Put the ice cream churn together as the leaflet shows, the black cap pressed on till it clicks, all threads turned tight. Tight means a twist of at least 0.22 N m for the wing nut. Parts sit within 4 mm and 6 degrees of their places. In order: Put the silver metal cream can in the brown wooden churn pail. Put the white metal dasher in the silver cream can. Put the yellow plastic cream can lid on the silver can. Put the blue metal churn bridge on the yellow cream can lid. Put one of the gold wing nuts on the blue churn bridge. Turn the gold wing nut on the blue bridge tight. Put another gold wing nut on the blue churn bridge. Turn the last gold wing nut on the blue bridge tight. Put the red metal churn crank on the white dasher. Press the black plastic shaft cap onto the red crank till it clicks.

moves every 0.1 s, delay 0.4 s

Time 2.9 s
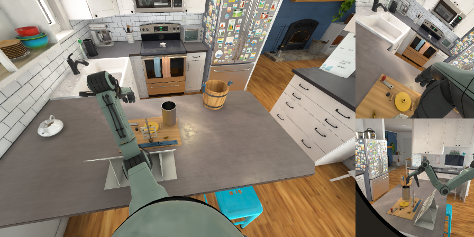C546 R428619386500600500501500600116t519487648i527625649m505626650r484626645e459629310 E500546

hold
E492500
E473501
E444502
E412503
E384504
E363505
E349506
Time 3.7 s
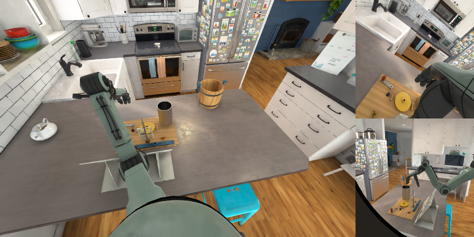C546 R413619378500600500491500600116t519487648i527625649m505626650r484626645e451629306 E494546

E345506
E350505
E364505
E386504
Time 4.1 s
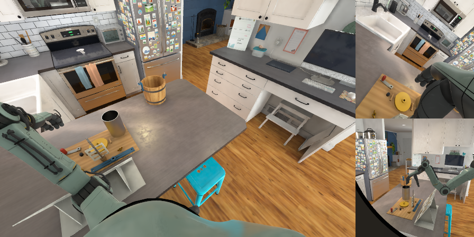C547 R347618311500600500440500580116t519487648i527625649m505626650r484626645e418629270 E462547

E416503
E449502
hold
hold
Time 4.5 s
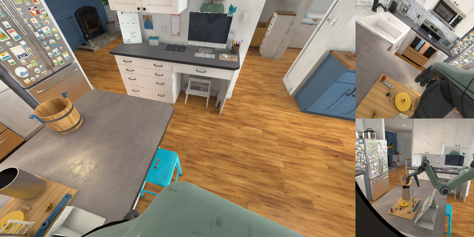C548 R327618219500600500407500536116t519487648i527625649m505626650r484626645e409629221 E430548

hold
hold
hold
hold
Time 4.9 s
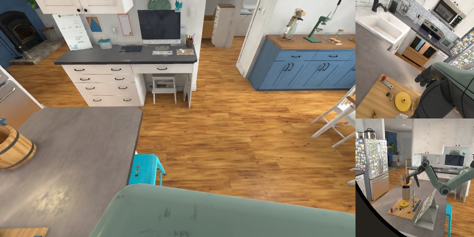C549 R335618180500600500401500513116t519487648i527625649m505626650r484626645e414628201 E417549

E501500
E510499
E529498
E554497
E581496
E607495
E630494
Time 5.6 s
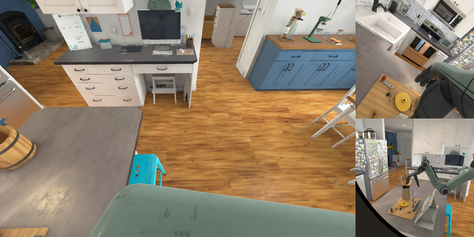C549 R333618186500600500401500517116t519487648i527625649m505626650r484626645e413628204 E419549

E648494
E662493
E670492
E673492
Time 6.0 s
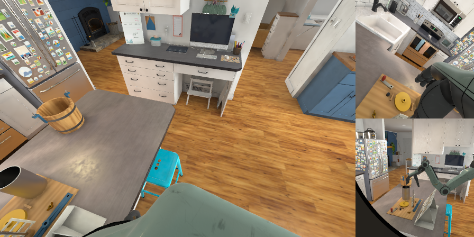C548 R328618244500600500413500549116t519487648i527625649m505626650r484626645e409629234 E439548

E670492
E662493
E647493
E628494
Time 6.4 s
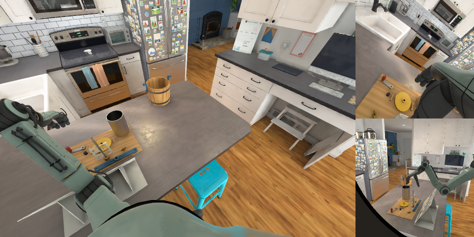C546 R378619351500600500466500594116t519487648i527625649m505626650r484626645e433629291 E480546

E605495
E579496
E550498
hold
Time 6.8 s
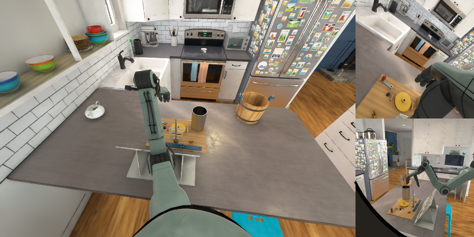C544 R485619400500600500534500594116t519487648i527625649m505626650r484626645e489630318 E520544

hold
hold
hold
hold
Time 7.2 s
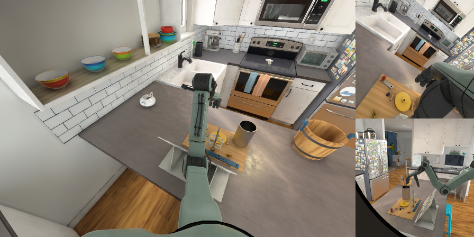C543 R544620394500600500564500577116t519487648i527625649m505626650r484626645e520630316 E539543

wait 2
B497500497
B491500489
B482500478
R500498497 B472501468
B464501458
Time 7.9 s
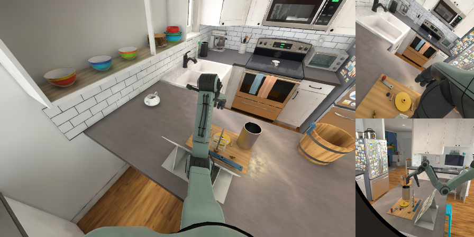C543 R546620394500600500565500576116t519487648i527625649m505626650r484626645e521630316 E540543

B458502451
R499499498 B453502445
B449503442
R500500500 B447503438
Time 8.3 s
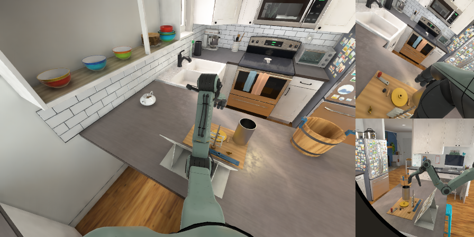C543 R546620394500600500565500576116t519487648i527625649m505626650r484626645e520630315 E540543

B446503438
B448503441
B451503443
B455502449
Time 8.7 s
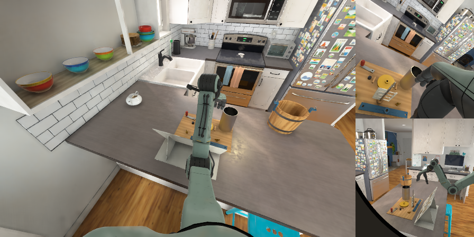C543 R546620394500600500565500576116t519487648i527625649m505626650r484626645e521630316 E540543

B461502457
R499501502 B469501464
B477501473
B486501484
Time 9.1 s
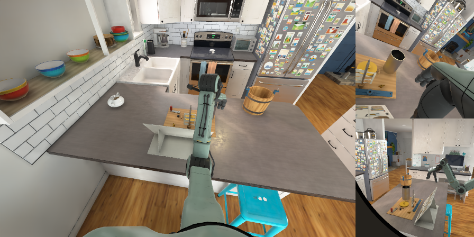C543 R546619394500600500565500576116t519487648i527625649m505626650r484626645e521630317 E540543

R500501503 B494501493
B499501495
R500501502 B501501490
B501501482
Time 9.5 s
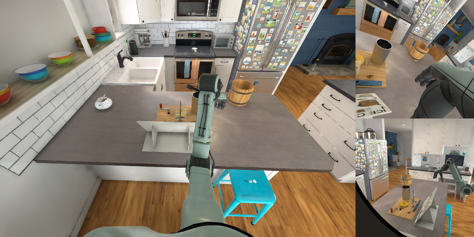C543 R546619394500600500565500576116t519487648i527625649m505626650r484626645e521631316 E540543

B500501474
B500501468
R501500499 B500501462
R501500500 B500501457
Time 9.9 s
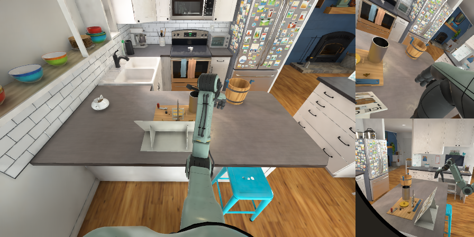C543 R546620394500600500565500576116t519487648i527625649m505626650r484626645e521630316 E540543

B500501451
R501500499 B500501447
B500501442
B501501439
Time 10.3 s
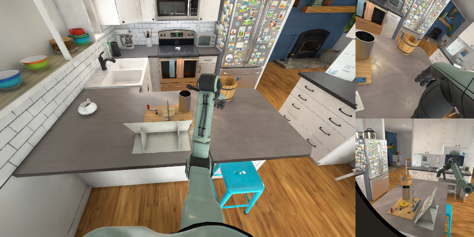C543 R546620394500600500565500576116t519487648i527625649m505626650r484626645e523630316 E540543

B501501437
B500501434
R501500500 B500501433
B501501432
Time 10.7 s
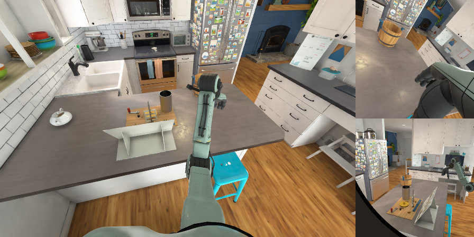C543 R546620394500600500565500576116t519487648i527625649m505626650r484626645e521630316 E540543

B501501433
B500501433
B500501435
B501501438
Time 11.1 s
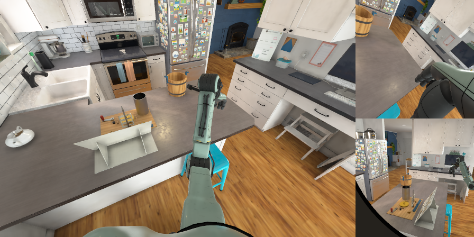C543 R546620394500600500565500576116t519487648i527625649m505626650r484626645e521630316 E540543

B501501440
B501501444
B501501448
R499500500 B501501453
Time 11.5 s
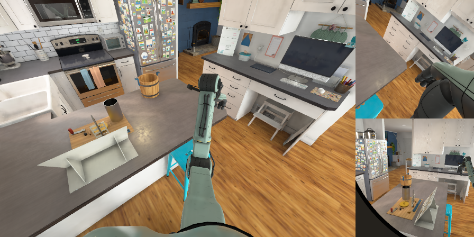C543 R546620394500600500565500576116t519487648i527625649m505626650r484626645e523630315 E540543

B500501458
B500501465
R499500500 B501501472
B501501478
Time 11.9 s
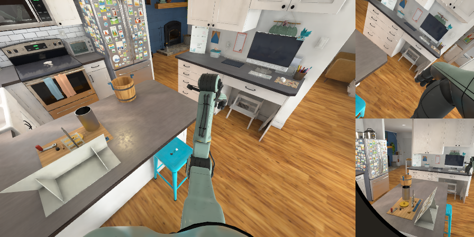C543 R546620394500600500565500576116t519487648i527625649m505626650r484626645e521630316 E540543

R499500501 B501501484
R498500500 B501501491
hold
B503501500
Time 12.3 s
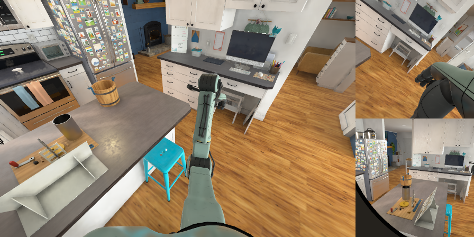C543 R546620394500600500565500576116t519487648i527625649m505626650r484626645e521630316 E540543

B508501501
B513501499
B517501495
B520501494
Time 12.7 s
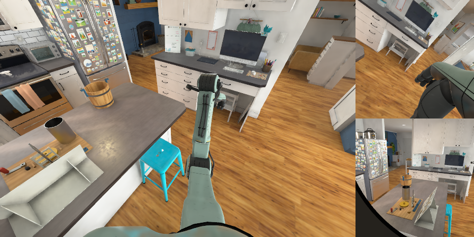C543 R546620394500600500565500576116t519487648i527625649m505626650r484626645e521631316 E540543

B524501493
R500499500 B529500492
B533500490
B536500490
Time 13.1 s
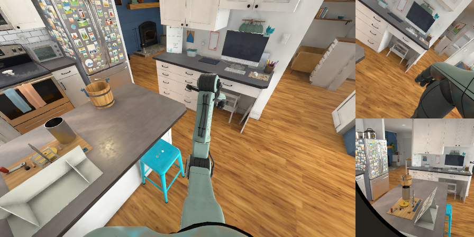C543 R546620394500600500565500576116t519487648i527625649m505626650r484626645e521631317 E540543

B539499491
B543499490
B547499492
B550499494
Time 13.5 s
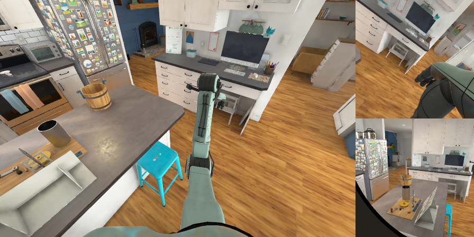C543 R546619394500600500565500576116t519487648i527625649m505626650r484626645e521630317 E540543

R501501501 B552498495
B555498495
B557498498
B559498500
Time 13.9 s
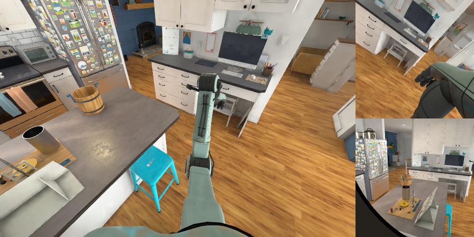C543 R546619394500600500565500576116t519487648i527625649m505626650r484626645e523630319 E540543

B561498500
B563498502
B564499503
B565499504
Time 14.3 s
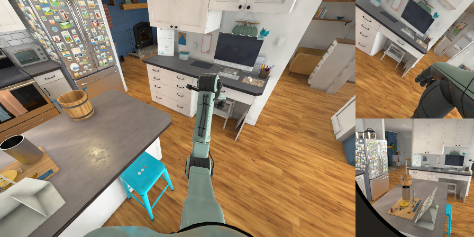C543 R546620394500600500565500576116t519487648i527625649m505626650r484626645e521630316 E540543

B566499504
B567499504
B567499504
B567499503
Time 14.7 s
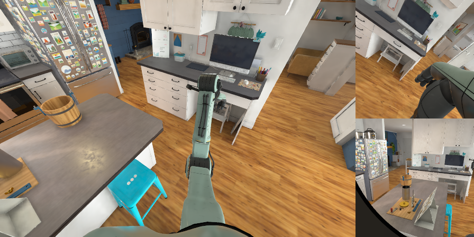C543 R546620394500600500565500576116t519487648i527625649m505626650r484626645e521630316 E540543

B566499504
B566500504
B565500504
B564500502
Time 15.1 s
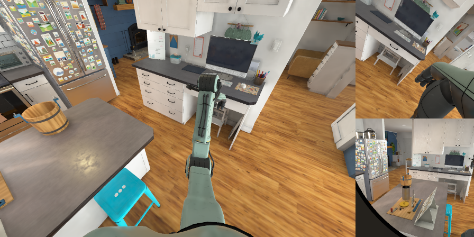C543 R546620394500600500565500576116t519487648i527625649m505626650r484626645e521630316 E540543

B562500501
B560500501
B558500502
B556500502
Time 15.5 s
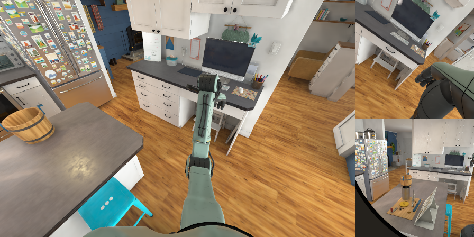C543 R546620394500600500565500576116t519487648i527625649m505626650r484626645e523630319 E540543

B555500502
B552500501
B548500501
B545500501
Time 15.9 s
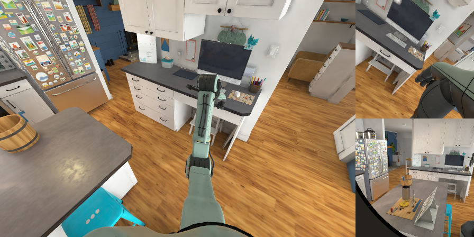C543 R546620394500600500565500576116t519487648i527625649m505626650r484626645e523630318 E540543

B542500501
B539500501
B535500501
B531500501
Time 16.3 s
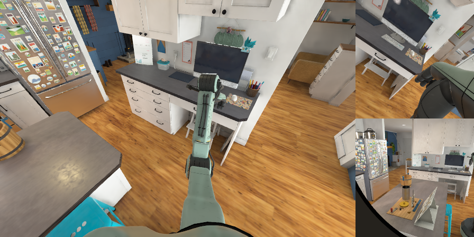C543 R546620394500600500565500576116t519487648i527625649m505626650r484626645e520630316 E540543

B527500501
B523500501
B519500500
B515500500
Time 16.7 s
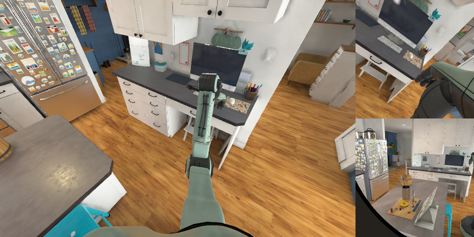C543 R546620394500600500565500576116t519487648i527625649m505626650r484626645e521630317 E540543

B511500499
B507500499
hold
B502500501
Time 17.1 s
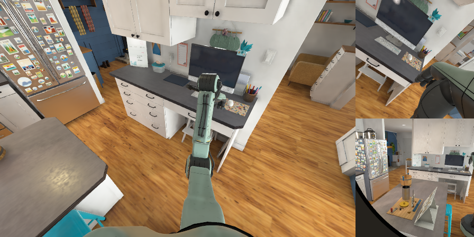C543 R546620394500600500565500576116t519487648i527625649m505626650r484626645e521630317 E540543

B506500505
B510500510
B514500515
B519500519
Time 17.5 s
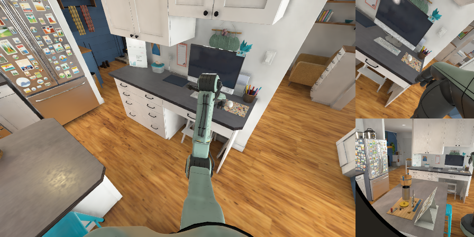C543 R546620394500600500565500576116t519487648i527625649m505626650r484626645e520630316 E540543

B523500524
R499500501 B527500529
B530501533
B534501536
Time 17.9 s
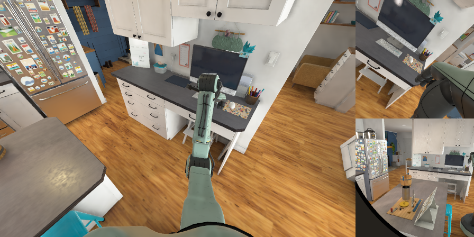C543 R546620394500600500565500576116t519487648i527625649m505626650r484626645e521630317 E540543

B538501539
B541501542
B544502546
B548502550
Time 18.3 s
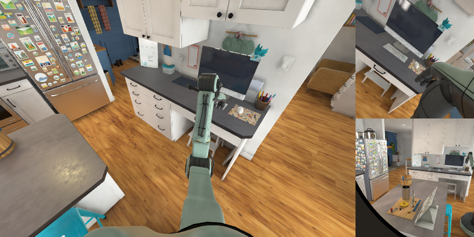C543 R546620394500600500565500576116t519487648i527625649m505626650r484626645e521630319 E540543

B550503552
R499501501 B553503555
B555503555
B558503557
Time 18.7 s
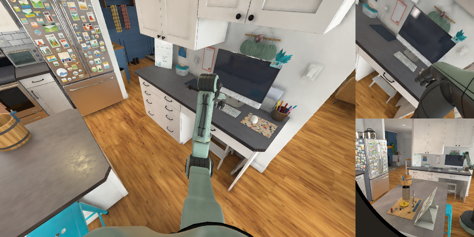C543 R546620394500600500565500576116t519487648i527625649m505626650r484626645e520630317 E540543

B560504560
B562504562
R499500501 B563504562
B564504563
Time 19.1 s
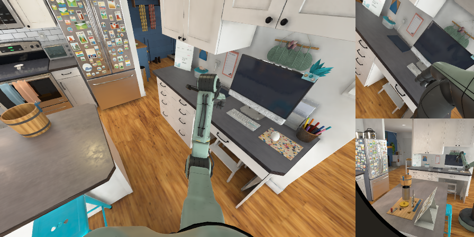C543 R545620394500600500565500576116t519487648i527625649m505626650r484626645e520630320 E540543

B565504565
B566504565
B567505566
B567505567
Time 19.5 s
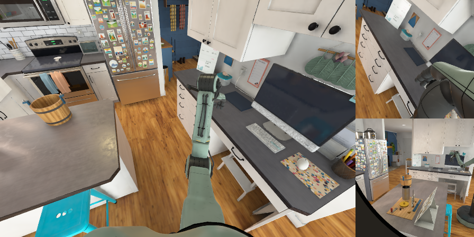C543 R545620394500600500565500576116t519487648i527625649m505626650r484626645e520630316 E540543

B567505565
B566505564
B566505564
B565504563
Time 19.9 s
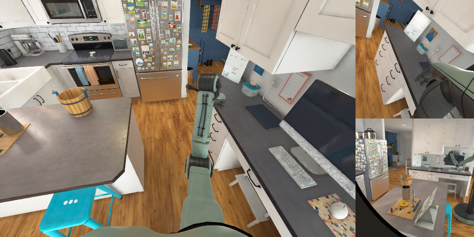C543 R545620394500600500565500576116t519487648i527625649m505626650r484626645e520630317 E540543

B564504562
B563504563
B561504561
B559504559
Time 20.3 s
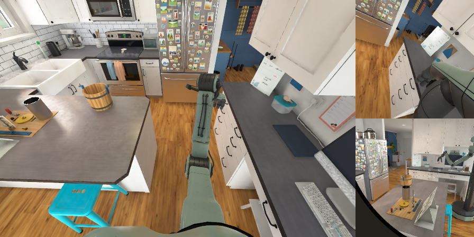C543 R545620394500600500565500576116t519487648i527625649m505626650r484626645e520630316 E540543

B558504557
B555504554
B553503551
B550503547
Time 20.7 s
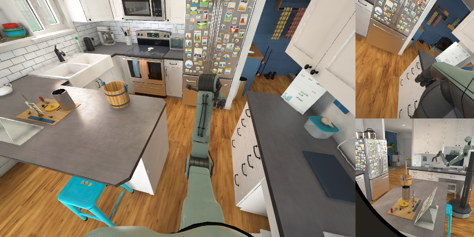C543 R545620394500600500565500576116t519487648i527625649m505626650r484626645e520630319 E540543

B547503545
B544503542
B541502538
R500499499 B538502534
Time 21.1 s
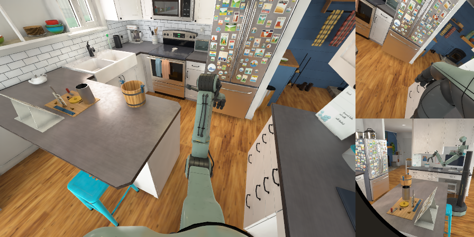C543 R545620394500600500565500576116t519487648i527625649m505626650r484626645e520630316 E540543

B534502530
B530501526
R500500499 B526501521
B523501519
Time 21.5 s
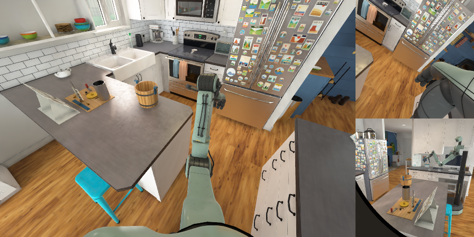C543 R545620394500600500565500576116t519487648i527625649m505626650r484626645e520630316 E540543

B519501515
R500499499 B515500511
B510500508
B506500506
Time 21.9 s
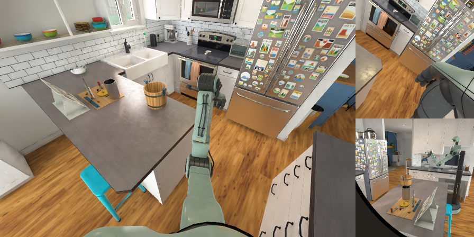C543 R546620394500600500565500576116t519487648i527625649m505626650r484626645e520630316 E540543

hold
B502500503
B506500503
B510500502
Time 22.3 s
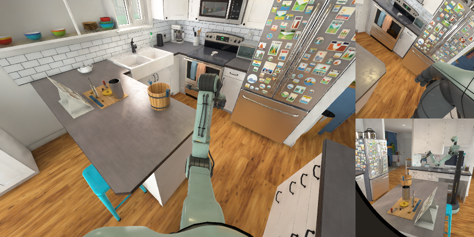C543 R546620394500600500565500576116t519487648i527625649m505626650r484626645e520630316 E540543

R502502502 B514500499
B518500498
B523500497
B526500497
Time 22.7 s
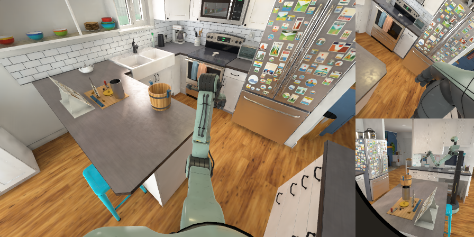C543 R546619394500600500565500576116t519487648i527625649m505626650r484626645e521630317 E540543

B530500496
B534500496
B538500496
B541500496
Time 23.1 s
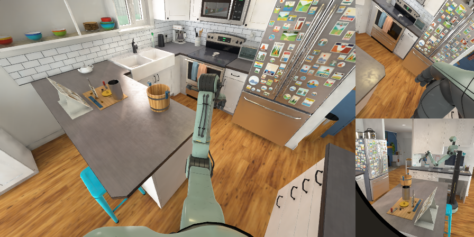C543 R546620394500600500565500576116t519487648i527625649m505626650r484626645e521631316 E540543

B544499495
B547499496
B550499498
B552499499
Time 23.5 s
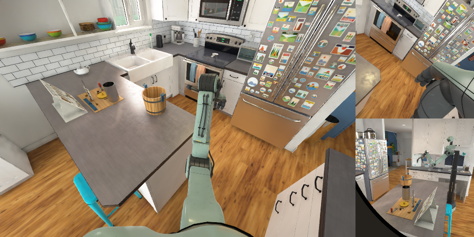C543 R546620394500600500565500576116t519487648i527625649m505626650r484626645e521631316 E540543

B555499499
B557499500
B560499500
B561500501
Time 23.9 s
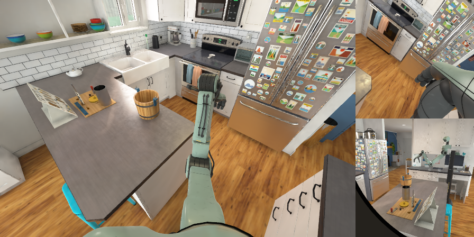C543 R546620394500600500565500576116t519487648i527625649m505626650r484626645e521631316 E540543

B563500501
B564500500
B566500500
B566500500
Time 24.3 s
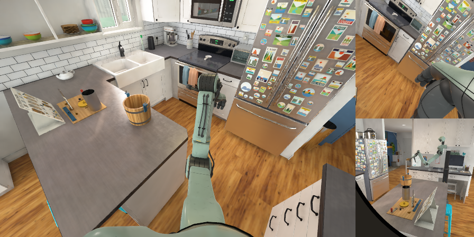C543 R546620394500600500565500576116t519487648i527625649m505626650r484626645e523631319 E540543

B566500500
B567500500
B567500500
B566500500
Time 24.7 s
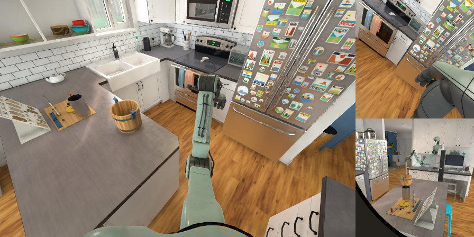C543 R546620394500600500565500576116t519487648i527625649m505626650r484626645e523630319 E540543

B566500500
B566500500
B565500500
B563500499
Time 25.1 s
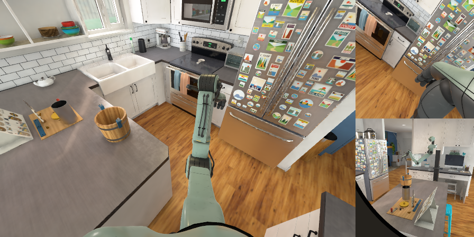C543 R546620394500600500565500576116t519487648i527625649m505626650r484626645e521630316 E540543

B561499499
B560500500
B558500502
B555500500
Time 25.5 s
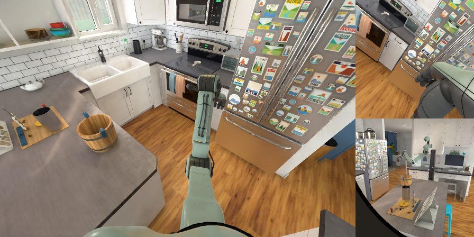C543 R546620394500600500565500576116t519487648i527625649m505626650r484626645e521630316 E540543

B553500499
B550500500
B547500500
B544500500
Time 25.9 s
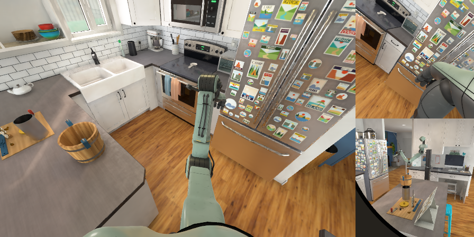C543 R546620394500600500565500576116t519487648i527625649m505626650r484626645e521630316 E540543

B541500500
B538500500
B534500500
B530500500
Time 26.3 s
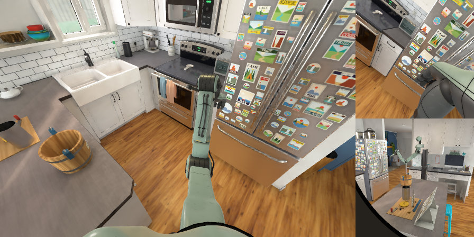C543 R546620394500600500565500576116t519487648i527625649m505626650r484626645e522630318 E540543

B526500500
B523500500
B519500500
B515500500
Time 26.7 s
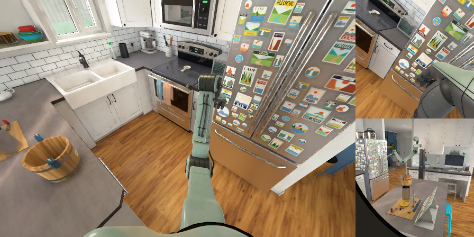C543 R546620394500600500565500576116t519487648i527625649m505626650r484626645e521630317 E540543

B510500500
B506500500
hold
B503500503
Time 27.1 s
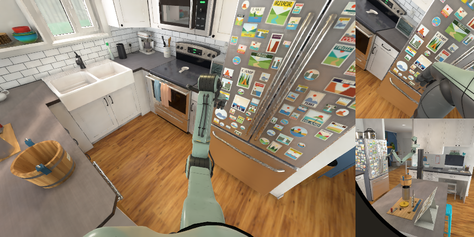C543 R546620394500600500565500576116t519487648i527625649m505626650r484626645e521630316 E540543

B506500508
B511500513
B516500517
R501501502 B521500522
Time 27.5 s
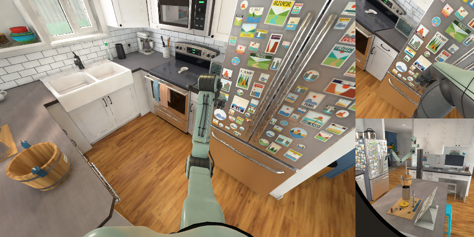C543 R546620394500600500565500576116t519487648i527625649m505626650r484626645e521630316 E540543

B525500527
R499500501 B529501532
B532501536
B536501539
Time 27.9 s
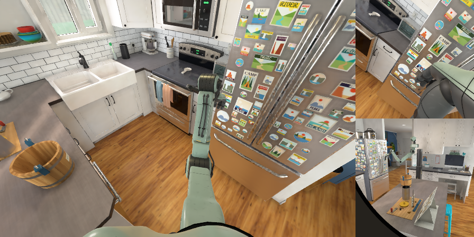C543 R546620394500600500565500576116t519487648i527625649m505626650r484626645e521631318 E540543

B540501543
B544502548
B547502551
B550502553
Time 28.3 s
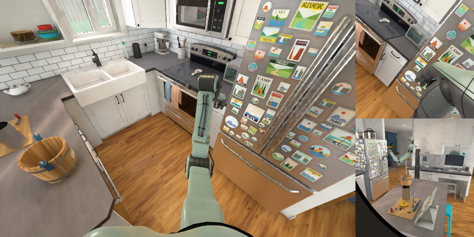C543 R546620394500600500565500576116t519487648i527625649m505626650r484626645e521630319 E540543

R499500501 B553503557
B556503561
R499501501 B558503561
B560503563
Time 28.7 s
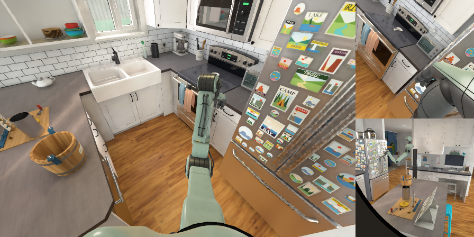C543 R545620394500600500565500576116t519487648i527625649m505626650r484626645e520630317 E540543

B561504566
B563504568
B564504568
B565504569
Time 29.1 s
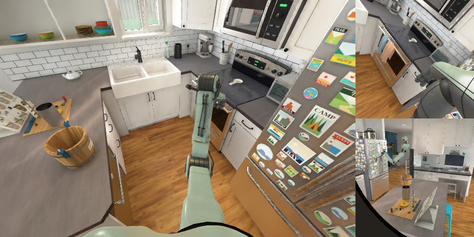C543 R545620394500600500565500576116t519487648i527625649m505626650r484626645e520630320 E540543

B565504570
B565505570
B565505570
B565504567
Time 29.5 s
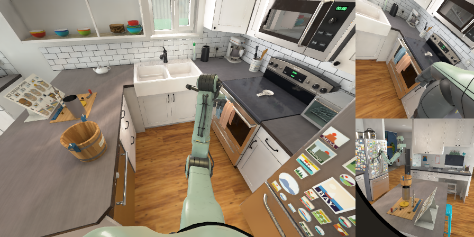C543 R545620394500600500565500576116t519487648i527625649m505626650r484626645e520630320 E540543

B564504566
B563504568
B562504566
B560504563
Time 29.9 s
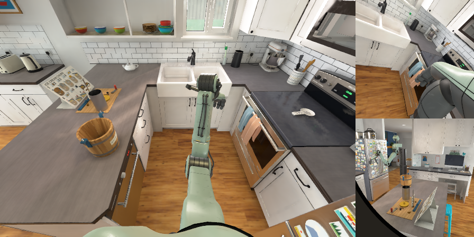C543 R545620394500600500565500576116t519487648i527625649m505626650r484626645e520630320 E540543

B557504561
B555504558
B553503555
B550503551
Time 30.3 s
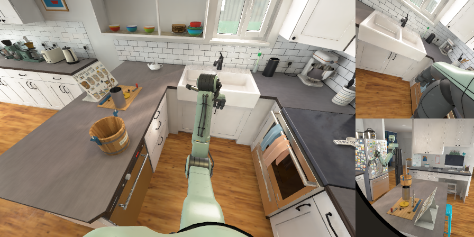C543 R545620394500600500565500576116t519487648i527625649m505626650r484626645e520630319 E540543

B547503550
B543503546
B539503541
B536502537
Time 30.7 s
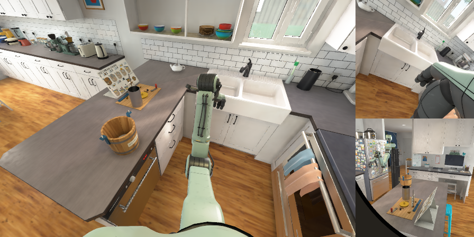C543 R545620394500600500565500576116t519487648i527625649m505626650r484626645e520630316 E540543

R500499498 B533502532
B529502528
B524501523
B520501517
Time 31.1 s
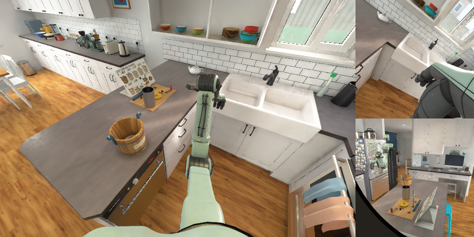C543 R545620394500600500565500576116t519487648i527625649m505626650r484626645e520630318 E540543

R500499498 B516501515
B511501511
B506501506
R500499499
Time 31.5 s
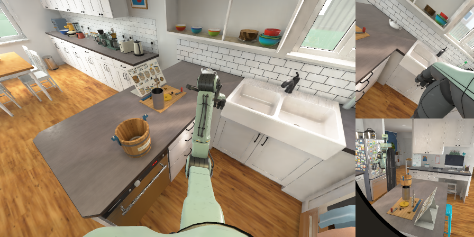C543 R545620394500600500565500576116t519487648i527625649m505626650r484626645e520630317 E540543

hold
hold
hold
hold
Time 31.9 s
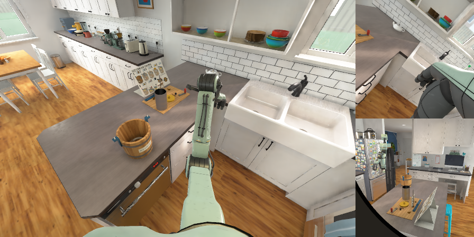C543 R546620394500600500565500576116t519487648i527625649m505626650r484626645e520630316 E540543

hold
hold
hold
B500500500
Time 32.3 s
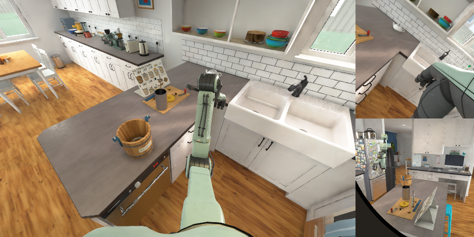C543 R546620394500600500565500576116t519487648i527625649m505626650r484626645e521630316 E540543

B503500500
B508500500
B513500498
B518500495
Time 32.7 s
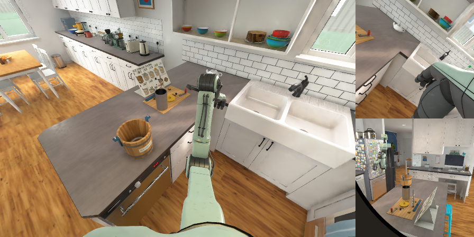C543 R546620394500600500565500576116t519487648i527625649m505626650r484626645e521630316 E540543

B523500494
B528500494
B533499493
B538499492
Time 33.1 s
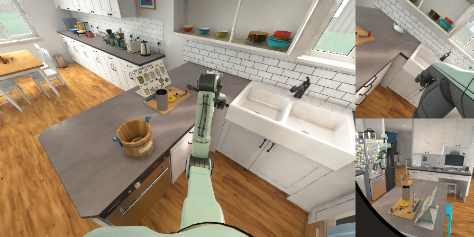C543 R546620394500600500565500576116t519487648i527625649m505626650r484626645e522631317 E540543

B542499493
B545499494
B549499495
B553498496
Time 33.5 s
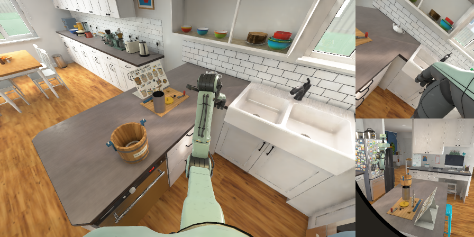C543 R546620394500600500565500576116t519487648i527625649m505626650r484626645e521631317 E540543

B555498496
B558498498
B560499500
B562499501
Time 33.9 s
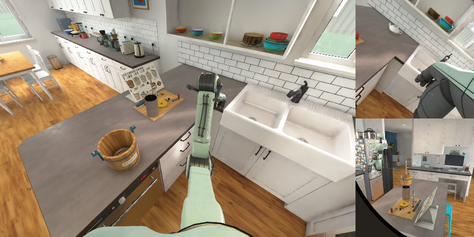C543 R546620394500600500565500576116t519487648i527625649m505626650r484626645e521631316 E540543

B564499501
B565499501
B566499501
B565499501
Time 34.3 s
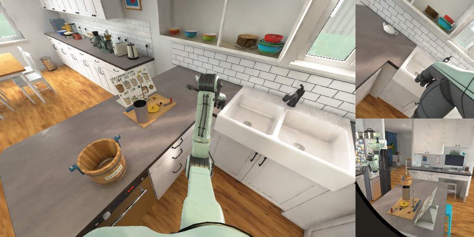C543 R546620394500600500565500576116t519487648i527625649m505626650r484626645e523630319 E540543

B565499502
B565499502
B564499502
B563500501
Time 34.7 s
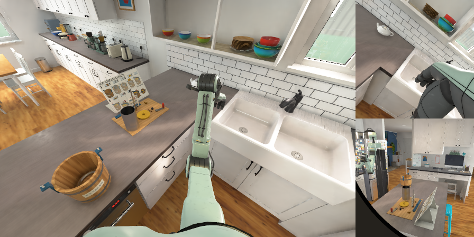C543 R546620394500600500565500576116t519487648i527625649m505626650r484626645e523630319 E540543

B561500501
B559500500
B556500500
B553500500
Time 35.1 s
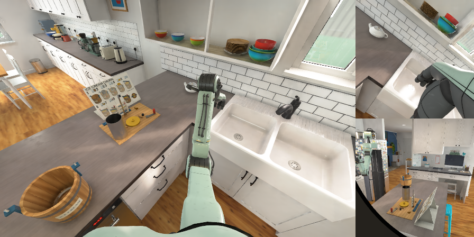C543 R546620394500600500565500576116t519487648i527625649m505626650r484626645e523630319 E540543

B549500500
B546500500
B542500499
B538500499
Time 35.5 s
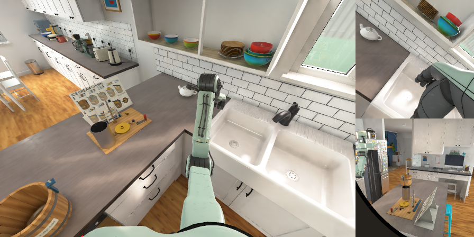C543 R546620394500600500565500576116t519487648i527625649m505626650r484626645e521630316 E540543

B534500500
B529500500
B524500500
B519500500
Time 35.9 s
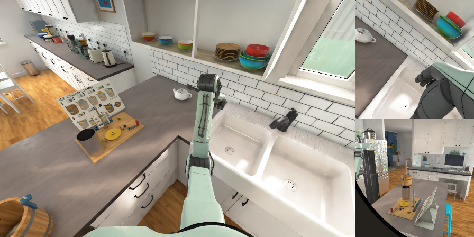C543 R546620394500600500565500576116t519487648i527625649m505626650r484626645e521630316 E540543

B514500499
B509500499
hold
B501500502
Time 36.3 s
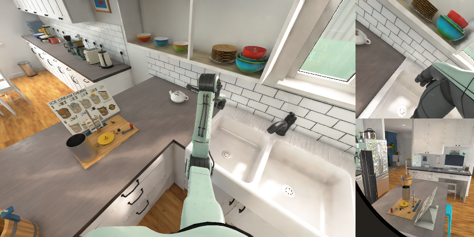C543 R546620394500600500565500576116t519487648i527625649m505626650r484626645e520630316 E540543

B502500506
B505500512
B507500518
B510500524
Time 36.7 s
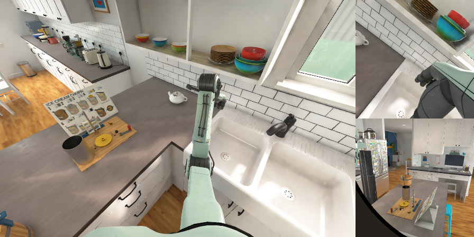C543 R546620394500600500565500576116t519487648i527625649m505626650r484626645e520630316 E540543

R499501501 B512500530
B513500535
B515500540
B517500544
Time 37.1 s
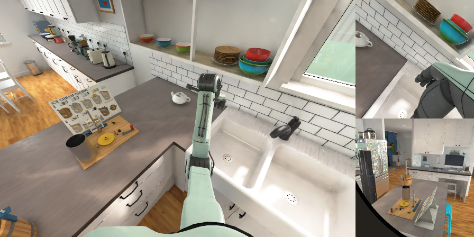C543 R546620394500600500565500576116t519487648i527625649m505626650r484626645e521630316 E540543

R500500501 B519500549
B520501553
B522501557
B523501560
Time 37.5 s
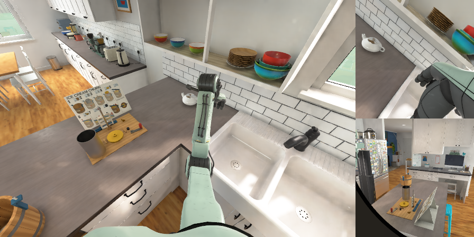C543 R546620394500600500565500576116t519487648i527625649m505626650r484626645e520631318 E540543

B524501563
B525501566
B526501568
B527502570
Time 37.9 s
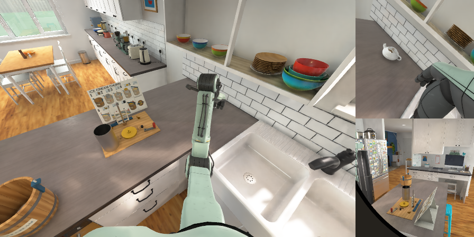C543 R545620394500600500565500576116t519487648i527625649m505626650r484626645e519630318 E540543

R499500500 B527502572
B527502571
B527502571
B528502571
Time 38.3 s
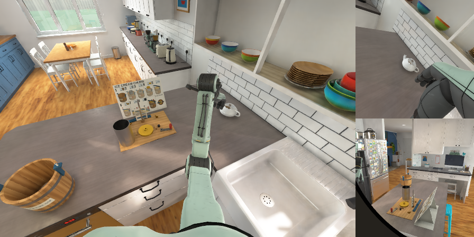C543 R545620394500600500565500576116t519487648i527625649m505626650r484626645e519630318 E540543

B527502570
B527502569
B526502567
B525502564
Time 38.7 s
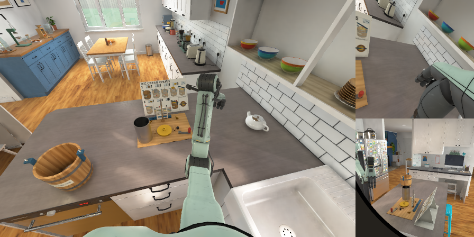C543 R545620394500600500565500576116t519487648i527625649m505626650r484626645e519630318 E540543

B524502561
B523502557
B522502554
B520501550
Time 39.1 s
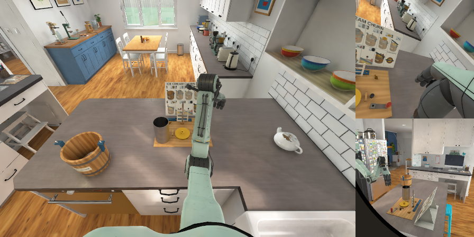C543 R545620394500600500565500576116t519487648i527625649m505626650r484626645e520630316 E540543

B519501546
B517501543
B515501539
R501499499 B513501534
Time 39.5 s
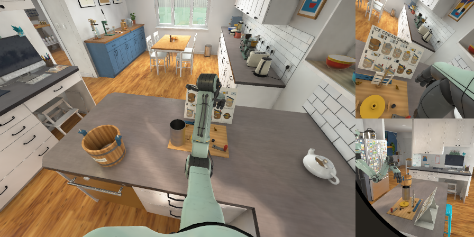C543 R545620394500600500565500576116t519487648i527625649m505626650r484626645e520630316 E540543

B512501529
B510501523
B507501517
R501500499 B504501512
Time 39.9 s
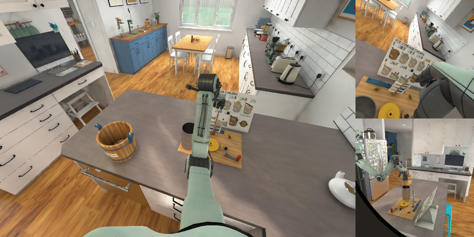C543 R545620394500600500565500576116t519487648i527625649m505626650r484626645e520630316 E540543

B503501508
hold
hold
hold
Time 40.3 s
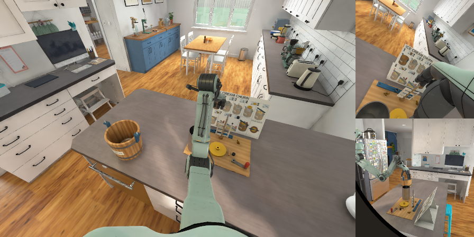C543 R545620394500600500565500576116t519487648i527625649m505626650r484626645e520630316 E540543

hold
R493511500505501503500 B500500500
R486522500510503506500
R485529499512504508500
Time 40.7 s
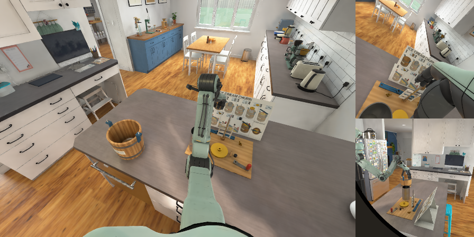C543 R546620394500600500565500576116t519487648i527625649m505626650r484626645e521630316 E540543

R487531498512504510500
R489533498512505512500
R490534499512505513500
R491537499510505512500
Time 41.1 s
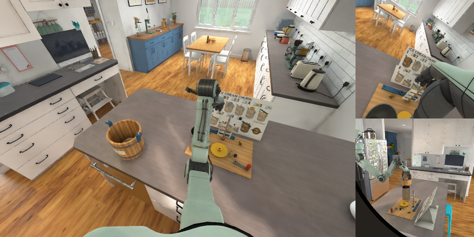C543 R542626394494599510567496574116t519487648i527625649m505626650r484626645e519639308 E540543

R492538498509505512500
R495533498506504509500
R498525499503503506500
R500513500
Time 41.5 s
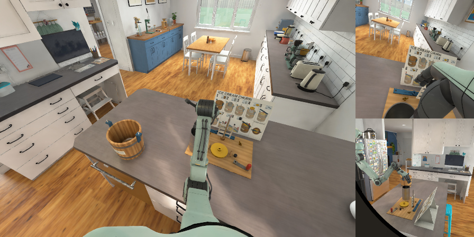C543 R537638395481595526572496569116t519487648i527625649m505626650r484626645e518649297 E540543

hold
R500500500
hold
R499501500
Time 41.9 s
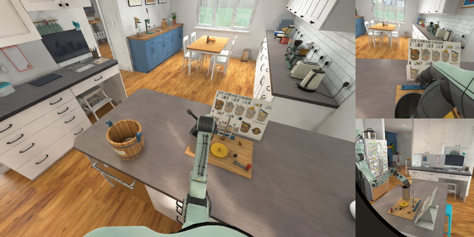C543 R534653395470588536577500564116t519487648i527625649m505626650r484626645e517657284 E540543

R499509500
R500518500
R500520500
R500516500
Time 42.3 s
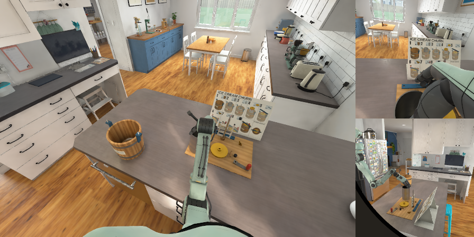C543 R534654395470588536577500564116t519487648i527625649m505626650r484626645e517657284 E540543

R500511500
R500508500
R500504500
hold
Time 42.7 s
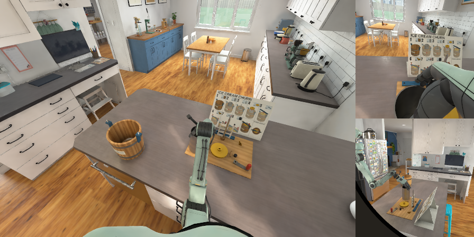C543 R534661395470588536577500564116t519487648i527625649m505626650r484626645e516659280 E540543

hold
Rt500503501i500497501m500497500r500497500
Rt500507501i500493501m500493500r500493500
Rt500510501i500490501m500490500r500490500
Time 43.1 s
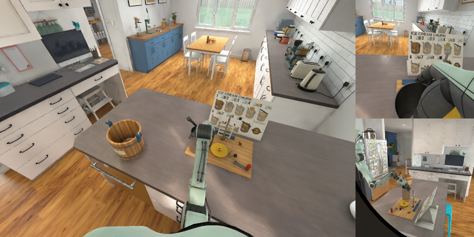C543 R534663395470588536577500564116t519487648i527625649m505626650r484626645e516659279 E540543

Rt500501500i500497500m500499500r500493500
Rt500510502i500496501m500499500
Rt500522505i500491503m500495501
Rt501532504i499485503m500492501
Rt500530503i499483502
Rt500530503i499480502m500490500r500495501
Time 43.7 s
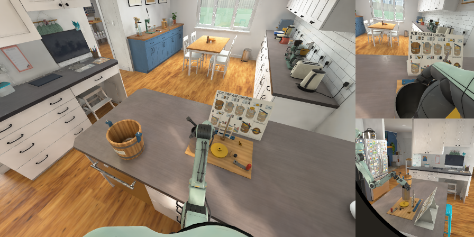C543 R534663395470588536577500564109t519491648i527618650m505620650r484616645e516659279 E540543

Rt499528502m500489500
R500498500
R500492500t499529502
R500485500
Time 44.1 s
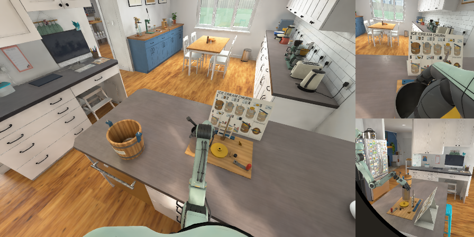C543 R534663395470588536577500564105t521496650i527619651m505620650r484617645e516659280 E540543

R500479500
R500481499
R501489499
hold
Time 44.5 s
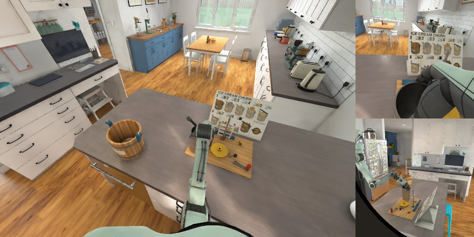C543 R533662395470588536577500564104t519496650i527617651m505619650r483615646e515659280 E540543

hold
hold
R495481501
R489465503500499500500
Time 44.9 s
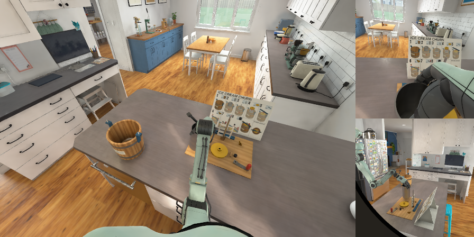C543 R534656395470588536577500564103t519496650i527617651m505619650r483615646e516657283 E540543

R480457507500497499500
R472458510499497499500
R466461512499497500500
R462464512500496500500
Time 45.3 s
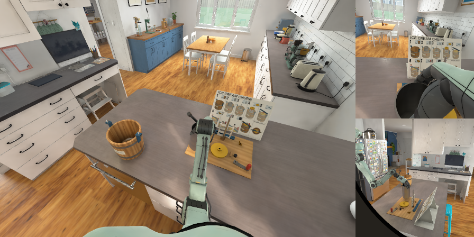C543 R532651395470588536577500564103t519496650i527617651m505619650r483615646e516655287 E540543

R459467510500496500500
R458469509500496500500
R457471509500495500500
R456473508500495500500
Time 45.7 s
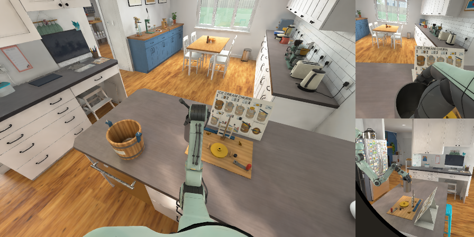C543 R519634400469589534574500568103t519496650i527617651m505619650r483615646e512647299 E540543

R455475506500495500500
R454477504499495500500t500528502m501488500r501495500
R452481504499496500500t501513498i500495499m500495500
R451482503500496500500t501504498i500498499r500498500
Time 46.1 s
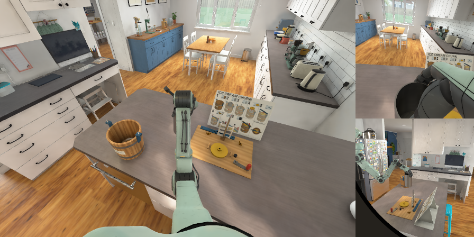C543 R501621404467589532569500572103t519496650i527617651m505619650r483615646e503639309 E540543

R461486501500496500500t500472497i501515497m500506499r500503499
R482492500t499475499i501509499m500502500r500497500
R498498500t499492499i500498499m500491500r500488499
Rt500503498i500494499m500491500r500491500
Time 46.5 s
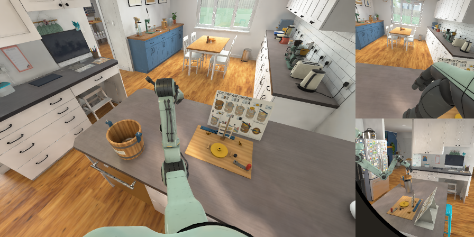C543 R482613407465589529565500576059t520525652i527599652m505608650r484611646e494633314 E540543

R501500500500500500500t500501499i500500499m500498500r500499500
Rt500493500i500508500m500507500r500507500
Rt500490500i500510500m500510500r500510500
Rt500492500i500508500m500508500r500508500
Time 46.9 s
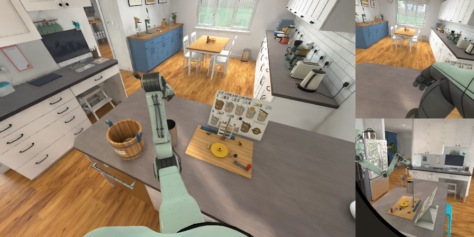C543 R472609407465589528562500578082t519506650i527606651m505608650r484607646e489630316 E540543

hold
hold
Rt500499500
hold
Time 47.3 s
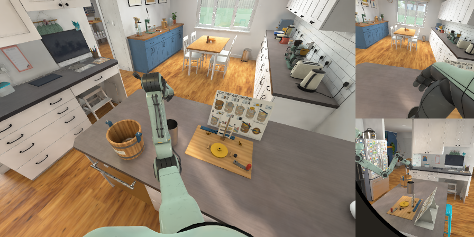C543 R472609407465589528562500578089t519503649i527610650m505610650r484611646e489630316 E540543

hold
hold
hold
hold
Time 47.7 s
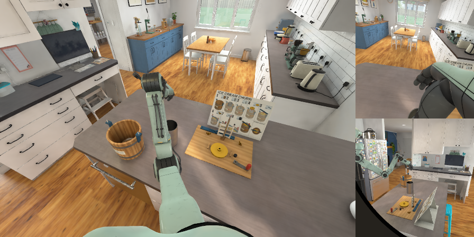C543 R472609407465589528562500578095t519499649i527613650m505613650r484614646e488630316 E540543

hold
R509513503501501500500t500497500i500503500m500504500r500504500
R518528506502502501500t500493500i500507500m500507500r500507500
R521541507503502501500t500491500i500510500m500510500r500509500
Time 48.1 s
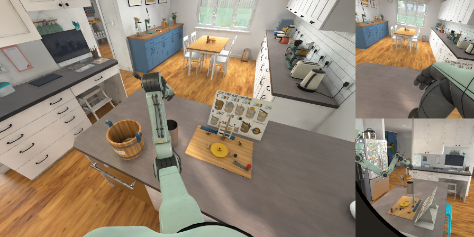C543 R472609407465589528562500578095t519499649i527613650m505613650r484614646e488630316 E540543

R521547507503503501500t500491499i500508499m500509500r500509500
R518551505502503501500
R515552504501503501500
R511552503500504500500i500501500
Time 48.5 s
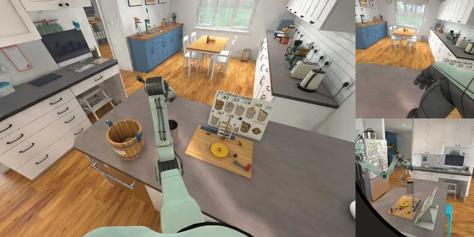C543 R477617409465588530564499577106t519494649i527619650m505618650r484619646e493637311 E540543

R509550502499504500500
R505540502498502500500
R503528501498501500500
R501514500
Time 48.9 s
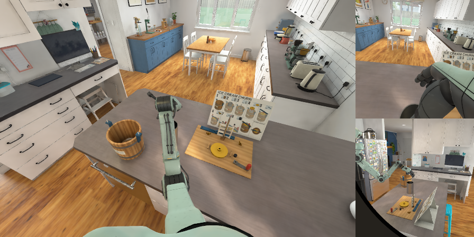C543 R484636411465587533566498575116t519487647i527625649m505625650r484626646e497645302 E540543

R500504499
hold
hold
R499510500
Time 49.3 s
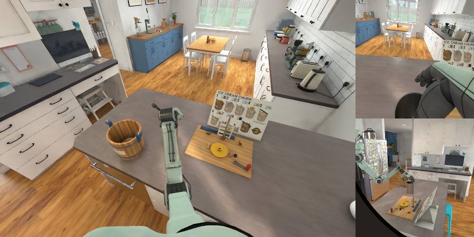C543 R486654412466588532569500573116t519487647i527625649m505625650r484626646e499650296 E540543

R498519501
R499520500
R500515500
R500511500
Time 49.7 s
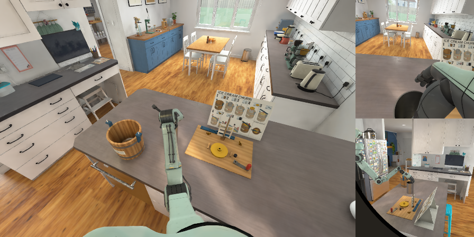C543 R486655412466588532569500572116t519487647i527625649m505625650r484626646e499650295 E540543

R500508499
R500505499
hold
hold
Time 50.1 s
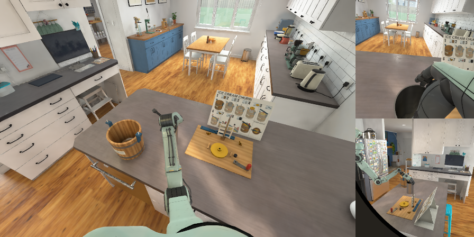C543 R486663412466588532569500573116t519487647i527625649m505625650r484626646e499652292 E540543

Rt500507502i500498501m500499500r500498500
Rt500510502i500495501m500495500r500495500
Rt500509501i500492501m500492500r500492500
Rt500501500i500495500m500490500r500490500
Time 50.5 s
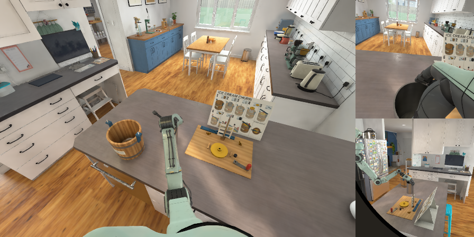C543 R486665412466588532569500572116t519487647i527625649m505625650r484626646e499653291 E540543

Ri500501500m500501500r500496500
Rt500513502i500497501m500499500r500498500
Rt501528503i499488502m500497500
Rt501536502i499482503m500491500
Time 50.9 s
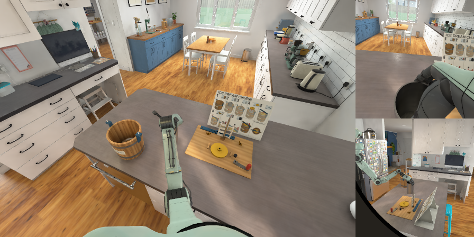C543 R486665412466588532569500572107t519493648i527618650m505619650r484618646e499653291 E540543

Rt501531501i499482502m500489500r500495500
Rt500531500i499481502m501488500
R501499501
R501494500t500531501r500494501
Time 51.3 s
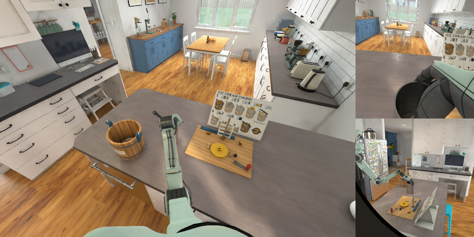C543 R486665412466588532569500572103t520497649i527618650m505620650r484617646e499653291 E540543

R500488500t500531501i500483502
R500481500t501529501i500484502
R500479499
R500484499t500529501m500490500r501496500
Rt500528501i500485502
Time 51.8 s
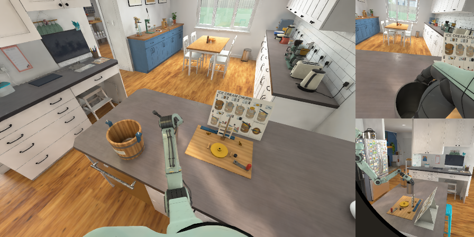C543 R486664412466588532569500572102t519497649i527617650m505619650r483615646e499652292 E540543

Rt500527501
hold
R501495499t500526502i500486502m501490501
R499479499500499500500
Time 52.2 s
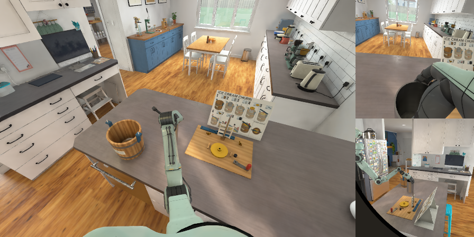C543 R486658412466588532569500572102t520497649i527617650m505619650r484615646e499651294 E540543

R497462499500498500500
R493451499500498499500t501529501i499485502
R487448499500497499500t501531501i499484502m500489500r500495500
R480448500500496500500i499483502
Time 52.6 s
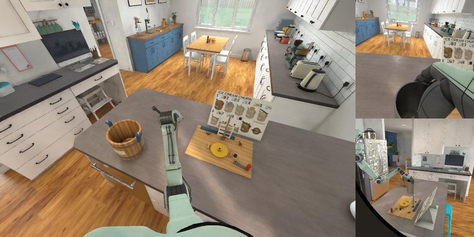C543 R486657412466588532569501573102t519497649i527617650m505619650r484615645e499650295 E540543

R475450499500496500500t501531501
R469454498500496499500r501494501
R465458497500496499500
R460462495499495500500
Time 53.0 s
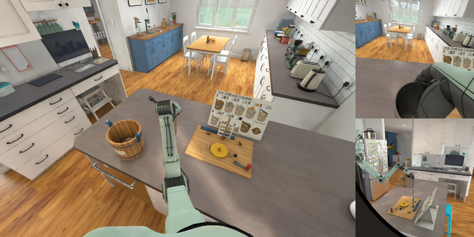C543 R481636412465588531566500575102t519497649i527617650m505619650r484615645e495642305 E540543

R457466493499495500500
R455470492500495500500
R453474491500496500500
R451479488500496500500
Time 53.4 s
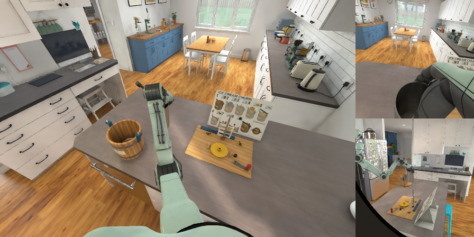C543 R467617411464589529561499579102t519497649i527617650m505619650r484615646e486631313 E540543

R450482486500496500500
R450486485500496500500
R450489483501496500500
R451495481500496500500
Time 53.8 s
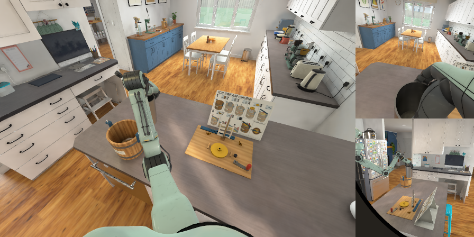C543 R449606408462589526557500582102t519497649i527617650m505619650r484615646e477625316 E540543

R454501481500497500500
R468517486
R484533492500499500500
R496542497
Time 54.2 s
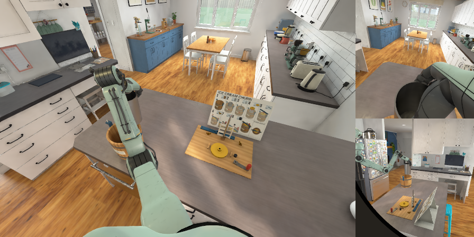C543 R424601401461589524551499586102t519497649i527617650m505619650r484615646e461619312 E540543

R502543499
R502543499t500530501i500484502r501496500
R501543499
R500543499
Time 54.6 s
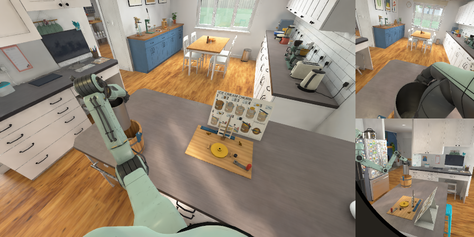C543 R412609396461589523549499587102t520497649i527617650m505619650r484615646e458623307 E540543

R501543499
R501542499
R501541499
R501534499
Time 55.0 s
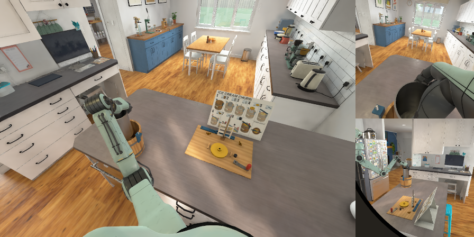C543 R412631396461589523549499587102t520497649i527617650m505619650r484615645e463636298 E540543

R501526499
R501512499
hold
R501497499
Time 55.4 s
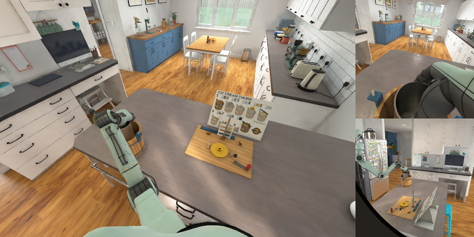C543 R412648396461589523549499587102t520497649i527617650m505619650r484615645e467641294 E540543

hold
hold
hold
hold
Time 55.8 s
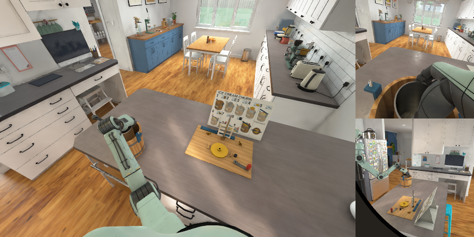C543 R412655396461589523549499587102t520497649i527617650m505619650r484615645e469644291 E540543

hold
R501497499
hold
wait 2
R500500499
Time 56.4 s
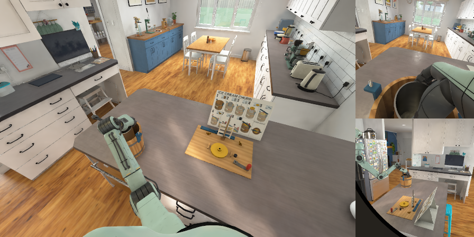C543 R412655396461589523549499587102t520497649i527617650m505619650r484615645e469644291 E540543

R501502499
R501503499t499529501r501494501
R501504499499500499500
R501504499
R501504499
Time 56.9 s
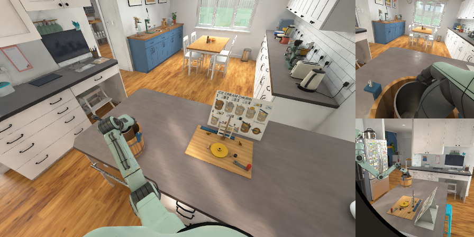C543 R412656396461589523549499587102t520497649i527617650m505619650r484615645e469644291 E540543

R501504499r501495500
R501504499
R501503499
R501502499
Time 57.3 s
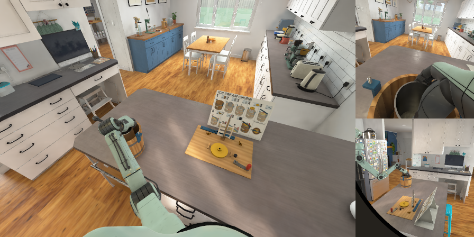C543 R412659396461590522549500587102t519497649i527617650m505619650r484615646e469645291 E540543

hold
hold
R500501500t500520502i500489502m500493501r500496501
Rt500506501i500497501m500498500r500499500
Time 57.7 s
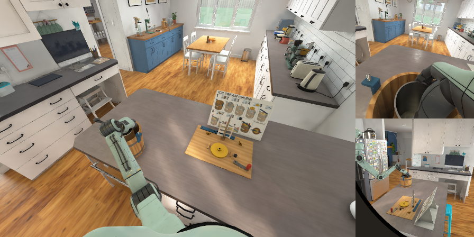C543 R412660396461589522549500587102t519497649i528617650m505619650r484615645e469645290 E540543

Rt500499500i500501500m500501500r500501500
hold
Rm500501500r500501500
Rt500500501i500500501m500501500r500501500
Rt500498500i500499501m500504500r500504500
Rt500493499i499505499m500504500r500508500
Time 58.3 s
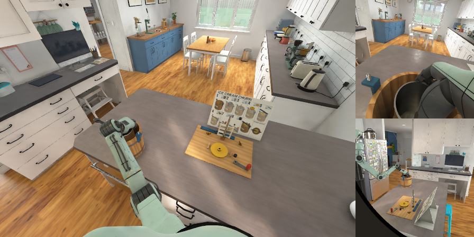C543 R412661396461590522549499587106t519495649i528619650m505621650r484616645e469645290 E540543

Rt500493498i499505498r500508500
Rt500493498i499506498m500502500r500506500
Rt501498500
Ri500501500
Ri500498501
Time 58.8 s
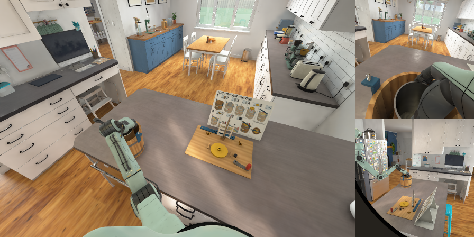C543 R412661396461590522549499587113t519491648i528621650m505624650r484620646e469645291 E540543

hold
R500498500
R500493500
R500486500
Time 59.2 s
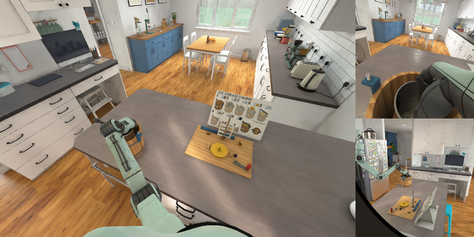C543 R412661396461590522549500587116t520486647i527627648m505626650r484626646e469645290 E540543

R500479500
R500476500
R500478500
R500484500
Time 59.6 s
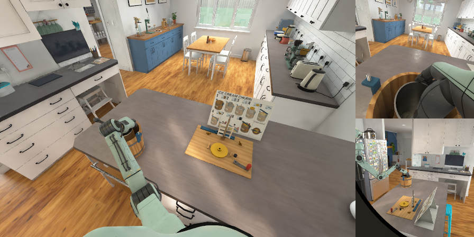C543 R412660396461590522549500587116t520487647i527625649m505626650r484626646e469645291 E540543

R500492500
hold
hold
hold
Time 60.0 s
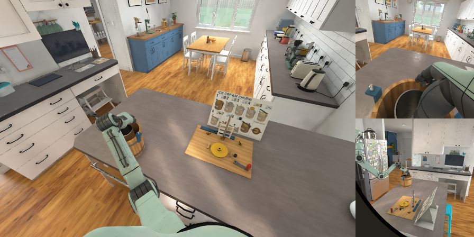C543 R412649396461590522549500587116t520487647i527625649m505626650r484626646e467642294 E540543

hold
Rm500498500
Ri498500500m500477498r500487501
Ri495500500m501447482r500450492
Ri493500499m502435454r501430465
Rm502453449r503440437
Rm502480464r502472444
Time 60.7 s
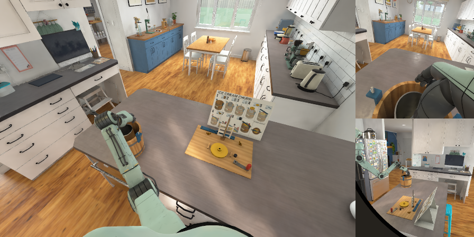C543 R412648396461590522549500587116t520487647i527625649m505624650r484626646e467641294 E540543

Ri499500500
Rm501498492
Rm500500494
hold
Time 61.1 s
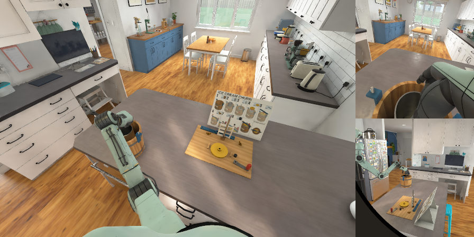C543 R412648396461590522549500587084t520487647i520625648m507553598r486548589e467641294 E540543

hold
R517493502503500502500t499505501i500494501
R534488506506499503500t499509501i500490501
R546489509508499504500t500511501i500489501
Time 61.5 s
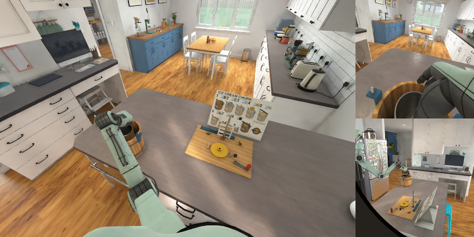C543 R412648396461590522549500587083t520487647i520625648m508552590r487548580e467641294 E540543

R551492510508498504500t500511500i500490500
R553494511508498503500t500510500i500490500
R552494511507498501500t500511500i500489500
R552496511507498500500t500511500i500489500
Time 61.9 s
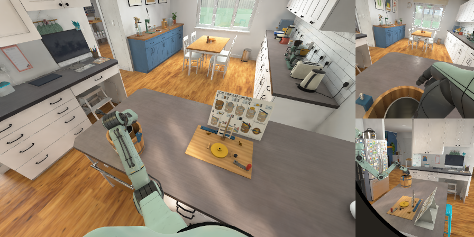C543 R424644398458586528548495587070t520495649i520615650m508553590r487548580e474646292 E540543

R553496510507498500500t500511500i500489500
R553496509506497500500t500511500i500489500
R553496509505497499500t500510500i500489500
R553497509504498498500t500510500i500489500
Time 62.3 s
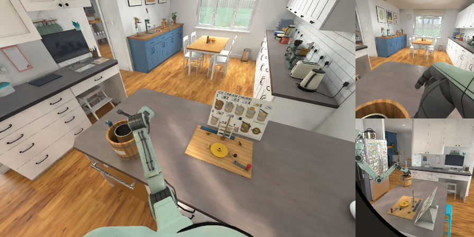C543 R444642403455582535545487588053t520507649i520604650m508553590r487548580e485651290 E540543

R552497509504498497500t500509500i500496500
R552497508503498497500t500507500i500496500
R553497508503499497500t500503500
R553497507502499497500t500499500i499500500
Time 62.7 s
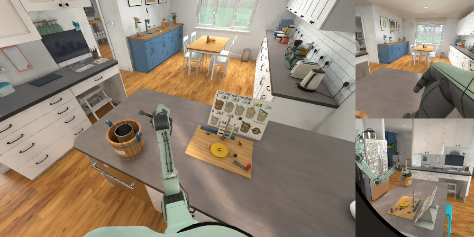C543 R470640408454579540541478589030t520521649i520588650m508553589r487548580e499655288 E540543

R553498506501498497500t500505499i500494499m500500499r500500498
R553498506500498496500t500501500i500500501m500500501r500500499
R552498506499499496500t500503500i500498500m500500501
R552497505498499496500t501509499i501492499m500500498r500500498
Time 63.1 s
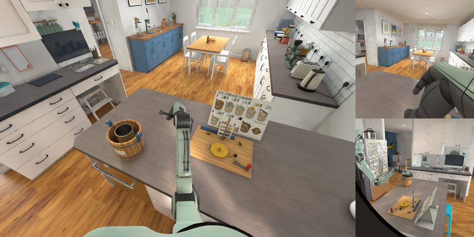C543 R494639411457580542537473589023t520527649i520585650m508553589r487548580e509654289 E540543

R553498504497499497500t500499500i500499500m500501500r500500501
R553498503497499497500t500498500m500500501
R553499503496499497500m500500502
R553499503495499498500
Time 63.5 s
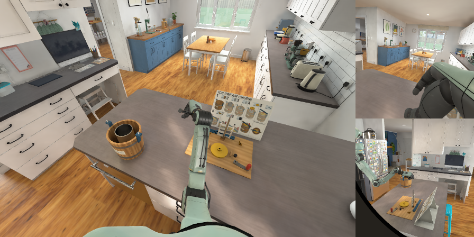C543 R517638413460583540533472590018t520531648i520582650m508552589r487548579e519651293 E540543

R553499502495499498500
R554499501494499498500
R554500501493498499500
R554500501493498500500
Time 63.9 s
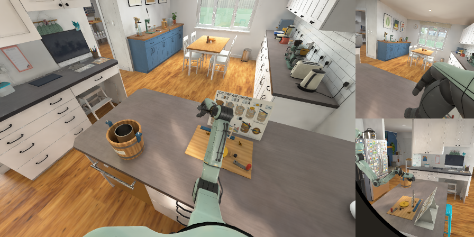C543 R538638414462586535531476592020t520529648i520583650m508552590r487548580e528647297 E540543

R553501500493499501500
R552502500492499501500
R548503500492499501500
R539505500494500501500
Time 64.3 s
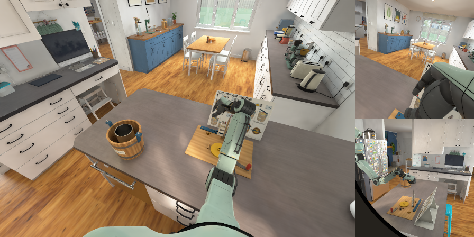C543 R565638414462589524527486595020t520529648i520583650m508552590r487548580e545634305 E540543

R527506500496500501500
R514504500497500500500
hold
hold
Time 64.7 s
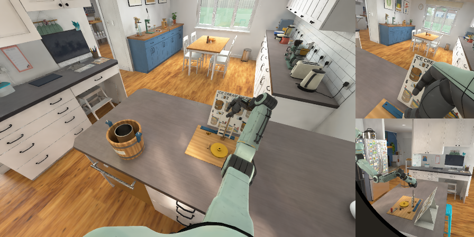C543 R585640414459590513525497597020t520529648i520583650m508552590r487548580e558619309 E540543

R499500500
hold
hold
R500501500
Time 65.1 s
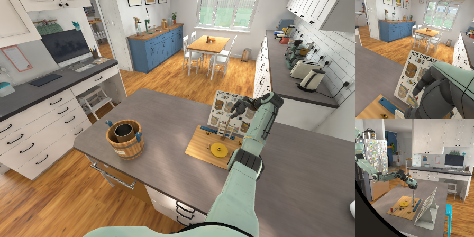C543 R589641413459590510525500597020t520529648i520583650m508552590r487548580e560615310 E540543

R500501501
R500501501
hold
hold
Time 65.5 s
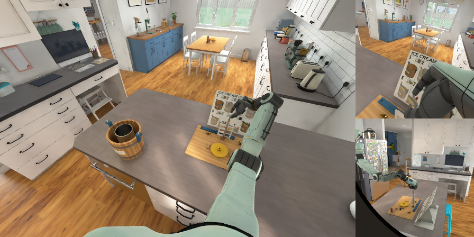C543 R589641413459591511525500597020t520529648i520583650m508552590r487548580e560615310 E540543

R500510500
R499520500
R498524499
R499522500
R500519500
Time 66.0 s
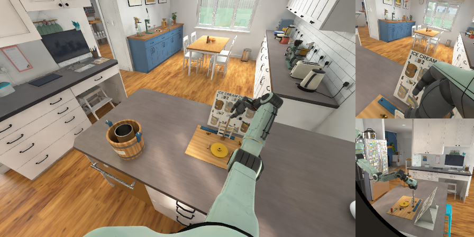C543 R589642414459591511525500597020t520529648i520583650m508552590r487548580e560615310 E540543

R500515500501500500500
R500511499
R501507500
R500503500
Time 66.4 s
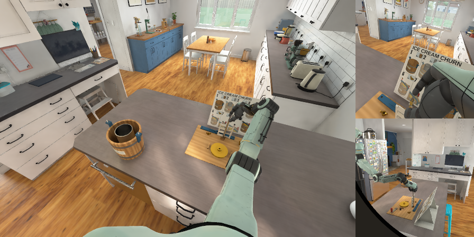C543 R588651414459591510525500597020t520529648i520583650m508552590r487548580e559618309 E540543

hold
R500500500
Rt500501500i500498500
Rt500504500i501495500
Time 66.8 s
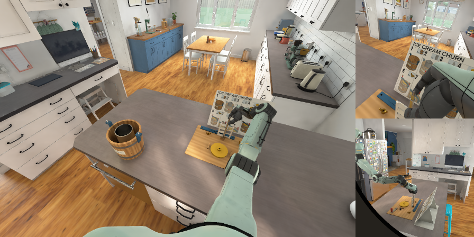C543 R589656414459590511525500597020t520529648i520583650m508552590r487548580e559619308 E540543

hold
Rt500504500i501494500
Rt500503500i500495500
Rt500503500i500495500
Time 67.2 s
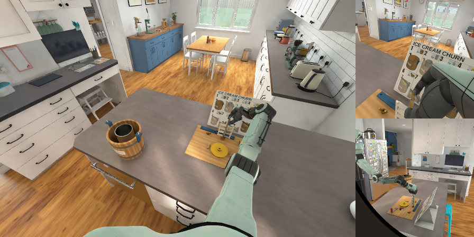C543 R589656414459590511525499597020t520529648i520583650m508552590r487548580e559619308 E540543

Rt500503500i500495500
Rt499503500i500495500
Rt499504500i500495500
Rt500504500i501494500
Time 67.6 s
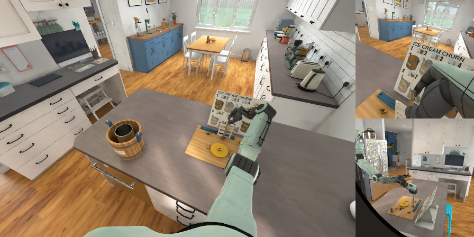C543 R589656414459590511525499597011t520534648i521576650m508552590r487548580e559620308 E540543

Rt500504500i501494500
Rt500504500i501494500
Rt500503499i500496498m500500499
Rt501511497i502489496m500500497r500500497
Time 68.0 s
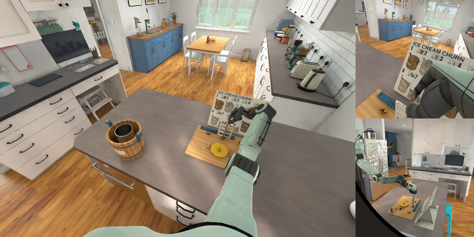C543 R589656414459590511525499597004t519538648i521570650m508552590r487548580e559620308 E540543

Rt502518494i503483492m500499496r500500496
Rt502519494i503482493m500500496
Rt502519494i503481493m500500496r500500496
Rm500500496
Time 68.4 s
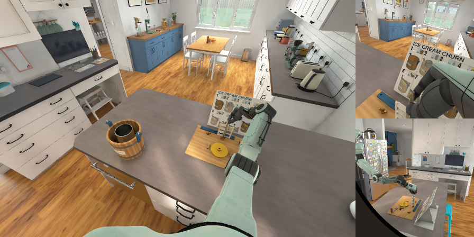C543 R589656414459590511525499597001t519539649i522566651m508552590r487548580e559619308 E540543

R500499500m500500496r500500497
R500495500m500500496r500501497
R500490500
R500483500m500500496r500501497
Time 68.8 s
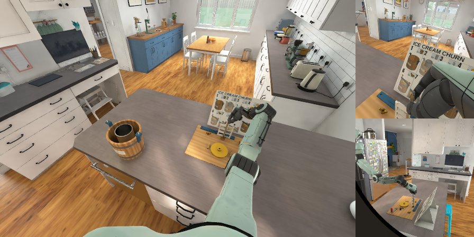C543 R589656414459590511525499597000t519541648i522566650m508552585r487549575e559620308 E540543

R500478499
R500477499m500501497r500501497
R500481500
R500489500
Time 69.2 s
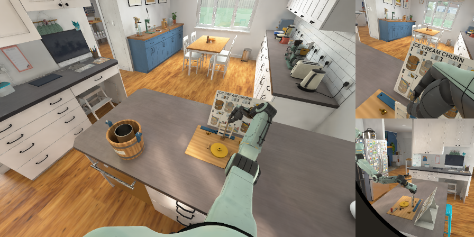C543 R588654414459590511525499597000t519541648i522565651m508552580r487549571e559619308 E540543

Rt503519494m500501499r500501499
hold
hold
hold
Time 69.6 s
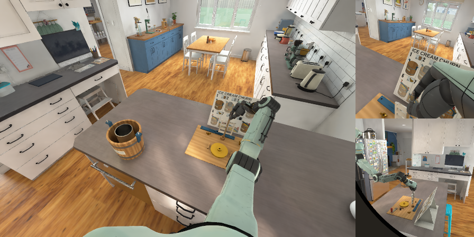C543 R589646414459591511525499597000t519541648i522565651m508553577r487550568e559617309 E540543

hold
R500498499
hold
hold
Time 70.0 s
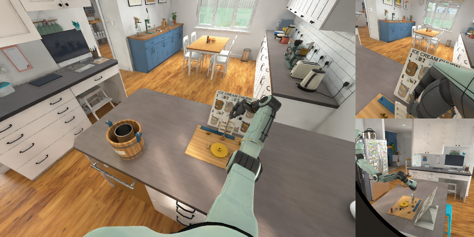C543 R589645414459591511525499597000t519541648i522566651m508554576r487551567e560617309 E540543

hold
R491484499
R480469500
R467465500
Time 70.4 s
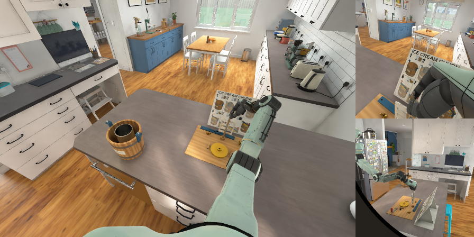C543 R589645413459591511525499597000t519541648i522566651m508554576r487551567e560617309 E540543

R457469500
R452473500499500500500
R450475501499500501500
R450479501
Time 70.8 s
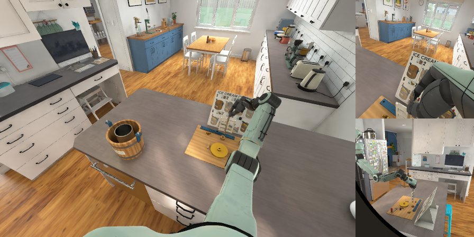C543 R585638413459591512526499597000t519541648i522566651m508554576r487551567e558617310 E540543

R449480500
R449481499500500500500
R448482498
R447483498499500501500
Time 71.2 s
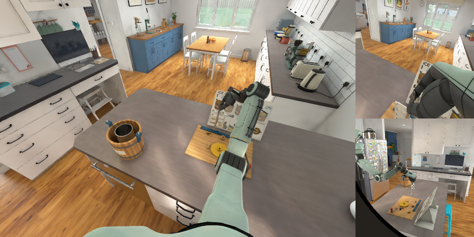C543 R565626414459591512526499596000t519541648i522566651m508554576r487551567e549622313 E540543

R448483498
R449484497
R449485496500500500500
R448486495t504519494
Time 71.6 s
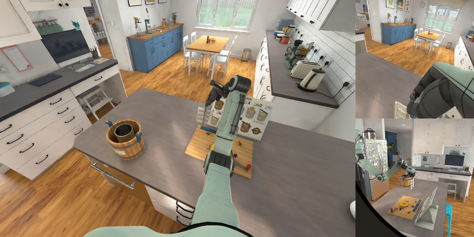C543 R540617414459591512527499596000t519541648i522566651m508554576r487551567e535625317 E540543

R448486495
R448487494499500500500
R448487494
R448487493
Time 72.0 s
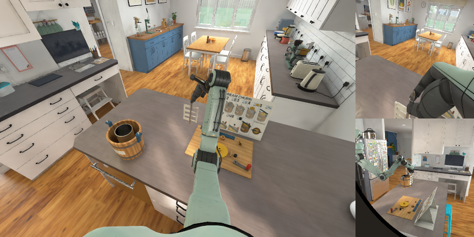C543 R520612413459590512527500596000t519541648i522566651m508554576r487551567e526625319 E540543

R448487493500500500500
R448488492
R448489491
R448490490
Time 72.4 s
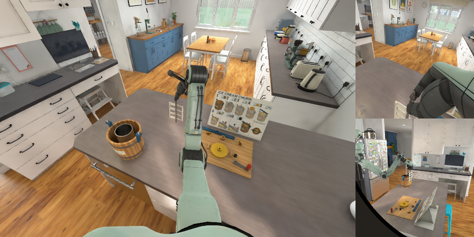C543 R497606410459591512528500596000t519541648i522566651m508554576r487551567e512625321 E540543

R448490490499501501500
R448490490
R448491489500500500500
R448492488
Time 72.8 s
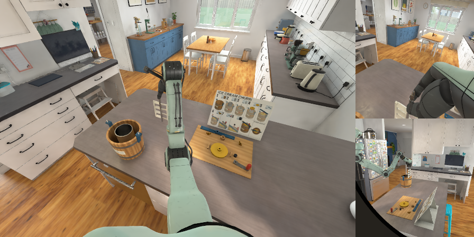C543 R474601407460591512528500596000t519541648i522566651m508554576r487551567e498623323 E540543

R448492488
R449493488500501500500
R449495488
R450499488
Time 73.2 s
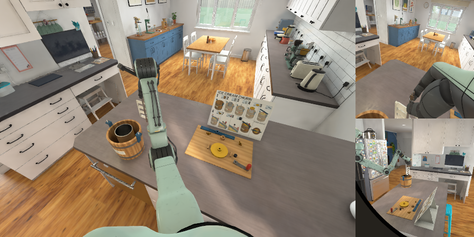C543 R450598403459591512529501596000t519541648i522566651m508554576r487551567e482619321 E540543

R455506490
R473522494
R492536498
R502536499
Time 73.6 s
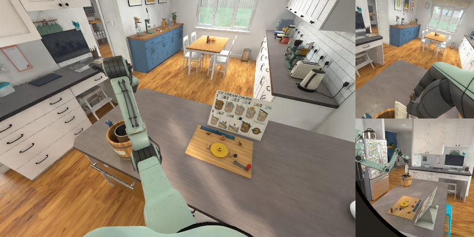C543 R427595398460591512530501595000t519541648i522566651m508554576r487551567e467616318 E540543

R503526500
R502513499
R500504499
hold
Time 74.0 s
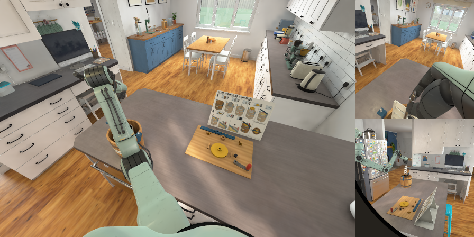C543 R415604396460591512530501595000t520541648i522566651m508554576r487551567e462620312 E540543

hold
hold
hold
R501498499
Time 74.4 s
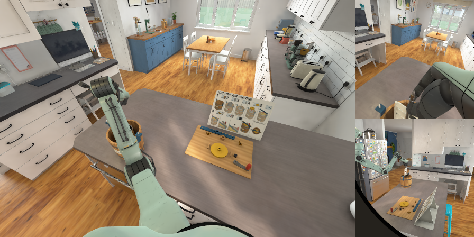C543 R415612396459591512530501595000t520541648i522566651m508554576r487551567e463625309 E540543

hold
R501499500
hold
hold
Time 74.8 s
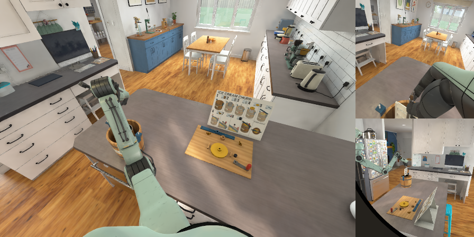C543 R415612396459591512530501595000t520541648i522566651m508554576r487551567e463625309 E540543

hold
R499504499501500500500
R499509499
R500512499
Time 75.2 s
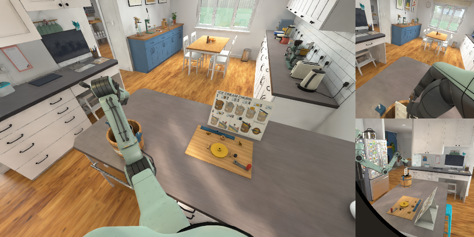C543 R415612396459591512530501595000t520541648i522566651m508554576r487551567e464625309 E540543

R500514499
R501521499
R501527499
R501531499
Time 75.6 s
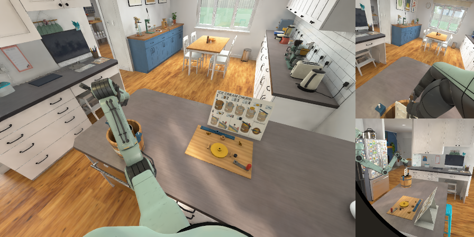C543 R415614396460591513530500595000t520541648i522566651m508554576r487551567e464626308 E540543

R501532499
R501532500
R500531500
R500531499
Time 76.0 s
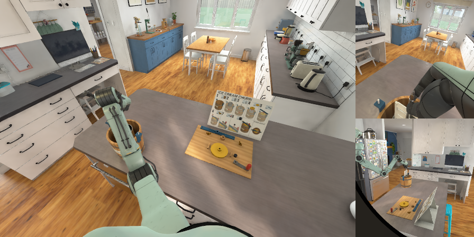C543 R415625396460591513530500595000t520541648i522566651m508554576r487551567e467634303 E540543

R501529499
R501523500
R501516500
R501510499
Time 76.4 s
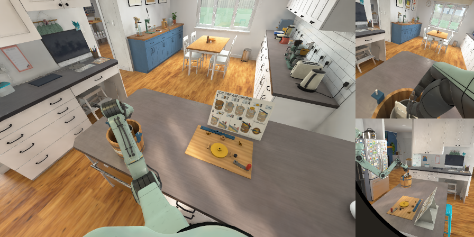C543 R415638396460591513530500595000t520541648i522566651m508554576r487551567e469639299 E540543

R501508498
R501507498
R501505498
R501503499
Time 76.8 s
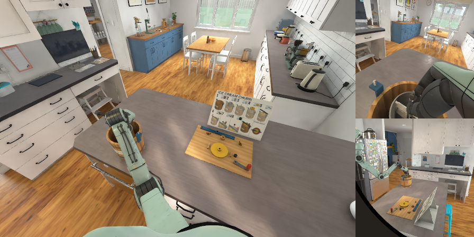C543 R415648396460591513530500595000t520541648i522566651m508554576r487551567e472643295 E540543

hold
hold
Rt502510497i502490496
Rt499500500i500499500
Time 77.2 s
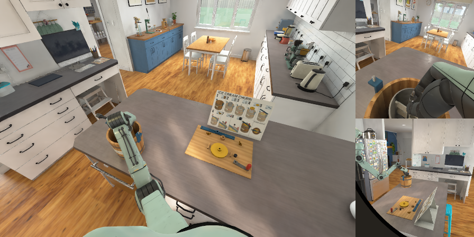C543 R415652395459591513530500595000t520541648i522566651m508554576r487551567e473644294 E540543

Rt500499500i500501500
hold
Rt501500500i500501500
Rt501499500i500501500
Rt500495499i499505499m500500501r500500501
Rt500491500i498513499m500501504r500498506
Rt500490500i498513499m500498508r500499506
Rt500491500i499512500m500498510r500499506
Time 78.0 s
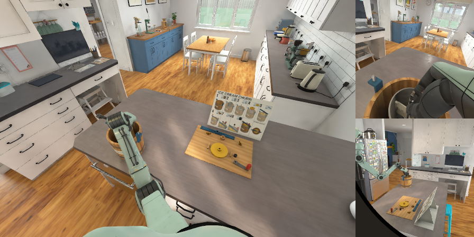C543 R415652395459591513530500595003t519539649i522568651m508554576r487551567e473644294 E540543

Rt500495500r500499506
Rt500499500i500502500m500501504r500499506
R500495500t500501500m500500503r500499504
R500485500t500502500
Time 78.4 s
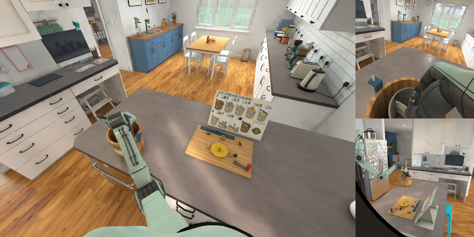C543 R415652395459591513530500595016t520531649i520578650m508554580r487550572e473644294 E540543

R501472500t500497500i499504500
R502461500t500496500i499505500m500500501r500500501
R515466500502500501500
R537483501504502502500
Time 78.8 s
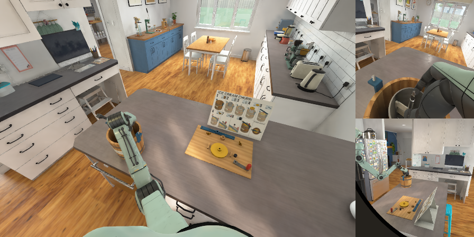C543 R415652395460591513530500595022t519527648i520584650m508553587r487549579e473644294 E540543

R552499502505503502500
R556504502505504502500
R556506501505505502500
R554507501504505502500
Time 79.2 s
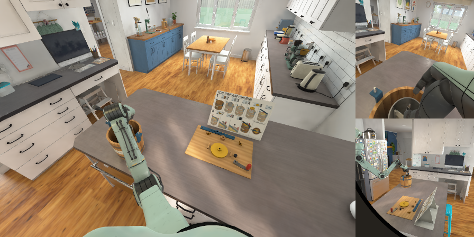C543 R418638395459590514530498595027t519524648i519588650m508552589r487549580e472641298 E540543

R553508501504505501500
R553509500504505501500
R554509499503506500500
R554509499503507500500
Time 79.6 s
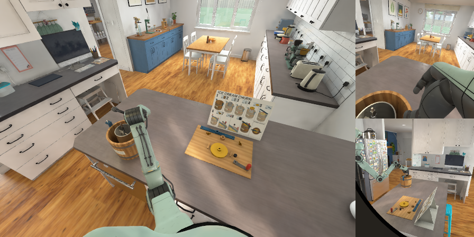C543 R441638396457587524536492593028t519524648i519589650m508552589r487549580e483649293 E540543

R553510499503507500500
R553512498502507500500
R552511497501507500500
R552512496501507499500
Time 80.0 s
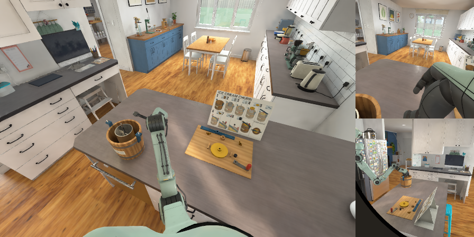C543 R465642396458585532543488589028t519524648i519589650m508552589r487549580e495655286 E540543

R553513496501508499500
R552514495500508499500
R551514495499508499500
R551515495499508499500
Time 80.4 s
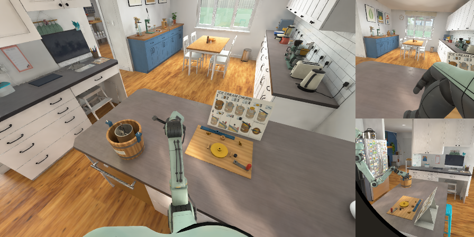C543 R492647396462584540553485583028t519524648i519589650m508552589r487549580e506660278 E540543

R551515495499507499500
R551517494498507499500
R551518494497508499500
R550519494497508500500
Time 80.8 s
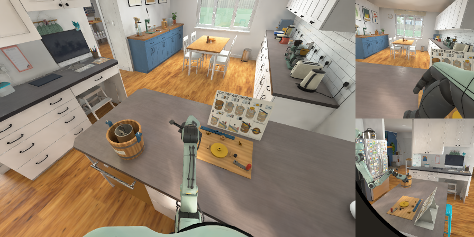C543 R512652394467584543561485577028t519524648i519589650m508552589r487549580e510662274 E540543

R549521494496507500500
R549522494496506500500
R548523494496506500500
R547527493495506500500
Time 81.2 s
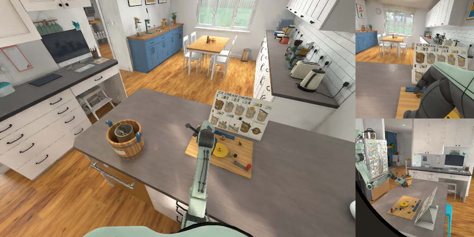C543 R538661391473586544570487570028t519524648i519589650m508552589r487549580e517662271 E540543

R543530494495506501500
R538534496495505501500
R529534498495504501500
R516529499496503501500
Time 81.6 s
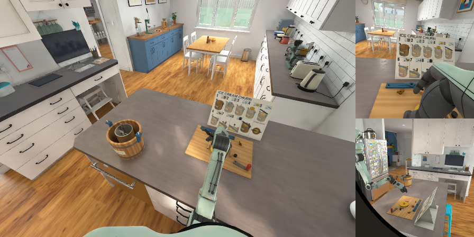C543 R559671388475588541576492564028t519524648i519589650m508552589r487549580e522662271 E540543

R506519499497502500500
R501508500
hold
hold
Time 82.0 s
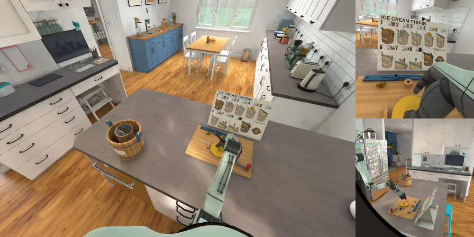C543 R574686386475590535580499560028t519524648i519589650m508552589r487549580e526660272 E540543

hold
hold
hold
R499500500
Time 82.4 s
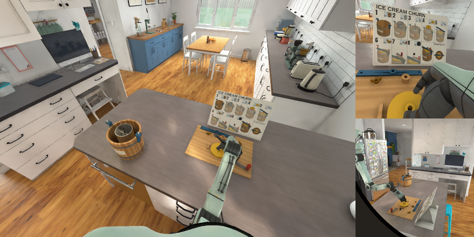C543 R575689386475591534581500559028t519524648i519589650m508552589r487549580e526660272 E540543

hold
hold
hold
R501509500
R501518501500500501500
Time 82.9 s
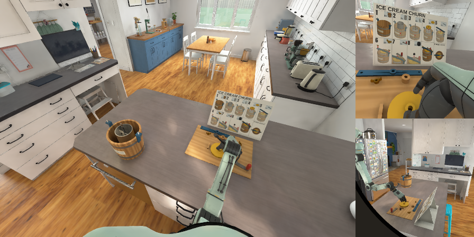C543 R575689386476591534581500559028t519524648i519589650m508552589r487549580e526660272 E540543

R500520500
R500516500
R500512500
R500508500
hold
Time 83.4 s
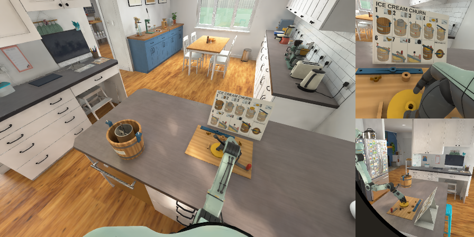C543 R575694386475591534581501559028t519524648i519589650m508552589r487549580e526661272 E540543

hold
Rt500502500i500499500
Rt500506500i500495500
hold
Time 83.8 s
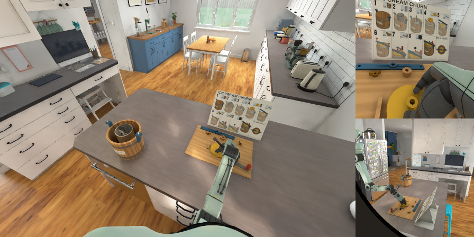C543 R575699386475591534581500559028t520524648i519588650m508552589r487549580e526661271 E540543

Ri500495500
R499502500500500500500t499504500i500495500
Ri500495500
Rt499503500i500495500
R500502500t499504500i500495500
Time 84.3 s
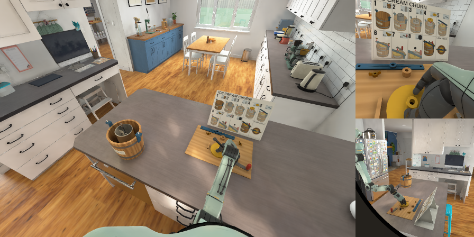C543 R575699386475591534581500559021t520528649i520585650m508552589r487549580e526661271 E540543

Rt499504500i500495500
Rt499505500i501494500
Rt499505500i501494500
Rt499501500i500498500
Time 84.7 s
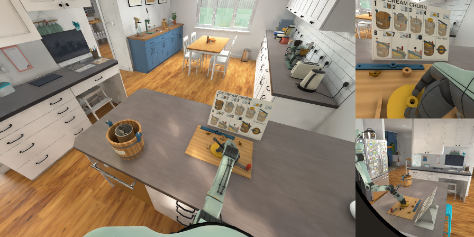C543 R575699386475591534581500559017t520531649i520580650m508552589r487549580e526661271 E540543

Rt499505498i500495498m500500499r500500499
Rt499509497i501491497m500500497r500500496
Rt500512497i502489497m500500496
Rm500500496r500500496
R500501500t500510498m500500496r500500497
R500496500m500500496r500500497
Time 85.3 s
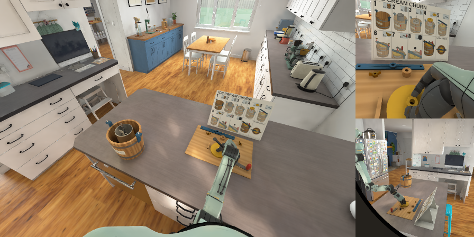C543 R575699386475591534581500558012t521533649i521576650m508552588r487549579e526661271 E540543

R500490500m500500496r500500497
R500483500t501509498i501492497m500500496r500501497
R499481500t501505499i500495499m500500496r500501497
R500487500m500501497
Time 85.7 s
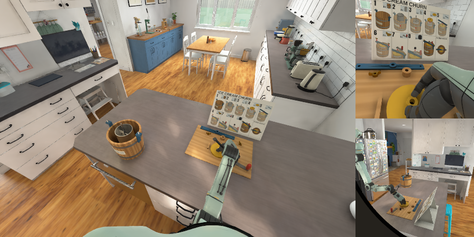C543 R575699386475591534581500558011t520534649i521575650m508553584r487549574e526661271 E540543

Rt502506499i501494499m500501499r500501498
Rt502507499i501492498
Rt502508498i501491497m500500499r500501498
R499496500t501510498i501490497
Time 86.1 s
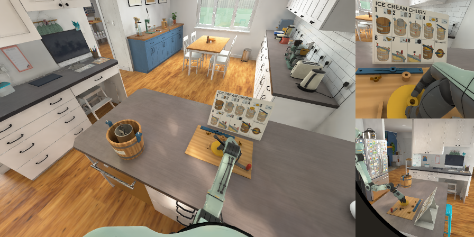C543 R575692386475591534581500558012t519534648i521576650m508553579r487550571e526661272 E540543

R497482500m500500498r500501499
R494466501500499500500
R487456502t502510497r500501499
R479454502500498500500
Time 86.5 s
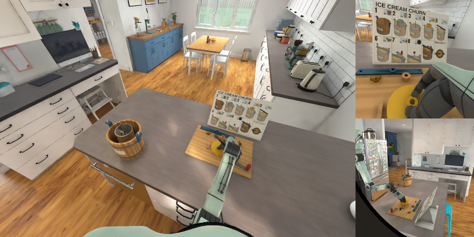C543 R575692386475591534581500559012t520534649i521575650m509554578r487551569e526660272 E540543

R472456503
R467458505500498501500
R462462506500497501500
R459465506
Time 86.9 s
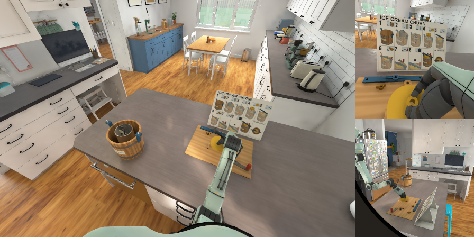C543 R571676387475590534581500559011t520534648i521575650m509554576r487552568e526659274 E540543

R457468506499498500500
R455471506499497501500
R454474506500497501500
R453475506500497501500
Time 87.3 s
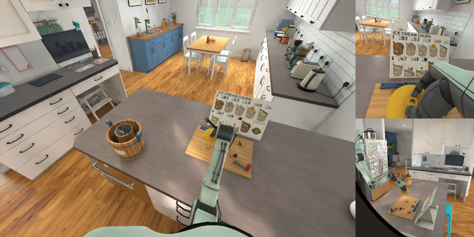C543 R556659389474590534579500562011t520534648i521575650m509554576r487552567e524658280 E540543

R452477506499497501500
R451479506500497500500
R450481506500497500500
R450482505500497501500
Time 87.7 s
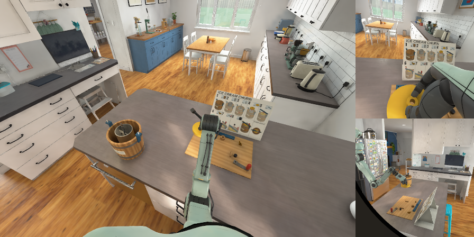C543 R533645392472590533577500564011t520534648i521575650m509554576r487552567e517654288 E540543

R450484505500497501500
R450485504500497501500
R449487504499497501500t503510498
R449488503500497500500
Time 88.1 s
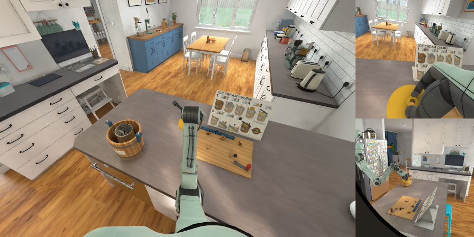C543 R512637394471590532574500567011t520534648i521575650m509554576r487552567e508651295 E540543

R449489502500497500500
R448490501500497501500
R448491501500497501500
R448493501500497501500
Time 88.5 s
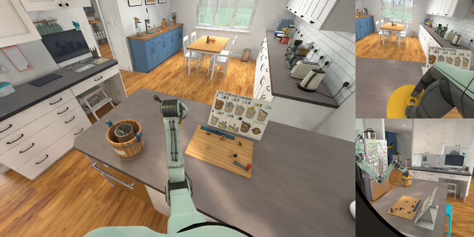C543 R489631396469590531571501570011t521534648i521575650m509554576r487552567e497647300 E540543

R448494500500497501500
R448496499500497500500
R448497499
R447499498501498501500
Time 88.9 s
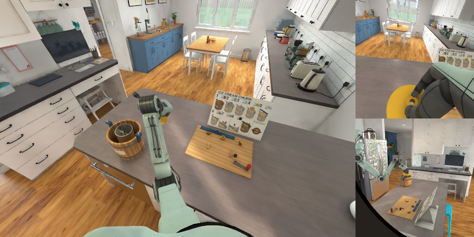C543 R469627397467590529569501573012t521534648i521575650m509554576r487552567e488644302 E540543

R447501497501498501500
R449504497500498500500
R450507497500498501500
R453511497
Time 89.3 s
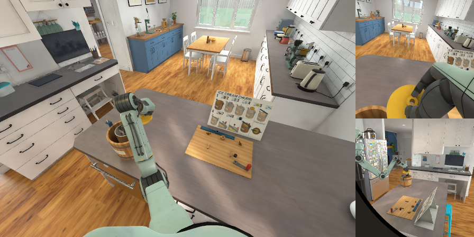C543 R445626397466590528566501575012t521534648i521575650m509554576r487552567e476639302 E540543

R466514497
R481515498500499500500
R493510499
hold
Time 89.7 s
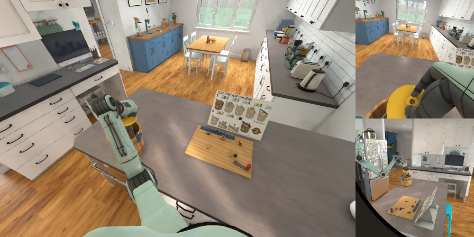C543 R420629395465590527564502577012t521534648i521575650m509554576r487552567e463634300 E540543

hold
hold
R500500500
R500502500501500500500
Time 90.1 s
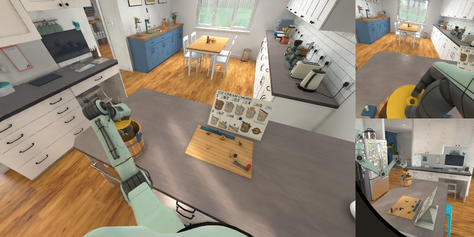C543 R415634395465590527564502577012t521534648i521575650m509554576r487552567e461634298 E540543

R501504499501500499500
R501505499501500499500
R500505500
R500505500
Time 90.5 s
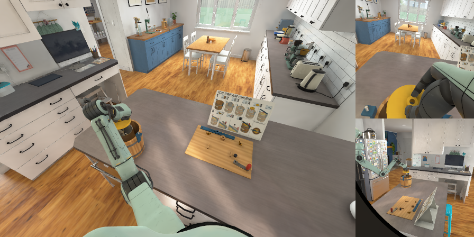C543 R415634395465590527563501577012t521534648i521575650m509554576r487552567e461635298 E540543

R500505499
R500506499
R501506500
R501505500
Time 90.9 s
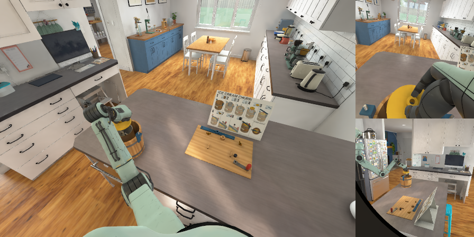C543 R415636395466590528563500577012t521534648i521575650m509554576r487552567e461636297 E540543

R500505500
R500505500
R500505500
R500505499
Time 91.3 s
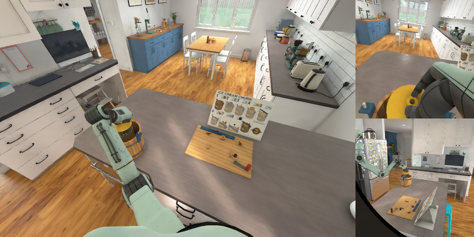C543 R415639395466590528563500577012t521534648i521575650m509554576r487552567e462637296 E540543

R500505499
R501505500
R501506500
R500506500
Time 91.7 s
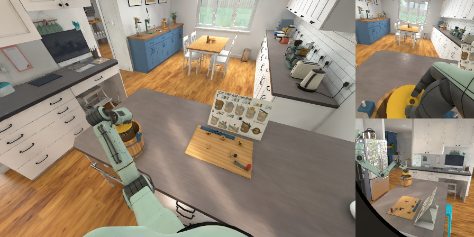C543 R415641395466590528564500577012t521534648i521575650m509554576r487552567e463638295 E540543

R500505500
R500504499
R500505499
R500505500
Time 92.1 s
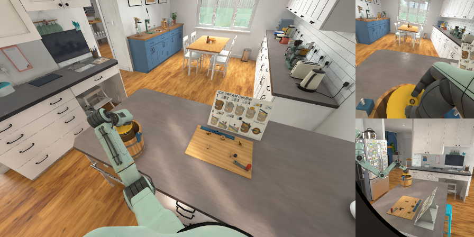C543 R415644395466590528563500577012t521534648i521575650m509554576r487552567e463639295 E540543

R500505500
R500505500
R500505499
R501505499
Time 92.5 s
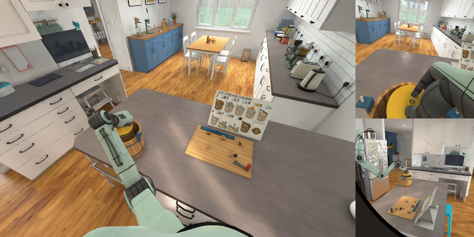C543 R415647395466590528563500577012t521534648i521575650m509554576r487552567e464640294 E540543

R501506500
R500506500t500510498i501490497
R500505500
R500505500
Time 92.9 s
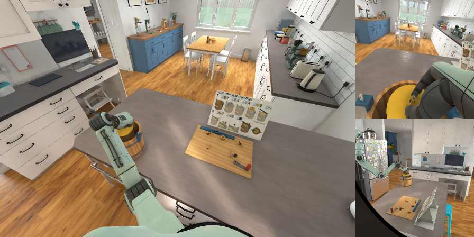C543 R415649395466590528563500577012t521534648i521575650m509554576r487552567e464641293 E540543

R500505500
R500505499
R501504499
hold
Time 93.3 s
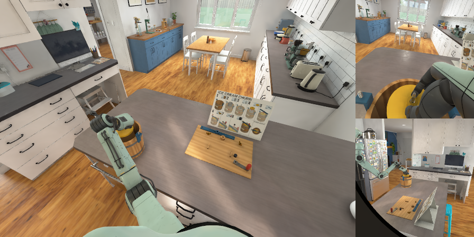C543 R415651395466590528563500577011t520534648i521575650m509554576r487552567e465641292 E540543

R500500500
hold
hold
hold
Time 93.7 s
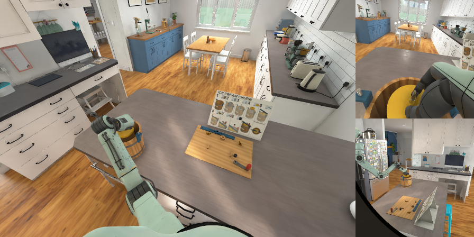C543 R415653395466590528563500577011t520534649i521575650m509554576r487552567e465642292 E540543

Rt502510498
hold
Rt502509498
Rt501504499i501495499
Rt499500500i500501500
Rt500499500
Ri500501500
Rt500499500
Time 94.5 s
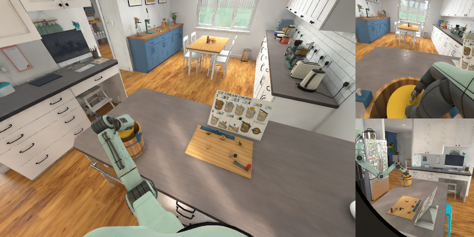C543 R415653395466590528563500577013t520533649i521576650m509554576r487552567e465642292 E540543

Rt500498500i500501500
Rt500494500i499506500m500500501r500499501
Rt500490500i499510500m500501504r500498506
Rt499487500i499510500m500500507r500497508
Rt499489500m499500507r500497508
Ri499504500m499500507r500499506
Rm500499506r500500504
R500494500i500501499m500500503r500500503
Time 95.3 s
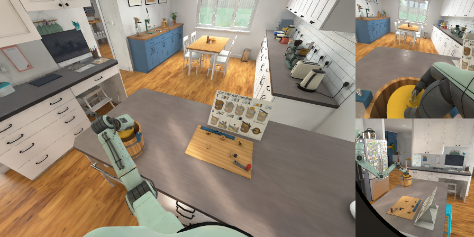C543 R415653395466590528563500577025t520526649i520584650m509554579r487550571e465642292 E540543

R500485500i500499499m500499503
R500472500t500506500i500498500
R501461500
R512462503501500500500t500506500
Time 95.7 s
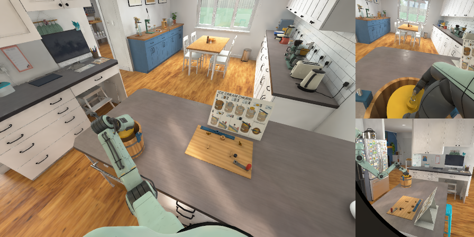C543 R415653395466590528563500577035t519517649i519589650m508553587r487549578e465642292 E540543

R530472507504499501500t500501500
R544484511505498501500t500504499i500494499m500500499r500500499
R550493514505498501500t500501500i500499500m500500501r500500501
R551498515505499501500t500501500i500498500m500500501r500501500
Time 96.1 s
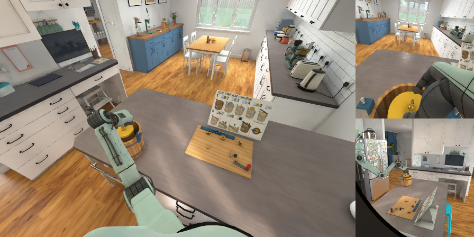C543 R415642395466590528564500577031t519521649i519588650m508552589r487548580e463638295 E540543

R551502514505499500500t500500501i500502500r500500501
R550503513504498498500t500501500
R550503514504498497500
R550504514504498497500
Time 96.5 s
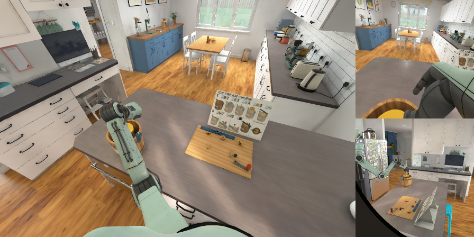C543 R434633400464587534562495579026t520524648i520586650m508552589r487548580e474643297 E540543

R550505513503498497500
R550506513502499496500
R549506513502499496500
R549507513501499496500
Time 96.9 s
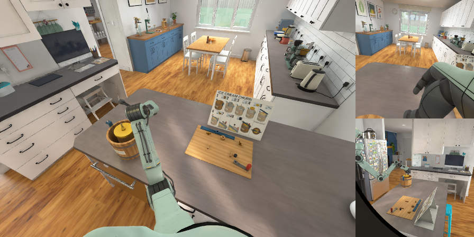C543 R457634406465586538559488580026t520525649i520587650m508552590r487548580e487647297 E540543

R550507512500499495500
R550507512500499494500
R550508512500499495500
R550509511499499495500
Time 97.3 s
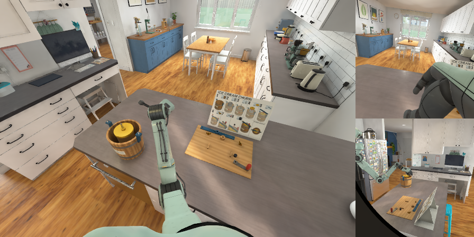C543 R479637412469586540556483581026t520525649i520587650m508552590r487548580e497649297 E540543

R549509510498499494500
R549509510498499494500
R550509510498499495500
R550510509497500495500
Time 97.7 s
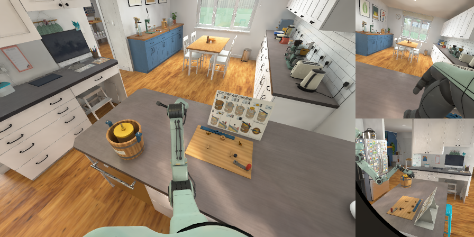C543 R498640417474589539553480582026t520525648i520587650m508552590r487548580e504648299 E540543

R550510509496500495500
R549511509495499496500
R549512508495499496500
R550513507495500496500
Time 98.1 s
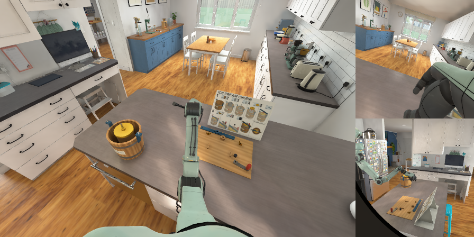C543 R524645422482592534549479584026t520525648i520587650m508552590r487548580e516645302 E540543

R549514507495500497500
R549515507494499498500
R548516506494499498500
R546518506494499499500
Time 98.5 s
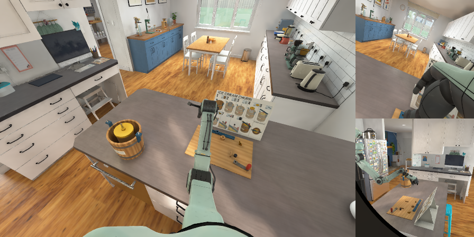C543 R543650425486595527547482586026t520525648i520587650m508552590r487548580e523641306 E540543

R542521506494500500500
R534521504494500500500
R521520503496500500500
R511516502498500499500
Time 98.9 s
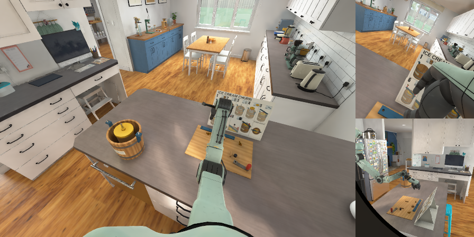C543 R565657427489598518545489589026t520525648i520587650m508552590r487548580e534632311 E540543

R503508501499500499500
hold
hold
hold
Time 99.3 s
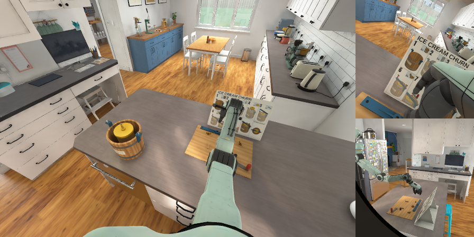C543 R580667429488599509544498590026t520525648i520587650m508552590r487548580e543620317 E540543

R500501500
R500507500e500507500
R500515500e500516500
R500522500e500522500
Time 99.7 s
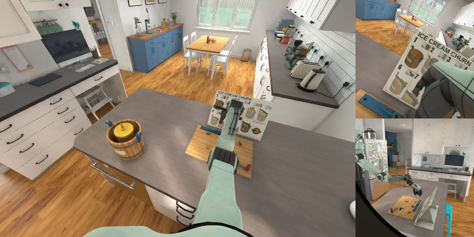C543 R581668429489599508544498590026t520525648i520587650m508552590r487548580e543620317 E540543

R500526500e500523500
R500526500e500522500
R500523500e500521500
R500520500e500521500
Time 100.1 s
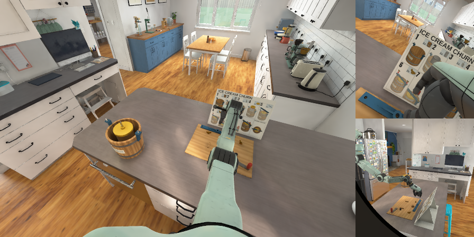C543 R581668429489599508544498590026t520525648i520587650m508552590r487548580e543620317 E540543

R500521500e500522500
R500521500e500522500
R500516500e500521500
R500508500e500514500
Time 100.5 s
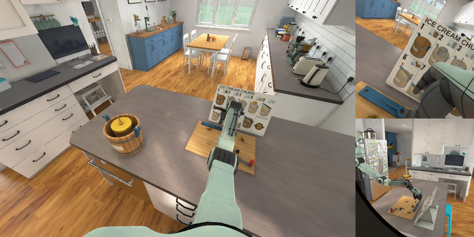C543 R581670429489599508544498590026t520525648i520587650m508552590r487548580e543619317 E540543

hold
hold
hold
hold
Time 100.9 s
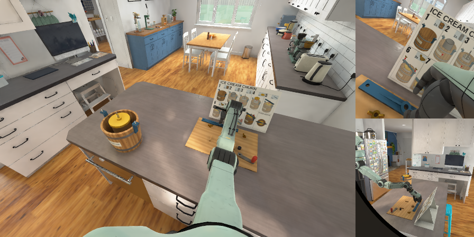C543 R581668429489599508544498590026t520525648i520587650m508552590r487548580e543620317 E540543

R500502500
R499510500
R499519500
R499521500
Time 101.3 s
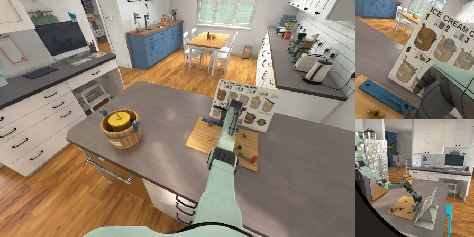C543 R581668429489599508544498590026t520525648i520587650m508552590r487548580e543620317 E540543

R500517500
R500512500
R500508499
R500504499
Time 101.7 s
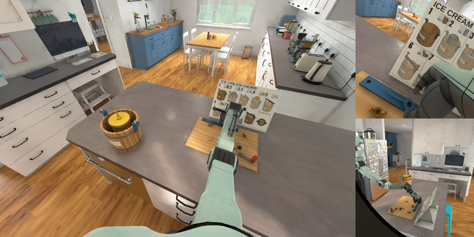C543 R580674429488599508544498590026t520525648i520587650m508552590r487548580e543621317 E540543

hold
hold
Rt500503500i500498500
Rt500504500i500496500
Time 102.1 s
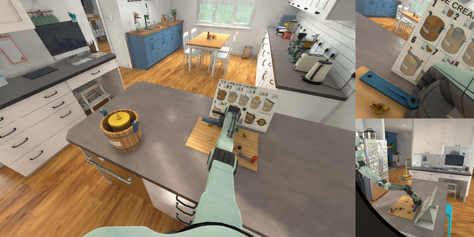C543 R580678429489599508544498590026t520525648i520587650m508552590r487548580e543621317 E540543

hold
Rt499504500i500496500
Rt499504500i500496500
Ri500496500
Rt500504500i500496500
Rt500504500i500496500
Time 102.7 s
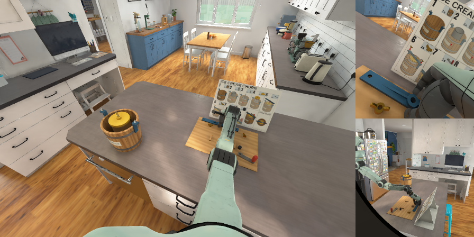C543 R580678429489599508544498590020t520529649i520583650m508552590r487548580e543621317 E540543

Rt500504500i500501500
Rt500502500i500498500
Rt501507498i501492498m500500498r500500497
Rt501512496i502485496m500499496r500500496
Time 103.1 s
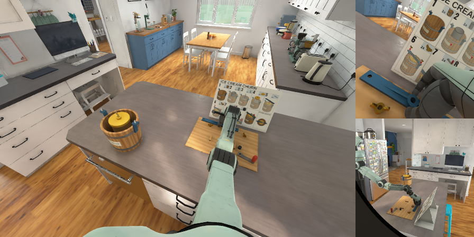C543 R580678429489599508544498590015t519532649i520580650m508552590r487548580e543621317 E540543

Rt501514496i502484496
Rt501514496m500500496r500500496
R500497500t501512497i502488497m500500496
R500492500t501507499i501493498m500500496r500500497
R500485501t501506499i501494499m500500496r500501497
R500480500t501508498i501493498m500500496r500501497
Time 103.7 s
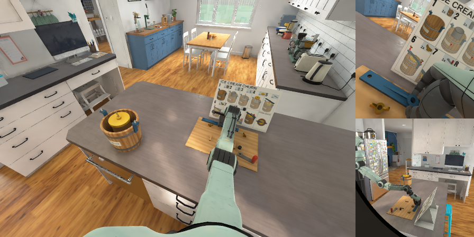C543 R580678429489599508544498590012t519534648i520578650m508551586r487548576e542621317 E540543

R500482500t501507498m500500496r500501497
R500491500t501509498i501492498r500501497
R500497500t501510498i501490498m500501498
Rt501512497i501489497m500501498r500501498
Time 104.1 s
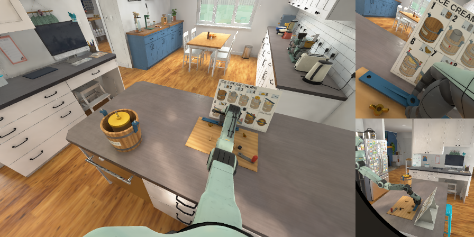C543 R580674429489599508544498590013t519533649i521578650m508552581r487549572e542621316 E540543

Rt501513497i502487497m500502498r500501498
R496491499t501514496i502485496r500502499
R489475498t501515496
R479465497
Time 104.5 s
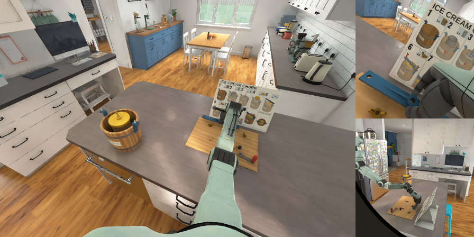C543 R580671429489599508544498590012t519534648i520578650m508552578r487550569e543621317 E540543

R469463497t502515496
R461466496
R456469495
R454471495
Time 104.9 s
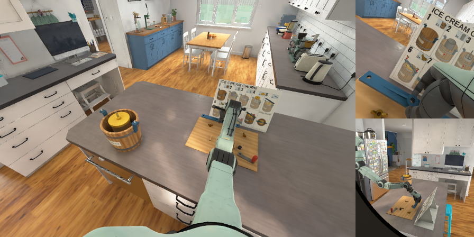C543 R578666428489599508544498590013t519534648i520578650m508554576r487552568e541622316 E540543

R453473495
R453475494
R452477493
R452478493
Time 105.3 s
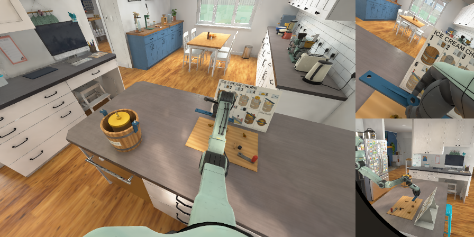C543 R560650427489599509545497589013t519534648i520578650m508554576r487552568e531627316 E540543

R451478493
R451479492
R451480492499499500500
R450480491
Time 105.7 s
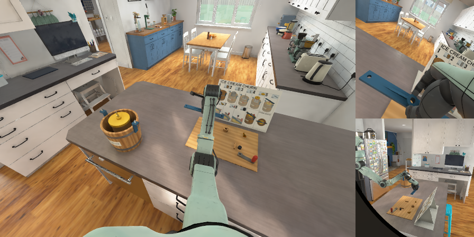C543 R542641425489599509545497589013t519534648i520578650m508554576r487552568e524628317 E540543

R450480490
R450481490
R451482490
R451483489
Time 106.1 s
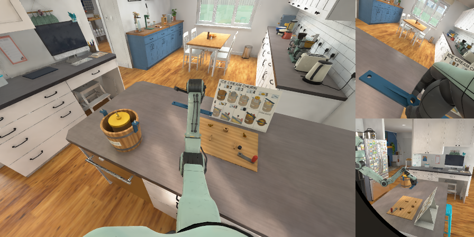C543 R518631421489599508544497590013t519534648i520578650m508554576r487552568e510628319 E540543

R451483488
R451484488
R451484488
R451485487500499500500
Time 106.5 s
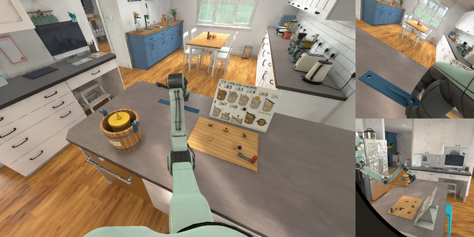C543 R499624417489599508544497590013t519534648i520578650m508554576r487552568e501627320 E540543

R450486486
R450487486
R450488486
R451489485
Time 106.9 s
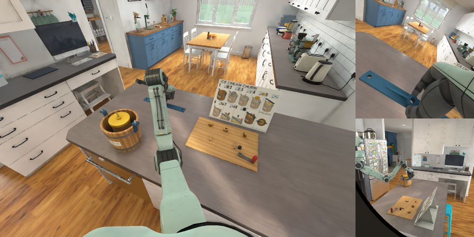C543 R474616412489599508544497590013t519534648i520578650m508554576r487552568e484623320 E540543

R451490485
R450491485
R450494485
R451497485
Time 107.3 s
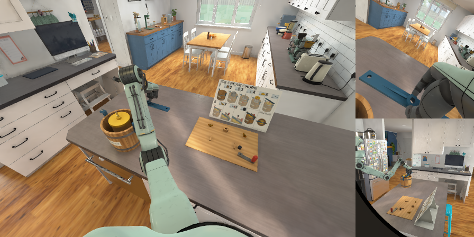C543 R455612406489599508543497590013t520534648i520578650m508554576r487552568e474620318 E540543

R452502485
R460507488
R474512493
R487511496
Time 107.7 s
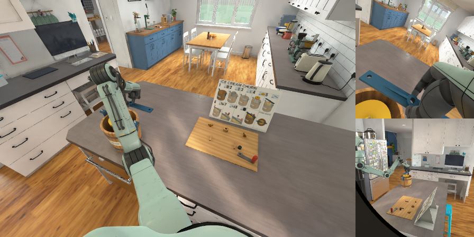C543 R433608400489599508543497590013t520534648i520578650m508554576r487552568e461615315 E540543

R496505499
R500500500
hold
hold
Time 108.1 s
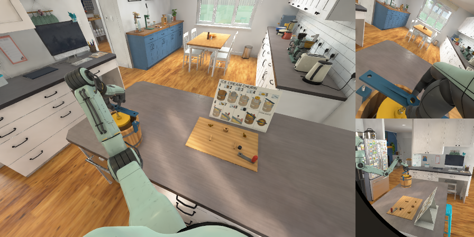C543 R415612395489599508543497590013t520534648i520578650m508554576r487552568e452613310 E540543

hold
R501500500
R501502499501499500500
R502503499
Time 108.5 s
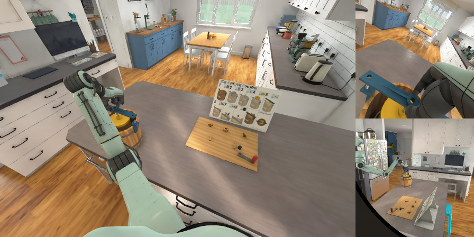C543 R414613395489599508543497590013t520534648i520578650m508554576r487552568e452614309 E540543

R501504499
R501504499
R501505499
R500505500
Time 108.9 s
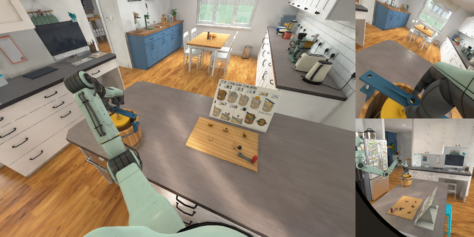C543 R414614395489599509542497590013t520534648i520578650m508554576r487552568e452615309 E540543

R500505500
R500504499
R500504499
R500504500
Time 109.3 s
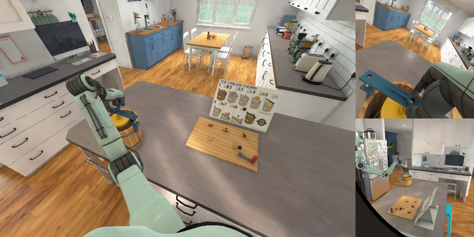C543 R415616395489599509542497591013t520534648i520578650m508554576r487552568e453617308 E540543

R501505500
R501505500
R500505500
R500504499
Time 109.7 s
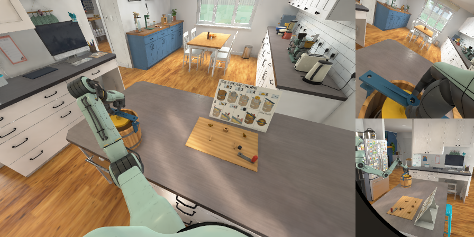C543 R414619395489599509542497590013t520534648i520578650m508554576r487552568e453618307 E540543

R500504499
R501504500
R501505500
R501505499
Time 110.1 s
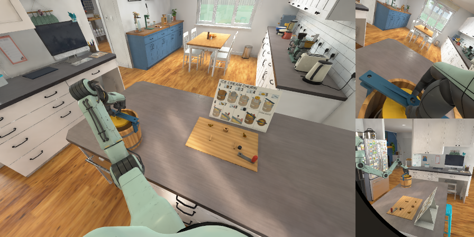C543 R414621395489599509542497590013t520534648i520578650m508554576r487552568e454619307 E540543

R500505499
hold
hold
hold
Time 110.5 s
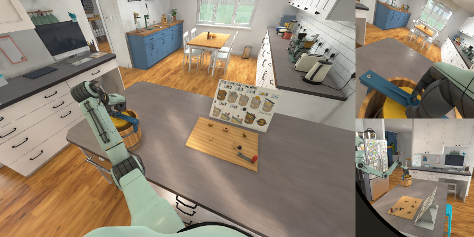C543 R415623395489599509542497590013t520534648i520578650m508554576r487552568e454620306 E540543

R501500500t501510498i501490497
Rt500502500i500498500
Rt500499500i500501500
hold
Rt500499500i500501500
hold
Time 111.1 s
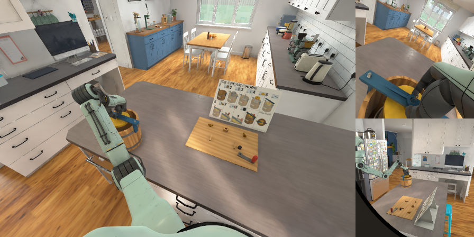C543 R414625395489599509542497591014t520533649i520579650m508554576r487552568e454621306 E540543

Rt500497500i499504500
Rt500492500i499507500m500499505r500498504
Rt500492500m500499507r500497507
Rt500496500m500500507r500497508
Rm500500507r500499507
Rm500500503r500499505
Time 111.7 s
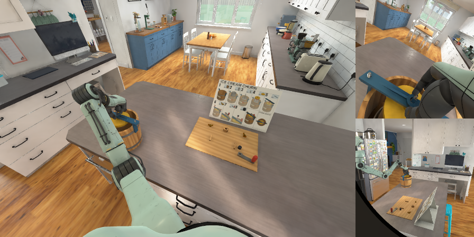C543 R415625395489599509542497590018t519531649i520582650m508554576r487552568e454621306 E540543

R500497500m500500503
R500488500m500500503r500500502
R501477500t500499500i500501500
R505466500501499500500t500495500i500504500
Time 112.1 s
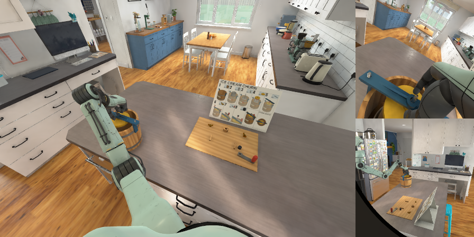C543 R415625395489599509542497590026t519525649i519587650m508553585r487549577e454621306 E540543

R514463503502499500500m499500502
R531475508503499501500
R546490512504498501500t500499500
R552499513505497500500
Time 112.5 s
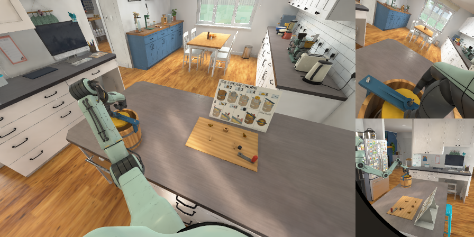C543 R415618395489599509542496591027t519525649i519588650m508553588r487549580e453619307 E540543

R552501513505497499500
R552503512504497498500
R551505511503497497500
R551506511503497496500
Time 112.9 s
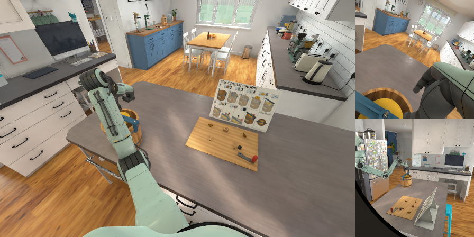C543 R430609399488598514540492591033t519520649i520591650m508552590r487549580e459618312 E540543

R551507511504497495500
R551508510503497495500
R551508508502497495500
R551508507502497494500
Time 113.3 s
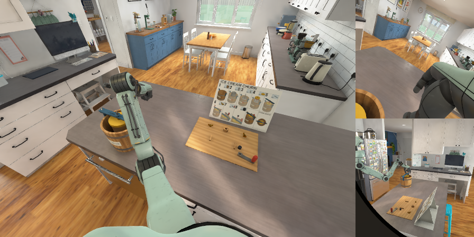C543 R453611404490598520535485592033t519521649i520591650m508552590r487549580e472626313 E540543

R551509507502498493500
R551510507502498493500
R551510506501497493500
R551510504501497492500
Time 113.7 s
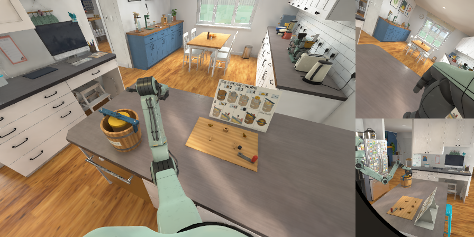C543 R478614409498597524528478593033t519521649i520591650m508552590r487549580e489633313 E540543

R551511503501498492500
R551512503500498492500
R550512502499498492500
R550513501499498492500
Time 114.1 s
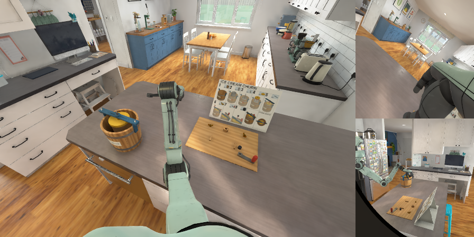C543 R499618411506597525522474594033t519521649i520591650m508552590r487549580e498636312 E540543

R550513501499498492500
R550513500498498492500
R550514498498498492500
R550515497498498492500
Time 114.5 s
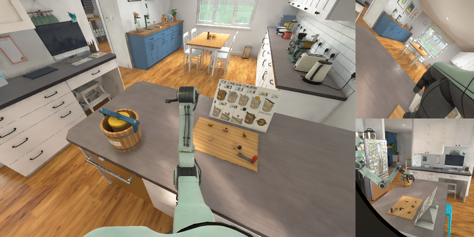C543 R521624412517595525515472595033t519521649i520591650m508552590r487549580e508639310 E540543

R550515497497498493500
R550515497497497494500
R550516496497497494500
R549517494496497494500
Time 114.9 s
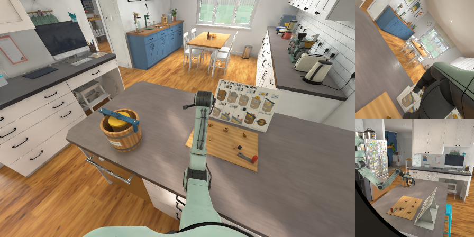C543 R547630411529593522508474596033t519521649i520591650m508552590r487549580e521641306 E540543

R549517494496497494500
R549518493496497495500
R548520492495497496500
R547521492495497496500
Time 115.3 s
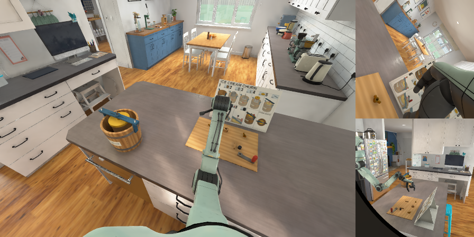C543 R567637410535592519502479598033t519521649i520591650m508552590r487549580e528641304 E540543

R547522492496497497500
R546524492495498498500
R544526492495498499500
R540530492495497500500
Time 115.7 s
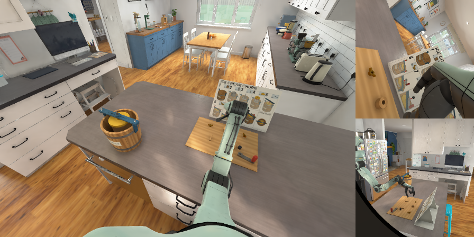C543 R588645406541590514496487599033t519521649i520591650m508552590r487549580e537640302 E540543

R533532493495498500500
R520529495497498500500
R509521498498499500500
R502511500
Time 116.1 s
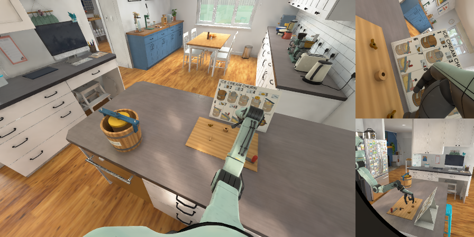C543 R608656402543590508492495600033t519521649i520591650m508552590r487549580e547636301 E540543

hold
hold
hold
R499510500
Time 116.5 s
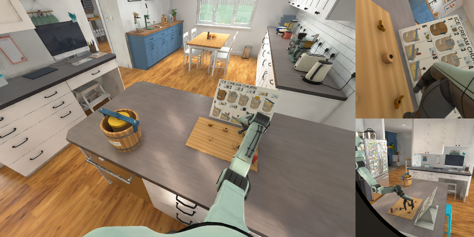C543 R616668400542591504490500599033t519521649i520591650m508552590r487549580e551634300 E540543

R499519500
R499520500
R500516500
R500512500
R500508500
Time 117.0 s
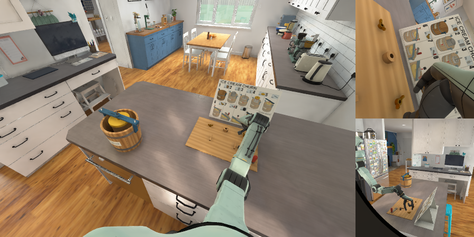C543 R616671401542591504490500599033t519521649i520591650m508552590r487549580e551635300 E540543

R500504500
hold
hold
R500500499t500502500i500497499
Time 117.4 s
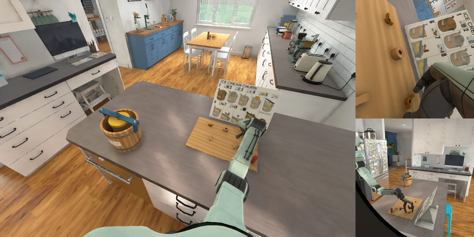C543 R616677401542591505490500599033t519521649i520591650m508552590r487549580e551636299 E540543

Rt500505500i500494499
Rt500505500i500494500
Rt500505500
Rt500504500i500496500
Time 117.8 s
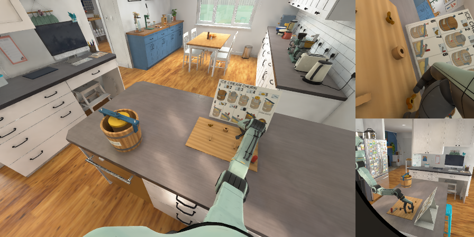C543 R616678401542591505490500599032t519521649i520591650m508552590r487549580e550636299 E540543

Rt500504500i500494500
Rt500504500
Rt500504500i500498500
Rt500503499i500497499m500500499
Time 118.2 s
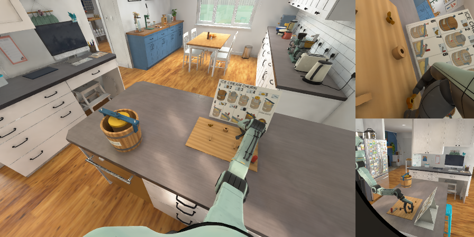C543 R616678400542591505490500599024t519526649i520586650m508552590r487549580e550636299 E540543

Rt500506498i501493498m500500497r500500497
Rt501509498i502489498m500500496r500500496
Rm500500496
Rt501510498i501490498m500500496r500500497
Rm500500496r500500497
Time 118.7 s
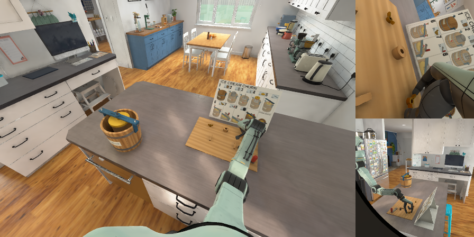C543 R616678400542591505490500599020t519529649i520583650m508552590r487549580e550636299 E540543

R500499500m500500496r500500497
R500494500m500500496r500500497
R500488500m500500496r500501497
R500483500
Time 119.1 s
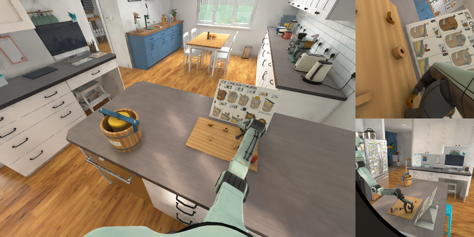C543 R616678400542591505490500599019t520529648i521581650m508553585r487549576e550636299 E540543

R500482500m500501497r500501497
R500488500
hold
Rm500501499r500501498
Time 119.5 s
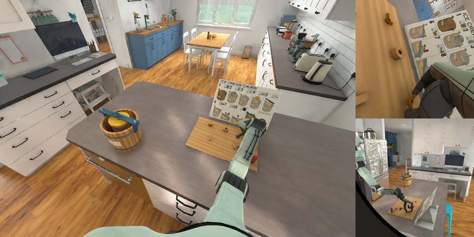C543 R616675400542591505490500599019t520529648i520581650m508553579r487549571e551635299 E540543

hold
R498497501
R491485503500499500500
R482472506500498500500
R471468510500497500500
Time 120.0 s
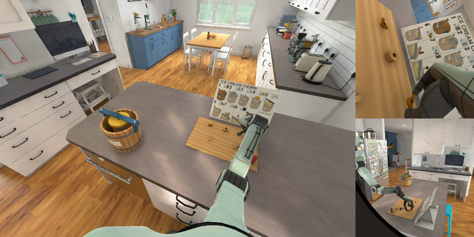C543 R616671400542591505490500599020t520529648i520581650m508554576r487550568e551635300 E540543

R461472513500496500500
R456476515499496500500
R454479515499496500500
R454480515500496501500
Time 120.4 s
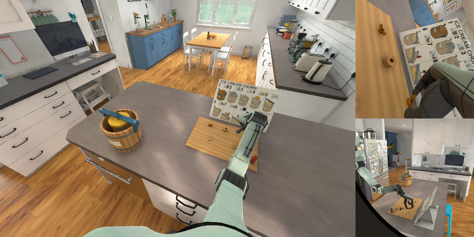C543 R612664402542591506488499599020t520529648i520581650m508554576r487551567e550634301 E540543

R453482514500496501500
R452484514500495500500
R451485513500495500500
R451486512500495500500
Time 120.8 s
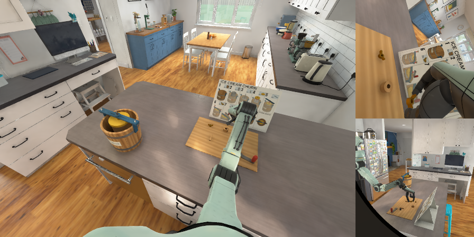C543 R594653408542590508482500598020t520529648i520581650m508554576r487551567e543634305 E540543

R451486512500494501500
R451487511500494501500
R451487510500494500500
R450488508500494500500
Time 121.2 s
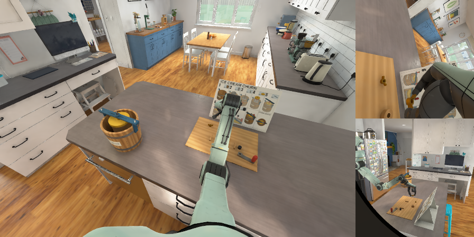C543 R573646415541590511475499597020t520529648i520581650m508554576r487551567e534634310 E540543

R450487508500494501500
R450488507500493501500
R449489506500493500500
R449490505500494500500
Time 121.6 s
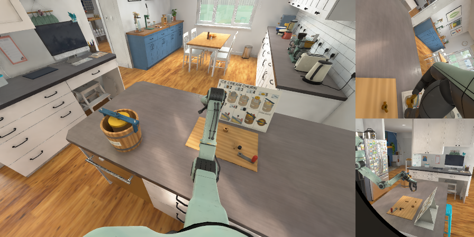C543 R551640420540591515467499594020t520529648i520581650m508554576r487551567e525632314 E540543

R449490505500493501500
R449490504501493501500
R449490502501494501500
R449491501500494500500
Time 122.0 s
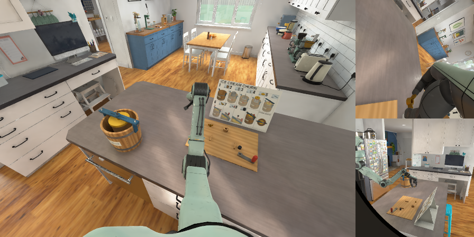C543 R528635423538591519458499591020t520529648i520581650m508554576r487551567e516630317 E540543

R449491500500493500500
R448491499500493501500
R448491499500493501500
R449492498500493501500
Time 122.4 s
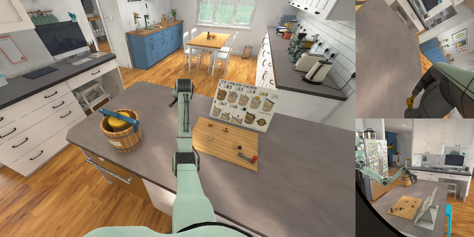C543 R505631425535591523449498586020t520529648i520581650m508554576r487551567e506628319 E540543

R449492496501493501500
R448492495501494500500
R448493494500494500500
R449493494500494501500
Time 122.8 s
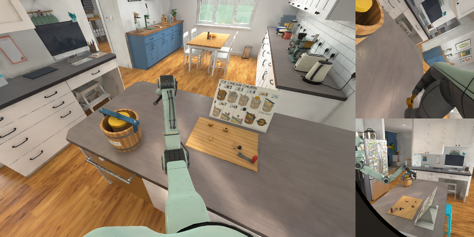C543 R480626426532591527439498580020t520529648i520581650m508554576r487551567e493624321 E540543

R449493493501494501500
R449494492501494501500
R449494490500494500500
R449494489500494500500
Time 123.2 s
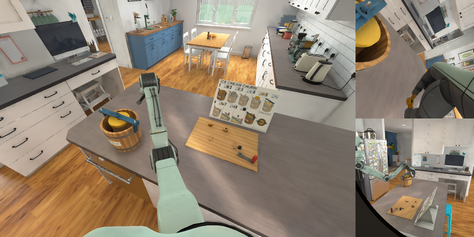C543 R459624424530591530433498574020t520529648i520581650m508554576r487551567e484621321 E540543

R449494489500495501500
R450494489500495501500
R450495487501495501500
R450496486501496501500
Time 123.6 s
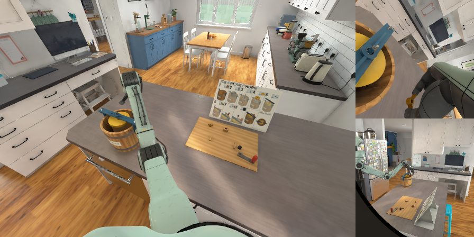C543 R433621420527591533426498567020t520529648i520581650m508554576r487551567e470616319 E540543

R451497485500496500500
R451497486500496500500
R454499486501496501500
R464502488
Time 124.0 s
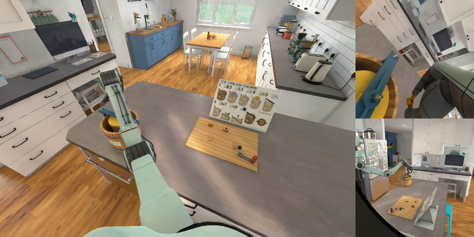C543 R414619416524591535422497562020t520529648i520581650m508554576r487551567e462612318 E540543

R476504492
R488502496500499501500
hold
hold
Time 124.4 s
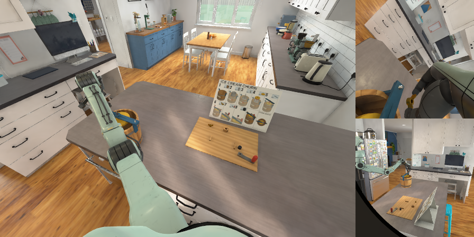C543 R392618410522591536418497558020t520529648i520581650m508554576r487551567e452605314 E540543

hold
hold
R500500500
R501502500500500501500
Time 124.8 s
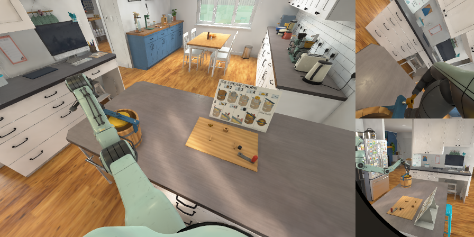C543 R385619408521591536418496557020t520529648i520581650m508554576r487551567e449604313 E540543

R501503500500500502500
R501504500
R501504500
R500504500
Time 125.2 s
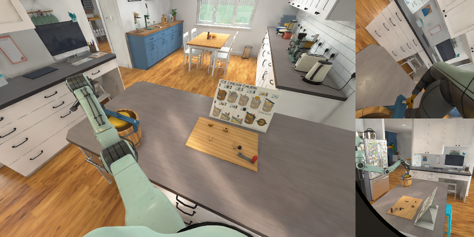C543 R385619408520591536418496557020t520529648i520581650m508554576r487551567e449604313 E540543

R500503500
R501503500
R501503500
hold
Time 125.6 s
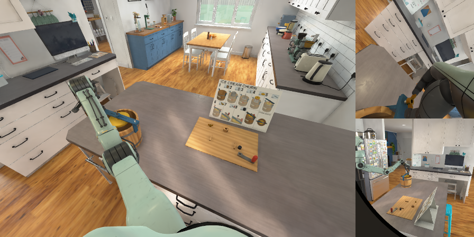C543 R385621408519591537418495557020t520529648i520581650m508554576r487551567e450606312 E540543

hold
Rt501504500i501495499
Rt500499500i500499500
Ri500501500
Rt500499500
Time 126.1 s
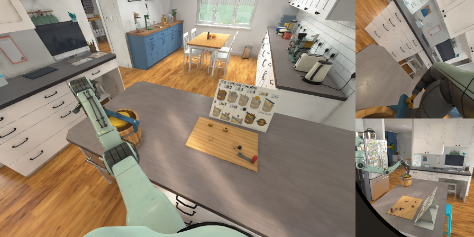C543 R385622408519591537418495557020t519529648i520582650m508554576r487551567e450606312 E540543

Rt500499500i500501500
hold
Rt500497500i499502500
hold
Rt501499500
Ri500502500m500499506r500498505
R501500501499500501500m500498509r500499506
R503500504497500501500m500498509r500499506
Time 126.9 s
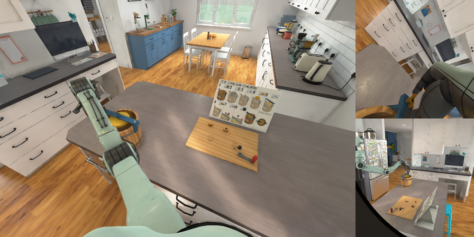C543 R386622408519591536418495557024t519527648i520584650m508554576r487551567e450607312 E540543

R505500508495500502500m500499507r500499507
R504499509494500503500r500499506
R502499508494500503500m500500503
R500499508494500502500m500501502r500500502
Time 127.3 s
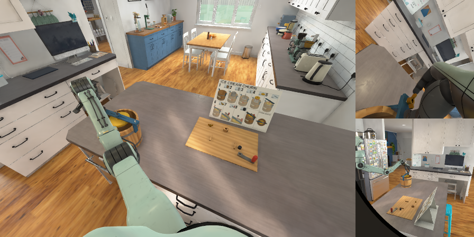C543 R386623409519592535418495557025t520526648i520587650m508552584r487550573e450605313 E540543

R498500508494499502500
R496499508494499503500r500500501
R496500507495500503500
R496499506495500503500
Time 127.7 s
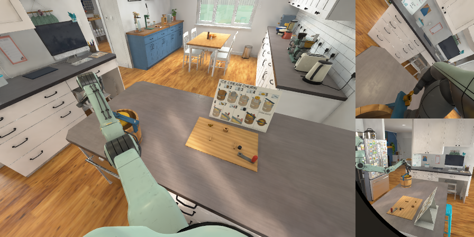C543 R387623412516595527418497557025t520526648i520588650m508552588r487549579e451600317 E540543

R496499503496500502500
R498499501
hold
hold
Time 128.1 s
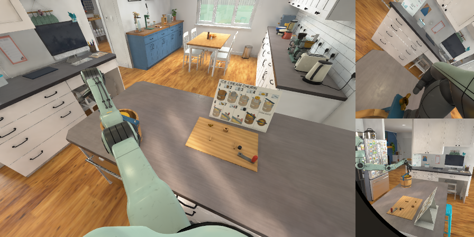C543 R385623415512598518418500557025t520526648i520587650m508553589r487549580e452589321 E540543

hold
R500499496503494499500
R499498492506488498500
R498499486507486498500
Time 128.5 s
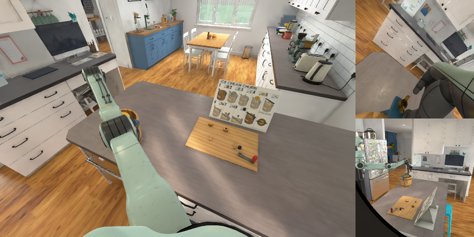C543 R384623415511598516418500557025t520526648i520587650m508553589r487549580e452583323 E540543

R498500482507486497500
R495501480506485497500
R491501480506485498500
R487500484506486499500
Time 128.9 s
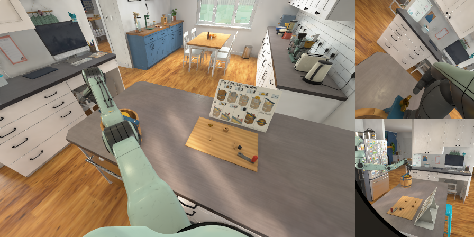C543 R384622412510596525410498544025t520526648i520587650m508553589r487549580e453592321 E540543

R484500488506486499500t502500501
R483500495506486499500
R485501500505486499500t502504500
R489500507504486500500
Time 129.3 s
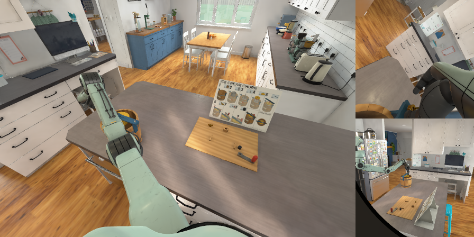C543 R381623406507593535403498525027t518525648i520587650m508553589r487549580e453600317 E540543

R494501513504487501500t498510499
R501500517502492501500t497507499
R506500517t496505499
R512500514t495502499
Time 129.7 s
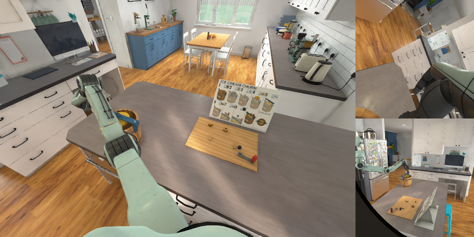C543 R373622405499590545400498501029t523522649i520587650m508553589r487549580e451598318 E540543

R516499510t496499500
R519500506t495496500
R520501501t496493501
R519502494t497491501
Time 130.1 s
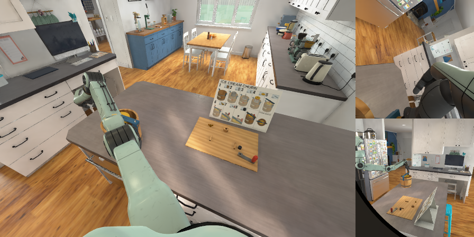C543 R375622411495589546400498494020t522532648i520587650m508553589r487549580e453591321 E540543

R515502489t499489502
R509502485t502489501
R502501483t504493501
R493501484t505497500
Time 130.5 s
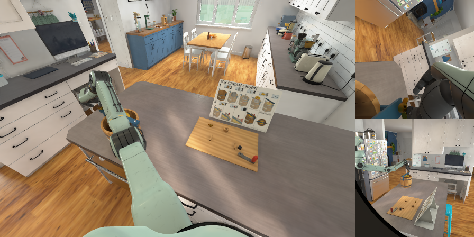C543 R380622411495588546400497494017t517534647i520587650m508553589r487549580e456596321 E540543

R488500487t505501500
R484500493t504505500
R482500499500500500500t502508500
R484500505t500505500
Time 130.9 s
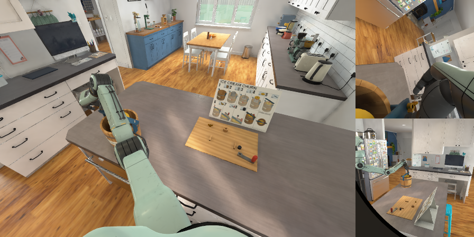C543 R383622405495589546400497494032t516519649i520587650m508553589r487549580e457605318 E540543

R488499510t499503500
R493499513
R498499516
R504499516
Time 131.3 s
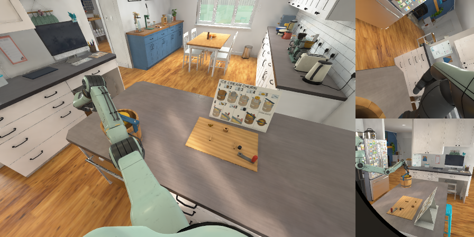C543 R376623402495589546400498494028t521523649i520587650m508553589r487549580e454604317 E540543

R509499516t497500500
R514500512
R518501508t496496500
R520501502t496495500
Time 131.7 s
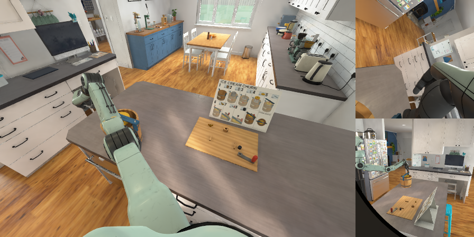C543 R373623408495589546400498494025t522526649i520587650m508553589r487549580e452594320 E540543

R520501496t497493500
R516502490t499491501
R510502486t502493501
R504501490t503496501
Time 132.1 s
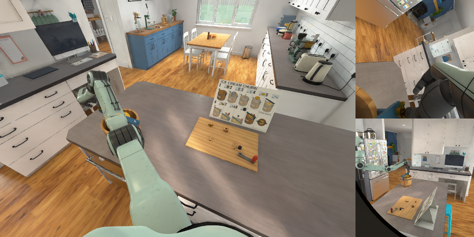C543 R378622412495589546400497494020t519531648i520587650m508553589r487549580e455593322 E540543

Rt504499500
R500500499t503501500
Rt503503500
R500500498t502504500
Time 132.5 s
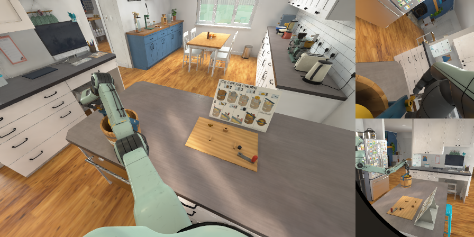C543 R383623408495588546400497494030t517521649i520587650m508553589r487549580e458603319 E540543

R498499492t502505500
R494500487t502505499
R489500486t502506499
R485499490t500504499
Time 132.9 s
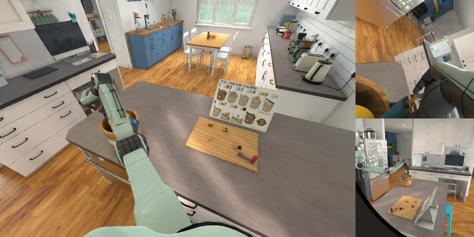C543 R384623407495589546400497494030t519521649i520587650m508553589r487549580e458604319 E540543

R484500497t499501500
R485500502
R487499508t499499501
R490499512t499499500
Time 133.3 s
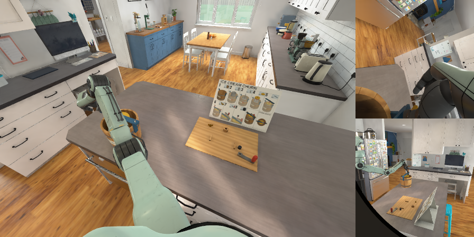C543 R380622403495589546400498494025t521526648i520587650m508553589r487549580e457606317 E540543

R495499515
R501499517
R507500516t497500500
R512500514t496499500
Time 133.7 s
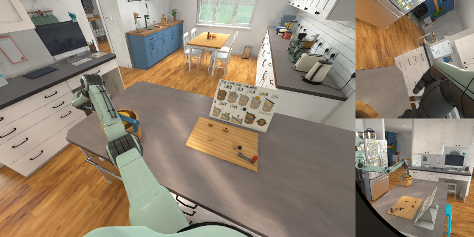C543 R374623404495589546400498494026t521525649i520587650m508553589r487549580e453601318 E540543

R516500509
R519501504t496495501
R519502497t497494501
R517502492t499493501
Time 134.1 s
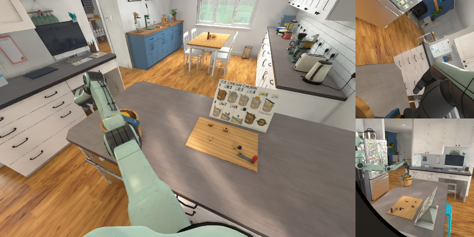C543 R375622411495589546400498494023t522529648i520587650m508553589r487549580e453592321 E540543

R511502486t501494501
R505501482
R497500481t504499500
R491500484t504502500
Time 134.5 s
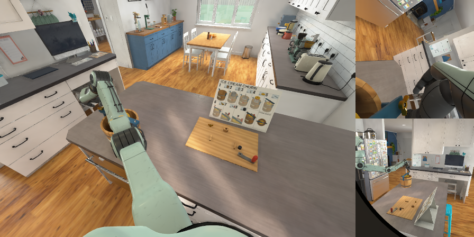C543 R382622411495588547400497494026t516526649i520587650m508553589r487549580e457599321 E540543

R487500489t503503500
R485501494t501503500
R484500500
R485499505
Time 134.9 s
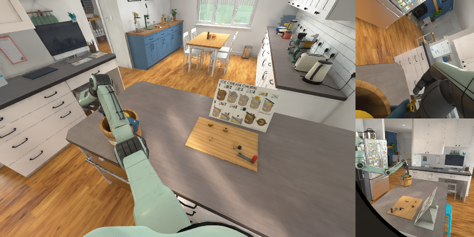C543 R382622404495588546400497494029t519522649i520587650m508553589r487549580e457606318 E540543

R488500511t498505499
R490501516t496510499
R496501519t493511498
R504501518
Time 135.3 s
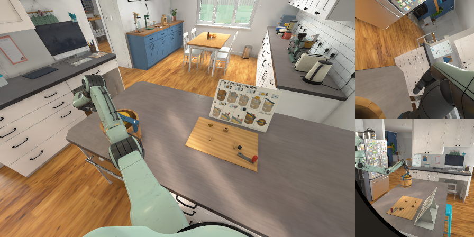C543 R376622403496589546400498494032t522519650i520587650m508553589r487549580e454604317 E540543

R512499514
R516498510t497498500
R517500505500500500500
R518501501499500499500t497493501
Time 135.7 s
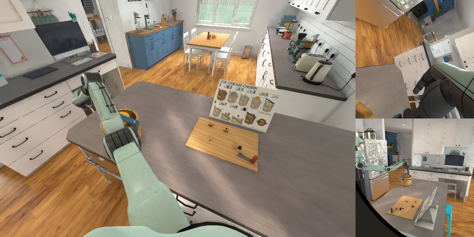C543 R374623409496589546400498494022t520530648i520587650m508553589r487549580e453592320 E540543

R517502495t498491502
R515502490499500499500t500488502
R510503485498500499500t502488502
R503502484498500499500t504492501
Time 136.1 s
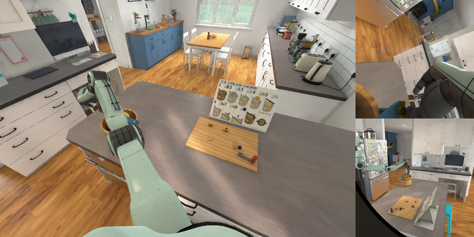C543 R380622412496589546400498494017t517534647i520587650m508553589r487549580e456594322 E540543

R498500489t504497501
Rt503500500
Rt502503500
Rt502505499
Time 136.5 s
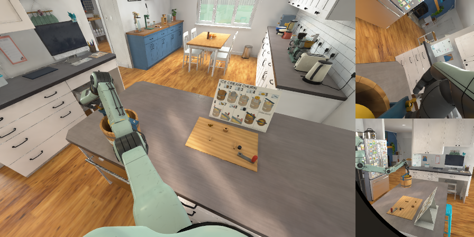C543 R383623406496590544400499494030t517521649i520587650m508553589r487549580e457602319 E540543

R501500500500499500500t501502499i500497499
R504500503500495500500t500502500i501494500
R507500506499491499500t499501500i500494500
R508500507499490499500t499500500
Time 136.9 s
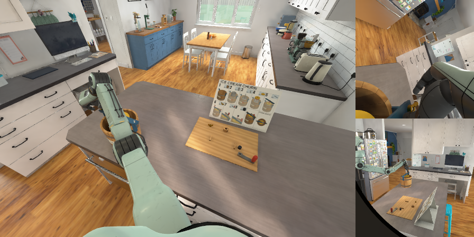C543 R383623405497590544400499494031t520520649i520587650m508553589r487549580e457603319 E540543

R507500505500492500500t500506499i500497499r500500499
R504499503t500502500i500499500r500499500
R501499500500499500500t500505500r500500501
Rt500504500i500501500r500500501
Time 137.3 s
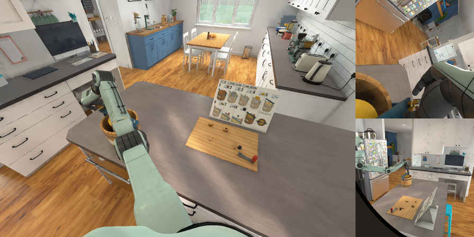C543 R385623407493590543401500483026t520522649i520582650m508553589r487549580e459598322 E540543

Rt500506500
Rt500508500
Rt500510500
Rt500501500i500499500r500500499
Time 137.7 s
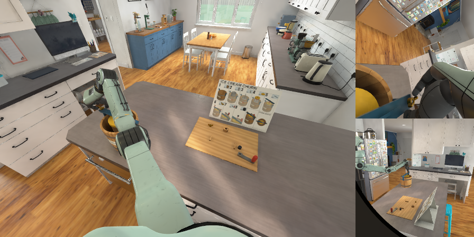C543 R386623408491590543402500480022t520526649i520581650m508553589r487548580e460597323 E540543

Rt500502499i500496499m500500498r500500497
Ri500495499m500500496r500500496
R499500500500501500500t500504499i500495500
R499500500500506500500i500497500m500500496r500500496
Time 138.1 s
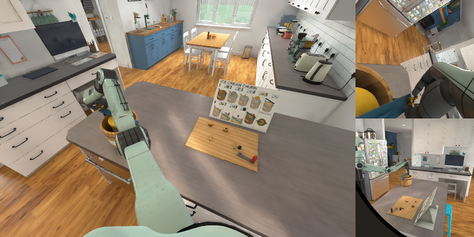C543 R386623408491590543402500480016t520533649i520582650m508553589r487548580e460597323 E540543

R499500500500512500500t500504499m500500496r500501497
R498500500499516500500t500504499i500497499
R498500500497518500500
R499500501496518500500
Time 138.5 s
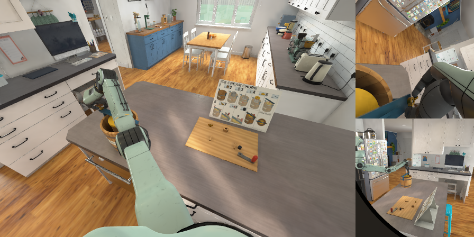C543 R386623408493590543401500484015t520532649i520578650m508553585r487548576e459598323 E540543

R499499501495518500500
R499499502494518501500
R499499502493517502500
R499499502493517502500
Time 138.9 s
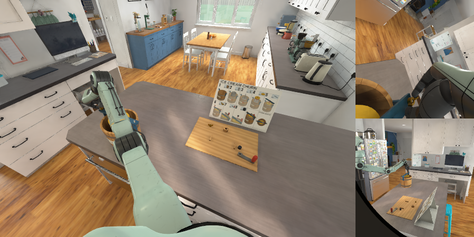C543 R386623408504592539400500509013t520533648i521577649m508553582r487549574e457601320 E540543

R500499502493517502500
R500500502493517503500i500499500
R500499502493517504500
R501499502493516504500
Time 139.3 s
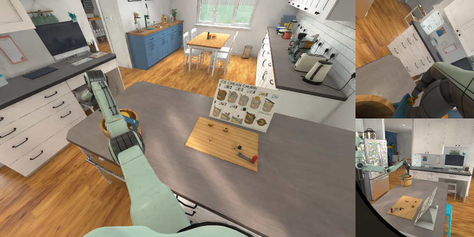C543 R386623408510595529405500532013t520533648i521577649m508553582r487549574e455599319 E540543

R501500502494516505500
R501500502494517506500
R502500502494517506500
R502500501494516506500
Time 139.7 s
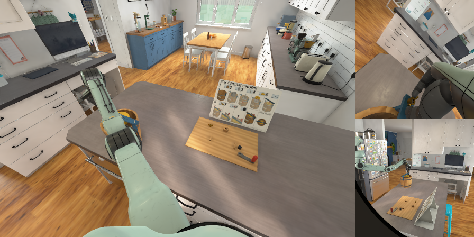C543 R386622408510598515417500556012t519534648i521576649m508553582r487549574e453595320 E540543

R502500501494516506500
R502500501495516507500
R503500501495516508500
R503500501496517508500
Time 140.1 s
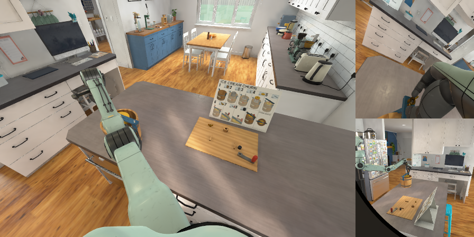C543 R386623409503600502436500577011t519534648i521576649m508553582r487549574e453594320 E540543

R502500501496517507500
R501500499497516508500t500501500i500499500
R502500499498516508500
R502500499498516508500
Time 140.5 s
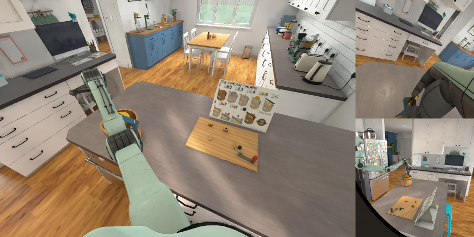C543 R386622409492600496454500589011t520535648i521576649m508553582r487549574e453596320 E540543

R501501499498517508500i500498500
R501500499499517508500t501501500
R501500499499517507500t501502500
R501500499500517507500
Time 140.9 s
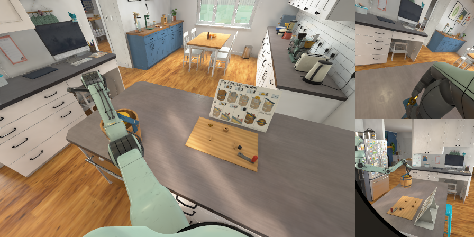C543 R386622409478598496478499597010t519536648i521576650m508553582r487549574e454601318 E540543

R501500499501516506500i500498500
R501500499501512505500t501503500
R501500499500509503500
R500500499500505502500i500497499
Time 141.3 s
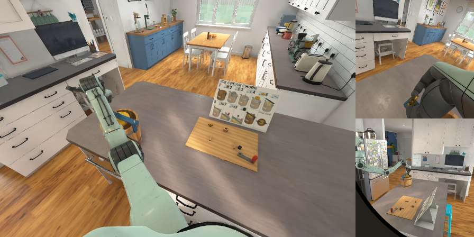C543 R386622409465594503507500600009t519536648i521575650m508553582r487549574e453608314 E540543

R500500500t501503499
hold
hold
Rt500502500
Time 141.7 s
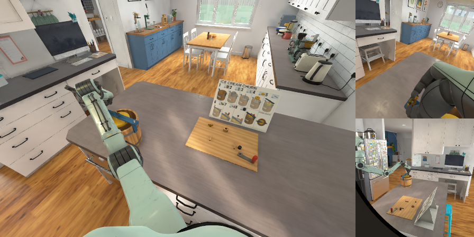C543 R386622409460591509521500598008t519537648i521575650m508553582r487549574e452611312 E540543

Rt500501500i500499500
Rt500499500i500501500
hold
Rt501498500i500501500
Ri500502500
Rt500496500i499504500
Rt500492500i499508500m500500502r500500502
Rt500489500i498510500m500499504r500499504
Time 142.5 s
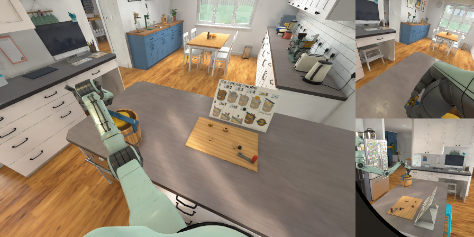C543 R386622409460591509521500598009t519536648i521575650m508553582r487549574e452611312 E540543

Rt501492500i499508500m500499504r500499505
Ri499505500m500499504
Rm500500503r500500502
R500498500r500500501
R500491500m500501502r500500501
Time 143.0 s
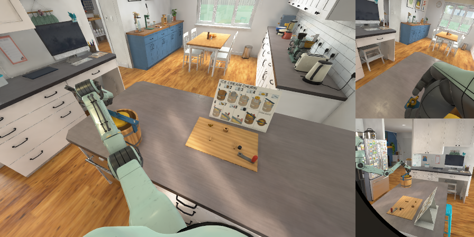C543 R386622409460591509521500598024t519526648i520585650m508552586r487548577e452611312 E540543

R500483499
R500480499
R500482500
R500489500
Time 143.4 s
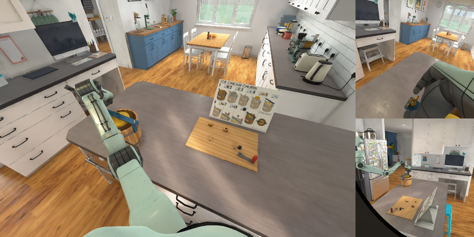C543 R386621409460591509521500598026t520524648i519588650m508552588r487548579e452610312 E540543

hold
hold
hold
R500500500499495497500i500499500
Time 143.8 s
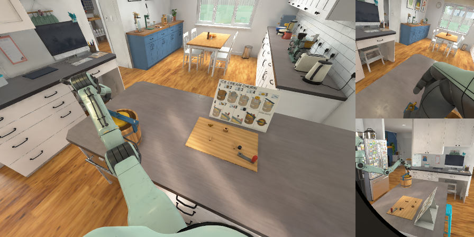C543 R386614409460591509521500598027t520524648i519588650m508552589r487548580e451607313 E540543

R500500501499489494500t500504500i501496500
R500500502500486493500
R499500501500484493500i500496500
R499500501500484492500t500499500i499500500
R499500501500484492500t500503500i500497499m500500498r500500498
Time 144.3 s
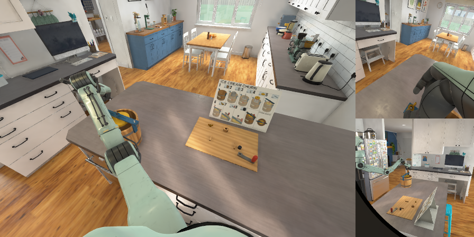C543 R386614409463593506516500599027t520524648i519587650m508552589r487548580e451604315 E540543

R499500500501484492500t500499500i500499500m499500500r500500501
R499500500502484493500t500498500i500501500m500500501r500500501
R499501500502484493500t500501500i500498500m499500500r499500500
R499501500502484493500t500505499i500495499m500500496r500500496
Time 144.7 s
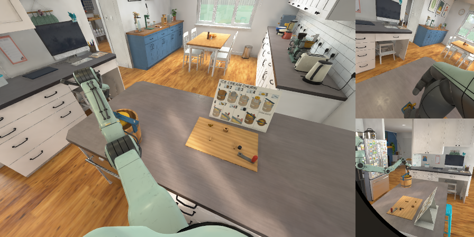C543 R386614409472596499495500600021t520528648i520584650m508552589r487548580e452600317 E540543

R499500499503484493500
R499501499504484493500t500499501i500502501m500500502r500500501
R498500499504484493500i500503501r500500503
R499500499504484493500t500501500i500499500m500500501r500500501
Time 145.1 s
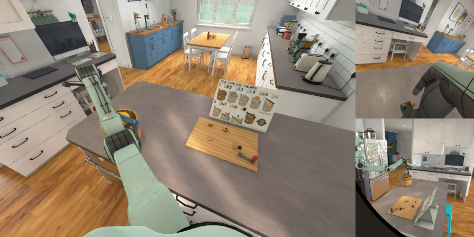C543 R386615409486599495468500595021t520528648i520582649m508552589r486548579e452594320 E540543

R499501499504484494500t500501500i499500500m500500501r500500501
R500501499505485494500
R500500499506484495500
R499501498506484495500i500501500
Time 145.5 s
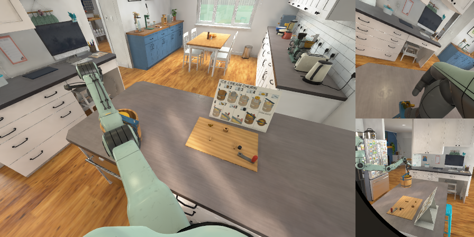C543 R386615409497600498448500585019t520529648i520582650m508552589r486548579e452591320 E540543

R500502499506484495500
R499502498506484495500
R500501498506484496500
R500501498507484496500
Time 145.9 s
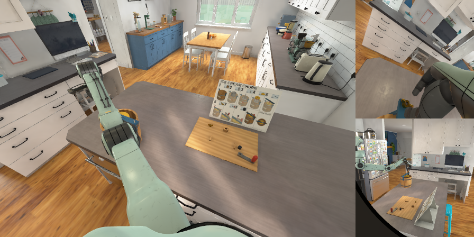C543 R386616409507599508426500568018t520530648i520582650m508552589r486548580e452590321 E540543

R501502498507484496500
R500502498507484497500
R501501498507485498500
R501502498507486498500
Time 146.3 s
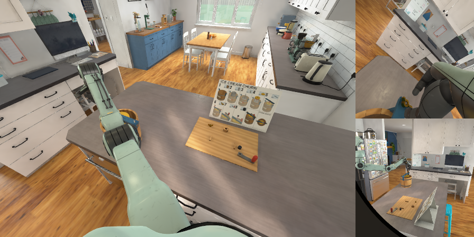C543 R385616408511598518414500550019t520530648i520583650m508552589r486548580e452591320 E540543

R501502499505488499500
R501501499504491499500
hold
hold
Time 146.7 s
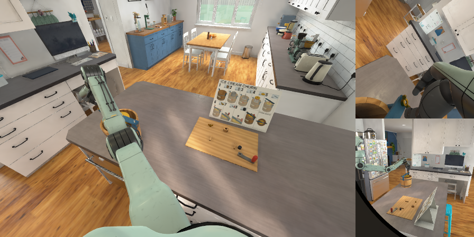C543 R386617408509594532404500528019t520530648i520583650m508552589r486548580e454596320 E540543

R500499500
hold
hold
hold
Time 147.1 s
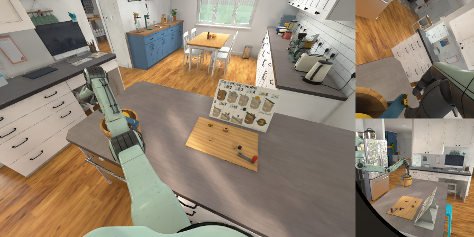C543 R386618408506592539401500515019t520530648i520583650m508552589r486548580e455598320 E540543

R500505500
R500511500
R500513499
R500511500t500501500i500499500
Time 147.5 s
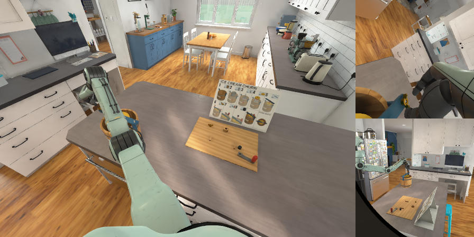C543 R386617408506592539401500515019t520530648i520583650m508552589r486548580e455598320 E540543

R500506500t499504500i500495500
Rt500508500i501492500
Rt500503500i500495500
Rt500504499i500496499m500500499r500500499
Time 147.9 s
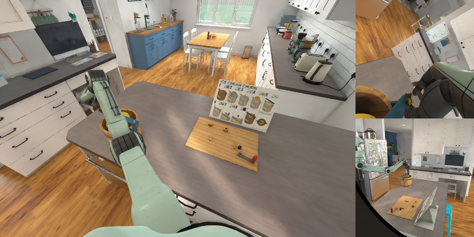C543 R386622408506592539401501515019t520530648i520583650m508552589r486548580e455600319 E540543

Rt500499500i500499500m500501500r500500501
Rt500503500i501496500r500500501
Ri500497501m500500501r500500501
Rt500503500
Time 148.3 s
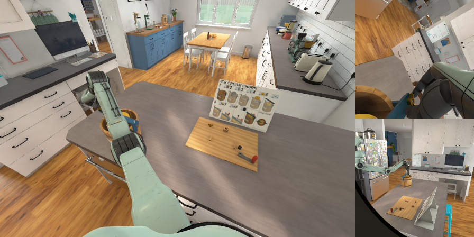C543 R386623408506592539401500515009t520536648i521575650m508552589r486548579e456601319 E540543

Rt500499500i500499499r500500499
R501501500499501500500t500503499i501495498m500500497r500500497
R500500501497506501500t500504499i501494498m500499496r500500496
R500499501496511501500r500500496
R500499501494516502500m500500496r500500496
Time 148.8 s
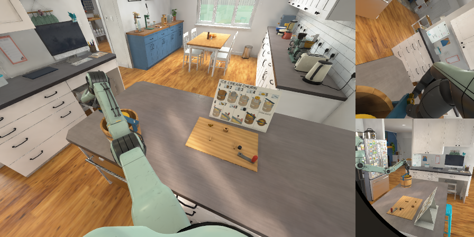C543 R386623408506592539401500515006t520538648i521574651m508552590r486548580e456601319 E540543

R500499502492519503500m500500496r500500497
R501499502491520503500m500500496r500500497
R501499502491520504500t501504499m500500496r500501497
R502499502492521505500m500500496r500501497
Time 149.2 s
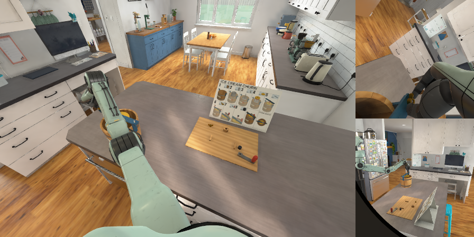C543 R386623408510594531405500530003t519540648i521572650m508552586r486548575e454599319 E540543

R502499503492521506500t502504499
R502499502492520507500m500501498r500501498
R503499502493519508500r500502499
R503500502494519508500m500501499
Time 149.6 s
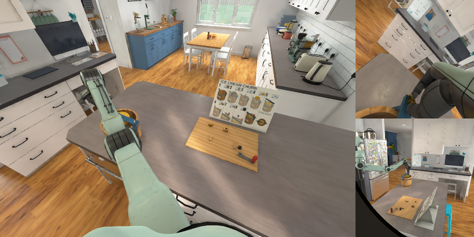C543 R385623408511598515419500558003t519540648i521572650m508552580r486549571e452594319 E540543

R504500502494520508500i500495499
R504500501494520509500
R503500500495520509500t502502500
R503500500496520509500t502503499
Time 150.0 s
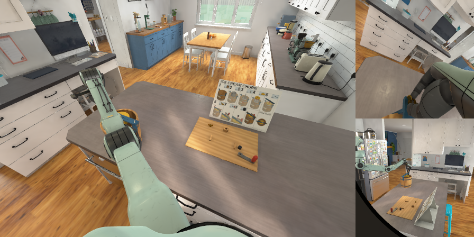C543 R386623409501600501440500580004t519540648i522572650m508553578r486551570e453594320 E540543

R503500500497520510500
R502500499497520510500
R502500499498520509500
R502500498499520509500t500501500i500497499m500500501r500499500
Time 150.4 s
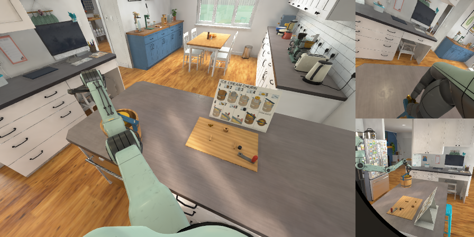C543 R386623409486599495467500594004t520540648i521572650m508553578r486551570e453598318 E540543

R502501498500520509500i500498499m500500502r500499501
R501501498500519508500m500500503r500499502
R502501498501517507500r500499502
R502500498501513505500i501496499
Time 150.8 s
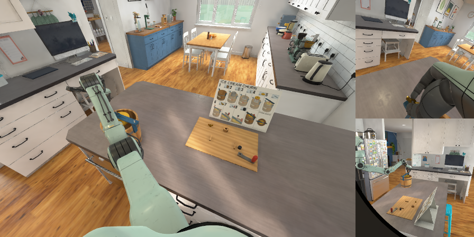C543 R386623409472596498493500600004t520540648i521572650m508553578r486551570e453604316 E540543

R501500498500509503500t501502500
R500500499500505501500i501495499m500500499r500501500
Rt500503499r500501499
Rt500504499i500494499m500500498r500501498
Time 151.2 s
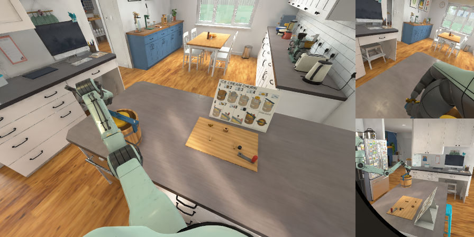C543 R386623409461591509522500597004t520540648i521572650m508553581r486550572e452611312 E540543

hold
Rt500503500i500496499
Rt500501500i500499499r500500501
Rt500499500i501500500m500500501
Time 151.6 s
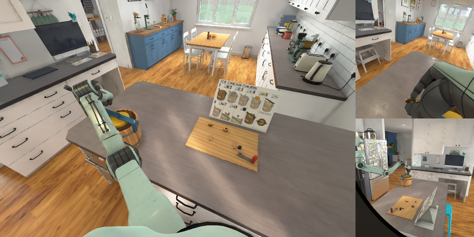C543 R386623409460591511527500596003t520541648i522572650m508553580r486551571e451611311 E540543

Ri500501500
Rt500498500i500501500
Ri500501500
Rt500497500i500503500
Rt500493500i499508499m500500503r500499503
Rt500489500i498511499m500501504r500498505
Rt500488501i498511500m500502505r500499506
Rm500500503r500499505
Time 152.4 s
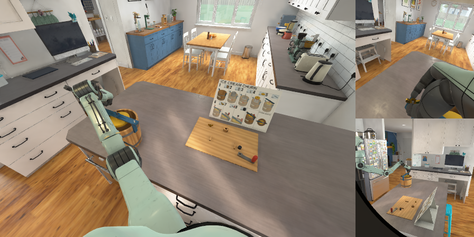C543 R386623409460591511527500596006t520539648i522574650m508553580r486551571e451611311 E540543

Rm500500503
Rt500499500r500499502
Rm499500502
R500498500m499500502r500500501
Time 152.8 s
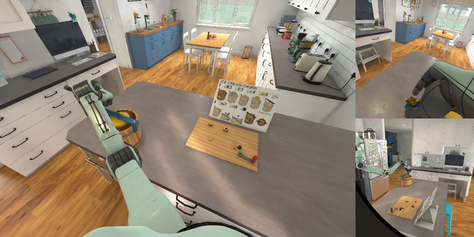C543 R386623409460591511527500596024t520527649i520586650m508554584r486549577e451611311 E540543

R500491500
R500483500m500499502
R500479499
R501482499
R500489500m500500501
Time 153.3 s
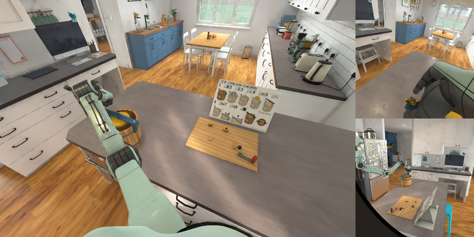C543 R386622409460591511527500596027t520525649i520588650m508554587r486548579e451610311 E540543

hold
hold
hold
hold
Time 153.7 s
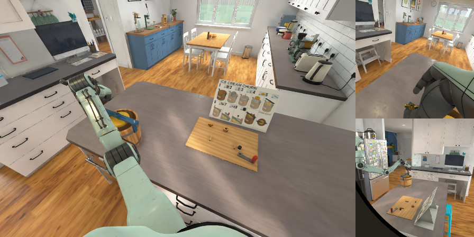C543 R386615409460591511527500596027t520525649i520588650m508553589r486548580e450607313 E540543

R500499499499495497500t500501500i500499500
R498499500499489495500
R497499501499485493500
R497499500499484492500i500499500
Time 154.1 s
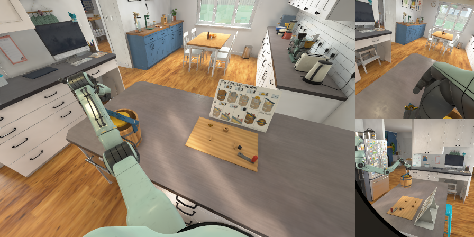C543 R386614409460591511527500596027t520525649i520588650m508553589r486548580e450606313 E540543

R497499499500484492500
R496499499500484493500
R496499499501484493500
R497498499501483492500
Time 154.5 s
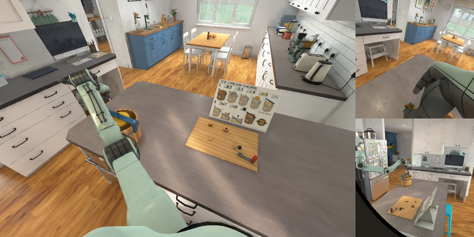C543 R385614408469595502507500600025t520526649i520588650m508553589r486548580e450601315 E540543

R497499499502483492500
R496499499502484493500
R496500498502484493500
R496499498503484493500
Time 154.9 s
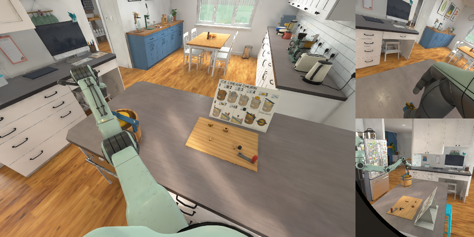C543 R384614408479598497485500599025t520526649i520587650m508553589r486548580e450597317 E540543

R496500498504484493500
R496499498505484493500
R497499497505484494500
R497500497505484494500
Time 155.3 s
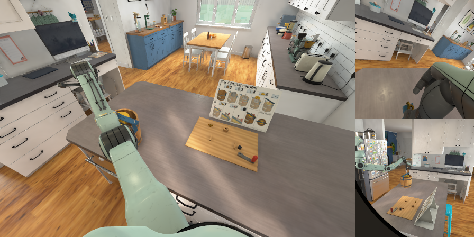C543 R383614407494600496457500590025t520526649i520587650m508553589r486548580e450590319 E540543

R497500498505484494500
R497500497505483495500
R497500497506483495500
R497500497506484495500
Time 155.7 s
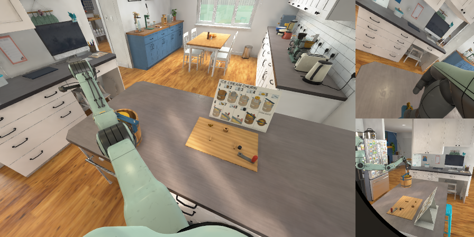C543 R381614407504600504436500577025t520526649i520587650m508553589r486548580e449588319 E540543

R496501496506484496500
R496502496506484497500
R496503496507483497500
R496502496507483498500
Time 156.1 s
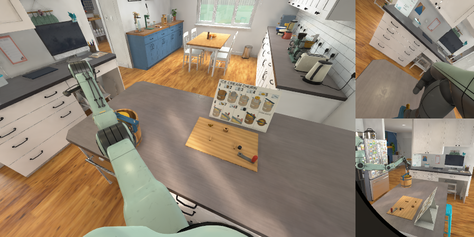C543 R380614406510598515419500558025t520526649i520587650m508553589r486548580e449588319 E540543

R497502496507484498500
R498502497506485499500
R498502498504490499500
R500500499501497500500
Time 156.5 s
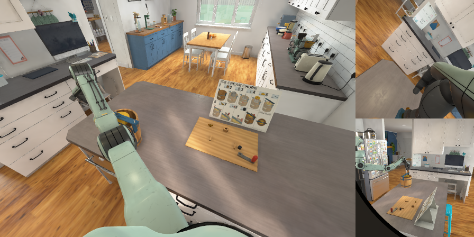C543 R378615405510596526408499538025t520526649i520587650m508553589r486548580e449591318 E540543

R500500499
hold
hold
hold
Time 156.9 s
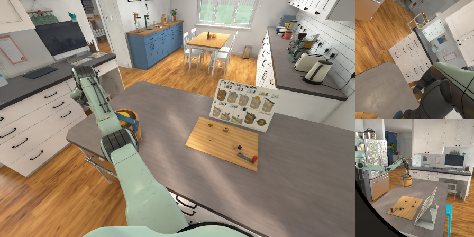C543 R377615404506593535402499521025t520526649i520587650m508553589r486548580e450594318 E540543

R499501498503493500500
R497502497506486499500
R497503496507484499500
R498502497507485500500
R499506498505489501500
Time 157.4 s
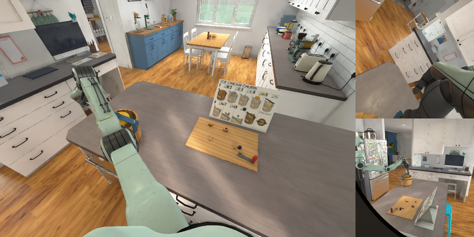C543 R377615404505593537402498517025t520526649i520587650m508553589r486548580e451595318 E540543

R499510498502494501500
R500513499
R499514501
R497510504500500500500
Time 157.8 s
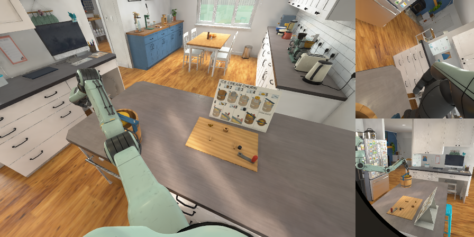C543 R375616403497589545400498497025t520526649i520587650m508553589r486548580e452598318 E540543

R495503507
R495499510
R497499511t499500500
R500499512
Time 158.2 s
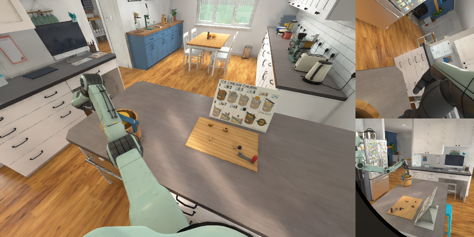C543 R375622403495589546400498494025t520526649i520587650m508553589r486548580e453601317 E540543

R503500512t497500500
R506500511t496499500
R508500509
R511500507t496497500
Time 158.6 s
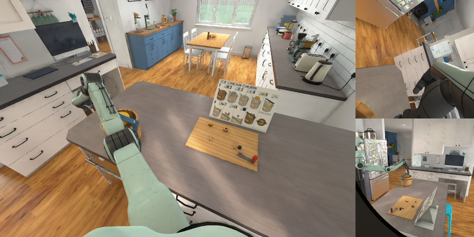C543 R373622408496589546400498494025t522526649i520587650m508553589r486548580e452595319 E540543

R512500505t496496500
R513501503
R514502500t498494500
R514502496499500499500t499492500
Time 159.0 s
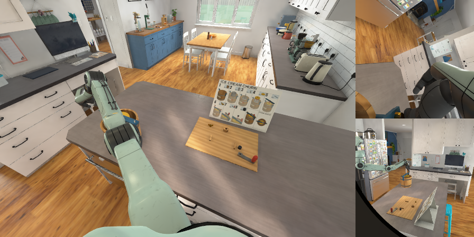C543 R376622412495589546400498494022t520529649i520587650m508553589r486548580e454591322 E540543

R511502493
R508501491499500499500t502494501
R504500489498500499500t504497501
R501500488498500499500
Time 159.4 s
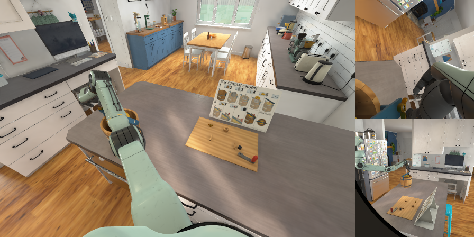C543 R380622412495588546400498494023t516528648i520587650m508553589r486548580e456594322 E540543

R498500488499500499500t505502500
Rt503504500
R499500498t502505500
Rt500504500
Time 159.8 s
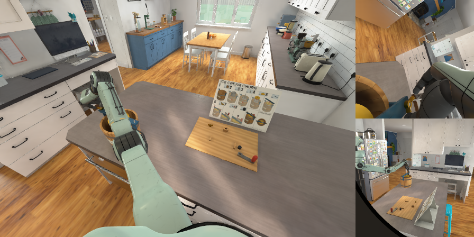C543 R383622408497590544400499494032t517520649i520587650m508553589r486548580e457600321 E540543

Rt499503500
R502499501500499500500i500498500
R505499503500495500500t499504500i500495500
R508500506499491500500t499505500i500495500
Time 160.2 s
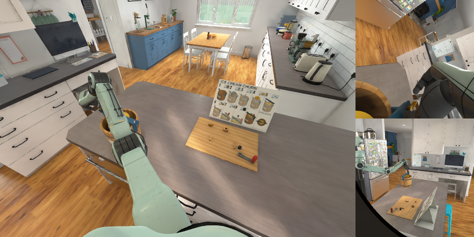C543 R382623405497590544400500494028t521524649i520587650m508553589r486548580e457602319 E540543

R509500507499491500500t499505500i500495500
R509500506500493500500t499503499i500496499m500500499r500500499
R505500504500496500500t499505499i501493499m500500496r500500497
Rt499505499i501492499r500500496
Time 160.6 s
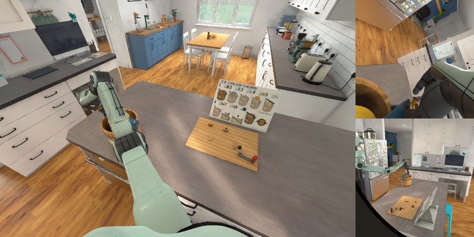C543 R384622406495590544401500489022t521528649i520585650m508553589r486548580e457601320 E540543

R501500501m500500496
Rm500500496r500500497
Rm500500496r500500497
R502500501500501500500m500500496r500500497
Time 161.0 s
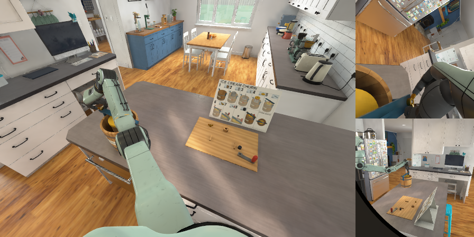C543 R386622408491590542402500480016t521532648i520582650m508553587r486548578e460597323 E540543

R501501501500506500500m500500496r500501497
R500501501500512500500r500501497
R500500500499516500500t499505499i501491498m500501497
R499499499497518500500t500504499r500501498
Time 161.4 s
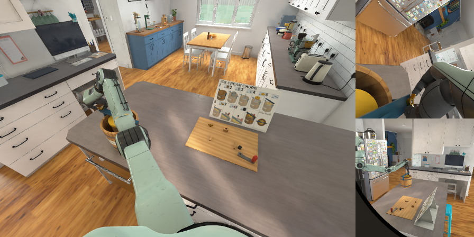C543 R386622408491590542402500481015t521533648i520582650m508553582r486548573e460597323 E540543

R499499500496518500500r500502499
R499499501495517500500t500502500
R499499501494517501500
R500499501496511501500
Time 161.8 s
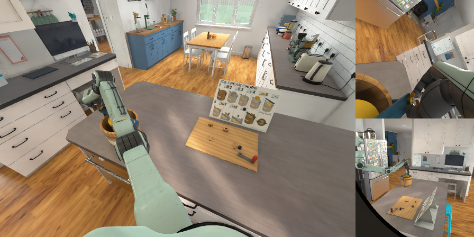C543 R386623408499591542400499500009t520537648i521577650m508553578r486549570e458600321 E540543

Rt499501500i500497500
hold
R501500500500500500500t500502500
R501500500499503500500t500501500m500500501r500499500
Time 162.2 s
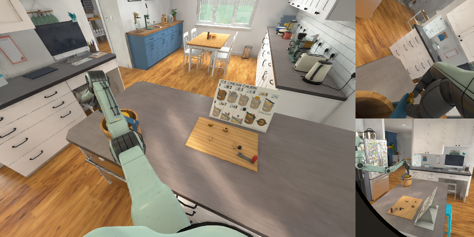C543 R386623408508594533403499525006t520539647i521575649m508554577r486551570e455599320 E540543

R500500501497508501500t500500501i500498500m500499503r500499501
R500500501495512501500t500499500r500499502
R500500501494515502500t500501500i500497500m500499503r500499502
R500500501494516503500m500500502r500499502
R501500502493516504500
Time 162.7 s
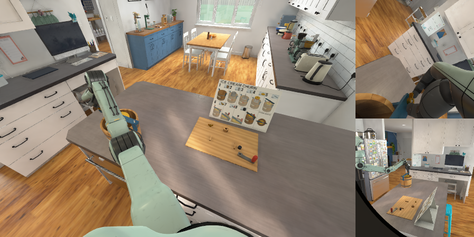C543 R386623408509595531404499530005t520541648i521574650m508554578r486551570e454598319 E540543

R501500502493516504500i500496499
R502499502494516505500t500502500m500500501
R502500501494516505500
R502500501494516506500
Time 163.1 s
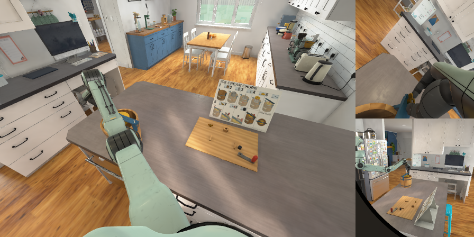C543 R386623408511597520414500550004t520541648i521574650m508552581r487549572e453595320 E540543

R502500501494516506500
R503500502494516506500r500500501
R503500501495516507500t502501499
R503500501496516507500
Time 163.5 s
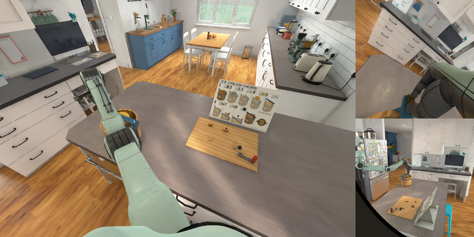C543 R386623409507599508426500568003t519541648i521573650m508553582r487549572e453594320 E540543

R503500501496516507500t502502499i501496499
R502500500496516508500t501503500i501495499m500500499r500500499
R502500499497516508500t501504500r500501498
R502500499497516507500t501502500i500497499
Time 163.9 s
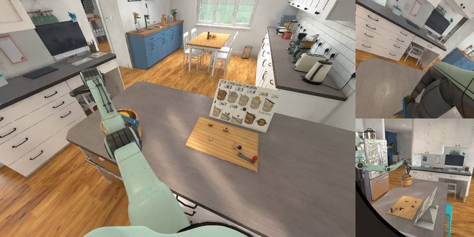C543 R386623409498600499445500584003t519541648i521573650m508553582r486549573e453595320 E540543

R501500499498516507500i500496499
R501500499499516508500
R501500499499516508500t501503499
R502500499499516507500t501504499m500500499
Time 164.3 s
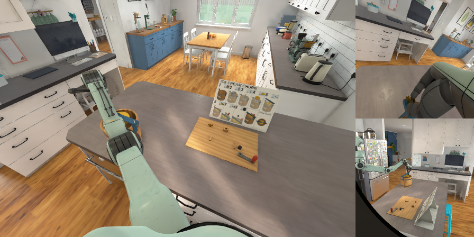C543 R386623409483598495470500596003t519541648i522573650m508553581r486550572e453600318 E540543

R502500499500516507500t501505499i500495499
R501501498500516507500m500501499r500500499
R501501498500514506500m500501499
R500501499501511504500
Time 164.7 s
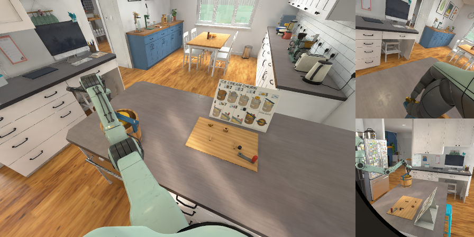C543 R386623409471596499495500600003t519541648i521573650m508552581r486550571e453606315 E540543

R500501499501507502500t501502500
Rt501501500i500498499m500499501r500500501
Rt501500500m500499503r500499502
Ri500499500m500499504r500499503
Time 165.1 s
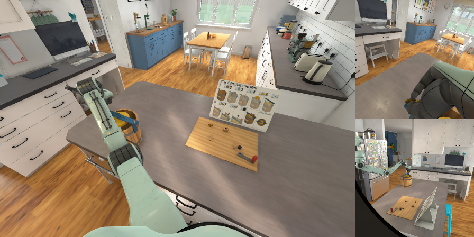C543 R386622409462592506516500599002t520542648i521572650m508553580r486550571e453610313 E540543

Rt501500500m500500504r500499504
Ri500499500m500500501r500500501
Rt500501500i500499500m500500498r500501498
Rt499500500i500500499
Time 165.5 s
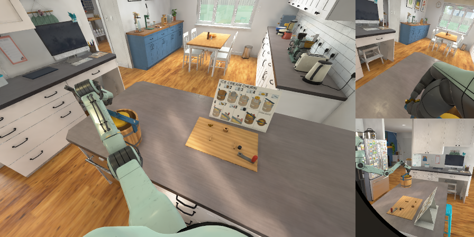C543 R386622409461592509522499598002t519542648i521572650m508553581r486550571e452611312 E540543

Rt500499500i500501500m500500498
Rt500498500
Ri500502500
Rt500495500i499505499
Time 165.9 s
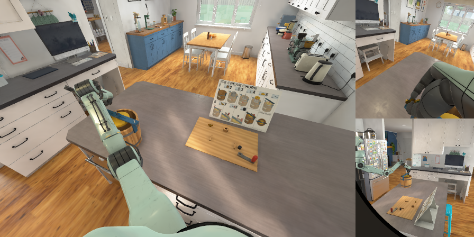C543 R386622409461592509522499598003t520541648i521573650m508552582r486550573e452611312 E540543

Rt500491500i499510499m500500503r500499504
Rt500488500i498511500m500500506r500498506
Rt500490500r500499506
Rm500499504r500499504
Ri500501500m499500503r500500502
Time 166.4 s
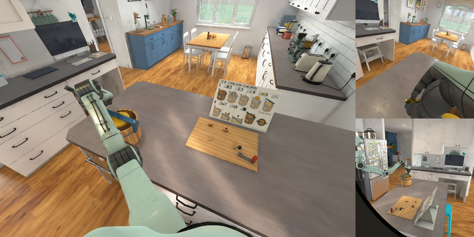C543 R386623409461592509522499598006t520539648i521575650m508552581r487550572e452611311 E540543

hold
Rr500500501
R500495500
R500485500
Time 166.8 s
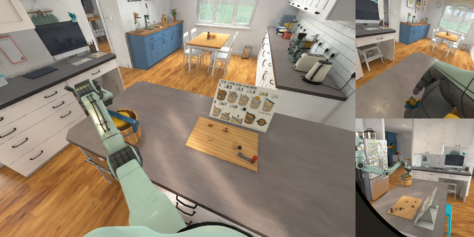C543 R386623409461592509522499598024t519526648i519586650m508552588r487548579e452611311 E540543

R500481501499497498500
R499488501499490495500
R498496502499485493500
R498499502499483492500
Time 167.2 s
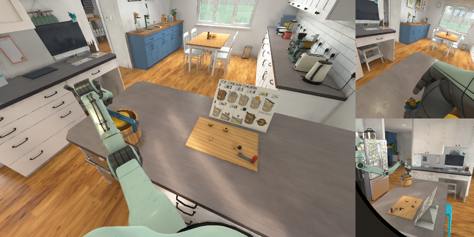C543 R386620409461592509522499598025t519526648i520587650m508552589r487548580e452609312 E540543

R498498502500483491500
R498499502501484492500
R497498501501484492500
R497498501501483492500
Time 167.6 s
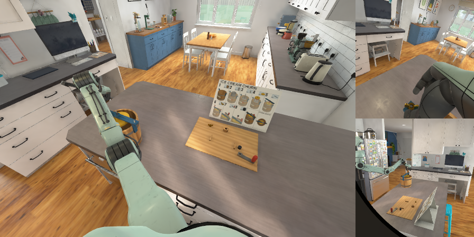C543 R385617409469595501502500600025t519526648i520587650m508552589r487548580e451602316 E540543

R497498501502483492500
R497498501503484493500
R497498501503484493500
R498499500504484493500
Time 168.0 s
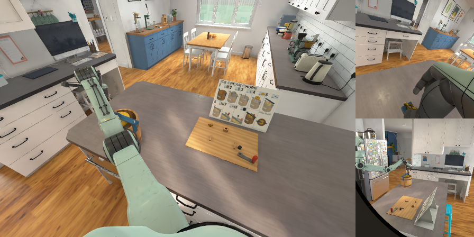C543 R385616410483598496476500597025t519526648i520587650m508552589r487548580e451594319 E540543

R498498500504484493500
R497499500504483493500
R497498500505483493500
R498499499506484494500
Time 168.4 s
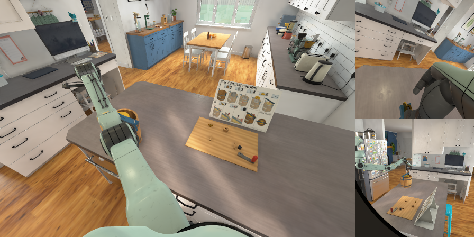C543 R384616410496600498453500588025t519526648i520587650m508552589r487548580e451588320 E540543

R498499500506484495500
R498499500506484495500
R498499499506484495500
R498500499507483496500
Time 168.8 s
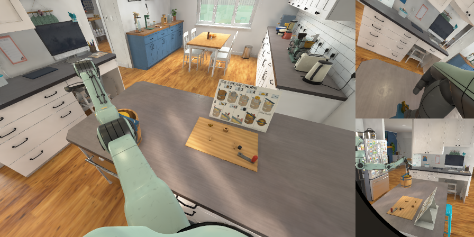C543 R383615410506600505432500573025t519526648i520587650m508552589r487548580e450584321 E540543

R498501500507483497500
R498502500507483497500
R498503500507483497500
R499502500507483498500
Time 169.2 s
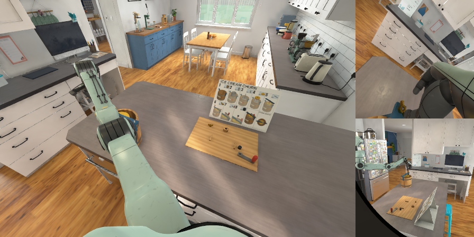C543 R382615411511598518416500554025t519526648i520587650m508552589r487548580e450585321 E540543

R499501500507483499500
R499502500507484499500
R499503500507484499500
R499502500507483500500
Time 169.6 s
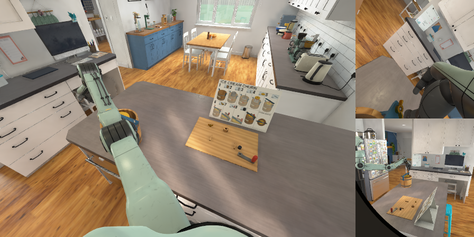C543 R381616411510595529406500533025t519526648i520587650m508552589r487548580e451587321 E540543

R499503501506486500500
R500507501504490500500
R500511500502494501500
R500514500
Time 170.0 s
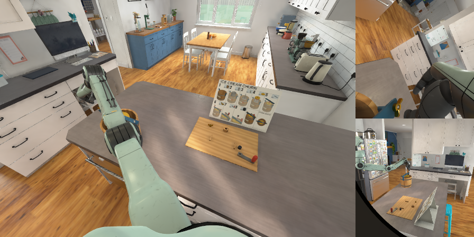C543 R380617412501590543400499504025t519526648i520587650m508552589r487548580e454591322 E540543

R501512498
R504506496
R506502494
R507500492499500499500
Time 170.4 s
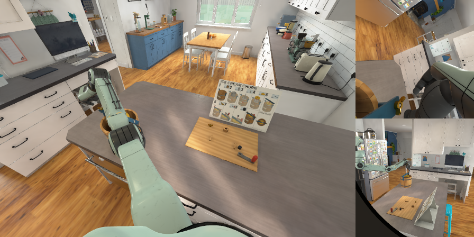C543 R380620413496588547400498494025t519526648i520587650m508552589r487548580e455592322 E540543

R506500491498500499500t502498501
R504500491498500499500
R501500491t503499501
R498500490499500499500
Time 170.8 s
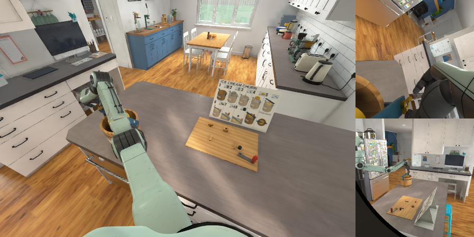C543 R382623411496588547400498494024t518527648i520587650m508552589r487548580e457597321 E540543

R498500492t504501500
R499499496499501499500
Rt503502499
R500499499t503503499
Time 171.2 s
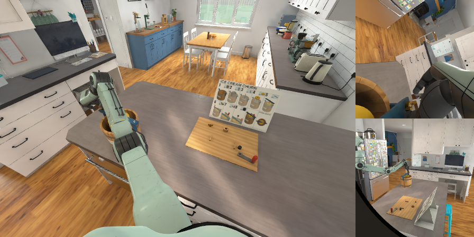C543 R383623406497589545400500494027t518524649i520587650m508552589r487548580e457601319 E540543

hold
hold
Rt501503500
hold
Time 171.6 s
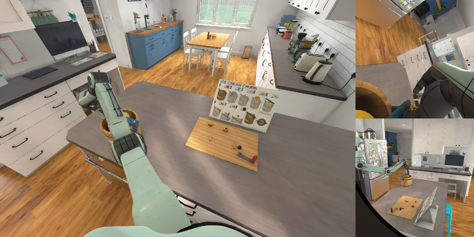C543 R383623406498590544400501495027t520524649i520587650m508552589r487548580e456601319 E540543

R500499500500501500500t500501500i500498500
R502499502499504500500t499500500i500495500
R504499503498508501500
R505500504498510501500i500495500
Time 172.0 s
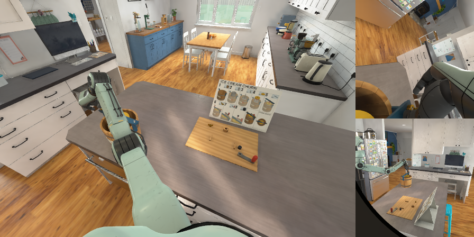C543 R383623405498590544400501495026t521525649i520587650m508552589r487548580e456601319 E540543

R506500505498510500500t499505499i500497499r500500499
R505499504498508500500t500501500i500499500
R503499503499505500500t500503500i500499500r500500501
Rt500504500r500500501
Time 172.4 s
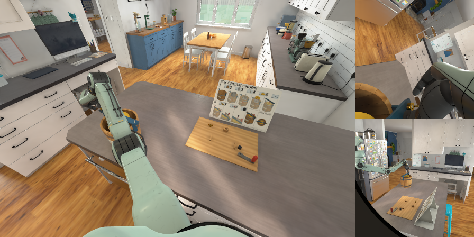C543 R384623407502591542400500505024t520525649i520582650m508552589r487548580e456602319 E540543

Rt500501500i500499500
R500500499500500500500t500504499i500496499m500500499r500500498
Rt500501500i500498500m500500501r500500499
Rt500504500i500496500r500501500
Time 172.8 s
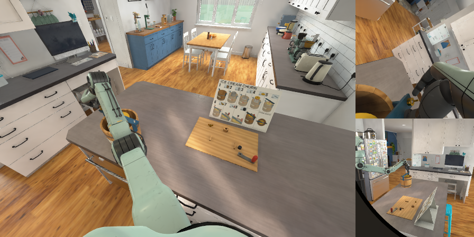C543 R386623408505592540401500513019t520528649i520581650m508552589r487548580e456601319 E540543

Rt500507501r500500501
Rt500509500i501496500
Rt500504500i501496500
Rt499504500i500496500
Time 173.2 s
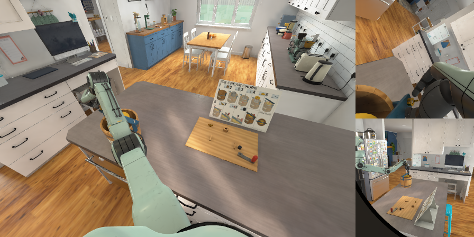C543 R385623408505592539401500513016t520531648i520579650m508552589r487548579e456602319 E540543

Rt500502499i500498499m500500499
Rt500506499i500495499m500500497r500500497
Rm500500496r500500496
Rm500500496
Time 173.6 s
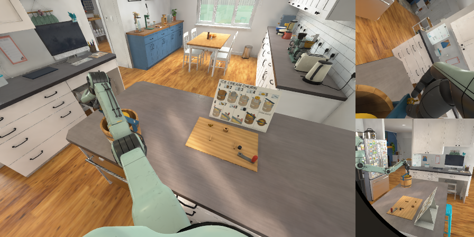C543 R385623408505592540401500513006t520538648i521575650m508552590r487548580e456602319 E540543

R500500500498504500500t501505499i501495499m500500496r500500496
R500500501496510501500t501506499m500500496
R500499502495514501500m500500496r500500497
R500499502494516502500m500500496r500501497
R500500502493516502500t500504499i500496499m500500497
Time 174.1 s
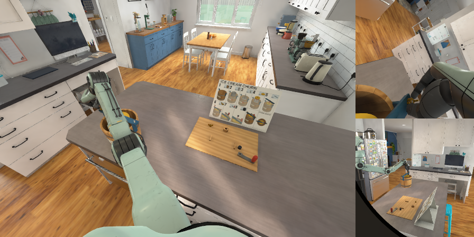C543 R385623408505592539401500514003t519540648i521573650m508552586r487548576e456601319 E540543

R500500502493516503500t500503499i500497499m500501498r500501498
R500500502493517503500t501502499i500498499m500500501r500501500
R501500502493517504500t501501499m500500502r500500502
R501500502493516505500t501502499m500500503r500500503
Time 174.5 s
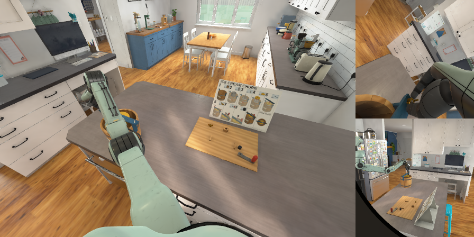C543 R386623408510595529406499535003t519541649i522573650m508552581r487549572e454598319 E540543

R502499502493516505500t502505499i501495499r500500502
R502499502494516505500t502506499i501494499m500500499r500500499
R502500501494516505500m500500497r500501497
R502500501494516506500
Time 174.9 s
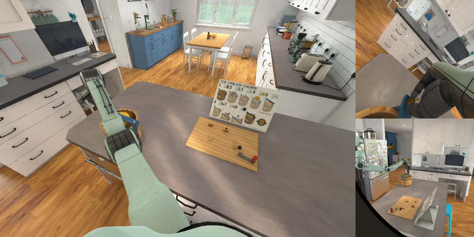C543 R385623408511598517416500554004t519540648i521573650m508553581r487550571e453596319 E540543

R502500501495516507500m500501498r500501498
R503500501495516507500t501504499i500495498
R503501500495516507500t501503499i500496499
R502501500496516507500r500500501
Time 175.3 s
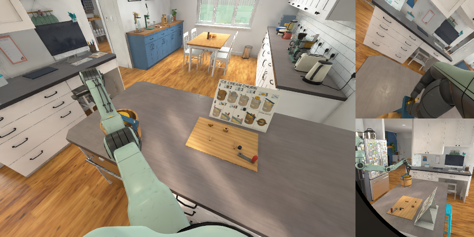C543 R386622409504600504434500575003t519541648i522573650m508553580r487550571e452594320 E540543

R502501500497516507500t501504499i500494499m500499501
R502500499497516508500m500499500
R502501499497516508500r500500499
R501501499498516507500t502503499i501495498
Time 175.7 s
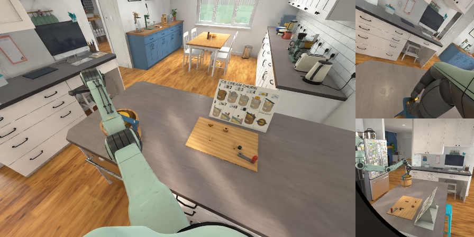C543 R386623409492600497455500589003t519541648i521574650m508554579r487551570e453597319 E540543

R501501499498516507500t502502500i501496499m500500501r500499500
R501500498499516508500t502501500i501497499m500500502r500499502
R501500498500516508500t502504499i500495499
R501500498500516507500r500500501
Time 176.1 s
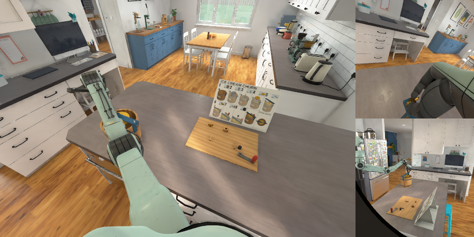C543 R386622409481598496475499597003t519541648i521573650m508553579r487551571e453601317 E540543

R500501498500516506500t502504499i500496499
R500500498500513505500t502503500
R500500499500510504500t502502500i500497499
R500500499500506502500m500500501r500500501
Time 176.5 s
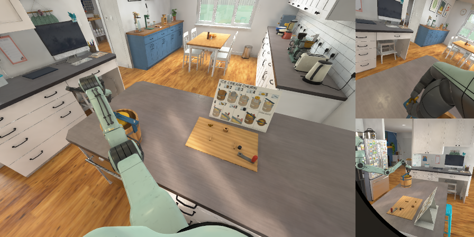C543 R386622409467594502503499600003t519541648i521573650m508553581r487550572e453608314 E540543

Rt502501499i500498499
Rm500500502r500499502
Rt502501500m500500503r500499502
Rt502503500i500496499m500500502
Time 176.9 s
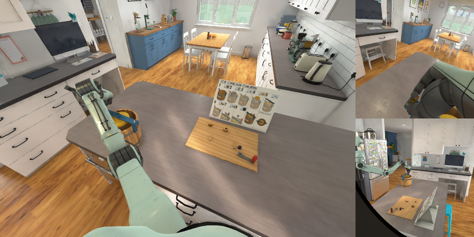C543 R386622409461592508521500598003t519541649i521573650m508553581r487550572e452611312 E540543

R500500499501504502500
R500501499501508504500m500500499r500501499
R500501499501512504500
R500501499501515503500
R499501498501517502500m500500499
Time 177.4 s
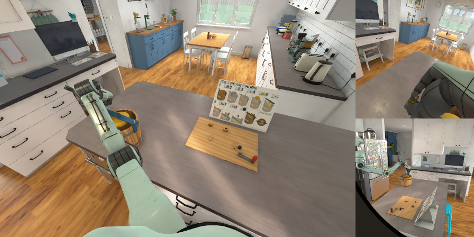C543 R386622408461592509522500598003t519541648i521574650m508552584r487549574e452611311 E540543

R499501498501517501500r500500499
R500501498501517501500t503504499m500500499
R499501498501517501500m500500499
R499501499501517501500t502503499
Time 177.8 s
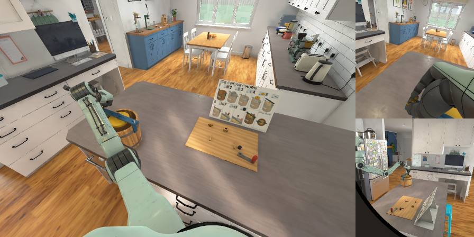C543 R386623409458589517538500593003t519541649i521573650m508552583r487550573e450612309 E540543

R499501499501517501500
R500501498501517501500
R500501498501516500500t502505499i501495499m500500499r500500499
R499501499500513500500m500500498
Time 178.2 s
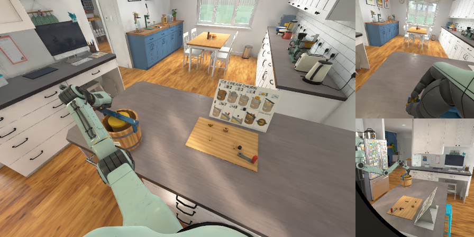C543 R386623408462588529560500580003t519541649i521573650m508553582r487550572e445610307 E540543

R500501499500509500500r500501498
R500501500500505500500m500501498
Rt501504499i500497499
R500501500500501500500m499500500
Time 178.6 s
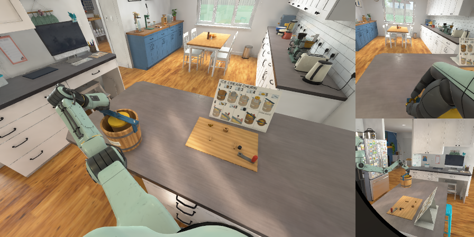C543 R386623408469587539578500563003t520541649i521573650m508553581r487550572e440603306 E540543

Rt501503499i500498499m500499501r500499501
Rm500499502r500499502
hold
Rt500501500i500499500m500501500r500501500
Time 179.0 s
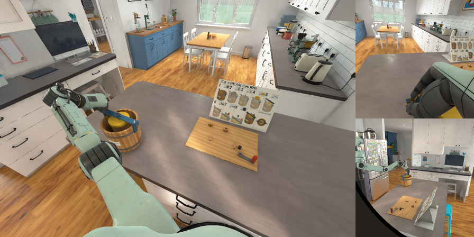C543 R386623408473587542583500555004t520540649i522572650m508554579r487551570e438598306 E540543

Rt500500501i500500501m500501499r500501498
Rt500499500i500501500
Rt500499500r500500499
Rt500499499i500501499
R500500500t500498500i499502500
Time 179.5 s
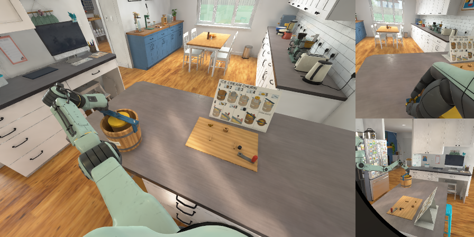C543 R386623408473587542583500555005t520540649i521573650m508553580r487551571e438598306 E540543

Rt500493500i499507500m500499501r500499502
Rt500489500i498510500m500500502r500498505
Rt500491500i499507500m500500502r500499506
Rm500500503r500499506
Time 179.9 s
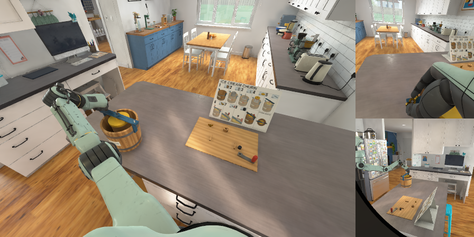C543 R386623408473587542584500555006t520539649i522574650m508554580r487551570e438598306 E540543

Rt500499500r500499504
Rm500500503r500499503
R501493500500499500500m500500503
R502484500500497500500
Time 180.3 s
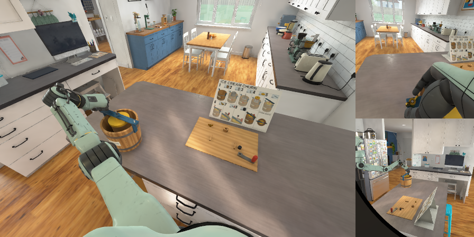C543 R386623408473587542584500555021t520528649i520583650m508553582r487549576e438598306 E540543

R503483500499492500500m500500503
R503490501498485499500
R502496502499480499500m499500503
R502498502499479499500
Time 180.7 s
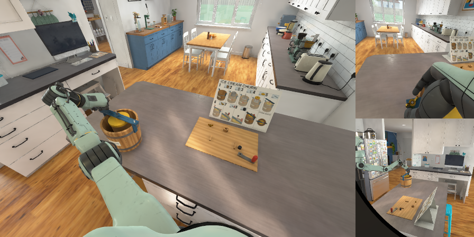C543 R386621408472587542583500556021t519528649i520583650m508553585r487548579e438598306 E540543

R501498502499478499500m500500502
R501498502499478499500m500500501
R501500502498479498500
R501499503498479497500
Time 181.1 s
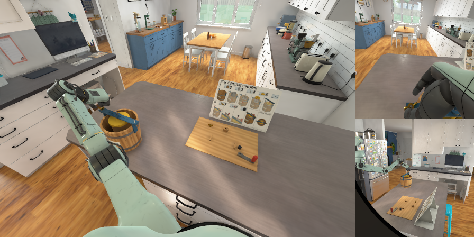C543 R387617408464588531564500577021t519528649i520583650m508552588r487548579e443606307 E540543

R500499503499479496500
R500499502499480495500
R500499502498480493500
R499498502499480492500
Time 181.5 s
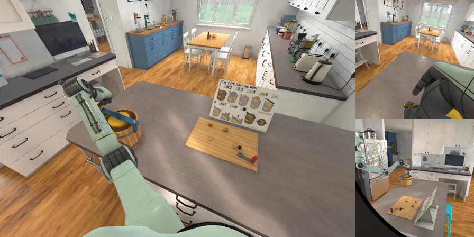C543 R387617409460590516536500593021t519528649i520583650m508552589r487548579e449609311 E540543

R498499501500480492500
R499499501500481492500
R499499501501481491500
R498499500502481491500
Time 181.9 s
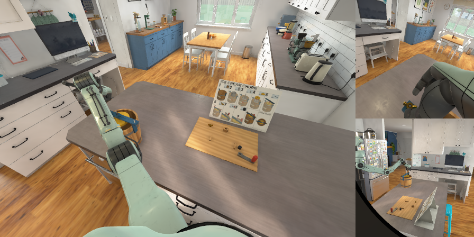C543 R387617409467594502506500600021t519528649i520583650m508552589r487548579e452605315 E540543

R498499500502481491500
R498499500503481491500
R498499500504482491500
R498500499505482491500
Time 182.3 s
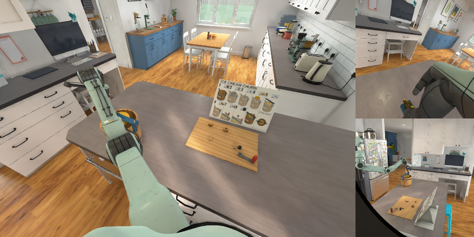C543 R386617409481598495476500597021t519528649i520583650m508552589r487548579e453598319 E540543

R498499499506481492500
R498500498506482493500
R500500499504487495500
hold
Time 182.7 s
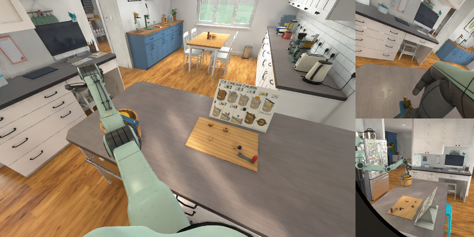C543 R386617409497600498449500586021t519528649i520583650m508552589r487548579e452591320 E540543

R500499500
hold
hold
hold
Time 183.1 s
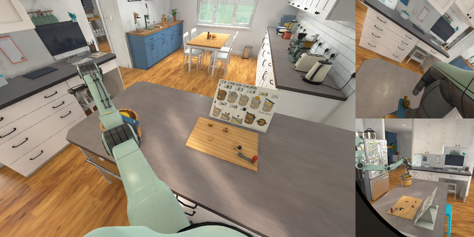C543 R386617409504600504434500575021t519528649i520583650m508552589r487548579e452590321 E540543

R500500499503492497500
R500500498506484494500
R499500498508481493500
R499500497508481494500
R500500497508481495500
R501501498508481496500
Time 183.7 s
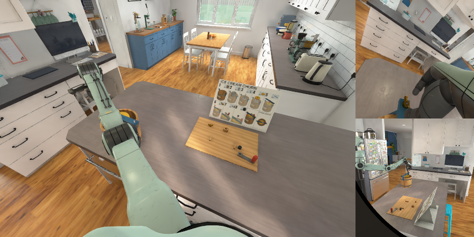C543 R386617409507600507428500569021t519528649i520583650m508552589r487548579e452590321 E540543

R501501498508481496500
R501500498508481497500
R501501498508480498500
R501501498507480499500
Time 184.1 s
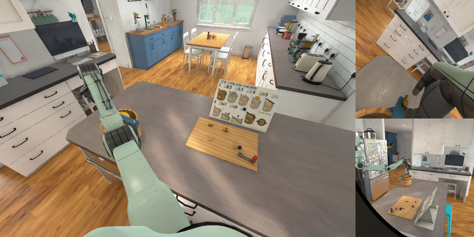C543 R386616408511597523411500545021t519528649i520583650m508552589r487548579e453594320 E540543

R502500498506480499500
R503500499505480500500
R503501499504479501500
R502501499504479501500
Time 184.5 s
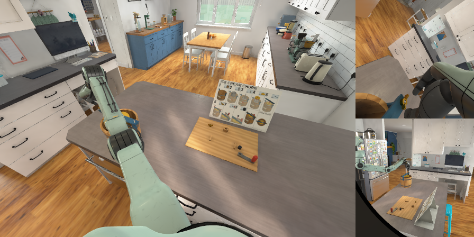C543 R386617408508593536402500520021t519528649i520583650m508552589r487548579e455597320 E540543

R503500500504480501500
R503501500505480501500
R503502500504480502500
R502503500503481502500
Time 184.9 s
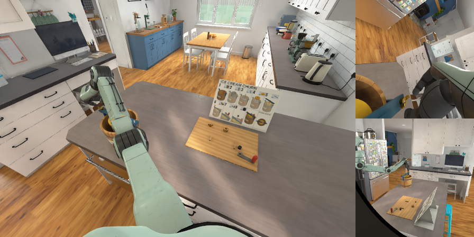C543 R386617408495589545401500489021t519528649i520583650m508552589r487548579e458598322 E540543

R502505500503487502500
R502508500502492501500
R501513499
R499514500t500502500
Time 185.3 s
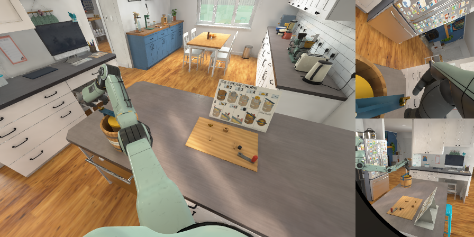C543 R386617408477585547410500456021t519528649i520583650m508552589r487548579e463591327 E540543

R500510500t500505500i500496500
R500503500t500508500i501493500
Rt500510500i501490500
Rt500503499i500498499
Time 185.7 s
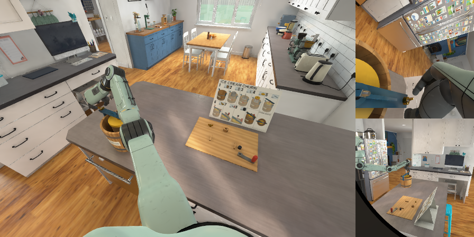C543 R386621408471584546416500446021t519528649i520583650m508552589r487548579e464591327 E540543

Rt500498500i500501500
Rt500501500i500499500
R500499499t500505499i500495500m500500497r500501498
Rt500507499i500494499m500500496r500500496
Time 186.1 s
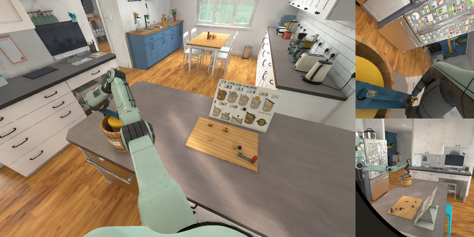C543 R386623408471584546415500447010t520536649i521577650m508552589r487548579e464592327 E540543

Ri501495499
Rt501504499i500497499m500500496r500500497
Rm500500496r500501497
hold
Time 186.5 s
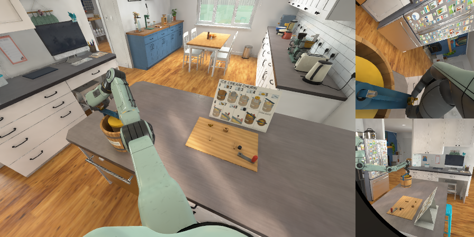C543 R386623408471584546415500447008t519536649i521575650m508553588r487549578e464592327 E540543

Ri500498500
hold
hold
hold
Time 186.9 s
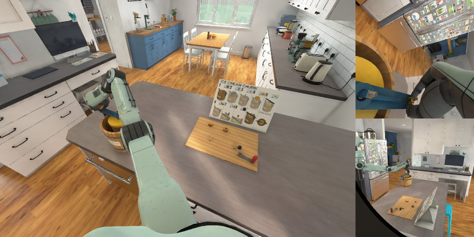C543 R386623408471584546415500447008t519537648i521574650m508553583r487549574e464592327 E540543

hold
R500499499
hold
hold
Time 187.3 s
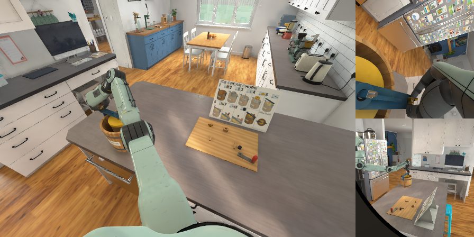C543 R386623408471584546415500447008t519537648i521574650m508553582r487549573e464592327 E540543

R499499499499506500500
R499498499497512499500
R498498498496515498500
R498499499496517498500t500503500
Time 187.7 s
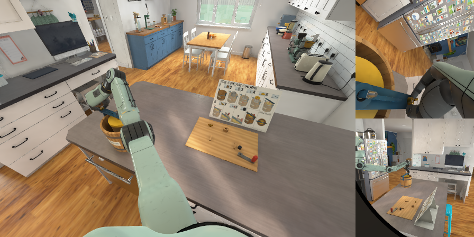C543 R386623408471584546415500447008t519537648i521574650m508553582r487549573e464592327 E540543

R498498499496518499500t501504500i501496499
R498499499496518499500t501505499m500500499r500501499
R498499500497518499500t501507498i501494498m500500498r500501498
R498499500497518499500t501507498r500501498
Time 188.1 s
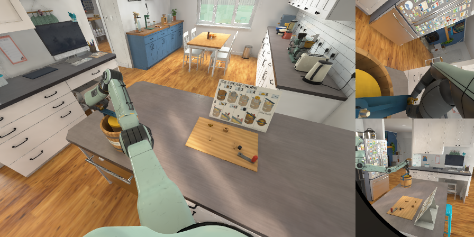C543 R386623408483587546406500466007t519537648i521574650m508553582r487549573e462598324 E540543

R498499499496518499500i501494498m500501498r500500498
R499498500496518500500m500501498r500500498
R499498500495518500500
R499498500494518501500
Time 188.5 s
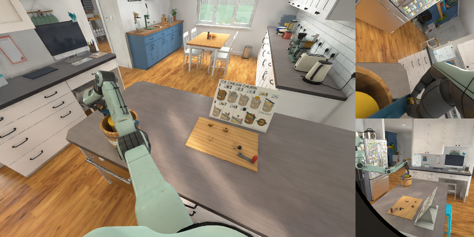C543 R386623408495589544401499489006t519539648i521573650m508553581r487550572e460601321 E540543

R500498501494517501500
R500498501494517501500
R500498501493517502500
R501498501493517503500
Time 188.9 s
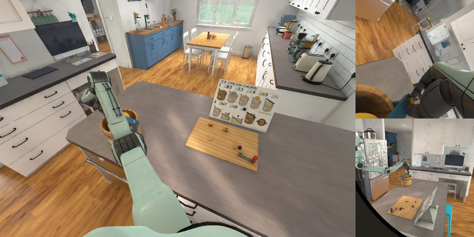C543 R386623408506593537401500516006t519539648i522573650m508554579r487550570e456601319 E540543

R501498501493517504500
R501498501493517504500t503505499i500494499m500500499r500501500
R501498501493516504500
R502498501494516505500
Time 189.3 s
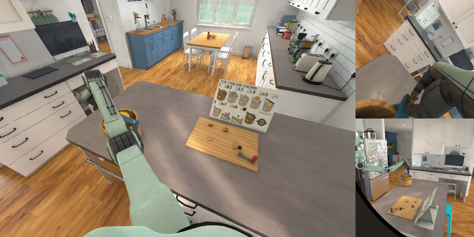C543 R386623408511597523410500544005t518539648i522573650m508554579r487550569e453597319 E540543

R502499501494516505500
R502499500494516506500
R503499500494517506500
R503499500494517506500t503506499
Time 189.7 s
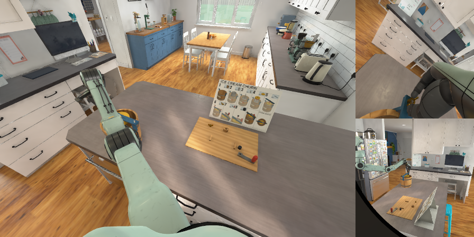C543 R386623408509599512422499562006t518539648i521573650m508554578r487551569e453595319 E540543

R503499500495516507500
R503499500495516508500
R503499500495517508500
R503500500496517507500
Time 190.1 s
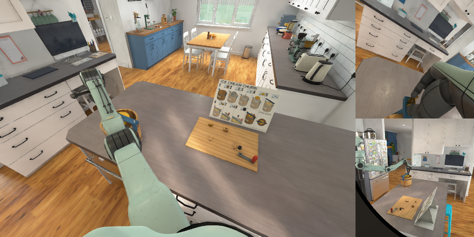C543 R386623408501600502440499580006t517539648i521573650m508554578r487551569e453595319 E540543

R503500499497517507500
R503500499497517508500
R503500499498517508500
R503500499498517507500
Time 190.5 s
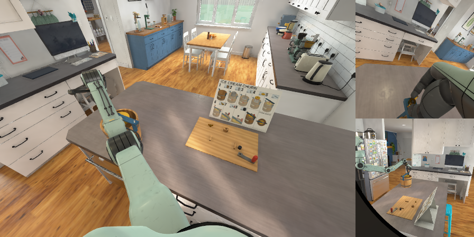C543 R386623409488599496461499592006t515539648i521573650m508554578r487551569e453598319 E540543

R502500499499517507500
R502500498499517508500
R503500498500517507500
R503500498500517506500
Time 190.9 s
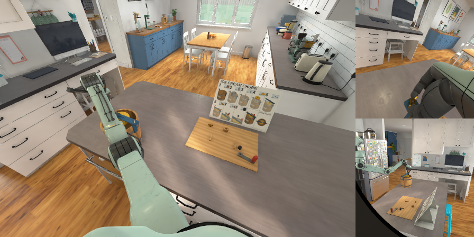C543 R386623409474596498488499599006t513539648i522573650m508554578r487551569e454604316 E540543

R503500498500514505500
R503500498500510503500
R503500499500506502500
hold
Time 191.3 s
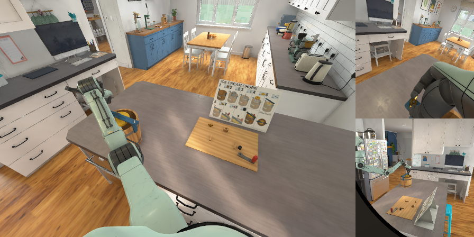C543 R386623408465593504509499600006t511539648i522573650m508554578r487551569e453609313 E540543

hold
R501499499500500500500
hold
hold
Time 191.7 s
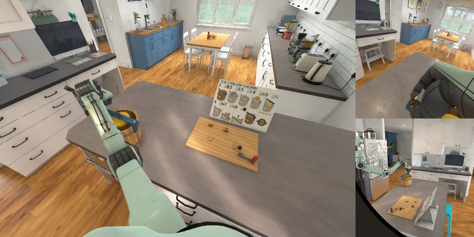C543 R386623409461592509520499598006t510539648i522574650m508554578r487551569e452611311 E540543

hold
R501499499500500500500
hold
hold
hold
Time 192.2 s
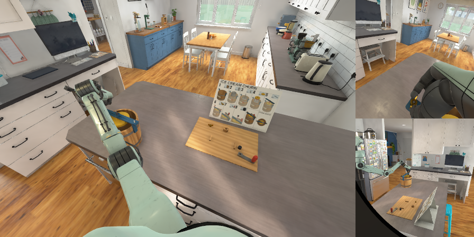C543 R386623409461592509519499598006t510539648i522573650m508554578r487551569e452611311 E540543

Ri500493498
Rt510504500i500496499m500499502r500499501
Rt509496501i498504500m500499506r500498505
Rt508488501i497512500m500499505r500499506
Rt508486501i497514500m500500509r500499507
Rt510485501i497515499r500499506
Rt506492500i498510499m500500505
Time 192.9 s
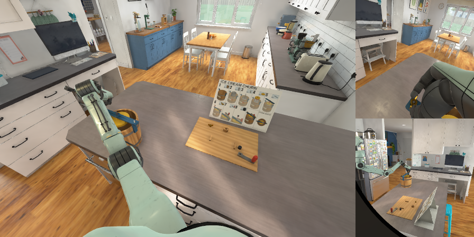C543 R386623409461592509519499598006t510539648i523574650m508553580r487550571e453611311 E540543

Rt502498500i499503499m500500502
Ri500499500
R500492500499502500500t499502500
R501481499499503500500t499498500i500500501
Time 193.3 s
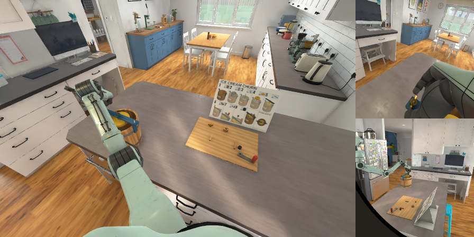C543 R386622409461592509519499598029t520524648i519589649m508553589r487549579e452611312 E540543

R511473501500503500500t499497500i500502500
R525473504501504500500i500502500
R539480507502506501500t500498500
R549492509502507502500
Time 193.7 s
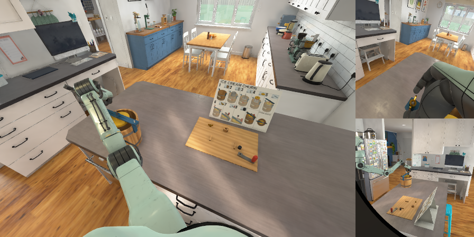C543 R386619409461592509522500598028t520524648i519589650m508552589r487549580e451609312 E540543

R553500510502509502500
R554503511502510501500
R554506510501511501500
R554507509501512501500
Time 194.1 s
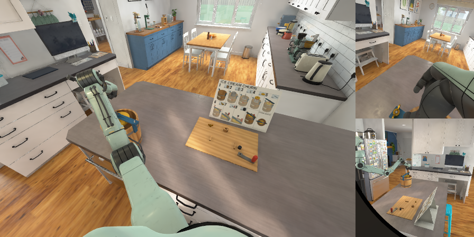C543 R398610411460591514529498596032t519521648i519591650m508552589r487549580e454609314 E540543

R553507508501513500500
R553509508501514500500
R553510507501514501500
R553510507501514501500
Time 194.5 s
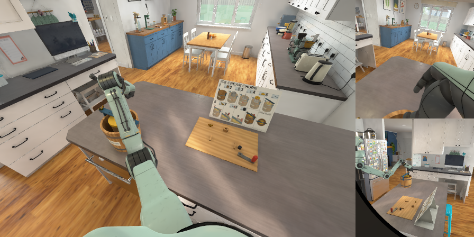C543 R425612416461589524546496589032t519521648i519591650m508552589r487549580e467620315 E540543

R553511506501515500500
R552512506500515500500
R552512505500516501500
R552513504500516501500
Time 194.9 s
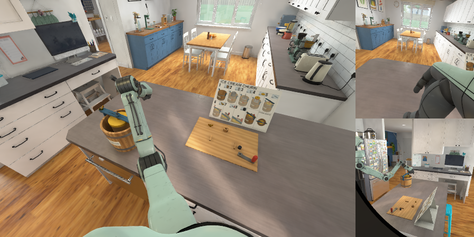C543 R448616419466588533563495577032t519521648i519591650m508552589r487549580e476626315 E540543

R551514504500516500500
R551513504500516500500
R551515503500516500500
R551516503500516500500
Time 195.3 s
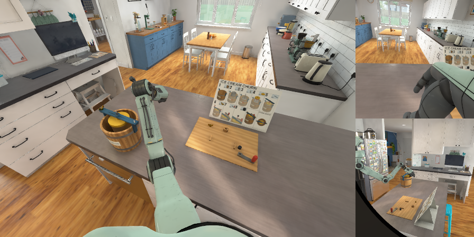C543 R469620421472587540578496563032t519521648i519591650m508552589r487549580e482629314 E540543

R550516503500516501500
R551516502499516501500
R551518501499515500500
R550518501499514500500
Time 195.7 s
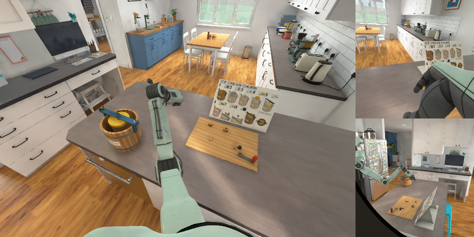C543 R495628423483587546592497540032t519521648i519591650m508552589r487549580e492633314 E540543

R549520501499514500500
R549520501499514500500
R548522500498514500500
R548523500498513500500
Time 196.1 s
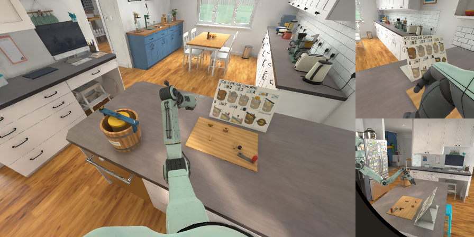C543 R518636424492587548598499518032t519521648i519591650m508552589r487549580e500633315 E540543

R546525501498512500500
R545528500498511500500
R542532500498510500500
R537535501498508501500
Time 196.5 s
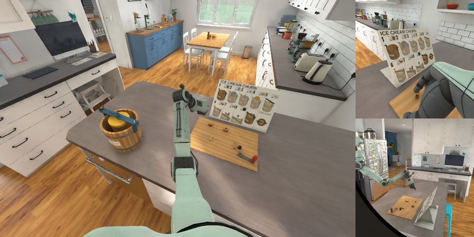C543 R540645424501589546600500497032t519521648i519591650m508552589r487549580e508632316 E540543

R527533501498507501500
R515529500499505500500
R505519500
R500507500500501500500
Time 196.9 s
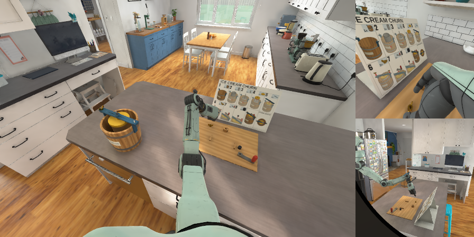C543 R558660424507590543598501482032t519521648i519591650m508552589r487549580e515629318 E540543

hold
hold
hold
hold
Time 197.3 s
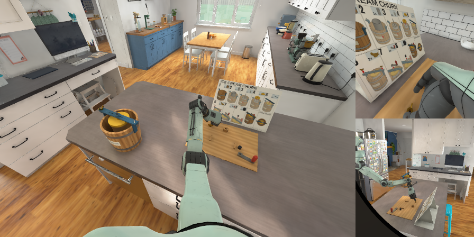C543 R563668424509591541597501478032t519521648i519591650m508552589r487549580e517628319 E540543

hold
hold
R500500501
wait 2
R500501499
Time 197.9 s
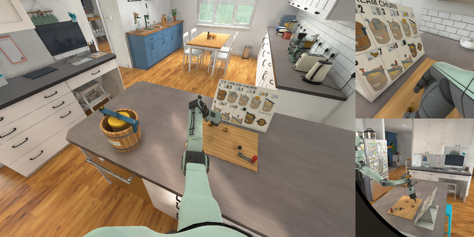C543 R563668424509591541597501477032t519521648i519591650m508552589r487549580e517628319 E540543

R499509499500499499500
R498517500500498499500
R499519500
R500516500
R500512499
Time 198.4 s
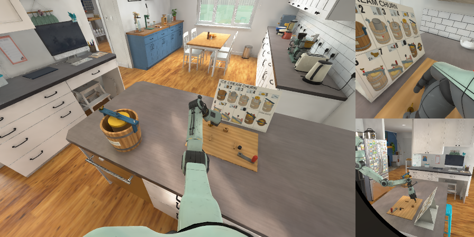C543 R563669425509591541597501477032t519521648i519591650m508552589r487549580e517628319 E540543

R500508499
R500504500
R500501500
hold
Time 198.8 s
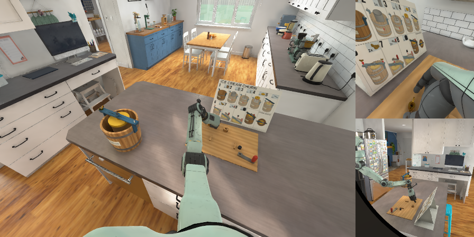C543 R562676425509591541598500479032t519521648i519591650m508552589r487549580e516629318 E540543

Rt500502500i500499500
Rt500505500i500496500
hold
Rt500504500i500496500
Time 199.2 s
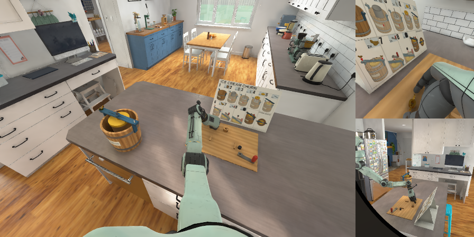C543 R562678424509591541598500479032t519521648i519591650m508552589r487549580e516629318 E540543

Rt500504500i500496500
Ri500496500
Rt500503500i500496500
Rt500504500i500496500
Ri501496500
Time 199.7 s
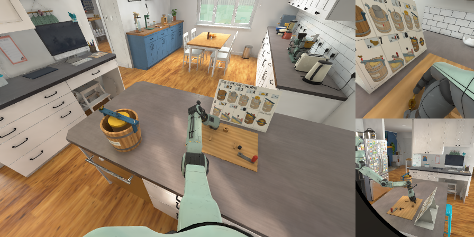C543 R562678424509591541598500479025t520526648i520587650m508552589r487549580e516629318 E540543

Rt499500500i500499500
Rt500503499i500496499m500500499r500500499
Rt501507498i501493498m500499496r500500496
Rt501510498i501491498
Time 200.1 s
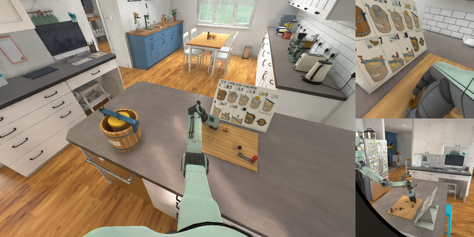C543 R562678424509591541598500479020t520529649i520584650m508552589r487549580e516629318 E540543

Rm500500496r500500496
R500499500m500500496r500500497
R500494500m500500496r500500497
R500489500m500500496r500500497
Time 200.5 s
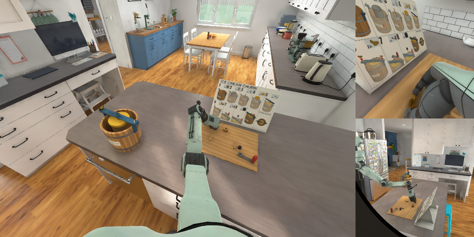C543 R562678424509591541598500479019t520529648i520582649m508552587r487549577e516629318 E540543

R500484500m500500496r500501497
R500482500
R500487500m500500497r500501497
hold
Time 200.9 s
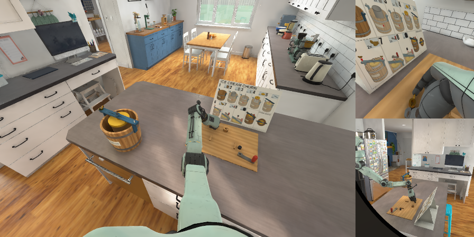C543 R562676425509591541598500479018t520530648i520582649m508552582r487549573e516629318 E540543

Rm500501498r500501498
R500500500500500499500
Rm500502499r500502499
hold
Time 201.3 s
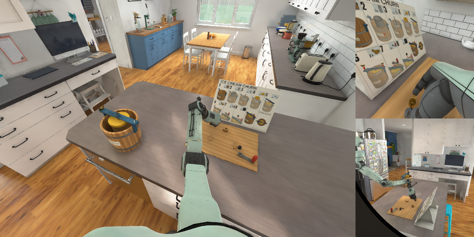C543 R562670425509591541598500479019t520530648i520582649m508552579r487550570e516629318 E540543

R499498499500499500500
R494485497500495500500
R487471494500491500500
R477466490500487501500
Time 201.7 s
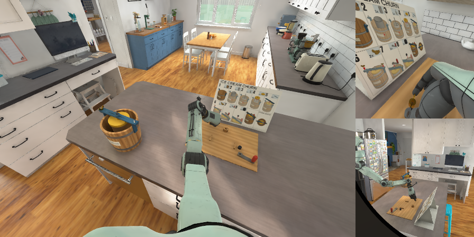C543 R562670424509591541598499479019t520530648i520582649m508553577r487551568e516629318 E540543

R470469487500485501500
R468473487500483500500
R467477488500482500500
R467481488500482501500
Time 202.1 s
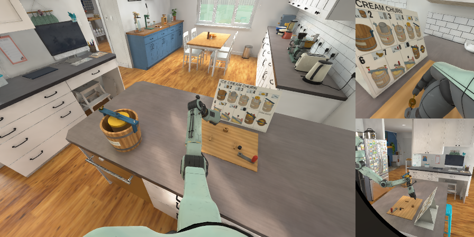C543 R559664423506591542599499486020t520530648i520582649m508554576r487552568e515632316 E540543

R469482487500482501500
R470483487499481501500
R470484488499481501500
R471487489500481501500
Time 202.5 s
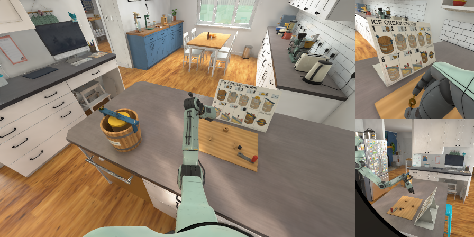C543 R545652418496590542599500511020t520530648i520582649m508554576r487552568e512639309 E540543

R471487490500481500500
R472487489499482500500
R472488489499482501500
R473488489500481501500
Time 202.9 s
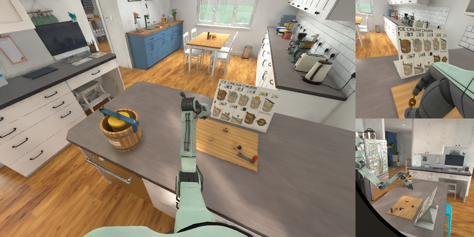C543 R529643412482591539591500541020t520530648i520582649m508554576r487552568e510645303 E540543

R473488490500481501500
R473488490499481501500
R472489490499481501500
R472489490500482501500
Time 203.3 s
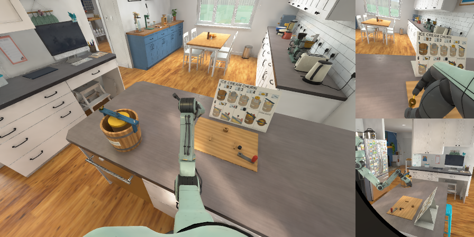C543 R516638407473591532576500565020t520530648i520582649m508554576r487552568e509646302 E540543

R472489490500482502500
R472488490499481501500
R472489490499481501500
R471490489499482501500
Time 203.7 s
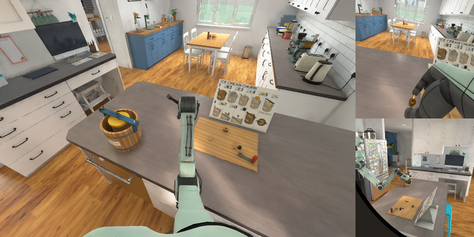C543 R503633402465591523555501583020t520530648i520582649m508554576r487552568e509645302 E540543

R469490489499482501500
R468489490500481501500
R468489489500481501500
R466489489499482501500
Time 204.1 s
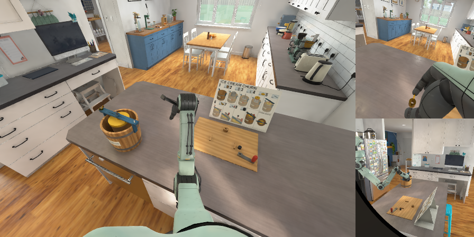C543 R492629397460591513533501594020t520530648i520582649m508554576r487552568e508644304 E540543

R464489489499482501500
R461490489499481500500
R458490488499481500500
R455491489500483501500
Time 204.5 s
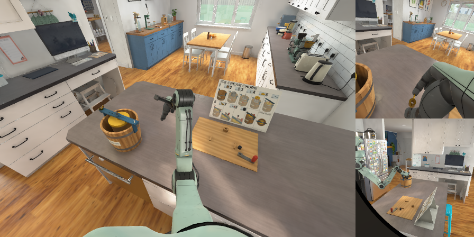C543 R476624391457590500503501600020t520530648i520582649m508554576r487552568e505640308 E540543

R454492490500484501500
R461498492499487501500
R472502495500492501500
R485503498500496501500
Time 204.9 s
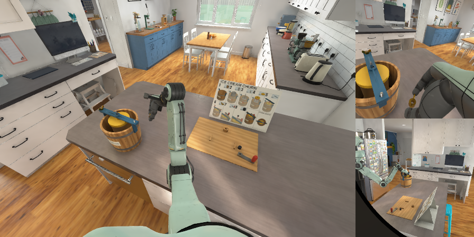C543 R458619386460591487475503597020t520530648i520582649m508554576r487552568e498636312 E540543

hold
hold
hold
hold
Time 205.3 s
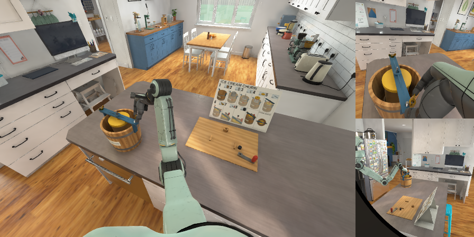C543 R443619382462590480459503591020t520530648i520582649m508554576r487552568e493633313 E540543

R499501500499501500500t502509498m500500499
R499501500498501500500
R500501500497500500500
R500501500497500500500
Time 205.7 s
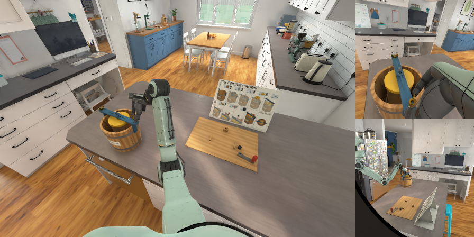C543 R443619383462590480458503591020t520530648i520582649m508554576r487552568e492633313 E540543

R500502500
R499503500
R500504500
R500504500499500500500
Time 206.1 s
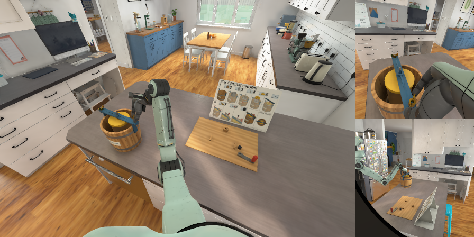C543 R443620383461589477459506591019t521530648i520582650m508554575r487552568e492633314 E540543

R500504500
R500503500
R501502500
R501502500
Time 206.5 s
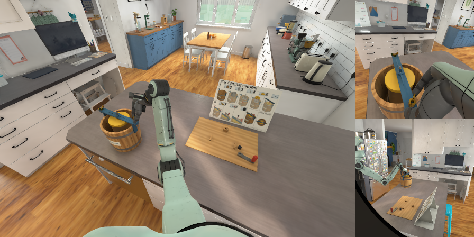C543 R442621383461589476459506591019t521530648i520583650m508554575r487552568e492633314 E540543

Rt499508498i501491498
R500500500
hold
hold
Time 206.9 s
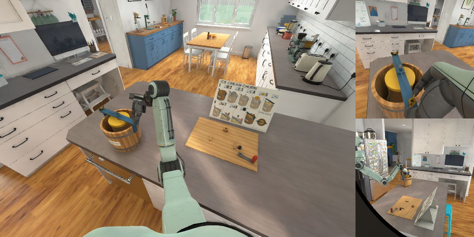C543 R442622383461589476459507591019t521530648i520582650m508554575r487552568e492634313 E540543

hold
hold
hold
Rt500507499i501493499
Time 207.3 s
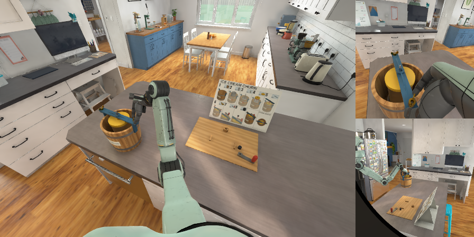C543 R442622383461589476459507591020t521530648i520582649m508554575r487552568e492634313 E540543

Rt500503500i500497500
Rt500499500i500501500
hold
Rt500499500i500501500
Rt500499500i500501500
hold
R502499501502500498500
R503499501503500495500
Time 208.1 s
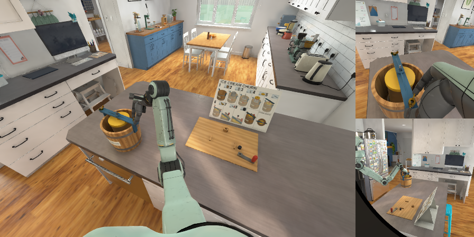C543 R442622383461589475459507591022t521528648i520584650m508554575r487552568e492634313 E540543

R502499501504500494500
R502499501504500494500t500499500m500499505r500498504
R503500501504500494500t499499500i500501500m500499507r500497507
R503500502504500494500i500502500m500500507r500497508
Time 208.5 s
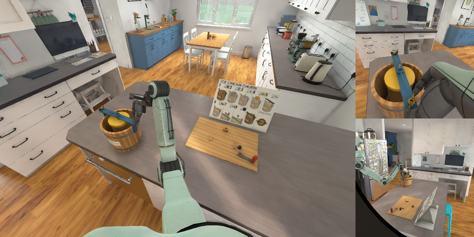C543 R443622383462590476459507591023t521527648i520584650m508554575r487552568e492634313 E540543

R502500502504500494500t499499500m500500507r500499507
R501499502504499494500m499500507r500500505
R501499503504499494500m499499506r500500503
R501500503504500494500m500500502
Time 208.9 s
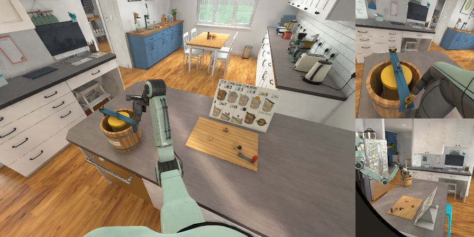C543 R445622384472594483460505591024t520527648i520585650m508553581r487549573e490633313 E540543

R500500503504500494500m500500501
R498500503504500494500m500500501r500500501
R498499504504500494500
R498500504504500494500
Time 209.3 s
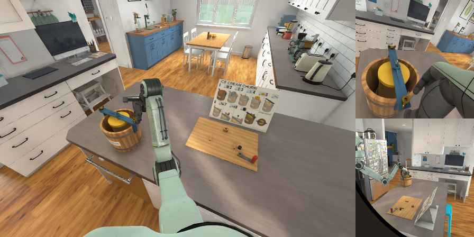C543 R445622385479597487459503591025t520526648i520587650m508553588r487549579e488632313 E540543

R498500503504500494500
R497500503504499494500
R497500503503500495500
R497501502503500495500
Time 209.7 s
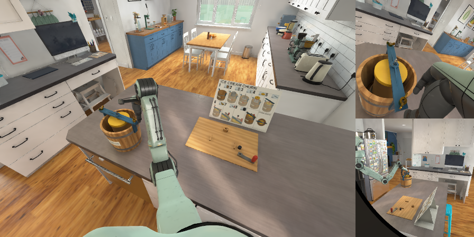C543 R445622387488599493460502592025t520526648i520587650m508552589r487549580e485632313 E540543

hold
R500500500501500499500
hold
hold
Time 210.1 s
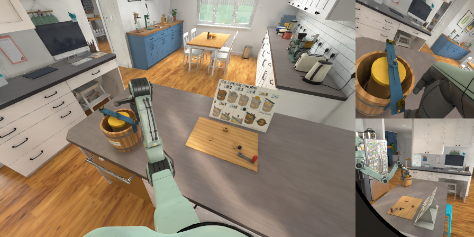C543 R445622389497600498459500591025t520526648i520587650m508552589r487549580e481631312 E540543

R496500494
R492500488
R488500487500499499500
R485500491
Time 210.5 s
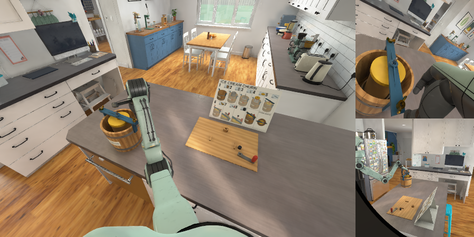C543 R444622389500600500459500591025t520526648i520587650m508552589r487549580e480631312 E540543

R483500498
R483499503500499500500t503499501
R485499509
R488500513500499500500t504504500
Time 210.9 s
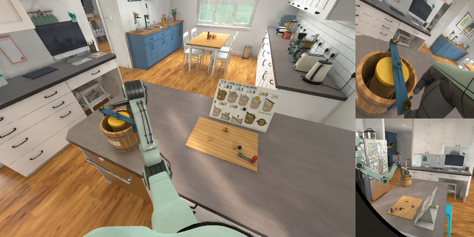C543 R441622385500600500459500591024t518527648i520587650m508552589r487549580e478633310 E540543

R494500516500498500500t503507499
R501500518t502509499
R508500516501499500500t500509499
R513500512501498500500t498508499
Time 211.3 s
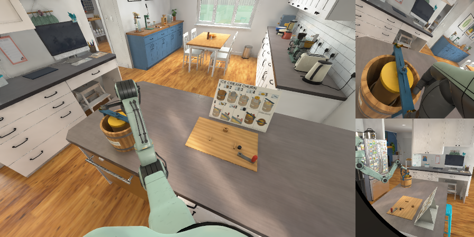C543 R434622387501600500458500591031t519519649i520587650m508552589r487549580e474630311 E540543

R516499506501498500500t497505499
R517500501501498500500t495503500
R516500495501497500500t495499500
R514500489500497499500t495497500
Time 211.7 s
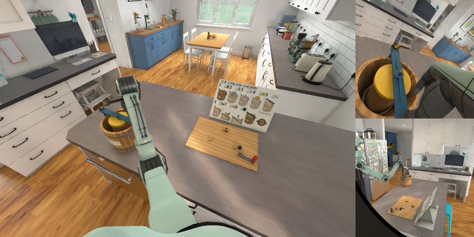C543 R435623393501600500455501590024t524526649i520587650m508552589r487549580e476627314 E540543

R509501485500497499500t497494500
R503501483500497499500t498493501
R496500483500497499500t500493501
R489500485500497499500t501494501
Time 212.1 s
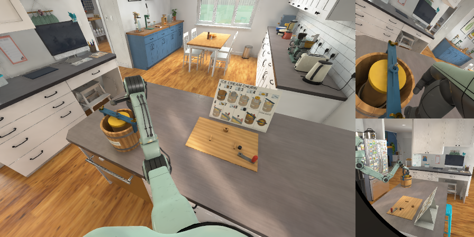C543 R441622393501600501453500588018t521533648i520587650m508552589r487549580e479628314 E540543

R485500490500497499500t502495501
R483500495500497500500t503496501
R483499500500497500500t504497501
R484499505501497499500t505500500
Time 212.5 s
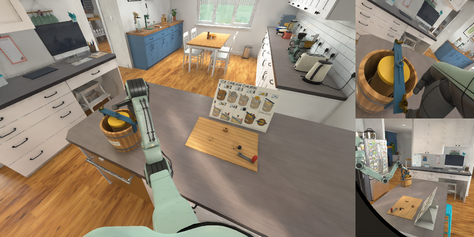C543 R442622387503600502449500586023t516528648i520587650m508552589r487549580e479632311 E540543

R487500511501497499500t506503500
R491500515501497500500t505506500
R498500517501497500500t503509499
R505500516501497500500t500510499
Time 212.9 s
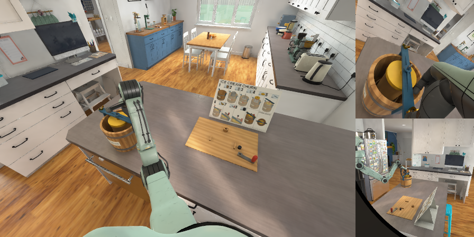C543 R436622384504600502445500583030t516521649i520587650m508552589r487549580e476631310 E540543

R511500513501496500500t497509499
R515499509501496499500t495507499
R517500503501497499500t494504499
R517500497501497500500t494501499
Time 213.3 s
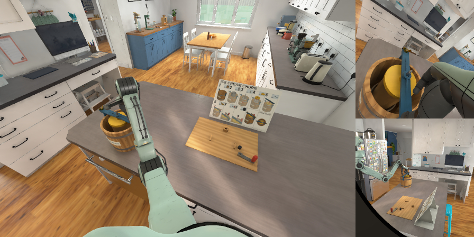C543 R432623390505600503440500580029t525522649i520587650m508552589r487549580e475627314 E540543

R515501491501496500500t494498500
R511500486501496499500t496495501
R505501483500496499500t498493501
R500500483500496499500t500493501
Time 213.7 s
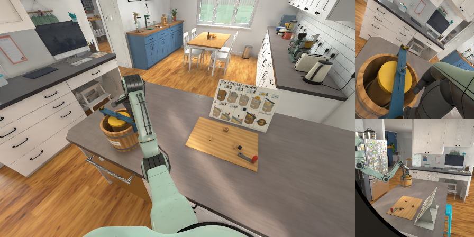C543 R437622393506600505437500577020t523531648i520587650m508552589r487549580e478627315 E540543

R498500489t501493501
Rt502494501
Rt503496501
Rt504498500
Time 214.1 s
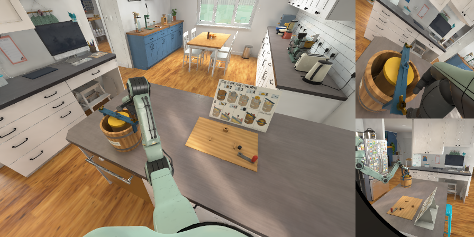C543 R441622388506600506432499574020t516530648i520587650m508552589r487549580e480630313 E540543

Rt504499500
Rt504500500
R497500496500499500500t504501500
R491500491500498500500t504502500
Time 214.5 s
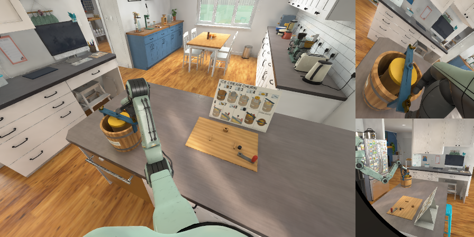C543 R441622385507600507431500572027t516524649i520587650m508552589r487549580e480631312 E540543

R485500491501497499500
R482499494501496499500t504502500
R483499500501496499500t504503500
R485500506501497500500
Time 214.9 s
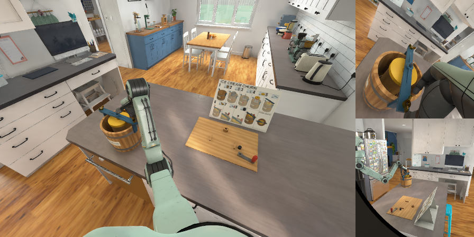C543 R440623384507600506430500571028t518523649i520587650m508552589r487549580e479632311 E540543

R488500511501497500500t502504500
R493500515501496500500t501505500
R499500516501496500500t499506500i499501501
R505501516501497499500t497507500
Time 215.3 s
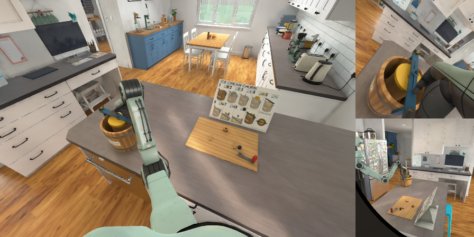C543 R433622383508599508426500567028t521522649i520587650m508552589r487549580e476630311 E540543

R511500512501497499500t496505499
R515500507501496500500t495503499
R517500502501496500500t494500499
R517500496501497500500t494497500
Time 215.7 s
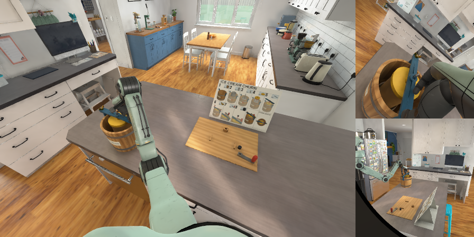C543 R431622389508599509423500563026t525525649i520587650m508552589r487549580e476627314 E540543

R514501490500497500500t495495500
R511501485500497499500t498493501
R505500483500497499500t500492501
R498500482500497500500t502493501
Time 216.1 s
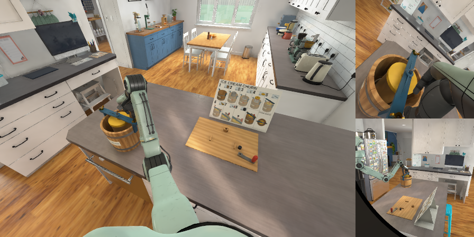C543 R437622391508599511419500559019t520532648i519588651m508552589r487549580e480627315 E540543

R491499484501497500500t503495501
R487500488500497499500t504497501
R485500493500497499500t505499500
R483500498500498500500
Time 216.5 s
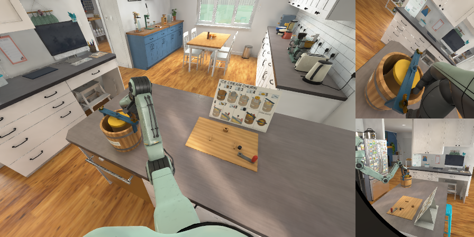C543 R440623386508599512417500556024t516528648i519588651m508552589r487549580e481630313 E540543

R484500504500498500500t505502500
R487500509500498500500t505505500
R490499513501498500500t503507500
R496500517501498500500t500510499
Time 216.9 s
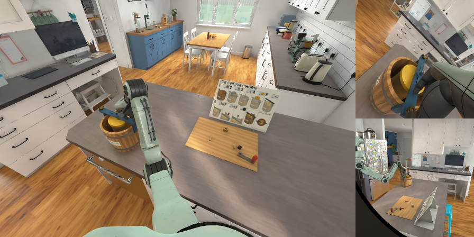C543 R435622381508599514414500552030t516521649i519588651m508552589r487549580e479631311 E540543

R503501518501498500500t497510499
R510501517501498500500t495508499i500501500
R515502513t494505499
R517501507501499500500t493502499
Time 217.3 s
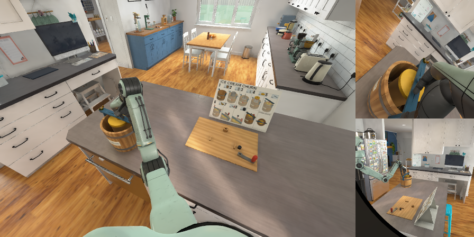C543 R430622385509599514413501549031t525520649i519587650m508552589r487549580e476628314 E540543

R517500499t494498500
R517500492500499500500t496496501
R513500488500499500500t498493501
R507500485500499500500t500492501
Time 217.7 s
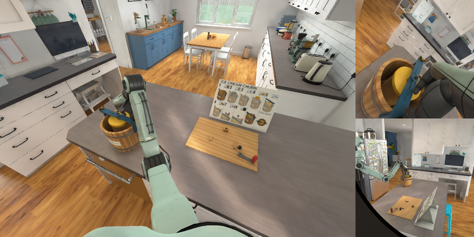C543 R433622390508599515412500547020t523531648i520587650m508552589r487549580e478626316 E540543

R501501484t501493501
R494500484t503494501
R493500488t504496501
R496500494
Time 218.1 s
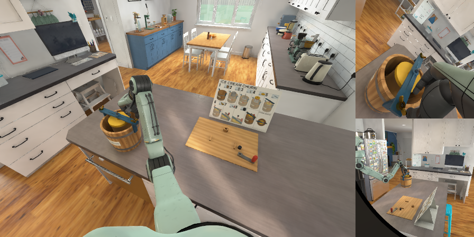C543 R439622388508598516411500546020t516531648i520587650m508552590r487549580e482629315 E540543

Rt505499500
Rt504501500
Rt504502500
Rt503503500
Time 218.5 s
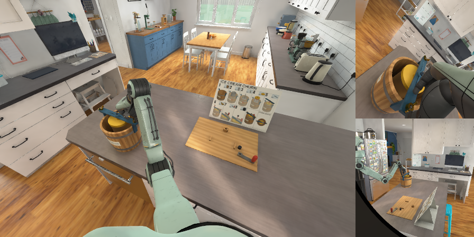C543 R438623381508598516411500545028t516523649i520587650m508552590r487549580e481632312 E540543

hold
Rt503504500
hold
R500500500501499500500t501502500i500497500
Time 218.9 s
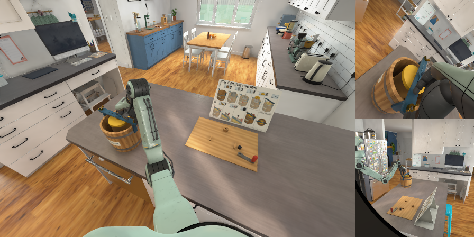C543 R438623381508598515411500545029t519522649i520587650m508552590r487549580e481632312 E540543

R502500499505496498500t499501500i500494500
R505500499508494496500t499503499i500498499
R506501498511493495500t499507499i500495499m500500498r500500498
R507501498511493496500t500509499i501494499m500500496r500500496
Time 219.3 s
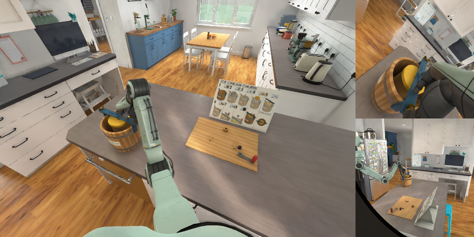C543 R438623381508598515411500545027t520524649i520587650m508552590r487549580e481631312 E540543

R506501498509494497500t500501500i500500501m500500501r500499500
R504500500506496498500t500501501i500500501m500500502r500500502
R502501500503498498500t499500500i499500500r500500502
Rt500506499i500493498m500500498r500501498
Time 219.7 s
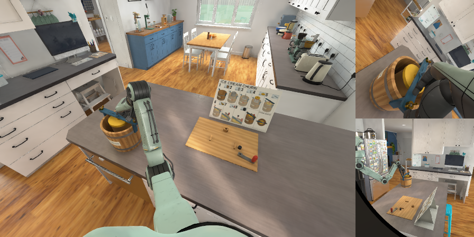C543 R440623381511596527407500538022t520527648i520583650m508552589r487549580e481634310 E540543

Rt500501500i499500500m500500501r500500501
Rt500501500i500499500m500500501r500500501
Rt500503501i500498501
Rt500504500
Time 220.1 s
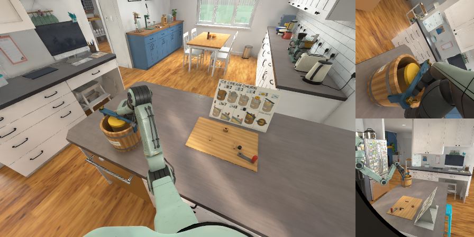C543 R441623382512592537405500531017t520530649i520581650m508552589r487548580e482637307 E540543

Rt500505500i501495500
Rt500502500i500498500
Rt500504499i500496499m500500499r500500499
Rt501505498i501494498m500499496r500500496
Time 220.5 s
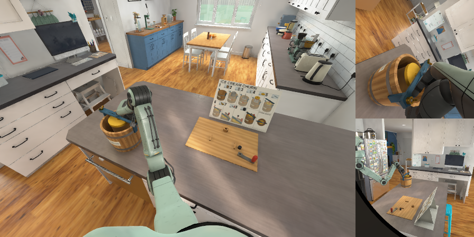C543 R441623381513592537405500531010t520535649i521577650m508552590r487549580e482637307 E540543

hold
Rt500504499i501494498m500500496r500500496
Rm500500496r500500497
R501499499499501501500m500500496r500500497
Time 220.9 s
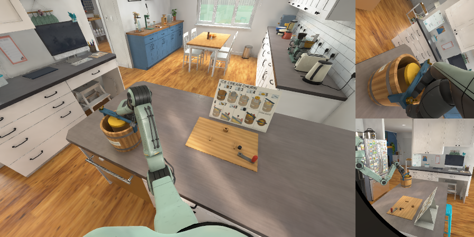C543 R441623381513592537405500531006t520538648i521574650m508552589r487549579e482637307 E540543

R500499500498507501500m500500496r500500497
R500499501496512502500m500500496r500501497
R500499501494515503500r500501497
R500500502493516503500t501500500i500497500m500501498r500501498
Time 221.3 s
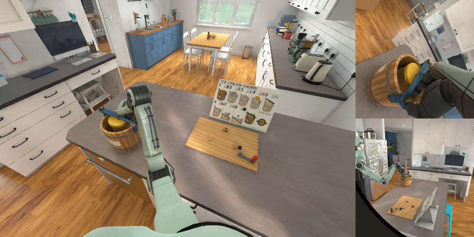C543 R441623381513592537405500532003t520541647i521573649m508552584r487549574e482637307 E540543

R501500502494517504500i500498500m500501501r500501500
R501499501494517505500r500500502
R501499501494517505500m500500502
R501500502494517505500m500500502
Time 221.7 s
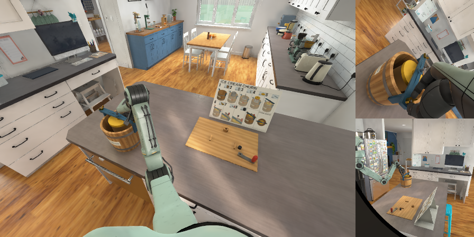C543 R441623382515595528413500549002t519541647i521572649m508552579r487550571e481636308 E540543

R502500502494516506500r500500501
R502500502494516507500
R502500501495517507500
R502500501496517507500
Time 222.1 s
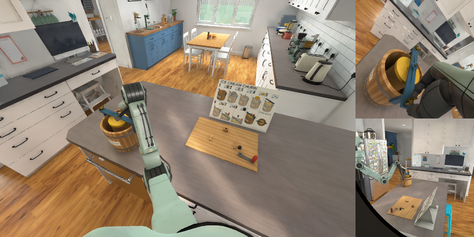C543 R441623382513598514428500570004t519540648i521573650m508553581r487550572e479634308 E540543

R502500501496516507500
R503500501496516508500t502502500
R503501500497516508500i500499500
R503501500497516508500
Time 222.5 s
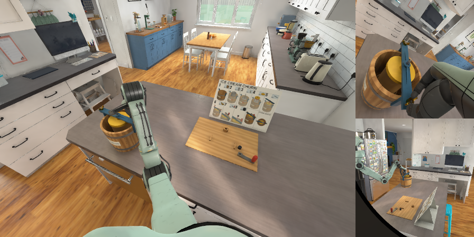C543 R442623382505600503448500585004t519540648i521573650m508553582r487550573e478634309 E540543

R503501500497517508500
R503501500498517508500
R502501500499517509500t503504499i500497499
R502501499500517509500t501505499i500495499m500500499r500500499
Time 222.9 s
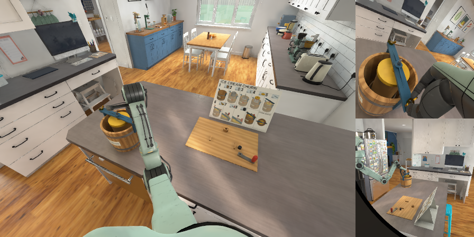C543 R442623382491600498473500596005t519539648i521573650m508553582r487550573e479635308 E540543

R502501499500517508500i500495499m500500498r500501498
R502501499500517507500t502506499i500494499m500501497
R502501499501517507500r500501498
R502501499501517507500t504507499
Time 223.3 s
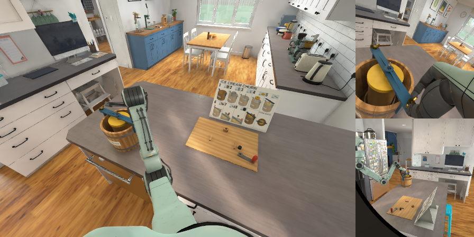C543 R442623382479598500496499600005t518539648i522572650m508553582r487550573e479637306 E540543

R501501498501517507500m500500499
R501501498502518507500t505506499
R501501498502519505500i500496499m500499501r500499501
R500501498502519504500t506504500i500497499m500499503r500499502
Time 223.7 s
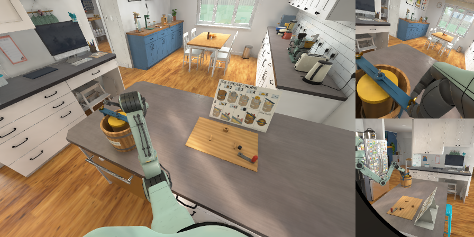C543 R442622382467594509524499597006t515538648i522572650m508554579r487551570e479641302 E540543

R500501498501519502500i500498499m500499504r500499503
R500501498501518501500t507503500m500500504r500499504
R499501499501514500500i499498499m500500504r500499504
R500501499500511500500m500500504r500499503
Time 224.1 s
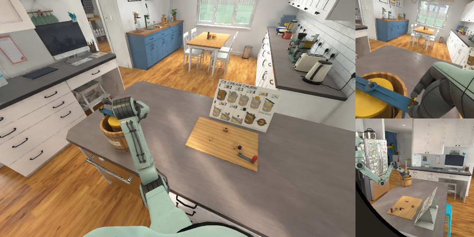C543 R442622382463591520546500589006t513538648i522572651m508553579r487550570e476642298 E540543

hold
Rt509504500i499495499m500500501
Rt510505500m500500498r500501499
Rt510506500i500494499m500500497r500501498
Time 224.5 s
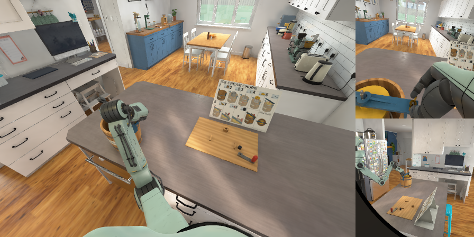C543 R442622382467590530566499575005t510539648i522574651m508552585r487549576e471642296 E540543

R500500500500500500500t510505500m500500497r500501497
Ri499495498
hold
hold
R500500500500500500500
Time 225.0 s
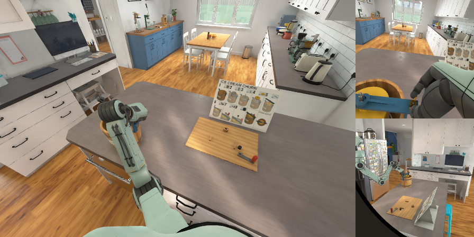C543 R442622382467590530566499575005t510539648i523573651m508552584r487550575e471642296 E540543

hold
hold
hold
Rt510505500m500500499
Rt510502500i500498499m500500501r500500501
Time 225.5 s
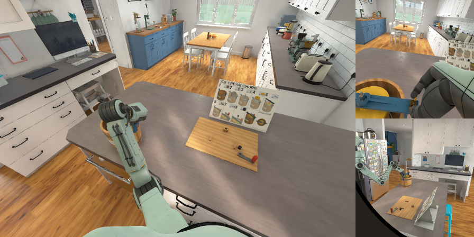C543 R442622382467590529565500576005t510539648i522573650m508552583r487550573e471642296 E540543

Rt509495501i498506500m500500503r500499504
Rt508488501i497513500r500499506
Rt508486501i497514500m500500503r500499506
Rt510485501i498513499m499500503
Rt510488501i499505500r500500501
Rt506495500i500501500m500500503
Rt501501500m500500502
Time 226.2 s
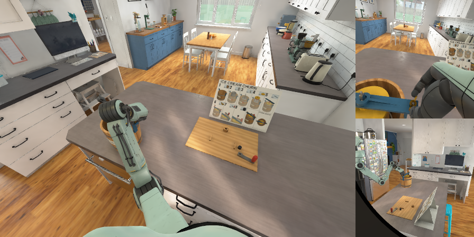C543 R442622382467590529565500576018t512532648i520584650m508552586r487549579e471642296 E540543

R501493500500502500500t498503500i500498500
R502485499500503500500
R501481500
R500482500t499501500
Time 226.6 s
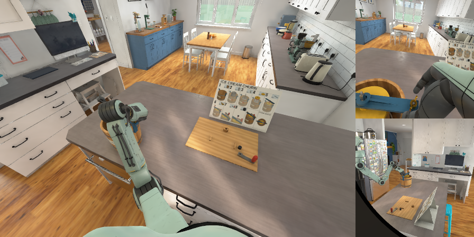C543 R442622382467590529566499575030t522521648i519589650m508552589r487549580e471642296 E540543

R500487500
hold
R500499500
hold
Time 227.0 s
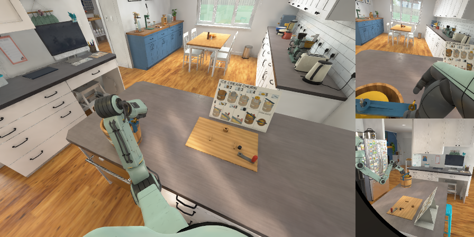C543 R442616382468590530568499574028t520524649i520588650m508552589r487549580e469639299 E540543

hold
Rt500498500i500503500m500500502
Rt500489502i501511501m499501516
Rt500477502i503524502m498520544
Rt501473500i507530499m499557555
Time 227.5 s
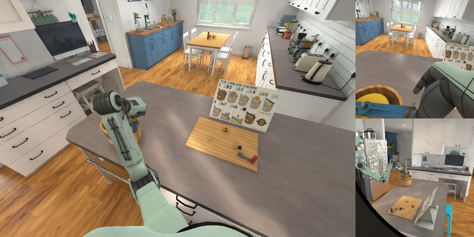C543 R442614382468590530568499574027t519524649i520588650m508552589r487549580e468637300 E540543

Rt501474497i509523497m501571541
Rt500483497i508513497m502545517
Rm502523501
Rm501509499
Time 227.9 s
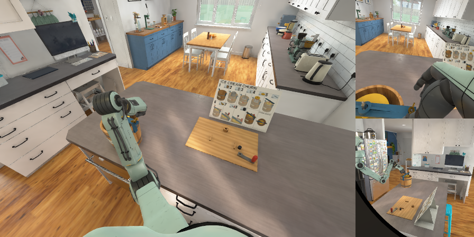C543 R442614382468590530568499574057t519508651i521607653m506560621r487549580e467637300 E540543

Rt500501500i501498500m500500499
R512499500501499500500t500504501i500493501m500493500
R529498500503499501500t500507501i500490501m500488500
R543499501505499501500t500509501i500489500m500489500
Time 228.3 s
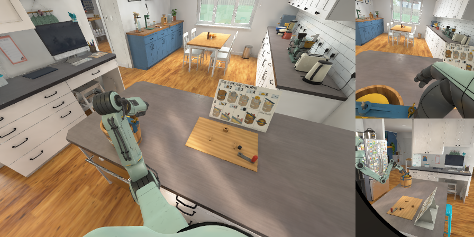C543 R442614382468590530568499574116t519487647i530625649m508620650r487549580e468637300 E540543

R551501501505498500500t500511500i500489500m500489500
R552503501504498499500t500511500i500490500m500489500
R551505500504498498500t500511500i500490500m500489500
R551506499504497497500t500511500i500489500m500489500
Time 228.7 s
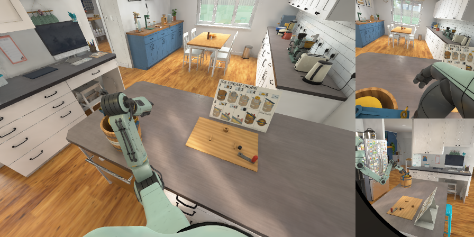C543 R453613382467588534567497574100t520494649i531614650m508612650r487549580e475641300 E540543

R551505499504497497500t500511500i500489500m500489500
R552506498503498496500t500511500i500489500m500489500
R551507497502498495500t500511500i500489500m500495500
R550507497501498494500t500510500i500495500m500495500
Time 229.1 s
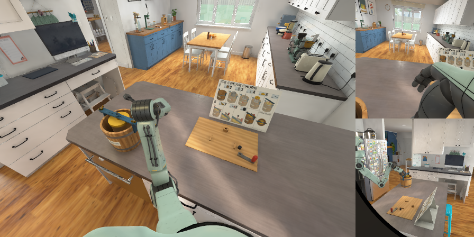C543 R476615382468587538563490577073t520508649i531601650m508598650r487549580e489647297 E540543

R550507496501498494500t500498500i500499500m500499500
R550508495500498493500t500502500i500498500m500496500r500500499
R550508494499498493500i500498500m500499500r500499500
R550508493499499493500t500505500r500500501
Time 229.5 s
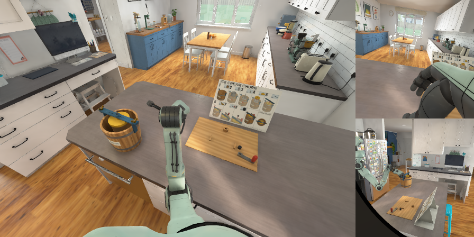C543 R498618381472588540559483579049t520521649i531588650m508589650r487549580e503652294 E540543

R550509493499499493500t500502500i500499500r500500501
R549510492498498493500t500505499i500497499m500498499r500501498
R548510491497499493500t500502500i501500500m500501500r500500499
R548511490497499492500i500501500
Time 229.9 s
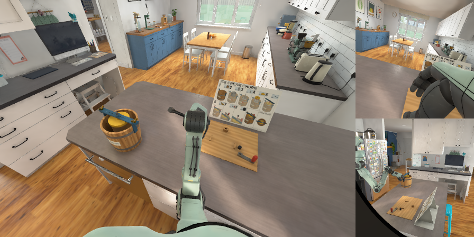C543 R521622379480590538555478581045t520523649i531587650m508586650r487548580e514654290 E540543

R548511489496499493500m500501501r500500501
R548511488495499493500r500500501
R548512488495499493500
R547513488495499494500
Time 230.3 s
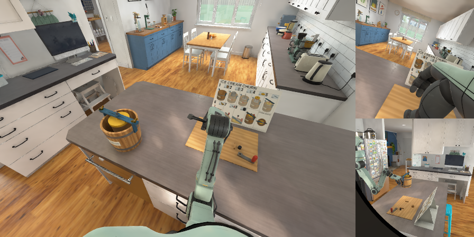C543 R540626375488593535551476583041t520526648i531585650m508586649r487549579e521655287 E540543

R546514487494499495500
R546514486494499495500
R546515486494499496500
R546517485493498497500
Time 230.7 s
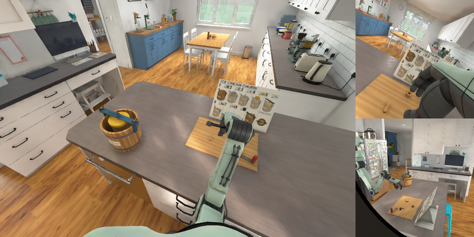C543 R564632369497596527546478586042t520525649i531587650m508587650r487549580e532655282 E540543

R545518484493498498500
R544520484493499498500
R543522485493499499500
R540525486493498500500
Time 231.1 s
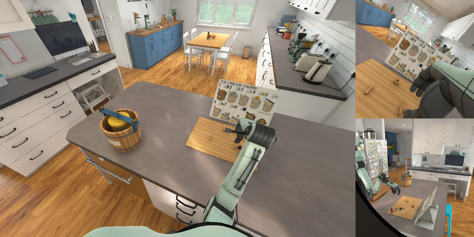C543 R582638363502598518543483589042t520525649i531587650m508586650r487549580e538654280 E540543

R536528487494498501500
R526528490495499501500
R514525495496500501500
R505516498
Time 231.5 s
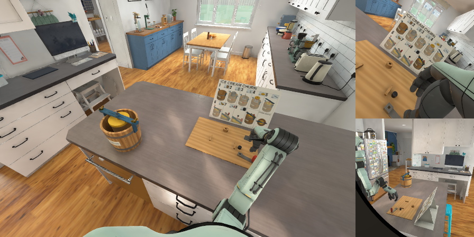C543 R604649354502600506539494592042t520525649i531587650m508586650r487549580e548651277 E540543

hold
hold
hold
R500511500500499500500
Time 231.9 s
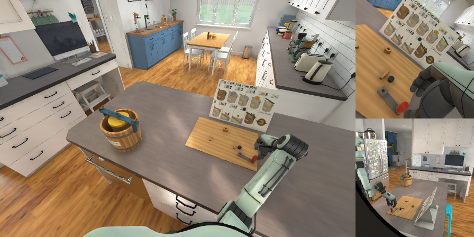C543 R611660351500600500539500592042t520525649i531587650m508586650r487549580e550651275 E540543

R500522501
R499523501
R499518500
R500514499
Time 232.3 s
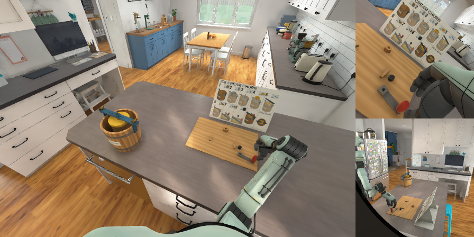C543 R611661351500600500538500592042t520525649i531587650m508586650r487549580e550651275 E540543

R500509500
R500504500
hold
R500500500
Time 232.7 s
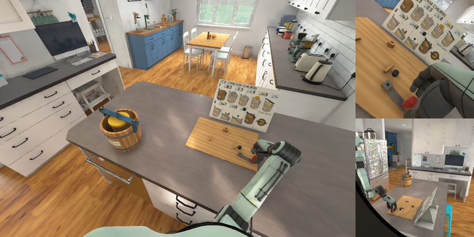C543 R611669351500600500538500593042t520525649i531587650m508586650r487549580e547653273 E540543

Rt500504500i500497500m500496500
Rt500505500i500496500m500495500
Rt500505500i500496500m500495500
Rt500504500i500496500m500495500
Rt500504500i500496500m500495500
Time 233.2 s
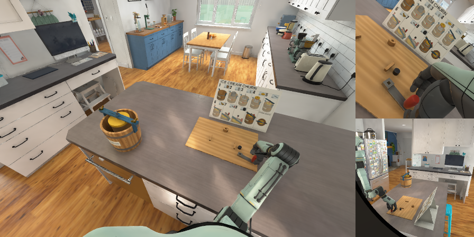C543 R611671351500600500538500593041t520526649i531586650m508586650r487549580e547654272 E540543

Rt500504500i500496500m500495500
Rt500504500i500496500m500495500
Rt499504500i500496500m500495500
Rt499504500i500496500m500494500
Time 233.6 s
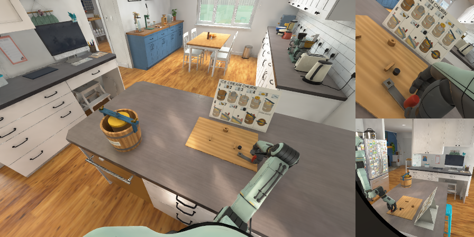C543 R611671351500600500538500593031t520531649i531582650m508580650r487549580e547654272 E540543

Rt500505500i500495500m500494500
Rt500500499i500495500m500499500
Ri500495500m500500499
Rt501508498i500498499m500495498r500500499
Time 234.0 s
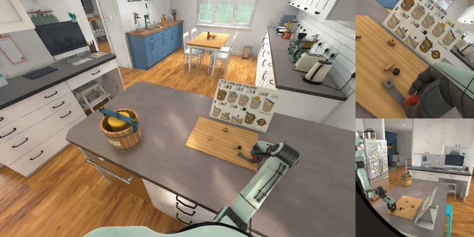C543 R611671351500600500538500593019t519536649i531576650m508573650r487549580e547654272 E540543

Rt502520495i499495498m500490496r500500497
Rt502525493i498492497m499489496r500500496
Ri498491497m499489495
Rt502521493i498490496r500500497
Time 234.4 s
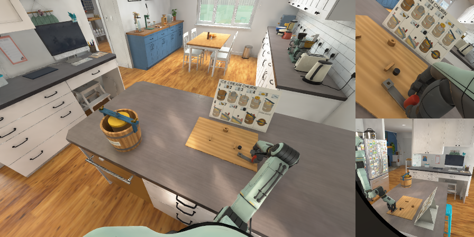C543 R611671351500600500538500593017t519536648i531572650m508571650r487549580e547654272 E540543

Rr500500497
R500497500r500500497
R500492500t501520493r500500497
R500485500r500501497
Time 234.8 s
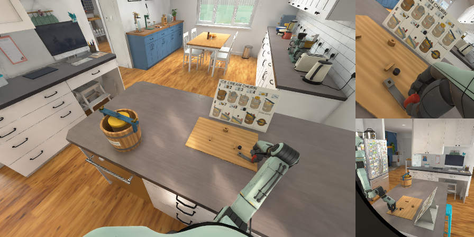C543 R611671351500600500538500593014t520539648i531573650m508570650r487549576e547654272 E540543

R500481500
R500484500t501522493i498489497m500488495r500501497
R500492500t502524492i498488496m499487494
Rt502527490i498486495m499485493r500501498
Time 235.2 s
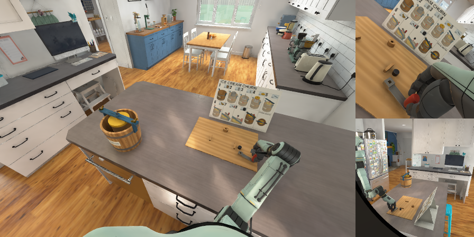C543 R611668351500600500538500592014t520539648i531573650m508570650r487549572e547653273 E540543

Rt502529489i498485495r500502498
hold
R500498500
R500493500e500493500
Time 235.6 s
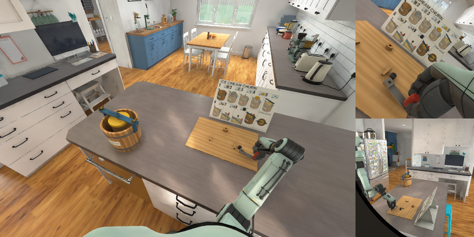C543 R611663351500600500538500592013t520540648i531573650m508570650r487550569e549652274 E540543

R500486500e500486500
R500480500e501481500
R499475499e502479502
R499475500e502478502
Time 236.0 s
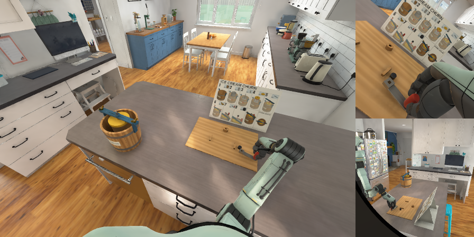C543 R611663351500600500538500593013t520540648i531573650m508570650r487552567e549652274 E540543

R500479500e501479501
R500480500e500480500
R500480500e500480500
R500480500e500480500
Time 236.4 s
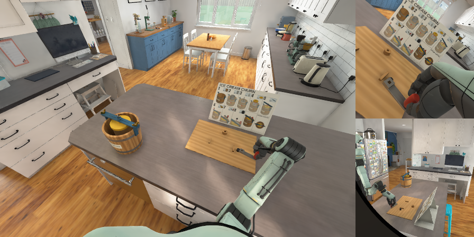C543 R611662351500600500538500593013t520540648i531573650m508570650r487552567e550651275 E540543

R500481500e500480500
R500480500e500480500
R500479500e501479500
R500479500e500479500
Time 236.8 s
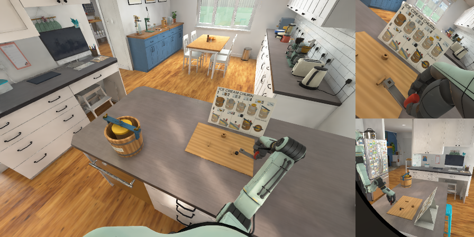C543 R611662351500600500538500593013t520540648i531573650m508570650r487552567e550651275 E540543

R500482500e500480499
R500487500e498482498
R500493500e498489498
hold
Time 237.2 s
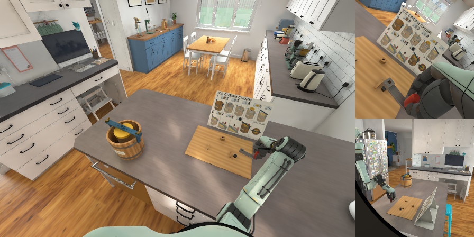C543 R611662351500600500538500593013t520540648i531573650m508570650r487552567e550651275 E540543

hold
hold
hold
R488487505
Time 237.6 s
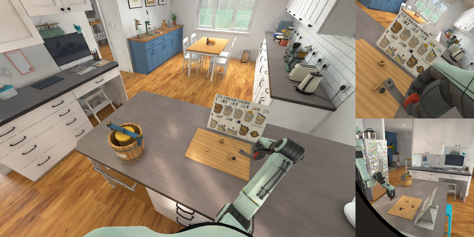C543 R611664351500600500538500593013t520540648i531573650m508570650r487552567e549652274 E540543

R475477511t501528489i497485494m499485492
R463476517500499499500
R456480520
R453483521500498500500
R452485521500498500500
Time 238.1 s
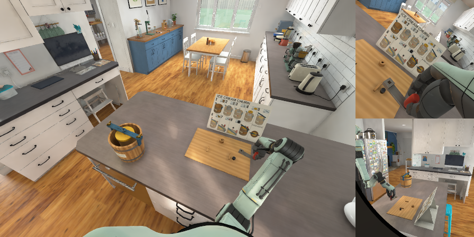C543 R607660353500600500538500593013t520540648i531573650m508570650r487552567e547652276 E540543

R452487520500498499500
R451489520500498499500
R450490519500497500500
R450490518499497500500
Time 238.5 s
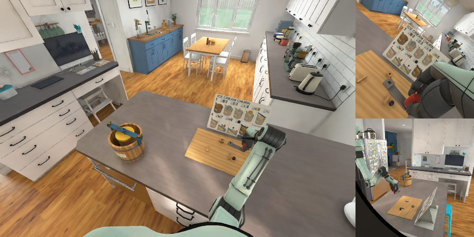C543 R591653360501600500536499593013t519540648i531573650m507569649r487552567e543652280 E540543

R450490517500498499500
R449490516500498499500
R449492515500497499500
R449492515500497499500
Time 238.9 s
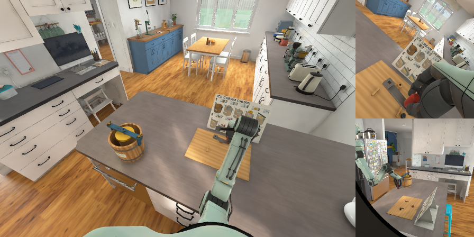C543 R570648369503600500533499594013t519540648i531573650m507569649r487552567e534652286 E540543

R449492513500497500500
R448492512501497500500
R448493511501497499500
R447494510500498499500
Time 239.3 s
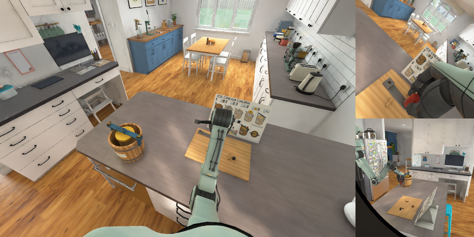C543 R545644378505600500529498596013t519540648i531573650m507569649r487552567e521651293 E540543

R447494509500498499500
R447494508500497499500
R447495506500497499500
R447495505501497499500
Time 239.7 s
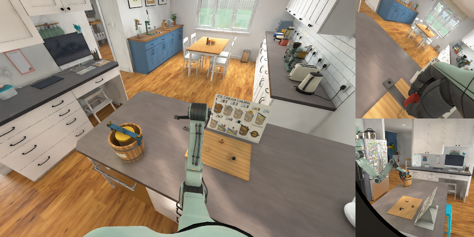C543 R522640383507600501526497597012t519540648i531573650m507569649r487552567e509649297 E540543

R447495504
R446495503500498500500
R446496502500497499500
R446497501501497499500t501527490m500486493
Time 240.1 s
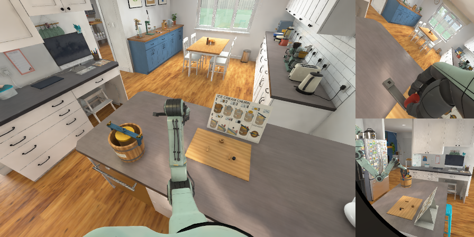C543 R501638386509600501523497597012t519540648i531573650m507569649r487552567e500647300 E540543

R446497500501498500500
R447497498500498500500
R447498497500498499500
R446498497501498499500
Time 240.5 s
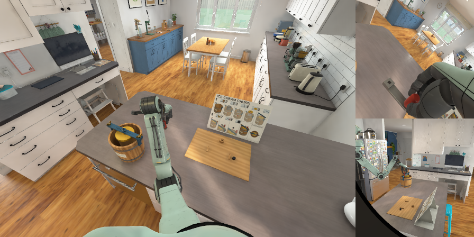C543 R474636388511599502519496598012t519540648i531573650m507569649r487552567e484643301 E540543

R447500497501498500500
R451501496
R461504496500499500500
R474505497
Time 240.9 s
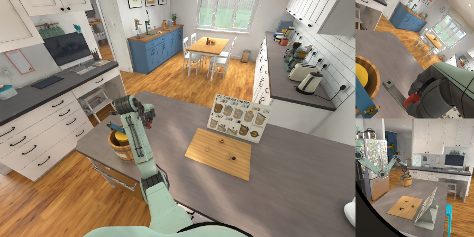C543 R454636388512599502516496599013t519540648i531573650m507569649r487552567e475639301 E540543

R488503498
R497500499
hold
hold
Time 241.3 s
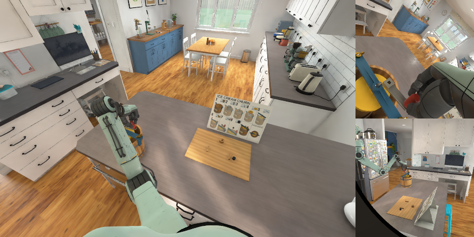C543 R431637386513599503514495599013t519540648i531573650m507569649r487552567e463635299 E540543

hold
R500500500
R500501500501501500500
R501501501501502500500
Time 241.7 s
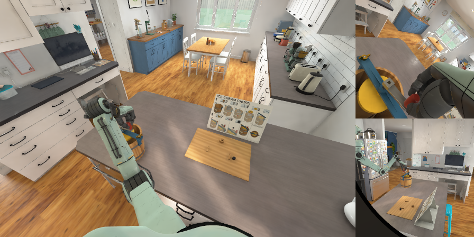C543 R429637386513599503514495599013t519540648i531573650m507569649r487552567e462634299 E540543

R501500501500502500500
R500500501500502500500
R500502500
R500504499500501500500
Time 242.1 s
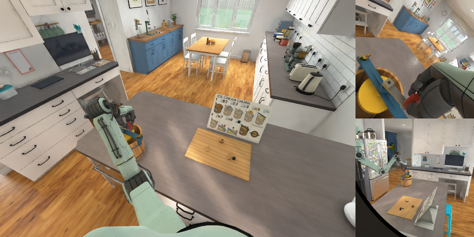C543 R429638386513599504515494599013t519540648i531573650m507569649r487552567e462635299 E540543

R500505499
R500504500
R499503499
R498503499
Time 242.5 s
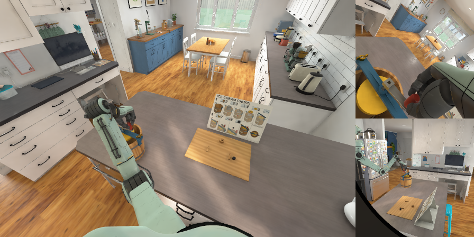C543 R429638386513599503518495598013t519540648i531573650m507569649r487552567e462635299 E540543

R498502499
R500502499
R501502500t500527490i497484494
R502501501
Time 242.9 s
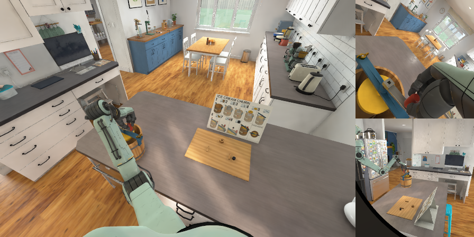C543 R429640386513599503518495598013t519540648i531573650m507569649r487552567e462635298 E540543

R502501501
R502501501
R502500501
R502500501500500501500
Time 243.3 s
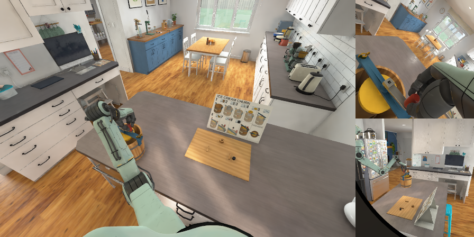C543 R429641386513599503518494598013t519540648i531573650m507569649r487552567e462636298 E540543

R502501500
R501502499499500502500
R501503499499500504500
R502504500499500505500
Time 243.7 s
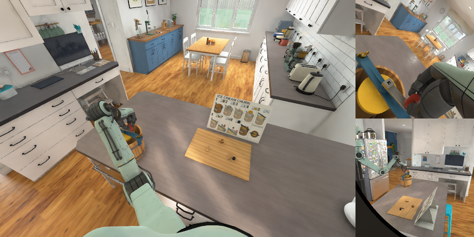C543 R430642387513599503518495598013t519540648i530573650m507569649r487552567e463636298 E540543

R503505500498500505500
R503504501498500505500
R503505501499500505500
R502505500
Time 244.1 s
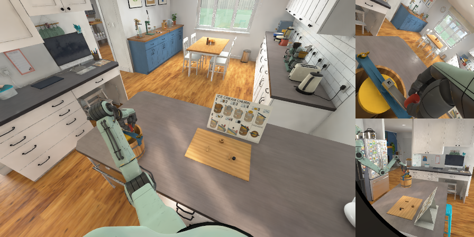C543 R430643387509600502518496598013t519540648i530573650m507569649r487552567e464637298 E540543

R501505500
R500504500
R500503500
R500502500
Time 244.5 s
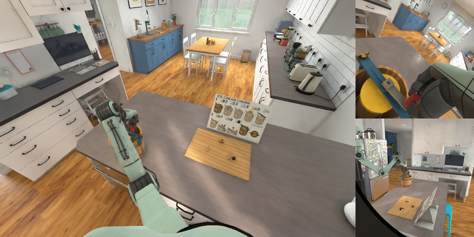C543 R431645387501600500518500598013t519540648i530573650m507569649r487552567e468639298 E540543

hold
hold
Rt500525491i498485494m500487494
Rt500511497i499493498m500494498
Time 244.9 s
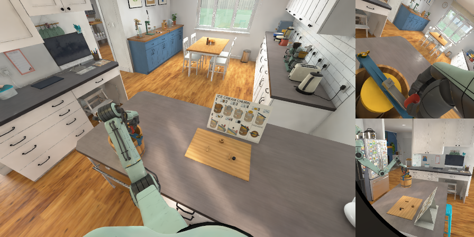C543 R431647387501600500518500598013t519540648i530573650m507569649r487552567e468639298 E540543

Rt500499500i500501500m500500501
Rm500501500
Ri500501500
Rt500500499i500501500m500501499
Rt500499500i500502500m500502500
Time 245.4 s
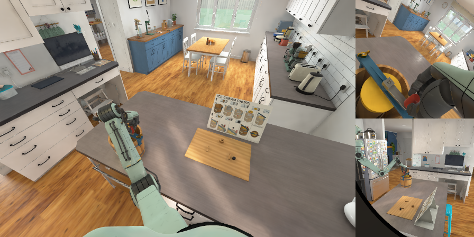C543 R431647387501600500518500598013t518539648i530573649m507569650r487552567e468639298 E540543

Rt500495500i499506500m500507500r500499502
Rt500491500i500510500m501513500r500498506
Rt501490500i500511500m501514500r500497508
Rm501509500r500497508
Ri500502500r500499506
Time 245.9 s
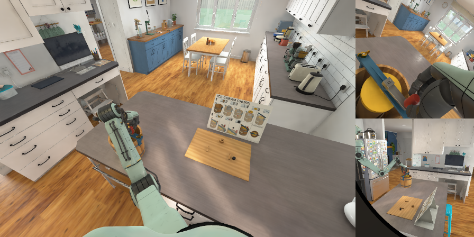C543 R431647387501600500518500598019t519536648i530576650m507572650r487552567e468639298 E540543

Rr500500504
R500493500
R501483500t500501500m500499500r500500502
R509477500502500501500r500500501
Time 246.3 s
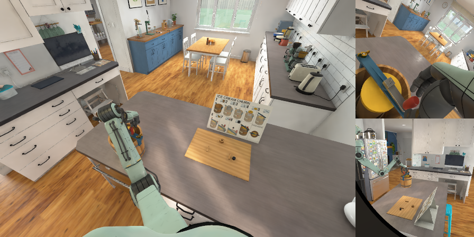C543 R431647387501600500518500598042t519526648i530587650m508587650r487548576e468639298 E540543

R520476500505500502500t500506500i500498500m500498500r500500499
R534485501508501504500t500501500i500499500r499500500
R548497502510501504500t500503500i500499500m500498500r500500499
R554506502511502504500t500498500m500499500r500500501
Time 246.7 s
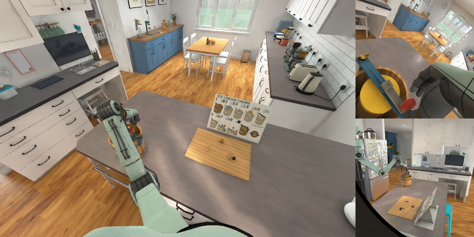C543 R432641387500600501518499598041t519526648i530586650m508586650r487548580e468638299 E540543

R555508502512502503500
R553509502511502502500m500501500
R553510502510503501500
R553511501509503500500
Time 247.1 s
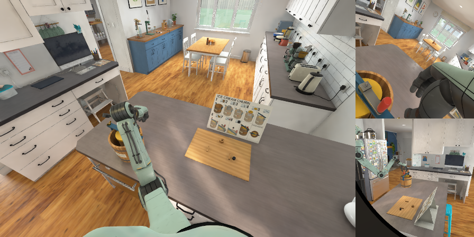C543 R448637388496599514520487597037t519529648i530585650m508584650r486548579e475643297 E540543

R553512500509503500500
R552513500508503499500
R552513499507504498500
R551513499505505498500
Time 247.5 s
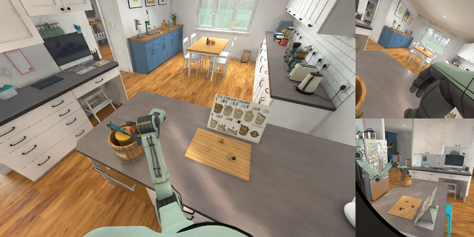C543 R471641390494595530524472593039t519528648i530585650m508585650r487548580e490655286 E540543

R551513498504505498500
R551514498504505497500
R551515497503505497500
R550515496501505498500
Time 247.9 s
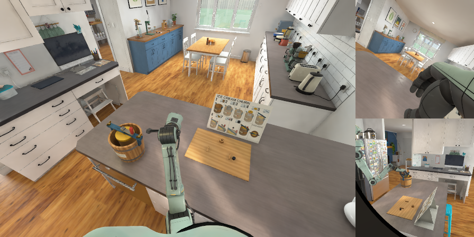C543 R497647390497591541528461588039t519528648i530585650m508585650r487548580e503662273 E540543

R550515496500505497500
R550516496500506497500
R550516496499506498500
R549517495497506498500
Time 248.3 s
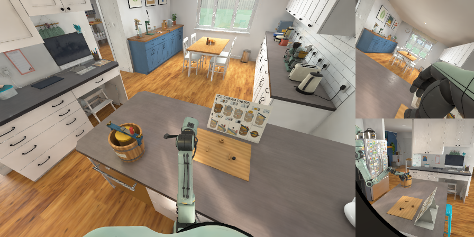C543 R520653389503590544533457584039t519528648i530585650m508585650r487548580e509664265 E540543

R549518494496506498500
R549519493495506499500
R549519493494505499500
R548520493494505500500
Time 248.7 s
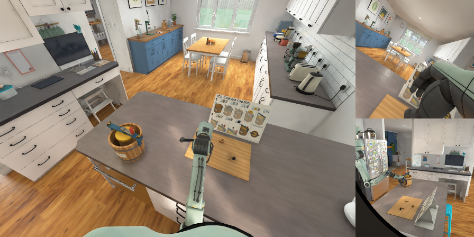C543 R542661386509590542538458582039t519528648i530585650m508585650r487548580e513665263 E540543

R547521493493505501500
R547523492492505501500
R546524492491504502500
R545527492490504503500
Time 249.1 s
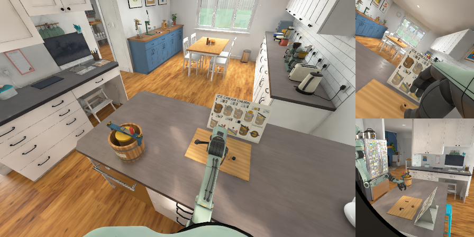C543 R564670383513593533544465582039t519528648i530585650m508585650r487548580e518664265 E540543

R544529493490504504500
R539533494489503505500
R534537495489502505500
R523534497491502505500
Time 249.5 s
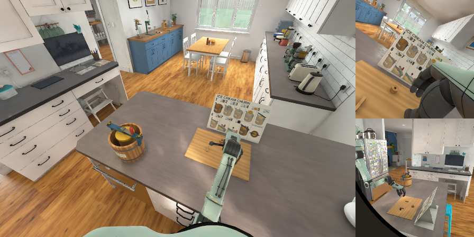C543 R582679379511597521550476583039t519528648i530585650m508585650r487548580e524662269 E540543

R512528499493502504500
R504516499496501502500
R500506499
hold
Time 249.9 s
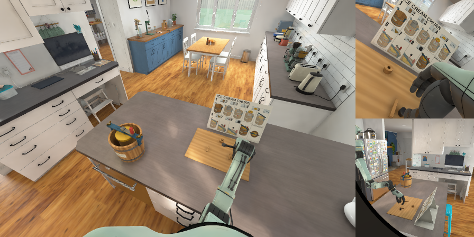C543 R599697376502600504555496584039t519527648i530585650m508585650r487548580e535656277 E540543

hold
R501509501
R502518502
R501519501500501500500
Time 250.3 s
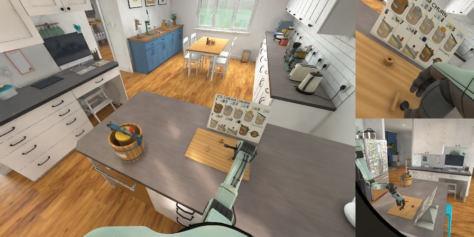C543 R600701375500600500556500583039t519527648i530585650m508585650r487548580e537655279 E540543

R501515501
R500512500
R500508499
hold
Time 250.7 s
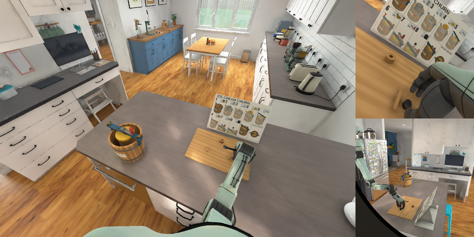C543 R600706376500600500556500583039t519527648i530585650m508585650r487548580e537655279 E540543

R500501500
Rt500501500i500499500m500498500
Rt500504500i500496500m500495500
hold
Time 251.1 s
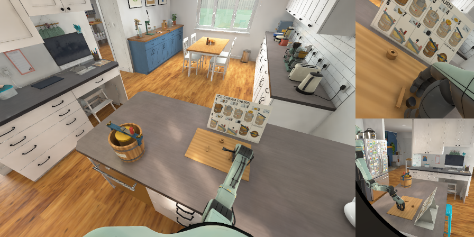C543 R600711376500600500556500583039t519527648i530585650m508585650r487548580e537655278 E540543

Rt500504500i500496500m500495500
Rt500504500i500496500m500495500
Ri500496500m500495500
Rt500503500i500496500m500495500
Rt500504500i500496500m500495500
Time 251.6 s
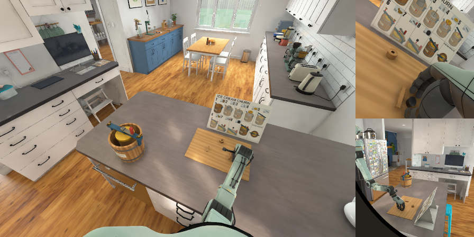C543 R600711376500600500556500583031t520531648i530582650m508581650r487548580e537655278 E540543

Ri500496500m500495500
Rt500504500i500496500m500495500
Rt500504500i500496500m500495500
Rt500499500i500495500m500500499
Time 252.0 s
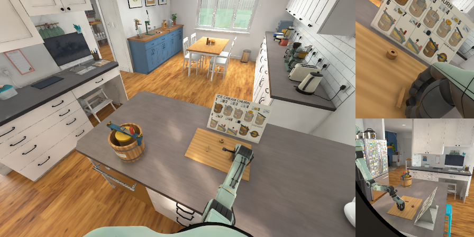C543 R600711376500600500556500583023t520534648i530577650m508575650r487548580e537655278 E540543

Rt500505499i500498500m500498499
Rt501515496i499495498m500494497r500500497
Rt502520494i499494497m500491497r500500496
Rt502518494i499493497
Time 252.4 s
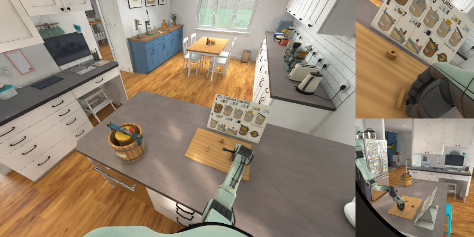C543 R600711376500600500556500583016t520537649i530573650m508570650r487548580e537655278 E540543

Ri499491497m499490496r500500496
hold
R500499500t501517495i498490497r500500497
R500494500r500501497
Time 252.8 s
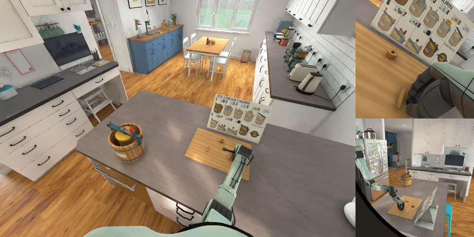C543 R600711376500600500556500583013t520539648i530572650m508570650r487548577e537655278 E540543

R500489500
R500483500t501519494r500501497
R500482500t501520494i499490497r500501497
R500488500r500501497
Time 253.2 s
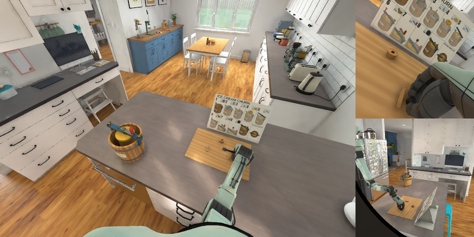C543 R600711376500600500556500583012t520539648i531572650m508569650r487548573e537655278 E540543

R500496500t501520493i498489496m500490495r500501498
Rt501521493r500502499
hold
R499497501t501522492i498488496
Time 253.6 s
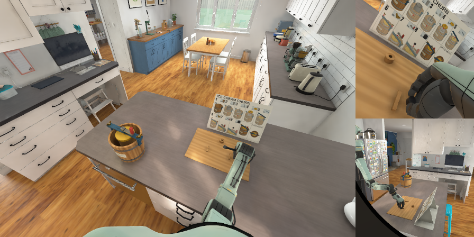C543 R600704376500600500556500583012t520539648i531572650m508569650r487550570e537655279 E540543

R494484504500498500500t501523492m499489495
R488470509500497500500
R479464517500496500500t502524491i498487495
R470466522499494500500
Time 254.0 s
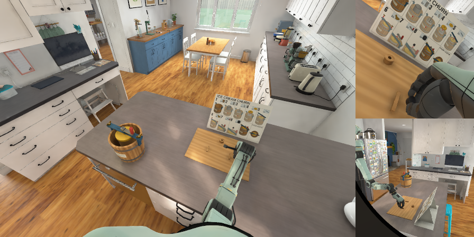C543 R600703376500600500556500583012t520539648i531572650m509569650r487552568e537655279 E540543

R464471524499493500500
R462474525500493500500
R460477525500493500500
R458478524500493501500
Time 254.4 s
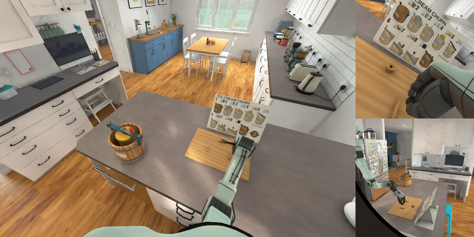C543 R595692380500600501553500585012t520540648i531572650m509569650r487552568e536654282 E540543

R456480522500492501500
R456482521500491501500
R455483520500491500500
R454483519500491500500
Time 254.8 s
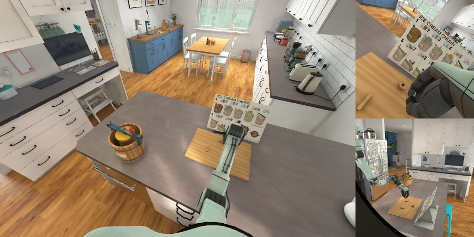C543 R576679392501600500543500590012t520540648i531572650m509569650r487552568e531650291 E540543

R453485517500491501500
R452484516500491501500
R451486514500490501500
R451486512500490500500
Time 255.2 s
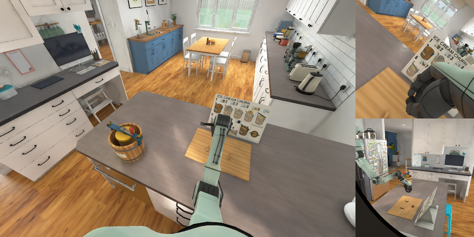C543 R559672400501600500532500595012t520540648i531572650m509569650r487552568e527648295 E540543

R451487511500490500500
R451488509500490501500
R450488508500490501500
R449488506500490501500
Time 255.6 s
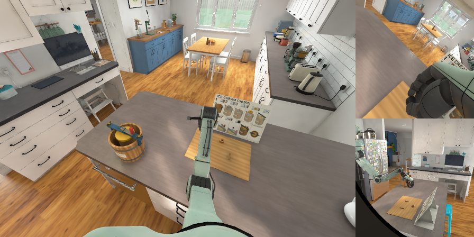C543 R535665408500600500516500599012t520540648i531572650m509569650r487552568e519645302 E540543

R449489504500490501500
R449489503500490500500
R449489501500490500500
R449490499500490501500
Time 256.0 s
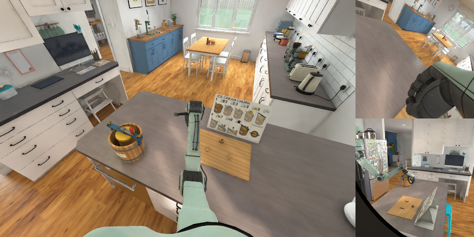C543 R516660412501600500503500600012t520540648i531572650m509569650r487552568e513642306 E540543

R449490497501490501500
R449490496500491501500
R449491494500491501500
R448491493500491500500
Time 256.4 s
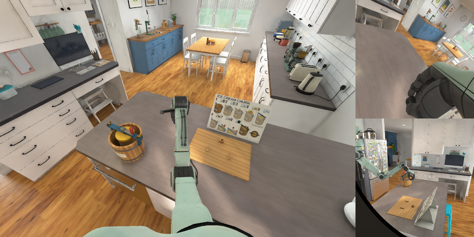C543 R493655413501600499487501599012t520540648i531572650m509569650r487552568e504639309 E540543

R449492491500491500500
R449492489500492501500
R450492487500492501500
R450492486500492500500
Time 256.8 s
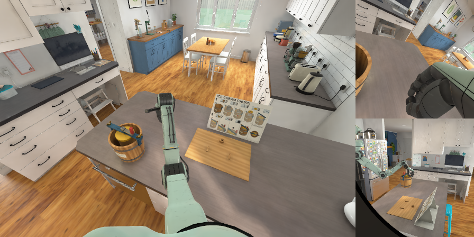C543 R470651412500600500473500596012t520540648i531572650m509569650r487552568e495637311 E540543

R451494485500493500500
R451495483500494501500
R452496481500495501500
R456497481500495501500
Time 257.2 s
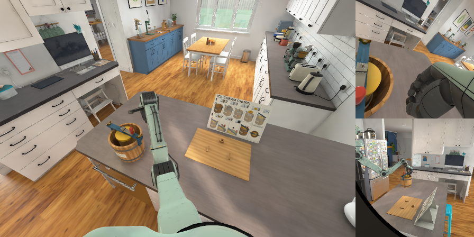C543 R447648407500600500461500592012t520540648i531572650m509569650r487552568e485634311 E540543

R466500484500496500500
R477503489500498500500
R488503495500499501500
hold
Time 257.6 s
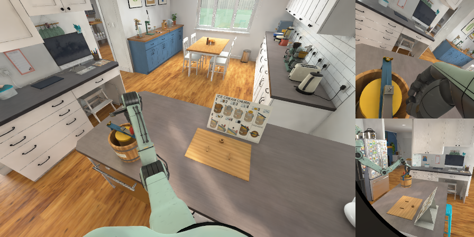C543 R426646400500600500453500588012t520540648i531572650m509569650r487552568e475632309 E540543

R501500500
hold
hold
hold
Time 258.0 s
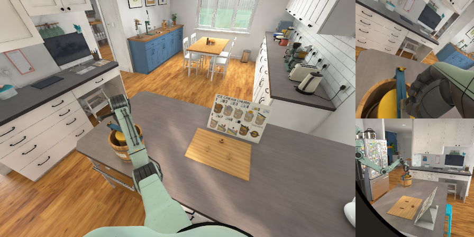C543 R414646395500600500449500586012t520540648i531572650m509569650r487552568e470632307 E540543

R501501500
R501504500
R500505500501500500500
R500505500
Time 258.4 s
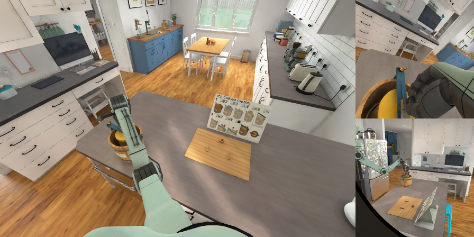C543 R414646395500600500449500586012t520540648i531572650m509569650r487552568e470632307 E540543

R500505500
R500506500
R500505500
hold
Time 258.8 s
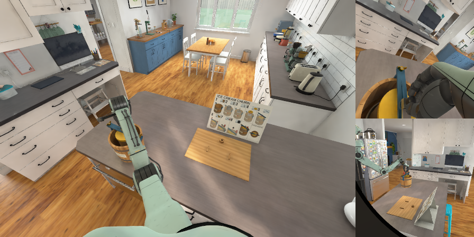C543 R414648395500600501449499586012t520540648i531572650m509569650r487552568e470633306 E540543

hold
R500503499
R500506499
R500507500
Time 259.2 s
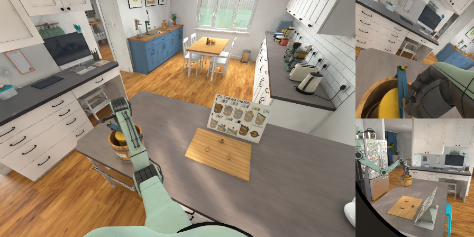C543 R414650396500600501449499586012t520540648i531572650m509569650r487552568e470634305 E540543

R501508500
R501509500
R500509500
R500510500
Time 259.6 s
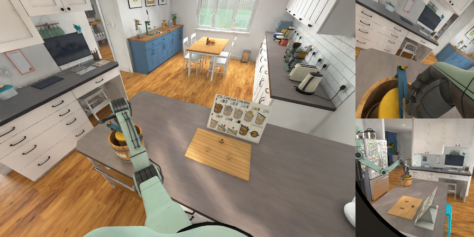C543 R414650396499600501449499586012t520540648i531572650m509568650r487552568e470634306 E540543

R500511500
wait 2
R500511500
hold
Rt503524492i497487496
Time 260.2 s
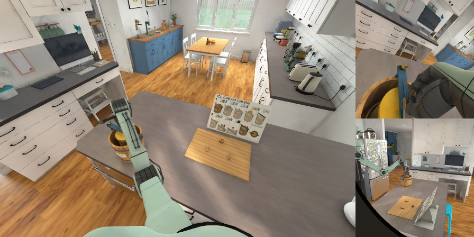C543 R414650396499600502449498586011t520540648i531572650m509568649r487552568e470634306 E540543

hold
hold
R499501502500500500500
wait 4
R500500500
hold
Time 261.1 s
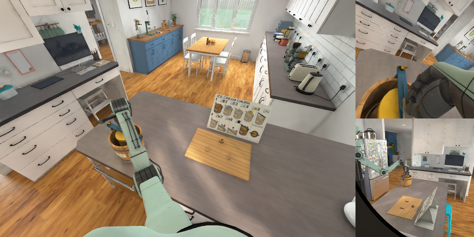C543 R414650396499600502449498586012t521539648i531572650m509568649r487552568e471634305 E540543

hold
hold
hold
Rt501515496i498492497m499494498
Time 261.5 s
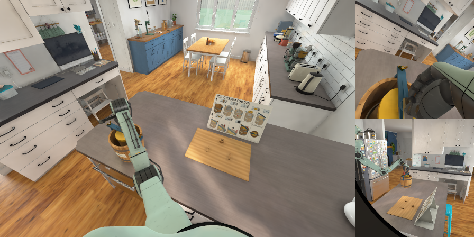C543 R414650396499600502449498586012t521539648i531572650m509568649r487552568e470634305 E540543

Rt500503500i500499500m500499500
Rt500499500i500501500m500501500
hold
Rt500500499i500501499m500501499
Rt500500499i500501500
Rt500496500i500504500m500504500
Rt499492500i500508500m500512500r500498505
Rt499489500i500510500m500516500r500499506
Rt499493500m500511500r500499506
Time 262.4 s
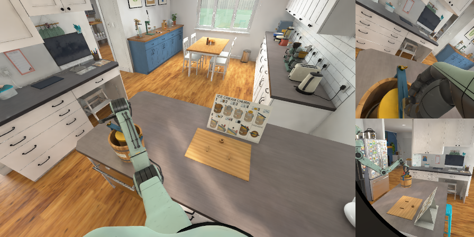C543 R414650396499600502449498586016t521537648i531574650m508570649r487552568e471634305 E540543

Rt500498500r500499506
Rr500498505
R500499500r500498505
R501497499499500500500
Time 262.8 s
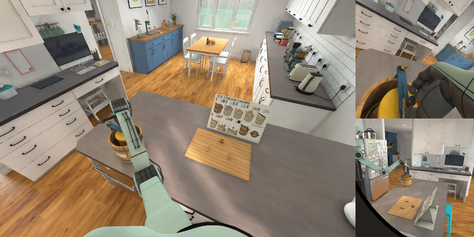C543 R414650396499600502449498586036t520528648i531583650m509583649r487551573e471634305 E540543

R501489498
R501473499
R502462497t500496500i500503500m500503500
R506461490503500501500t500493500i500507500m500506500
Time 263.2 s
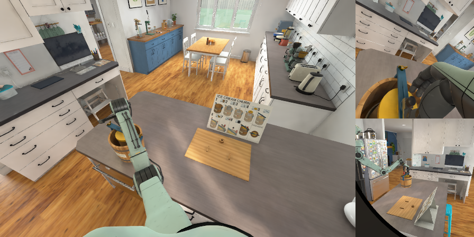C543 R414649396499600501449499586038t520528648i531585650m509585649r487548579e470634305 E540543

R511470482506500503500t500490500i500510500m500509500
R515481476508500505500t500489500i500511500m500511500
R517489472509500506500t500489500i500511500m500511500
R519492469510500507500t500488500i500511500m500511500
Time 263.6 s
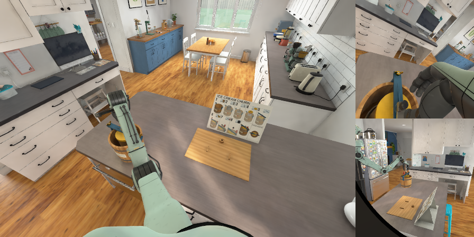C543 R415636393498600503449497586044t520525648i531588650m509588649r487548580e469630308 E540543

R521492466512500507500t500488500i500511500m500511500
R519493467511500506500t500488500i500511500m500511500
R515494474508500505500t500489500i500511500m500511500
R510496483505500503500t500489500i500510500m500511500
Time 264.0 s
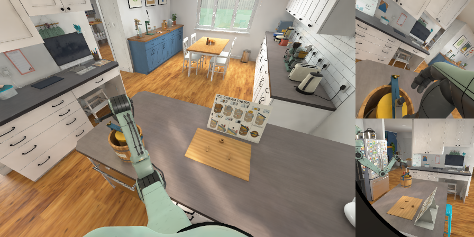C543 R422629383489598518450479584072t519511649i531602650m509601650r487548580e475642298 E540543

Rt500489500i499508500m499511500
R500501499t500490499i499509499m499510500
Ri500506499
hold
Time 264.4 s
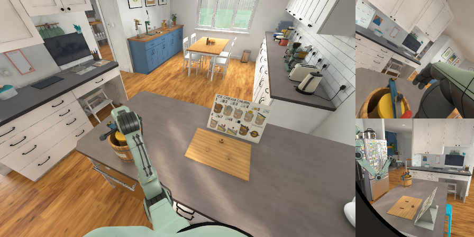C543 R428625373482593531453464581097t519498649i531615650m509614650r487548580e480651289 E540543

hold
hold
hold
hold
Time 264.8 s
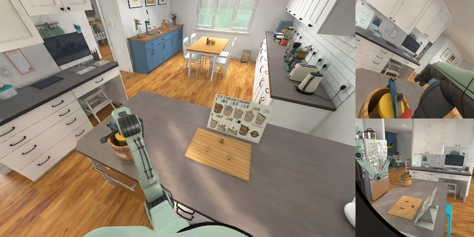C543 R428626371482593531453464580116t519487647i531625649m508625650r487548580e482652286 E540543

hold
hold
hold
hold
hold
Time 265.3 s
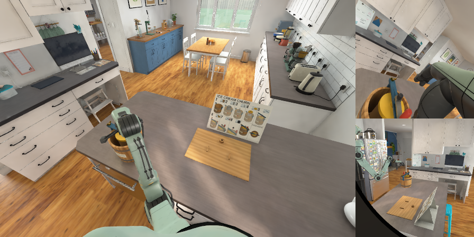C543 R428626371482593531453464580116t519487647i531625649m508625650r487548580e481652287 E540543

hold
hold
hold
hold
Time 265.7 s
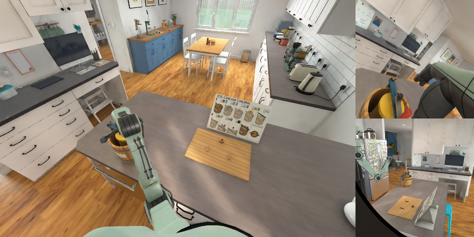C543 R428626371482593531453464580116t519487647i531625649m508625650r487548580e481652287 E540543

hold
hold
hold
hold
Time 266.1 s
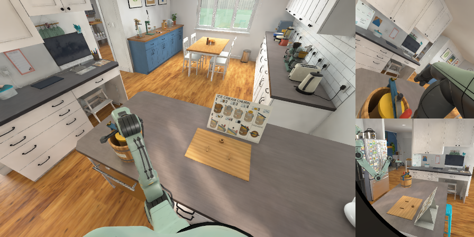C543 R428626371482593531453464580116t519487647i531625649m508625650r487548580e481652287 E540543

done
